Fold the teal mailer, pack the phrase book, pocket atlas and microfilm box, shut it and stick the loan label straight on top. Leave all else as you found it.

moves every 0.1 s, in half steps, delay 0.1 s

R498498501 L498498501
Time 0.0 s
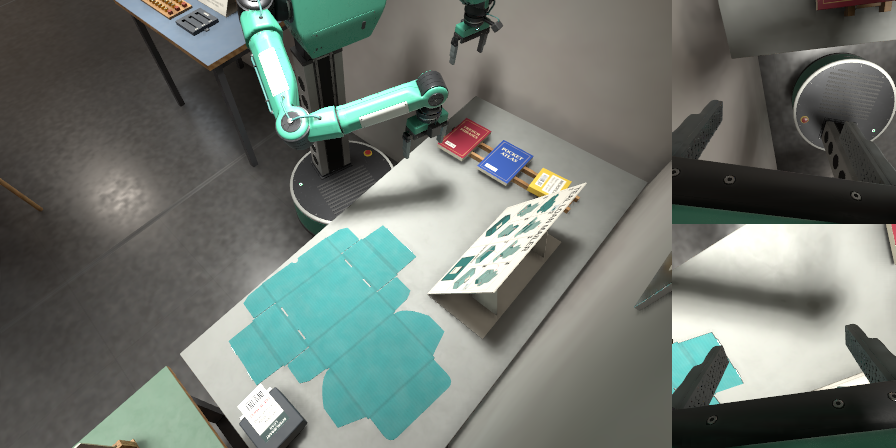C557 R549728460500600501589500546110e458691452 L600727563500600500411500455110e553617507

Le505488506
Le517466517
Le529454526
Le522466521
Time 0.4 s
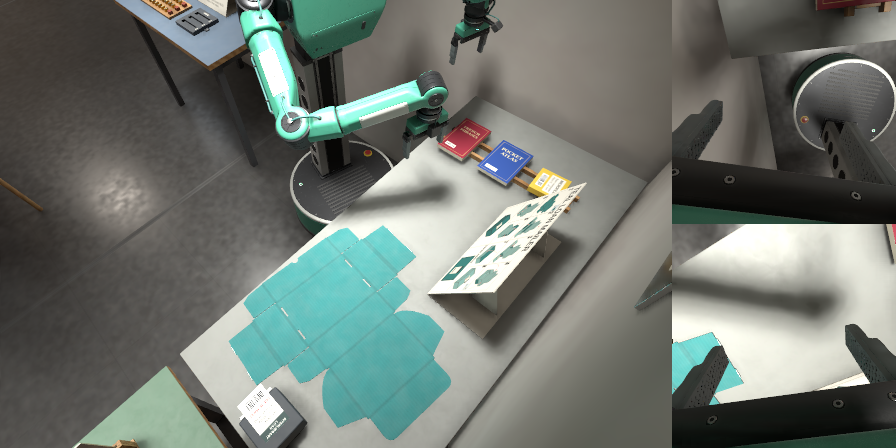C557 R549728460500600501589500546110e458691452 L600727563500600500411500455110e557610510

hold
hold
hold
B500499500
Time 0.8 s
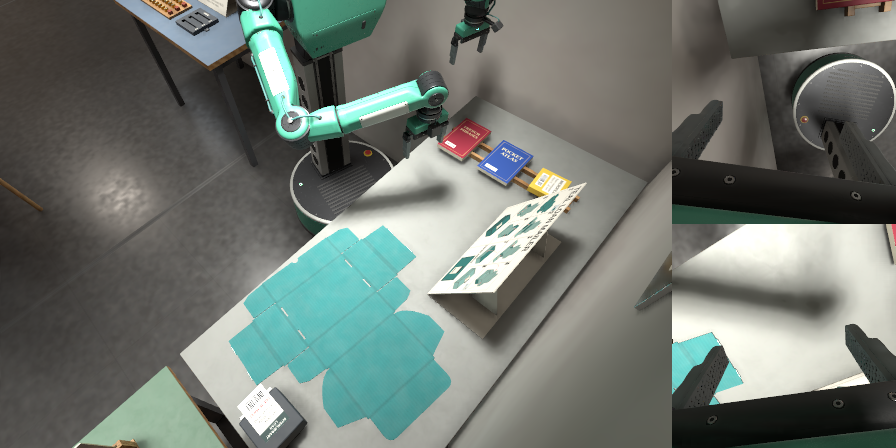C557 R549728460500600501589500546110e458691453 L600727563500600500411500455110e558609511

B502495501
B504489502
B506482503
B509475505
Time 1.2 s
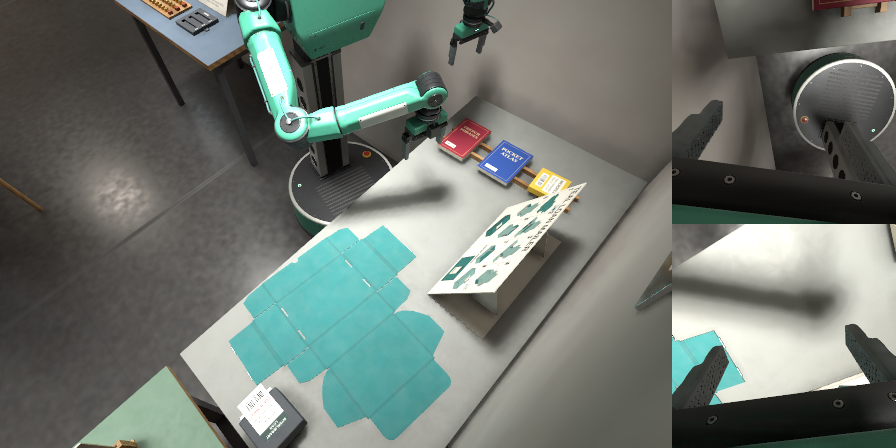C557 R547728457500600501589500546110e455691449 L598727561500600499411499454110e555609508

B512467506
B513461507
B515456508
L497498502 B517451509
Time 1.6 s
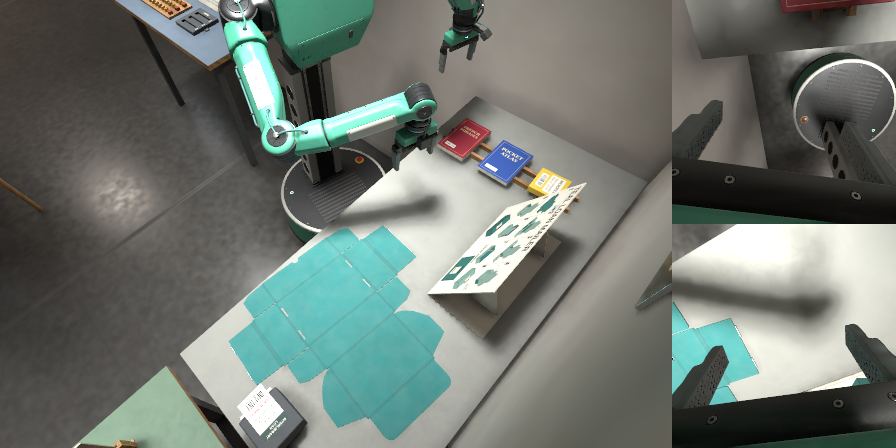C557 R536728444500600501588500548110e446691436 L584727549500600500412500452110e545609497

B519446509
B521443510
B522439511
B523435512
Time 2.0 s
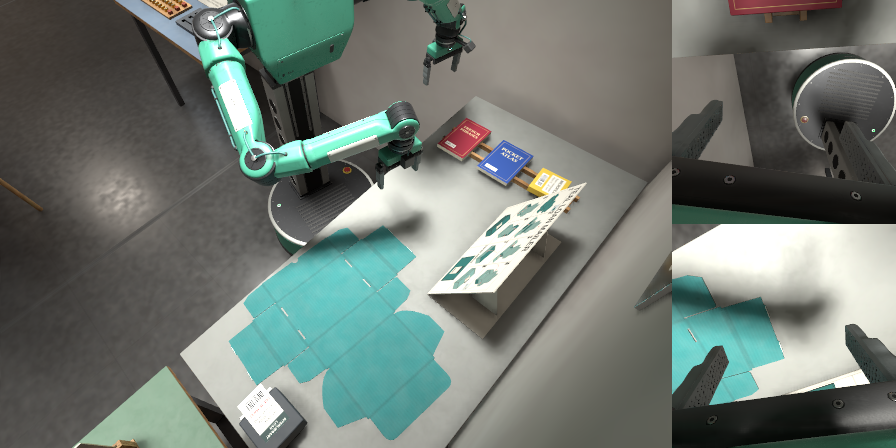C557 R524728428500600501586500551110e433691416 L569727535500600500414500450110e530609480

L496498500 B523434512
B524433512
B524433512
B523434511
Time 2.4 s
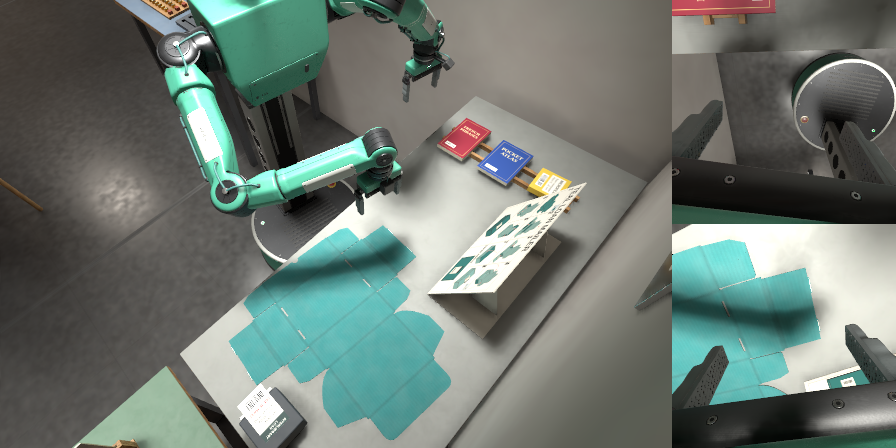C557 R508728407500600501584500554110e418691391 L550727515500600500416500446110e513609459

B523434511
B523435512
B522438511
B521442510
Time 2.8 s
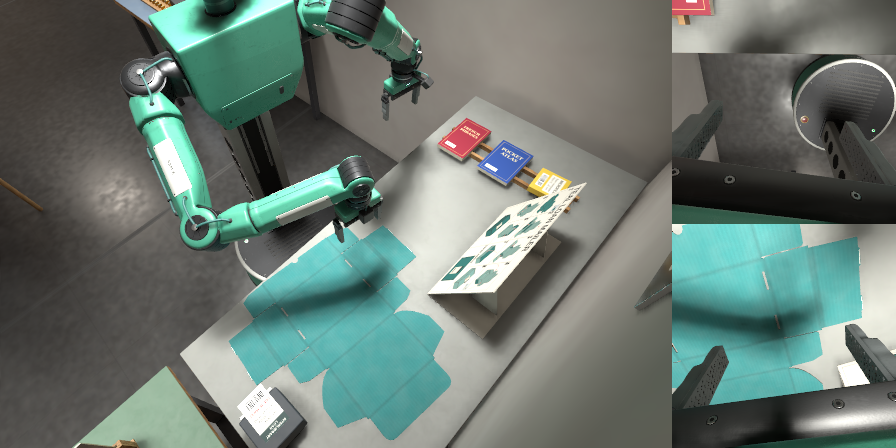C557 R492728384500600501582499557110e404691368 L530727493500600500418500443110e497609439

B519446510
B517451509
B515457508
B513463507
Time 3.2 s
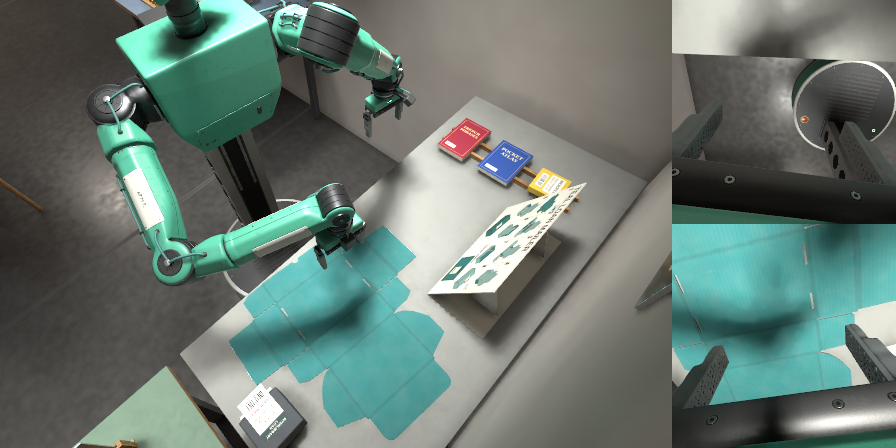C557 R483728370500600501581499559110e395691349 L518727480500600500419500441110e485609422

B511468505
B509475504
B507482503
B504489502
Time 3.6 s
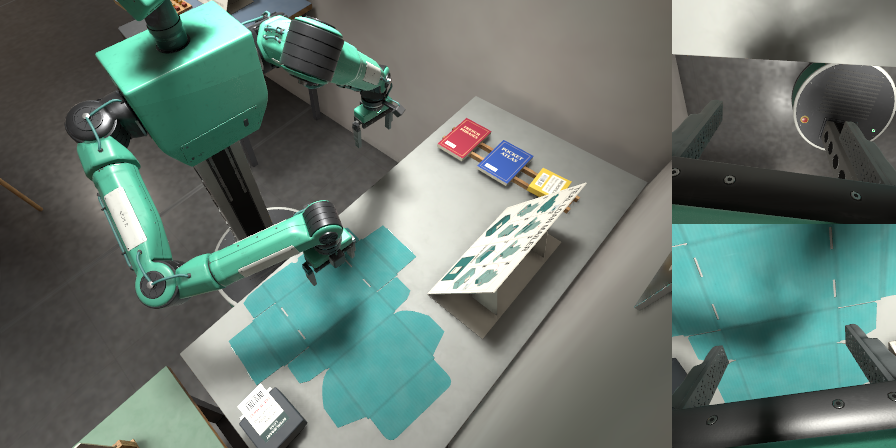C557 R478728360500600501580499560110e390691339 L511727471500600500420500440110e479609414

hold
hold
hold
hold
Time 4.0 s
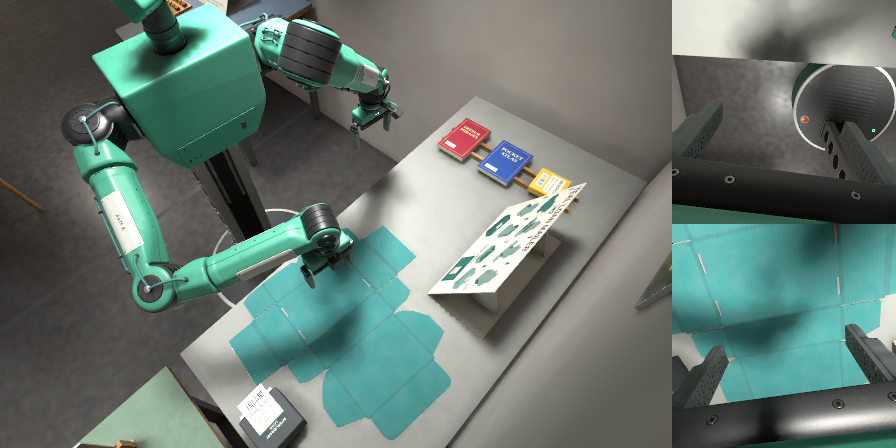C557 R478728361500600501580500560110e389691338 L511727472500600500420500440110e478609413

hold
hold
hold
hold
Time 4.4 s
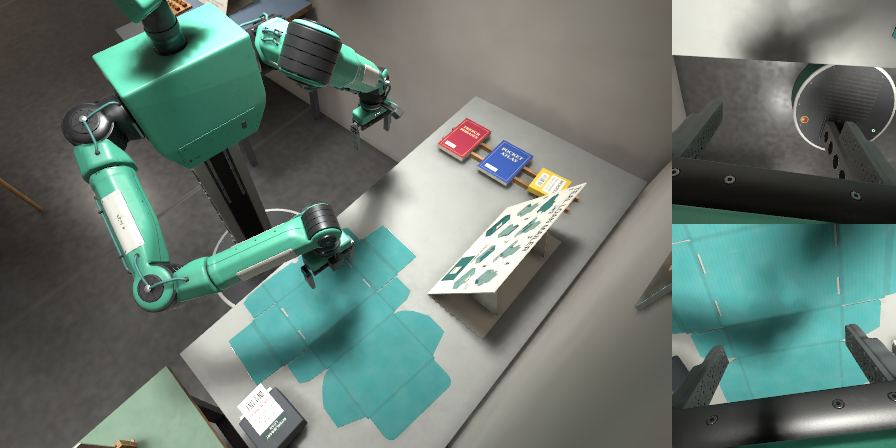C557 R478728361500600501580500560110e389691338 L511727471500600500420500440110e478609413

E497499
E481495
E458488
E442483
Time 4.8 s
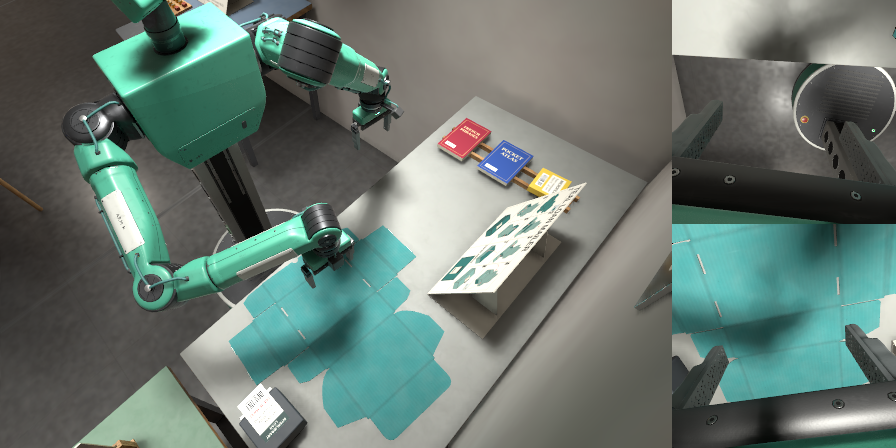C557 R478728361500600501580500560110e389691338 L511727471500600500420500440110e479609413

E446484
hold
hold
hold
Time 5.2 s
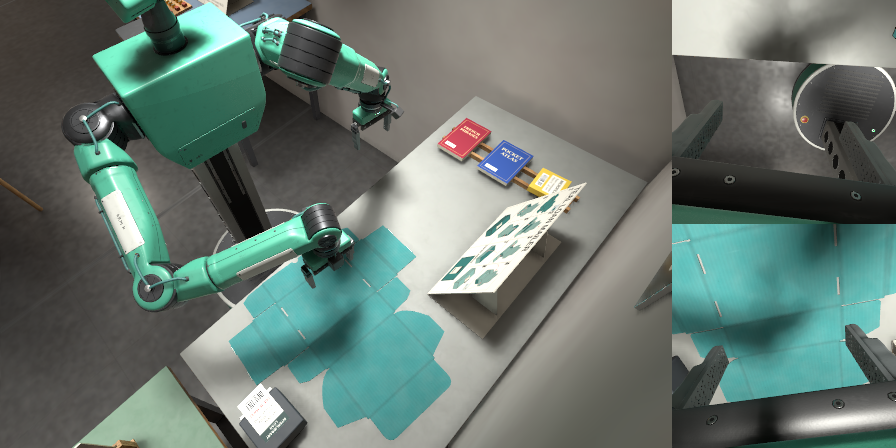C557 R478728361500600501580500560110e389691338 L511727471500600500420500440110e479609413

hold
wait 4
R500498506502500499500
R502500511505502496500
R504500517510504494500e495498497
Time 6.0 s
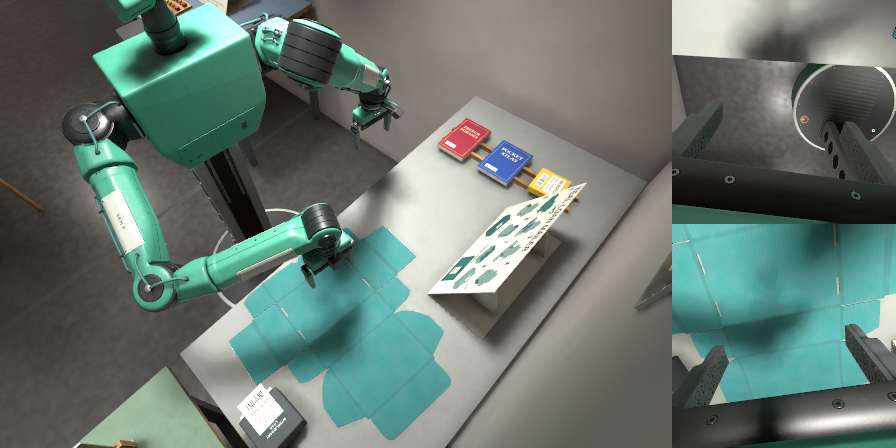C557 R479728362501600503580498560110e389692338 L511727471500600500420500440110e478609413

R508498525513506491500e492494494
R510496533518508487500e489498494
R513496542522510486500e488502495
R514492546528514486500e486500493
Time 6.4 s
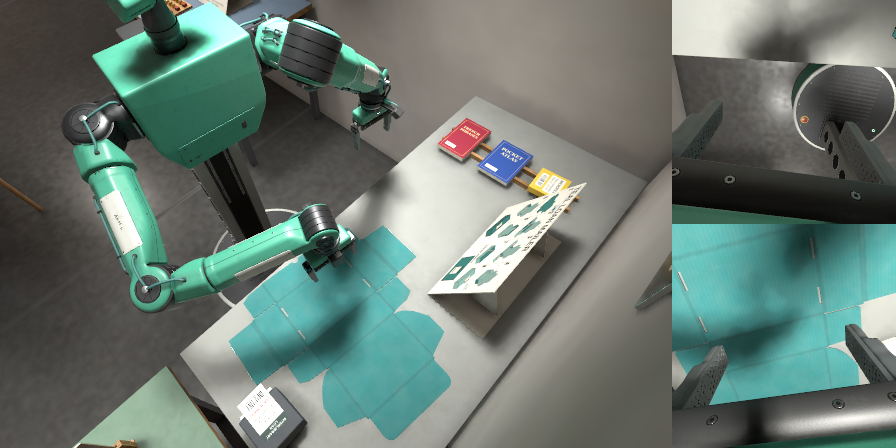C557 R481728367508599513582486555110e387691337 L511727471500600500420500440110e479609413

R515486554534516484500e481498490
R517478559538518483500e478500490
R518470564544522483500e479500491
R516462568551526485500e475500490
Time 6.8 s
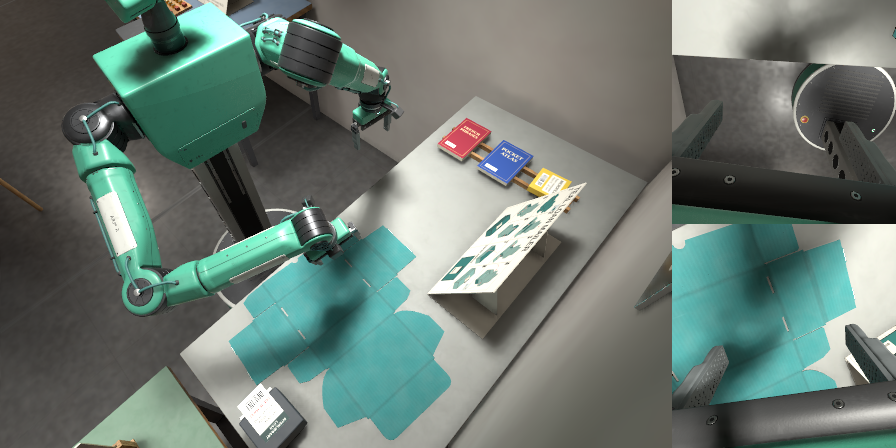C557 R485724381525588540586461533110e383690335 L511727471500600500420500440110e478609413

R515452566555530487500e472500489
R515440563560532490500e471498488
R517428557566536493500e470500489
R516418547571540497500e467502489
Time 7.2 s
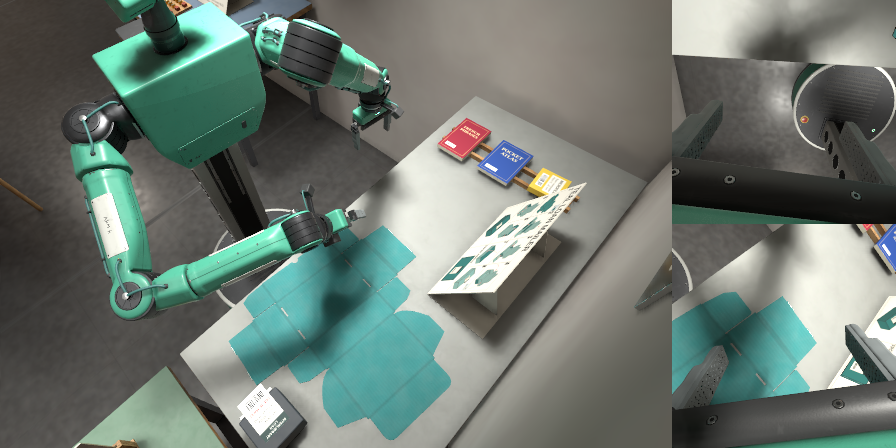C557 R488714393540567563586450498110e377690332 L511727471500600500420500440110e479609413

R516412534575542501500e464502489
R516408515579544506500e464500489
R516408497582546509500e462500490
R516414478586548513500e461502491
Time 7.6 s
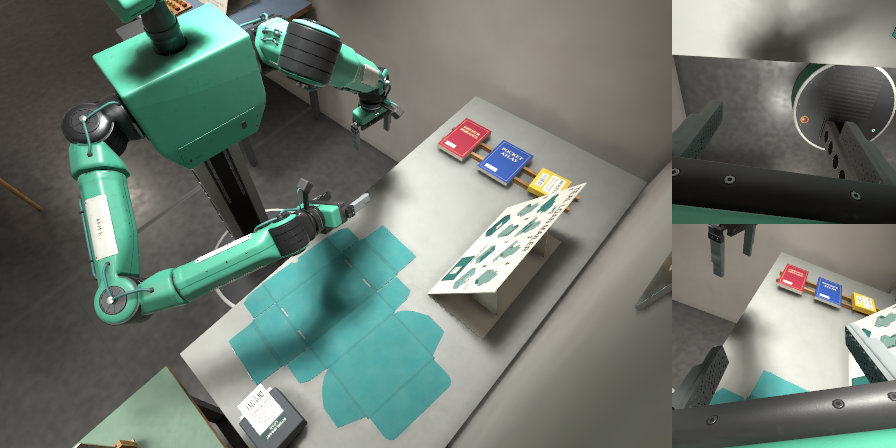C557 R493693398565524572576474440110e369688329 L511727471500600500420500440110e478609413

R514422459588548516500e459504493
R513436439589550521500e461504494
R511454424592550524500e464502495
R506476418590550525500e468504496
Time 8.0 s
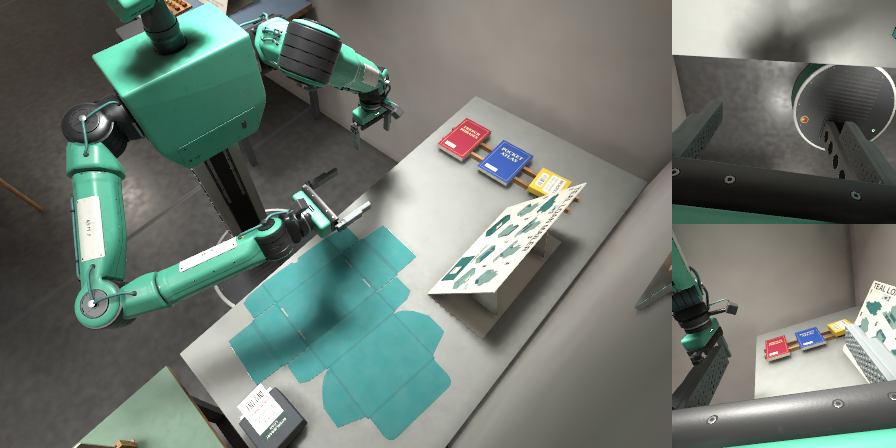C557 R496680387585497553552527419110e360687327 L511727471500600500420500440110e479609413

R502500416587550530500e472504498
R496518422588548532500e477502498
R489544430587548536500e483502499
R483564446582548537500e492502499
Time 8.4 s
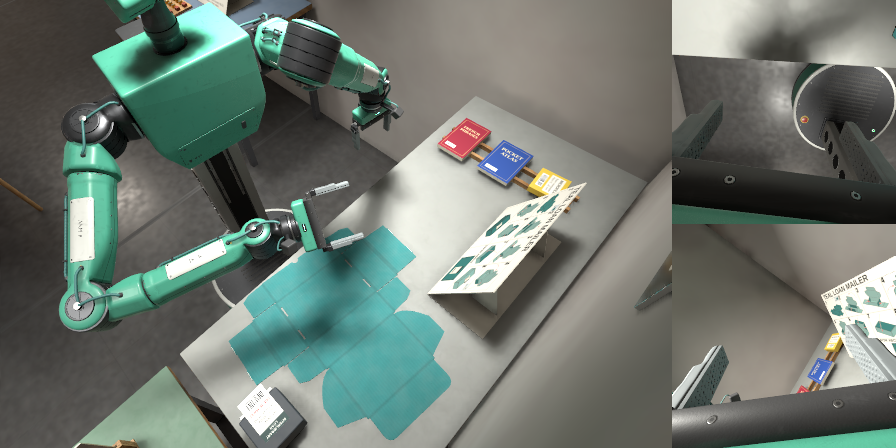C557 R496682369599496515512583445110e355687326 L511727471500600500420500440110e478609413

R473582463577548540500e497500500
R463594479571546542500e503498500
R454600495565542544500e506500500
R441602509559542547500e510496499
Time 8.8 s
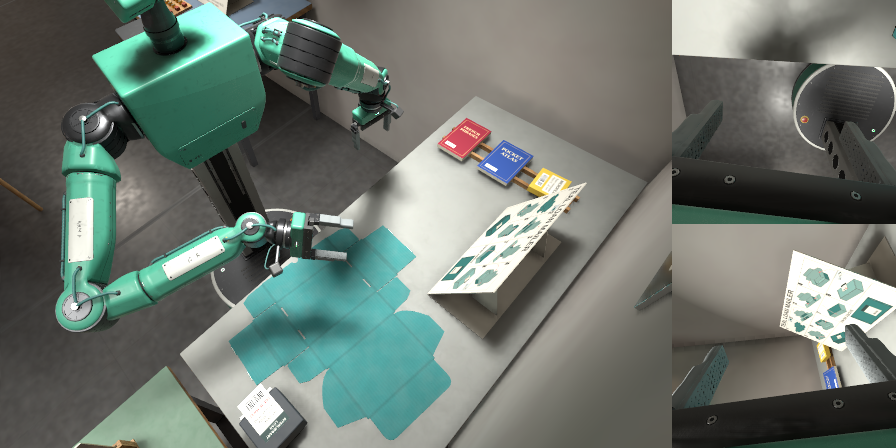C557 R488704362593532485469595509110e354687327 L511727471500600500420500440110e479609413

R430600520550540549500e511494498
R421594528543538550500e513496500
R416584531538534550500e513496500
R411572532531532548500e513496500
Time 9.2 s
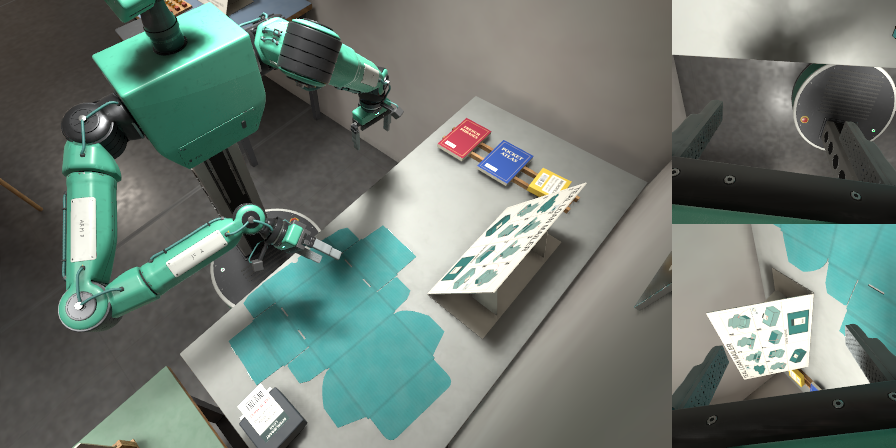C557 R471725367569570479446568550110e356687326 L511727471500600500420500440110e479609413

R410560533522528544500e511496501
R413548533518524542500e511496501
R417538529513522539500e511498501
R426528524509518535500e511498501
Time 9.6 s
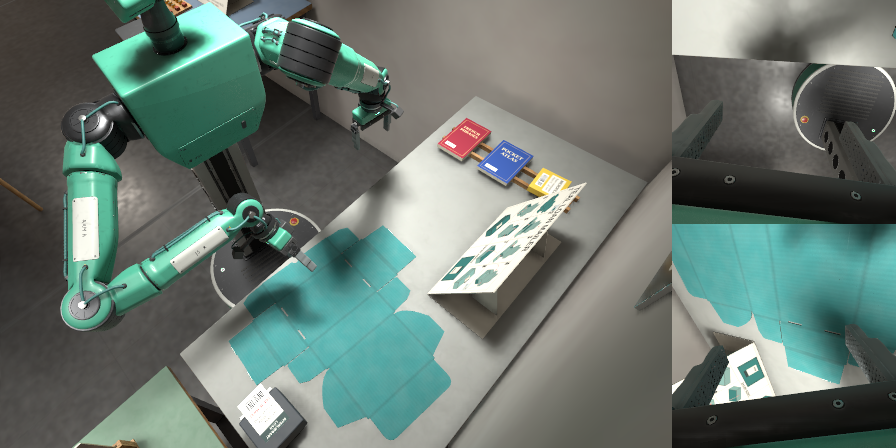C557 R454735373543588480441544567110e358687327 L511727471500600500420500440110e478609413

R436518521508514530500
R445512519504510526500
R456508514501508520500
R469504511502506514500
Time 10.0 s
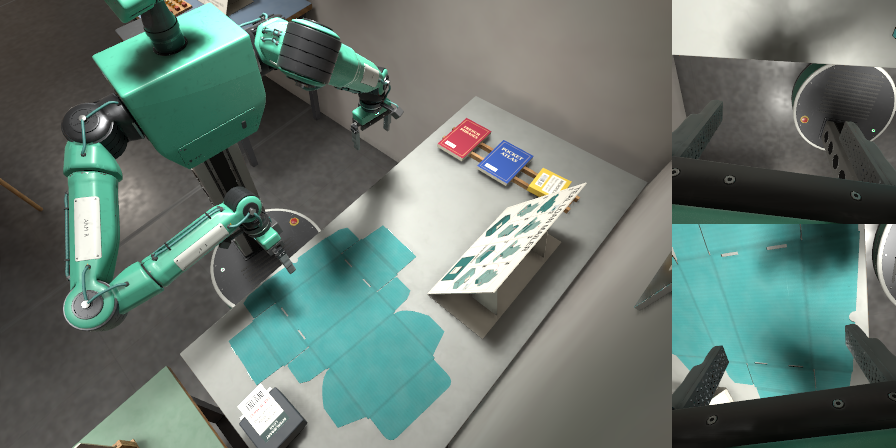C557 R439740377519596481440527575110e359687327 L511727471500600500420500440110e478609413

R481502506502504509500
hold
R498498501
hold
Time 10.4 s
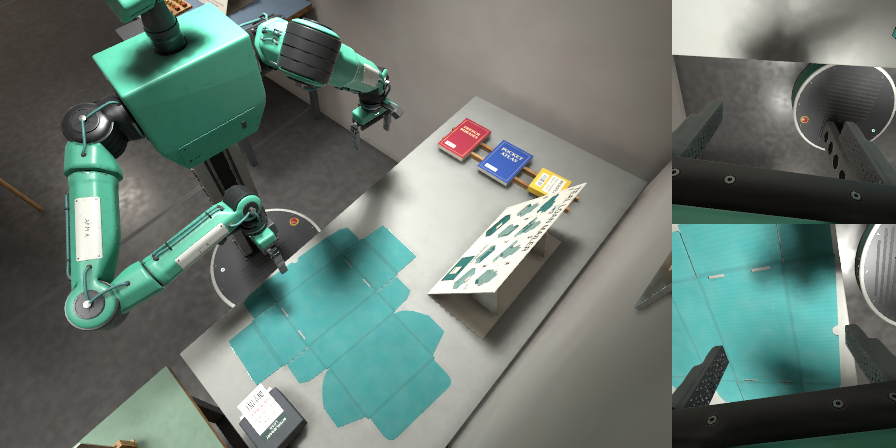C557 R437740378515597481440524577110e359687327 L511727471500600500420500440110e478609413

R500498503
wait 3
R498498504
hold
hold
R498498501 L556502544515504487500
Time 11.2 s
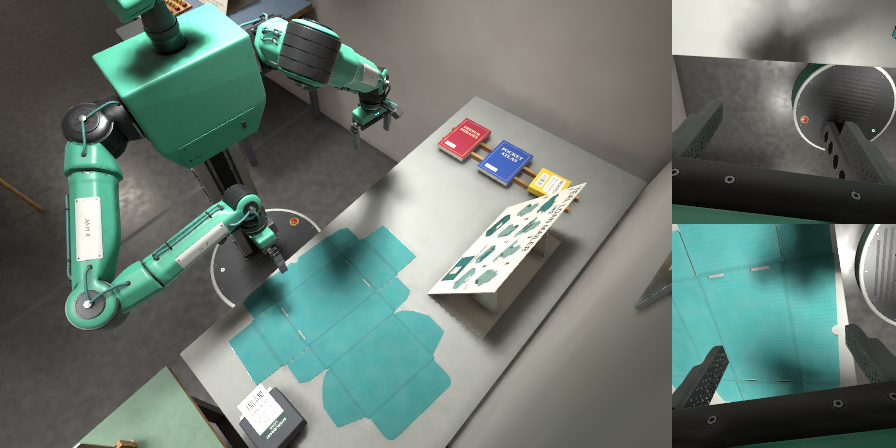C557 R437740378515597481440524577110e359687327 L511727471500600500420500440110e478609413

L614504586530508474500e547558491
L637498604539512472500e556568494
R503498503498500501500 L637486606542514472500e549572492
L634468606545516472500e539574490
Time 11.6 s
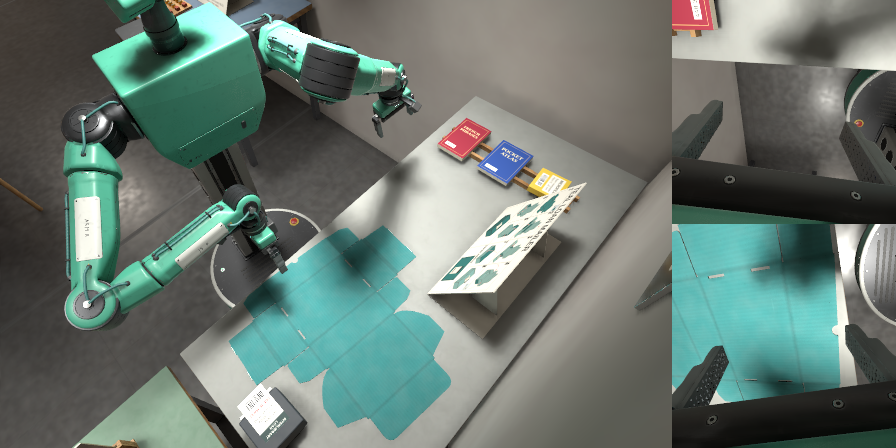C557 R437740378515597481440524577110e359687327 L542726494523593528418534453110e490622412

L629452603549518474500e533576492
L628434596554522474500e526580493
L627420586557524477500e522586494
L625404571560526477500e516592494
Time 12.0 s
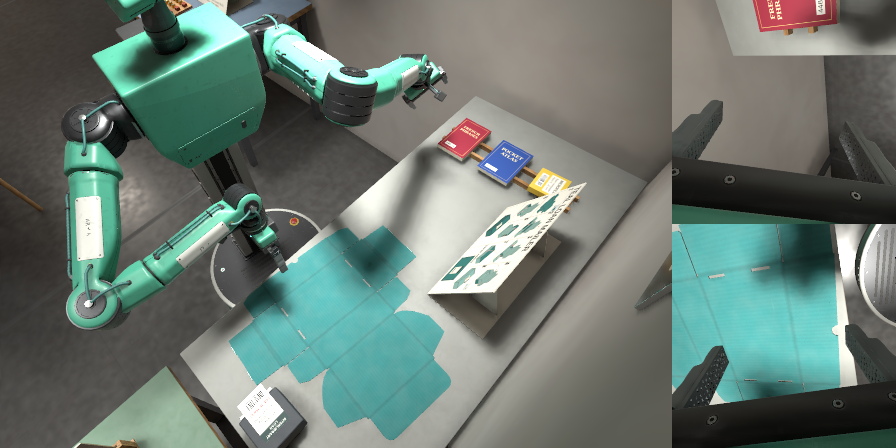C557 R437740378515597481440524576110e359687327 L566714512541575552421558481110e497638411

L622390556564528479497e510598494
L618378535568530481500e505610496
L612370514573530484500
L605362486576530484500
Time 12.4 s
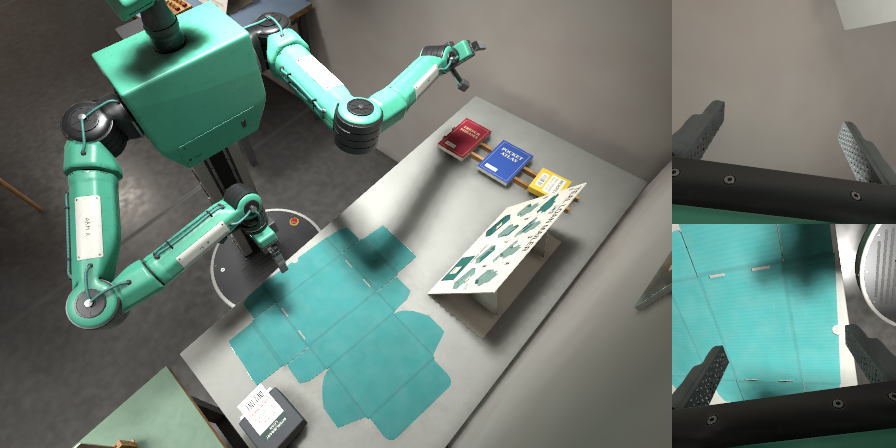C557 R437740378514597481440524576110e359688327 L592689520562537569429565528107e499660411

L599356459578530486500
L587364433580530486500e490646535
L575368409582528485500
L558380387582526485500
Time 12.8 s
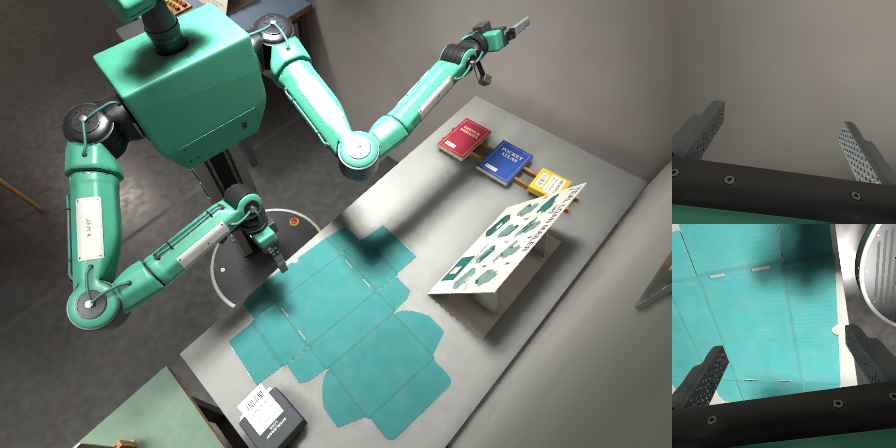C557 R437740378515597481440524576110e359687327 L612660506578491562446540574107e498690418

L543394370579526484497
L529408353579524482500
L516420344578522480500
L501434336577522479500
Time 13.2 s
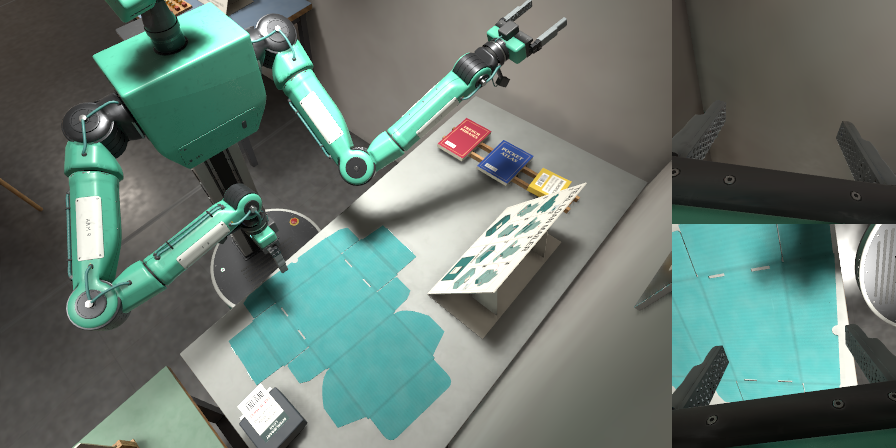C557 R437740378515597481440524577110e359687327 L619637471582449527463490593104e499715436

L487446332575520477500
L473462331573520474500
L457472328570520471497
L444486331569520470500
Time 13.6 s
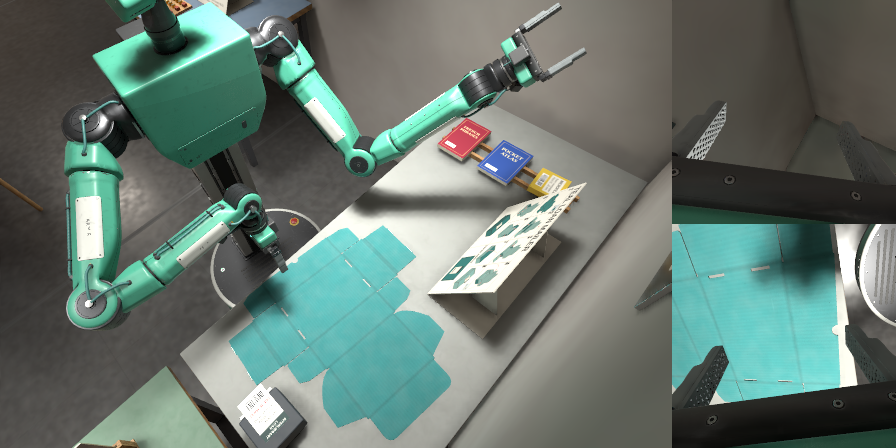C557 R437740378515597481440524577110e359687327 L613630435571431484469450581101e504727458

L434496335568520465500e541510599
L424510341566522464500e543498590
L412520346565522462500e544486581
L403530354563522459500e544476573
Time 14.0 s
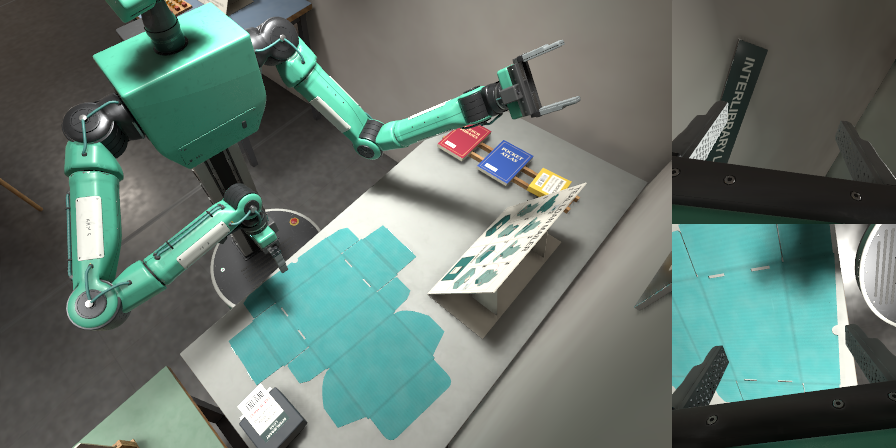C557 R437740378515597481440524577110e359687327 L597633401547433442462426555101e512727477

L394540362563524456500e548466564
L386552374561524455500e547462554
L381562386560526453497e546456544
L374574397557528450500e546450534
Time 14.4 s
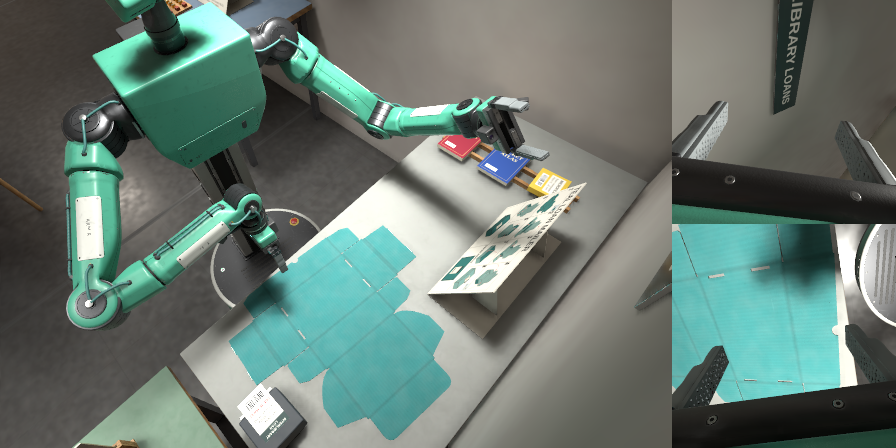C557 R437740378515597481440524577110e359687327 L573645374514456411444423529098e521720489

L370582411558530447500e544446526
L369592428558532447500
L370600441558532445500
L371610458557534443500
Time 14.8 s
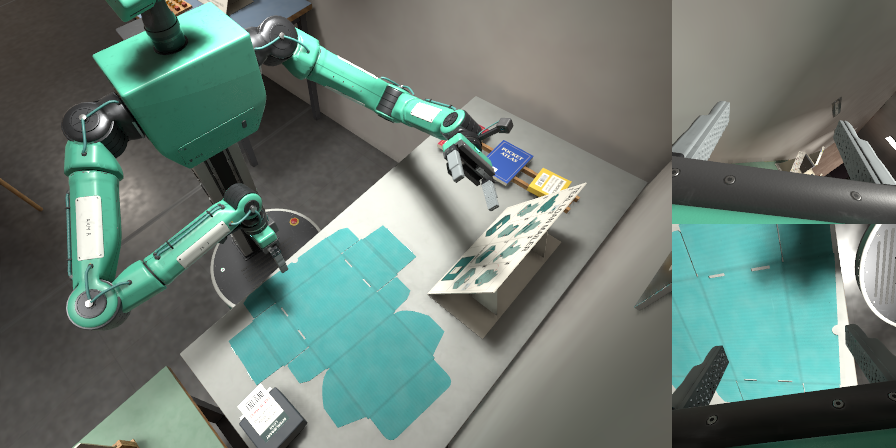C557 R437740378515597481440524576110e359687327 L549663360486491401423438516098e530709493

L373614475557538443500
L380616493555538444500
L385616507554540443497
L389616522552542444500
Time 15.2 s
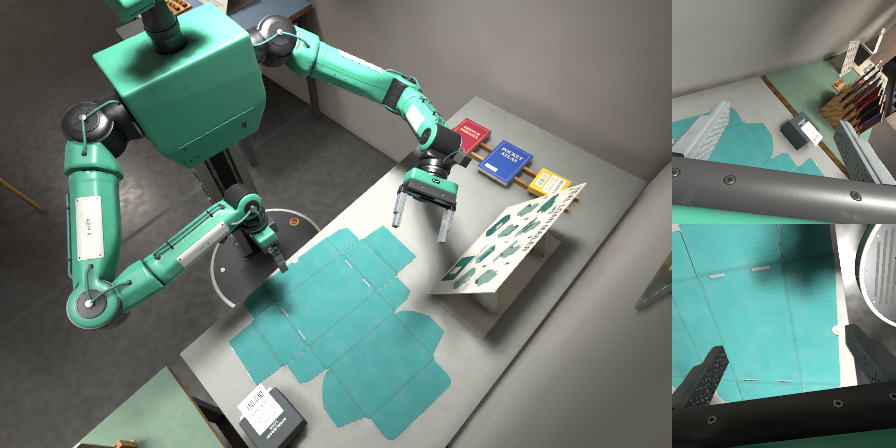C557 R437740378514597481440524577110e359687327 L520692357465546418407471523095e534701490

L396614532551544446500e514466459
L403610544549546447500
L408604553548548448500
L415598560548550448500
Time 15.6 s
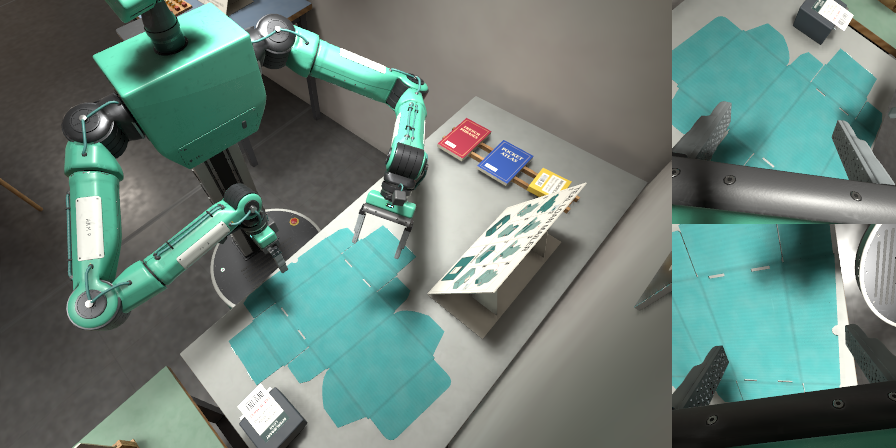C557 R437740378515597481440524577110e359687327 L499717367469583454413495549095e536695482

L420592567548552451500
L425586573546554452500
L435576572541552456500
L463542546526532472500
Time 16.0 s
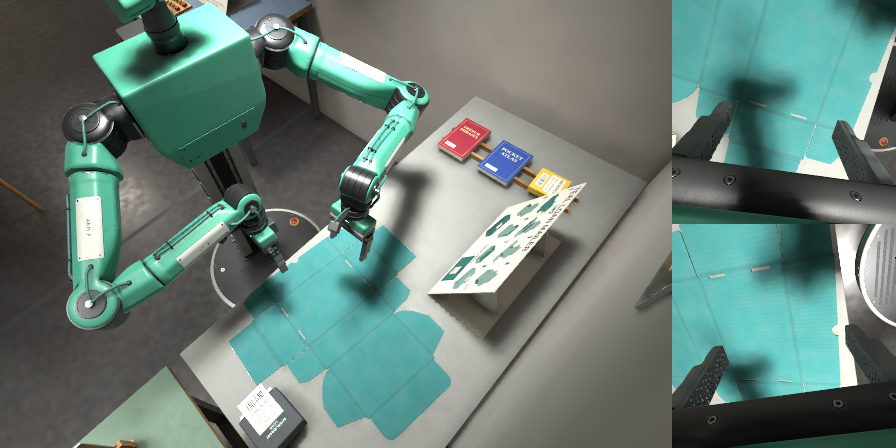C557 R437740378515597481440524577110e359687327 L486733380488599488435501576095e534693469

L486512517
hold
hold
hold
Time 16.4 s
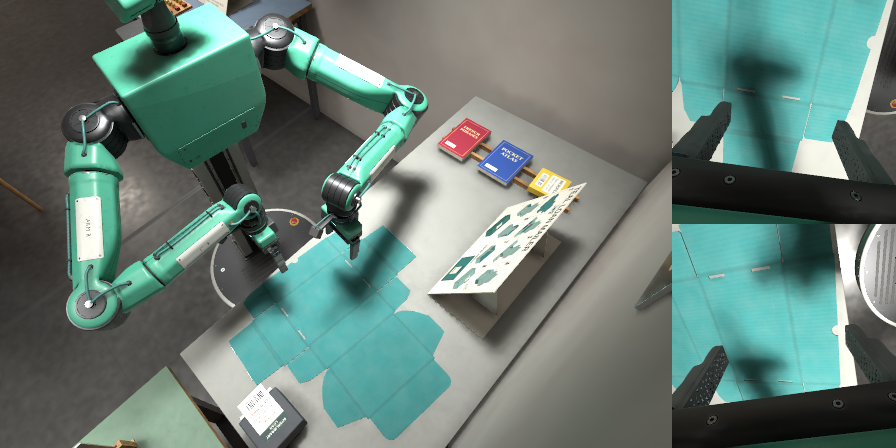C557 R437740378515597481440524576110e359687327 L485735382492599493439501579095e533693467

hold
L497498500
L494498500
L496498501
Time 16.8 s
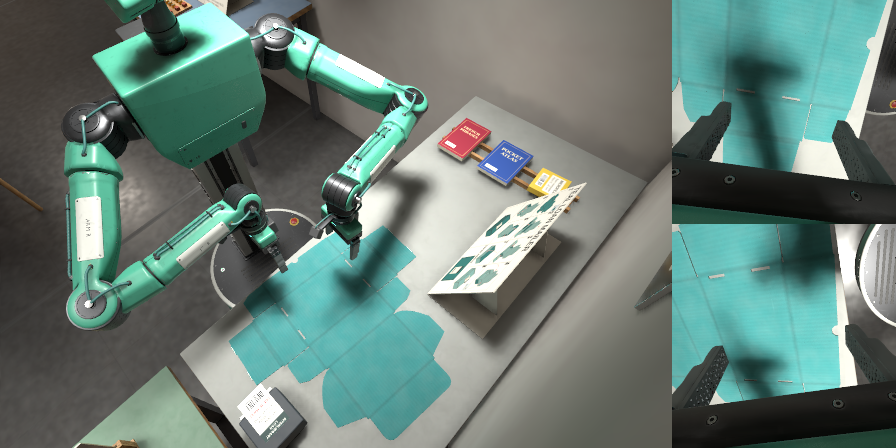C557 R437740378515597481440524577110e359687327 L484735382492599493438501579095e533693466

hold
hold
R498504501 L498502501
R498518501e499514498 L498516501e500514497
R498534501e499530498 L498532501e500530497
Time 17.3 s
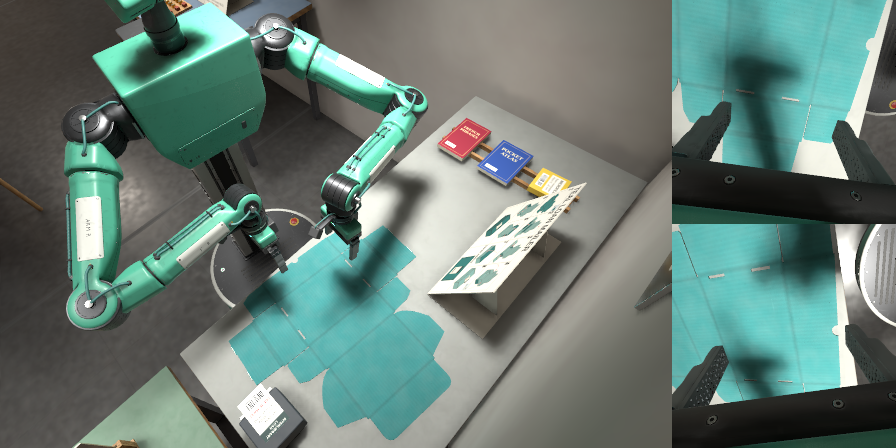C557 R437742378515597481440524576110e359688327 L484736382492599493438501579095e533694466

R498542501e499540498 L498542501e500540497
R498538501e499540498 L498538501e500540497
R498526501e499532498 L498528501e500534497
R498510501
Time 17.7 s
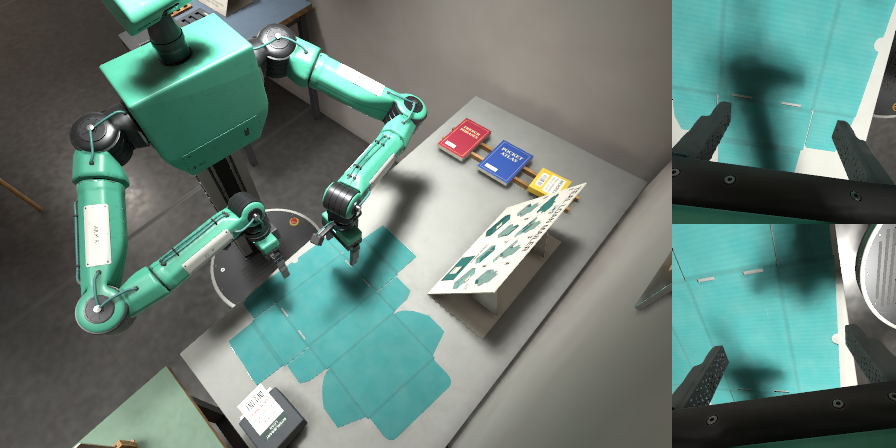C557 R437750378515597481440524577110e359697327 L484744382492599493438500579095e534703466

hold
hold
R497500503
hold
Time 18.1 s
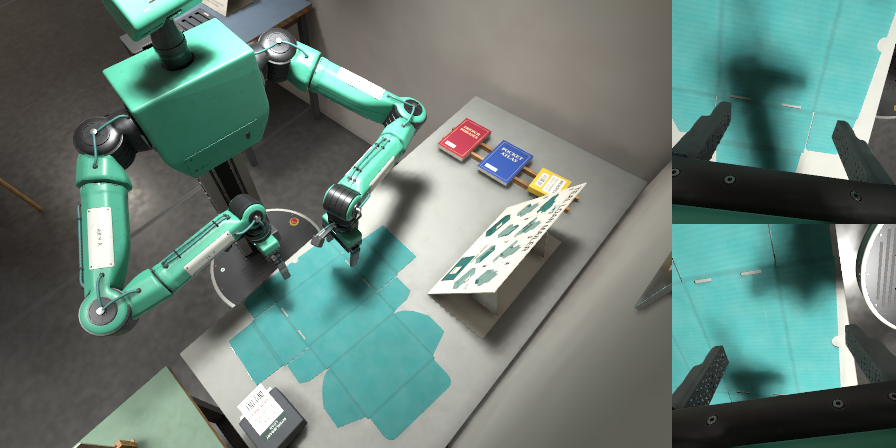C557 R437750378515597481440524576110e359697327 L484745382492599493438501579095e534703466

R500508506 L502506499
R501538520497500497500 L505532485503500497500
R504566536495500494500 L509560471506500495500
R506578540492500494500 L512572465506500492500
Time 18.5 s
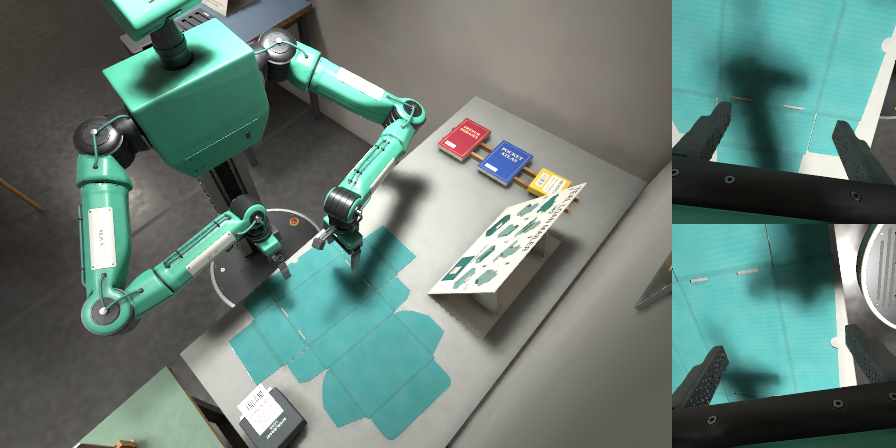C557 R437758382517596479441527576110e361702329 L485752378494600496438500579095e531705463

R506580540492500494500 L514574464506500492500
R504578541492500494500 L512572465505500493500
R503574537493500495500e519546528 L509562468505500493500
R502562524496500495500e510532521 L506536482
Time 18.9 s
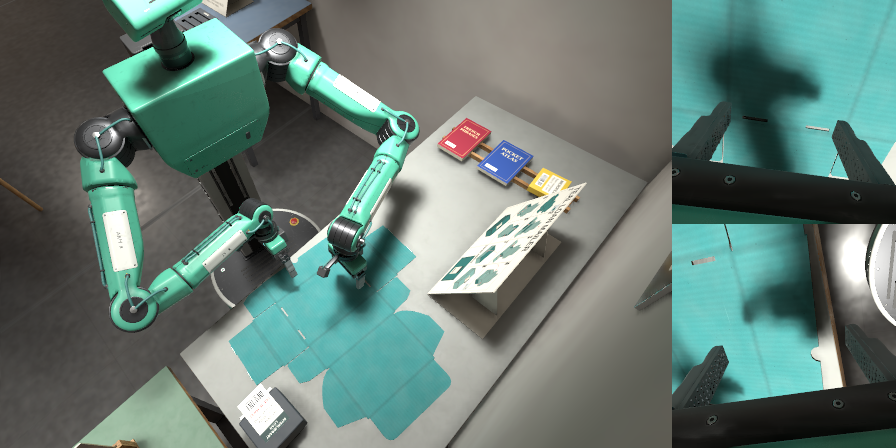C557 R439773390520595474442533575110e366714336 L488766372498600500438499579095e526710456

R500554513e499524514
R500550506e496520511 L498498501499500498500
R498542501
R498522501
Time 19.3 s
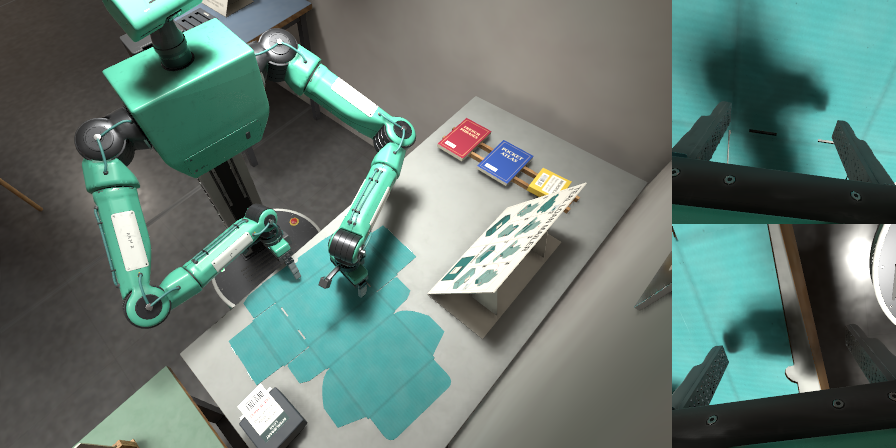C557 R439786392521594473443535574110e366719339 L489769370500600501438499579095e525710455

R497508500
hold
hold
hold
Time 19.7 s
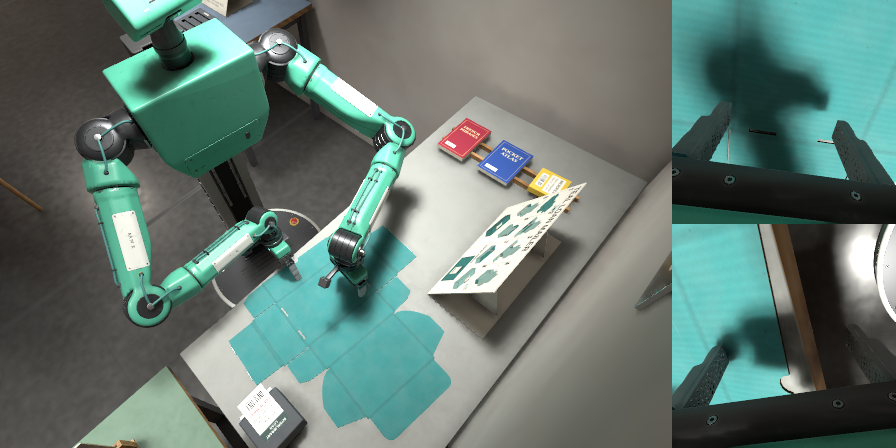C557 R439786392523593472443536574110e366719339 L489769370500600501438500579095e525710455

hold
L501498502
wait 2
R495506504
R486508515
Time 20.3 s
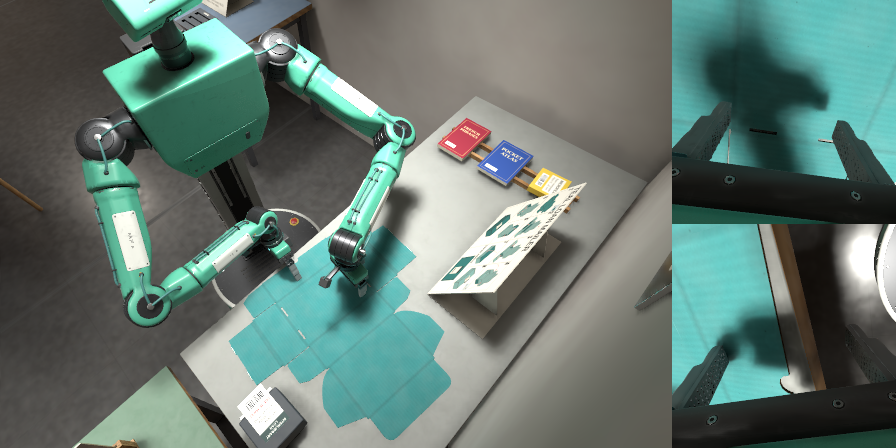C557 R439787392523593472443536574110e366719339 L489769370500600501438500579095e525710455

R477508528
R467510539
R466510540
R464510541
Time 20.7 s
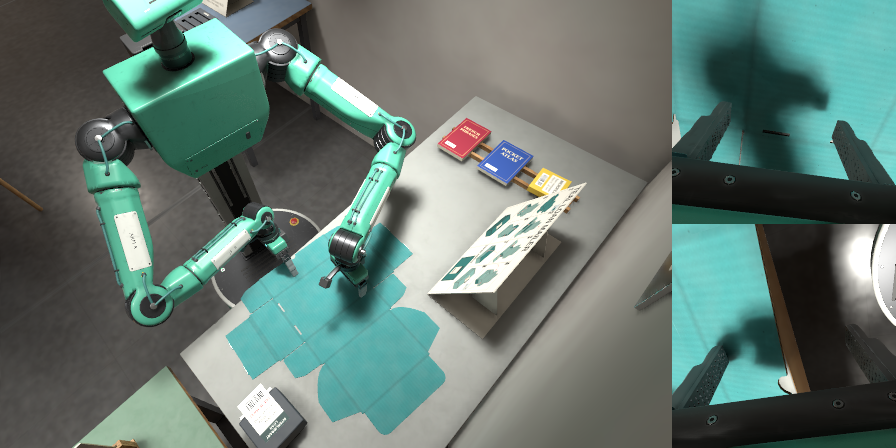C557 R434787398523593471444537574110e365722341 L489769370500600500438500579095e525710455

R466510540
R477510528
hold
hold
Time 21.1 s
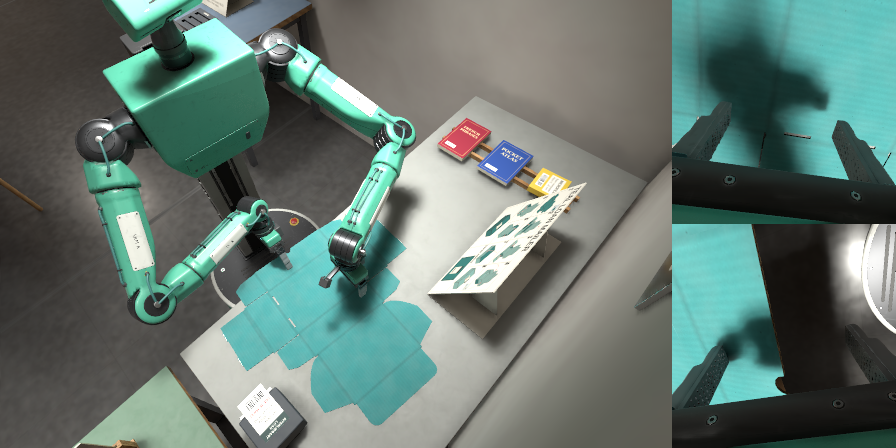C557 R431787402523593471444537574110e365725343 L489769370500600501438500579095e525710455

hold
R497492503500500500500 L496530498500502500500
R502476499492500494478e512490495 L493558498499504498500
R508468491485500489500 L494560500
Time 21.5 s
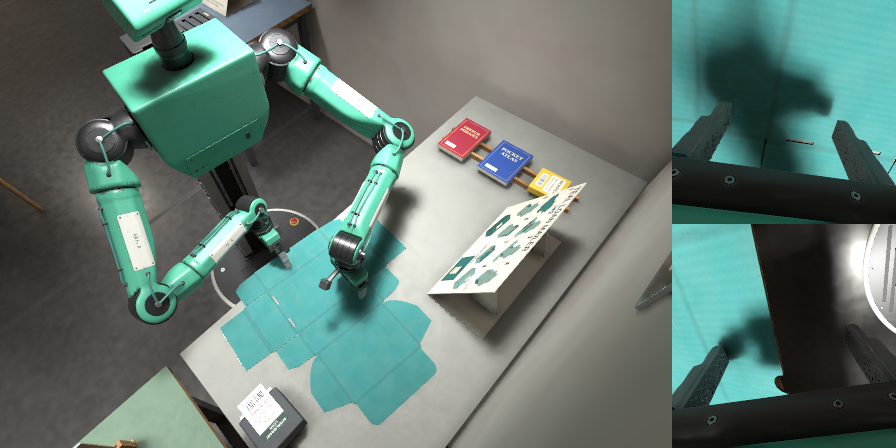C557 R432784402526591468445541572098e366724343 L488776369500600500440500580095e524713455

R509470489482502489500 L498546501
R505482496489502494500 L498528501498500501500
R498500501500500500500 L498498501500500500500
L498504501
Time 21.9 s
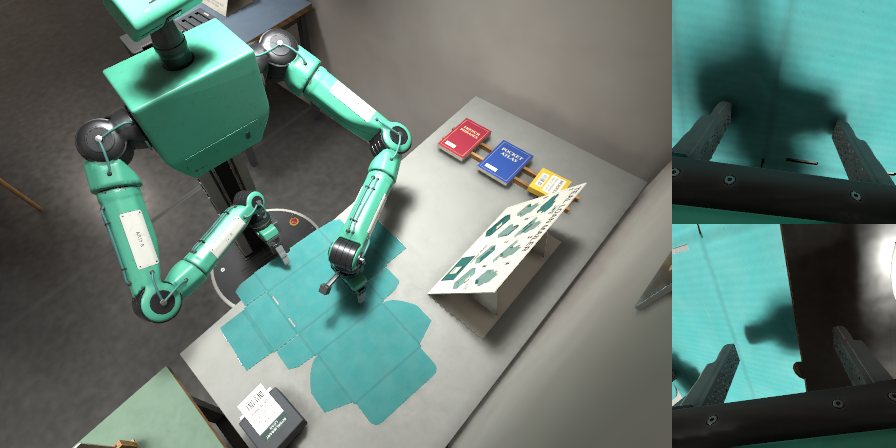C557 R433782400530587462447548570088e368724343 L488781370500600500440500580095e522715455

hold
R498498501
hold
R498498501500500500472
R500496500 L498500501
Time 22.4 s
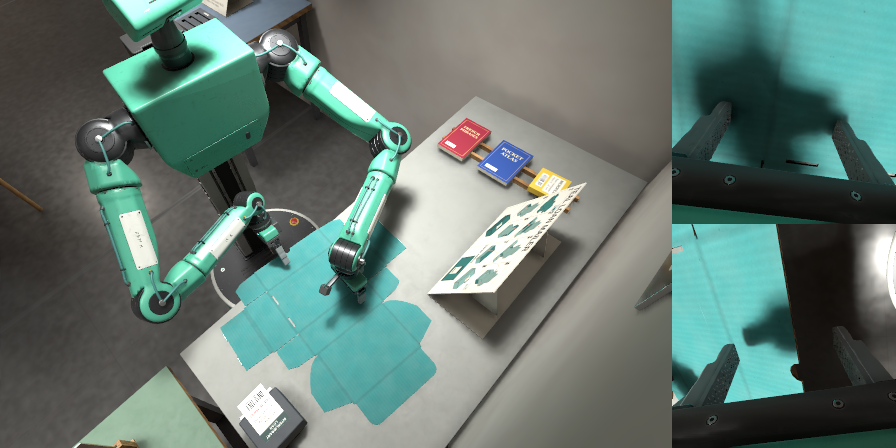C557 R433781400529588462447548570074e368724343 L488781369500600500440500580095e522715455

R502494499496500498500 L498502501
R500494500 L498504501
L498506501
hold
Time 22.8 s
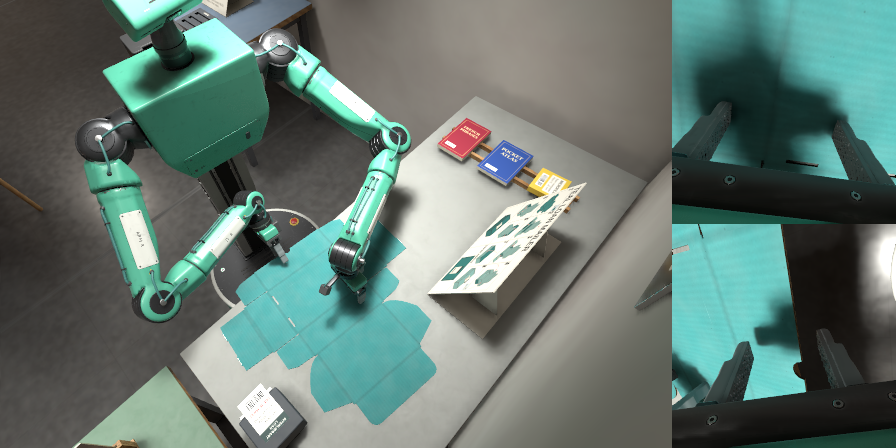C557 R433781400530587460447550569060e369724343 L488781369500600500440500580095e522715455

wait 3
R500500500
hold
hold
R511498482 L498512501
R521494469 L498516501
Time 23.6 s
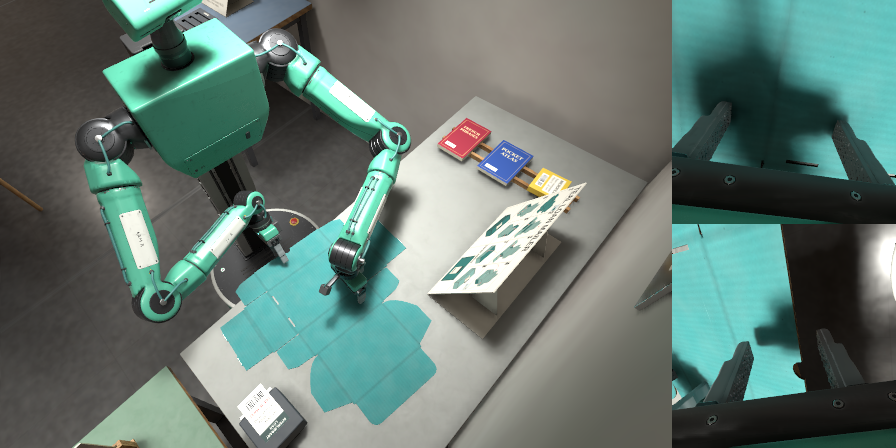C557 R434781399530587460447550569060e368723342 L488781369500600500440500580095e522715455

R516480473
R508464488
R513450484503500500500
R519444479505500503500e506462476
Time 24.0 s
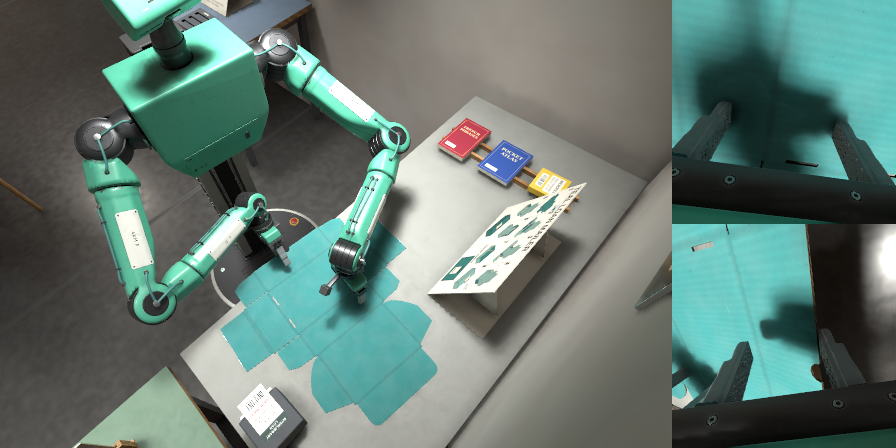C557 R436773394529588462446547570061e368719339 L488781369500600500439500580094e522715455

R527444466510502505500
R533452461512502508500
R531474460519500507500
R527494464526496506494
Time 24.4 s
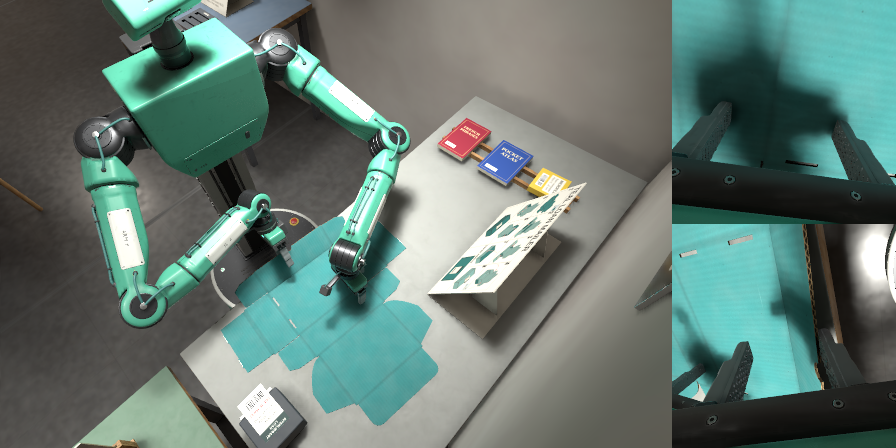C557 R442765388523594475443534575061e367711334 L488781369500600500439500579094e522715455

R524502466528496505500
R524504466530496504495
R527510461531496502500
R532516454531498499489
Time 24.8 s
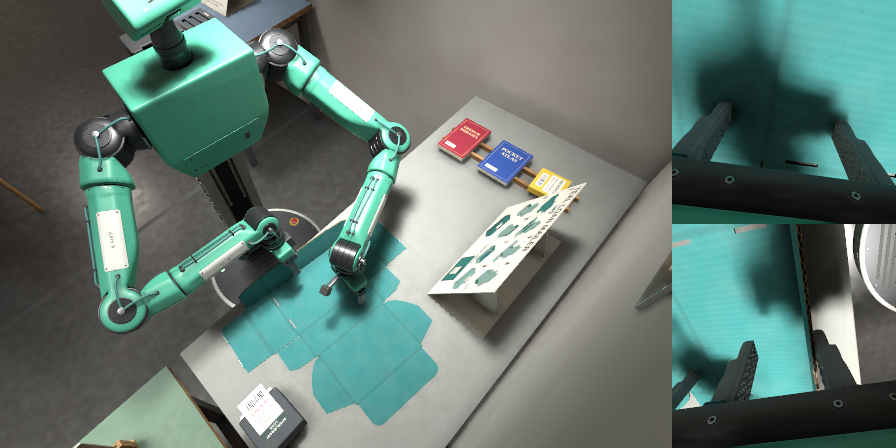C557 R448767380520598498440514579042e360707331 L488781369500600500439500579094e522715455

R533524453530498498500
R530534455524498498494
R522540465511500498500
R516538476502500499494
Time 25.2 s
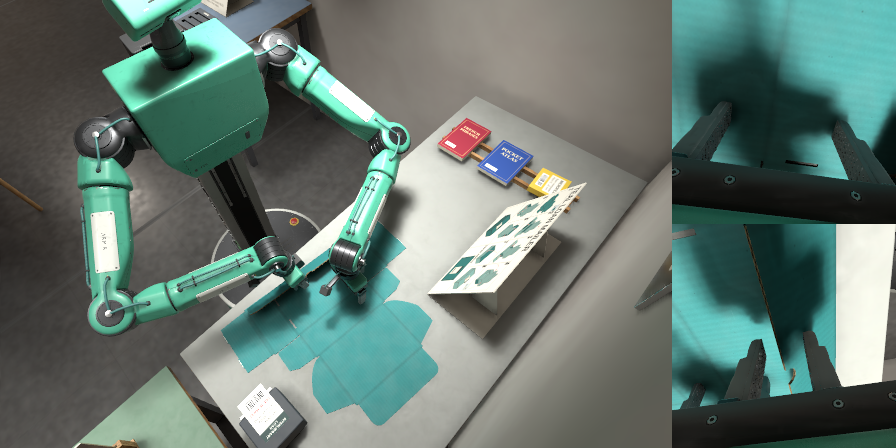C557 R453772373521597513439502580037e356708331 L488781369500600500439500579094e522715455

R511540480
R511548482
R510548484
R508548485
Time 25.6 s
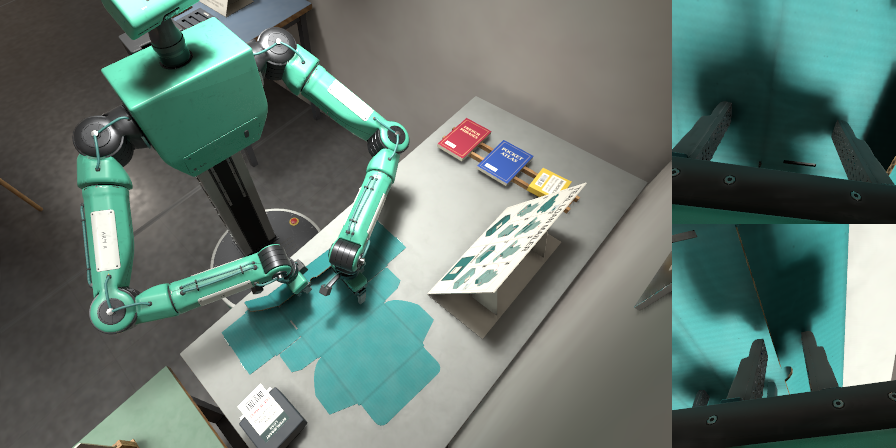C557 R454774372520597514439501579033e357709332 L488781369501600500439500579094e522715455

R507546486495502497507
hold
hold
hold
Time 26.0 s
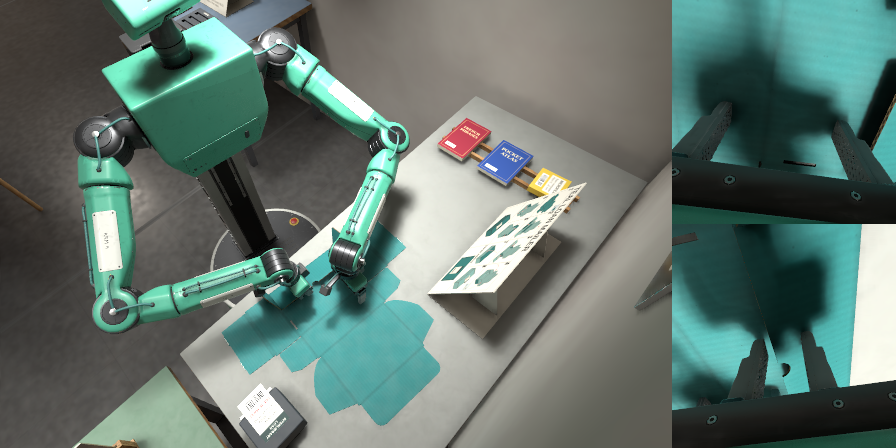C557 R455777371520597514439501579032e357710332 L488781369500600500439500579094e522715455

hold
hold
hold
R493480492e492484491
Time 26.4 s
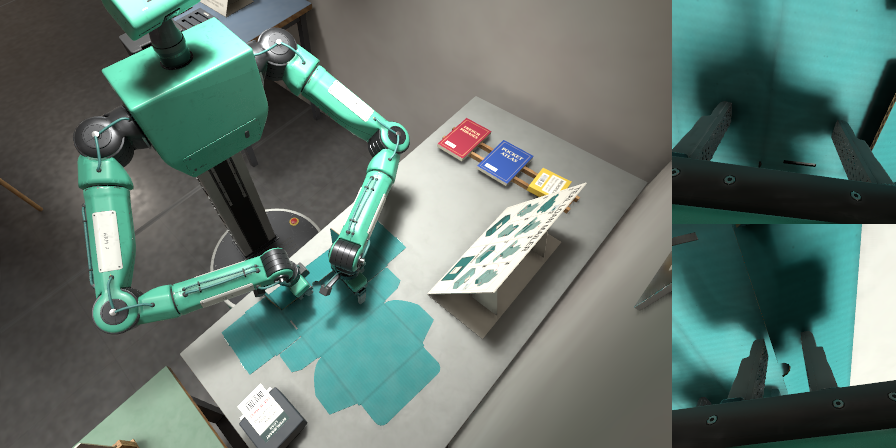C557 R455777371520597514439501580032e357710332 L488781369500600500439500579094e522715455

R487438491496500498510
R481414490
R477412488497496500500
R470432468494478500500
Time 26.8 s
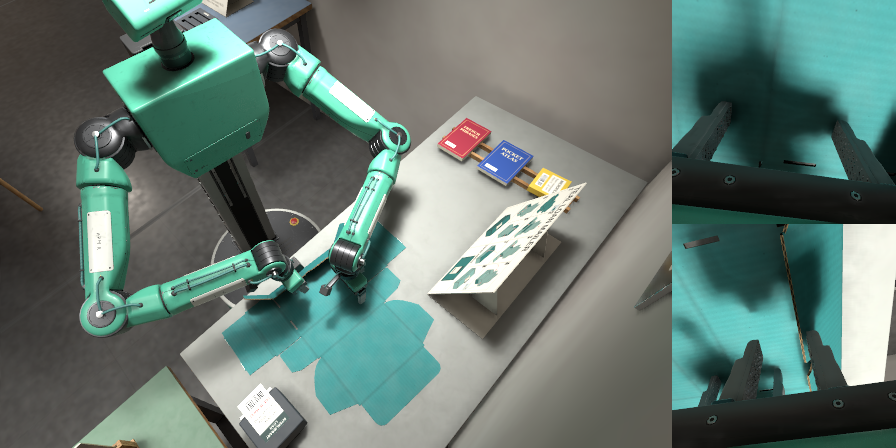C557 R451761368521597512439504579042e353702328 L488781369500600500439500579094e522715455

R461458449491456502500
R457478434489446502500
R456490427489442502500
R459496425489442502500
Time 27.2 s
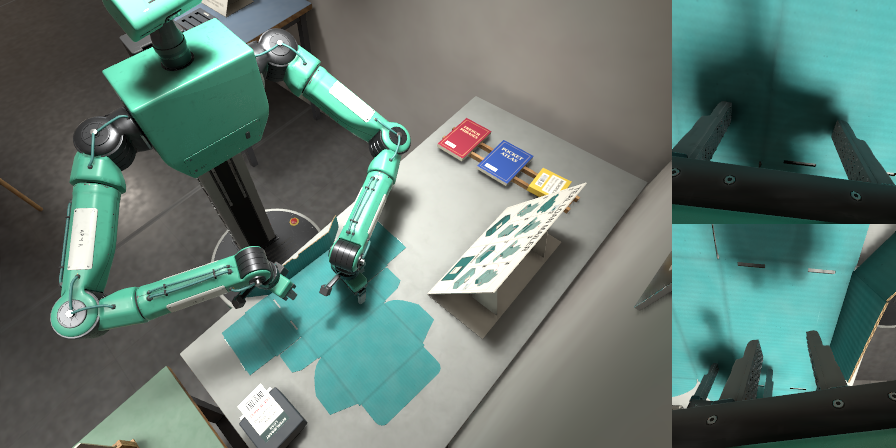C557 R442755355516598511414508550042e344693325 L488781369500600500439500579094e522715455

R465502429489442502506
R475512434489440502500e485478495
R485520437489440502500
R497530439490442501500
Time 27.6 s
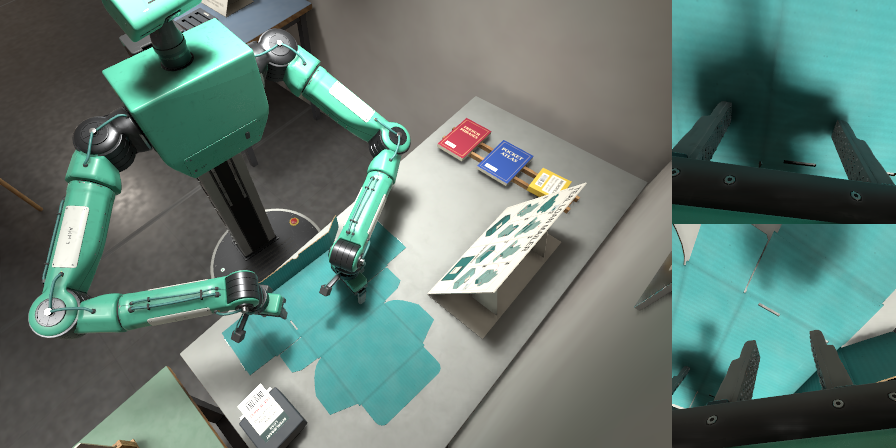C557 R437757340511599509401510507048e339689324 L488781369500600500439500579094e522715455

R506538442492442499500
R514546446492440499500
R519550449490440498503
R520554453490440498500
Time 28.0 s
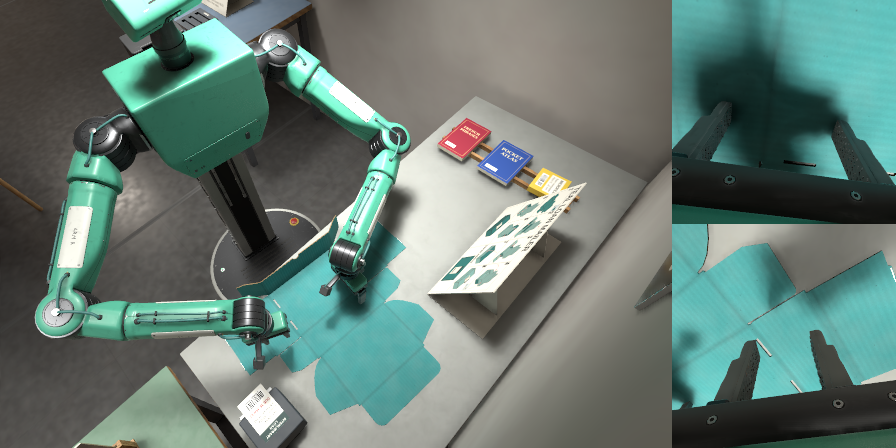C557 R440767328508599507408510463051e344691324 L488781369500600500439500579094e522715455

R519554457492444499500
R512554474494466500500e531516505
R506552489
R502540496
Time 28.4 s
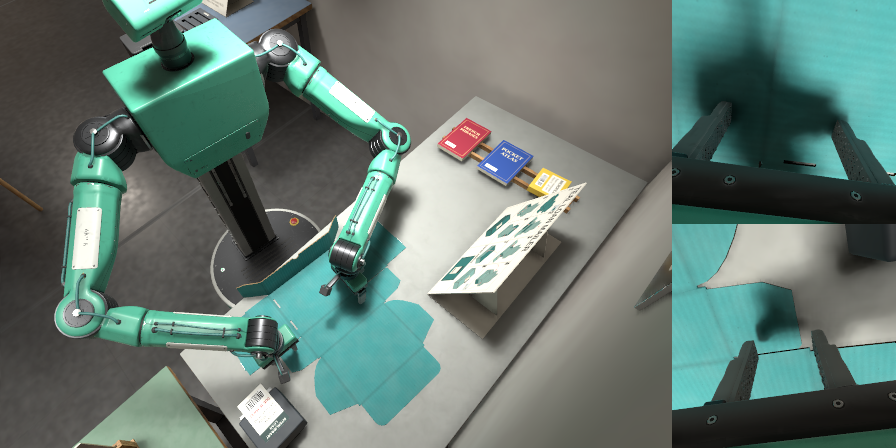C557 R442780321507600506421509440051e350695325 L488781369500600500439500579094e522715455

R498526501
R498514501
hold
hold
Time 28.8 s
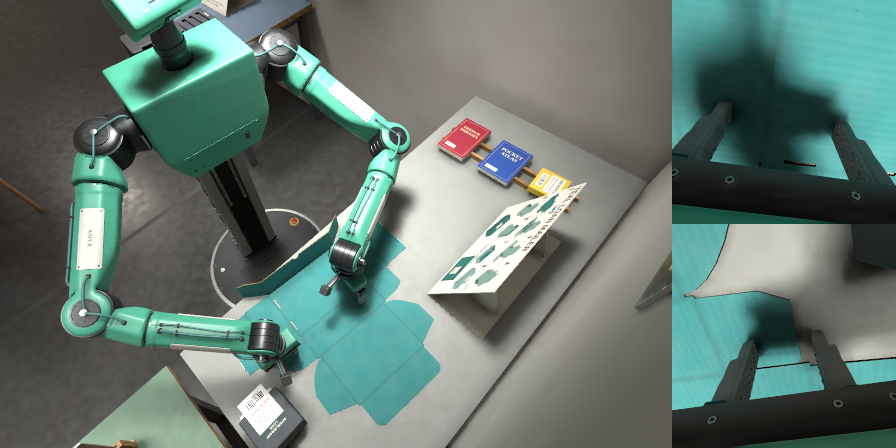C557 R442782321507600505421508440050e351696326 L488781369500600500439500579094e522715455

R510506502500498500500
R521506503500496500500
R530504501
R530502501499496498500
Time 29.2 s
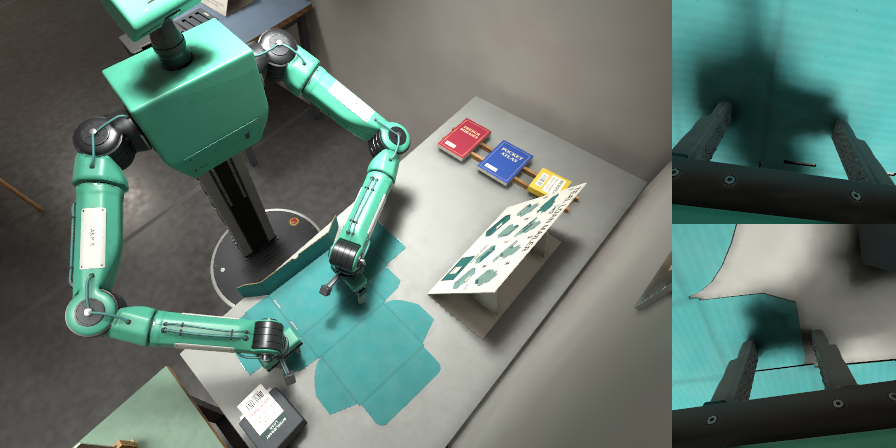C557 R445782321505600505421507439051e355696326 L488781369500600500439500579094e522715455

R520492501
R513480502
R512466505
R515456511
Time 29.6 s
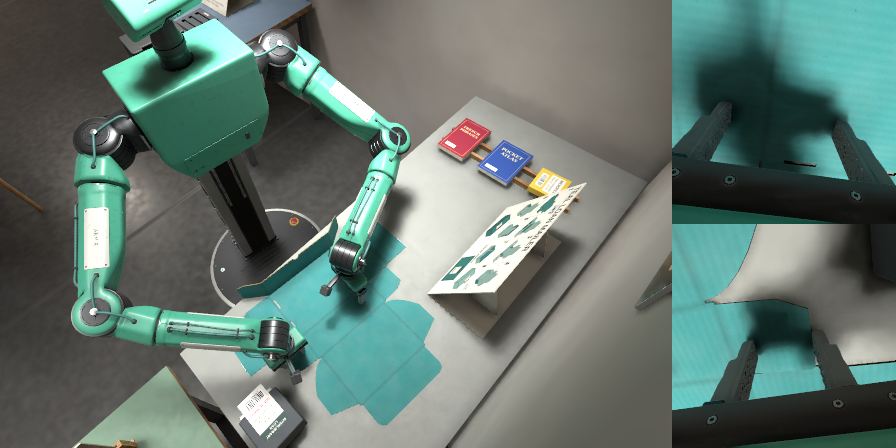C557 R447779321504600504422506438052e356695326 L488781369500600500439500579095e522715455

R521452519
R529450525
R539452533e527478498
R547458539
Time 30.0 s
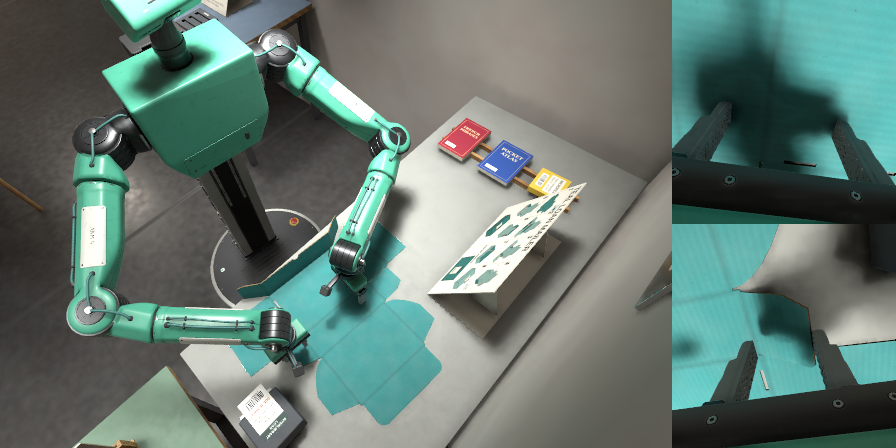C557 R453767325504600503422505438052e359690325 L488781369501600500439500579095e522715455

R554470544
R556486544505498496500
R556500544508498491500
R554514541511500485500
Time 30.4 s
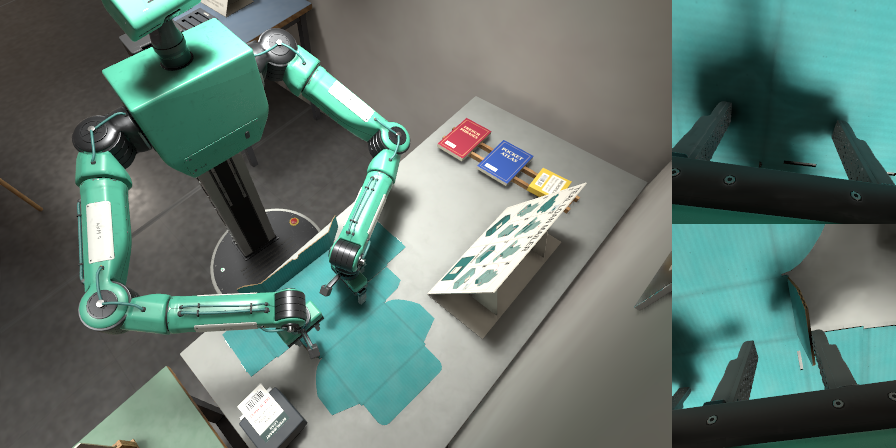C557 R464762334507600507422509438050e368689326 L488781369500600500439500579095e522715455

R546530535514500480500
R535544525516500476490
R522556516516500478500
R517544514513498481492
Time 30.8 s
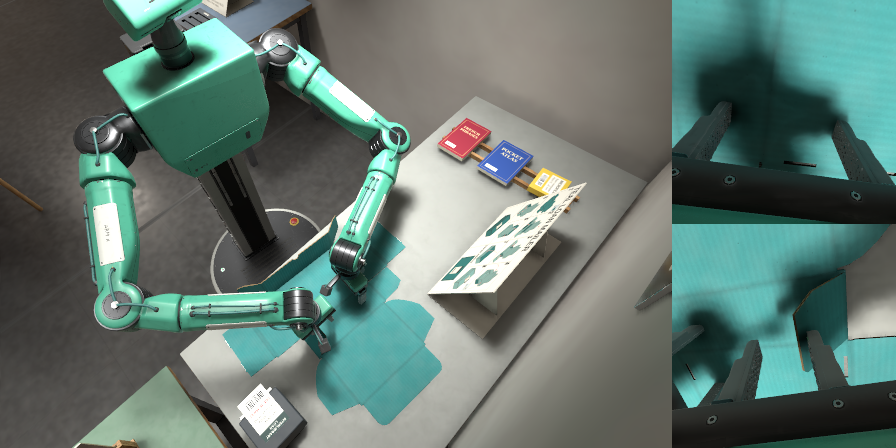C557 R471770340521596518425527440035e368697329 L488781369500600500439500579095e522715455

R510536512509498487500
R507532508508500491495
R505524506e502512506
R500512503499500498500
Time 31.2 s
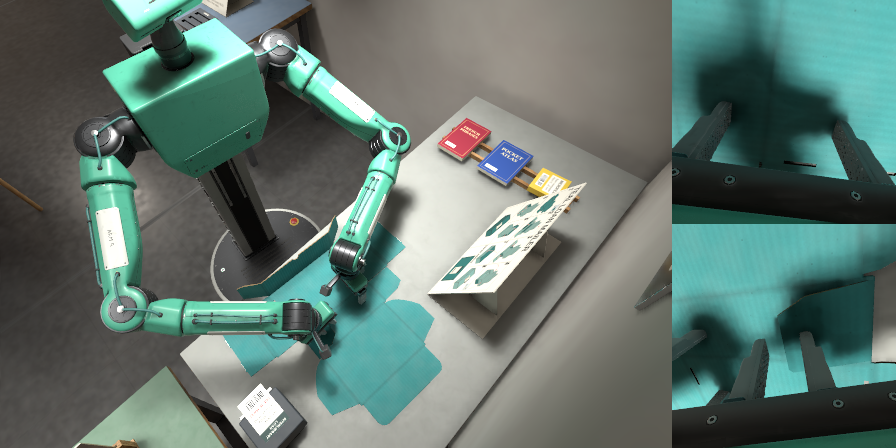C557 R472776341526594522427534441030e367703330 L488781369500600500439500579095e522715455

R489484494491500511500
R477462483483500523508
R476466478491498529500
R477484480505498530500
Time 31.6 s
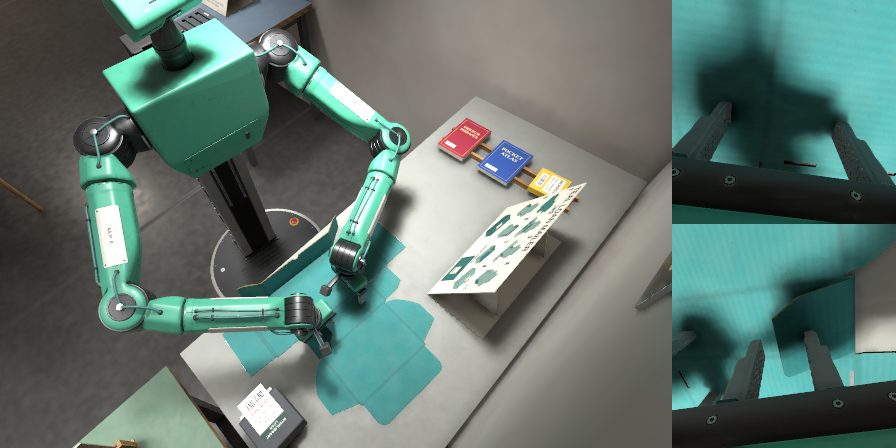C557 R468771337510598516423518438038e371696329 L488781369500600500439500579095e522715455

R479498479515498532500
R482506479519496531500
R482508479522496531500
R480508480522498531503
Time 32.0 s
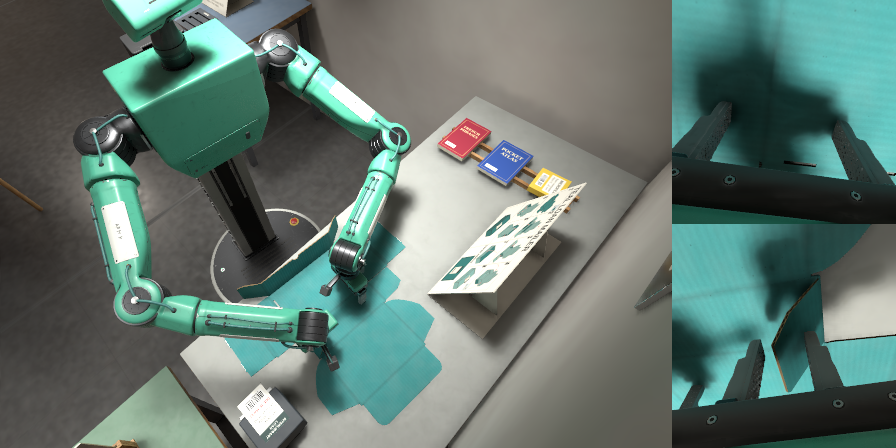C557 R464773332486594530422508438038e381696332 L488781369500600500439500579095e522715455

R480506480521498530500
R480508480521496530500
R479516479518496527500
R479522481514498522500
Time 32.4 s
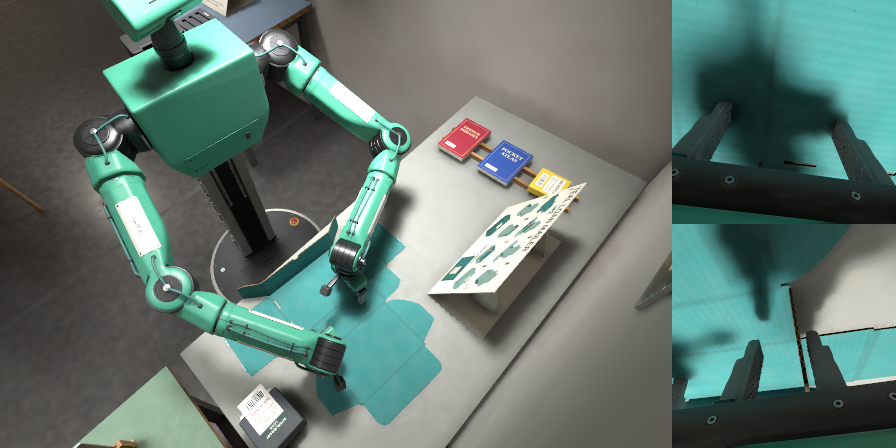C557 R461775328469585542422502437041e396698341 L488781369500600500439500579095e522715455

R485516489508500512500
R493506498
hold
R497498500498498501460
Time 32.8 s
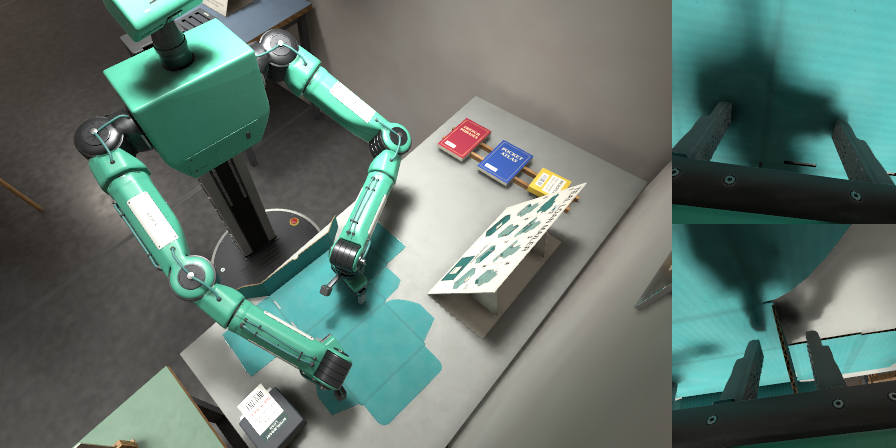C557 R459777327464582545422500437041e402700345 L488781369500600500439500579095e522715455

hold
R498498501500500500500
hold
R494500500
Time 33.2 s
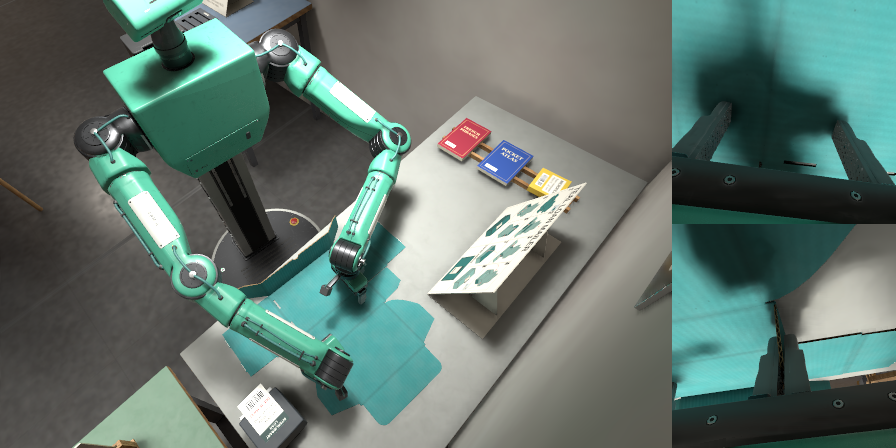C557 R459777327464582545422501437002e403700346 L488781369500600500439500579095e522715455

hold
hold
L492474518500500500500
R494500500497500500500 L486434533500498500490
R494496502488500492500 L486420536498498501500
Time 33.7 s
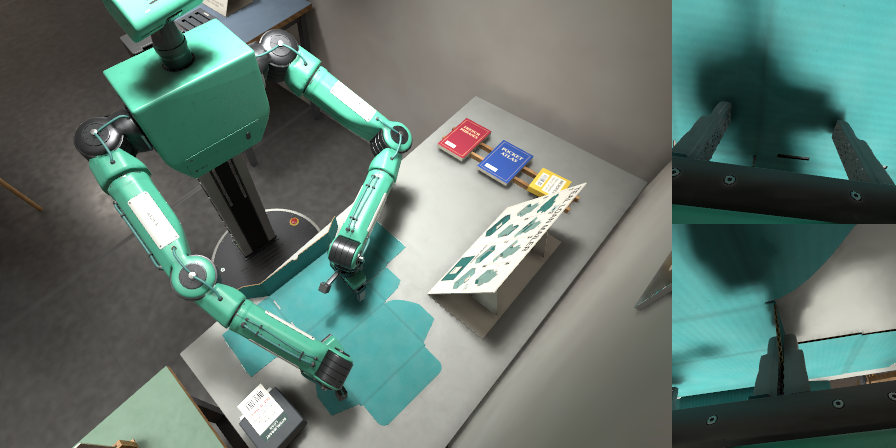C557 R459777326464582544422500437002e402700345 L487772373500600500438500579084e525714458

R492494507478500484500e427484447 L485432537498498501500
R491492508476500478500 L482440540498498501494
R489492509472500477500 L481438554498498504500
R491492511468500475500 L476438571497500505500
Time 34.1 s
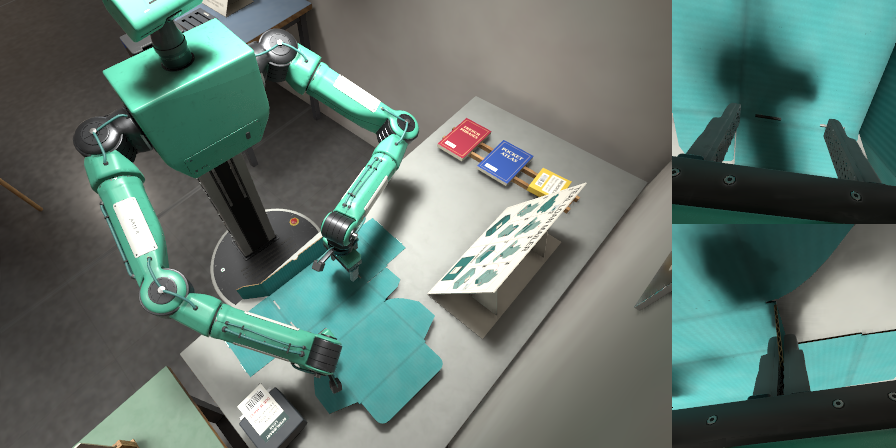C557 R458774328477594527422499437002e385695333 L483759384498600498437500578079e530710464

R489492512465500472500 L471448583497500505500
R488494513467500471500 L467462587497500505497
R486496515464500470500 L462480588
R486498517460500469500e433486481 L458494592
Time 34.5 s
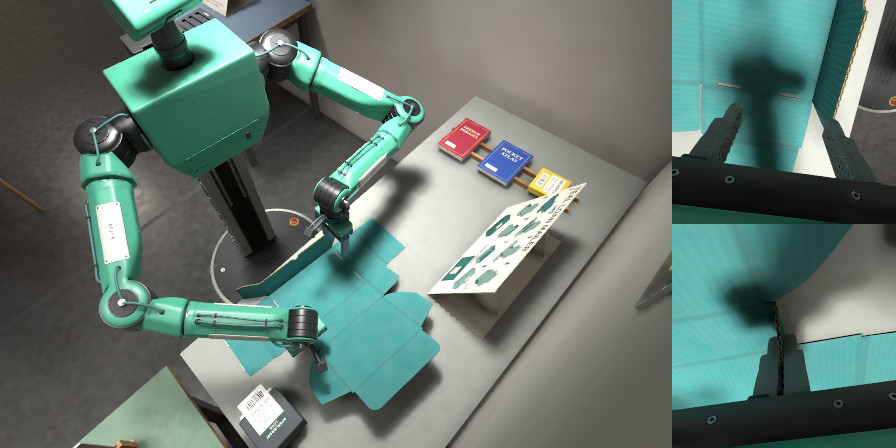C557 R456771330498600501422499438002e369692327 L476752402495600495437501578076e534709477

R484500519457498466500e436488484 L455506595
R483502520460498466500 L455512595e505506551
R483506520463498469500 L453514596
R483510520465498472500 L458512589
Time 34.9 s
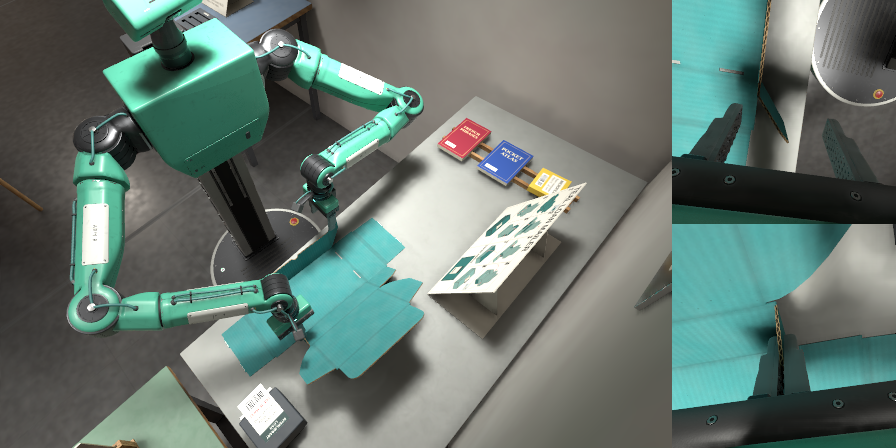C557 R454770333520595475422500437002e356690324 L467754421495600495437501578076e535710489

R483512520466498473500 L473508555
R483516520468498475500 L492502518
R483518520472498477500
R484522519475498480500
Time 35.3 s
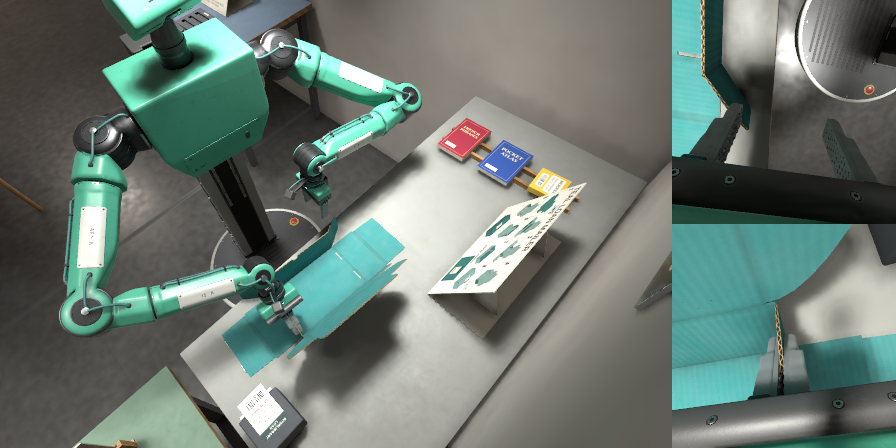C557 R451769336540578451422500437002e349696326 L464755428495600496437500578076e534711492

R486524517476500481500
R486526517476500481500
R486530517477498483500
R487532516478498484500
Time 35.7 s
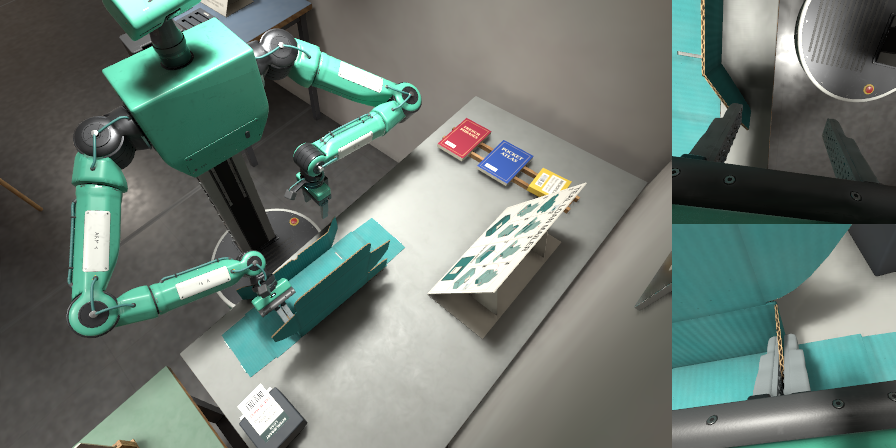C557 R448770339553554434422501438003e346705329 L464755428495600496437500578076e534711492

R492530512488498492500
hold
hold
hold
hold
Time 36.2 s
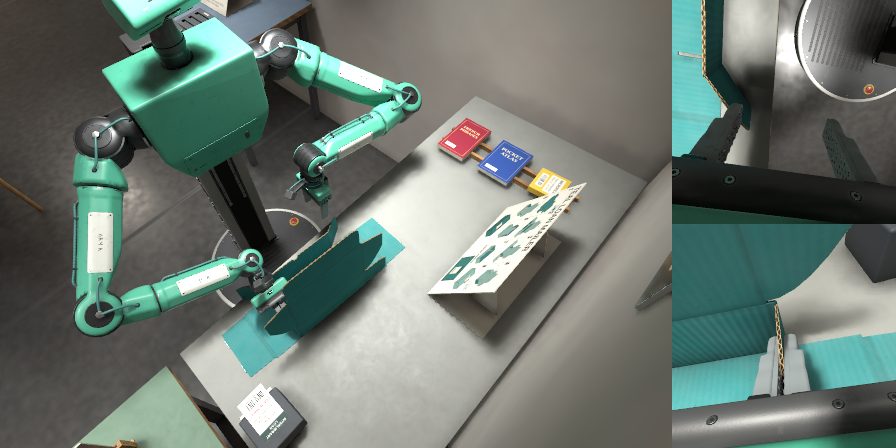C557 R448770340554550433422501438002e345708330 L464755428495600496437500578076e534711492

hold
L497534500
L496572498
L496586498498498501500
L502578499
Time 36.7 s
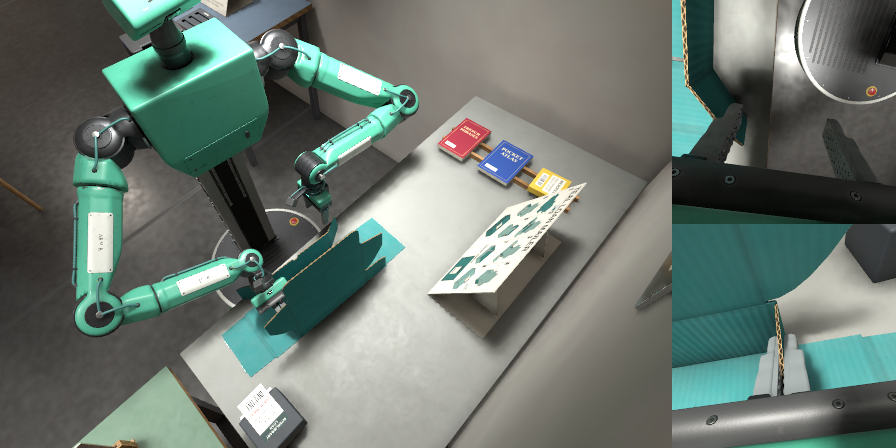C557 R448770340554550433422501438002e345708330 L463768427495600496437500577076e532716495

L531546499
L560514496
L571500481
L564500463
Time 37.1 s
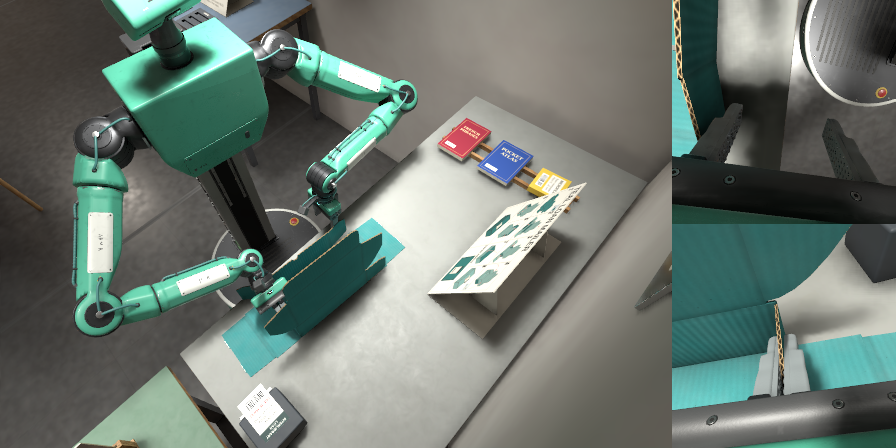C557 R448770340554550433422501438002e345708330 L474774426494600495436500577076e534713501

L546498447
L527498437
L504500431
L484498432
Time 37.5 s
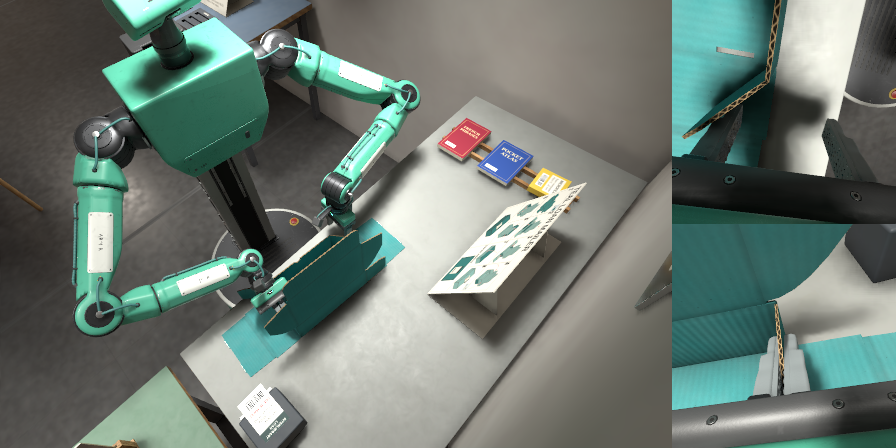C557 R448770340554550432422500438002e345708330 L480774411494600495436500577075e534713493

L467498447e486516432
L459498462
L458500476
L462500483
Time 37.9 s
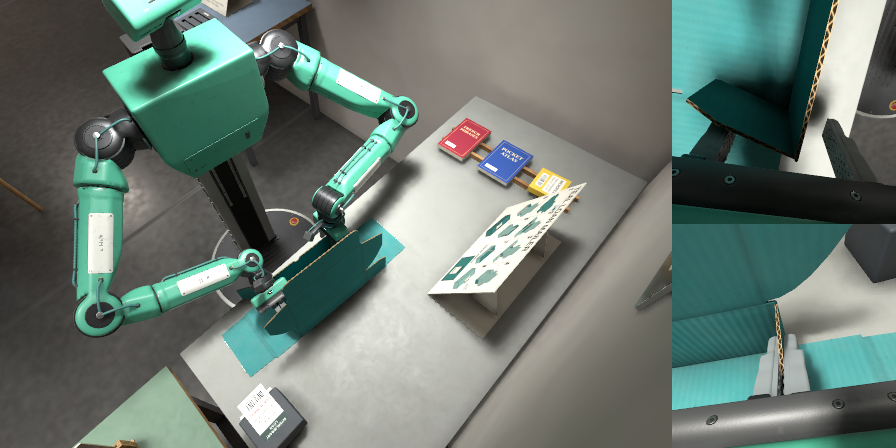C557 R448770340554550433422501438002e345708330 L471774403495600495436500577076e530717481

L465500480
L469500476500500500460
L480498483500500500460
L492498497500500500460
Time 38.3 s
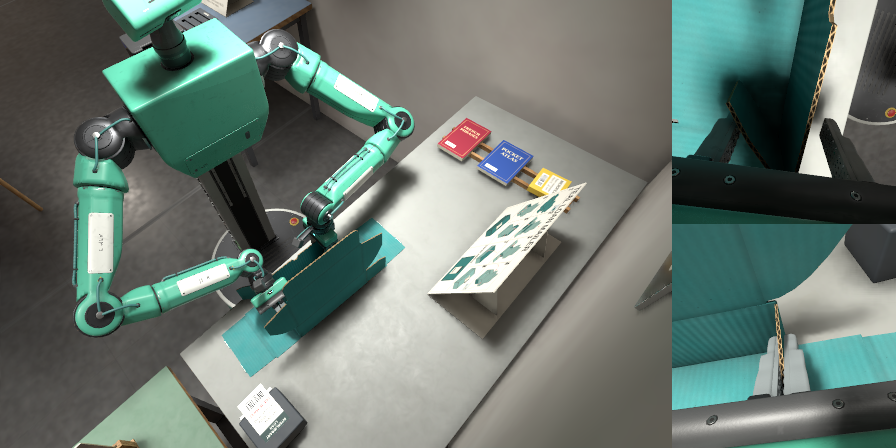C557 R448770340554550433422501438002e345708330 L466774400495600496436500577049e527719474

L498500501500500500460
L500500503500500500470
hold
hold
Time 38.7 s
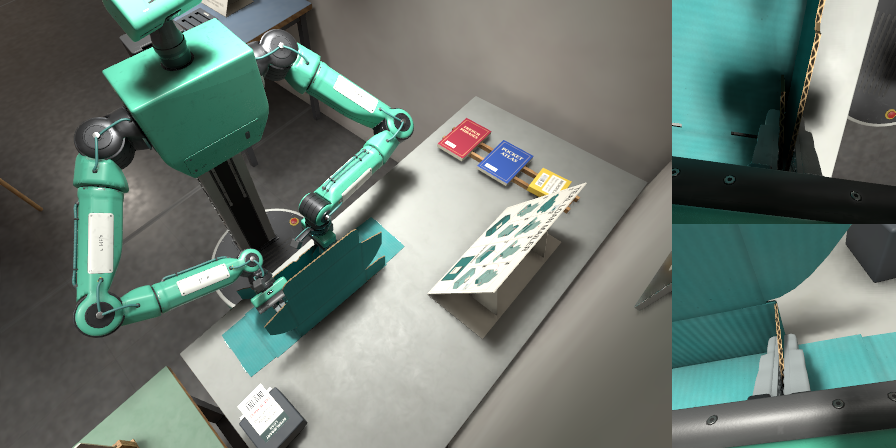C557 R448770340554550433422501437002e345708330 L466774399495600495436501576009e527720474

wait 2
L501498502
L501496502501502502511
L502494499
L504488499500502503525
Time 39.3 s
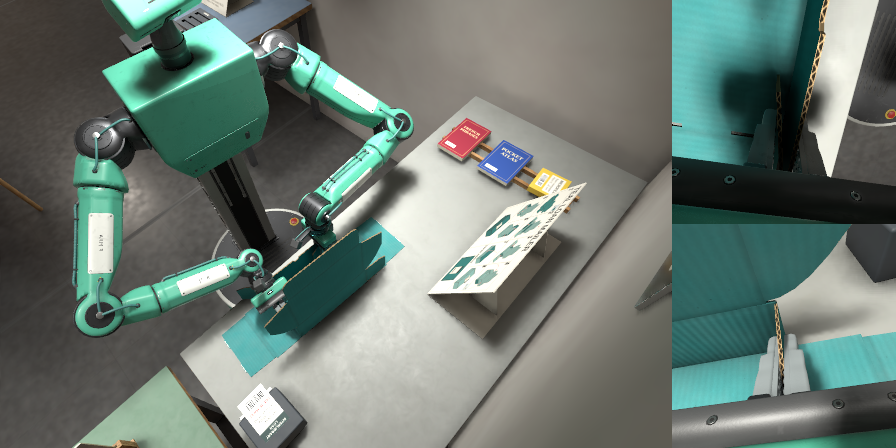C557 R448770340554550433422501437002e345708330 L466774399495600495436500577020e527719474

L507460499498502504500
L511430504495500507505
L518422506494500508500
L528430505492500509504
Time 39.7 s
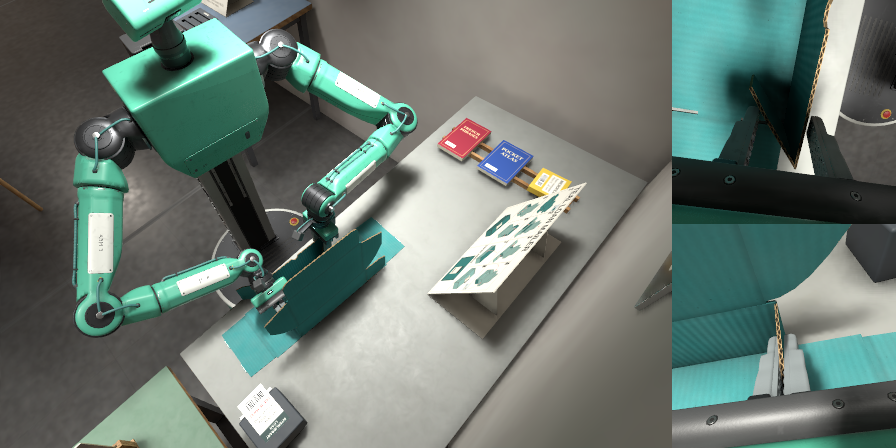C557 R448770340554550433422501437002e345708330 L469761400491599492436500577045e531714477

L552458502485498516500
L578488501478496524489
L592506502475496529500
L596510501474496531489
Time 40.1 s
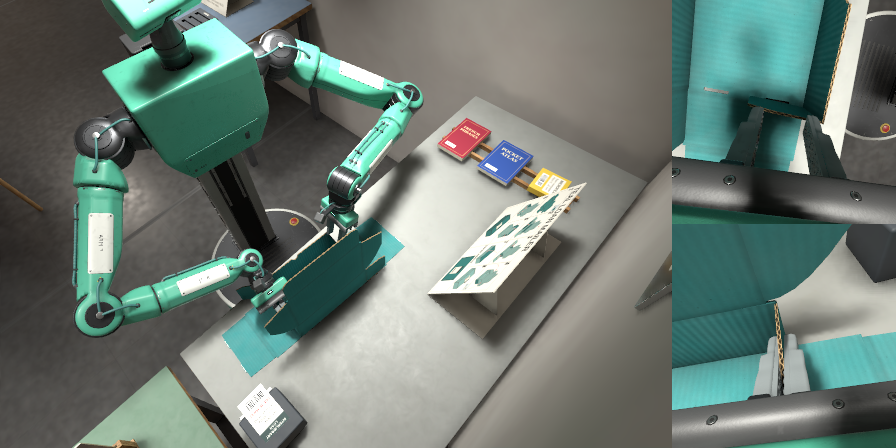C557 R448770340554550433422501437002e345708330 L484756400475594478435501576038e536708497

L601510500472494532500
L602510499474494531488
L599510499472494529500
L597510496473494526492
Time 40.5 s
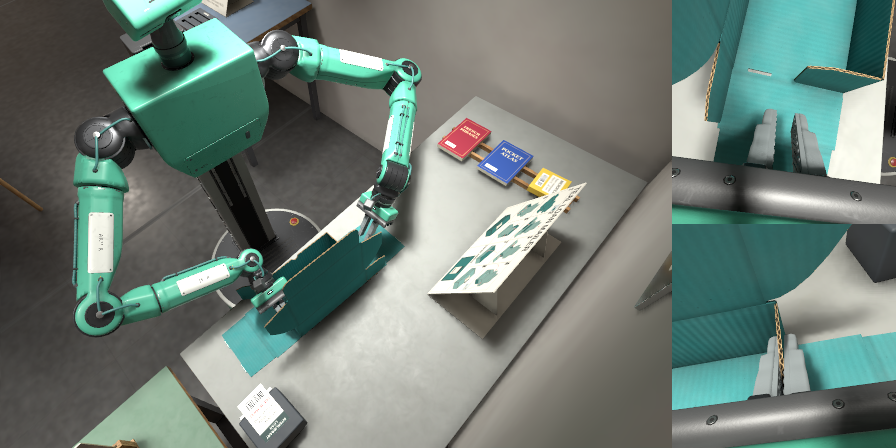C557 R448770340554550433422501437002e345708330 L506758400456580459431500573015e536705515

L583516483480496520500
L568526465488498513495
L552534447e495530446
L538538440
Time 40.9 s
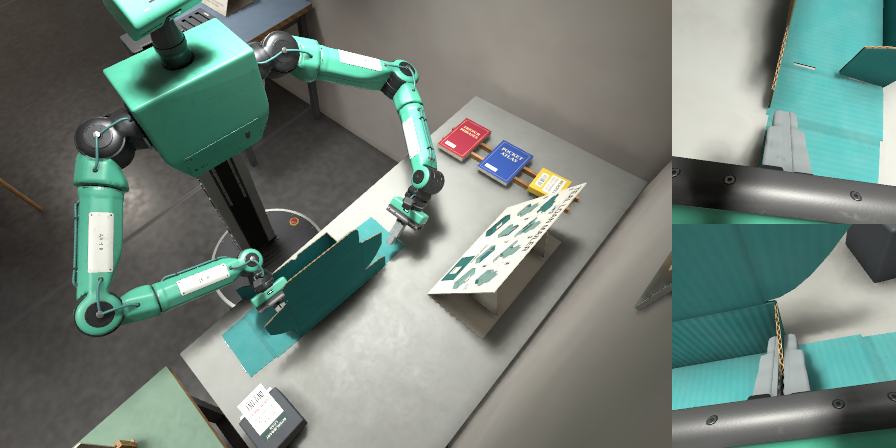C557 R448770340554550433422501437002e345708330 L522764394448569450430500571000e534710512

L510532438
L480528443
L454520447
L439516457500496500500
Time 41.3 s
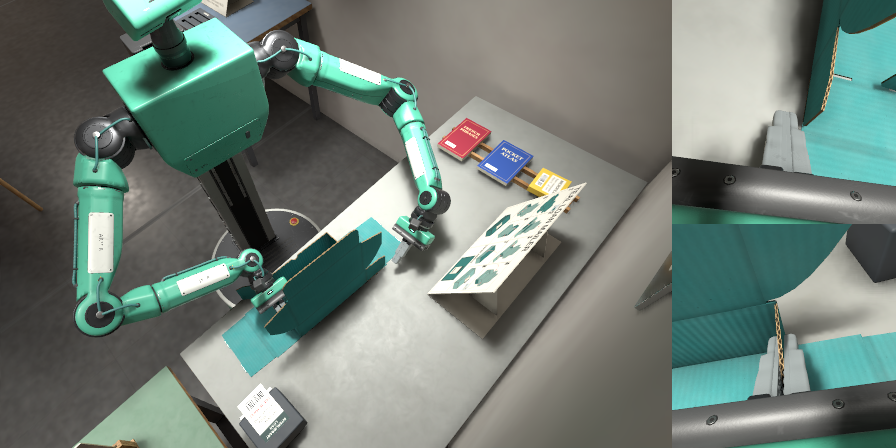C557 R448770340554550433422501437002e345708330 L518770380449569450430500571000e532715499

L447508493502486499500
L461504531505474496500
L465500546508460493500
L456500541510452494500
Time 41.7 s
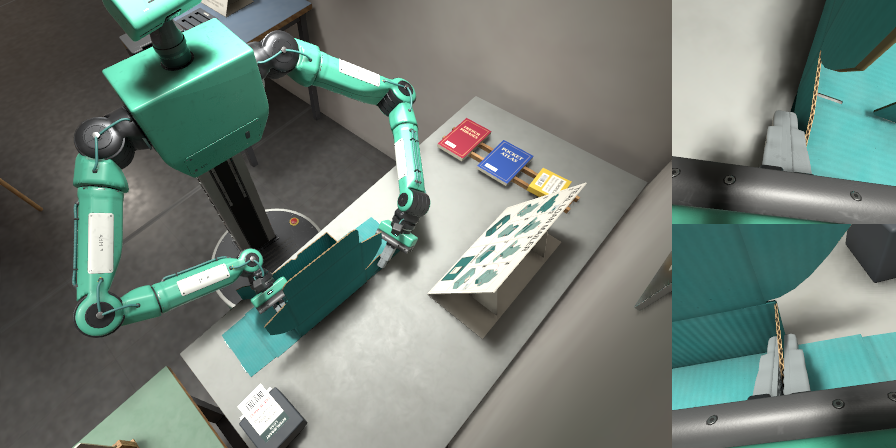C557 R448770340554550433422501437002e345708330 L509771386464573442415500553000e532714507

L446498526513448494500e491508532
L440498513518446493500e475540508
L442498497519442494500e465560478
L442498484519438497500
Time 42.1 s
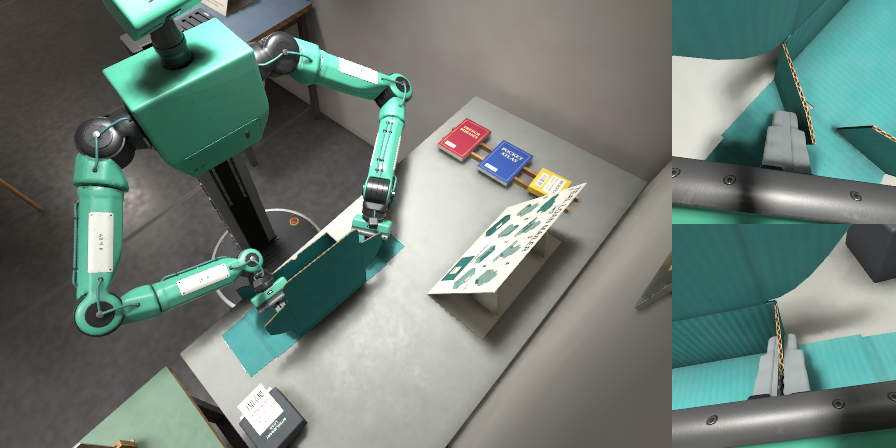C557 R448770340554550433422501437002e345708330 L497771388492582443401500514000e528721510

L448498471517436498500
L449500457514436501500
L455504441510442502500
L473504441506444500500
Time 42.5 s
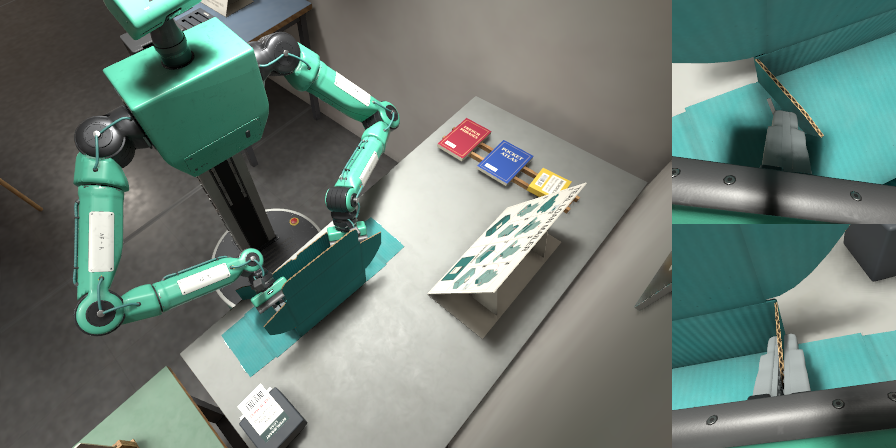C557 R448771340553550432421500438002e346708331 L488771379516586452405500469000e516736493

L488500450501452502500
L497500460500464500500
L501500473502478499500
hold
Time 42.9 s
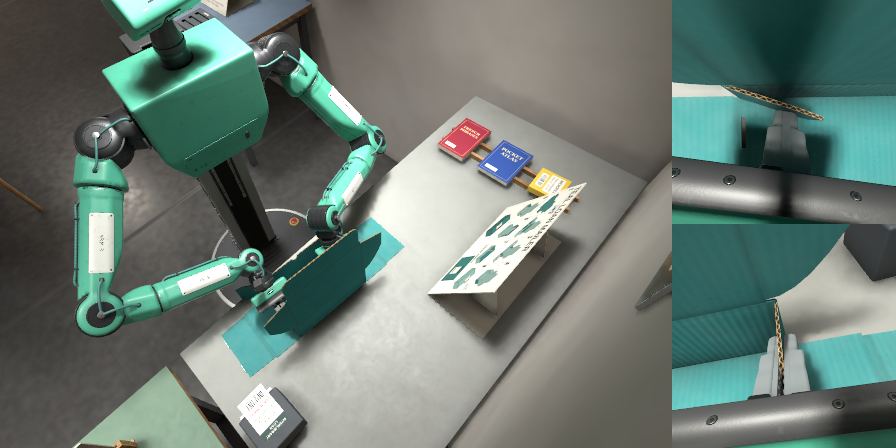C557 R448771340554550432421500438002e346709331 L487771372526587457415500448000e507742480

L500500497
hold
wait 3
L503504500
hold
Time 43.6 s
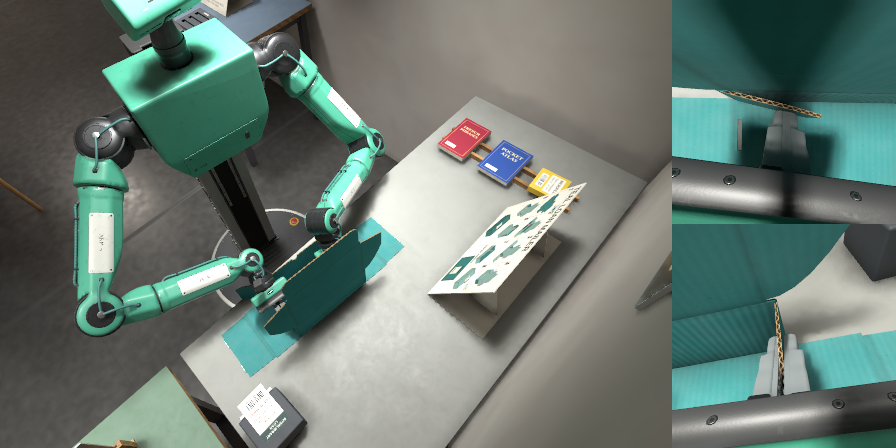C557 R448771340554550432421500438002e346708331 L487771371526587458415500448000e507743479

hold
hold
L490458519509498508500
L483420538519496513500e516482473
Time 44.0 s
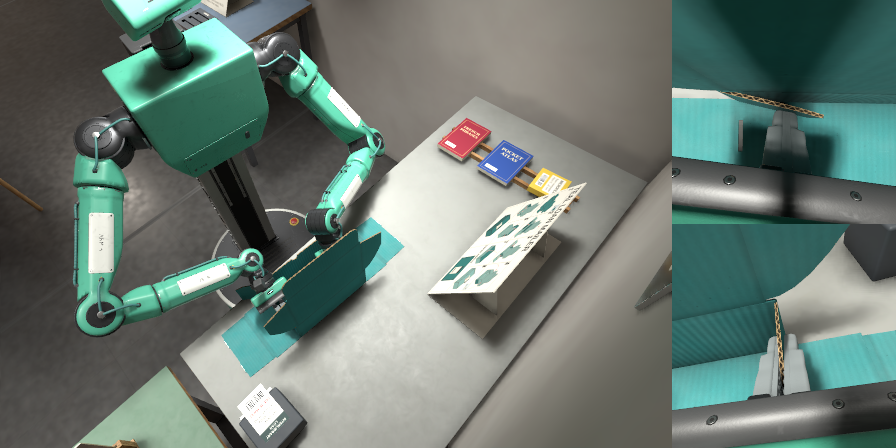C557 R448771340554550432421500438002e346708331 L487768373525588460415500447000e507742478

L492416549520494517500e521478482
L512436556517494520500
L539460567510496523500
L561478574502496527500
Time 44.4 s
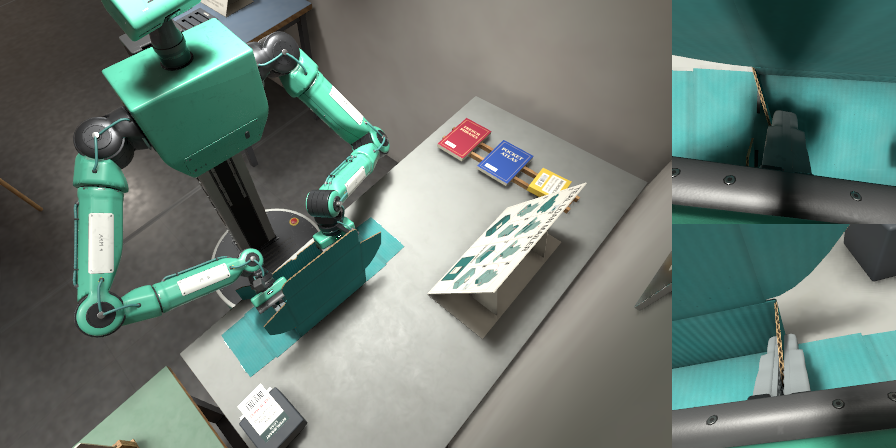C557 R448771340554550432421501438002e346708331 L489754385513595471417494444000e512738481

L572488578499494527500
L572492578499494527500
L568498576499494527500
L564504574498496528500
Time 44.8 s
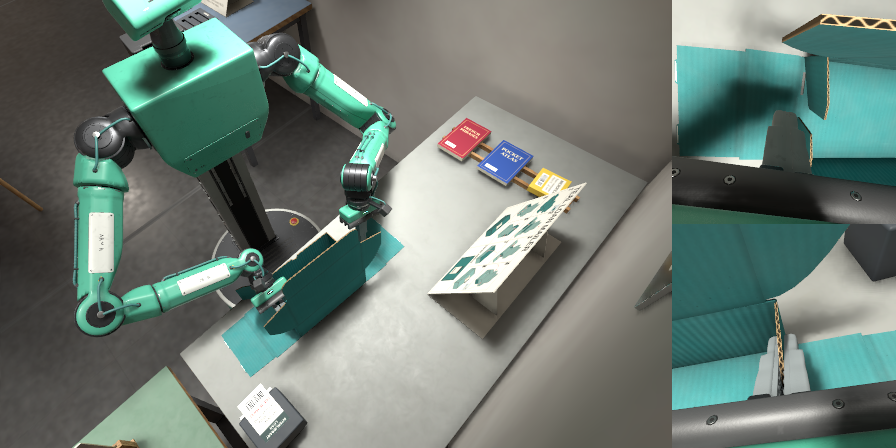C557 R448771340554550432421500438002e345708331 L504752402494595470423476441000e518734504

L558518574491496523500
L552532572484496519500
L543548571480496517500
L539558569479496515500
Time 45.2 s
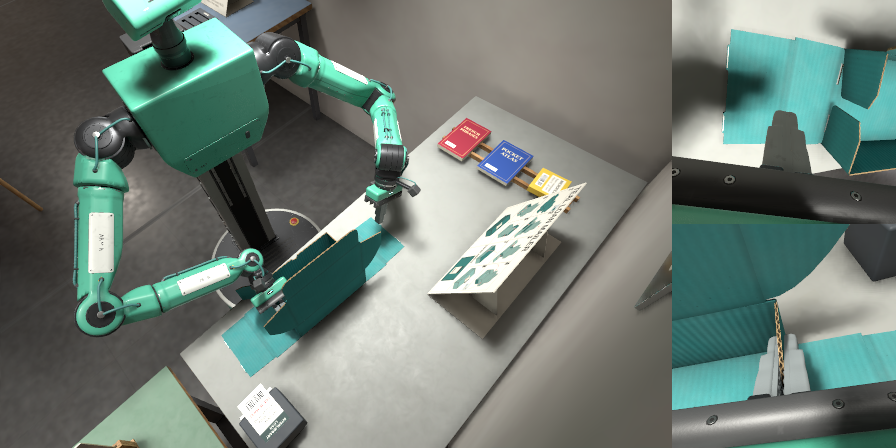C557 R448771340554550432421500438002e345708331 L515757416481590462429461442000e516728530

L536564569478496514500e453484602
L531560566478496511500
L517536541485496507500
L506512513
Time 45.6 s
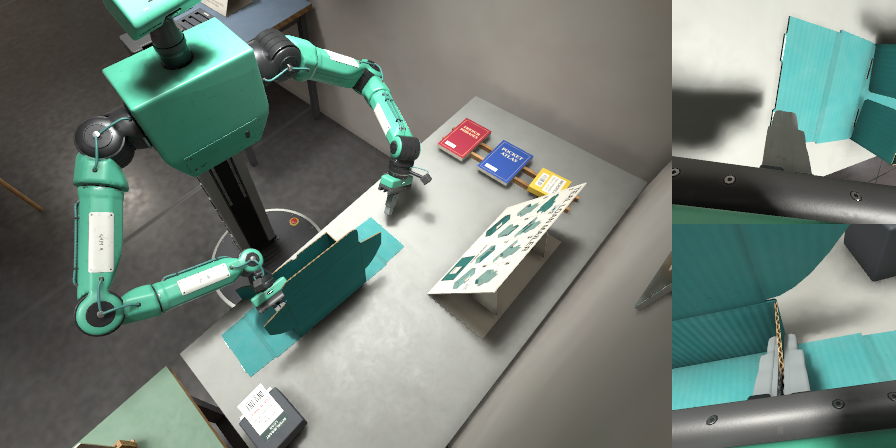C557 R448771340554550432421500438002e345708331 L523770431474580446436444448000e507725548

L502502499
hold
hold
hold
L496498498
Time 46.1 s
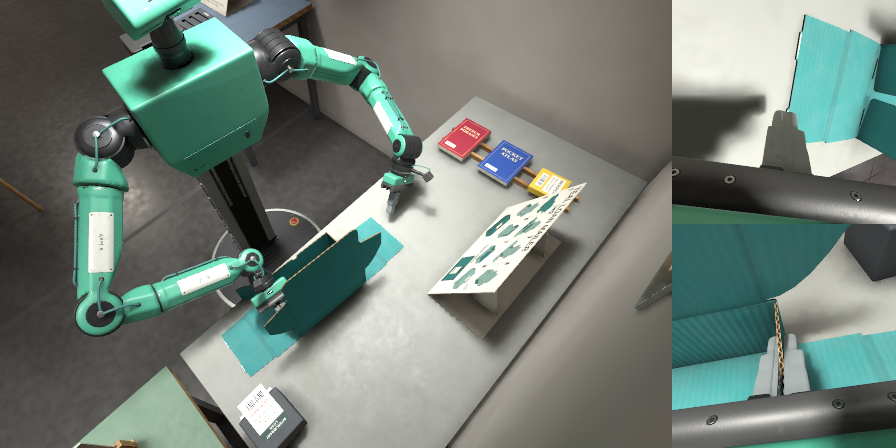C557 R448771340554550432421500438002e345708331 L523771431474580446436444447000e507725548

L495498497
hold
L499498498
hold
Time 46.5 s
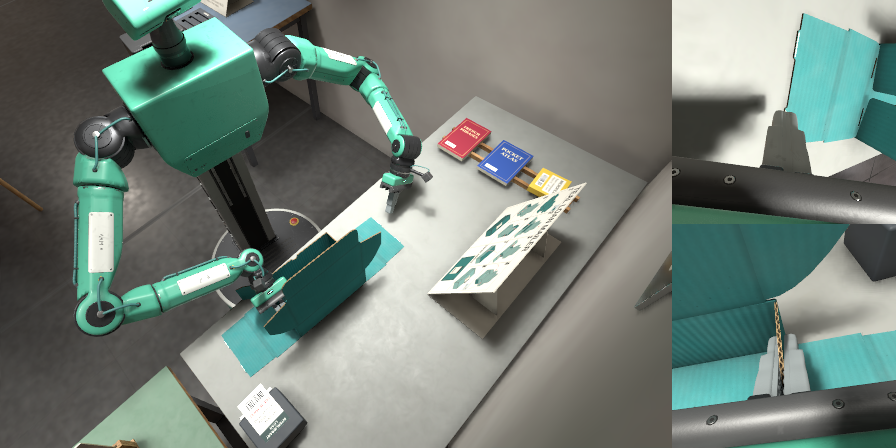C557 R448771340554550432421500438002e345708331 L522770431474580446436444447000e507725548

hold
R495524504506496498500
R494524502512496492500 L497504500
R493524501515496490500 L487530500
R493524501515496490500 L475554498500498500500
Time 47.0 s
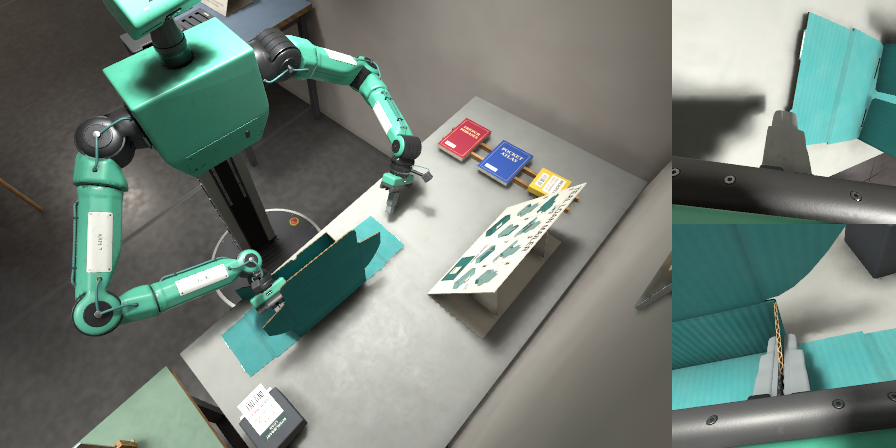C557 R447771340557550435422508439002e343708331 L521775431474580446436444447000e506726548

R494524502510496494500 L462542483
L456510467
L460464466503500497500
L471428472506500495500
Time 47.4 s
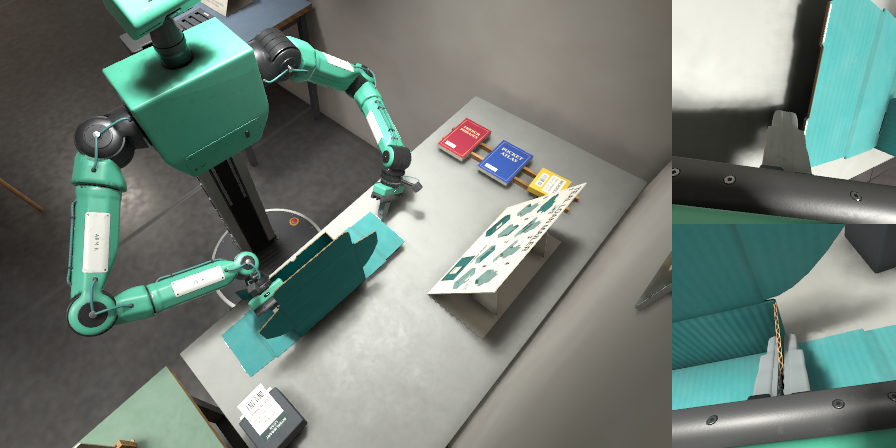C557 R447771339557550435422510439002e341708331 L513773426476581447436446446000e504730545

R498524504505496509500 L471414467509502492500
R503522503507494518500 L466418458515502490500
R504522502508496522500 L465424451518502487500
R504520502508498522500 L464432446519504486500
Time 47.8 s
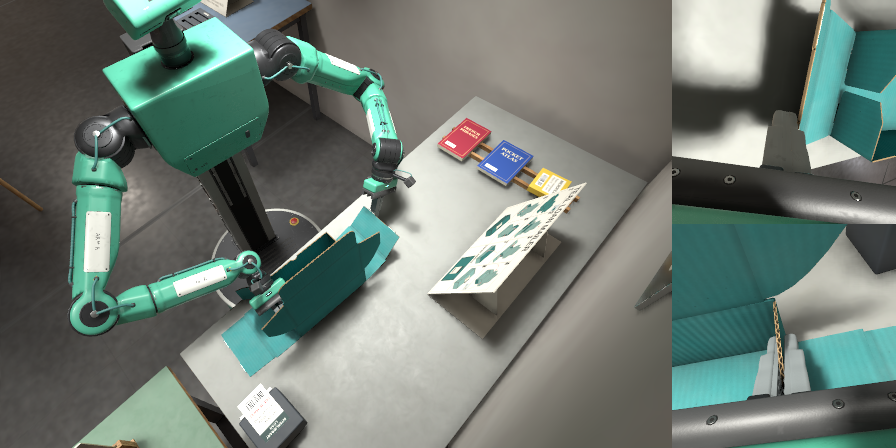C557 R448771340552556436422502438003e344707330 L506756417482589457431458441000e512730533

R503518500507498515500 L463442442524504485500
L459450438527504482510
L452462433525502483500
L448476431524502485520e520492355
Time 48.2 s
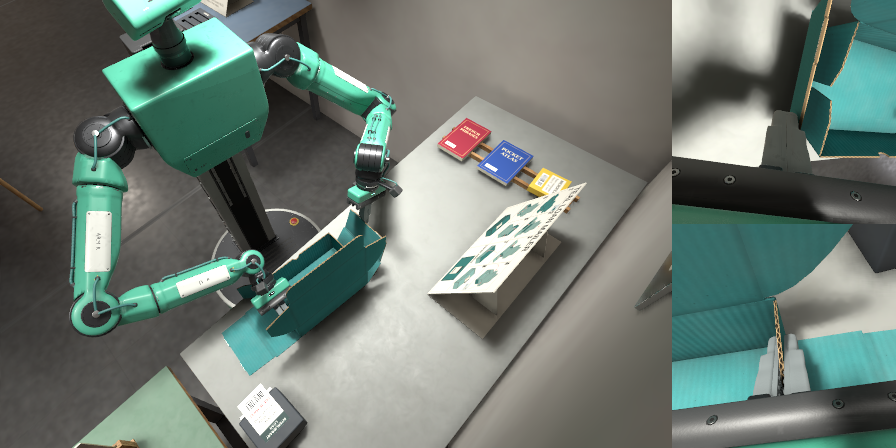C557 R448771340551559437422500438002e346705329 L498748405491596473426475437010e518733503

L456508437521502487500e527472384
L468536448516502488525e522470418
L476538466509500495500e505486451
L480524480503500497529
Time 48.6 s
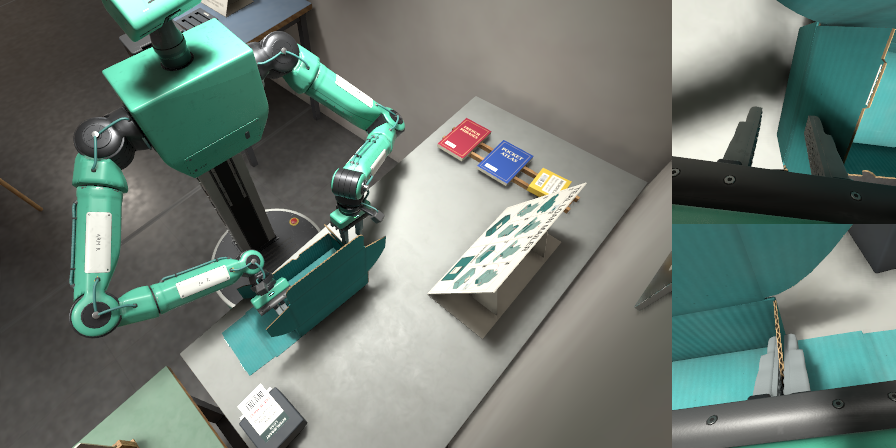C557 R448771340551559437422501438002e346705329 L490753393499599486424490436054e522728484

L485524489503500497500
L488526489505500496525
L488532489505500493500
L487534488505500493511
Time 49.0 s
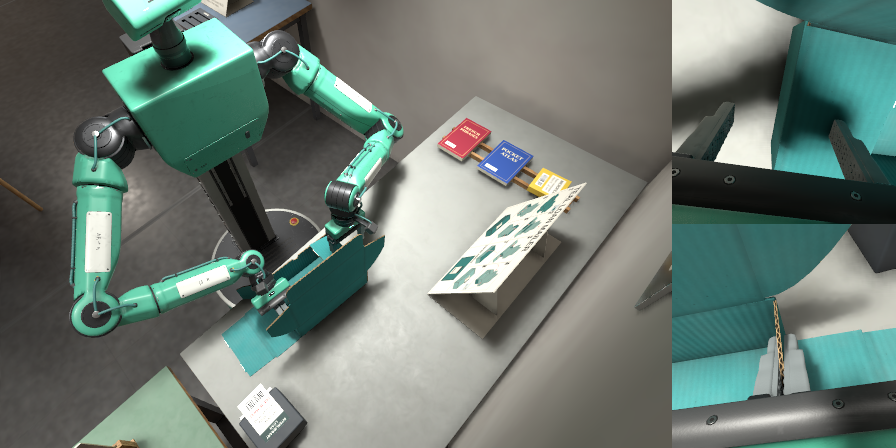C557 R448771340551559437422500438002e346705329 L488758391503599489424495436089e520730480

L487540491505500493500
L488544492505500493495
L493548495
L499548498502500499487
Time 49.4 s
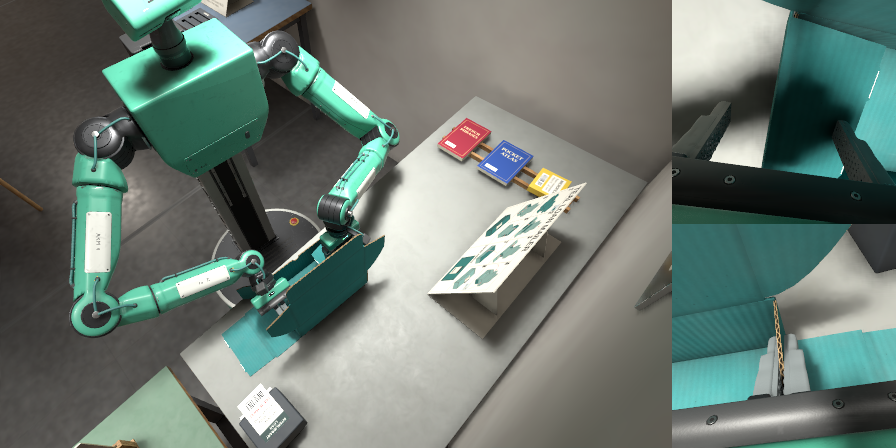C557 R448771340551559437422501437002e346705329 L485768389507599492424500435085e517733477

L503544503
L505538506500500500480
L504532505
L503526503500500500481
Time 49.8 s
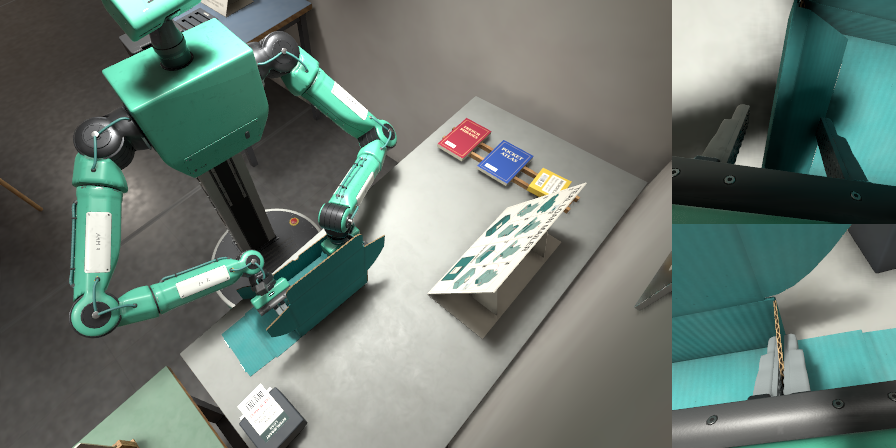C557 R448771340551559437422501437002e346705329 L486775390507599492424500435062e515735480

L505520503
L507514505500500500486
L507508505
L511504509502500499488
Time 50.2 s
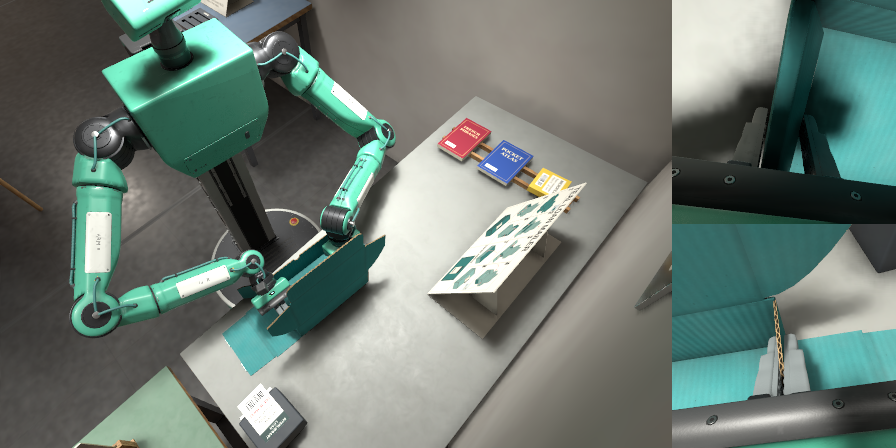C557 R449771340552559438423501437002e346705329 L486777390506599491424498436028e515736481

L512502511
L512502511503500497490
L507502508503500497490
L505502506503498497490
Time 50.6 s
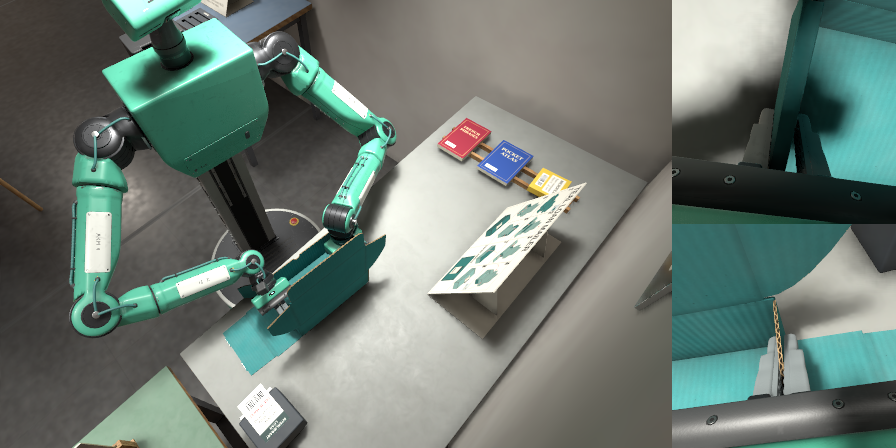C557 R449771340552559438423501436002e346705329 L487777391506599490423498436016e516735482

L504504505503498497491
L503504503503500497493
L498504501503500497495
L498504501502500499495
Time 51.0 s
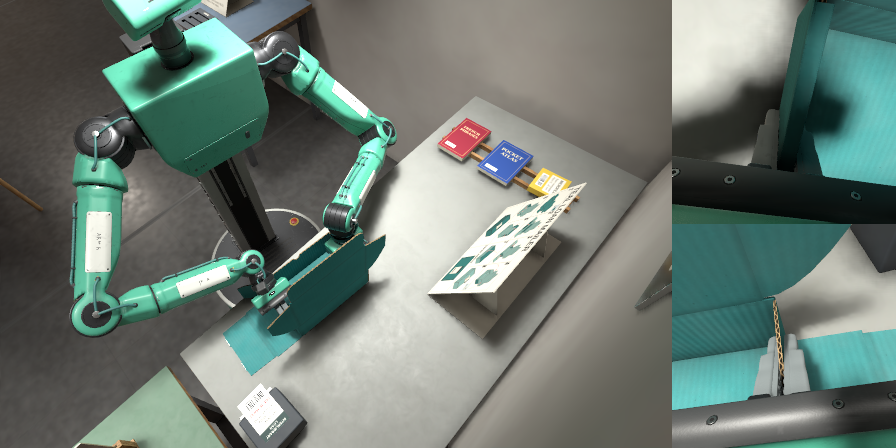C557 R449771340552559438423501437002e346705329 L488777391507599491423500436009e516735482

L498504501500498500495
hold
R496518498
R496516498502502506508 L500504500499500498508
R497510500 L502502496489500491500
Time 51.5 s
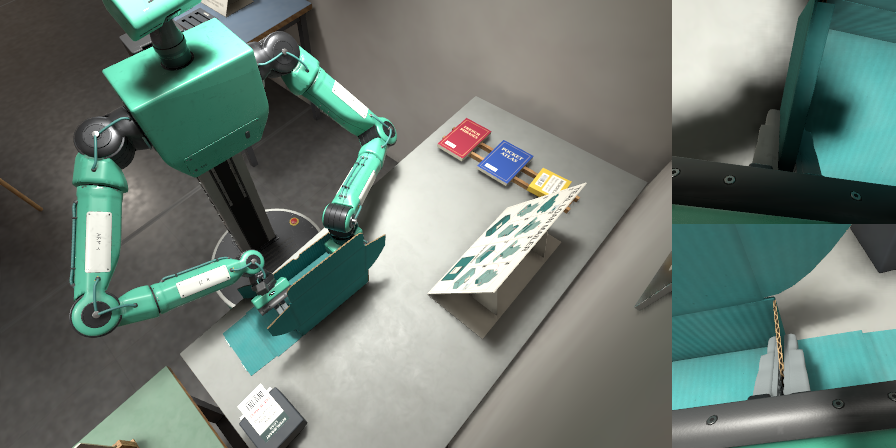C557 R449772340551560438422500437003e346706329 L488777391507599491423500436009e516735482

R500498500503500503522 L503502492477498480500
R500496500 L506504489469498474500
R497490505 L505508490466500473500e502504533
R478464527e495484494 L503512497479500481500
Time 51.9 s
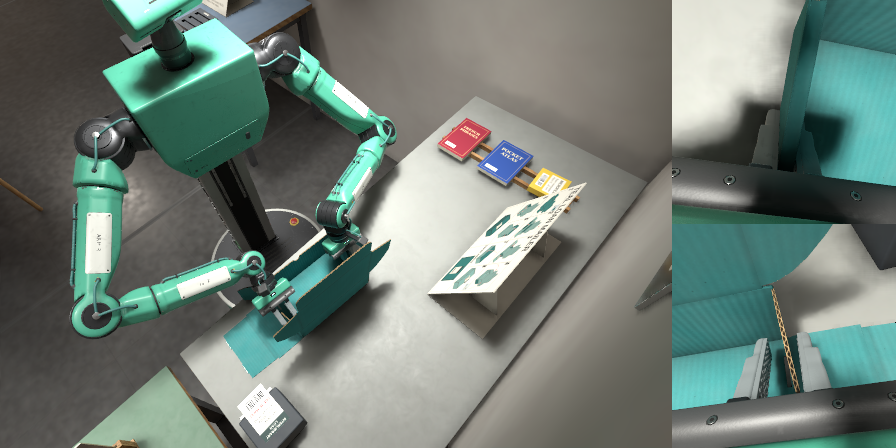C557 R448771341550561439423500437025e346705329 L489777389523593473424500436009e516736487

R462438548500502500503 L498518501492500494500
R458440549503504500500 L497522503
R464456541509510498503 L497526503
R466466534521524497500
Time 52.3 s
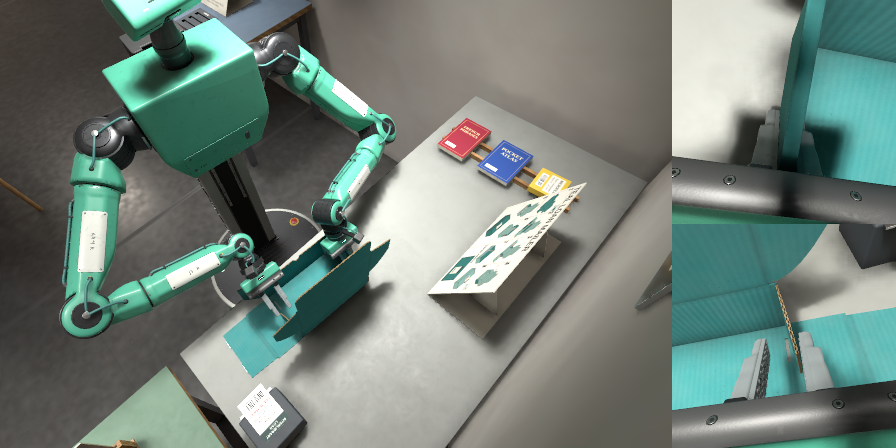C557 R440759350549563439420503439031e343702328 L489778389524593472424500435010e516736488

R465476533534536497505
R465482533540540494500
R463486534542540493505
R464490531542542493500
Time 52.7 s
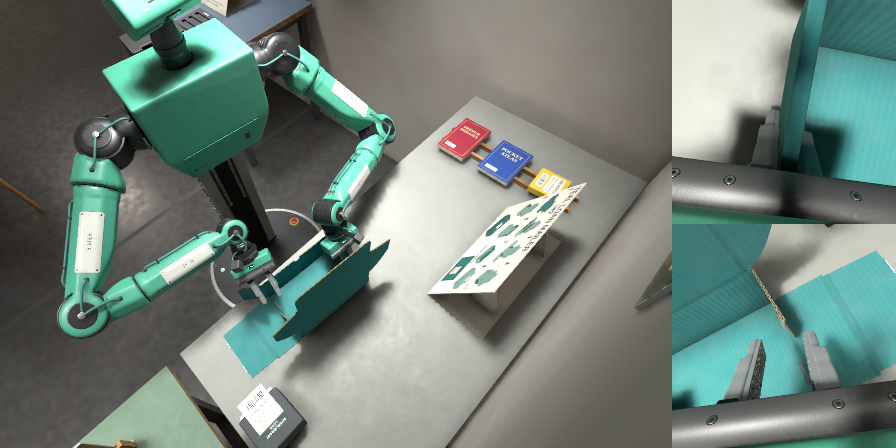C557 R432755357535578447408519467041e340705329 L489779389523593473424500435010e516736488

R470490529540542494505
R468490530540542494500
R465492533540540494505e471508506
R465494536542540493500e467506508
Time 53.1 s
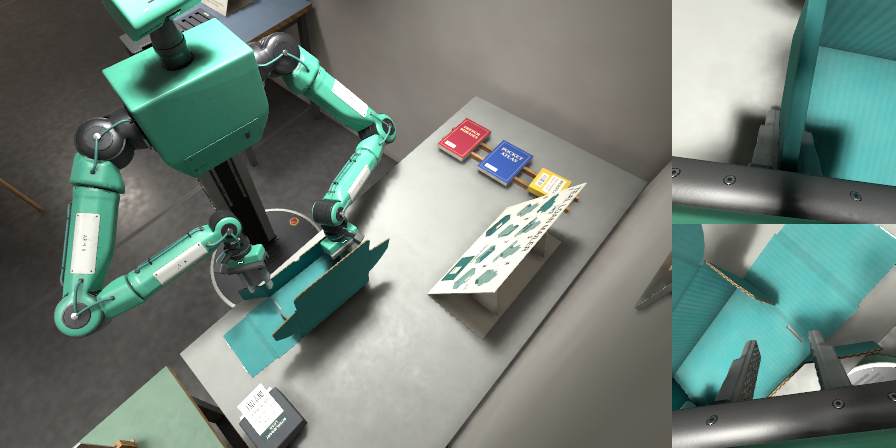C557 R425753363524590464404528505051e335708331 L489779389523593473424500435009e516736488

R465496539542540493505
R465498536540542497500
R465502536537544500506
R463506537534546505500
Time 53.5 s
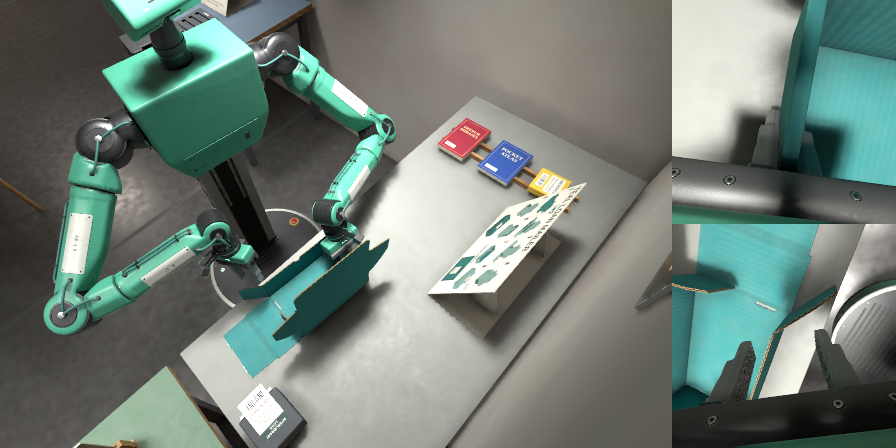C557 R417753371519597485413523543062e327711334 L489779389523593473424500435009e516736488

R460510537529546512507
R454514542529548515500
R453516546526544515507
R468512530516528510500
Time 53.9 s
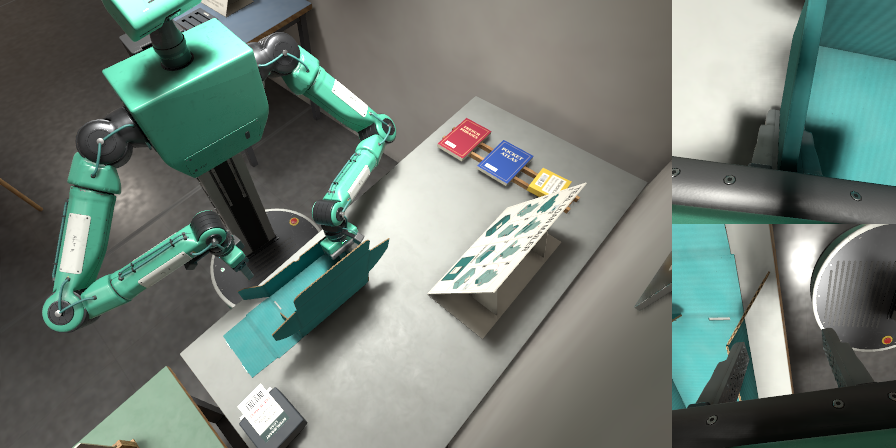C557 R408756380507600502432503574076e322715337 L489779389523593473424500435009e516736488

hold
R498500501
hold
hold
hold
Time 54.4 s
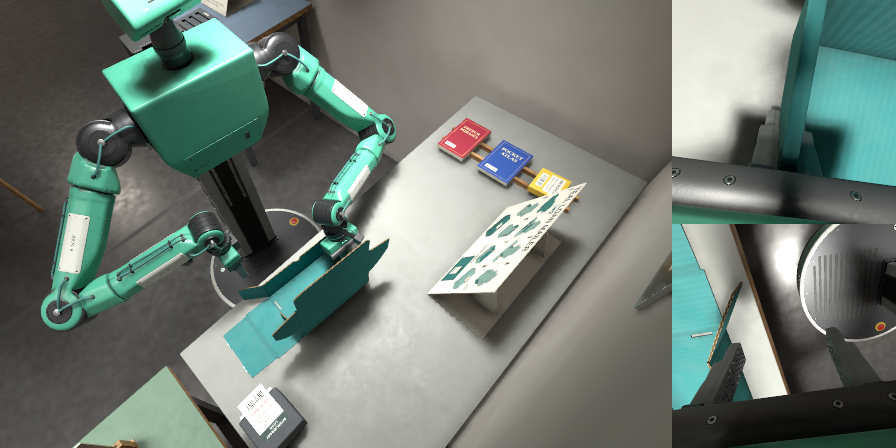C557 R406756382506600505435500576076e321715338 L489779389523593473424500435009e516736488

R503536500 L500520503495500497490
R504572502
R505586503
R503578497500500500500 L498520501496500495500
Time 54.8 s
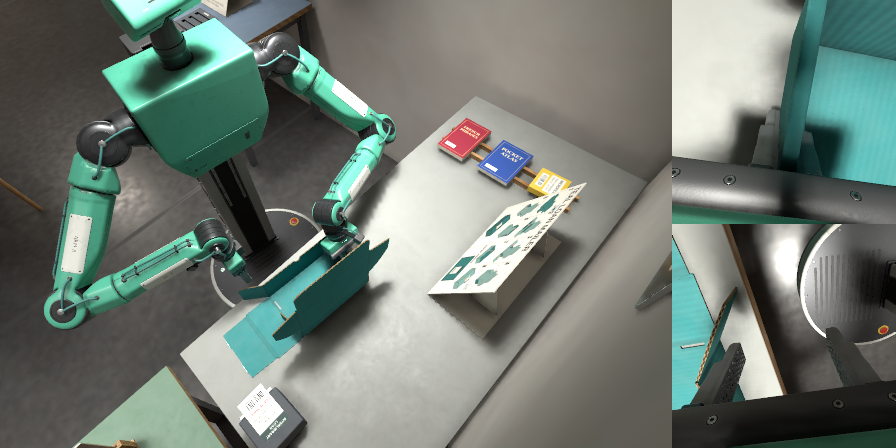C557 R407771382505600505435500576076e319719341 L489779389523593473424500435009e516736488

R497546469
R493514440
R504500428
R522498431
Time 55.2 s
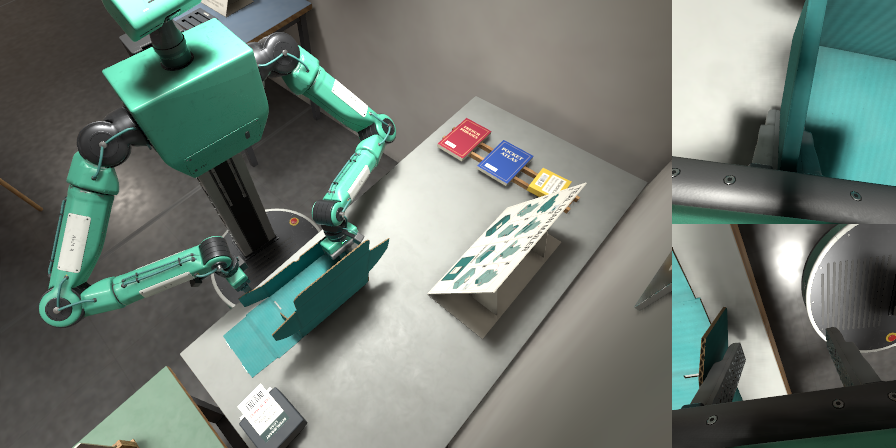C557 R407775369505600505435500576076e315717341 L489779389523593473424500435009e516736488

R544496444
R559498462
R568498484
R568498505
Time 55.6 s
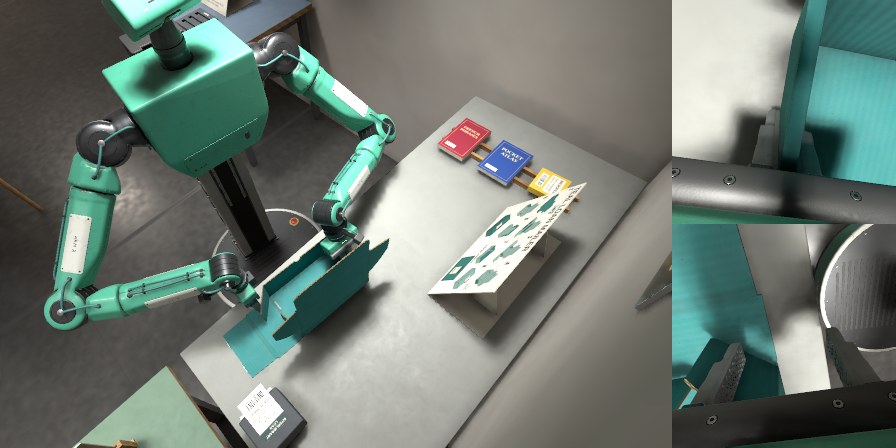C557 R418775362505600505436500576076e325718339 L489779389523593473424500435009e516736488

R558498524
R546500534
R534500537
R526498536
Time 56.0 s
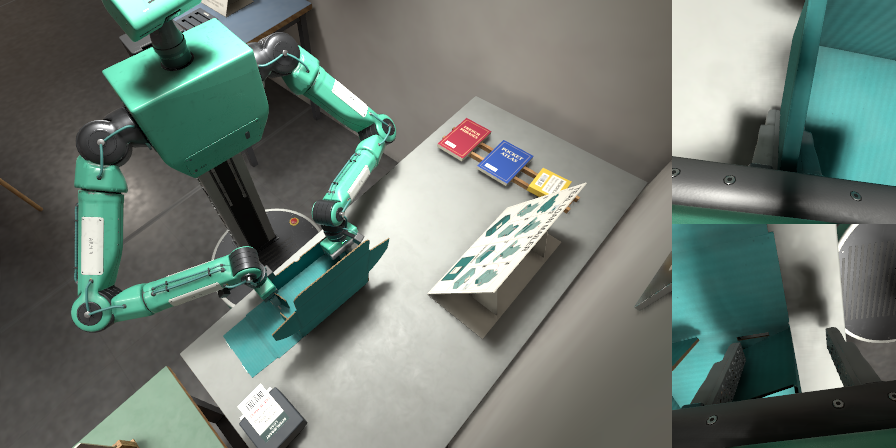C557 R429775368505600505436500577076e337723339 L489779389523593473424500435009e516736488

R526498533
R528500526
R519500516
hold
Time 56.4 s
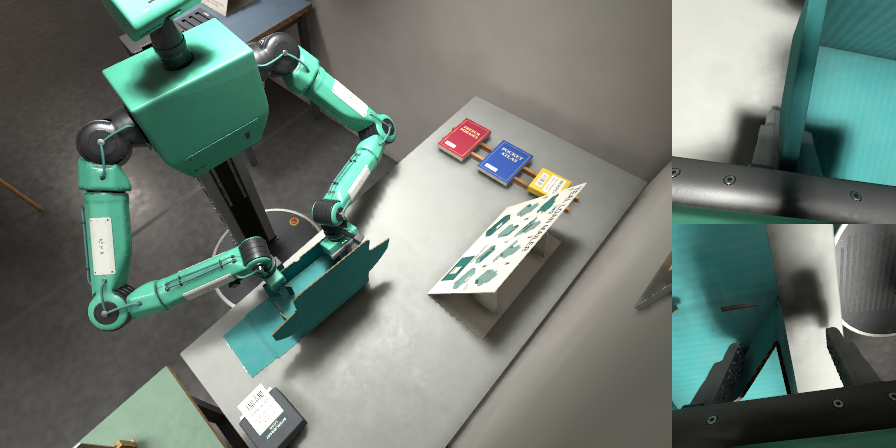C557 R434775374505600505436500576076e343725341 L489779389523593473424500435009e516736488

hold
R498498501500500500490
hold
R500500503
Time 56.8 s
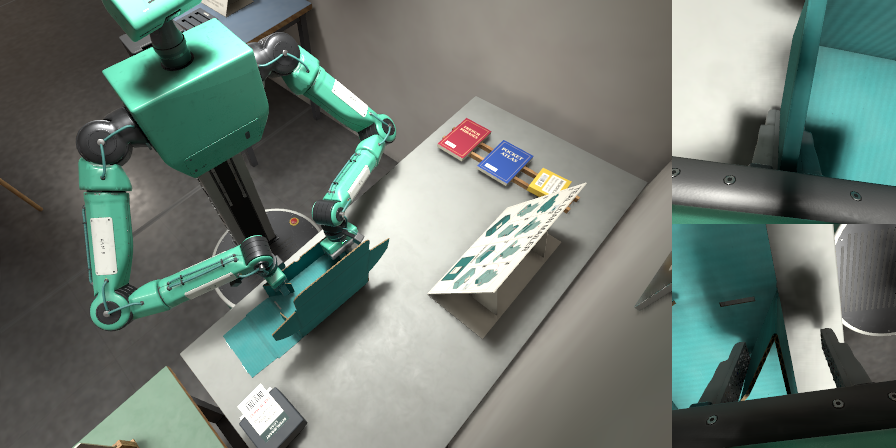C557 R434775374505600504436500577066e343725341 L489779389523593473424500435009e516736488

hold
R498500501500500500460
R498500501500500500460
R498500501500500500460
R500498500500500500474
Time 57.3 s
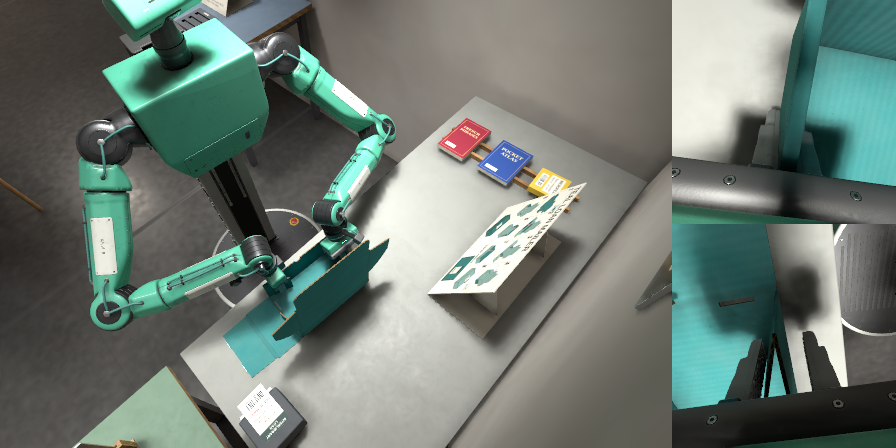C557 R434775374505600504436500577026e343725341 L489779389523593473424500435009e516736488

hold
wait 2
R498500501
hold
hold
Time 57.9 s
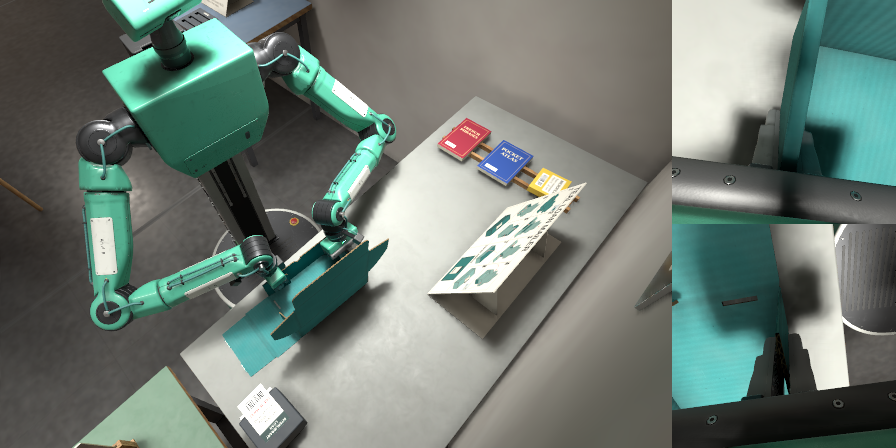C557 R434775374506600504436501577009e343725341 L489779389523593473423500436009e516736488

R498498501
R500496500501498502511
R502494499
R502486496502498499523
R498458494503500497500e494478484
R495426491505500493505
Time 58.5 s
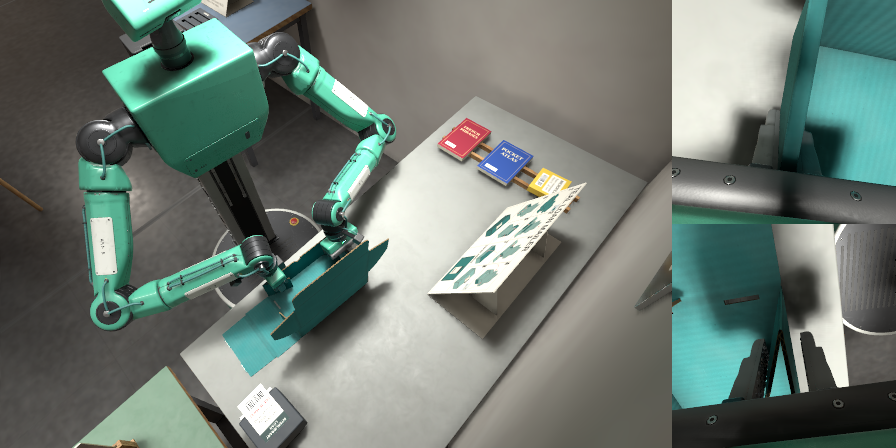C557 R434771373506600505436500577040e343723339 L489779389523593473423500436009e516736488

R495410488506500492500
R497406487508500493505
R504400480508500491500
R512398477509500489506
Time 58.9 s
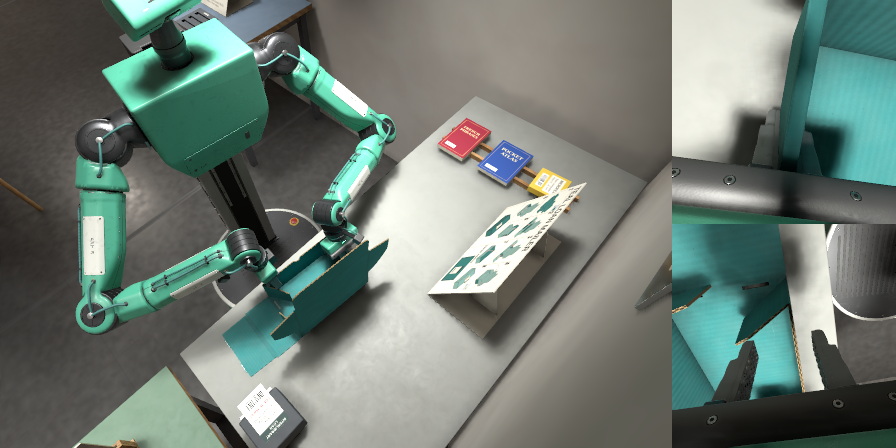C557 R433750370513599510436500577050e340715334 L489779389523593473423500436009e516736488

R515394474511500488500
R515390474511500488506
R515390474511500488500
R515392474511500488506
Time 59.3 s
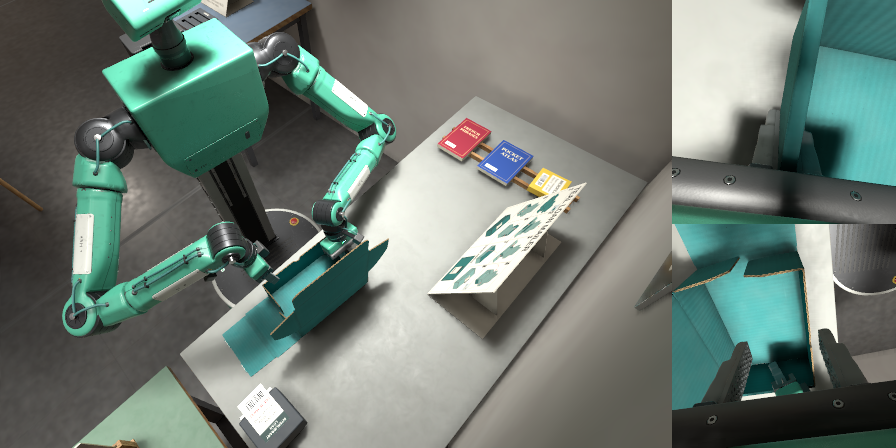C557 R436729364521596517436500577062e341707330 L489779389523593473423500436009e516736488

R515392471511500488500
R516394473511500488506
R528404471511500488500
R542422469511500488505
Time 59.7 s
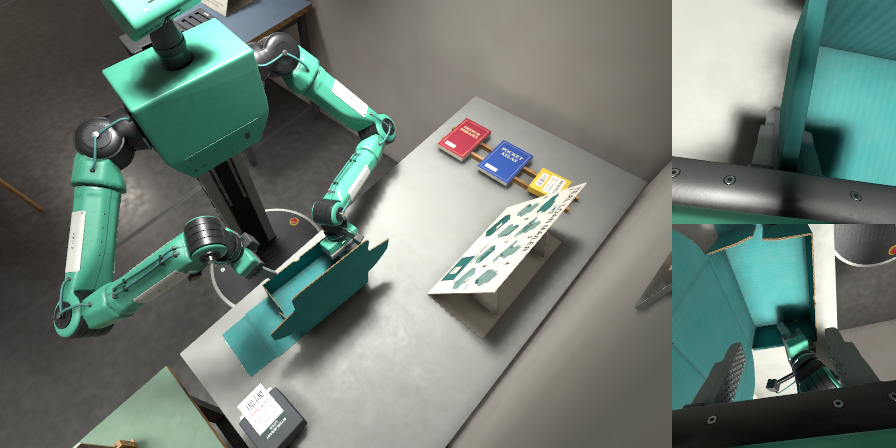C557 R439706358529592525436500577074e345698326 L489779389523593473423500436009e516736488

R562444465515500487500
R581466462518500487500
R594482459518500487500
R599492459518502487500
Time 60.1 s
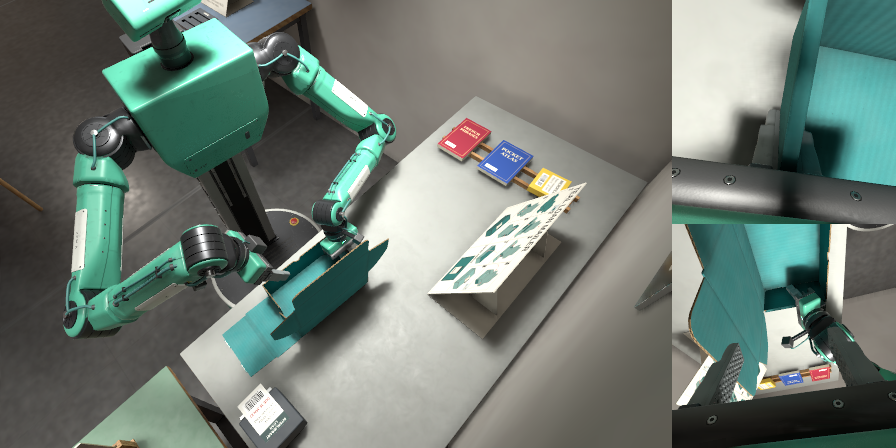C557 R457695348538584537436496576079e357697326 L489779389523593473423500436009e516736488

R591512474514502488500
R577530494511502491494
R558550516
R543562529
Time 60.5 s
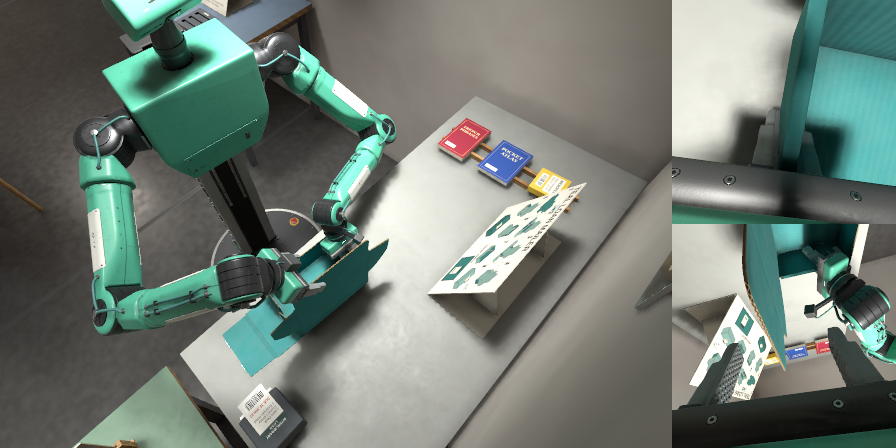C557 R473699345543579544436493576073e368700330 L489779389523593473423500436009e516736488

R522542523
R506514510499500498500
hold
R498502501500500500467
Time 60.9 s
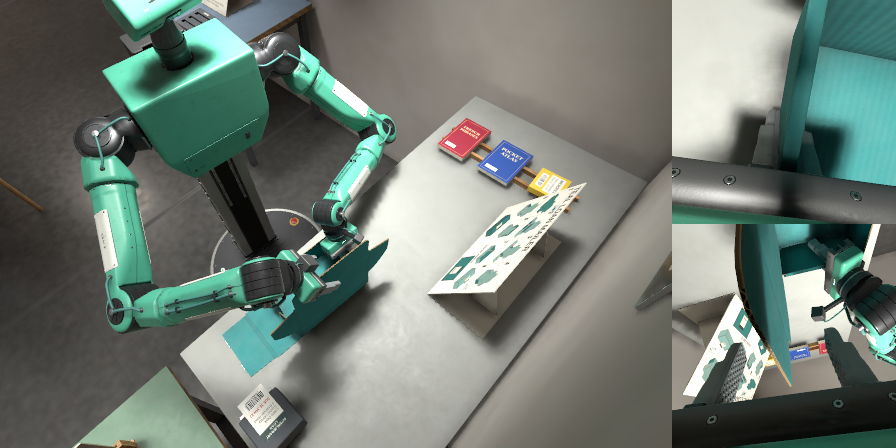C557 R477706349544579544436493576073e369703331 L489779389523593473423500436009e516736488

hold
R500500500
hold
hold
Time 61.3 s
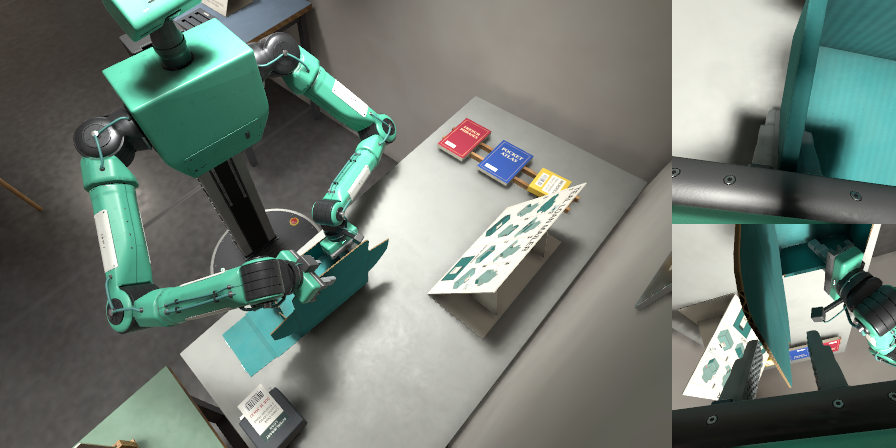C557 R477706349544578544436493576040e369703331 L489779389523593473423500436009e516736488

hold
R500498503500500500460
hold
R500500500
hold
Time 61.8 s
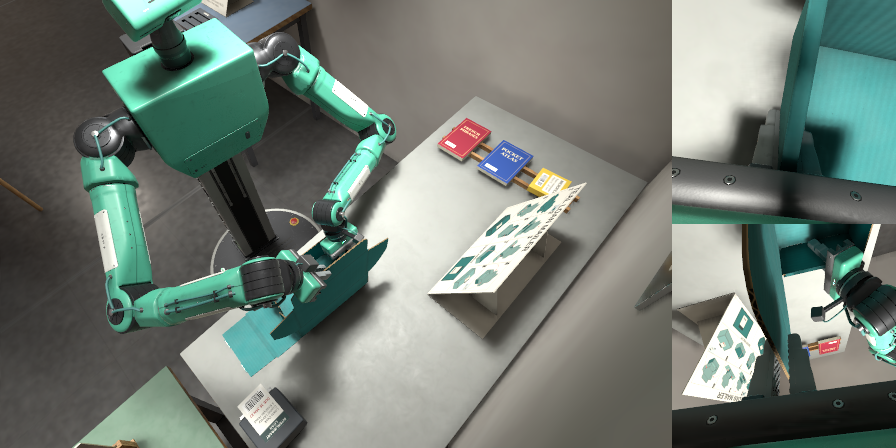C557 R477706349544578544436493577002e369703331 L489779389523593473423500436009e516736488

R497502503491500492500
R494504505473500478500
R492508509461500467500
R492508509456500464500
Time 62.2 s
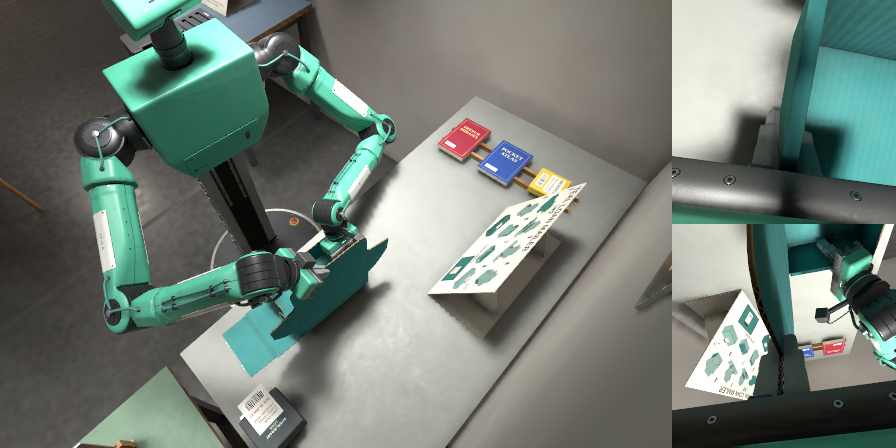C557 R476706350555578530437515576002e363706331 L489779389523593473423500436009e516736488

R495512507458498467500
R498514501464498470500
R500516500465498472500
R502518499466498473500
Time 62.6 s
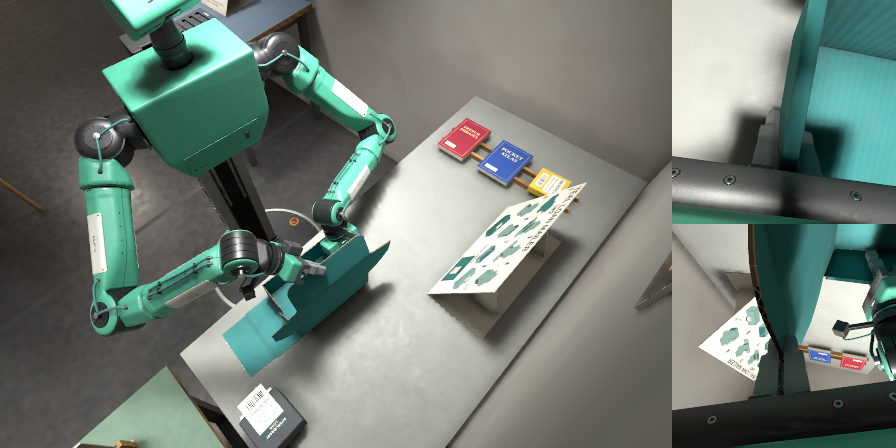C557 R475708351572569510444549567002e354711332 L489779389523593473423500436009e516736488

R503520497466500473500
R503524497465500472500
R502526499465498472500
R502524499466498473500
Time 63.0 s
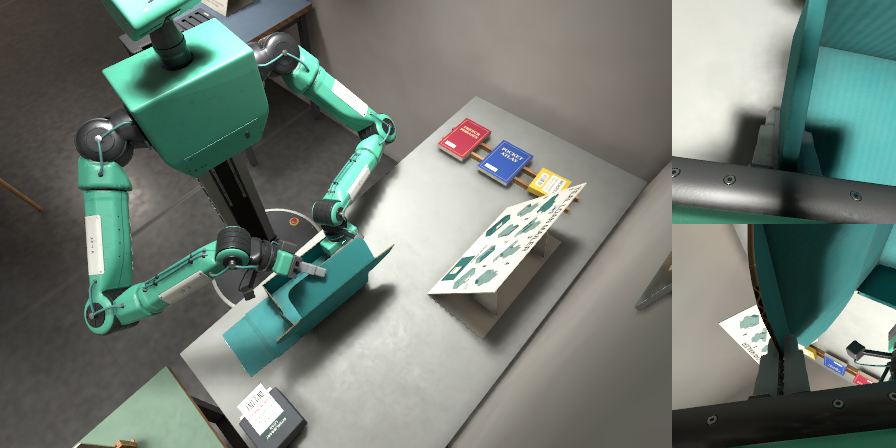C557 R475711351584555495456572554002e345719337 L489779389523593473423500436009e516736488

R502526499466498473500
R502526499466498473500
R500526500466498473500
R500526500466498473500
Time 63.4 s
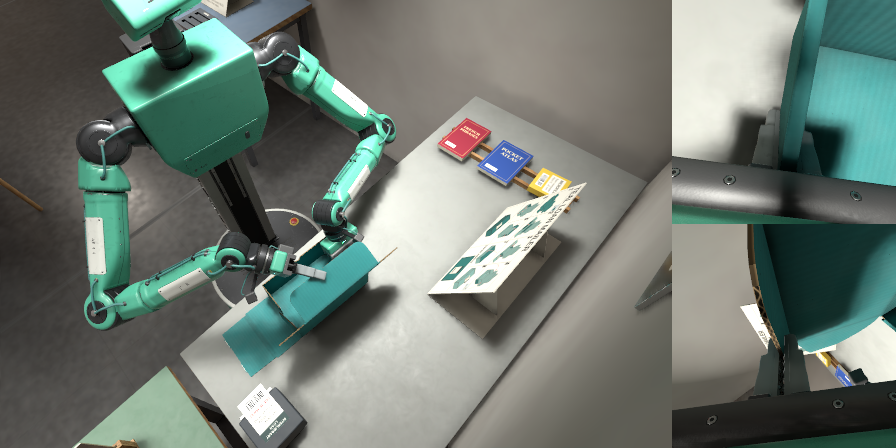C557 R476717351594530483476592530002e337729345 L489779389523593473423500436009e516736488

R502526499466498473500
R503526497468498475500
R504526499468498475500
R504526499468500475500
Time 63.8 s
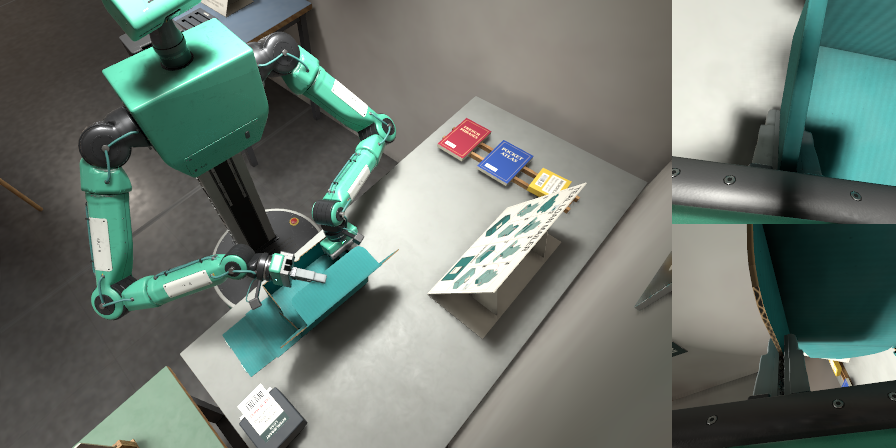C557 R476721350597508479494599509002e332741358 L489779389523593473423500436009e516736488

R504526499468500475500
R506524498465500475500
R507524496465500475500
R506526495465500472500
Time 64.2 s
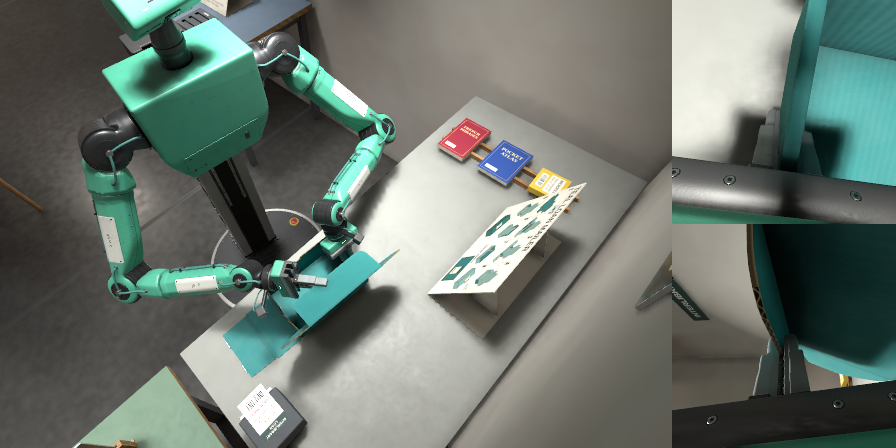C557 R476727350596479482517597481002e334754377 L489779389523594473424500435009e516736488

R503522497473502478500
hold
R502506499497504500500
hold
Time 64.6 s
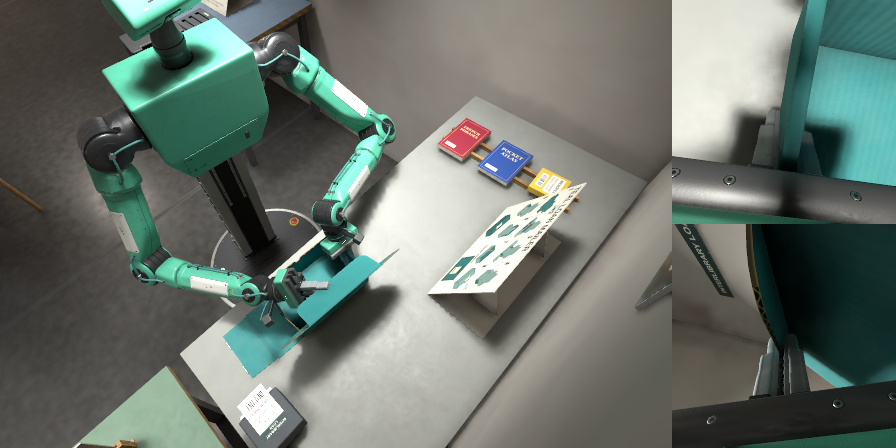C557 R477729349593467485527591469002e338759387 L489779389523594473424500435009e516736488

hold
R498490504516502515500
R492476509533502529510
R488470513540502534506
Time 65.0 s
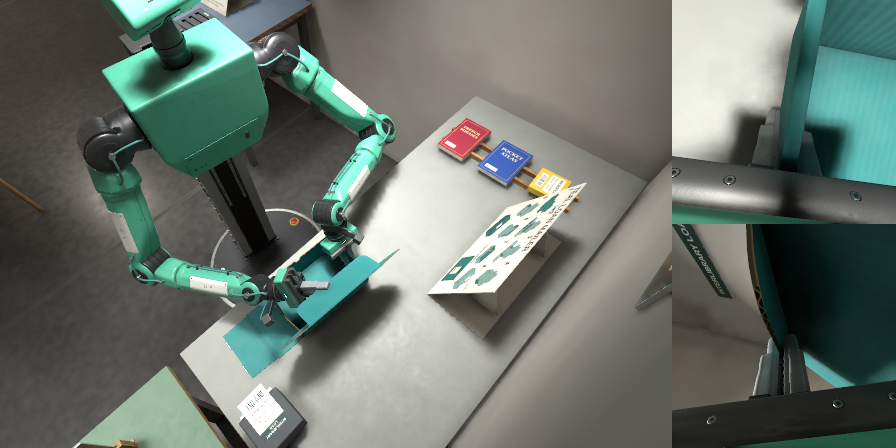C557 R476726350596479482517597480008e334754378 L489779389523594473424500435009e516736488

R485470513539502533504e474432390
R476468515540500534500e479424396
R463462519541500536516e479416399
R445456519537500534500e474414412
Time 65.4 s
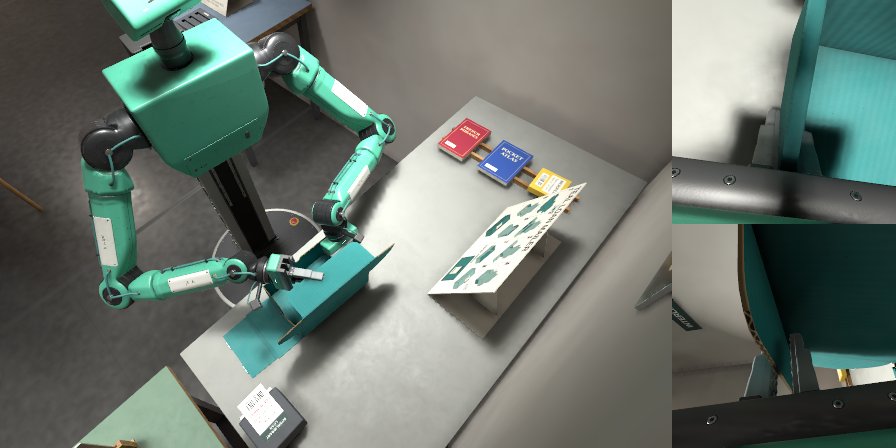C557 R472720353598506479495600507022e328738356 L489779389523594473424500435009e516736488

R431454518536500530509
R428466512537504524500
R431480499537510518500
R433500487541518514500
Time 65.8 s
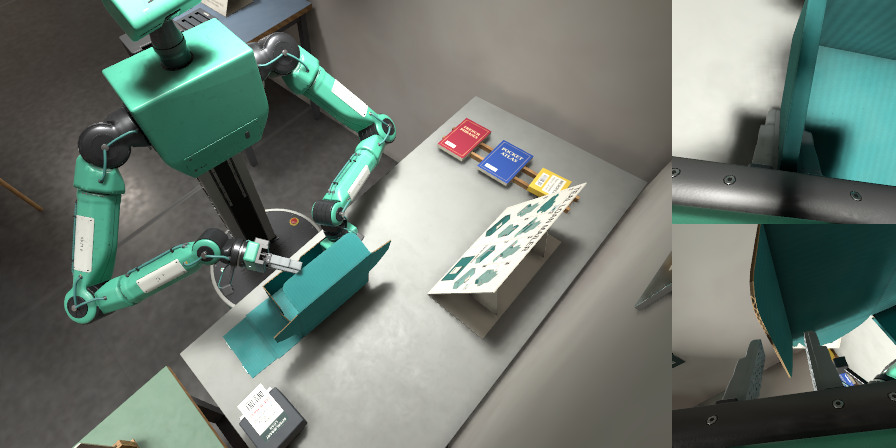C557 R455713356593533482475589538037e319725346 L489779389523593473424500435009e516736488

R432518477547526512496
R435528474550528509500
R440530473550530509496
R442530473549530511500
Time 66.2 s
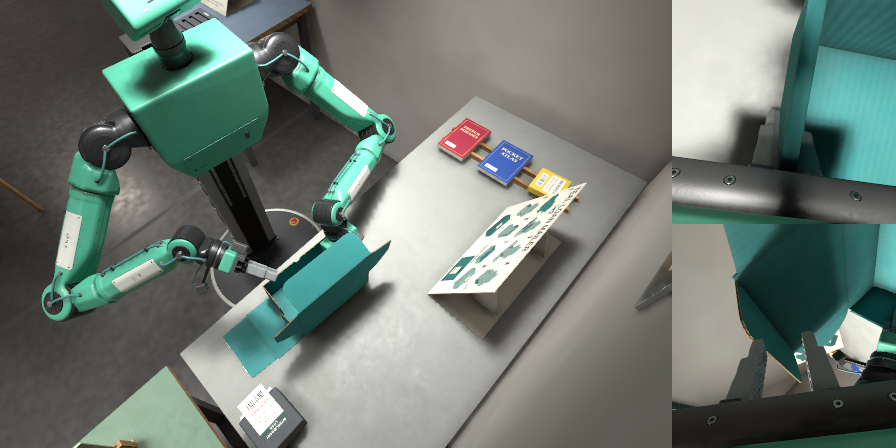C557 R443717351586546479479570568029e308722348 L489779389523593473424500435009e516736488

R441530474549530511495
R439530476549530511500
R438532477549530511496
R437536476549528511500
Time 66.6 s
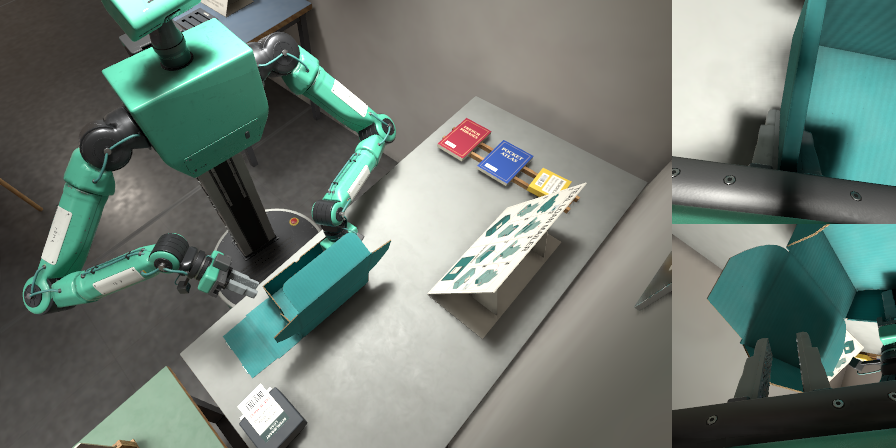C557 R428725345576562481495534594020e297717351 L489779389523593473424500435009e516736488

R435540471549528511495
R438546471549530511500
R441550474549530511496
R447554475549530511500
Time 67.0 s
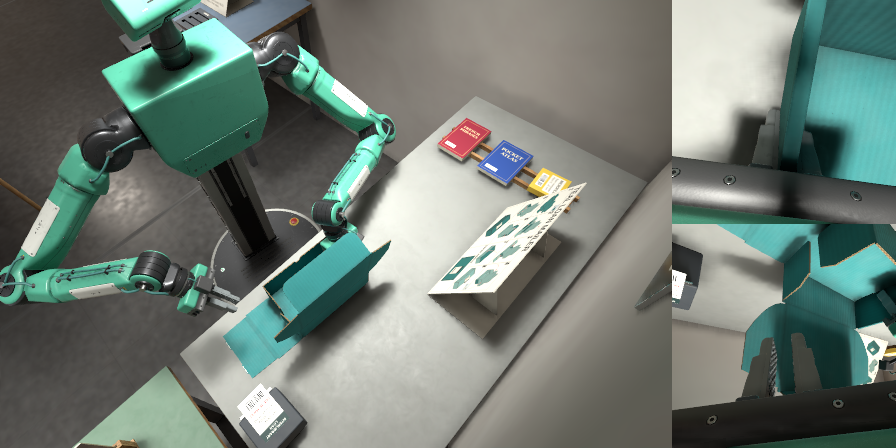C557 R414735339568573491516497599011e286708354 L489779389523593473424500435009e516736488

R452560472546532510500
R455568473545532509500
R457574471545534509496
R455582470546534510500
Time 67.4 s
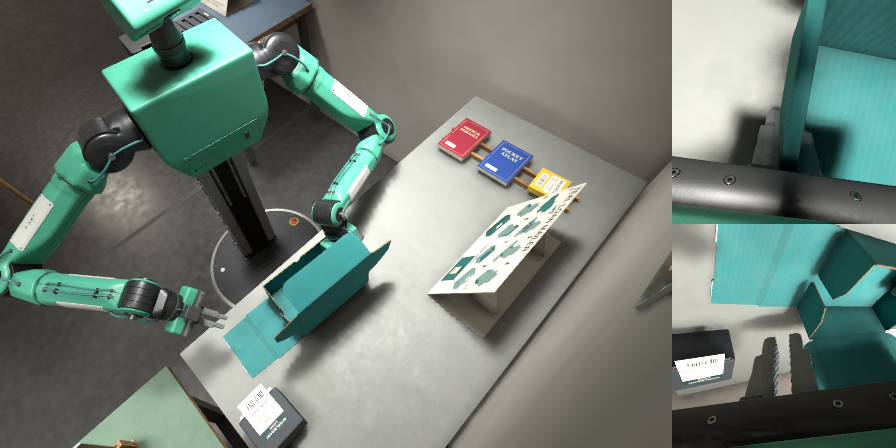C557 R404749332562579503540466585004e281706357 L489779389523593473424500435009e516736488

R455590470545534512500
R454592468545534512500
R458584470542532509495
R476550481525520505500
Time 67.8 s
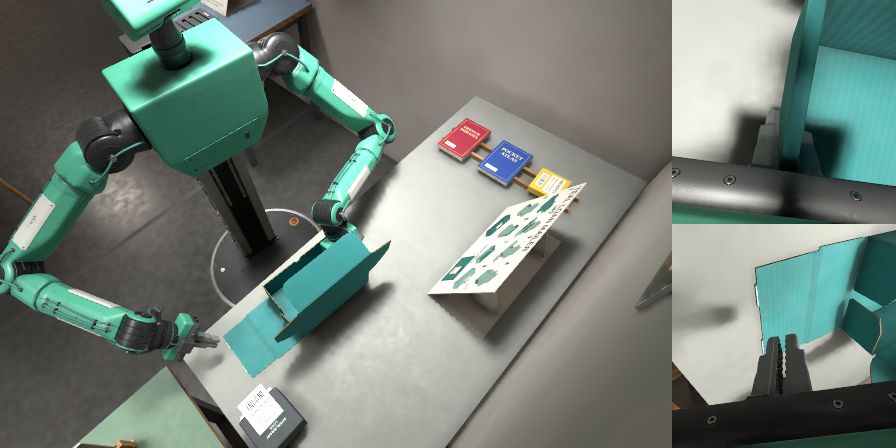C557 R395767326558581514560447560000e281710360 L489779389523593473424500435009e516736488

R490516495
hold
hold
hold
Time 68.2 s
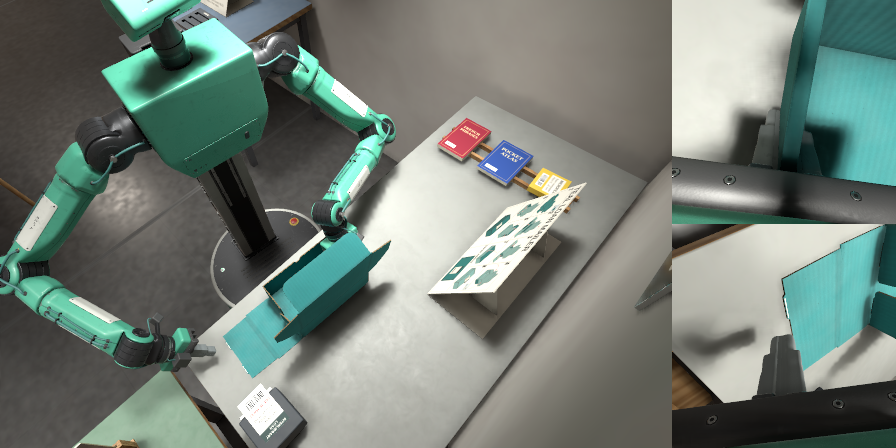C557 R392771324558580516564444553000e281711360 L489779389523593473424500435009e516736488

hold
hold
R504498502
hold
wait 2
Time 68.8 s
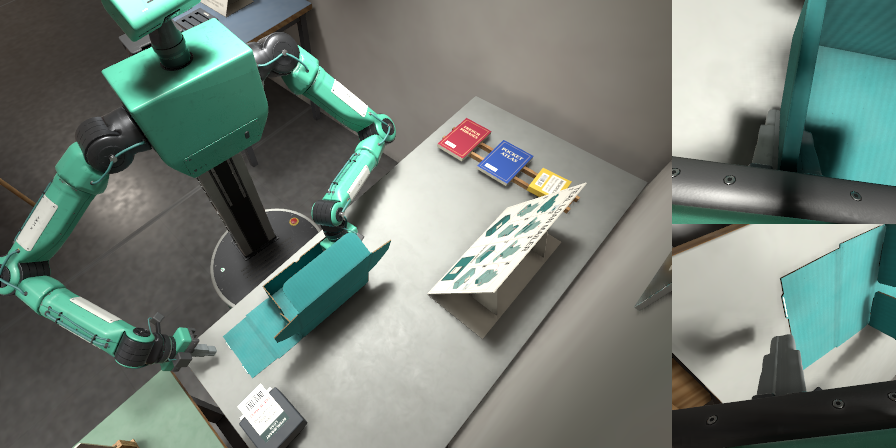C557 R393771324557580516563444553000e282711360 L489779389523593473424500435009e516736488

L501520502493500501500
R503504503 L501520502488500505500
R508530506 L501520502487500506500
R515554511 L501518502488500505500
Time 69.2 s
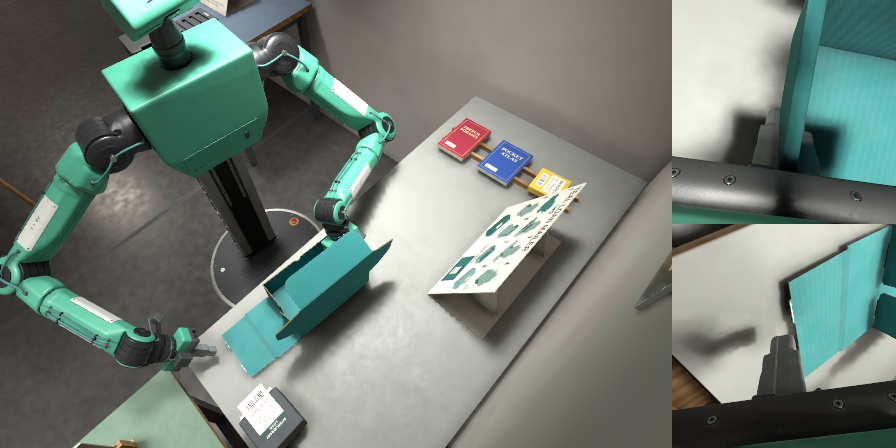C557 R394776325557580516563444553000e282713361 L489779389518593469424493435009e516736491

R529542525 L500518503491500502500
R541510536
R539462533498500504500
R531426524497500508500
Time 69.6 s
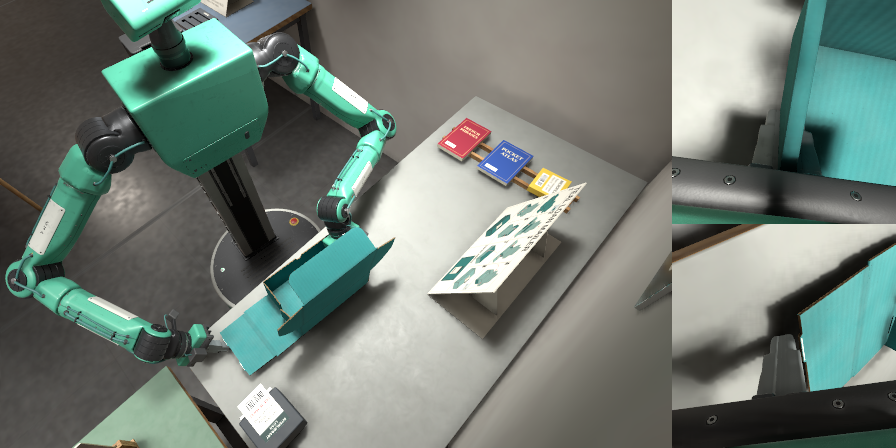C557 R400776330556581516564445553000e286718361 L489779389517593468424492435009e517736492

R537414524494498511500 L498520501498500494500
R548418528492498515500 L499520498501502492500
R555424527492498518500 L499520498501502492500
R560430527490498522500 L500520500502502490500
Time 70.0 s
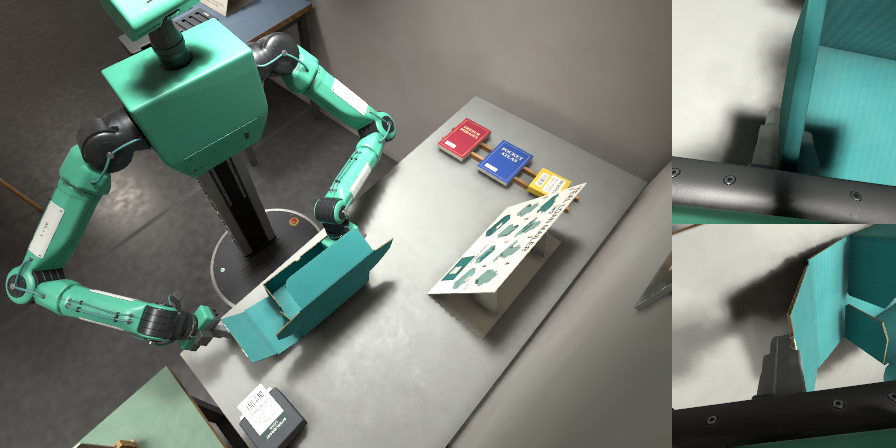C557 R410757336545589511570457558000e294717353 L489779389522593472424498435009e516736489

R566440527488498526500
R572450528487496527510
R578460535487496527500
R579476540487498527512
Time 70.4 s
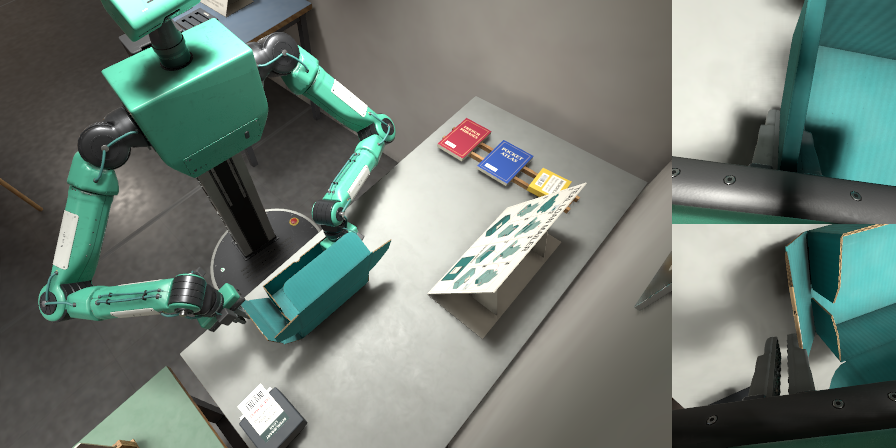C557 R426747342526596503575478563019e319722343 L489779389523593473424500435009e516736488

R570508535490500525500
R558534527493500519526
R538536520496500511500
R524526516498500504530
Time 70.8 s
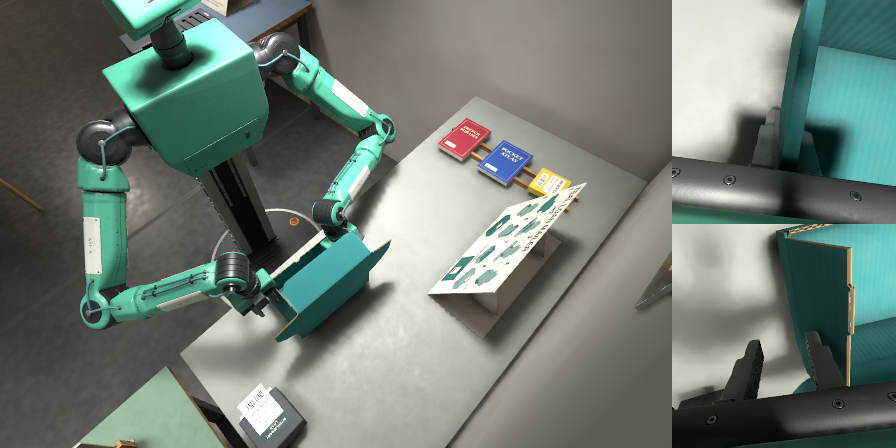C557 R436752347515599499577490563045e340726342 L489779389523593473424500435009e516736488

R515524511497500503500
R515526511495500504525
R513530512495500507500
R513534512495500507510
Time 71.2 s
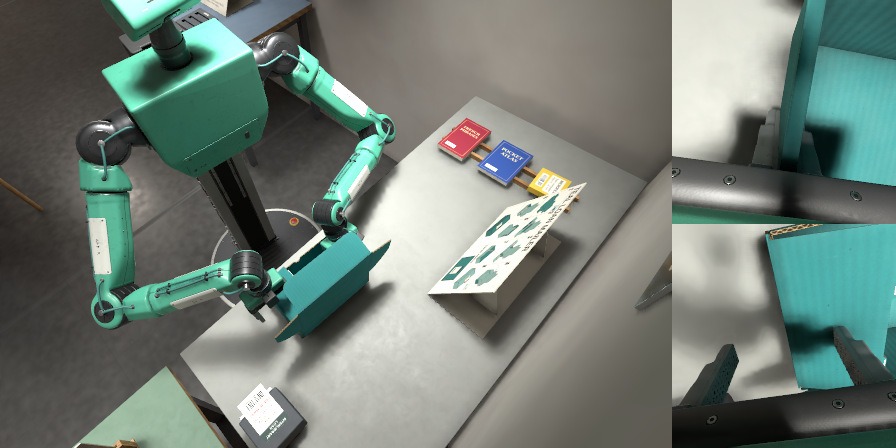C557 R439758349511599496577494564090e344728343 L489779389523594473424500435009e516736488

R512540511495500507500
R510544512495500507496
R507546508
R501548502498500501487
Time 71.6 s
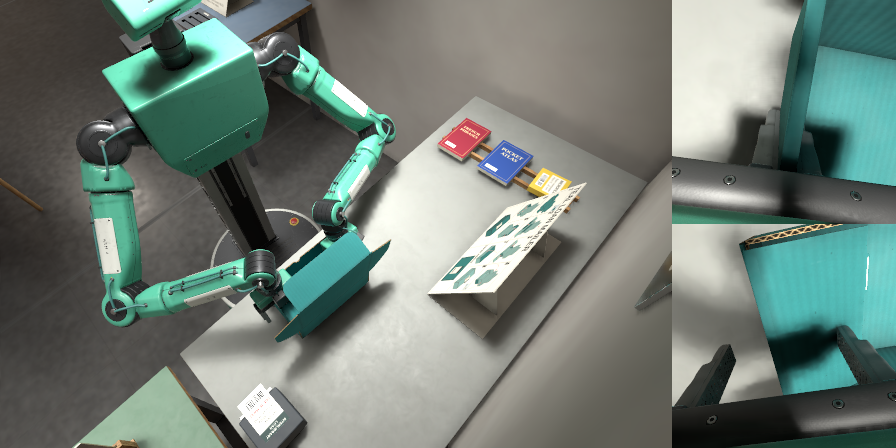C557 R441768352507600493577499564086e347731346 L489779389523594473424500435009e516736488

R496544498
R493540495498500501480
R496532498
R499524498500498500481
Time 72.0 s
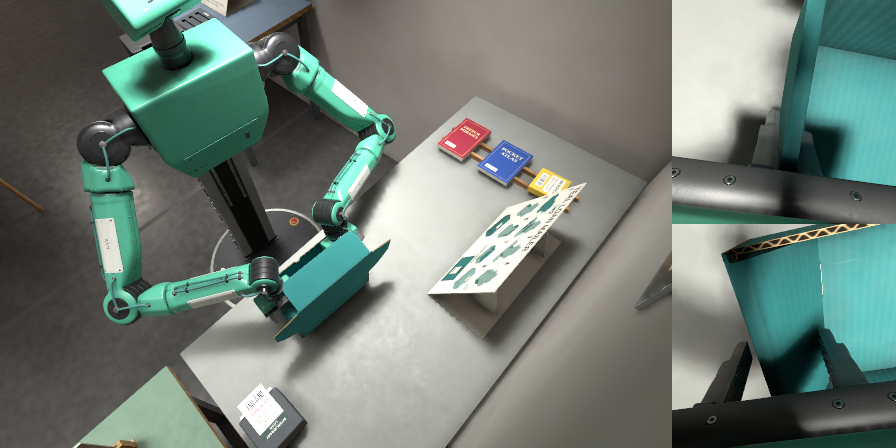C557 R441776351506599492577500564062e345733348 L489779389523594473424500435009e516736488

R497520497
R493514495500500500486
R493506495
R487504488497502503488
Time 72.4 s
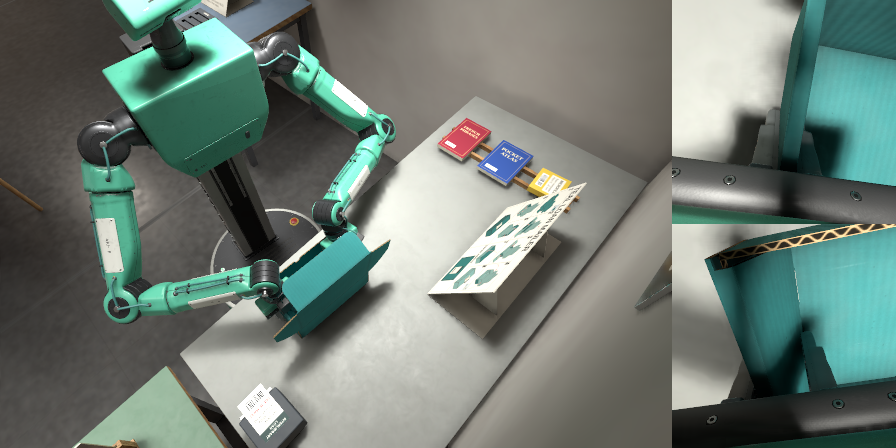C557 R441778352508599494576498564028e344734348 L489779389522594473424500436009e515736488

R485502486 L503520503496500495500
R487502488497500503500 L503520503
R490502488497500503490
R491500489495500504478
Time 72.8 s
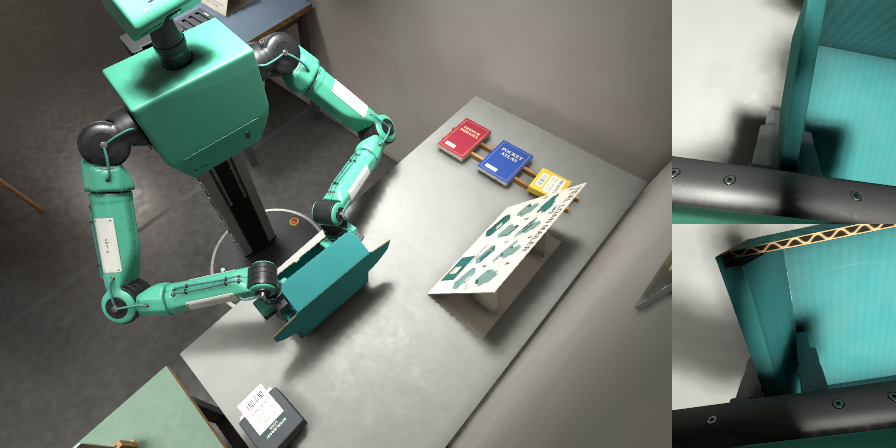C557 R440778351509599494577497564016e343734348 L489779389522594473424500436009e515736488

R493502492
hold
hold
hold
R503502495487500491508 L500510500496500495508
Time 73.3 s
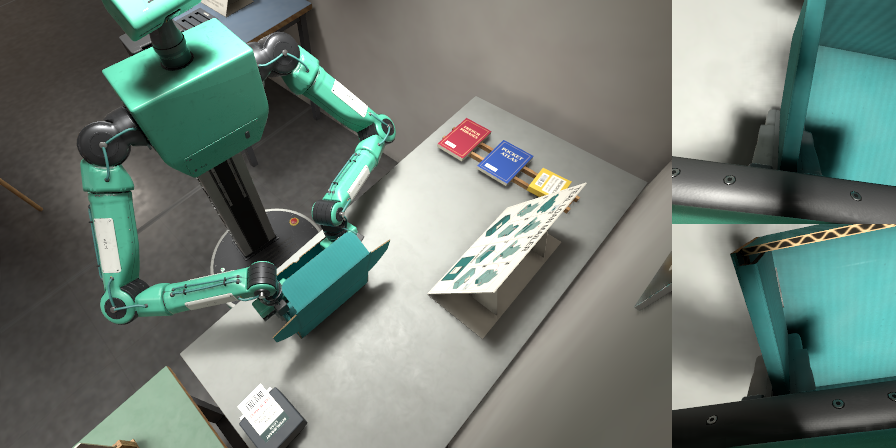C557 R439778350508599492577499564009e343733348 L489779389523594473424500436009e516736488

R506500492476500481500 L497494500496500495521
R509502489468502475500 L488456510
R506504492469502476500 L480416523496500495503e515484495
R502510499481500484500 L481400533e520478493
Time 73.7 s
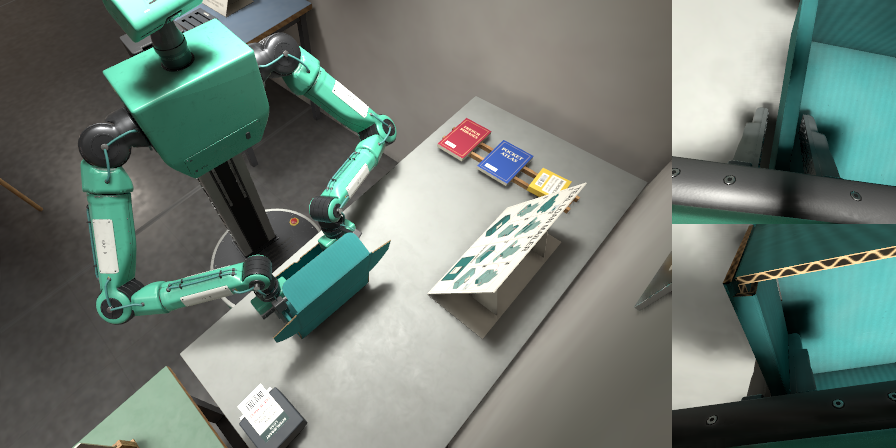C557 R441778348523594473577500564009e337735349 L486767392524593471424500436032e517735487

R500518503492500494500 L490410538499502498500e523476502
R498522504 L515434554502516490500
R498526504 L540454571504530480511
R498526501 L557470581505536475500
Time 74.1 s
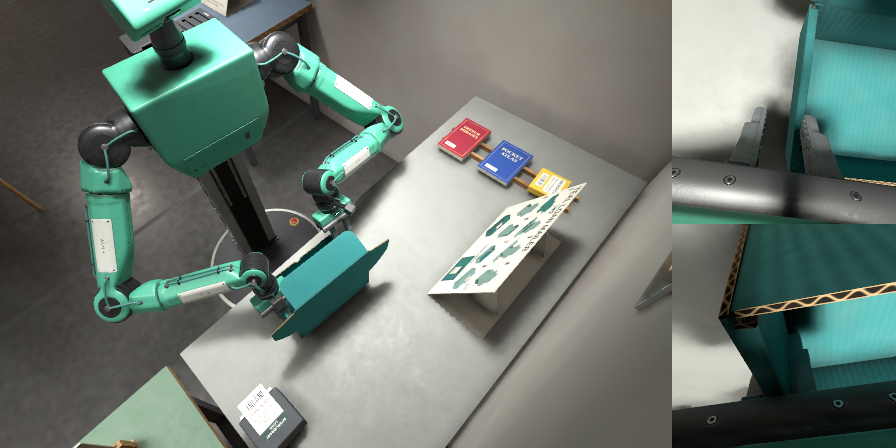C557 R441779348523593472577500564010e337735350 L489754403528591469417507445043e524727494

R498524501 L562476584505538475508
L563480585505538475500
L563480585505538475509
L562480584505538475500
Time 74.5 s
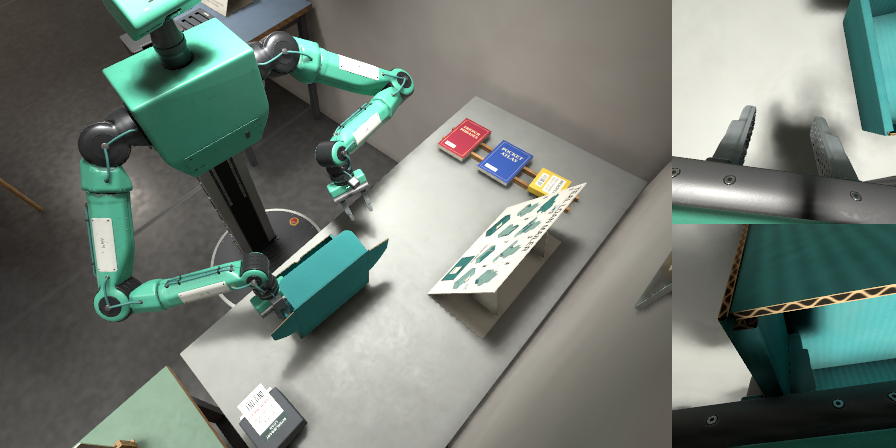C557 R441779348523593473577500564009e337735350 L503750421535586463408525471060e533709520

L562482584505538475509
L564484583505538475500
L564488583503538476508
L564494583503530476500
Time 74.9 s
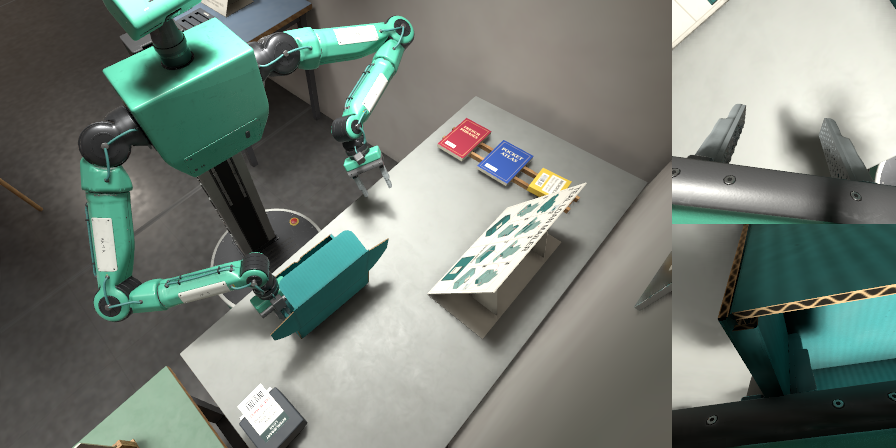C557 R441779348523593473577500564009e337735350 L519747442540579453411546502077e531679547

L564498583504522478505
L564502583504518478500
L566506583503514479504e462398538
L566510583503514479500
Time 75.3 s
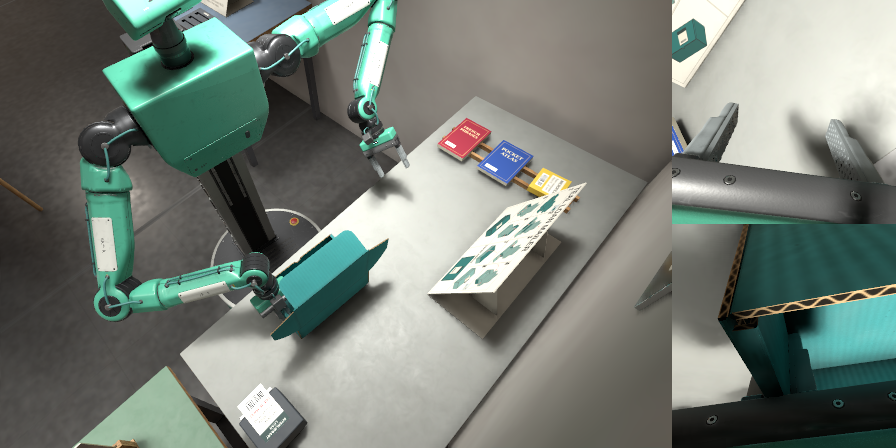C557 R441779348523593473577500564009e337735350 L534748460546573450421560514086e523652559

L568512581502514477504
L566514583502512477500
L566514583503512479504
L567514580503514479500
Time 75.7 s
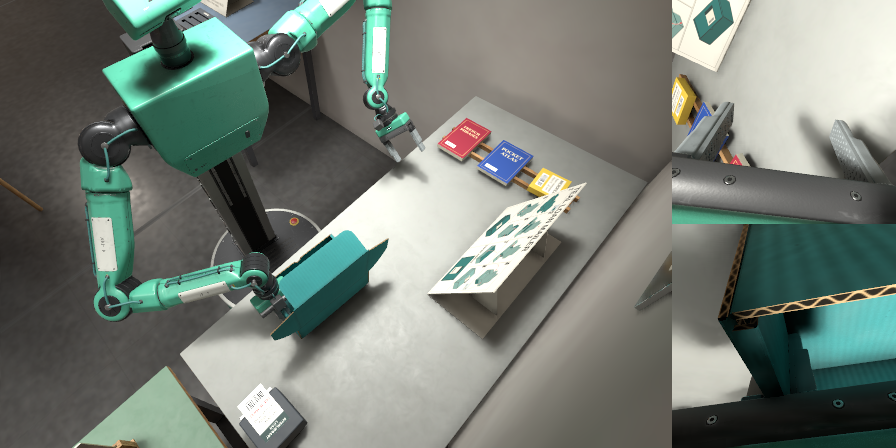C557 R441779348523593473577500564009e337735350 L547751476552567447432570521094e516641564

L568514581502514477504
L566514583502514477500
L564512583504514478504
L564512580504514478500
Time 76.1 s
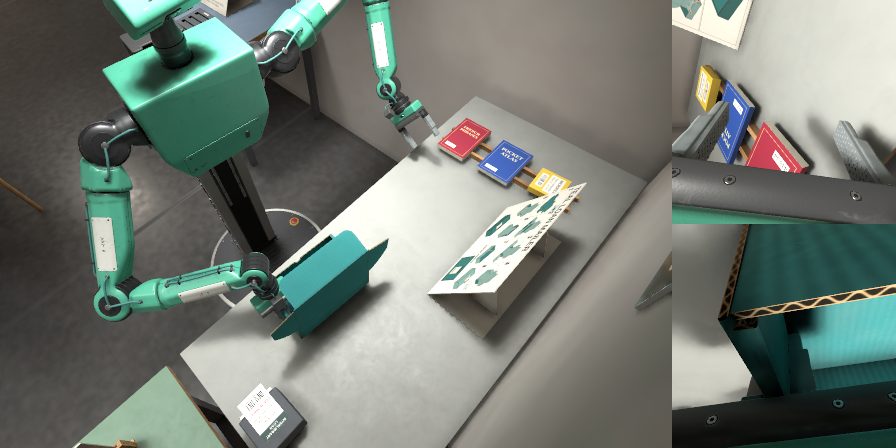C557 R441779348523593473577500564009e337735350 L562754495556559442447579529102e510641569

L565514581503512479504
L565514581502512477500
L560512575503514479504
L536506545502508487500
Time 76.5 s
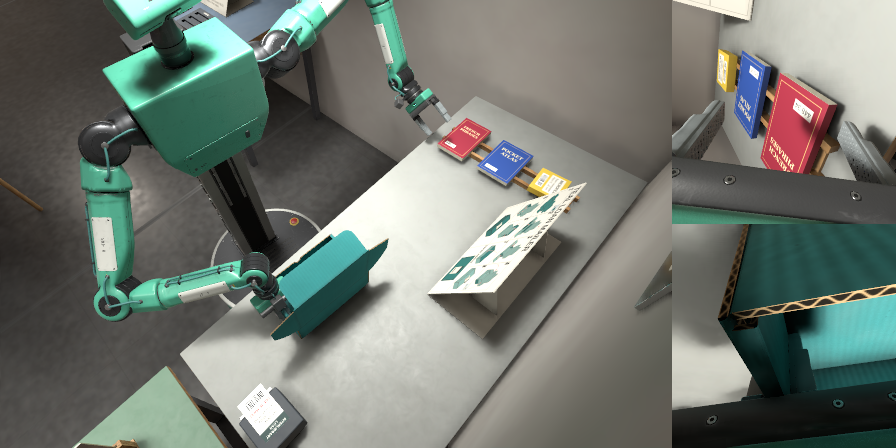C557 R441779348523593473577500564009e337735350 L577758514559551437465586536110e512645569

hold
hold
hold
L499498498
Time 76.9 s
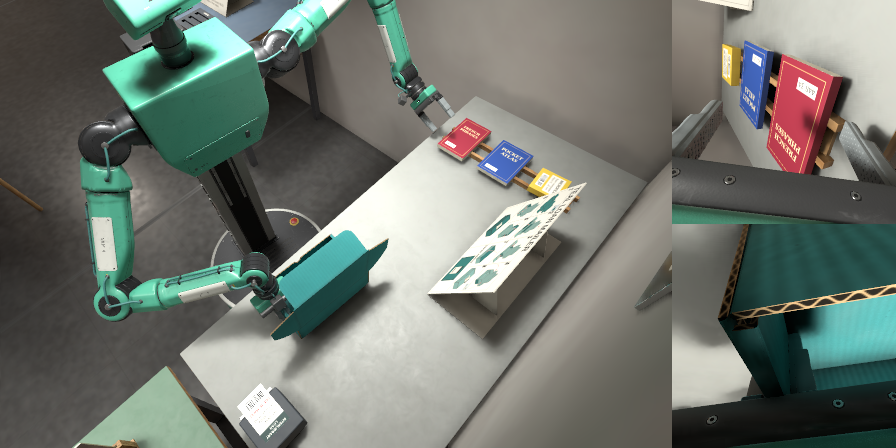C557 R441779348523593473577500564009e337735350 L578758514559550437465587536110e512645569

hold
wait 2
R501512502496498498490 L511524482491500489500
R501494502496498498521 L522548468481498482500
R494456511e497488487 L527544464485498486500
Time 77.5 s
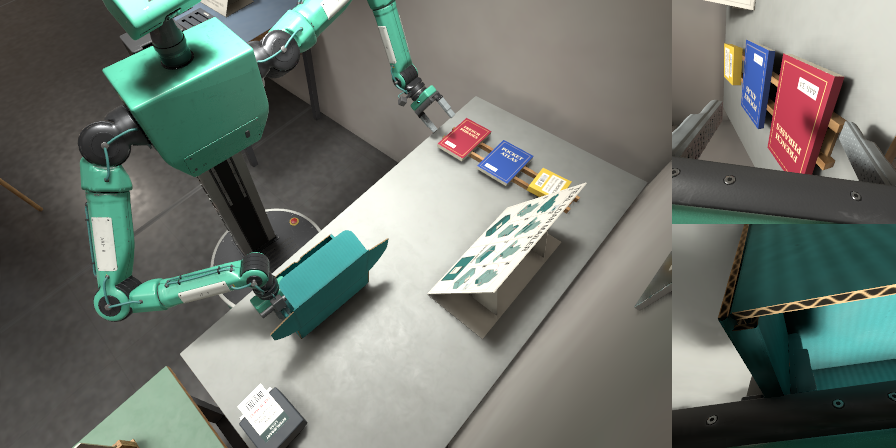C557 R441779348523593473577500564009e337735350 L579761512562544435470590532110e517653565

R483416523497500497520e496478480 L525520471493498492500
R473406526 L520504475
R471418522500496500500 L517500477
R468440517502478506500 L508504488
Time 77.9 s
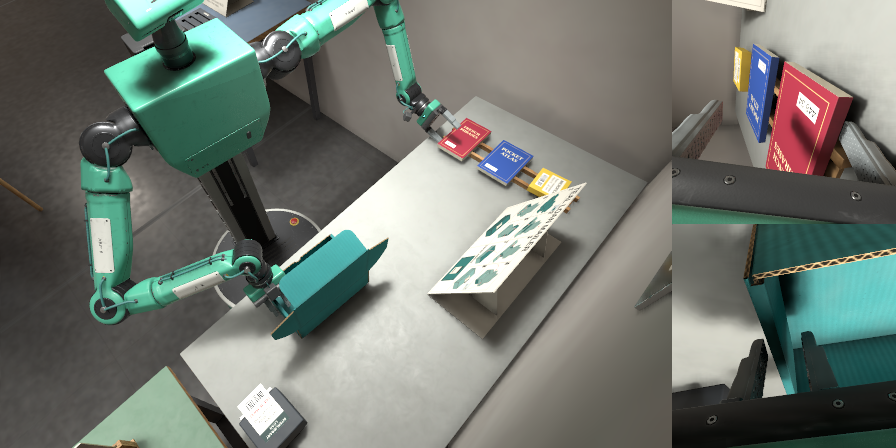C557 R438763352524593472577500564032e336731346 L586766505565537433474593527110e521659562

R463456516506460510509 L499510498500500500475
R454470514509452513500 L493506504
R448478510507448515507 L491500505500500500460
R447484509507448515500 L494494505500500500475
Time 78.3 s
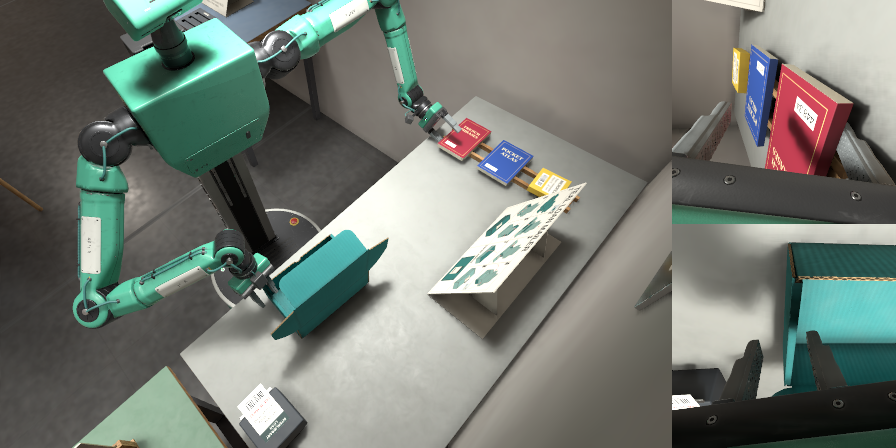C557 R428754356523596484550502587048e328722341 L586767505564538433474593527066e522660561

R448486510509448513507 L495492504500500500460
R450486509509448513500 L496494501500500500460
R451486508509448513507 L497496500500500500479
R450488509509448513500
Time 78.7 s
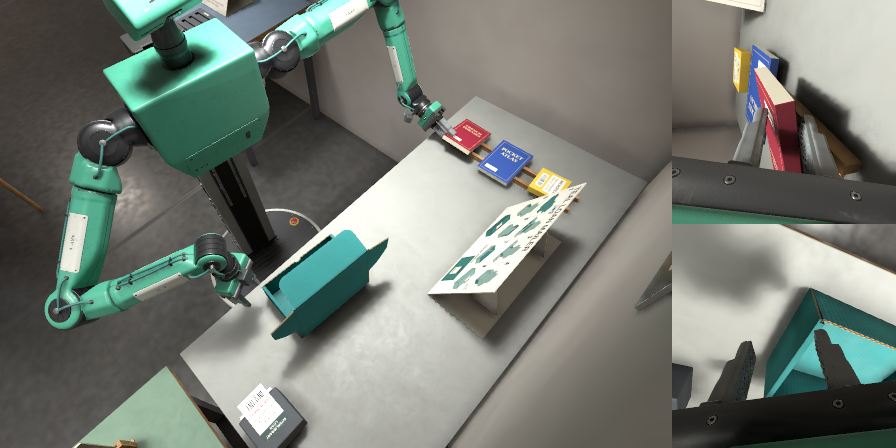C557 R417751358517599498512500599062e319714338 L585767505564538433473593527018e521659562

R448488508507448515507 L498498501499500498481
R448488508507448515500
R448486508507448515507
R447486506507448515500
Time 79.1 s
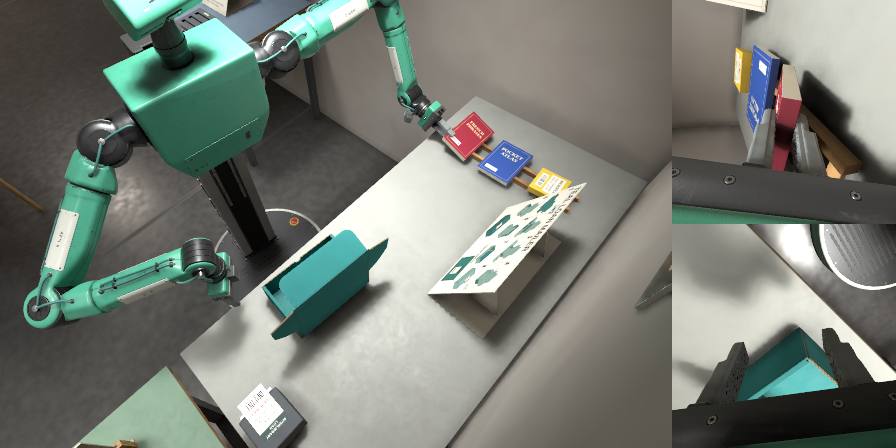C557 R407748359505600508473493596076e314707336 L585767505565537433474593526015e521660562

R447486506509448513507
R447486506509450513500
R450486506507452515507
R469490503505470509500
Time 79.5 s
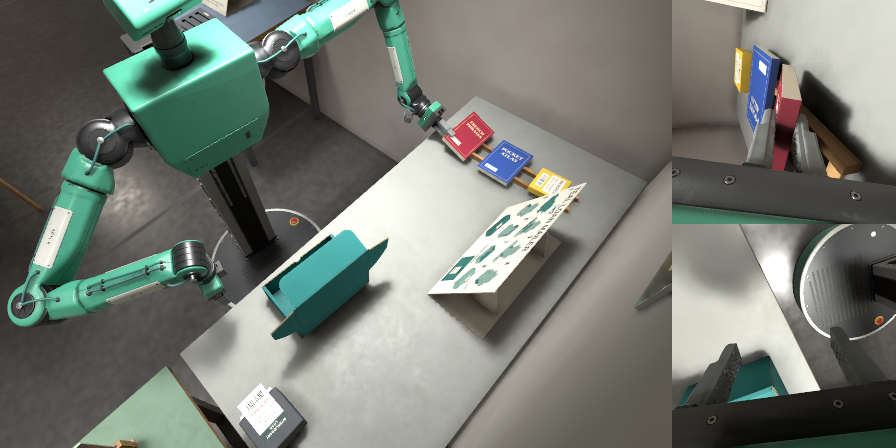C557 R396745361491599513440484578090e310702335 L585767505565537433474593526015e521660562

hold
hold
hold
hold
hold
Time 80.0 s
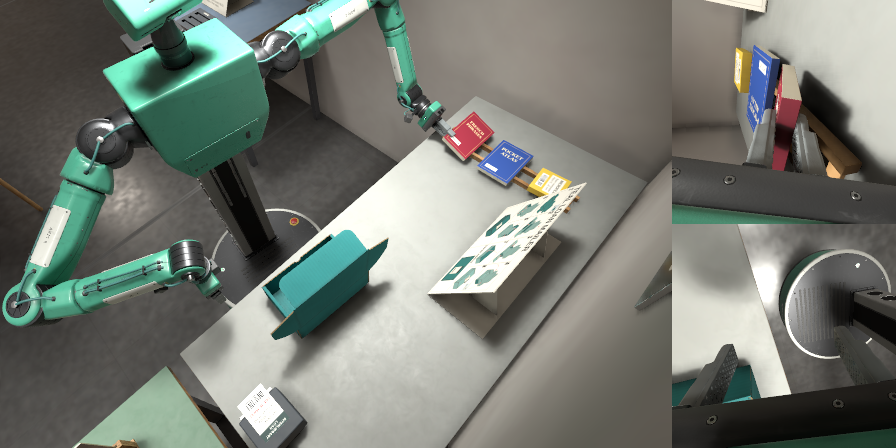C557 R395745361489598514437482576090e310702335 L585767505565537433474593526015e521660562

R494502500 L497498503
hold
hold
hold
L488478505501480502500
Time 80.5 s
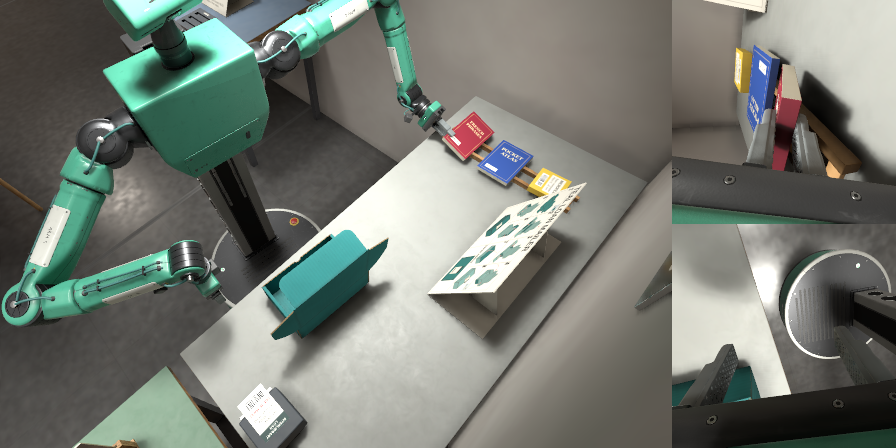C557 R394745360489598514437482576090e309702335 L585767505565537433474593526015e522660562

L480460507503462503500
L471450506503456500500
L469450503502456499500
L467452499501454502500
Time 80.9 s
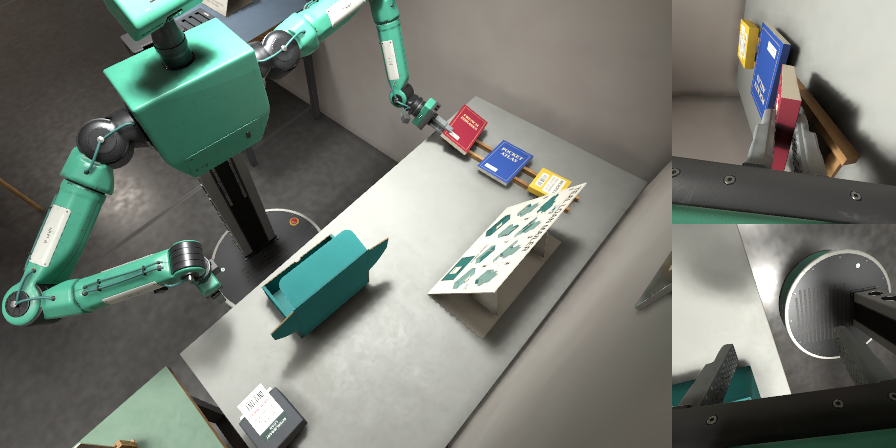C557 R394745361489598514437482576090e309702335 L580758507581539457465592518015e516652566

L468452491501456502500
L469460476501464504500
L471466457501474507500
L469468424501486510500
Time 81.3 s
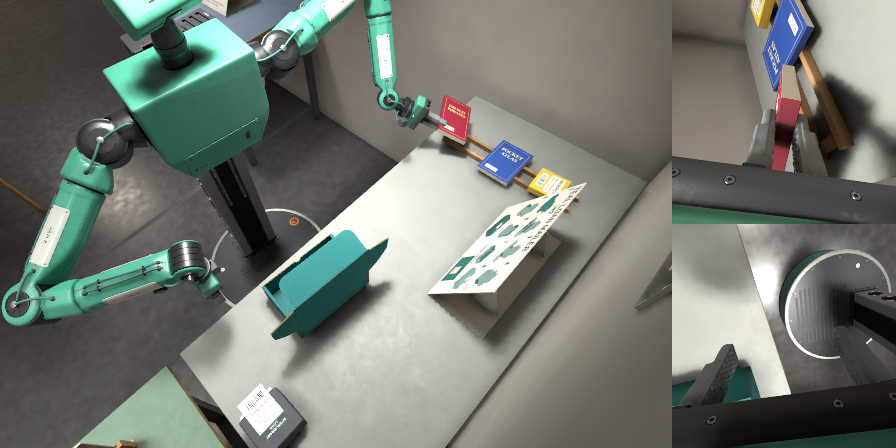C557 R394745360489598514437482576090e310702335 L574750503588543480458590509015e515651567

L465468395500496513500
L460466381499500514500
L458464375499500514500
L458466375499500514500
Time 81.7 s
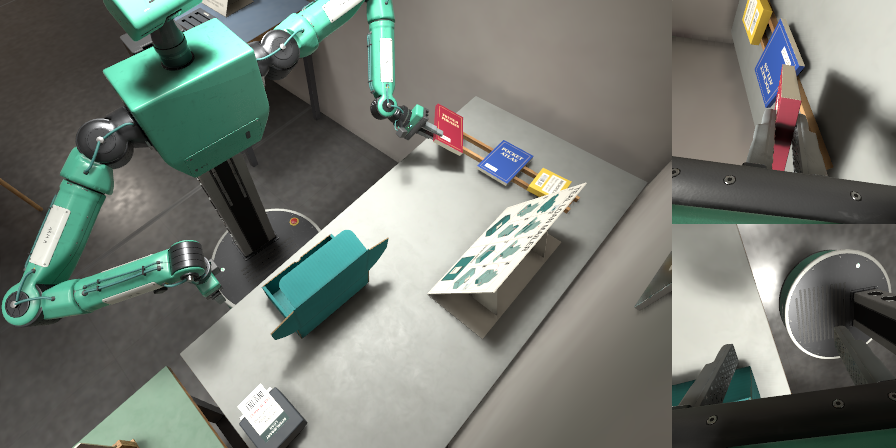C557 R394745360489598514437482576090e310702335 L565743477583554484447584507015e522659561

L460466374499500514500
L459466377500500516500
L455466378500500516500
L447468384499500514500e553550396
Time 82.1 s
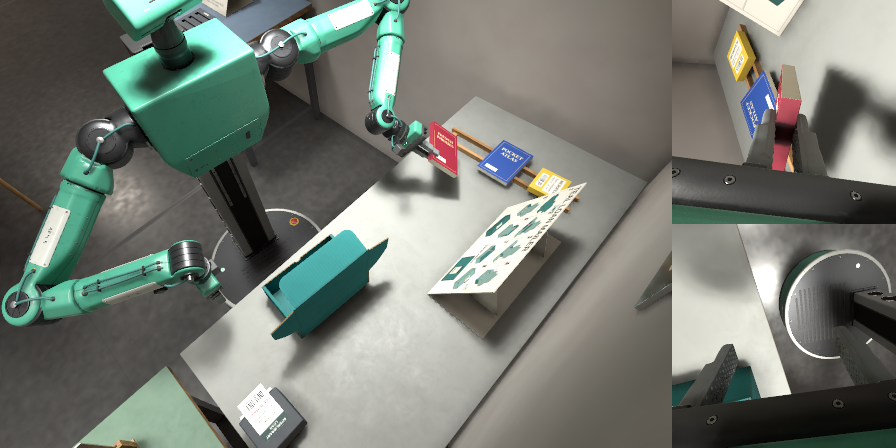C557 R394745360489598514437482576090e310702335 L556736450575564485436576506015e533673545

L438472395500502513500e546542391
L428472404503510513500e536536398
L414478410506518516500e528532401
L404482419510528515500e522526407
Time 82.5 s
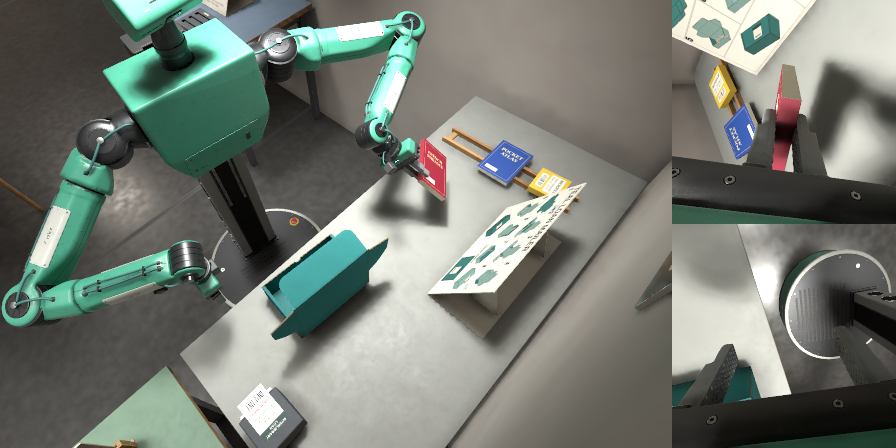C557 R394745360489598514437482576090e309702335 L541731428566573482428568512015e541681523

L395484427512538514500e516520412
L384486439512540514500e512516413
R497498503 L374488445513540515500e510518407
L369492449514540517500e503518397
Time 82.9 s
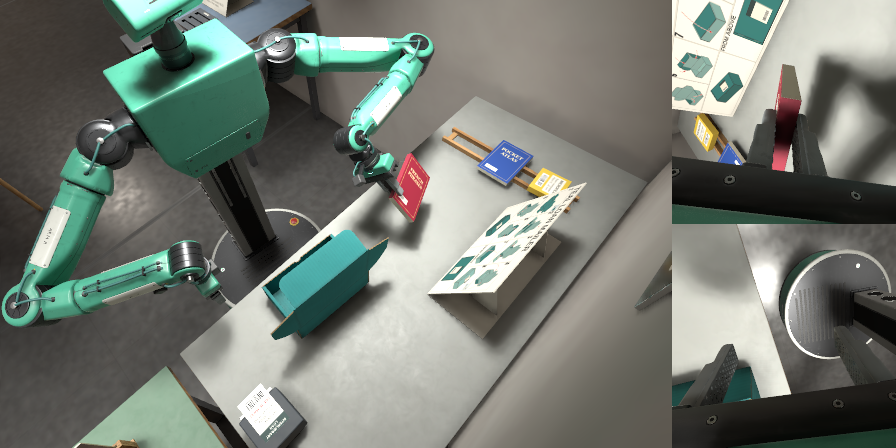C557 R394745360489598514437482576090e309702335 L516728413550582472428557540015e544685503

L369494449514542517500e495520390
L371496445513542515500e489518383
L374498440512538514500e479520375
L381502433507526508500e466524366
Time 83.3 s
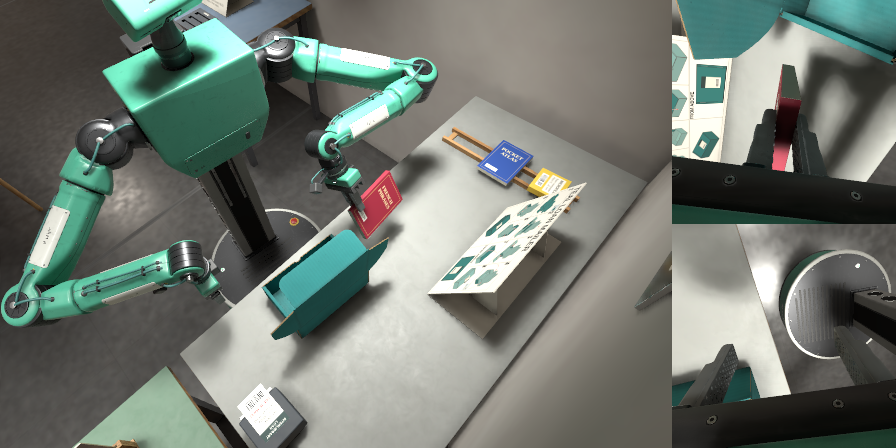C557 R394745360489598514437482576090e309702335 L488728401531590469438544565015e541689478

L389506427498514501500e452526362
L397510420493506495500e443520364
L403514415491502492500e435494363
L406516410491500492500e428486371
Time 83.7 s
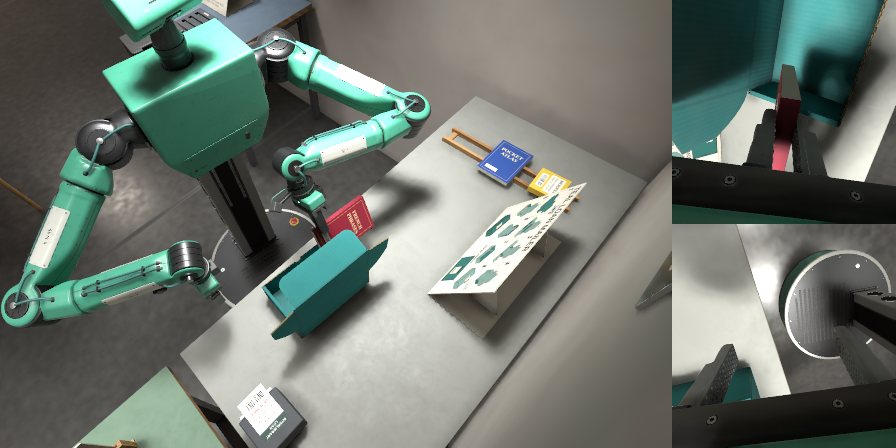C557 R394745360489598514437482576090e309702335 L465731383530588464444547568015e529692447

L412520410491500492500e424500391
L439538423492500494500e437514427
L472558437495500497500
L505578454496500498500
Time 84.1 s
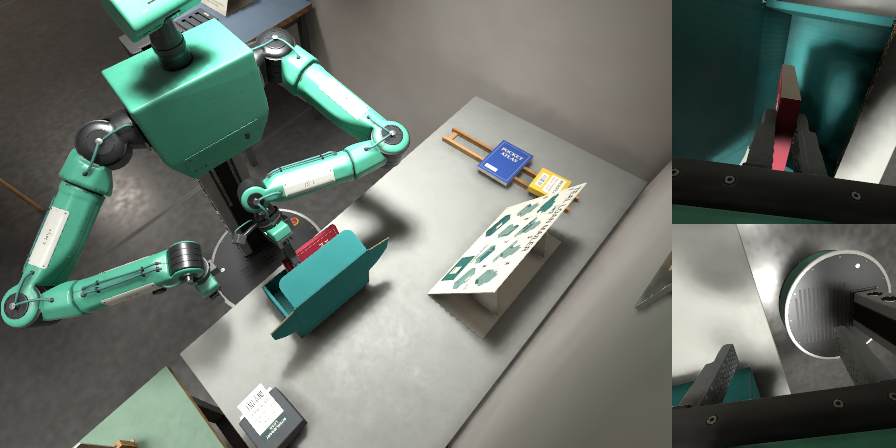C557 R394745360489598514437482576090e309702335 L451740365534585460446552566015e515694430

L525588465
L532586470
L529572475500500500500
L518542487
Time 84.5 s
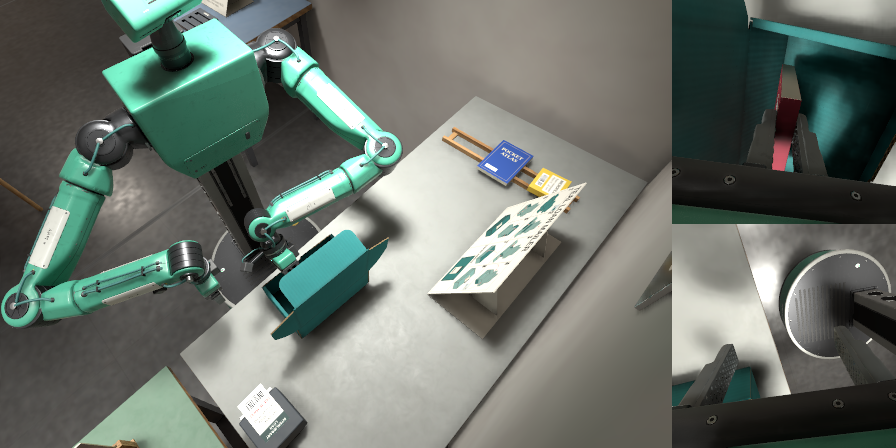C557 R394745360489598514437482576090e309702335 L455756358534585459446553565015e514702432

hold
R500498503
hold
hold
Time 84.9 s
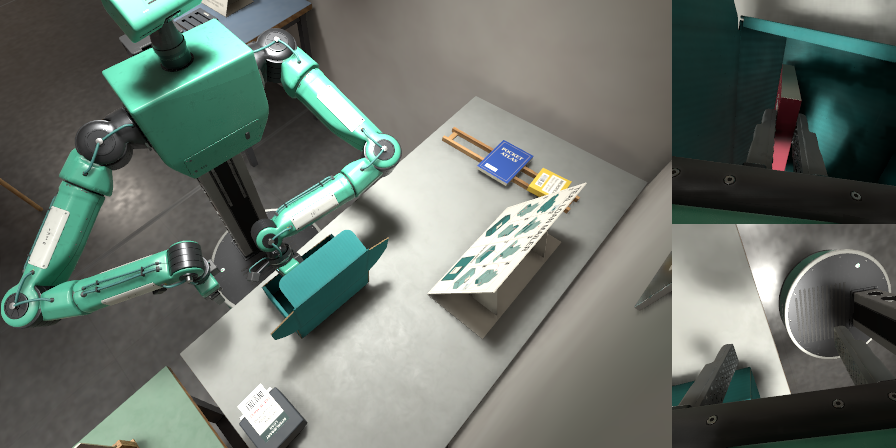C557 R394745360489598514437482576090e309702335 L457759357533585459446553565015e514703433

hold
L504498505
hold
L504498505
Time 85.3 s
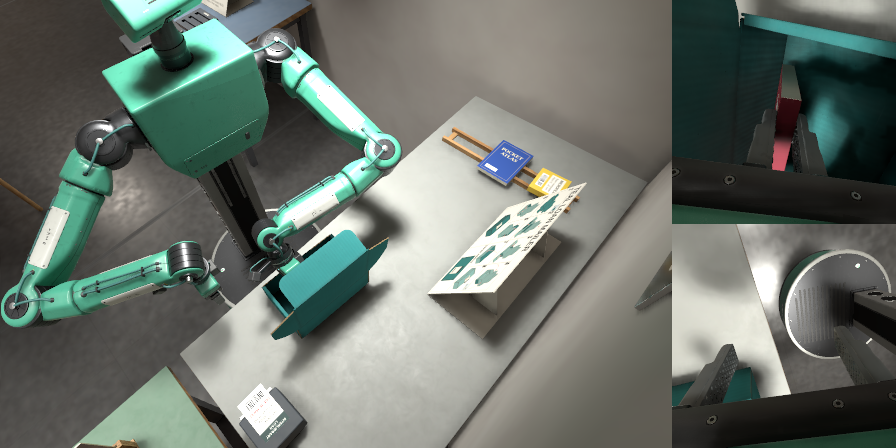C557 R394745360489598514437482576090e309702335 L457760357533585459446553565015e514703433

hold
hold
L500496503500500497500
L501496502497500497500
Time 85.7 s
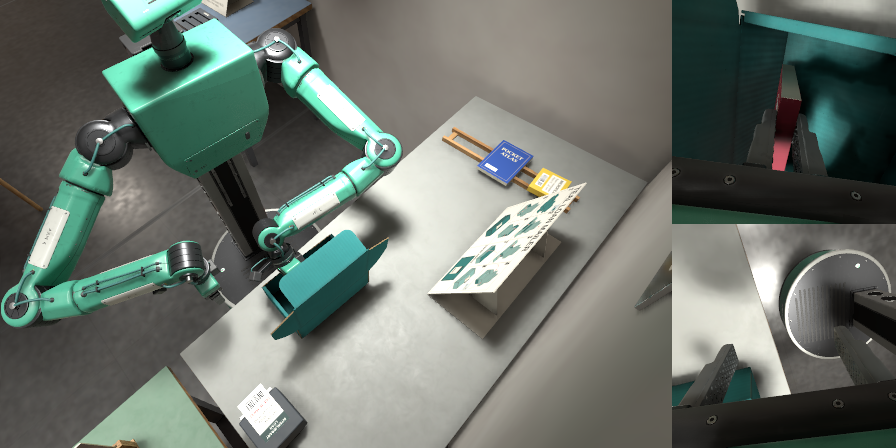C557 R394745360489598514437482576090e309702335 L457760357534585459446553565015e514703433

L502498499492500494500
L503502500488500489513
L500504503484500487500
L497510505484500487527
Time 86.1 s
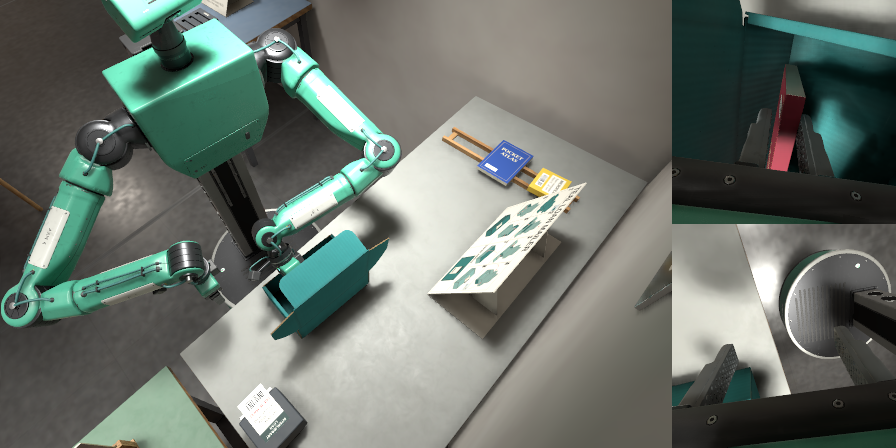C557 R394745360489598514437482576090e309702335 L458761357540578451450563559039e513704433

L497520508493500492500e490508495
L500526506504500502523e497506500
L501532502512500511500e500508506
L503538500517500514520
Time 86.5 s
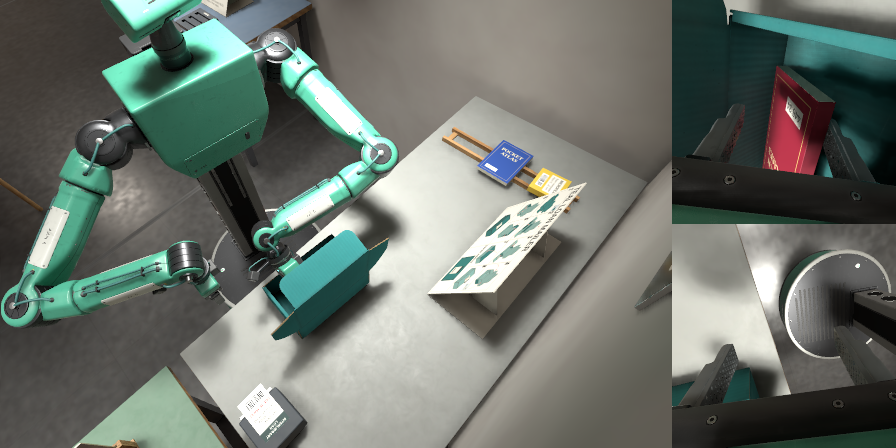C557 R394745360489598514437482576090e309702335 L457766357539579453449561561073e512706433

L503540500521500519500
L501538502523500520508
L501532504523500520500
L498524507520500517500
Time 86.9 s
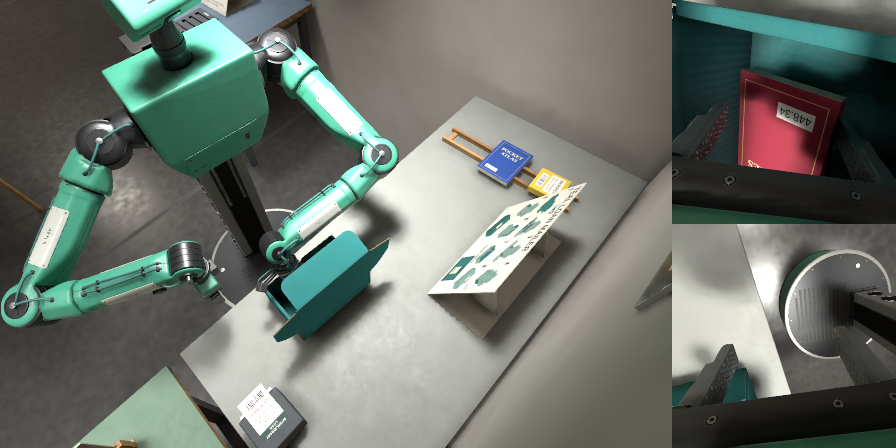C557 R394745360489598514437482576090e309701335 L457775357527591468442542570099e512708435

L494514511519500516500
L492512512515500511500
L497506508507500505500
hold
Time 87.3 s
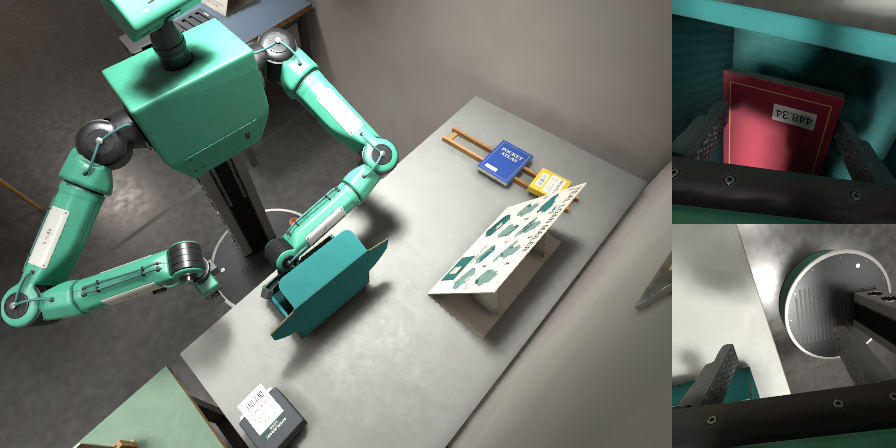C557 R394745360489598514437482576090e309701335 L456777358519596478439529574099e512709435

L498502504
hold
L498482507501500502500
L492440512504500505500
L492404515505500506493e519458491
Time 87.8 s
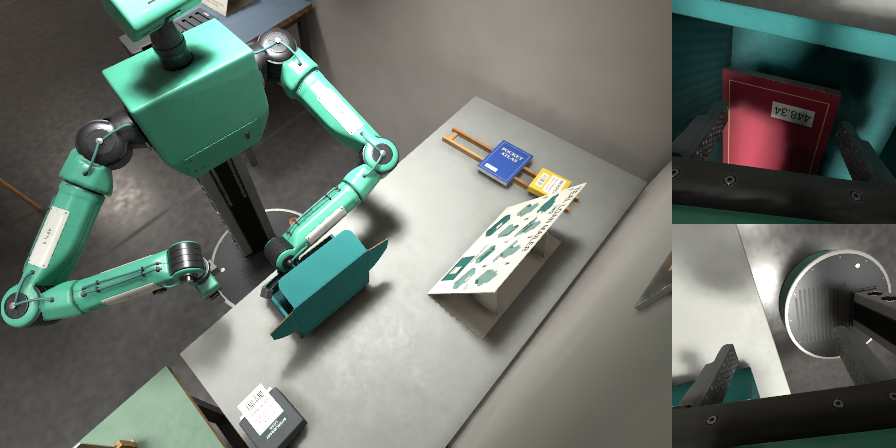C557 R394745360489598514437482576090e309701335 L455768360516597480438526574100e513707435

L493392519507500505500e519448489
L505402533505500503494e527454503
L527428559500500500500e544466533
L550452586496500495500
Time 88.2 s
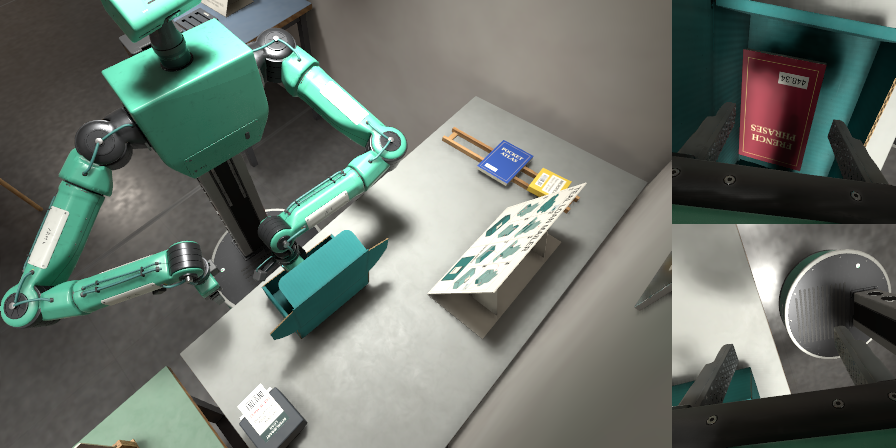C557 R394745360489598514437482576090e309702335 L457752367515597482438523575087e520697437

L566464604492500494500
L573472609492500494506
L577476611493500492500
L577478608495500494505
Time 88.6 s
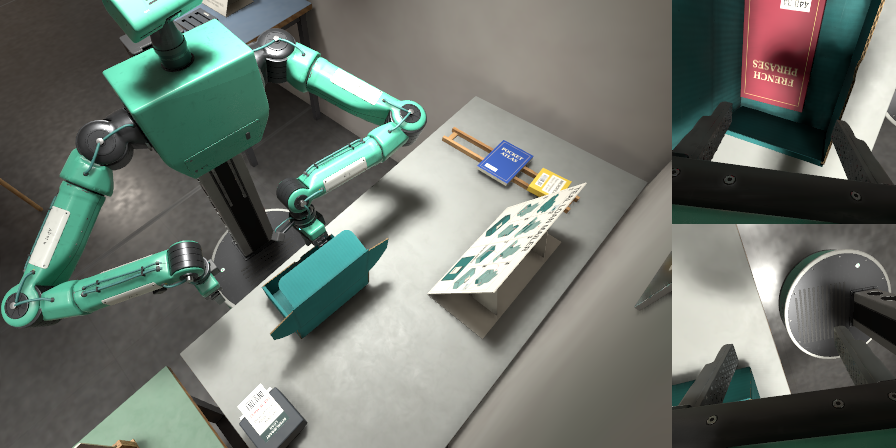C557 R394745360489598514437482576090e309702335 L474745392520595476440531573098e535693459

L582484607497504500500e553466647
L585490604501510507500e543458666
L589496600506512513500e528454676
L589498597509514516500
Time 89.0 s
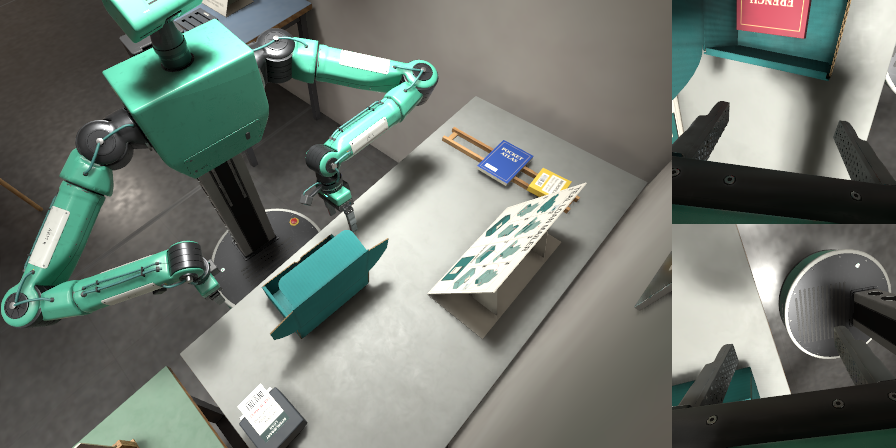C557 R394745360489598514437482576090e309702335 L491743411513596475443528577098e544685495

L590500594510514518500
L591502593509514519500
L593502592507516518500
L593502592509516516500
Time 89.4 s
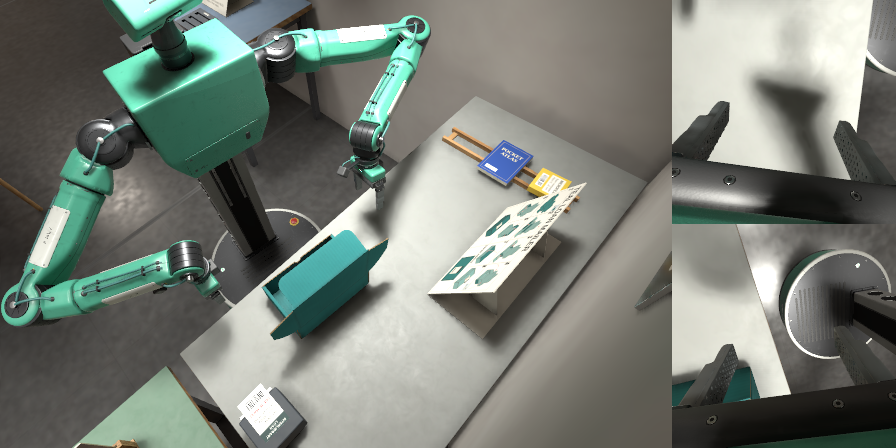C557 R394745360489598514437482576090e309702335 L514744434496598482450514586098e540675530

L593502589509516516500
L597504585504510510500
L605508578490500495500
L611508573477492480503
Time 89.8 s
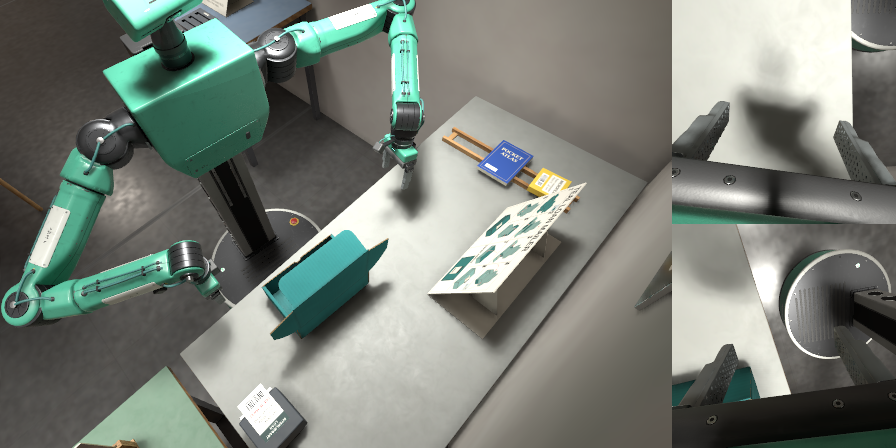C557 R394745360489598514437482576090e309702335 L536745452493597479453515587098e530667550

L613508569470486471500
L616508567468482467500e444468570
L619510564467482465500e449476557
L622508561464482465504
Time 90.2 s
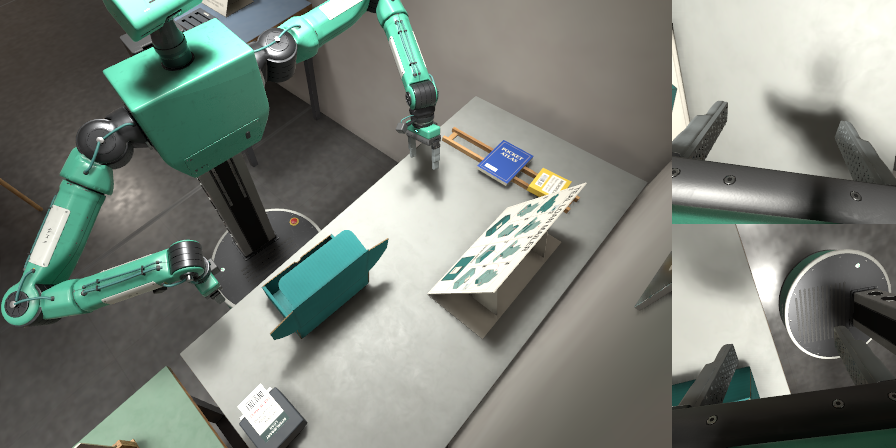C557 R394745360489598514437482576090e309702335 L563747466520588457451547573105e518660566

L622508564464480465500
L619508564464480465500
L619506564464482465500
L619508564466482466503e507522496
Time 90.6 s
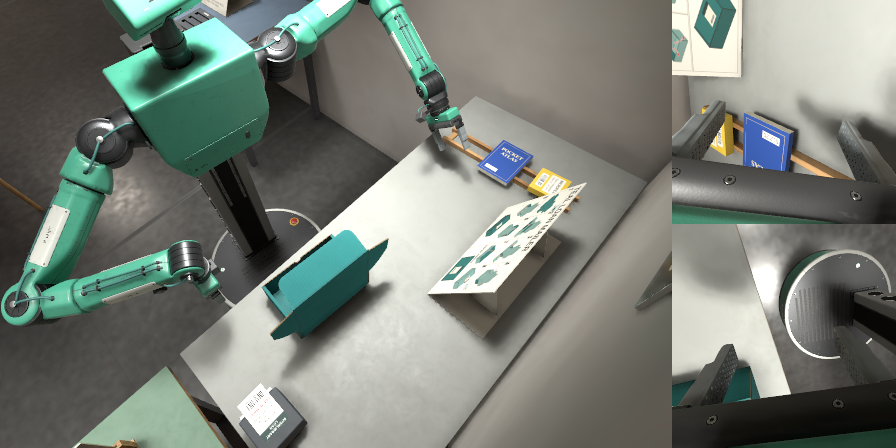C557 R394745361489598514437482576090e309701335 L589749481547566441458575550108e514657570

L619514564468484469500e519536486
L620522560476486476500e538530462
L615536551490494488500
L588538535
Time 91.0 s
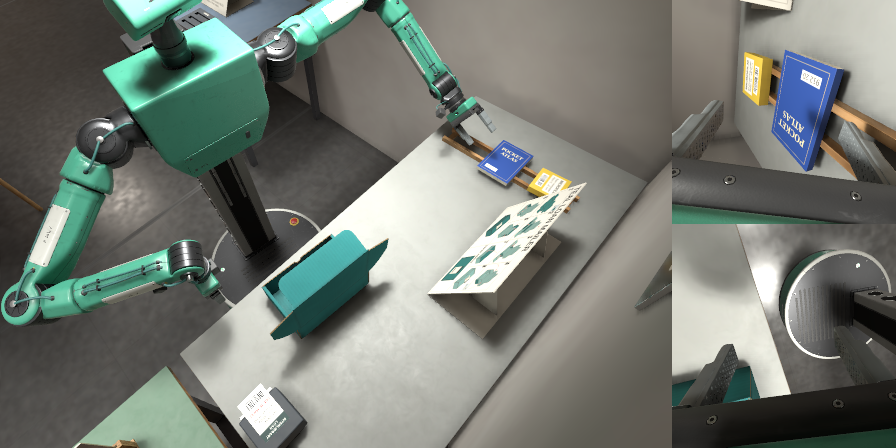C557 R394745361489598514437482576090e309702335 L612754492560550437466587536108e521663562

L540522513
L507504499
hold
hold
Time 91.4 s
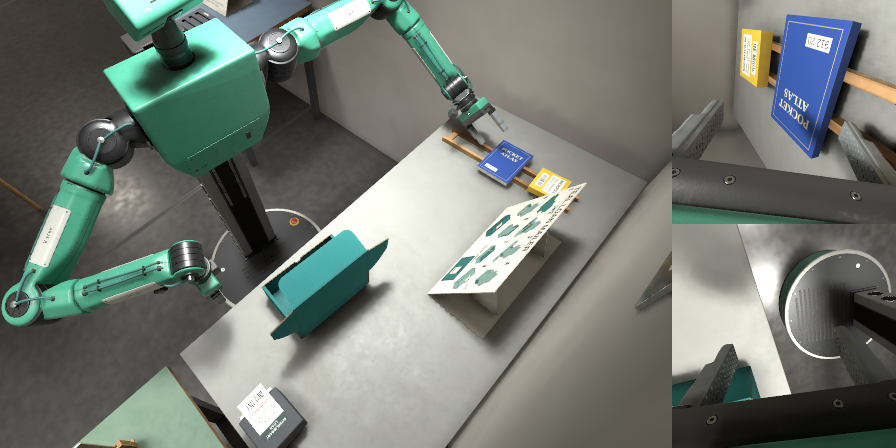C557 R394745361489598514437482576090e309702335 L617757494560550437466587536108e524665559

hold
hold
L497498497
L495498497
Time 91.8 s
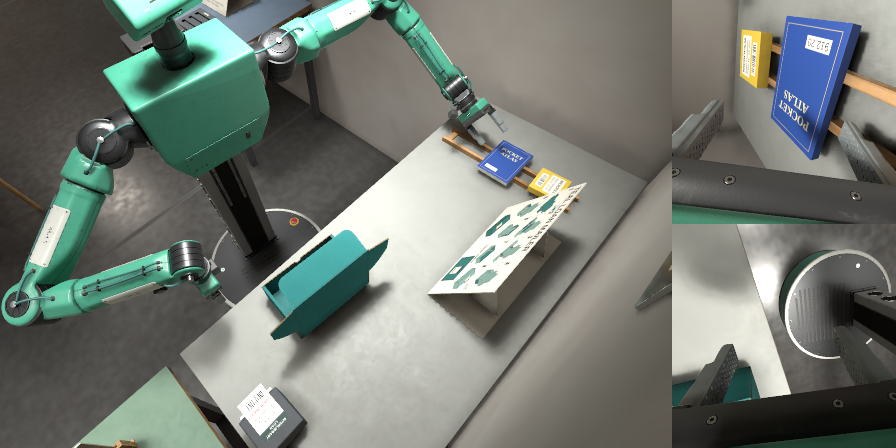C557 R394745360489598514437482576090e309702335 L618758494559550437466587537108e524665558

L495498497
hold
hold
hold
L507522486489500491500
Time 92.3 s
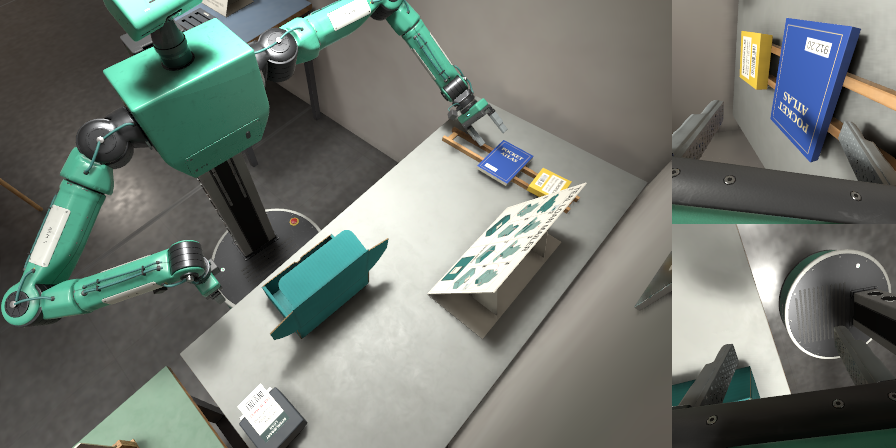C557 R394745360489598514437482576090e309702335 L617758493559550437466587536108e524665558

L516542473481498484500
L525536471485498486500
L525518473492498491500
L523506475
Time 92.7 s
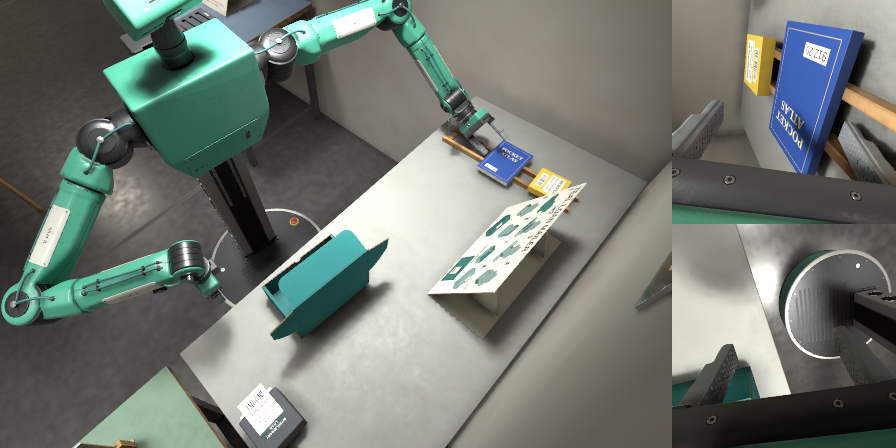C557 R395745360489598514437482576090e309702335 L622765487564538433474593527108e531673548

L519498476
L508502488
L500506500500500500477
L494502505
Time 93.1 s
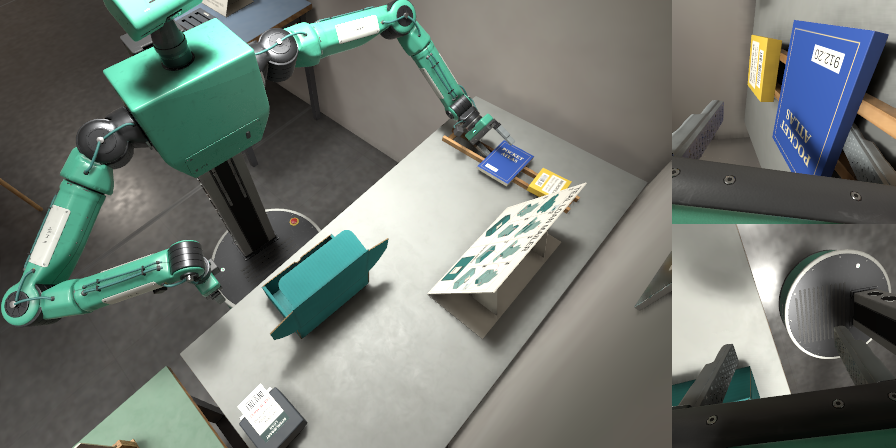C557 R394745360489598514437482576090e309702335 L625767484564537433474593526098e533675544

L491494505500500500461
L493490504
L496488501
hold
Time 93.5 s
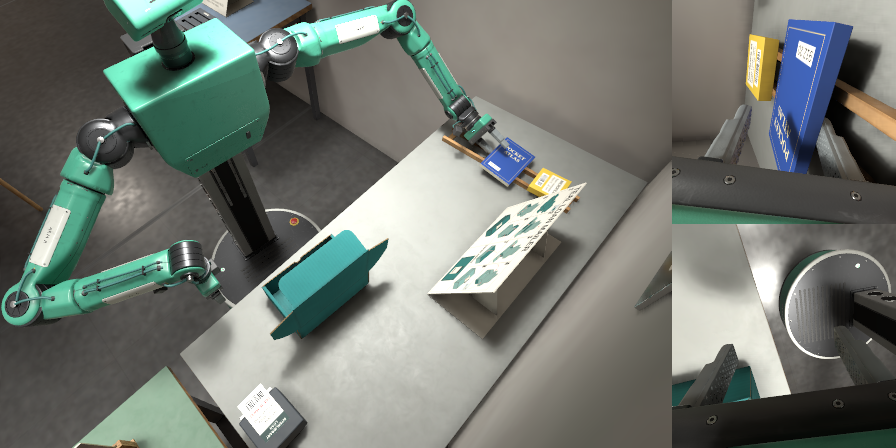C557 R394745361489598514437482576090e309702335 L624766485564537433474593527060e533674546

hold
hold
L497496503502500499460
L497494503502500499460
L496494501500500500460
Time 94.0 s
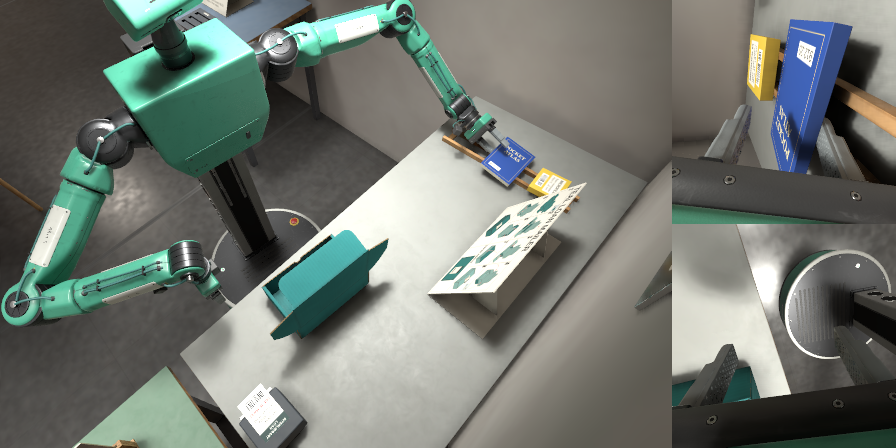C557 R394745360489598514437482576090e309702335 L624765485564538433474593527060e532674546

L497496500
hold
hold
hold
L497496500500500500477
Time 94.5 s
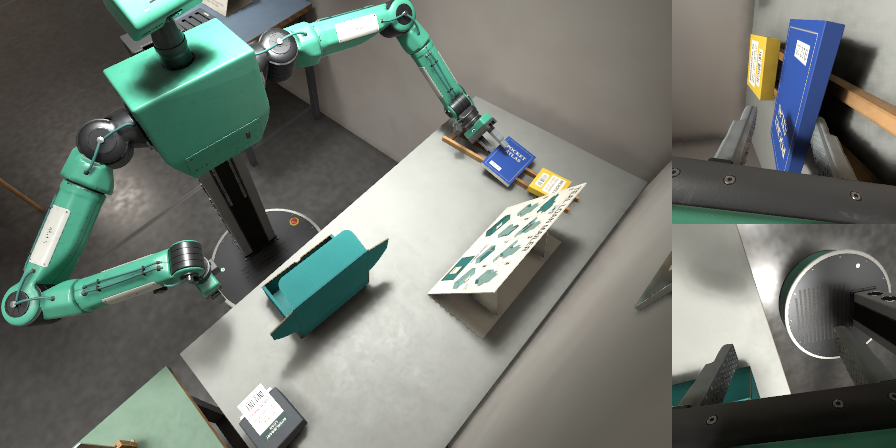C557 R394745361489598514437482576090e309702335 L624765485564538433474593527019e532674546

hold
hold
L497496500499500498484
hold
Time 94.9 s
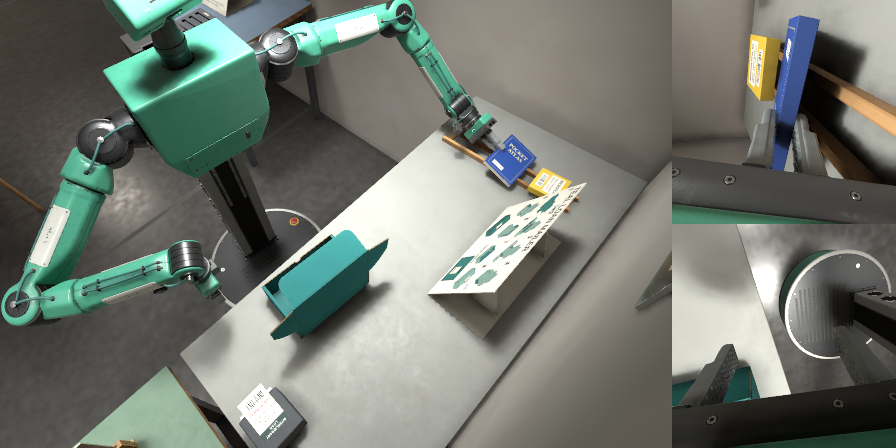C557 R394745361489598514437482576090e309702335 L624765485564538433474593527013e532674546

L496498501500500500500
hold
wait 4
L495496504
hold
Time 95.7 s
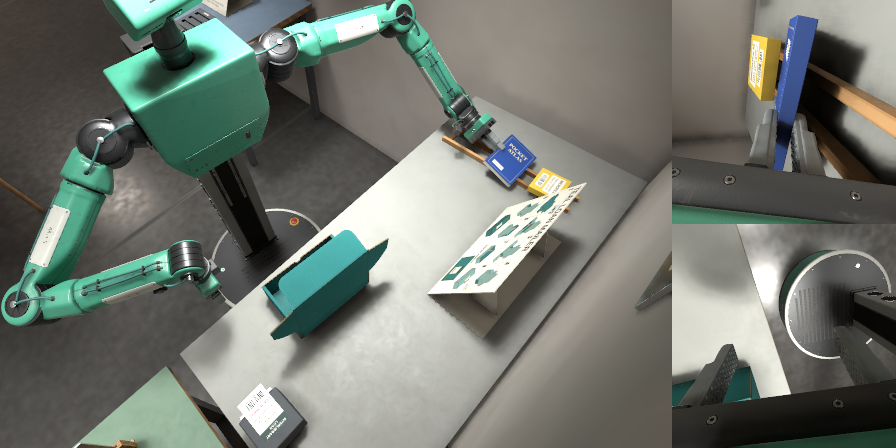C557 R394745360489598514437482576090e309702335 L624765485564537433474593527013e532674546

hold
hold
L470466496507504505500
L442436492515506511500
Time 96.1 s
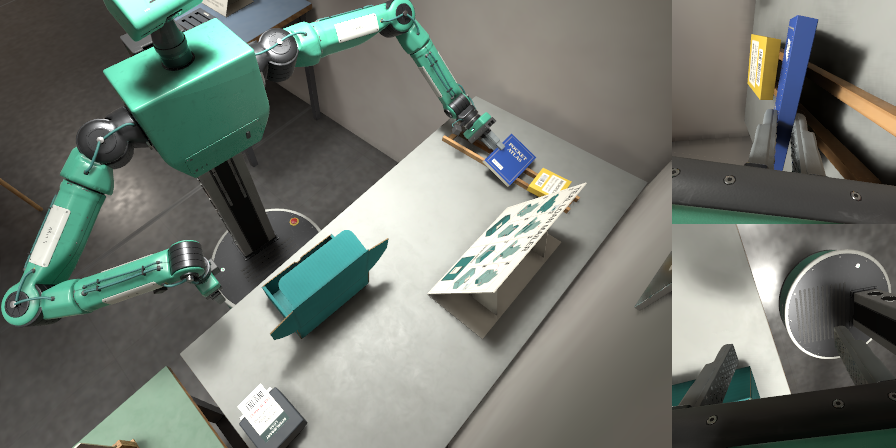C557 R395745360489598514437482576090e309702335 L620762485562542434471591531013e531672549

L428418491516508513500
L426420485513508512500
L439436479512504511500
L450454472509498511500
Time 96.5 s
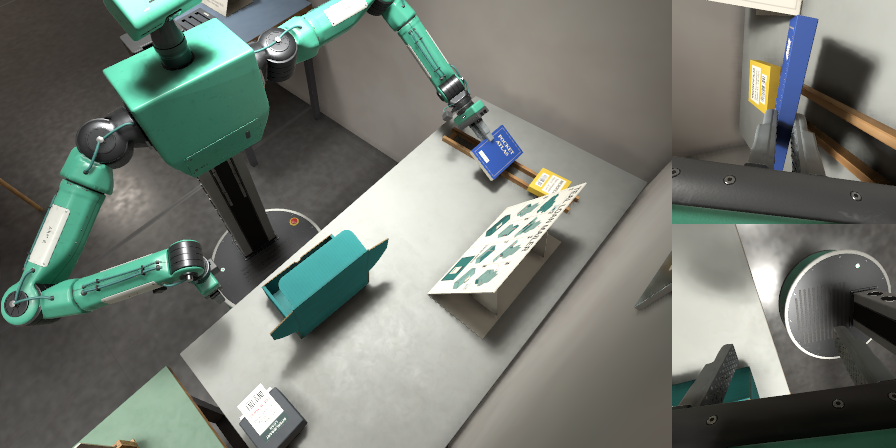C557 R394745361489598514437482576090e309702335 L607748482555554437465584541013e520661564

L453462470509494513500
L441456456512490516500e493466504
L422454440514486522500e496474501
L413450430515484524500e500496500
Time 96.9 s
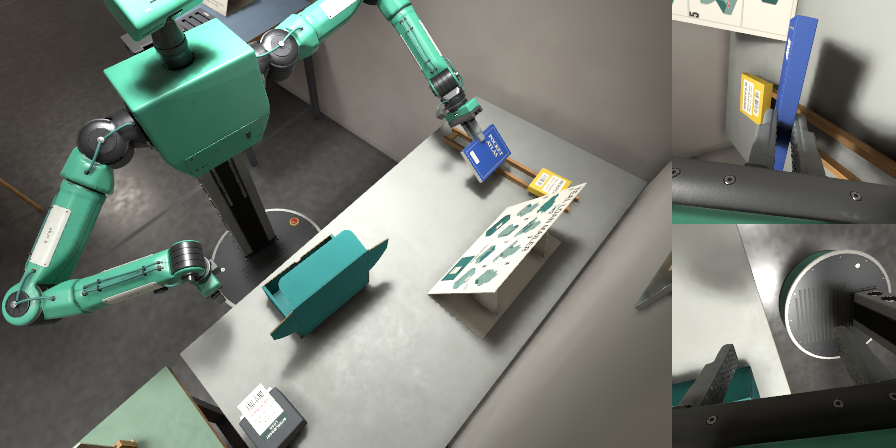C557 R394745361489598514437482576090e309702335 L592739471551569449448572546013e517655566

L411452431514484525500
L410458433514484525500
L408464434515482527500
L404468432514486522500
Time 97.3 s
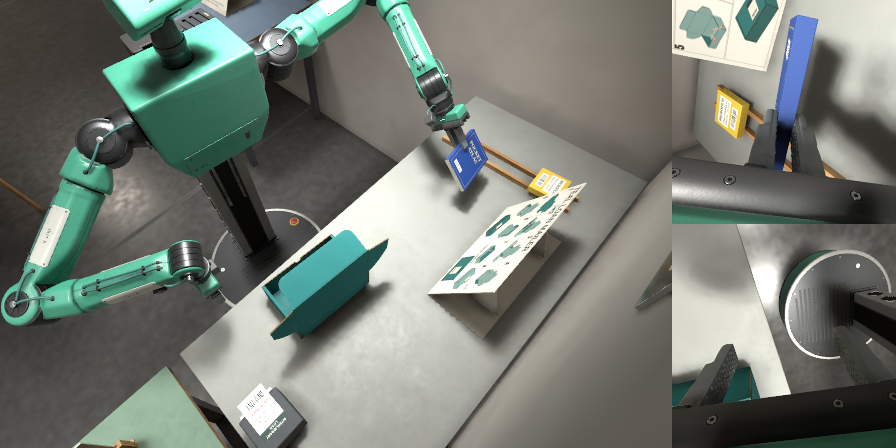C557 R394745361489598514437482576090e309702335 L576732459543582462432557545013e521658562

L401470432512494516500
L399476432508502509500
L396480431504508505500
L393486431503510503500
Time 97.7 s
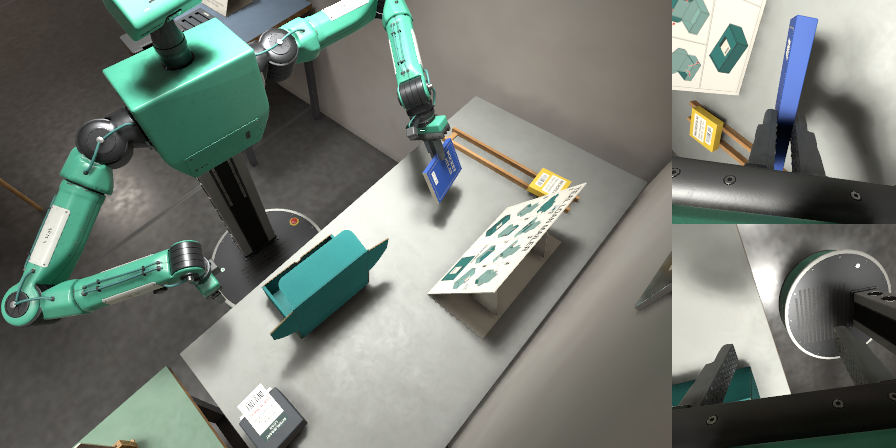C557 R394745360489598514437482576090e309701335 L551727442536588469427548550013e528665553

L393492434503512500500
L391496435503512500500
L391496438503512500500e540546412
L391496438503512500500e540544399
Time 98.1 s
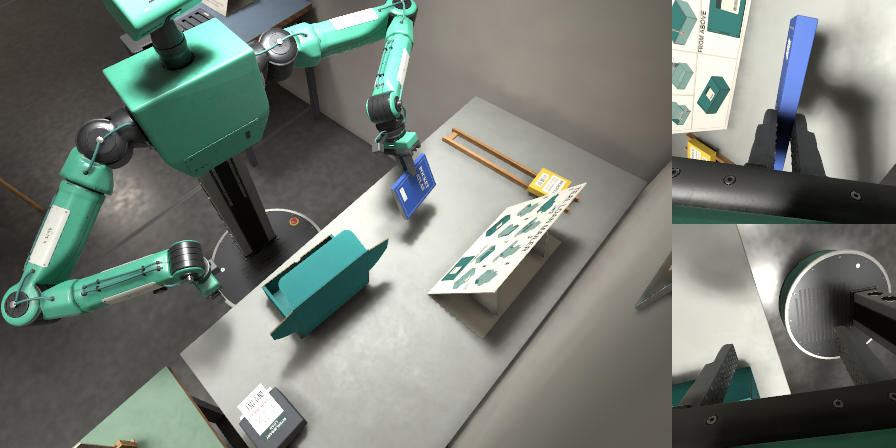C557 R394745360489598514437482576090e309701335 L528726428533589468432546557013e537675537

L391496438503512503500
L391498438503512503500
L391498438503512500500e521542363
L386498435503512500500e511536345
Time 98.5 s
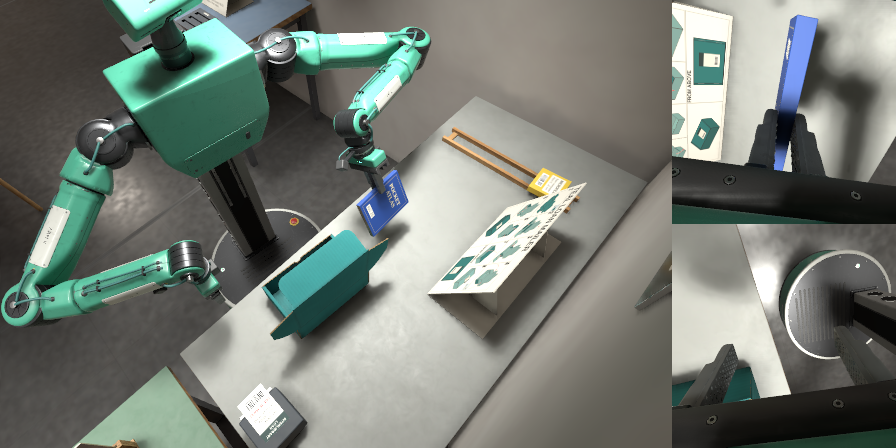C557 R394745360489598514437482576090e309702335 L504726414530590468437544564013e543685510

L382498430503512500500
L386502429503512500500
L394504430501512502500
L406506431497508500500e460522365
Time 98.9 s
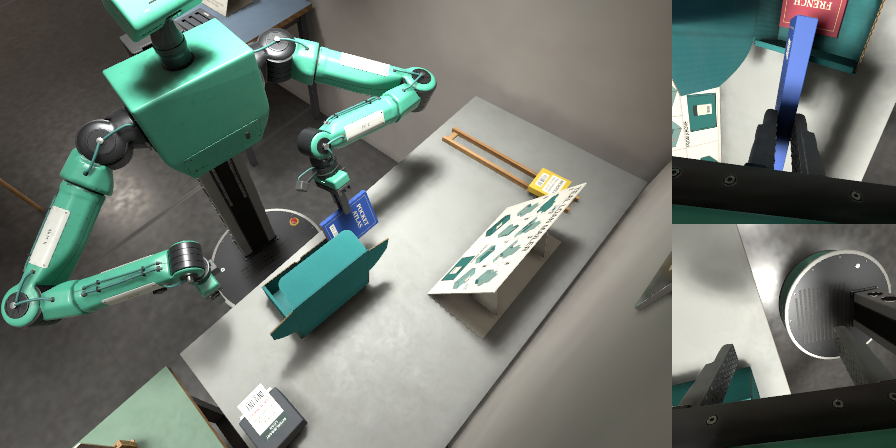C557 R394745360489598514437482576090e309702335 L480727398526591467442542570013e540693475

L414508431492502494500e460498371
L419512427488500492500e452492377
L423516424488500492500e444504390
L443528428491502492500
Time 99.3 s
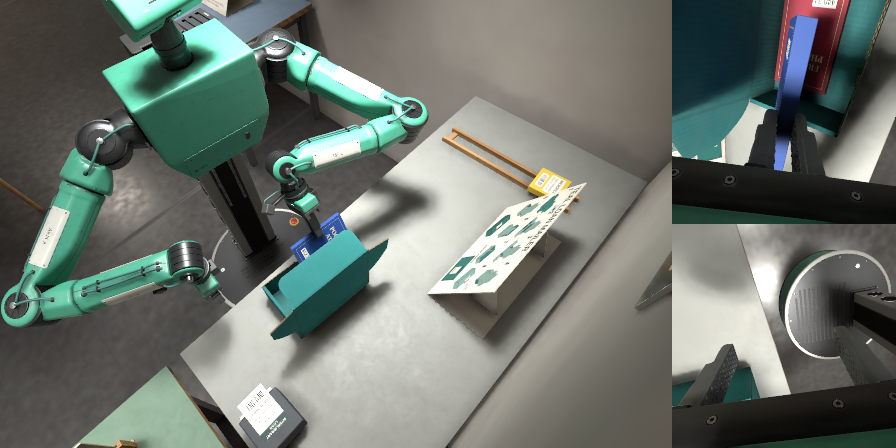C557 R394745360489598514437482576090e309702335 L465730384531587462445550567013e529694448

L468544435493502495500
L499562450496500498500
L523576462497500500500
L529574470
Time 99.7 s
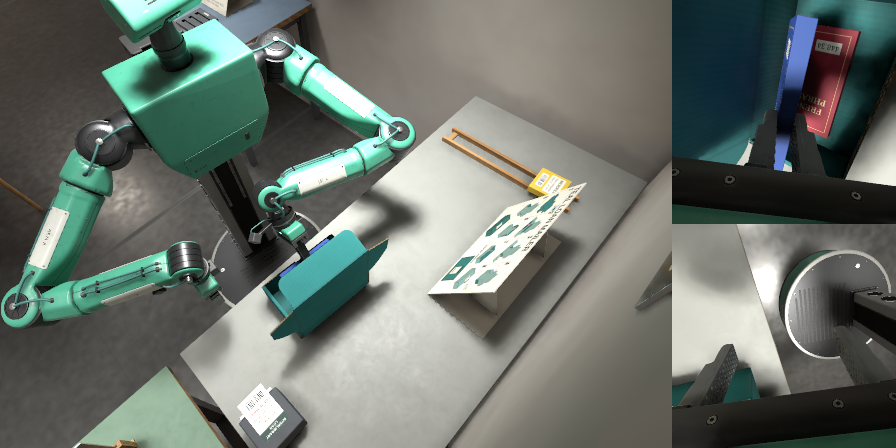C557 R394745360489598514437482576090e309702335 L463743371534585459446553566013e523699443

L527564476
L518538487
L509514498
hold
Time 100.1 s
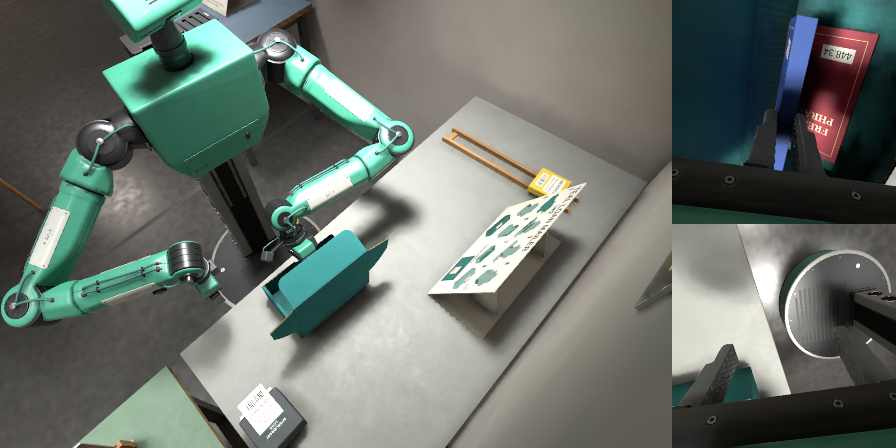C557 R394745360489598514437482576090e309702335 L466753367533585459446553566013e523703445

hold
hold
hold
L504498505
L505498503
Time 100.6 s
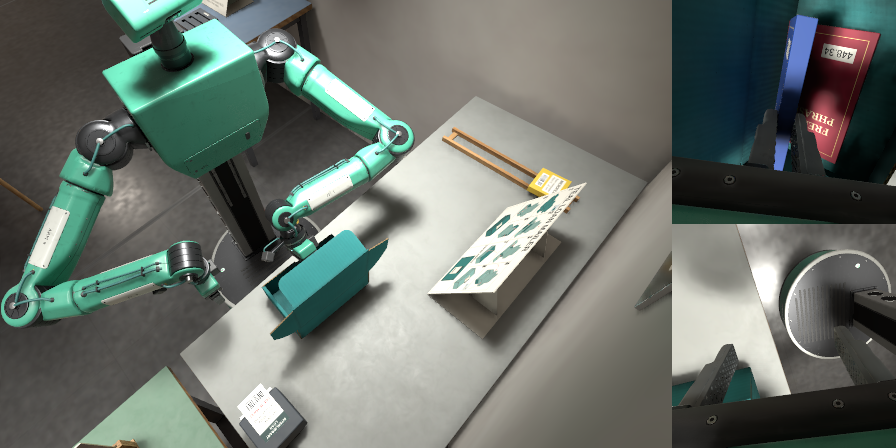C557 R394745360489598514437482576090e309702335 L467753367533585459446553566013e523703445

L504498505
hold
hold
hold
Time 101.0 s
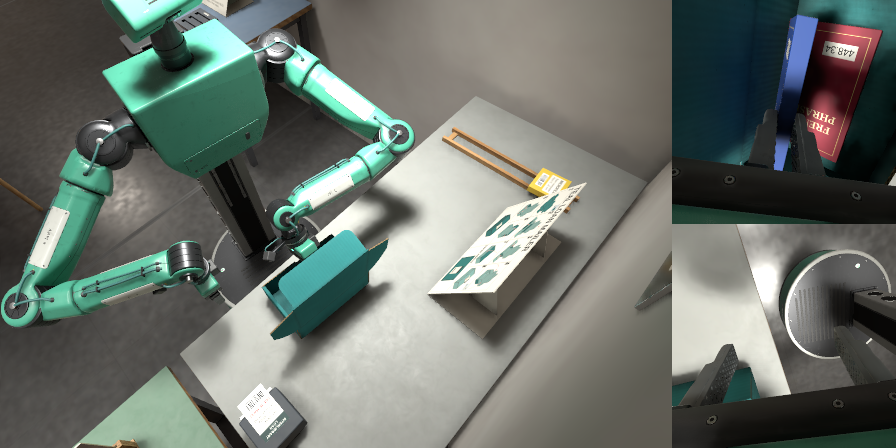C557 R394745360489598514437482576090e309702335 L467753368533585459446553566013e524703445

L502500496496500495500
L503504492489500491515
L502508499484498487500
L497512508483498486529e495506497
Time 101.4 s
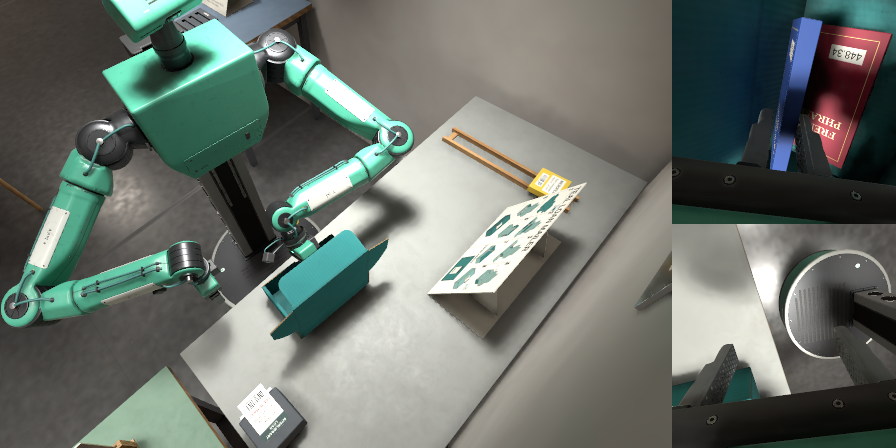C557 R394745360489598514437482576090e309702335 L468754366538580454449560562028e523704445

L495518510489500491500e493508498
L495526507499502498523
L497534505509500508500
L500540503516500513521
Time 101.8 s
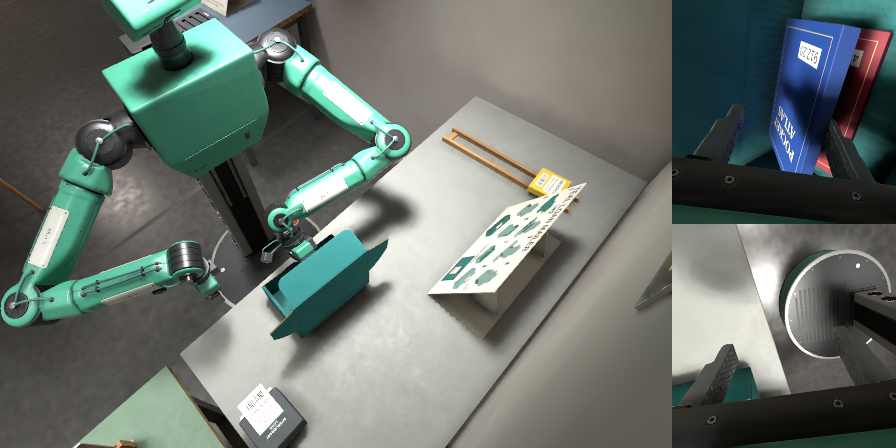C557 R394745360489598514437482576090e309702335 L467760368540579453450562561073e521707445

L501542502520500517500
L501542502523500520507
L500538503523500520500
L498532504521500519500
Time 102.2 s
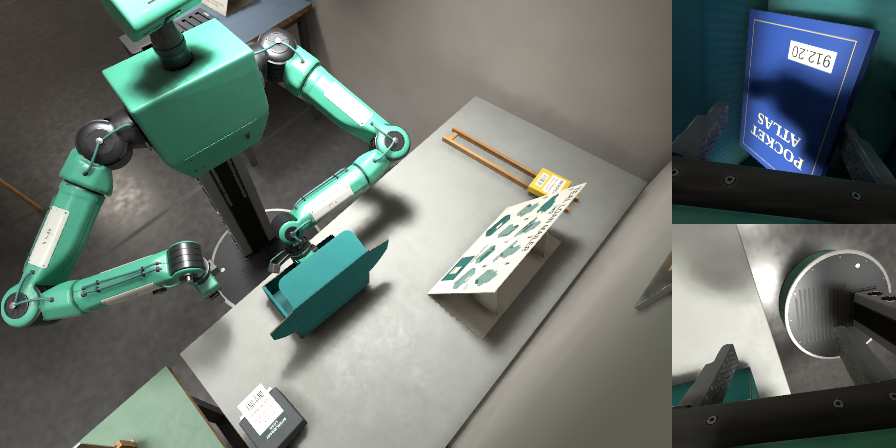C557 R394745360489598514437482576090e309702335 L467770367528590467443544569100e521709447

L497520508519500516500
L494510511516500513500
L494502511511500509500
hold
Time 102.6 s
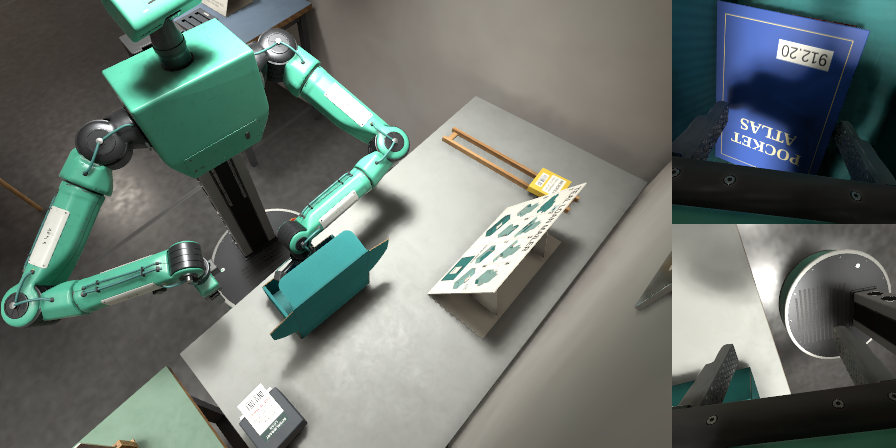C557 R394745360489598514437482576090e309701335 L465773369519596478439529574100e520710447

hold
hold
L494458508503500503500e509476492
L490416516507500505493
L491400523508500506500
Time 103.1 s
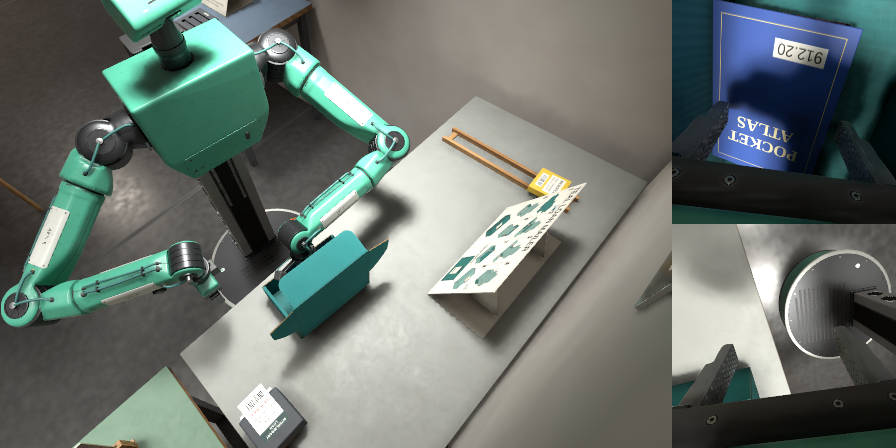C557 R394745360489598514437482576090e309701335 L464764370517597480439526574100e522705445

L499408535508500506486
L523426560500500500500
L546448584492500494506
L561462595489500491500
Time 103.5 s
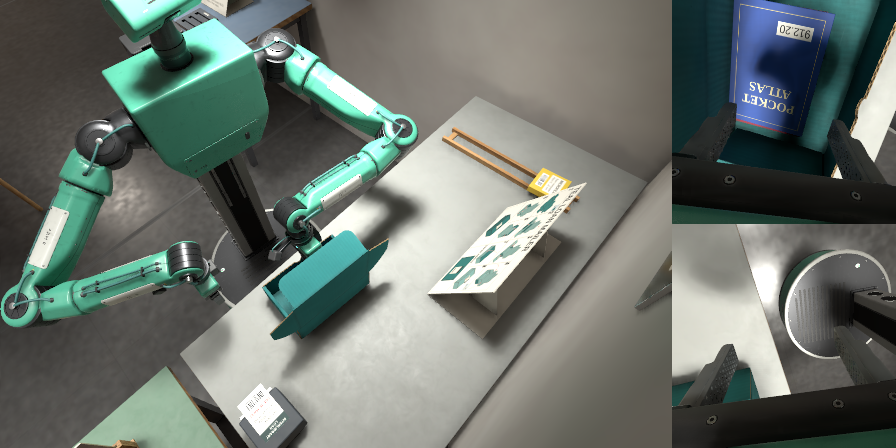C557 R394745360489598514437482576090e309702335 L467749379516597481438525575086e530699454

L568468597489498491511
L577478592493486498500e549474621
L586486587495472507504e543472635
L599492581496460514500e532468644
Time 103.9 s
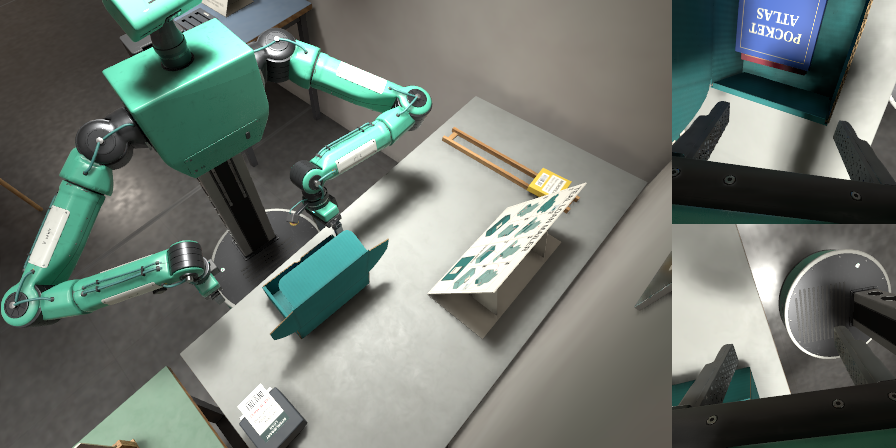C557 R394745360489598514437482576090e309701335 L483744399520595476434532568102e541693480

L605496576499454520500e519470647
L607500572500452521500e507468639
L607502566500450521505
L609504562500450521500
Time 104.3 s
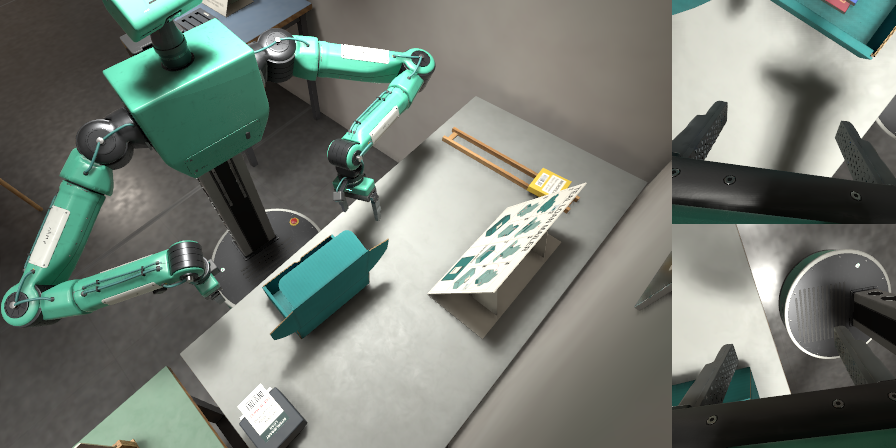C557 R394745360489598514437482576090e309702335 L506743415514597480411521541107e543686511

L611504558499452520503
L615502554492456512500
L615504551487460503500
L616504545485462497500
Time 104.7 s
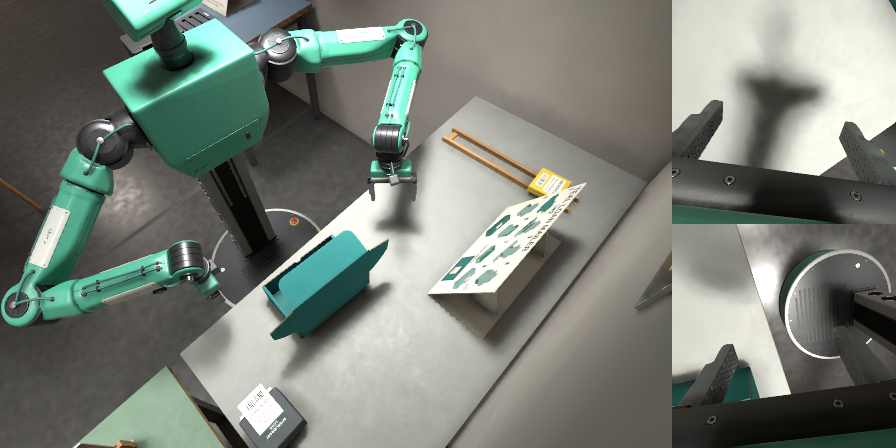C557 R394745360489598514437482576090e309702335 L531744427508598480401510507110e538678532

L619502543483464496500
L622502540482464497500
L622502540480464496500
L622502540482464494500
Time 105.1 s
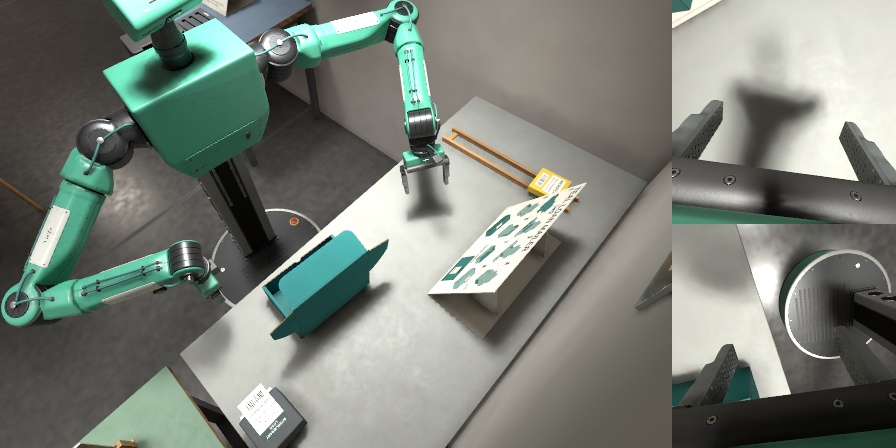C557 R394745360489598514437482576090e309702335 L561746438518594470404510474110e534673544

L622502540482466494500
L623502542483464496500
L620502541482464497500
L622502540480464496500
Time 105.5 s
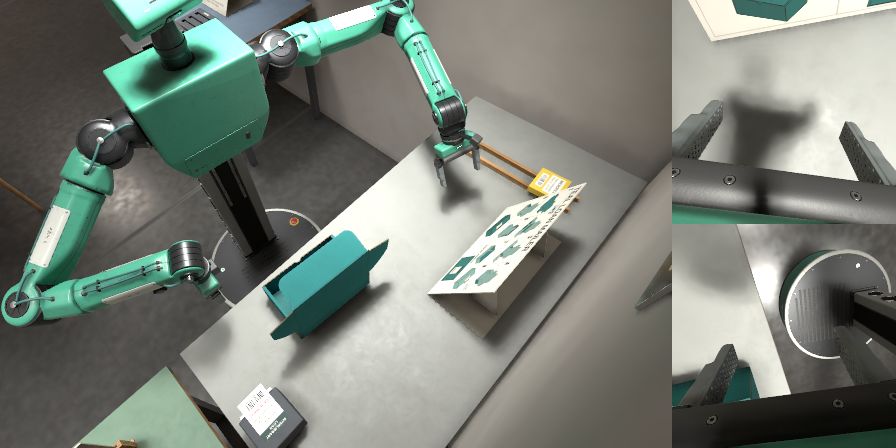C557 R394745360489598514437482576090e309702335 L585746445528589465413508451110e532671547

L623502542482464494500
L622502540482464494500e511510480
L612502538483466496500e513510475
L568498523489480496500
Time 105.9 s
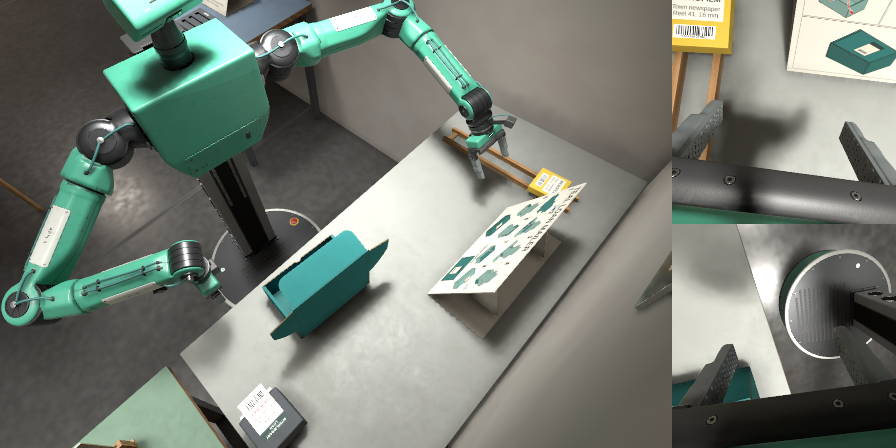C557 R394745361489598514437482576090e309702335 L612747455540583462429501429110e534673544

L519498507
hold
hold
hold
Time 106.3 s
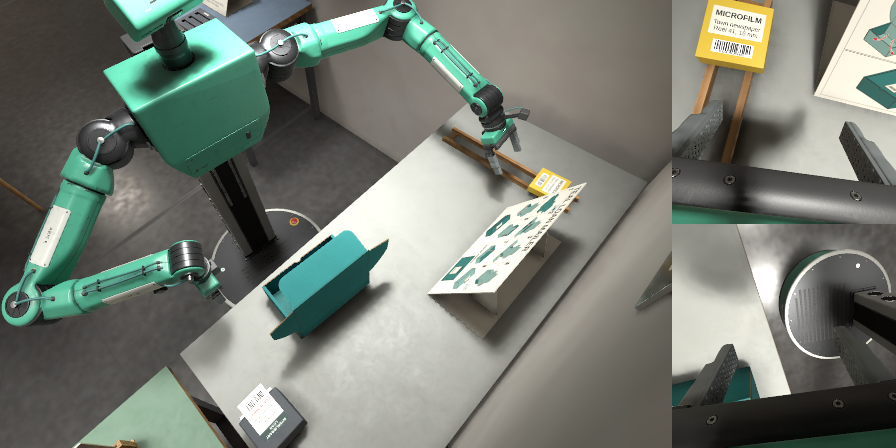C557 R394745361489598514437482576090e309702335 L618747457543582462434500425110e534673543

hold
L496498498
L493498495
hold
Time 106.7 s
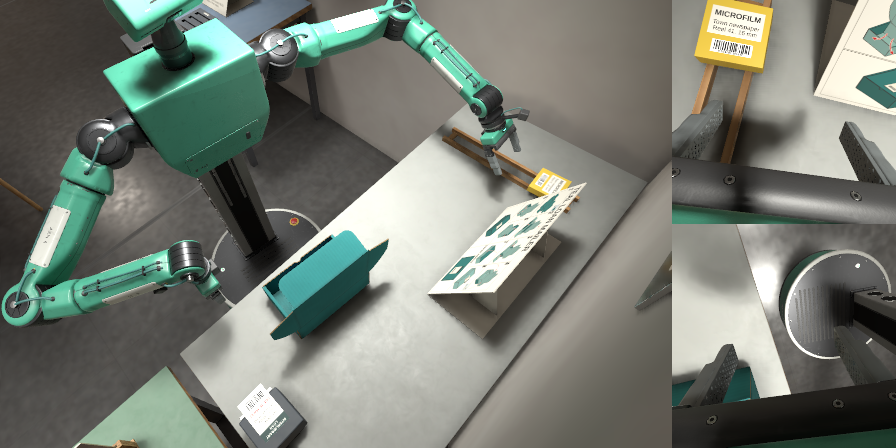C557 R394745361489598514437482576090e309702335 L618748456543582462433500425110e534673543

hold
hold
B501503500
B505514500
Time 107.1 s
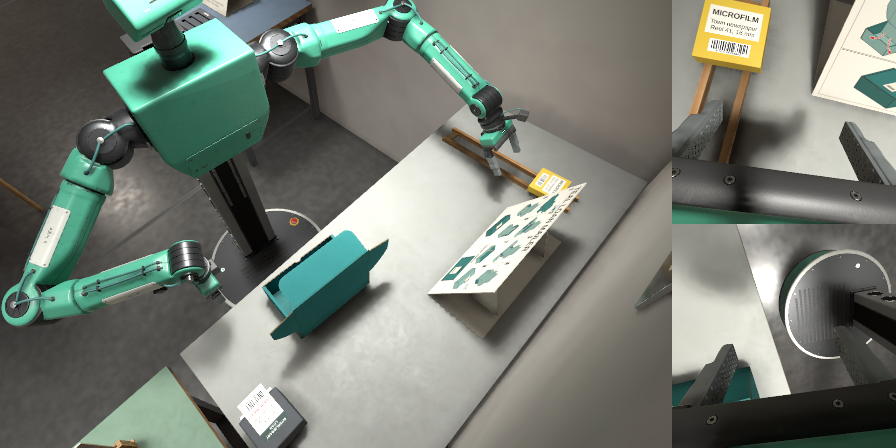C557 R394745361489598514437482576090e310702335 L617748456543582462433500425110e534673543

B510529500
L505506503 B514541500
B516546500
B516543500
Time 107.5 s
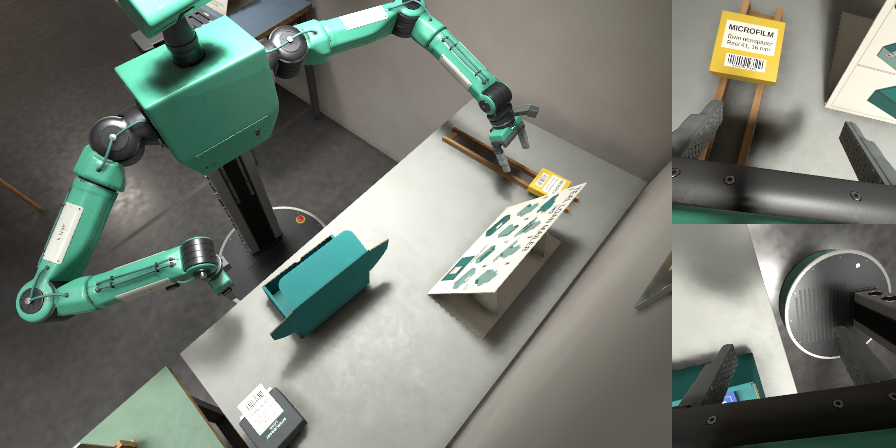C557 R411745366489598514437482576090e326702340 L634748461543582462433500425110e551673548

B512533500
B506518500
hold
hold
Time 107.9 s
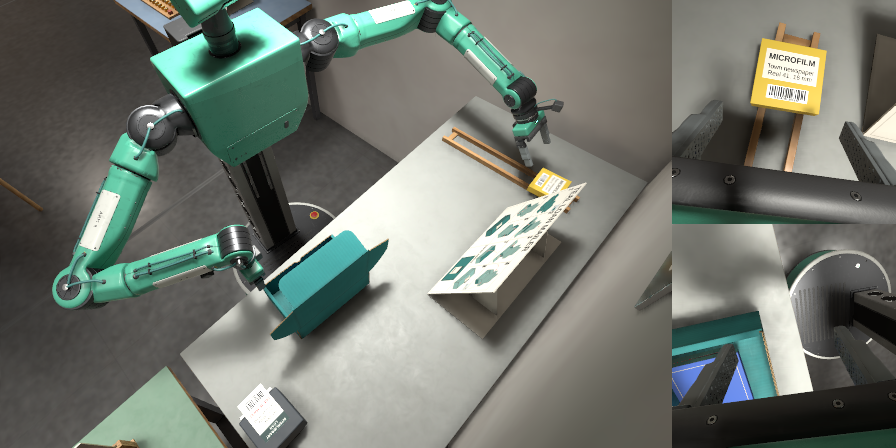C557 R421745369488598514437482576090e334701344 L644749464543582461433500425110e559673552

hold
hold
hold
hold
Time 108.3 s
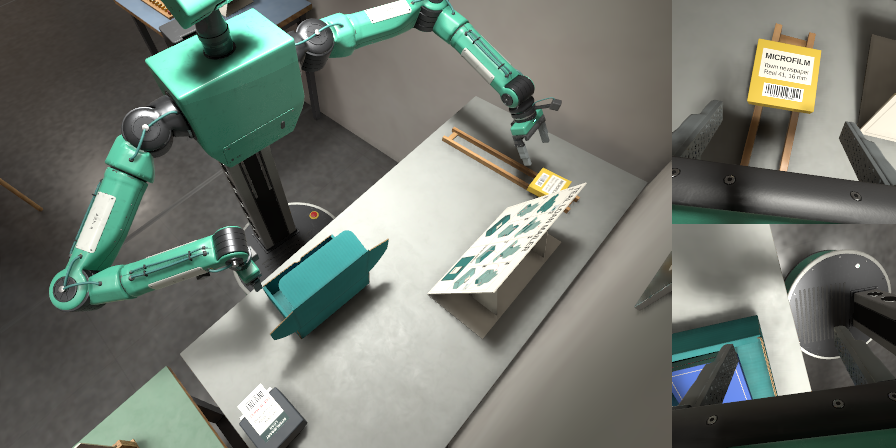C557 R419745369489598514437482576090e335702343 L643748464543582462433500425110e559673551

hold
hold
hold
L500504500
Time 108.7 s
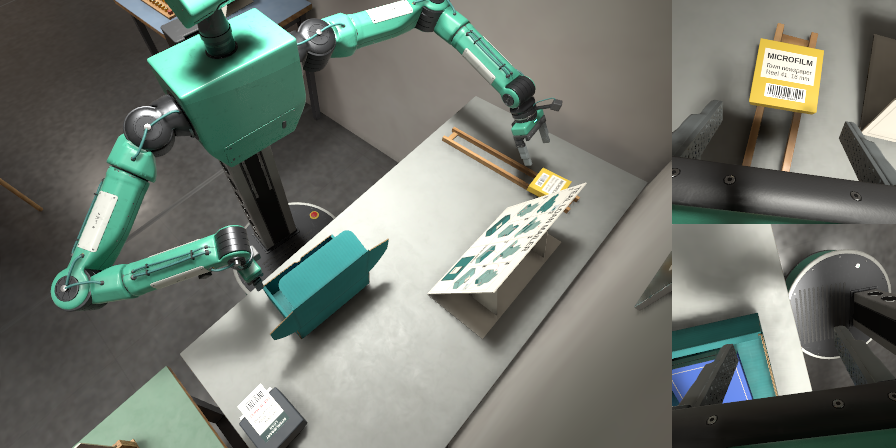C557 R419745369489598514437482576090e335702343 L642748464543582462433500425110e559673551

L508532491
L517560480
L522572473
L522572476
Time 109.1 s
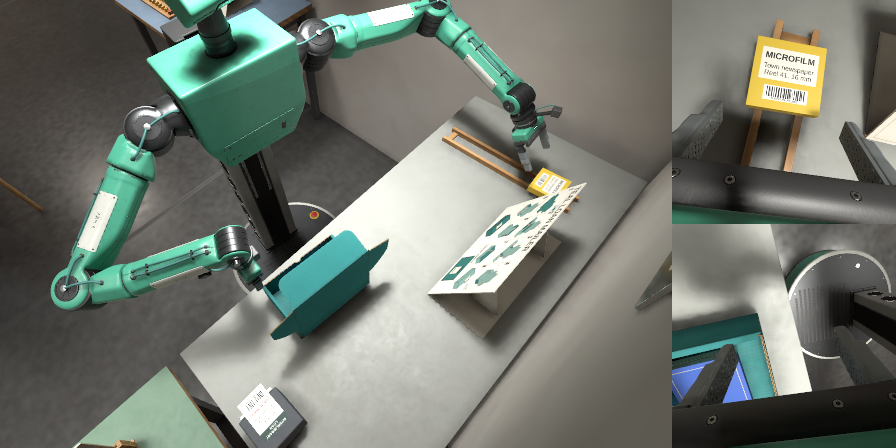C557 R419745369489598514437482576090e335702343 L645757461543582462433500425110e562679544

L520564477500500500500
L519554479
L520544480
L517536483
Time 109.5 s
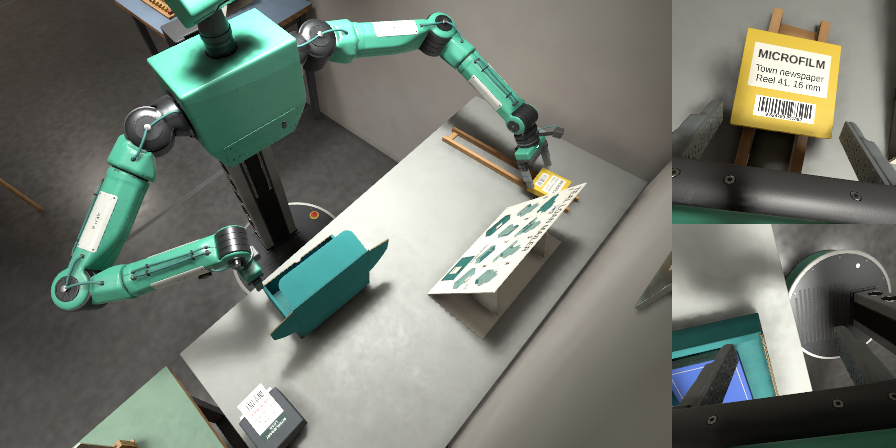C557 R420745369489598514437482576090e335702343 L651772455542582461433499426110e564688534

L508520491
hold
hold
L498496501502500499478
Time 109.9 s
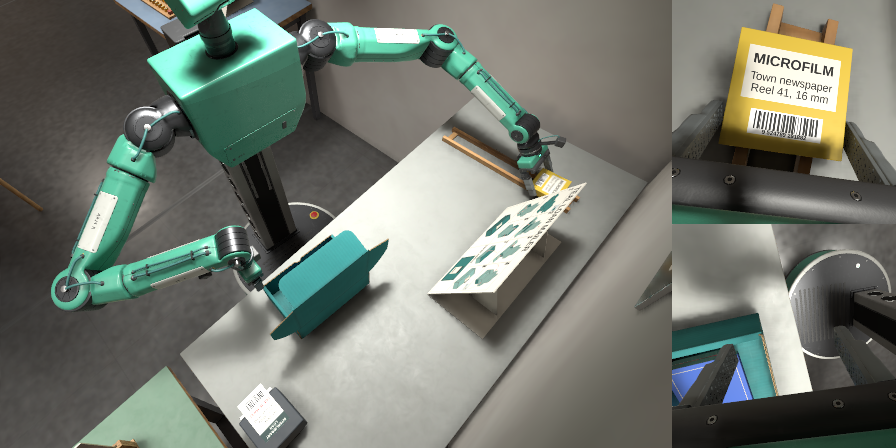C557 R420745369489598514437482576090e335702343 L652775454542582462433500425110e564690531

hold
L497496500500500500500
L497496500
hold
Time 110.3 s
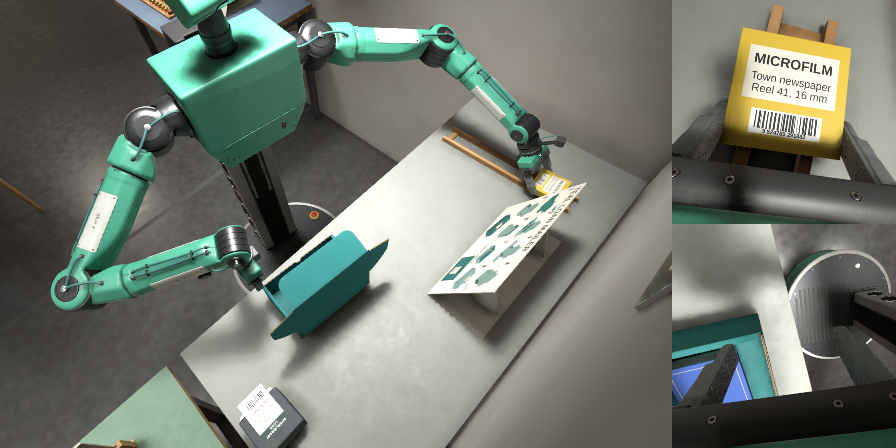C557 R420745369489598514437482576090e335702343 L653775454543582462433500425098e565690531

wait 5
L498494501
hold
hold
hold
L483464520
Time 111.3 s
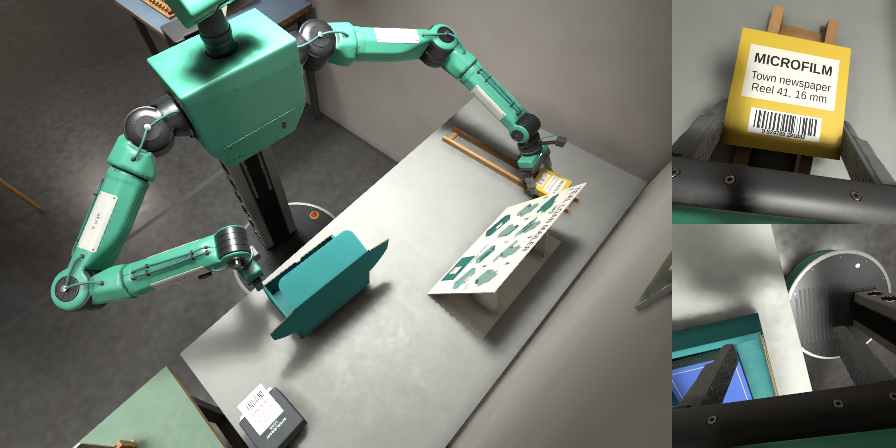C557 R420745369489598514437482576090e335702343 L653775454543582462433500425098e565690531

L466434537
L450424546
L437436544
L423448543
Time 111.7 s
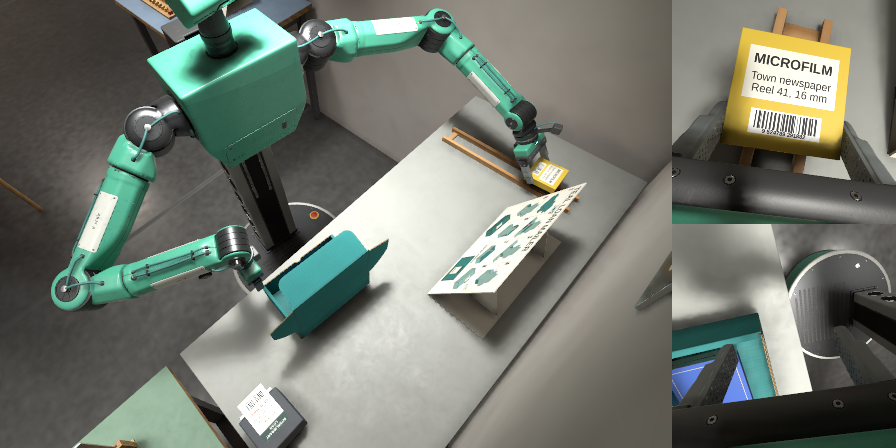C557 R419745369489598514437482576090e335702343 L643762463543582462434500425098e561679546

L409456542
L402458543
L399460542
L398464532
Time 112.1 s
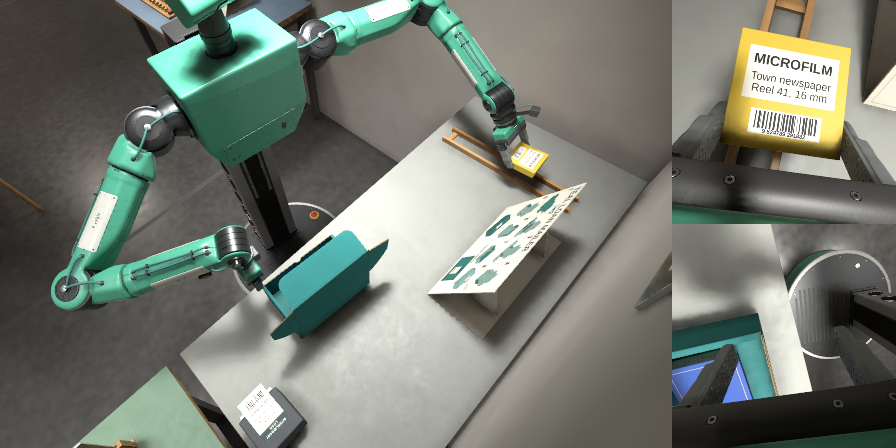C557 R420745369489598514437482576090e335702343 L624753472543582462433501425098e553666562

L399470521
L400476507e472472535
L403480494500502500500
L402482479
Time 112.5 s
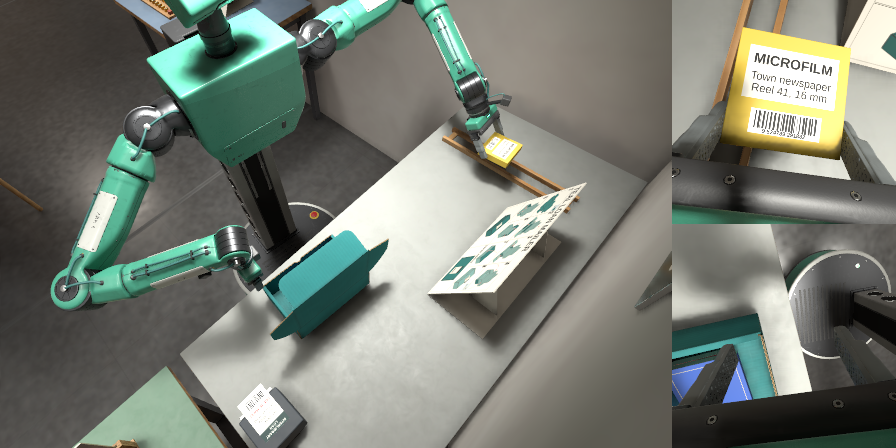C557 R420745369489598514437482576090e335702343 L603748473543582462433501426098e547658570

L402488469498504501500
L403494452
L403498443500504500500
L404500438500504500500
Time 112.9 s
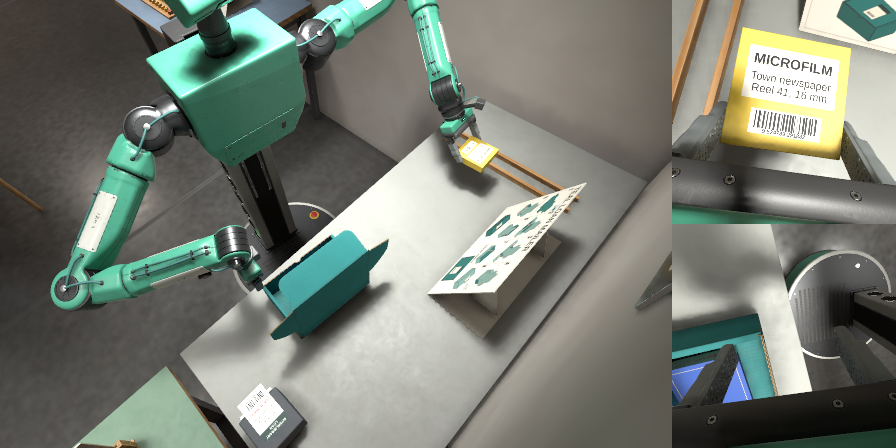C557 R419745369489598514437482576090e335702343 L585747466542582461432500427098e548660568

L405500436500504500500
L405500436500504500500
L405500436500504500500
L407500435500504500500
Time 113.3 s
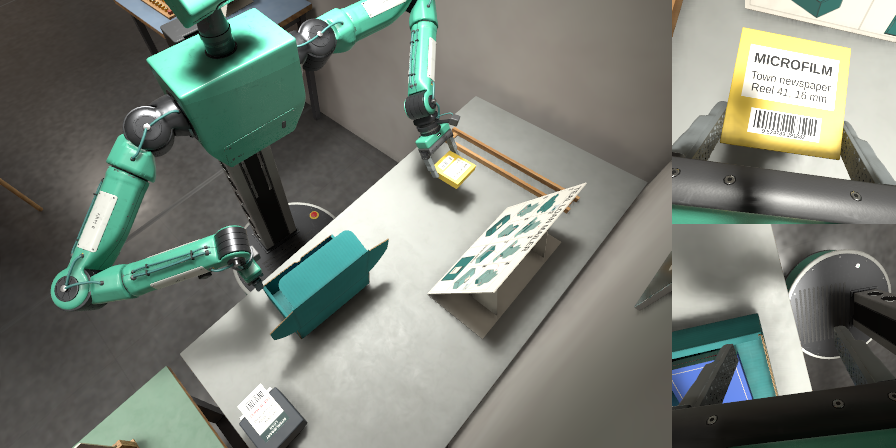C557 R420745369489598514437482576090e335702343 L564747452541582460430500429098e556670558

L407500435
L407500438500504500500
L405500436e531572399
L405502436497504500500e524570387
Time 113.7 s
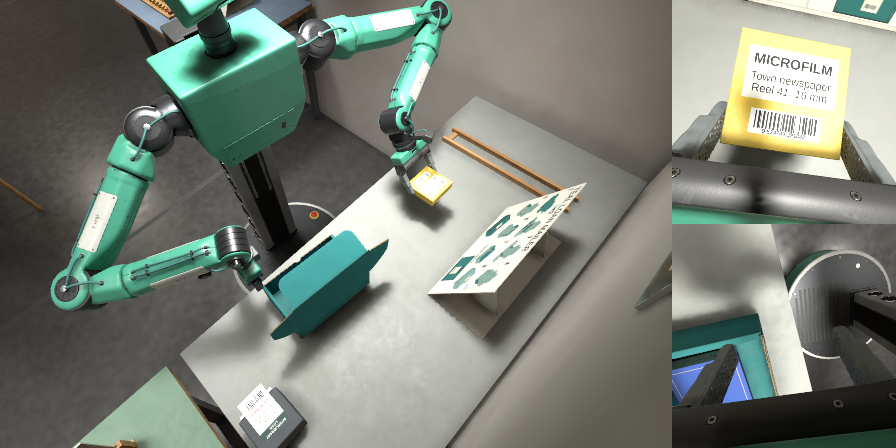C557 R419745369489598514437482576090e335702343 L541748436539582459428500431098e563685539

L407502435499504498500e516574381
L405500436500504500500e505574371
L405500436500504500500e494570368
L407500438500504500500e481566368
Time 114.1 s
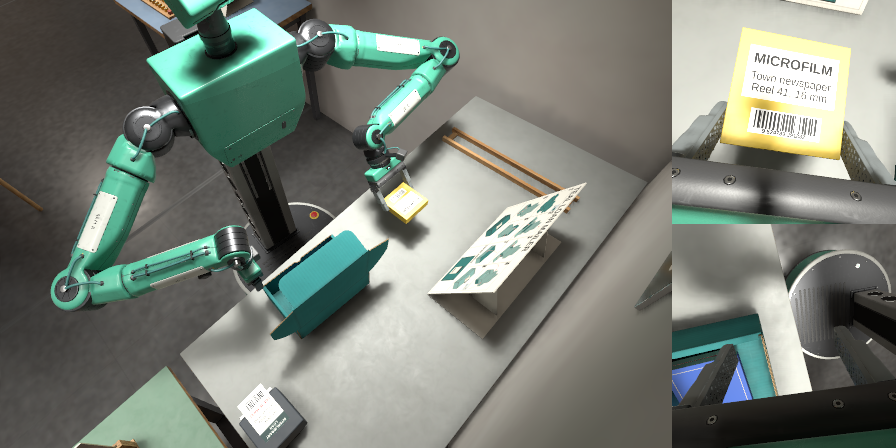C557 R419745368489598514437482576090e335702343 L521748421539582458426500433098e565701511

L407502438500504500500e471562369
L407502438e461558372
L405500436497504500500e452550377
L407500438e443542382
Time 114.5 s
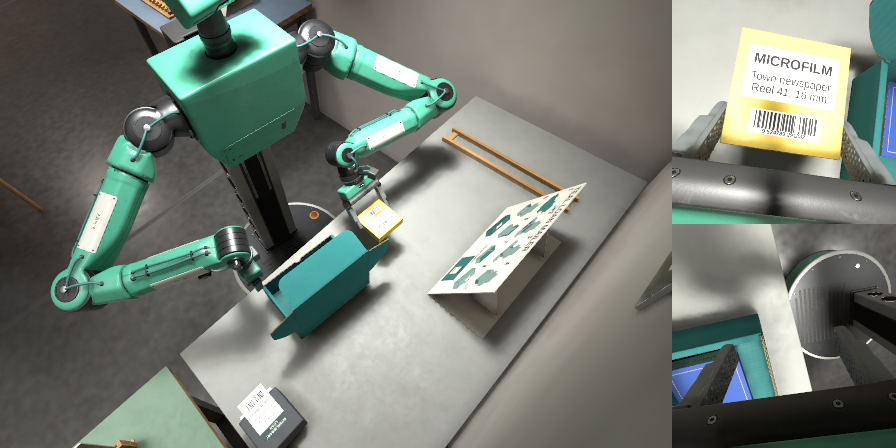C557 R419745368489598514437482576090e335702343 L501749407538582457424500435098e556714483

L407502438500504500500e437536385
L407502438500504500500e434528393
L413500443498504501500e433522407
L446498468
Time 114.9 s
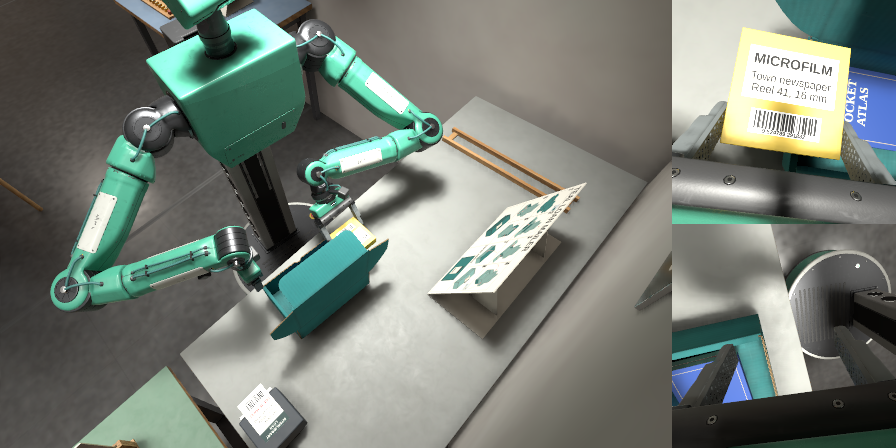C557 R419745368489598514437482576090e335702343 L481750393537582456423500436098e542720460

L482498492
hold
hold
L500498503
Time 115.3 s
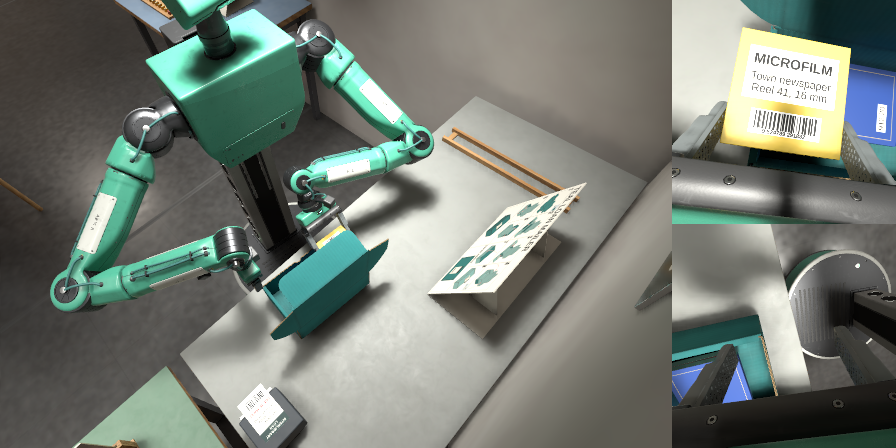C557 R419745369489598514437482576090e335702343 L479750392536582455423500437098e540721458

hold
hold
L501500504
hold
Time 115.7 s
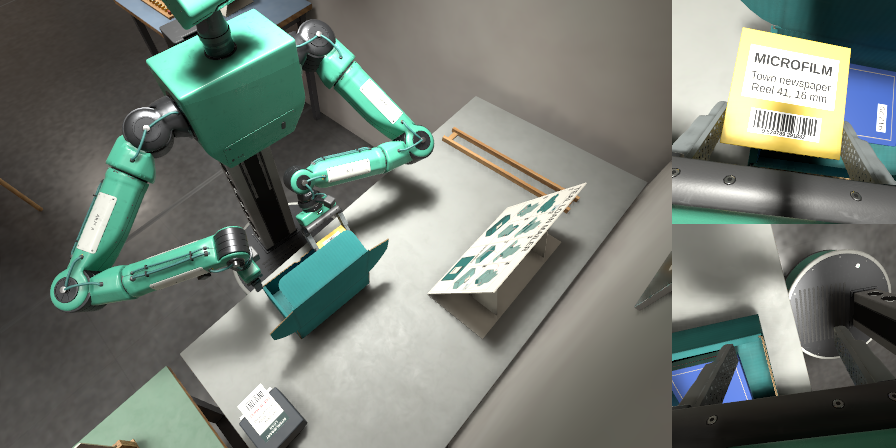C557 R419745368489598514437482576090e335702343 L478750392536582455423500437098e540721458

hold
hold
B500499500
B497491500
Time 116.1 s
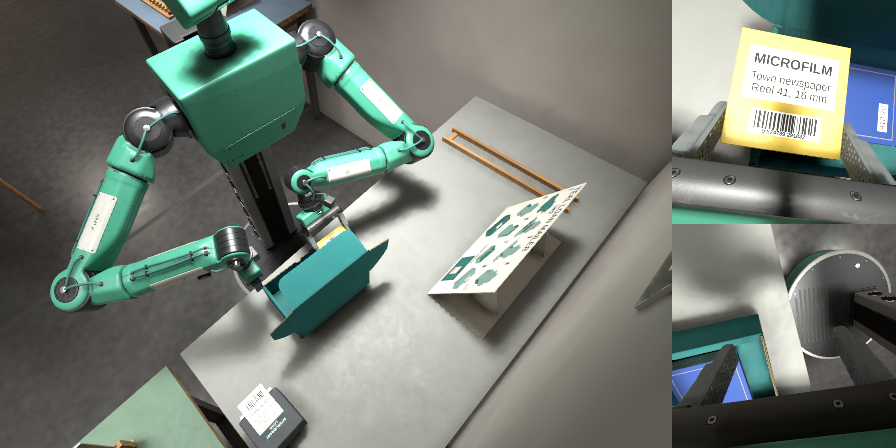C557 R419745368489598514437482576090e334702343 L479750392536582455423500437098e540721458

B492477500
L494496500500500497500 B487464500
B484456500
B484455500
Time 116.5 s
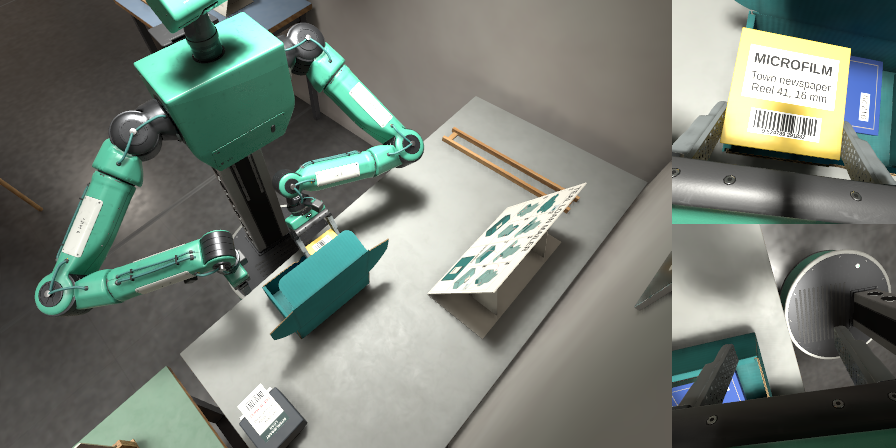C557 R405745364489598514437482576090e320702339 L465750388536582456422500437098e526721453

B486461500
B491473500
hold
hold
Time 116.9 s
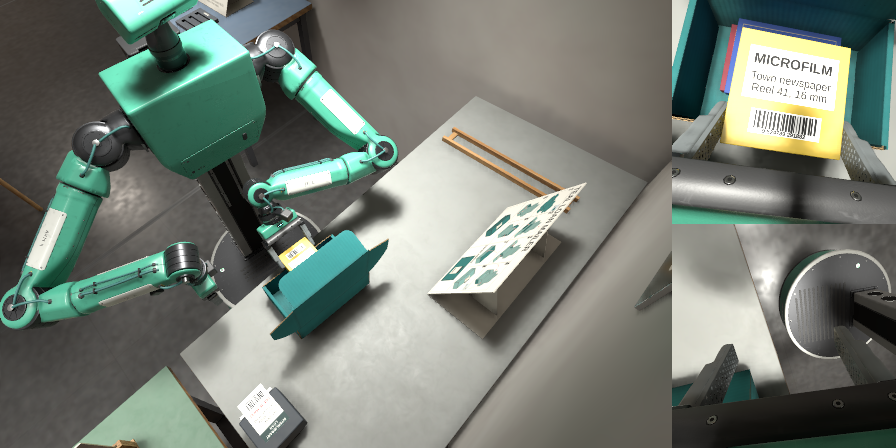C557 R392745360489598514437482576090e309702335 L452750383537582456423501437098e514721450

hold
hold
hold
hold
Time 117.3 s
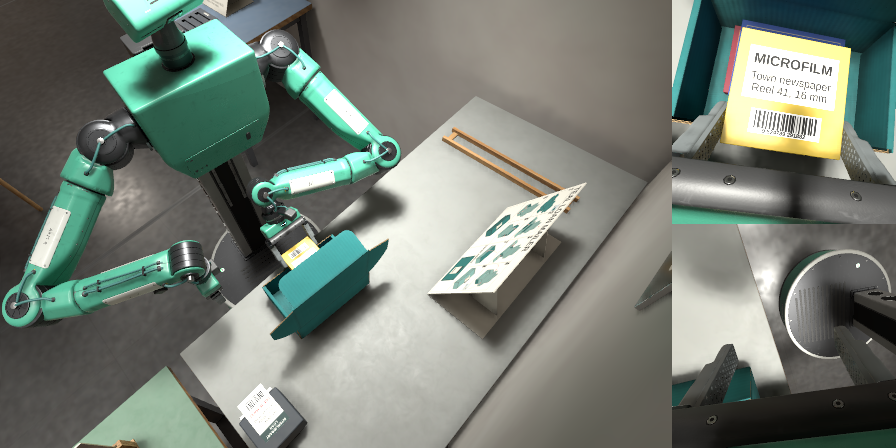C557 R393745360489598514437482576090e309702335 L453750384537582456422500437098e514721450

hold
hold
hold
hold
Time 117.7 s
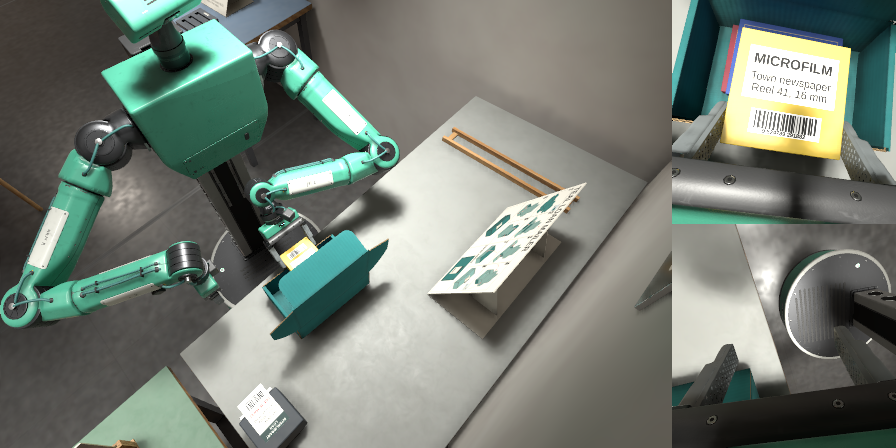C557 R393745360489598514437482576090e309702335 L453750384536582456423500437098e514721450

L520512477
L539528453
L543542452
L535554464e509500513
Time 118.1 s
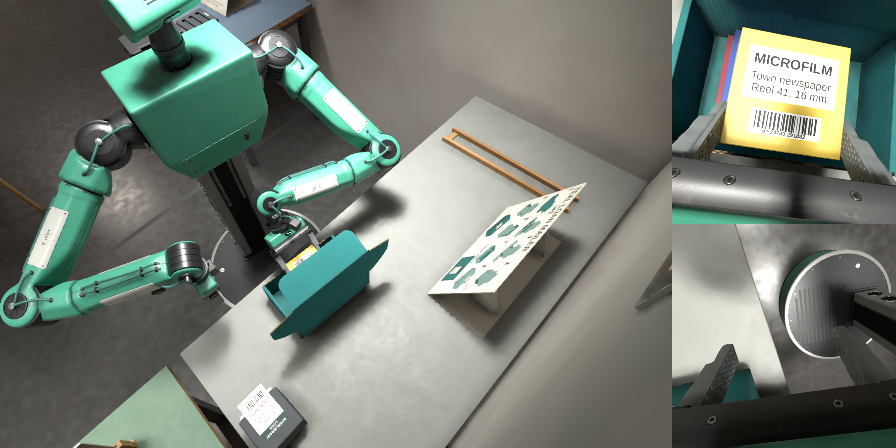C557 R393745360489598514437482576090e309702335 L460758375537582456423501437098e516721451

L524560476e503506513
L515558484e498512513
L508550493e495514512
L503540497498500501512e495512510
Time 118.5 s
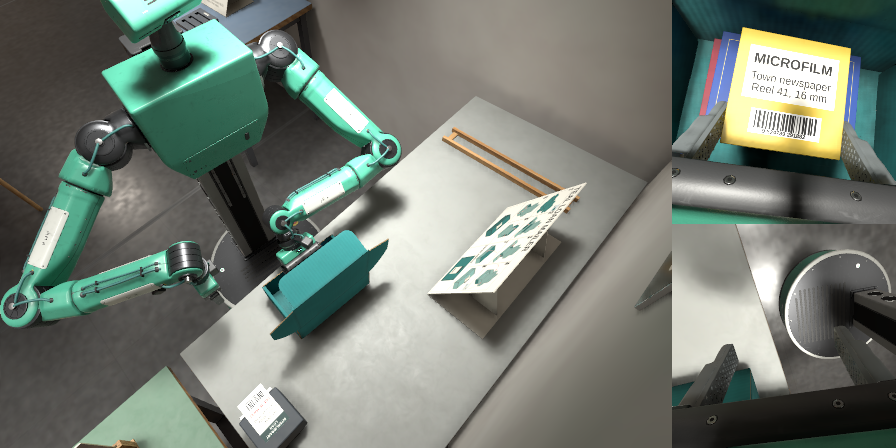C557 R393745360489598514437482576090e309702335 L463769371537582456423501437098e516723454

L501522502
hold
L500500503
hold
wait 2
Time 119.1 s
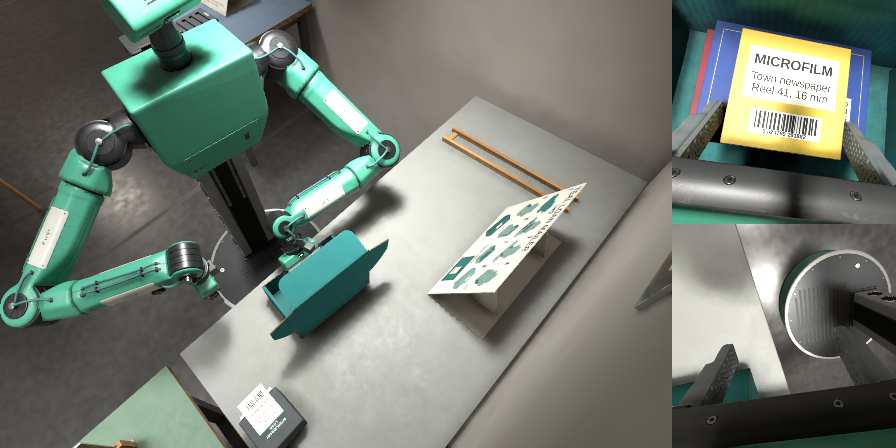C557 R393745360489598514437482576090e309702335 L463772371536582455423500437110e515724455

L490456516
L481414530
L483408533502506499500e517470486
L493420535506514498500e527464495
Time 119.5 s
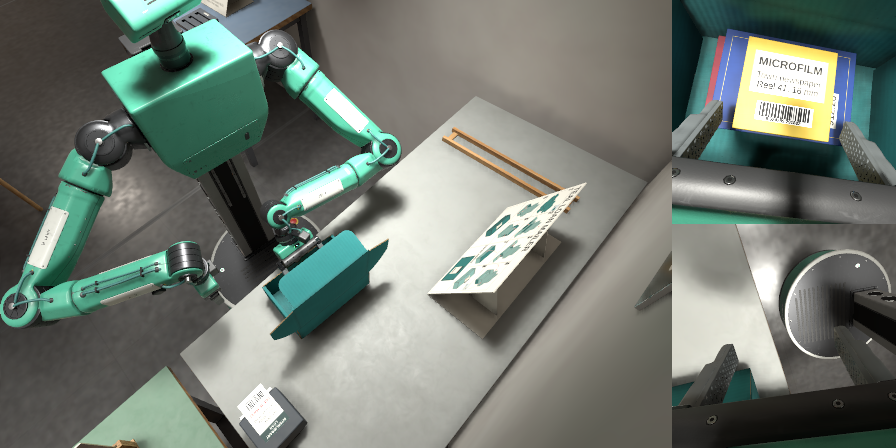C557 R393745360489598514437482576090e309702335 L460756377535582455420501440110e517721453

L515440542514536498500e552448526
L533456548520560499500e574428558
L544468551523570499500e581418578
L547472554524574498496
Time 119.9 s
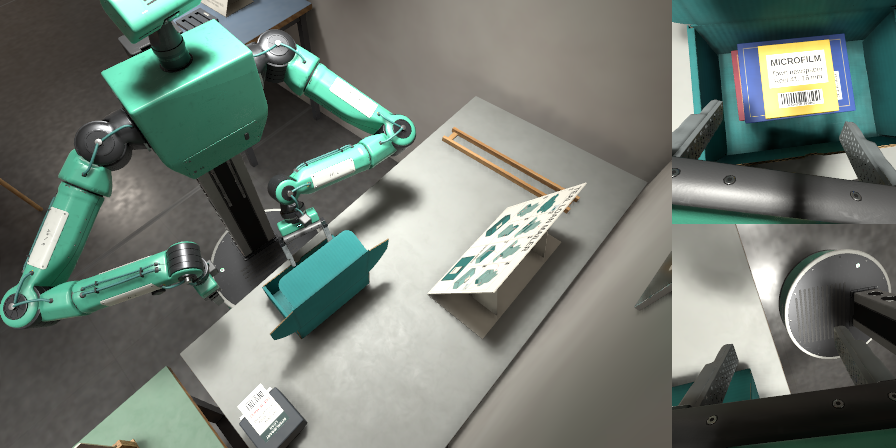C557 R394745360489598514437482576090e309702335 L467747387516588456402508480108e531707463

L547474554524574498500
R500498500499496498500 L547476554524572498500
R512494490492480497500 L546476553524572497500
R527488479483462493500 L543478550524572497497
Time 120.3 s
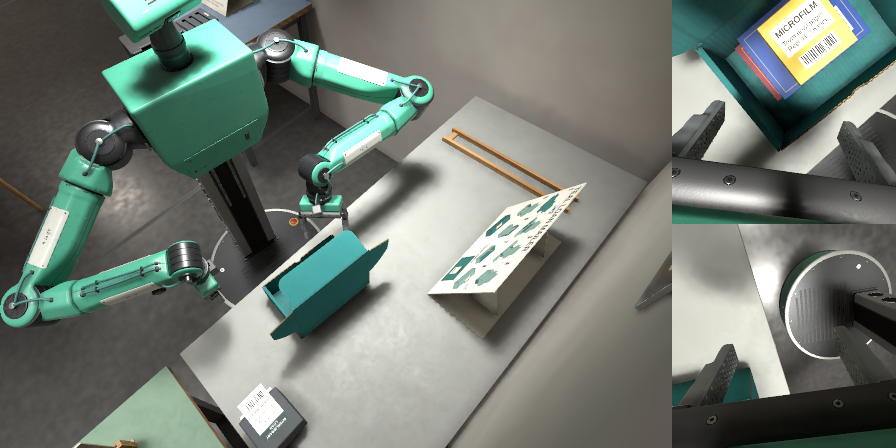C557 R395744358490599509429486570090e310702335 L477742398498595469407509536103e541690481

R534486476479454491500 L538482541524572497500
R535486473477452491500 L534484534523572496500
R533486471477452491500 L534484524516570488500
R533486474479452491500 L534484515507570481496
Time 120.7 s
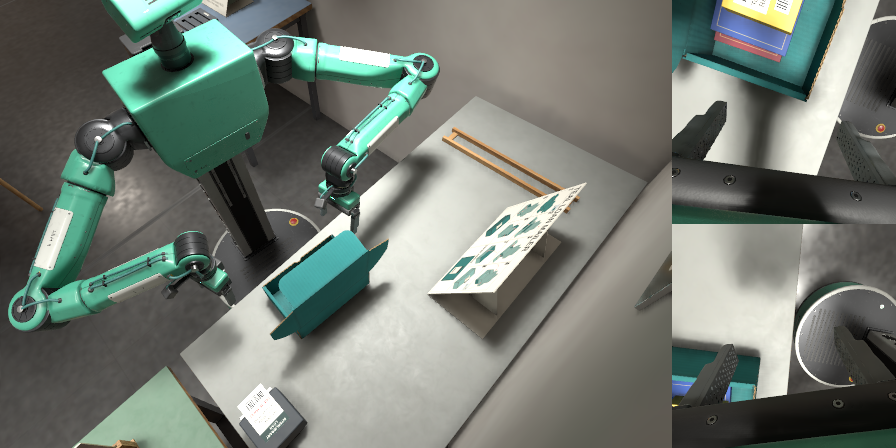C557 R402742353496600492411500545090e316701332 L484739404491598485434505575103e544682487

R534484476479452491500 L536484508498568473500e503468497
R534484476478452490500 L538484501490566467500
R537484476478452490500 L537482491486566465500
R536486477478452490500 L535484486486566465500
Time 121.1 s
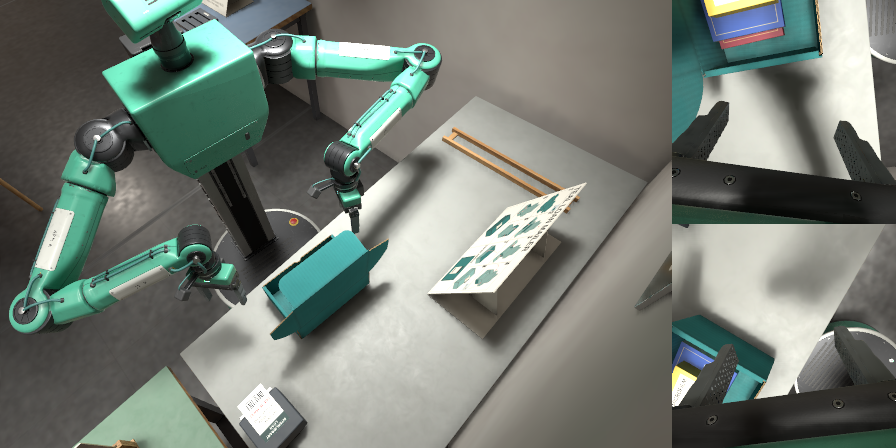C557 R411739347510596475401512504090e318699330 L493735403508597479489522597099e545676489

R537484476478452490500 L535484480484566463500
R536484477479452491500 L534484476484566463496
R536484477479452491500 L529484472484566463500
R536484477478452490500 L525486471484566463500e502482517
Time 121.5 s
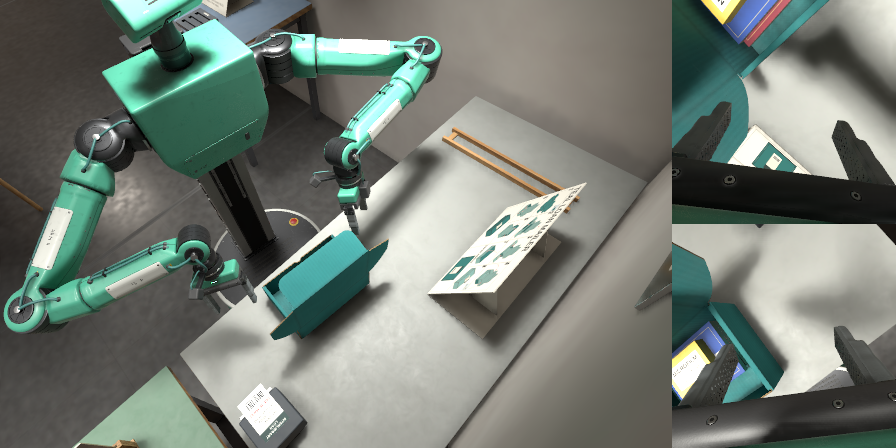C557 R419736342525591468406516470090e317696330 L500733398518591464537528589095e545673492

R535484480478452490500 L522486470486566465500
R535482480478452490500 L520484472486566465500
R535482480479452491500 L519486473484564466500
R537482481479452491500 L519486473483566465496
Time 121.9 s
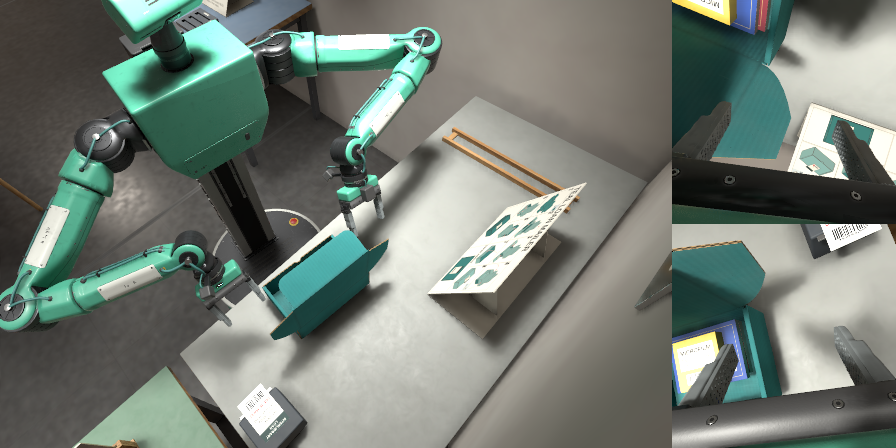C557 R427733337544584466424514436090e313693330 L505730391518581445581520556095e546670498

R538484483480452489500 L519486473483566465500
R537484481480452489500 L514488477485562468500
R535484483478452490500 L508492488490538479500
R531484484479456491500 L503496497496512493500
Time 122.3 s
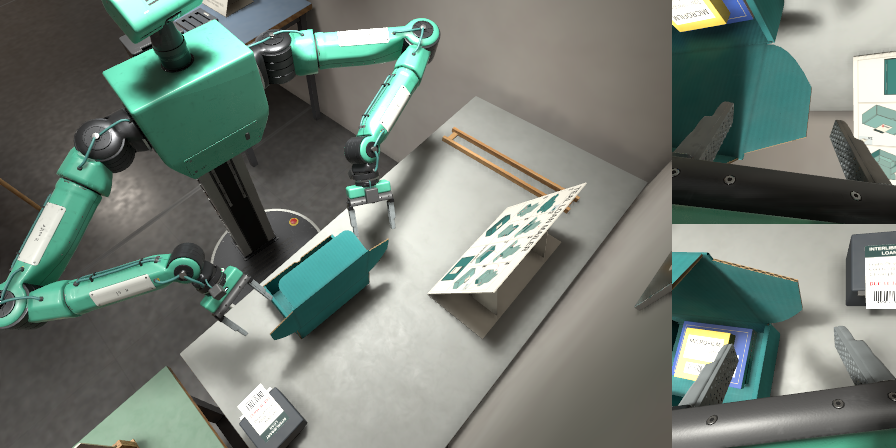C557 R436729332562574474457505410090e310690330 L508728386509572431599503516091e545669505

R519488491489472494500
hold
hold
hold
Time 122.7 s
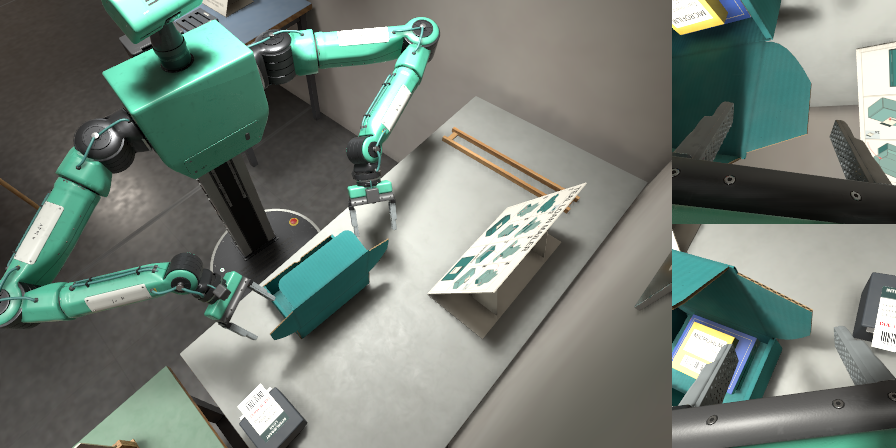C557 R438728331566572477464503407090e309689330 L508728386509572431599503516091e545669505

hold
hold
R500498503
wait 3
R521522497 L499520477
R545544490 L502542453
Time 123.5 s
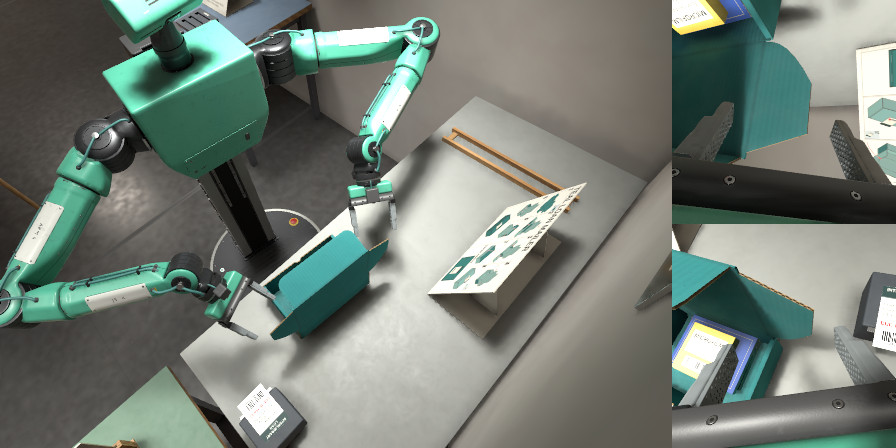C557 R440730331566572477464503407090e311691330 L508729385509571431599503516091e545670503

R556554486 L504554444
R552548490 L501548449
R533528514497500500500 L484528472
R512504535 L465504496
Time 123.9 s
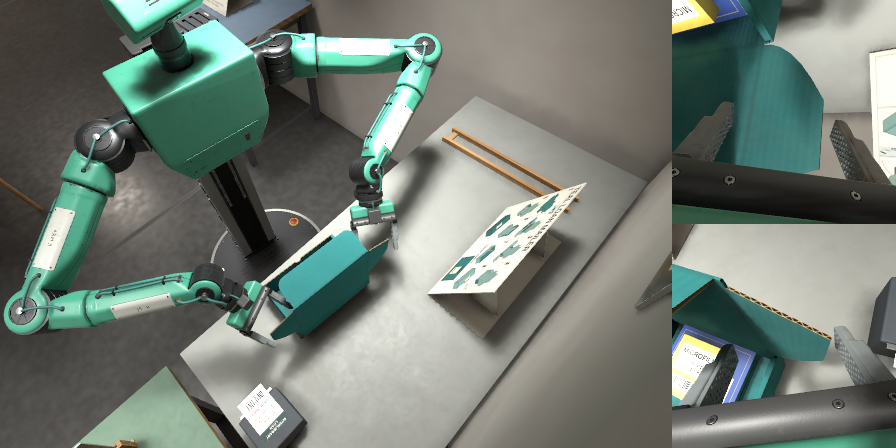C557 R450740329566572477464503407090e322698329 L509739374509572431599503516091e545675491

R491492545 L458492518
R481492545500500500500 L460490527
R485492547500508500500 L457490524500494500497e499504490
R493492541500516500494 L462492517502484499493e496510471
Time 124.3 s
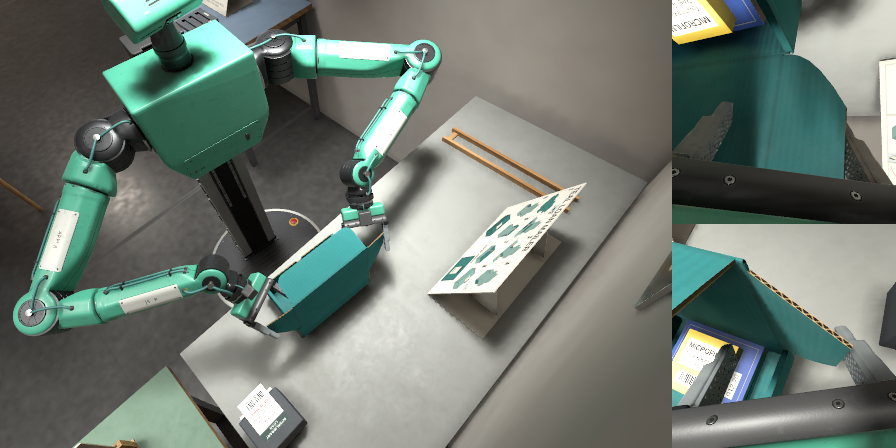C557 R447739339565572474461502408091e321699330 L500739379511572431598503519090e545677491

R496492530500520500500 L471494509500480497500e495514464
R499494520498520501488 L481494506500478497492
R499494517498520501500 L485494505502478499500
R500494516498520501492 L485496505502480499492
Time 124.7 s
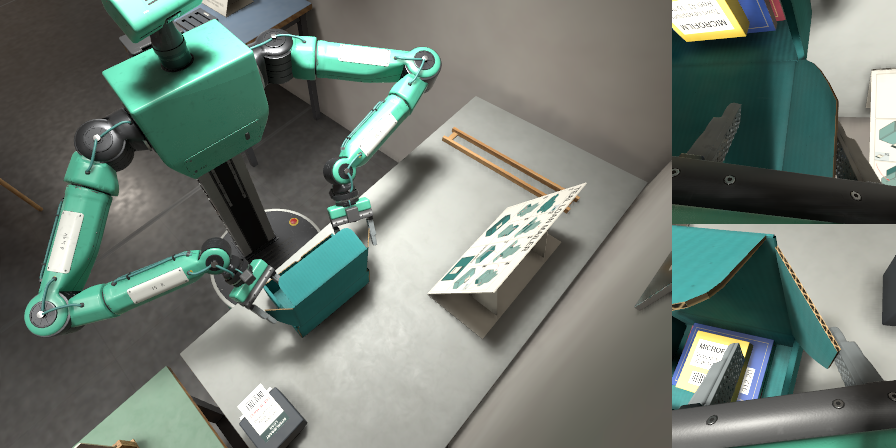C557 R447738343560572465448502415078e327704330 L496738380523572435594502535078e544680484

R500496513498522501500 L486496502500480497500
R504498510498524501487 L489496499500478497487
R504498510498524501500 L492496499502476499500
R502498509498524501487 L493498498502476499487
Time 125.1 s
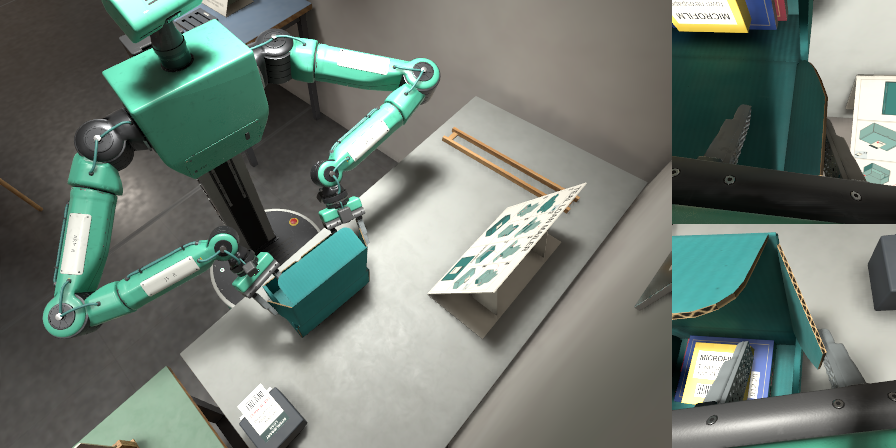C557 R448738345553572456435501424058e335708331 L494737380532572438588501547057e542683476

R505498509498524501500 L492498497502474499500
R504498507498524501475 L492498497502474499475
R497498500498516501500 L500498503
R490498495500506500500 L508500509500494500500
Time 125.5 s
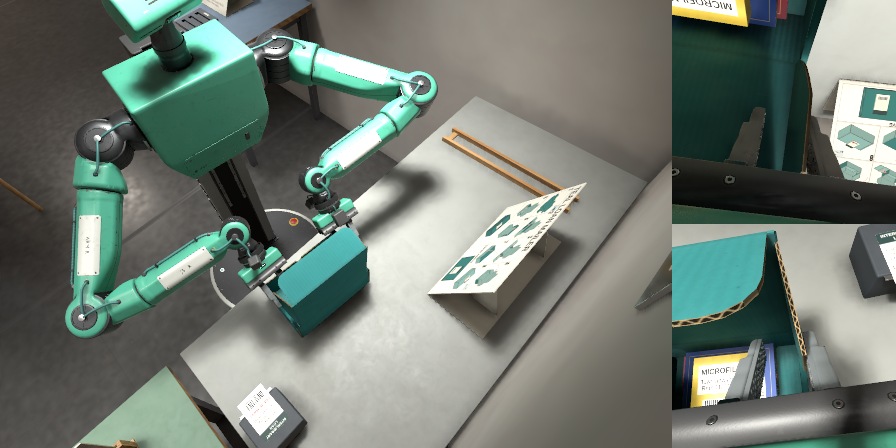C557 R448738346544572447423500436020e343711332 L493737379543572446578500563020e540685468

R490498495 L508500509
hold
L498498501
R498498501500500500480 L498498501500500500480
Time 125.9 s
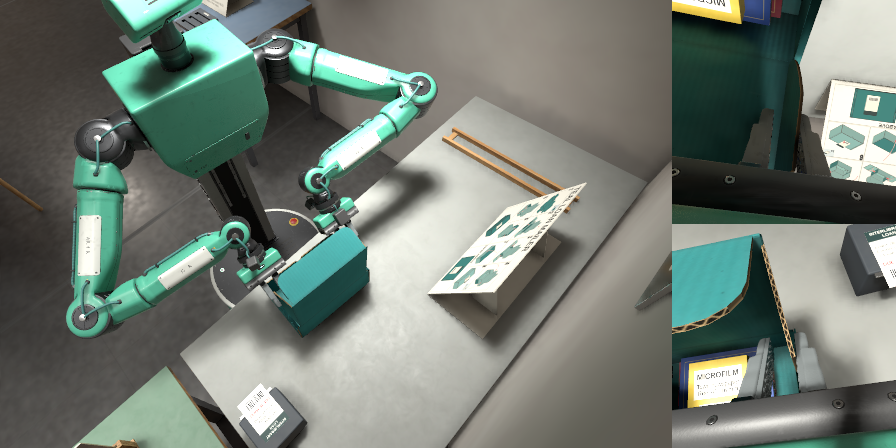C557 R447738345544572447423500437020e341711332 L494738380544572446577500563020e540685469

hold
hold
hold
hold
hold
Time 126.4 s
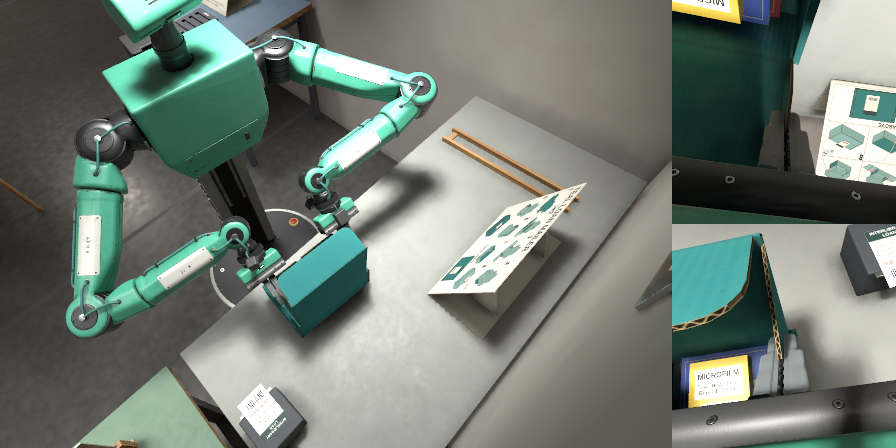C557 R447738345544572447423501437002e341711332 L494737380544572447577500563002e540685469

R492508509487500491500 L491506511488500489500
R484516519473500481500 L483514520475500480500
R480520525469500476500 L477520525471502475500
R481522524470500478500 L480522523472502477500
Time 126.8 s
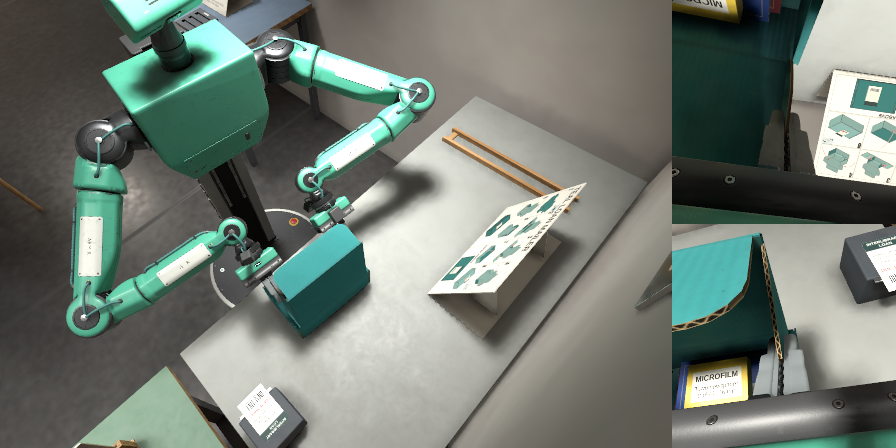C557 R444741349554554435422501437002e337716335 L491741384553554435577500563002e538691469

R484524522470500478500 L483526520472500477500
R486526520470500478500 L484528519472500477500
R486528520472500480500 L484530519472500477500e478544487
R486528517473500481500 L484532519473500478500e477546488
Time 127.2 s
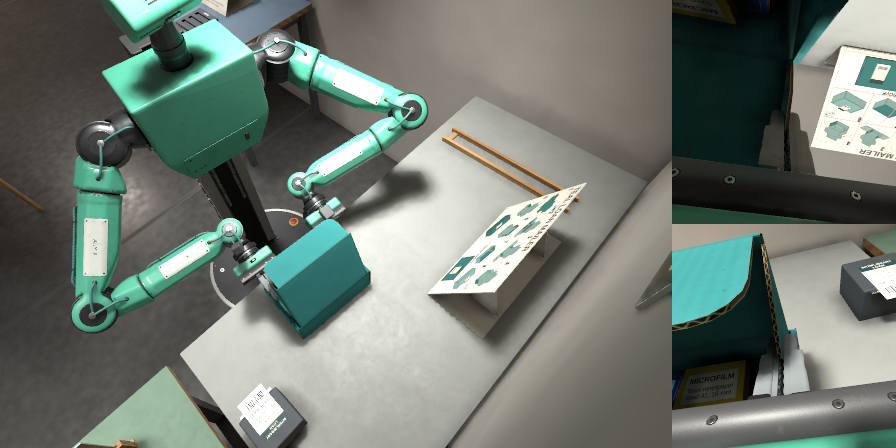C557 R441746352560530426422501437002e331724341 L488745387560530426578500563002e534702468

R487530516470500481500 L486534515473500478500e472564508
R491532513470500481500 L488536513473500478500e468578527
R493532514472500480500 L491538513475500480500e466578537
R496530511474498483500 L492536512476500481500e468568536
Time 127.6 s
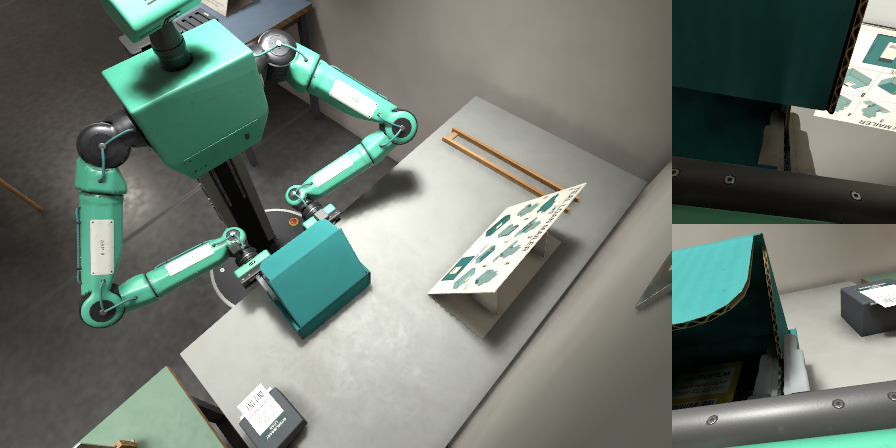C557 R439753354563501422422501437002e330730346 L486752389563501422578500563002e528717472

R498520507485498492500 L494526508487500488500e478544524
R501506504497500500500
L498508504
hold
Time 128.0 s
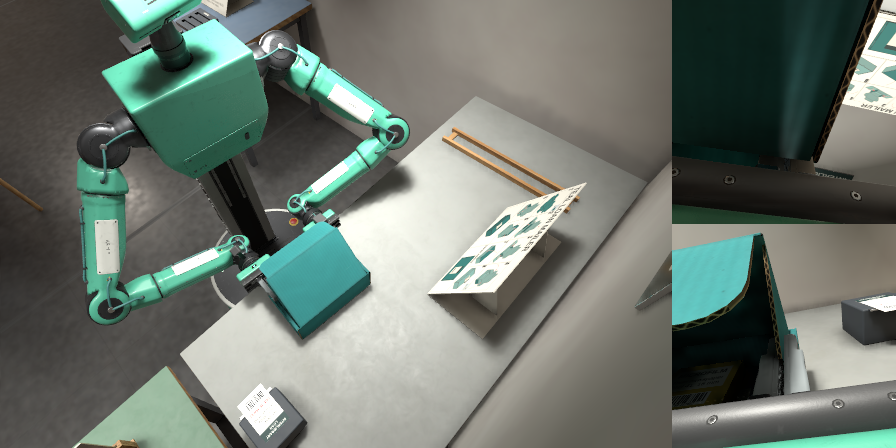C557 R438756355562491422422501437002e331733348 L486754390563490423578500563002e525722474

R500498503500500500500 L500498503500500500500
hold
hold
hold
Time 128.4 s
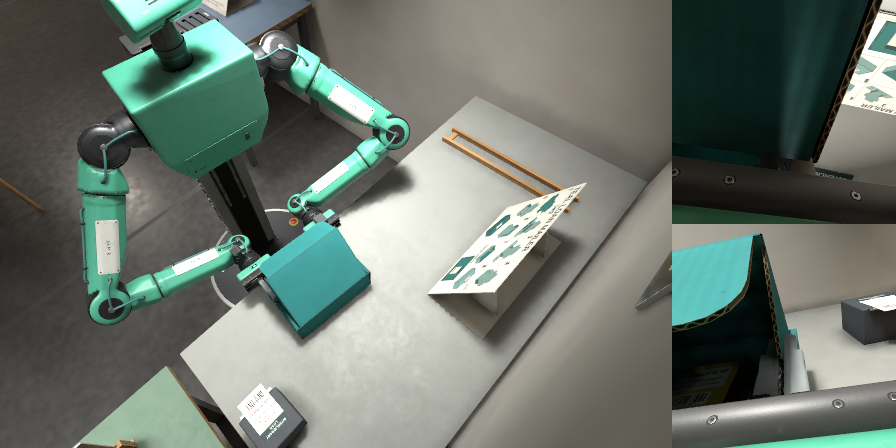C557 R438756355562491422422501437002e331733348 L486754390563491423578501563002e525722475

R498498501500500500500
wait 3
R500498503500500500512 L498498501500500500512
hold
hold
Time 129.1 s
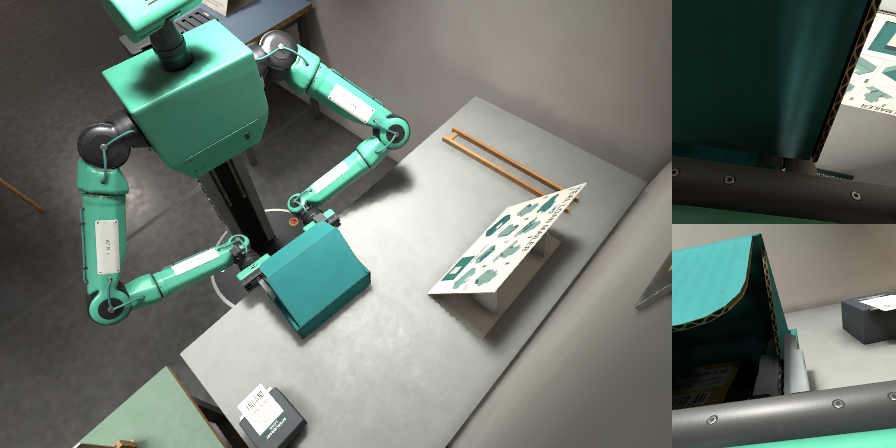C557 R438756355562491422422501437014e331733348 L486754390563491423578501563014e525722475

hold
hold
R484498519501498504500 L481500524504500502500e491518523
R464496547 L455502558e477548559
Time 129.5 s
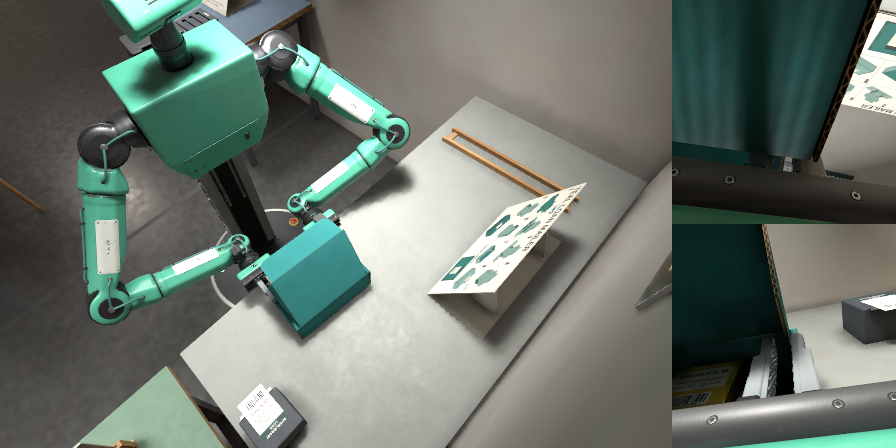C557 R438756356562492422422501437014e330733348 L485754390563491423578500563014e525724477

R444490546500496506500 L467496578508504501500e487538601
R438484520501492510510 L511484577514512498515e524484617
R437480486502488517500 L548478562521516500500
R441478466501486520512 L559476544526516506518
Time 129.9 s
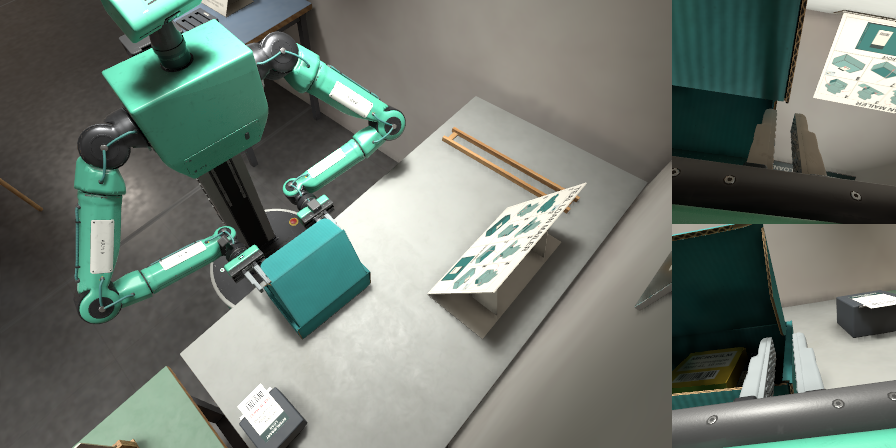C557 R425753361568498426426495432024e318726346 L485752407557501418582494557029e528722499

R452476451511488522500 L563474517528508523500
R471480445525494523510 L560472490529496543510
R491482441538500523500e468420469 L556468473533490553500
R509484440545504525500 L551470467533488556500
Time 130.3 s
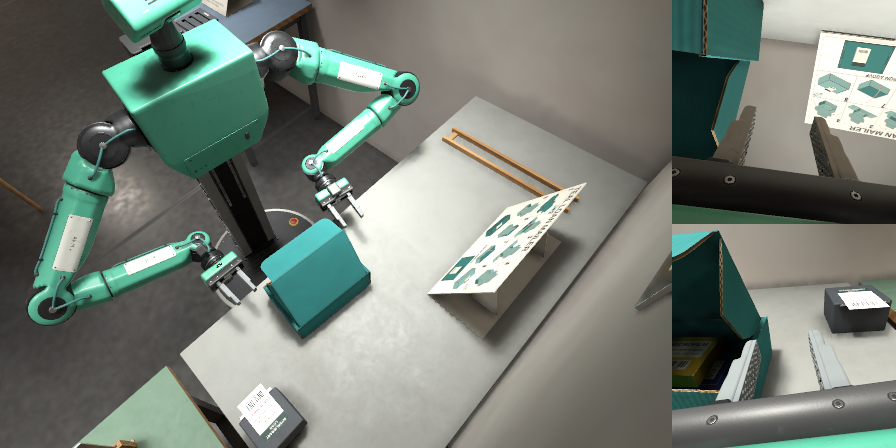C557 R418749351571518431431494428046e304708340 L497747407553530420583502556052e537703509

R520482440548506525510 L546470465533488556511e529422491
R521482442548506525500 L541470467531488555500e525424486
R521484445551506525509 L535464470531486555510
R528486447552508526500 L525456471533480556500
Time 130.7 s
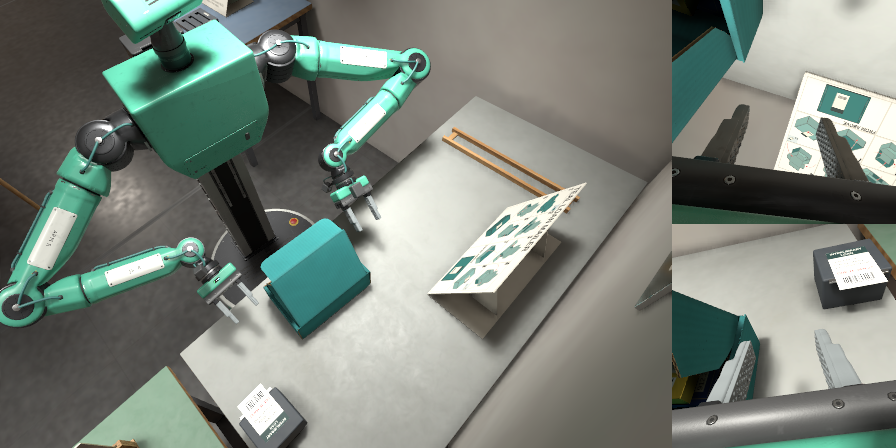C557 R423746338562553442429506430065e306694333 L507740399539566436573520565072e543687506

R538488452553506528510 L512446471530472556509
R550492462553502528500 L498438476529458555500
R559498473550500531508 L485432479529450552506
R572504485549494532500 L475426480530446550500
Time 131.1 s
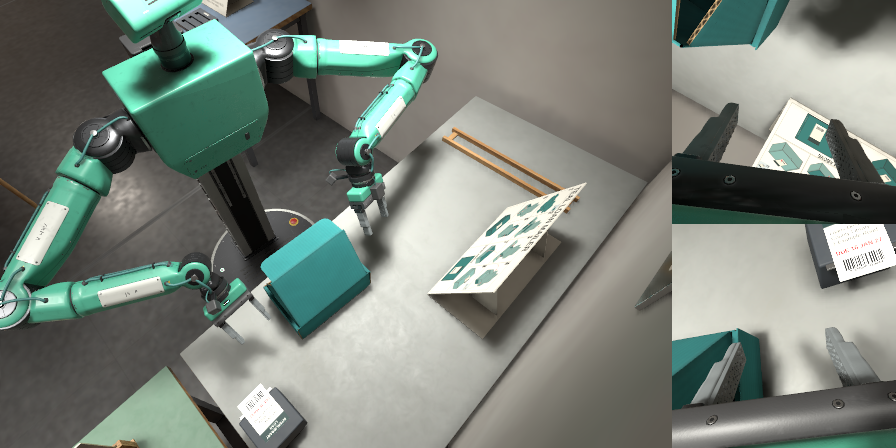C557 R432744328546582467424517437083e319684326 L509728393519590460542529586088e545679494

R583506495546492532506 L469426479530446550505
R589510499544490533500 L461432476530446550500e494478423
R592512505543490531506 L452446472531446545506e490480421
R587514515539492527500 L446466468536448535500
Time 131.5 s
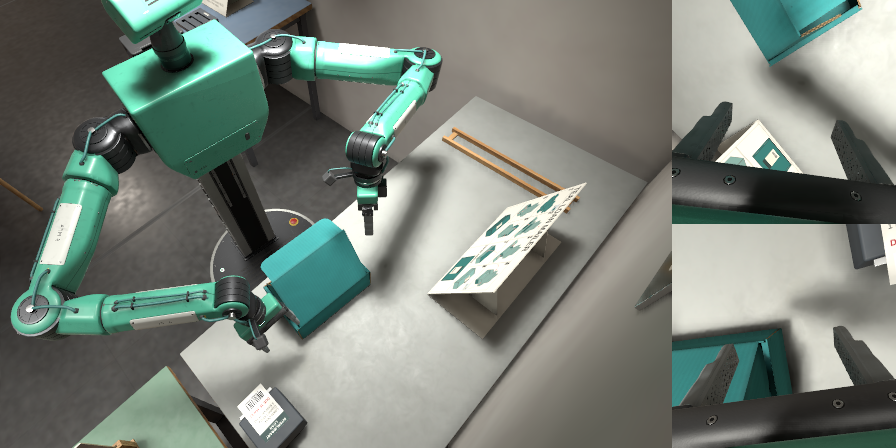C557 R453746326522598504424519438095e348683322 L501711387491599487489512599099e544674477

R578520525531492521505 L433486463542450527503
R565532539517496514500 L424506458544454520500
R556540549508498506500 L415520454545454519500
R550542557503500503500e565524523 L411524452545454519500
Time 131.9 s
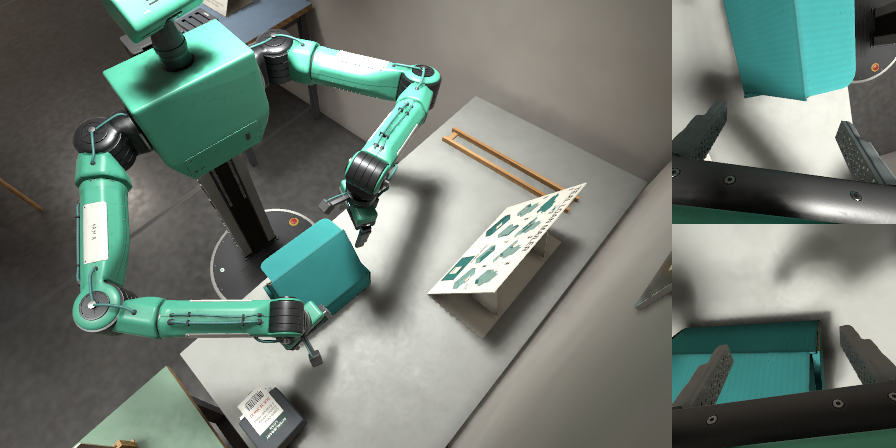C557 R468752332510597520424521438100e371688326 L487711378475596510459480589102e536675454

R547542560503500503500e561522524 L421520457538460517505
R547542560e560524527 L456510477521478509500
R541538554501498502500 L488504495
R523518533501500502500 L498498504500498500500
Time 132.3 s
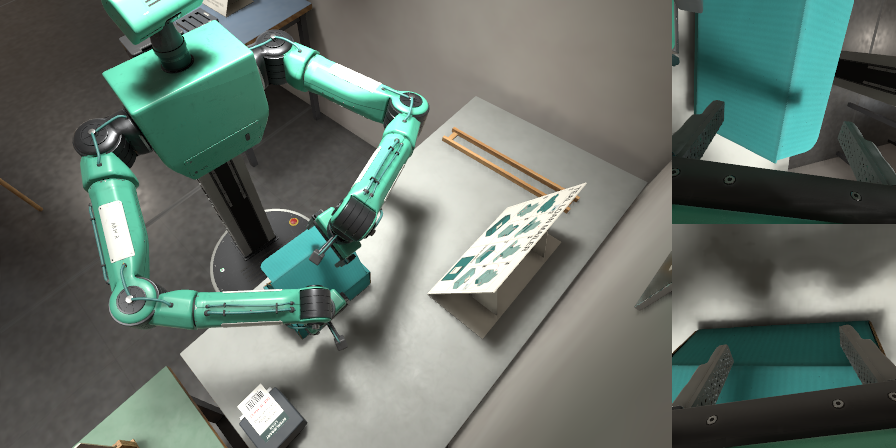C557 R478762345508597523424521438100e383692331 L475715371462589525443457570107e530678443

R505504512
R497498500
hold
hold
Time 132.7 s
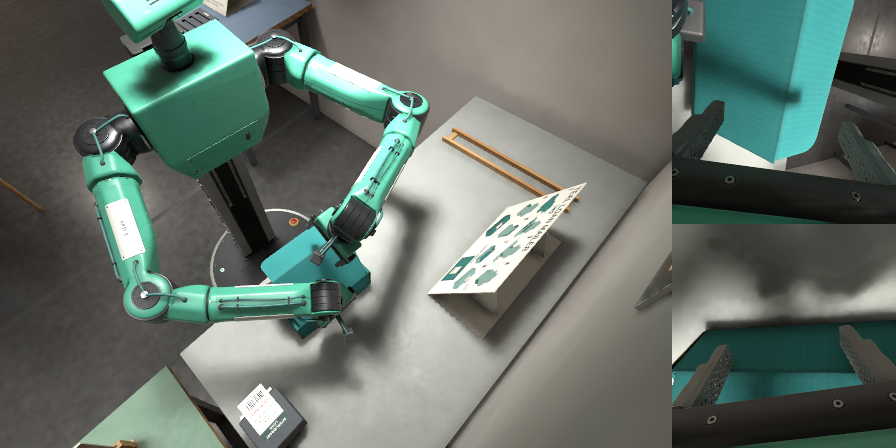C557 R480763347507597524424520438100e384693332 L474715371462589525443457570107e530678443

hold
hold
R498496501
hold
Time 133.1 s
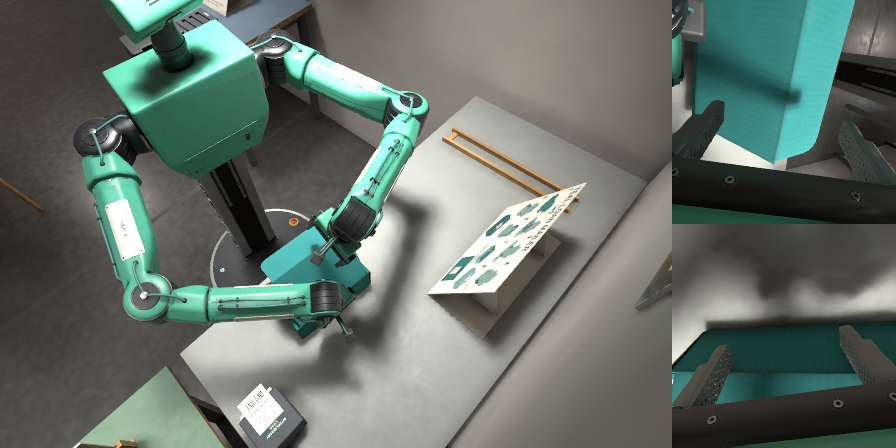C557 R480763347507597523424520438100e384693332 L475715371462589525443457570107e530678443

hold
R488520513 L488520510493502495500
R479536521502500499500 L476544521487502491496e510514521
R483528517 L473552526485500489500
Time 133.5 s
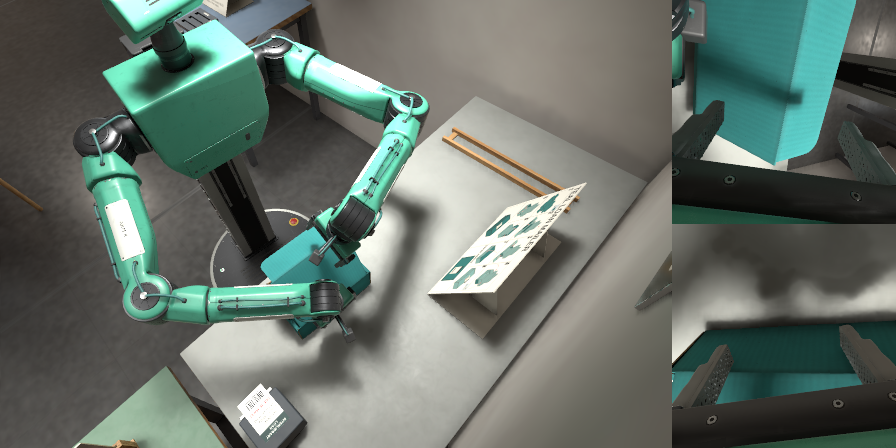C557 R479766349507597524424521438100e382695332 L473718372465591522442460571107e531680445

L474548525485500489495
L473550524485500489500
L474548522485500489496
L480538520483500486500
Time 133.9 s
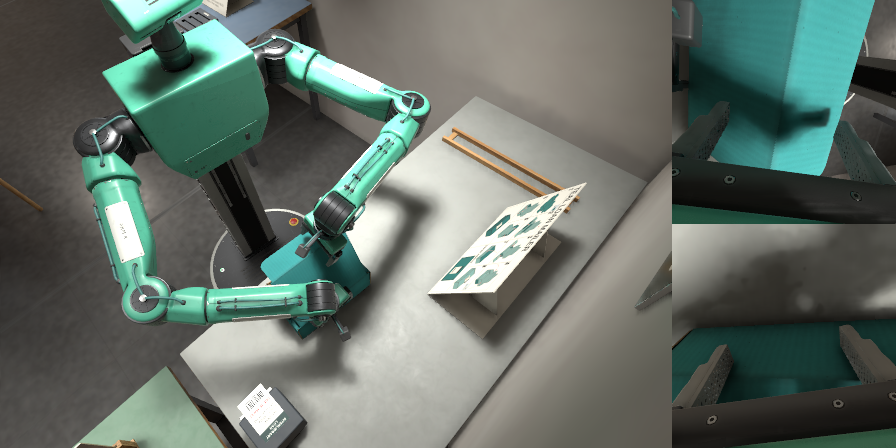C557 R477769350508597524424521439100e381696332 L467731378474596510439475575094e532684450

L485526516480500483484
L487520516480500483500
L486520517483500486496
L491518511483500486500
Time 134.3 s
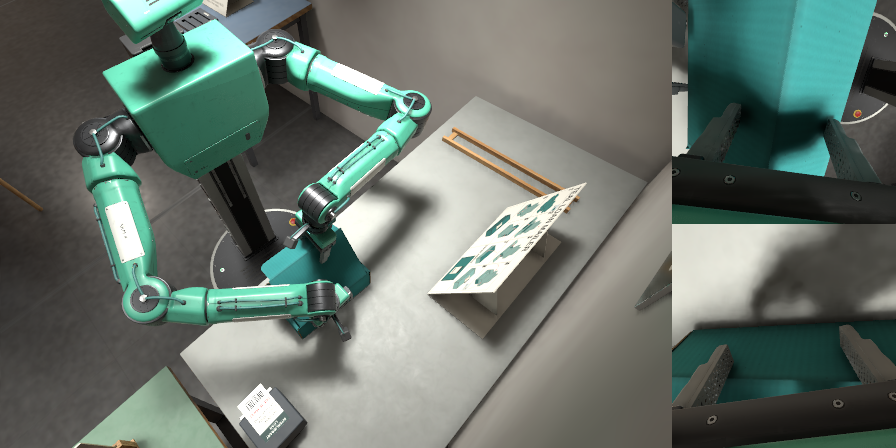C557 R477769350508597524424521439100e381696332 L464736381484599497437492577074e534686453

L495516504480500483496e504498505
L498514501477500483500
L498512501476500481496
L498514501475500480500
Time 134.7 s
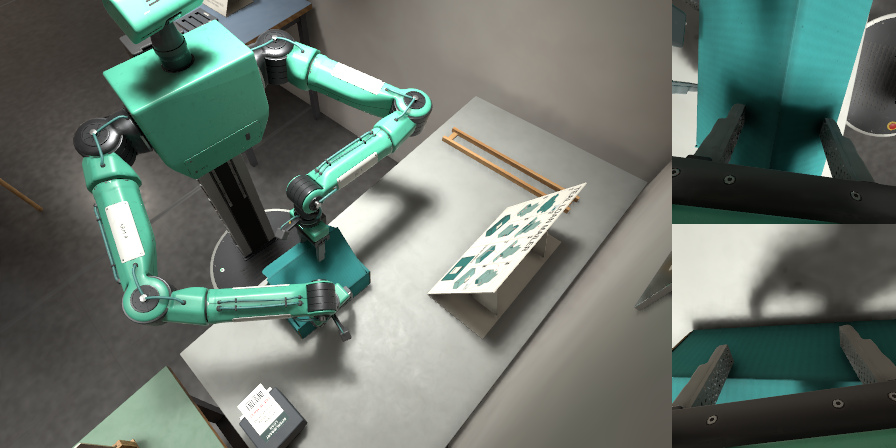C557 R477769350508597524424521439100e381696332 L464739381497598481438513577067e534686454

L498516501473500478495
L498518501473500478500
L498516501473500478495
L498514501475500480500
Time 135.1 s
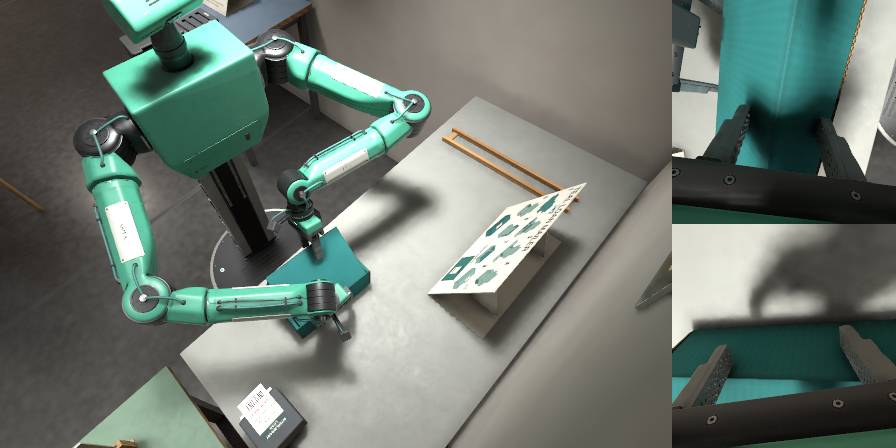C557 R477769350508597524424521439100e381696332 L464743381514591460442540571057e533689454

L498512501477500480496
L500512500477500480500
L498516501479500481496
L492530509484500487500e490526498
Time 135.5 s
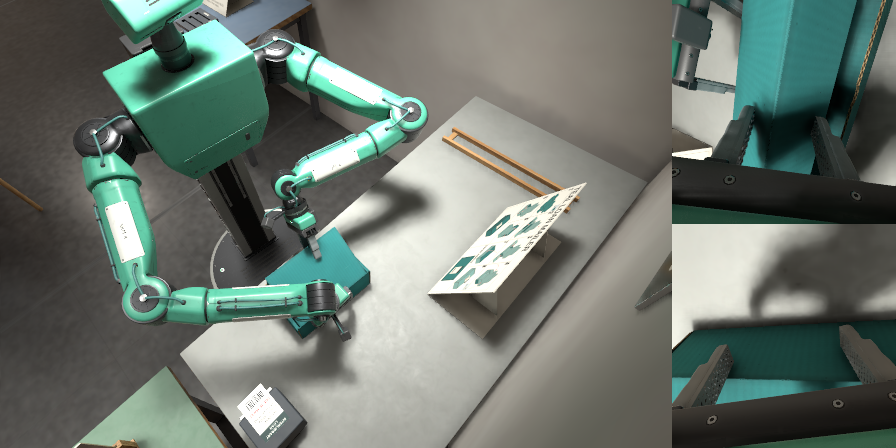C557 R477769350508597524424521439100e381696332 L464746381527579445450560562050e531693453

L487542516491500492497e490530501
L489532512e496520501
hold
L498502501
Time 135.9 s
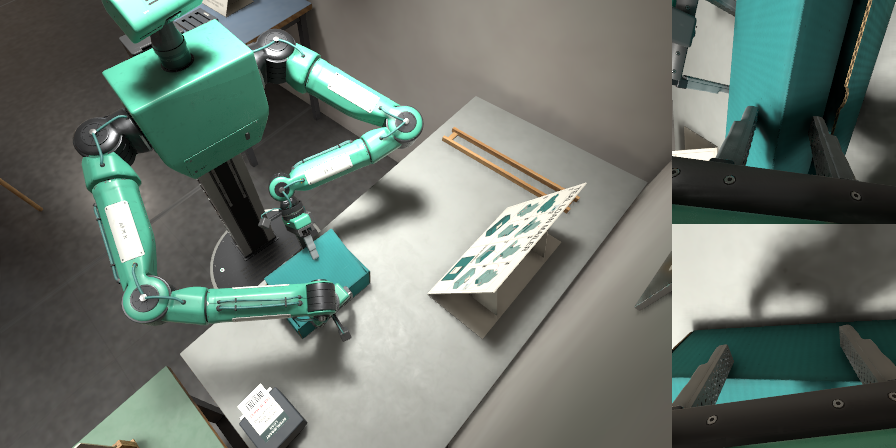C557 R477769350508597524424521439100e382696332 L462752383529576441452565559048e530697452

L498502501500500500497
hold
hold
hold
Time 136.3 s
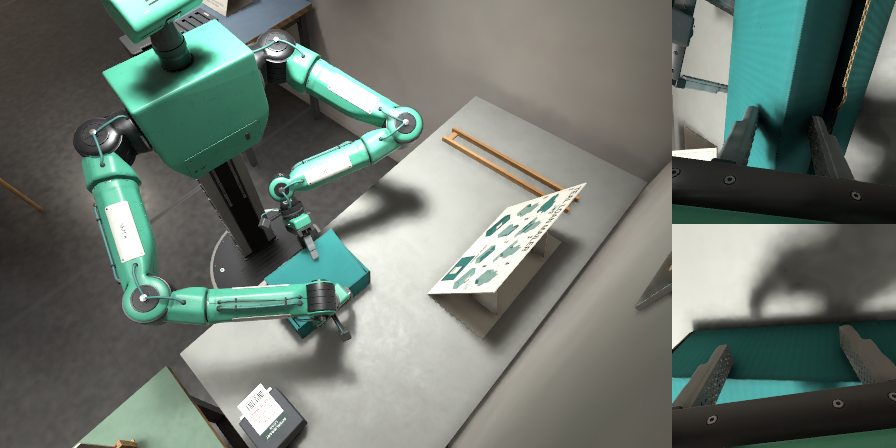C557 R477769350508597524424521439100e382696332 L462752383530575441452565559046e530698452

L494498508512500508500
L489498515523500517512
L484496519525500520500
R497498503 L483496520523500520522
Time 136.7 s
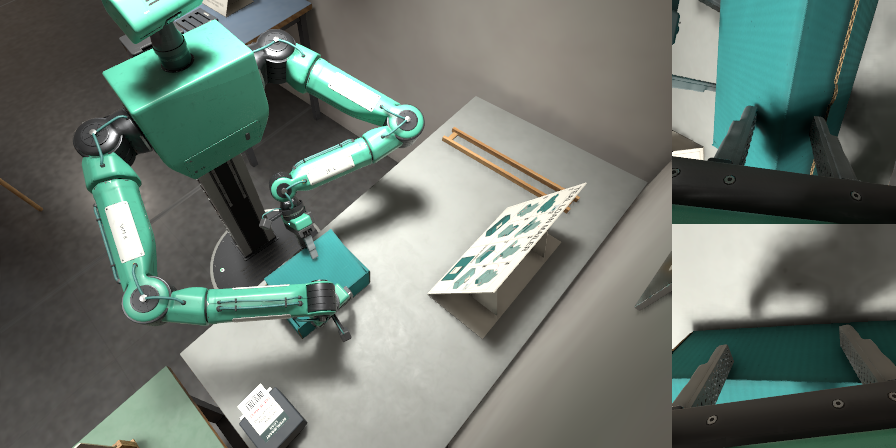C557 R477769350508597524424521439100e381696332 L460752386520586453445549568068e531696453

L484494519523500520500
L486498517523500517513
L486522517513500509500
L486544517
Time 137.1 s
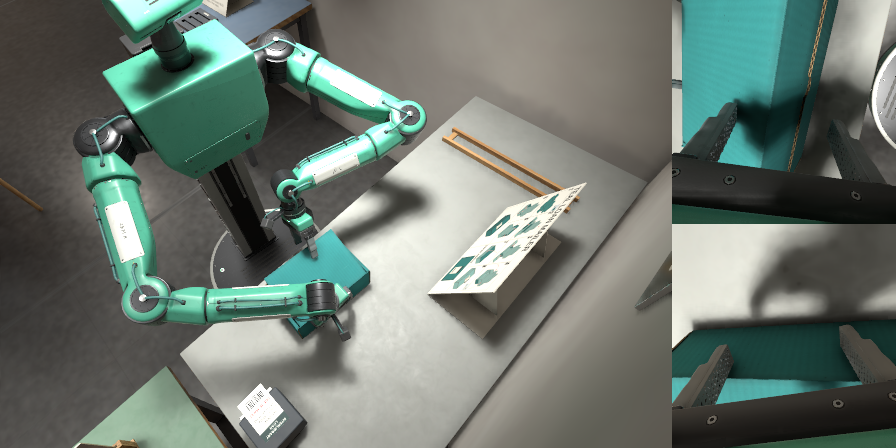C557 R477769350508597524424521439100e381696332 L457755390511593464441535573085e531696455

L487552516501502502500e492526507
L491546511e497518505
L494536505
R500490500 L497524503
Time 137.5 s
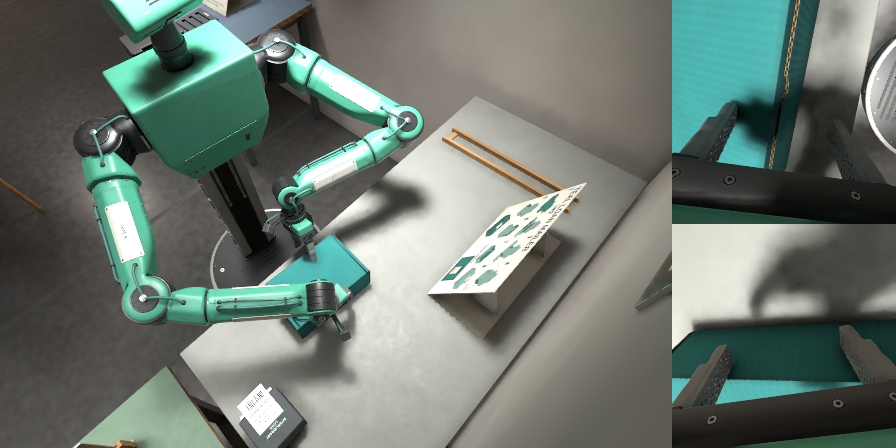C557 R477769350508597524424521439100e381696332 L456763391510593464441535573085e530701456

R503456495 L498512501
R505420488499500498500
R493412477493506495500e483454480
R473424465489512491497e455458473
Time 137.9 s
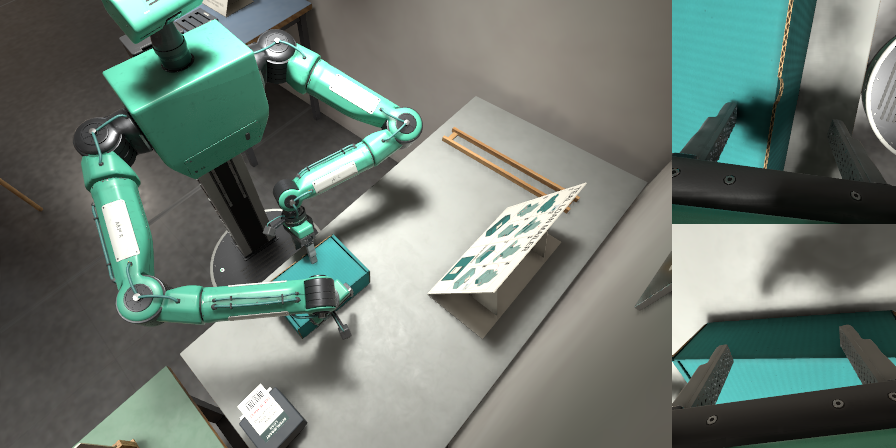C557 R478755347510597522423521439100e379690329 L456765391510593464442535573085e530701456

R442446445481522482500e409470465
R417464426473528475492e372478465
R405470418469532471500e359480474
R405470421469534471492
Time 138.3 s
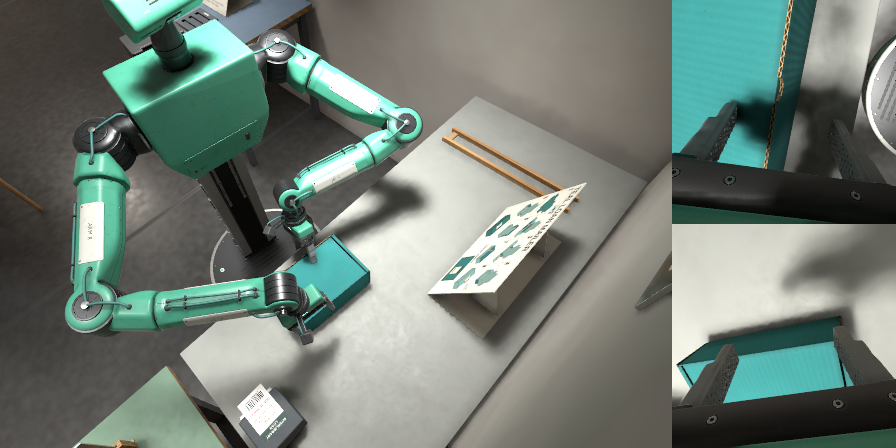C557 R459745330531595496415526453081e354683322 L456765391511593464441535573085e530701456

R404470422469534471500
R406470422470532471492
R413472427468532472500
R422478438471534472492
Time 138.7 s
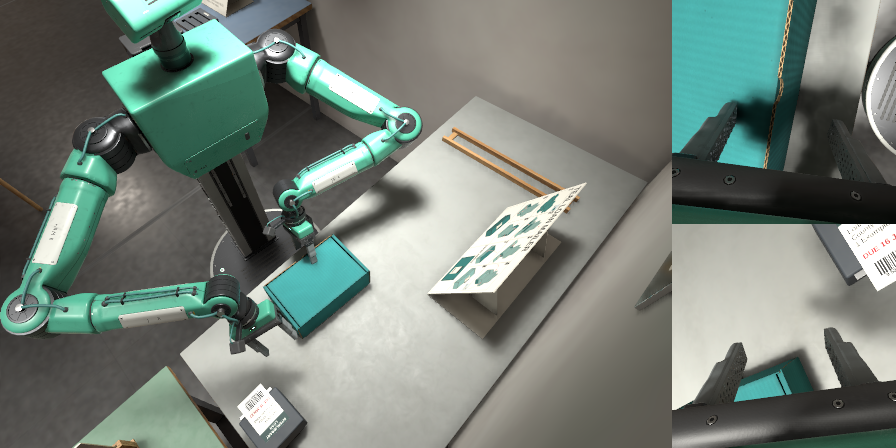C557 R442740315545584469412534466073e325682324 L456765391511593464441535573085e530701456

R430488447477534470500
R437498454485534468494
R444510466499534462500
R449520475510532457500
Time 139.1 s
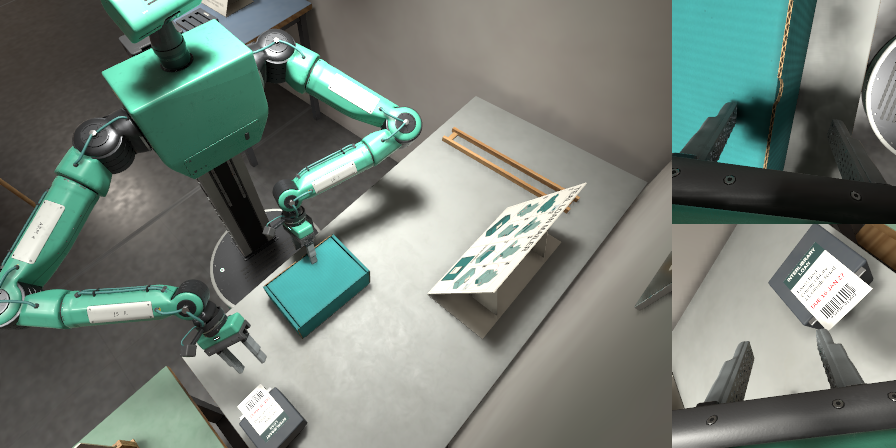C557 R427740304554566448419557489059e307686331 L456765391511593464441535573085e530701456

R456532485516532454500
R464540492518532453495
R468544496518532453500
R470542496518532453500
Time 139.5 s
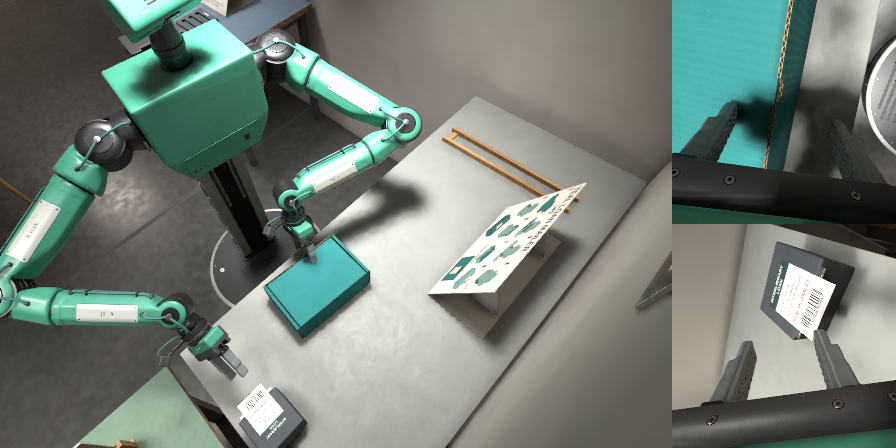C557 R419749301562553442444581515054e296693338 L456765391511593464441535573085e530701456

R472540498518532453500
R472538498516528457496
R483524499509518474500
hold
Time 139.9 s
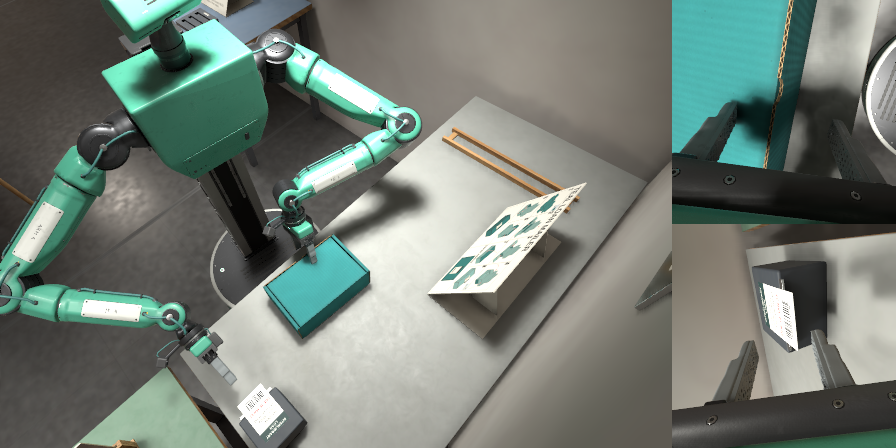C557 R414756301563544436470590531050e291702345 L455765391511593464441535573085e530701456

hold
R500498503500500500500
R500498503
hold
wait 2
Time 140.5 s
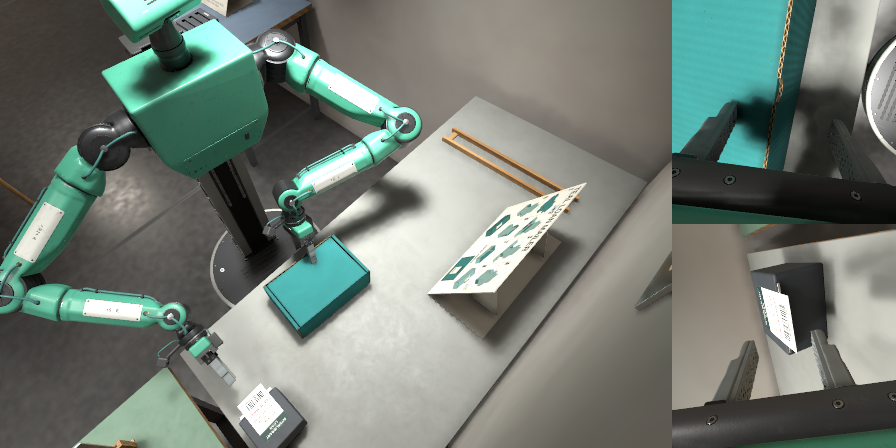C557 R414756301563544436470590531050e291702345 L456765391511593464441535573085e530701456

hold
R503498503
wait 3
R513510491488500489500e514528504 L507470499501500502500
R527522482479500479494 L519440494505500503495
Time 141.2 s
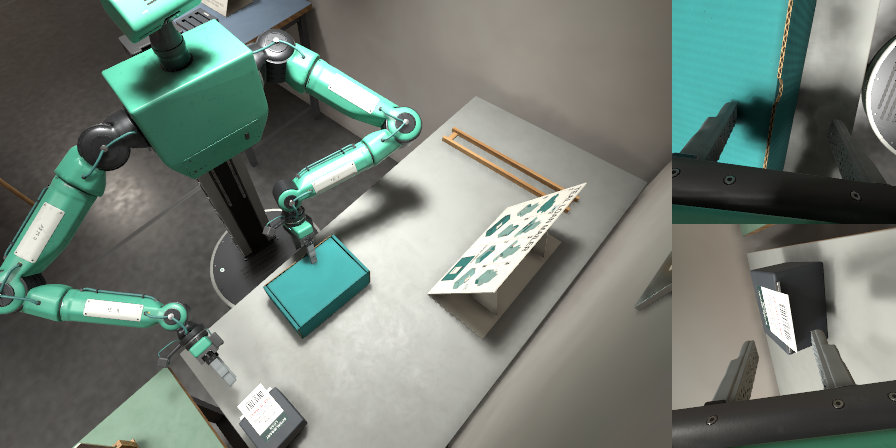C557 R415756300564542435471591530050e292704345 L456764391511593465441534573085e531700456

R532528482478498477500 L541440486513498502500
R530524479480500480489 L561456479520498504479
R533518474487500488500 L571464475521498506500
R532510473495500497481 L573464474519498507480
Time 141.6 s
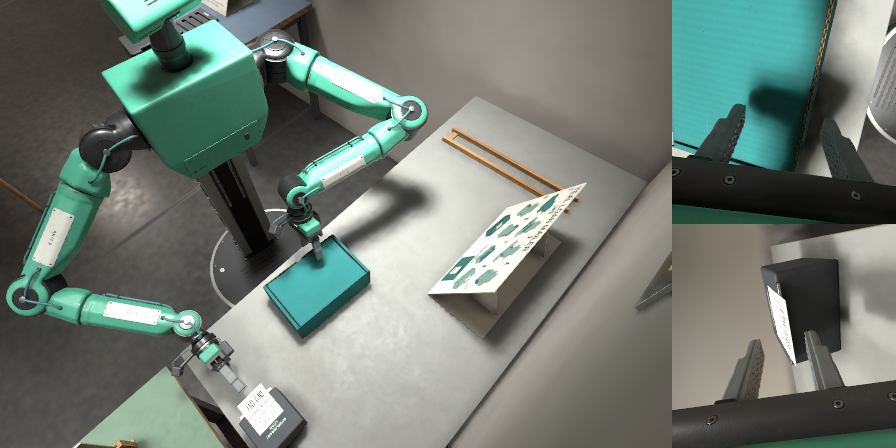C557 R422763294569521431486598515039e299718350 L468752387508597477439523576061e535690458

R520504483 L573464474521498506500
R507500496500500500480 L573464474521498506479
L573464474521498506500
L567466476520500504500
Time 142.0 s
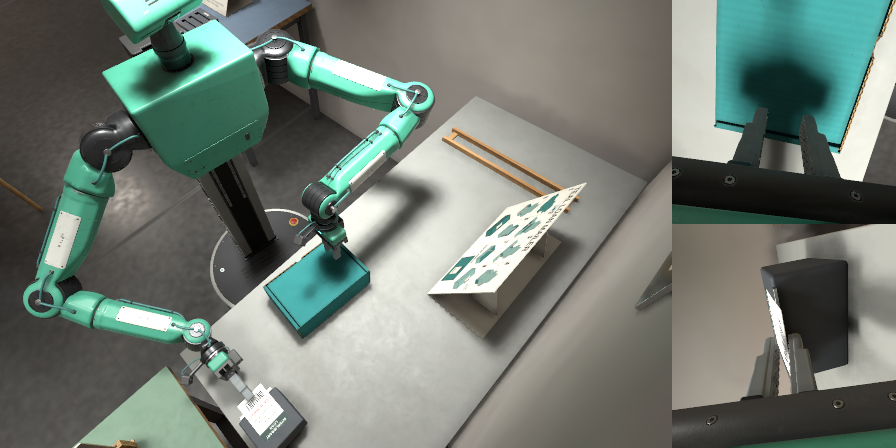C557 R425763291569520431486598515000e301720349 L482745381503599490438510578020e537682459

L541478486513500502500
hold
hold
L500500503499500498480
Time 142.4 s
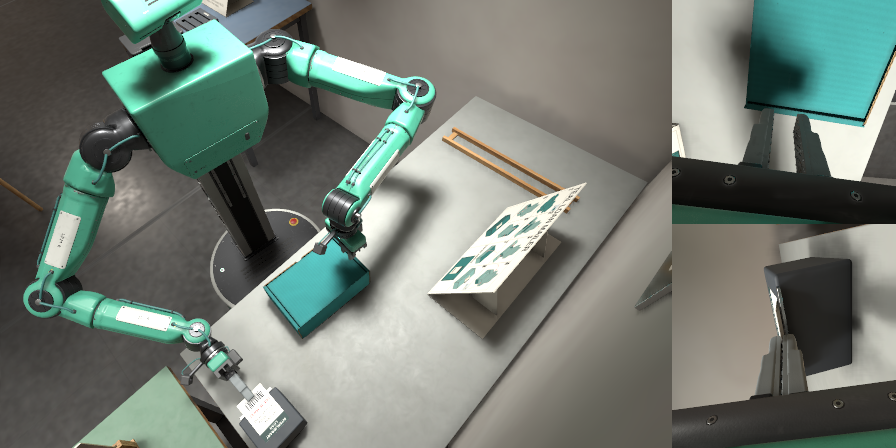C557 R425763291569520430487598515000e301720349 L489741378502600498437502578020e537680458

hold
hold
hold
hold
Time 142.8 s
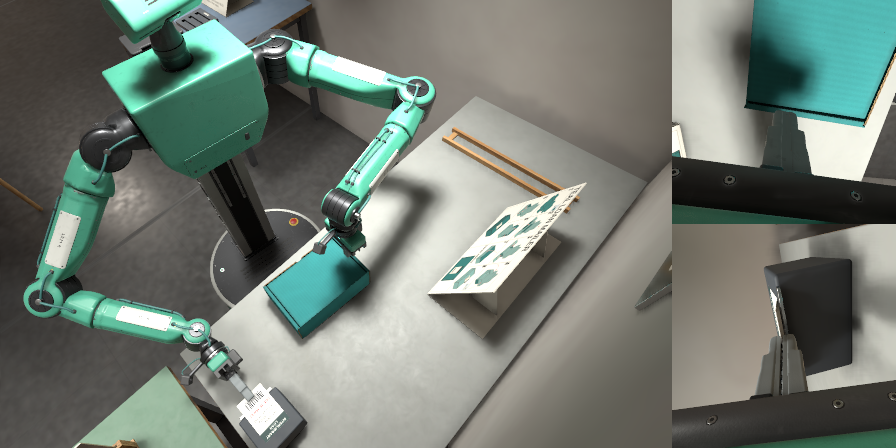C557 R425763291569520430487598515000e301720349 L489742378502600498437503578000e537680458

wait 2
R497480508
R492456515
R491440529504504505500
R493438541507510508500
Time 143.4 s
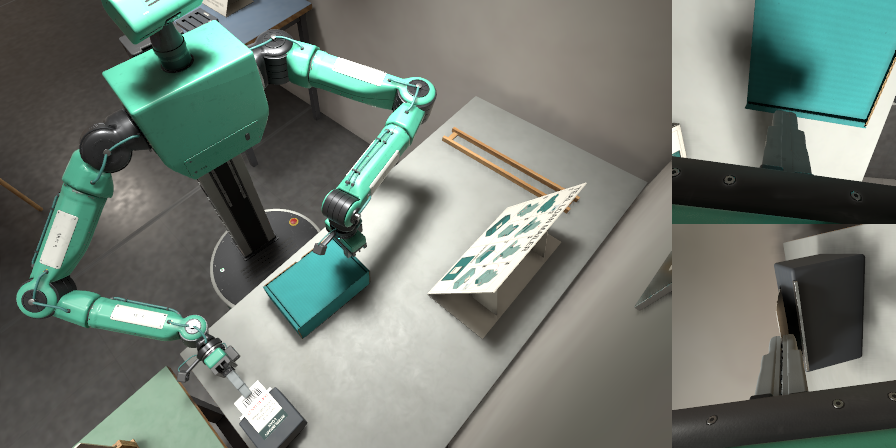C557 R424755294568522430485598516000e299715348 L489742378502600498437503578000e537680458

R496440551508512509500
R503450561509512508500e508480482
R516462573505508506500
R529474583503504503500
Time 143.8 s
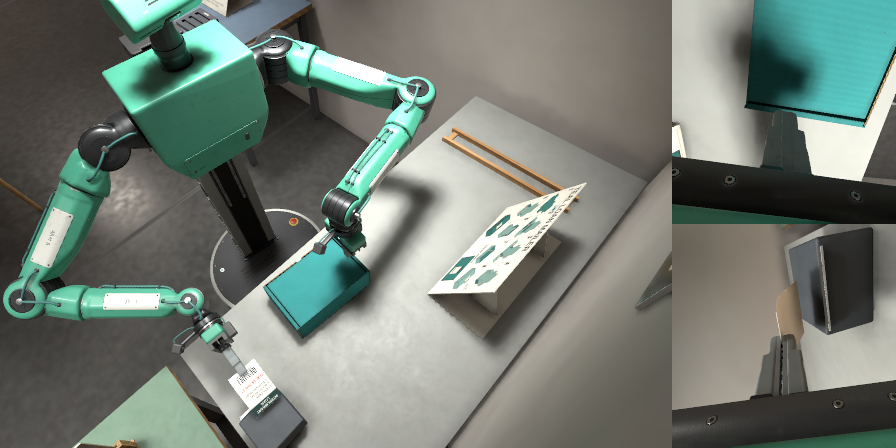C557 R425744307561530426481596523000e299711345 L489742378502600498437503578000e537680458

R540486592500502500500
R550496597
R553500597497500497500
R553500597e570564519
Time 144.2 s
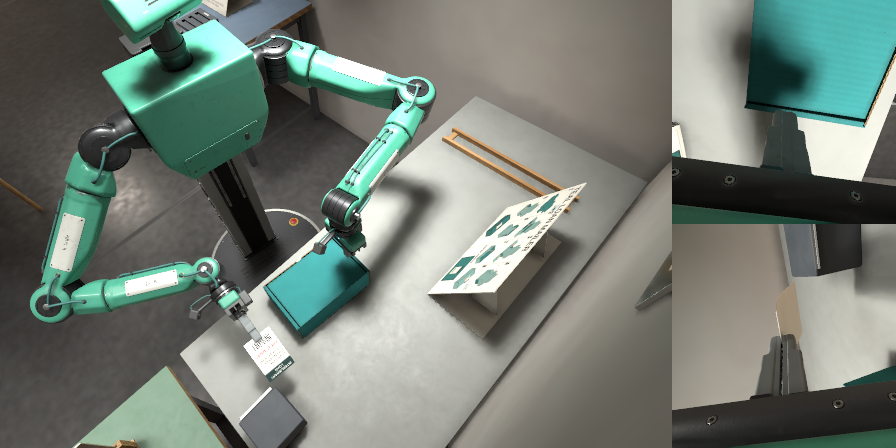C557 R436743330560529426482596523000e311723347 L489742378502600498437503578000e537680458

R551502599497500497500e575562522
R551502599e577562528
R551502596496500498500e580560534
R551500596e581558538
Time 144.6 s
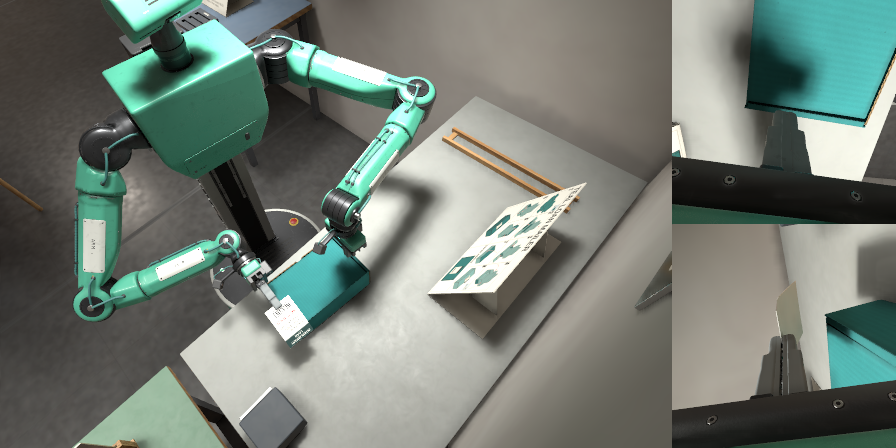C557 R446744348561527425483596521000e327737353 L489742378502600498437503578000e537680458

R548500596499500498500e580554544
R548502596497500497500e582548548
R550502597e583542553
R547502591e576536551
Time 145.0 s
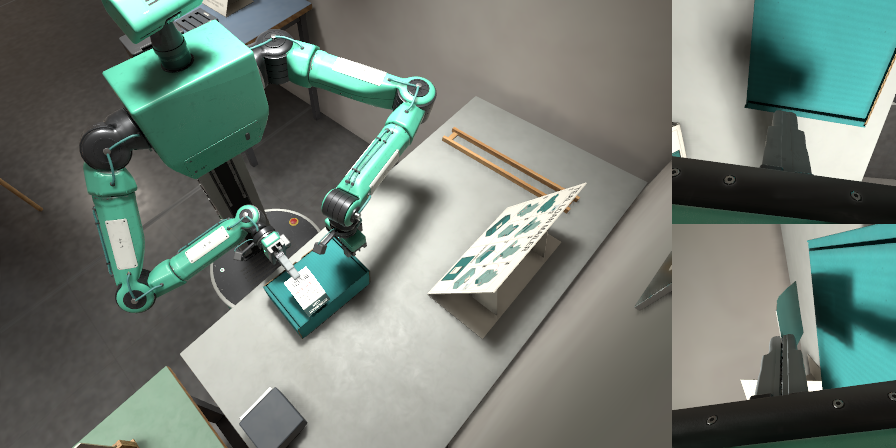C557 R457744369561525425484597519000e345748364 L489742378502600498437503578000e537680458

R529500555499500498500
R509500519
hold
hold
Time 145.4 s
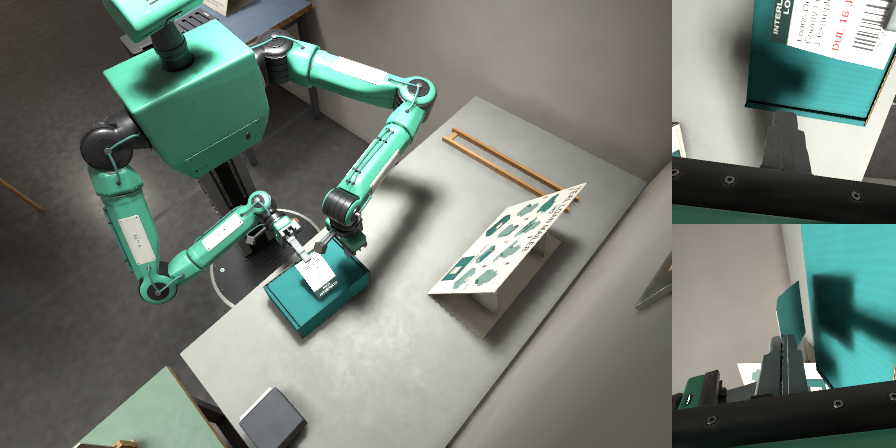C557 R461744376561524424485597519000e351751368 L489742378502600498437503578000e537680458

hold
hold
R497498500
hold
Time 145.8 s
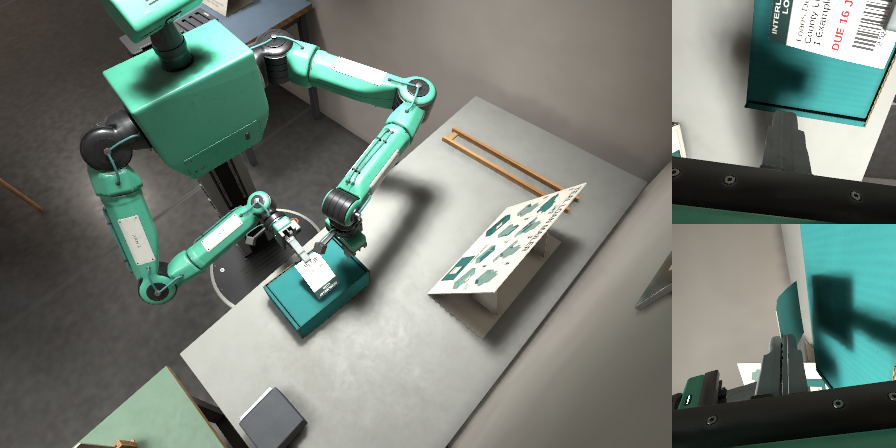C557 R461744376561524424485597519000e350751368 L489742379502600498437503578000e537680458

hold
hold
R495516504497500497500 L473504481e487500469
R492534507495500497500 L448512461e472504440
R490542506495500497500 L436514450
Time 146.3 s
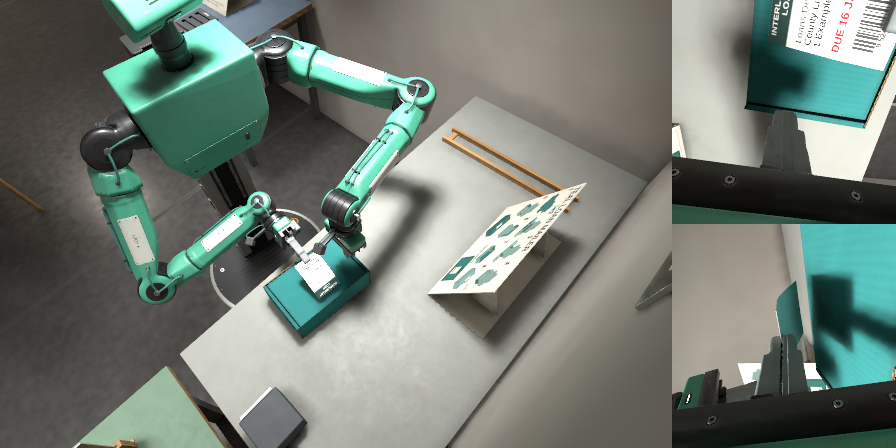C557 R460748377561522424486598517000e349751369 L484743374502600498437503578000e534680452

R489538509 L437514451
R489534512 L441520456
R491528513 L446530462
R494516508 L466546476
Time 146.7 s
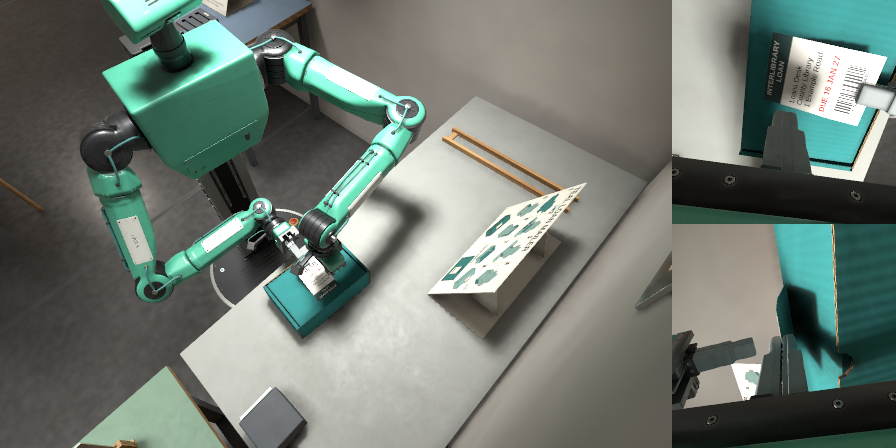C557 R458756378561520424487598516000e346753371 L471748364502600498437503578000e526685439

L487558491
L497558500
L500548503
L498528504
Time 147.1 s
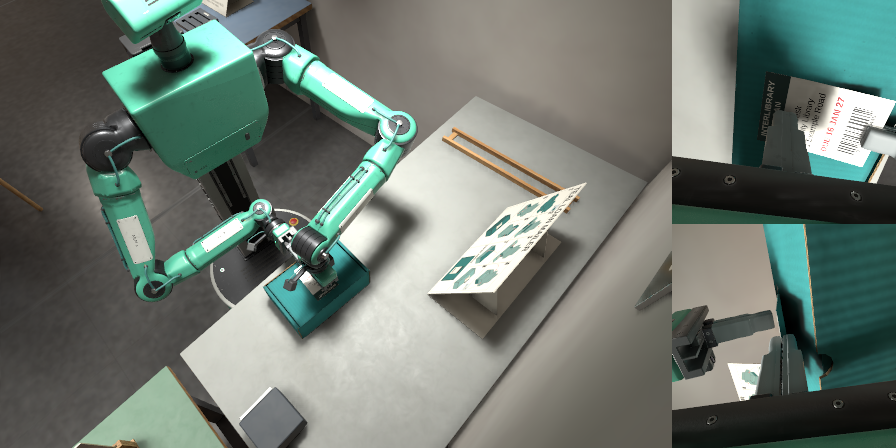C557 R458757379561521424487598516000e345753372 L470760363502600498437503578000e523691438

L498508501
hold
hold
R500500503500500500514
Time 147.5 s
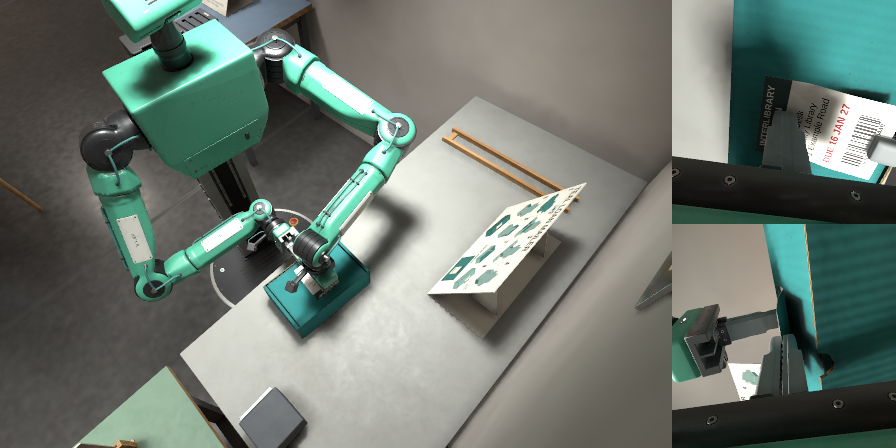C557 R458757379561521424488598516000e345753371 L470760363502600498437503578000e523692438

hold
hold
hold
hold
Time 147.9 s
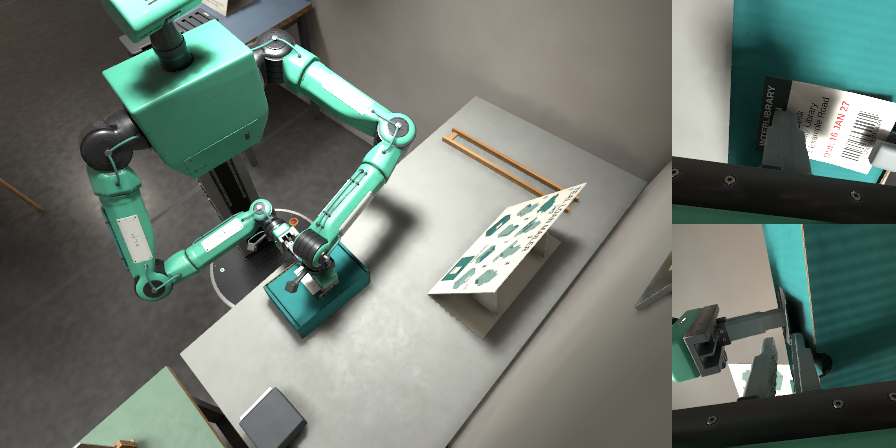C557 R458757379561521424488598516014e345753372 L470760363502600498438503578000e523692438

R498498501
R492492509
R477482525
R458474531e479500503
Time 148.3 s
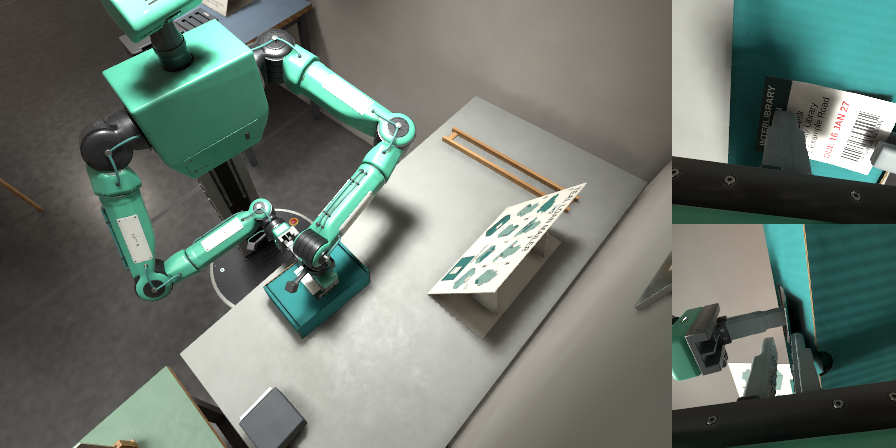C557 R456755382562521424487598516014e344753373 L470760363502600498438503578000e523692438

R437474522500500500500e461494494
R426480503501500502500e442488484 L498500501
R427486476504500505500e432478474 L498486501e503488497
R433488450508500506503e426464461 L489480512
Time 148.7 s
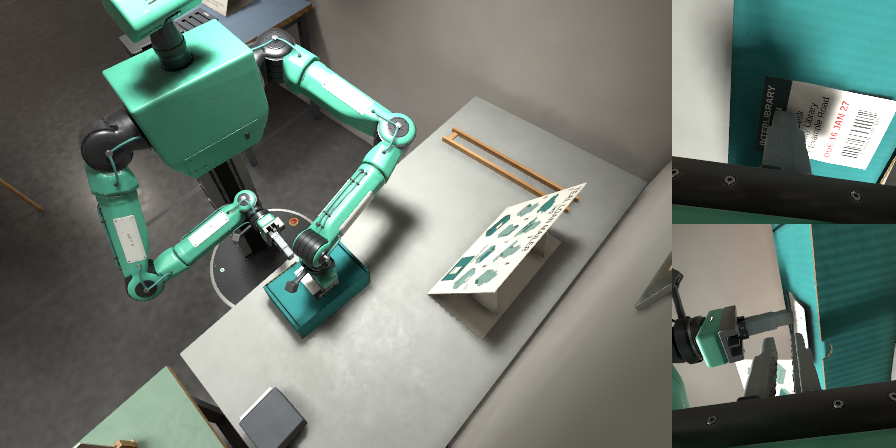C557 R443751383562522424486597517014e333751370 L470760363502600498437503578000e523691438

R437492436512500508500e425452453 L474486531
R438494432511500509505e426442451 L473504536
R441494429511502509500e426436451 L487522519
R443496428512502511503e428430454 L497524505
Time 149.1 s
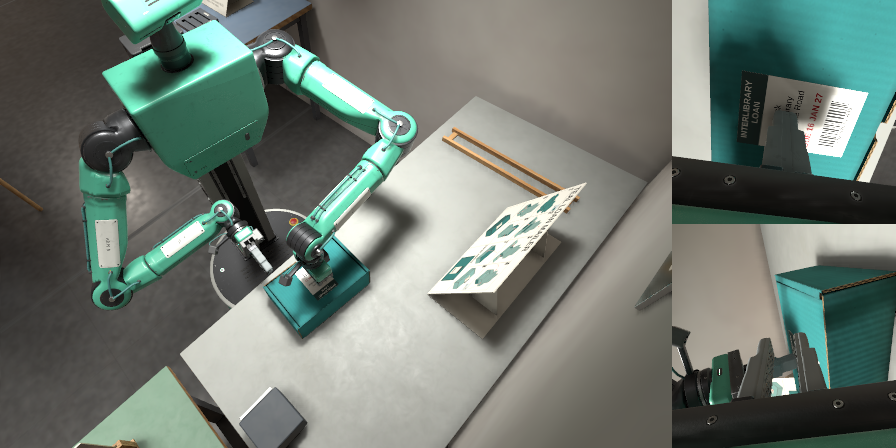C557 R429750369560532427480595525020e316739359 L465759368502600498437503578000e524691439

R440496428512500511500
R440496428512500511503 L500502503
R440494428513500509500 L500488503
R454494447509500508504 L491480513
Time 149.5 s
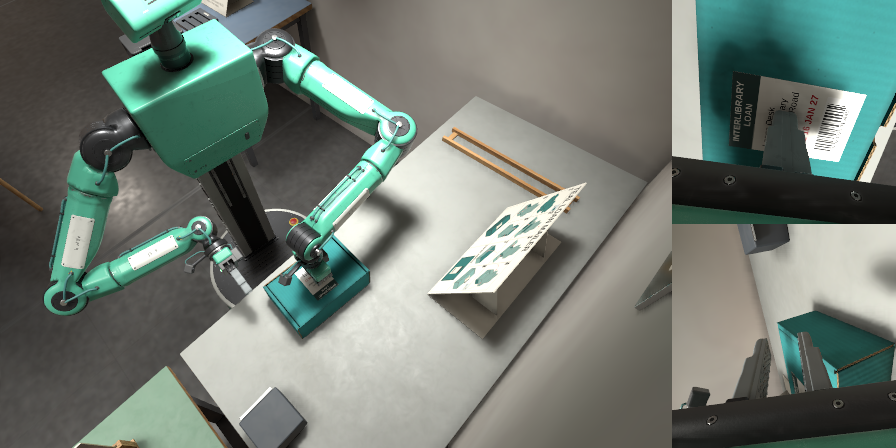C557 R415749351557545431472589535026e299720351 L465760368502600498437503578000e524691439

R478496477 L476484534
L473504536
L487522522
R501498502 L497524505
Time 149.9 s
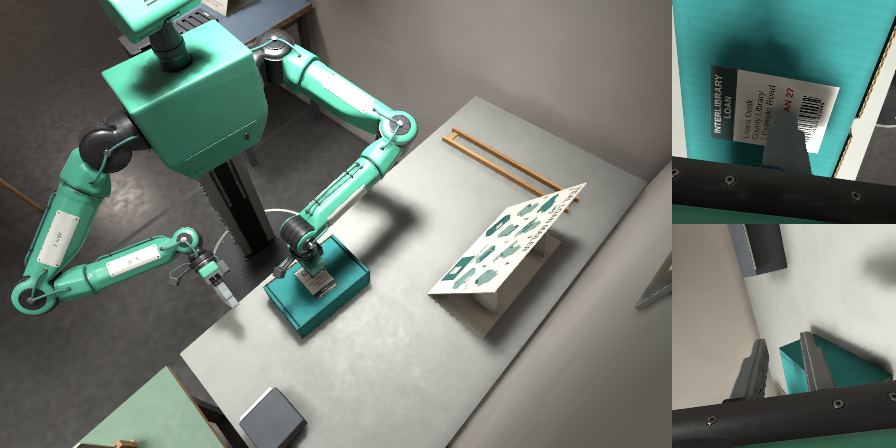C557 R412749348556547432470588536030e295716351 L461760373502600498437503578000e524692440

L498512501
L498502501
L498488501
L491480513
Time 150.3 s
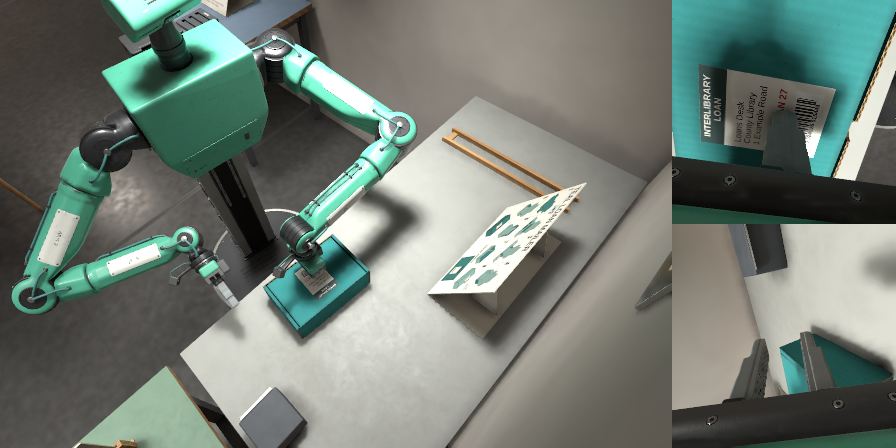C557 R412749347556547432470588537030e295716350 L461760373502600498437503578000e524692440

L475484532
L473504536
L487522522
L498524507e498508501
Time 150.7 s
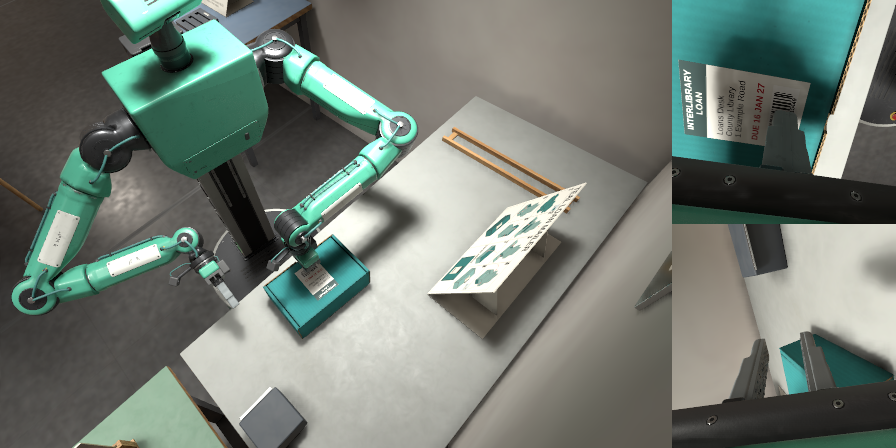C557 R412749348556547432470588536030e295716350 L457761378502600498437503578000e524694441

L501512502
hold
hold
hold
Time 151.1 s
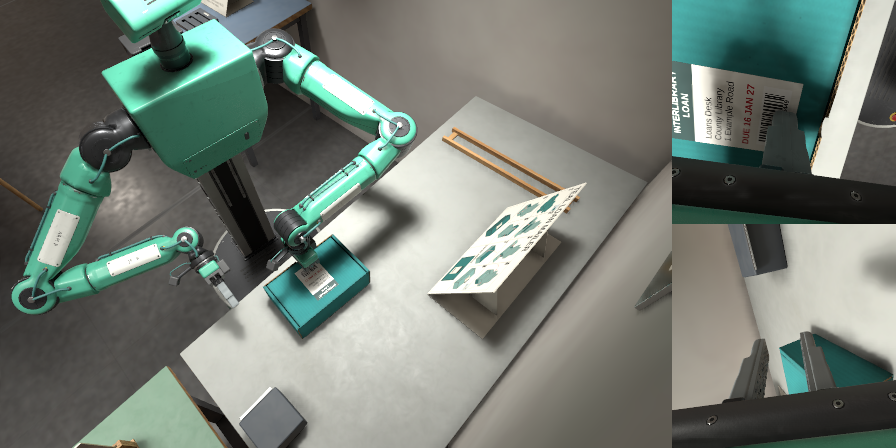C557 R412749347556547432470588536030e295716350 L457761378502600498437503578000e525693441

hold
R503500503
hold
R501498502
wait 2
L504478502
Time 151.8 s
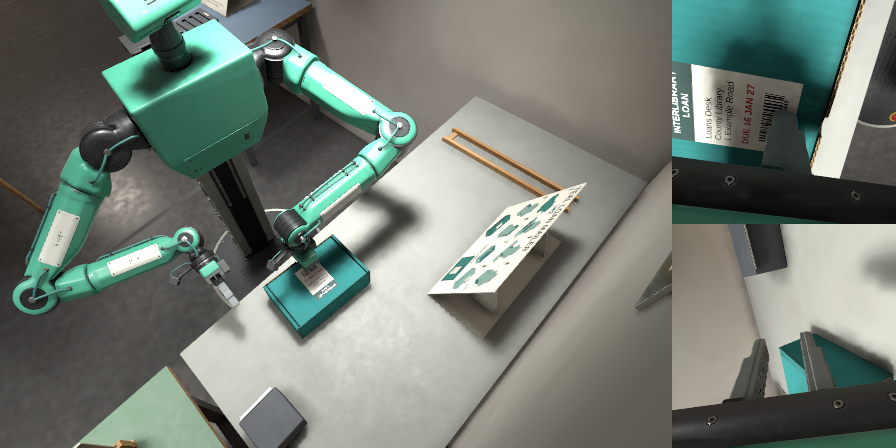C557 R412749348556547432470588536030e296716350 L457761378502600498437503578000e525693441

L508448506
L524434519
L543446537501500502510
L561458553501500502507
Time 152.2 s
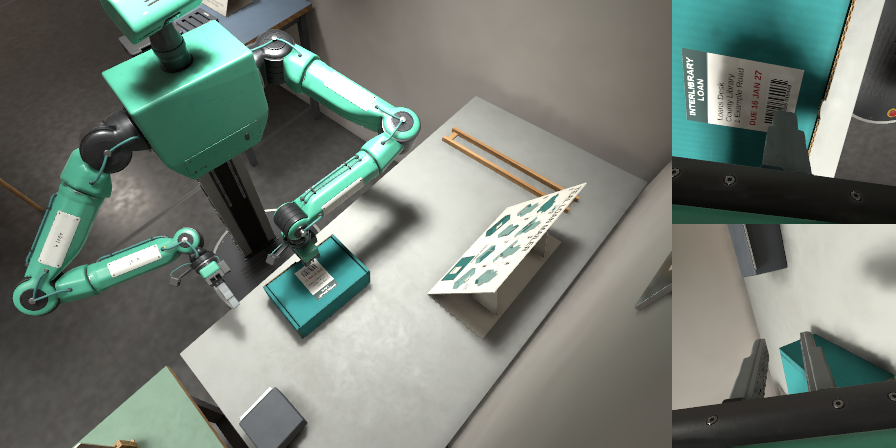C557 R412749347556547432470588537030e296716350 L460751381502600498437503578001e530687446

L574468561e548470580
L575470562501500502504e545468585
L575470562501500502513
L575470562
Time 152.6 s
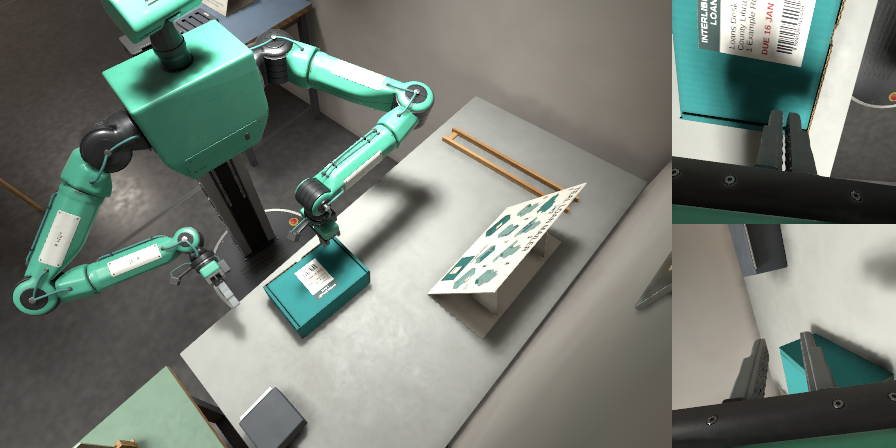C557 R412749347556547432470588536030e296716350 L478743395501600498437502578017e540681465

L575470562503500500507
L575472562
L570474556501500502506
L543482537
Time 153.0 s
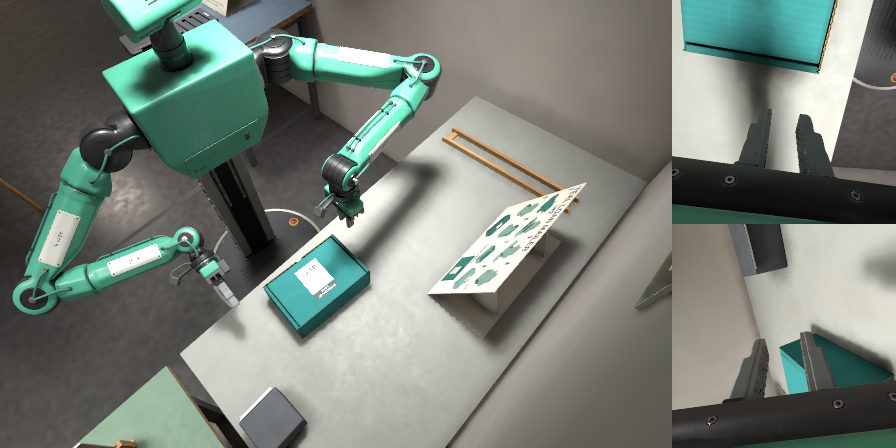C557 R412749348556547432470588536030e296716350 L494737408500600499438500578030e545676486

hold
hold
L499500498
hold
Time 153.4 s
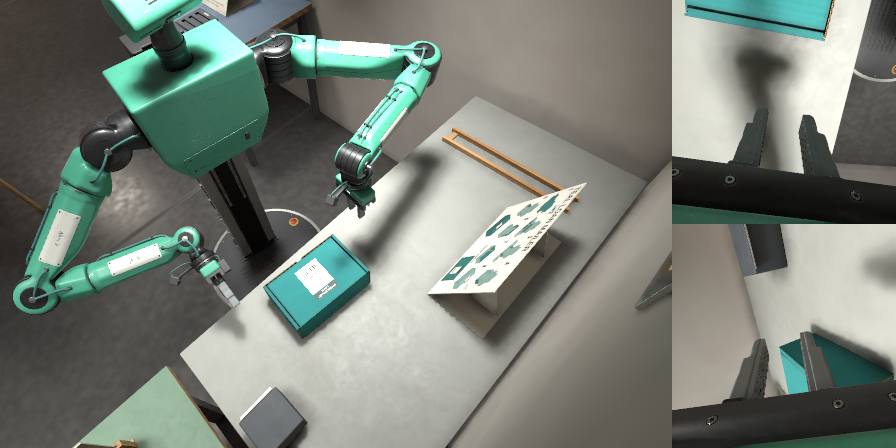C557 R412749347556547432470588536030e296716350 L496737409500600500438500578030e545676489

hold
hold
hold
hold
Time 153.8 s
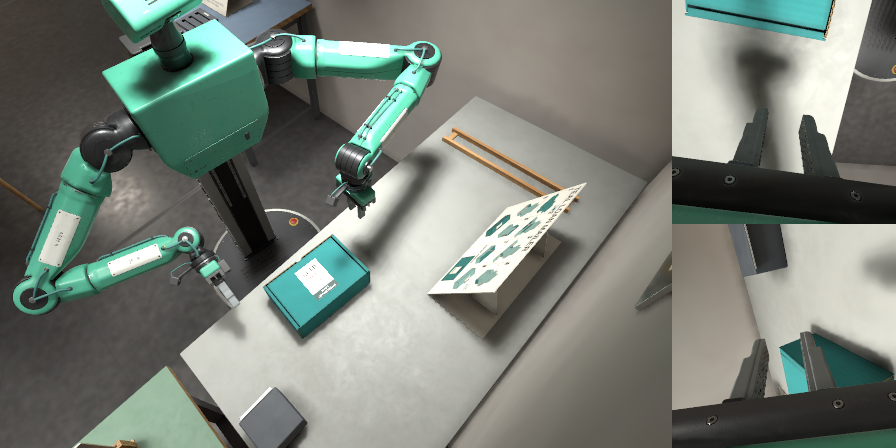C557 R413749348556547432470588536030e296716350 L496737409500600500438500578030e545676489

hold
hold
hold
hold
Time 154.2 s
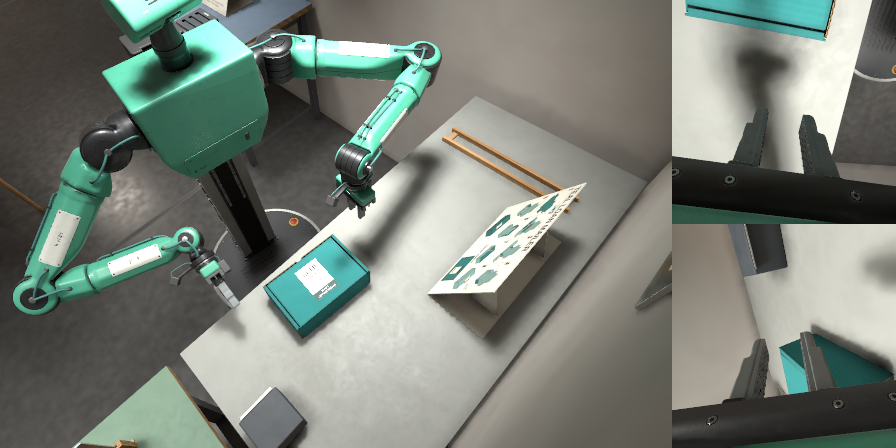C557 R412749348556547432470588536030e296716350 L496737409500600500438500578030e545676489

hold
hold
hold
hold
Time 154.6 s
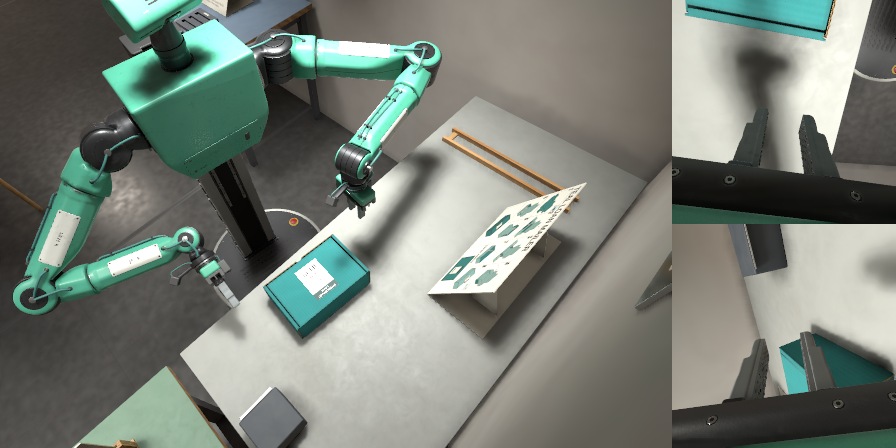C557 R412749348556547432470588536030e296716350 L496737409500600500438500578030e545676489

done
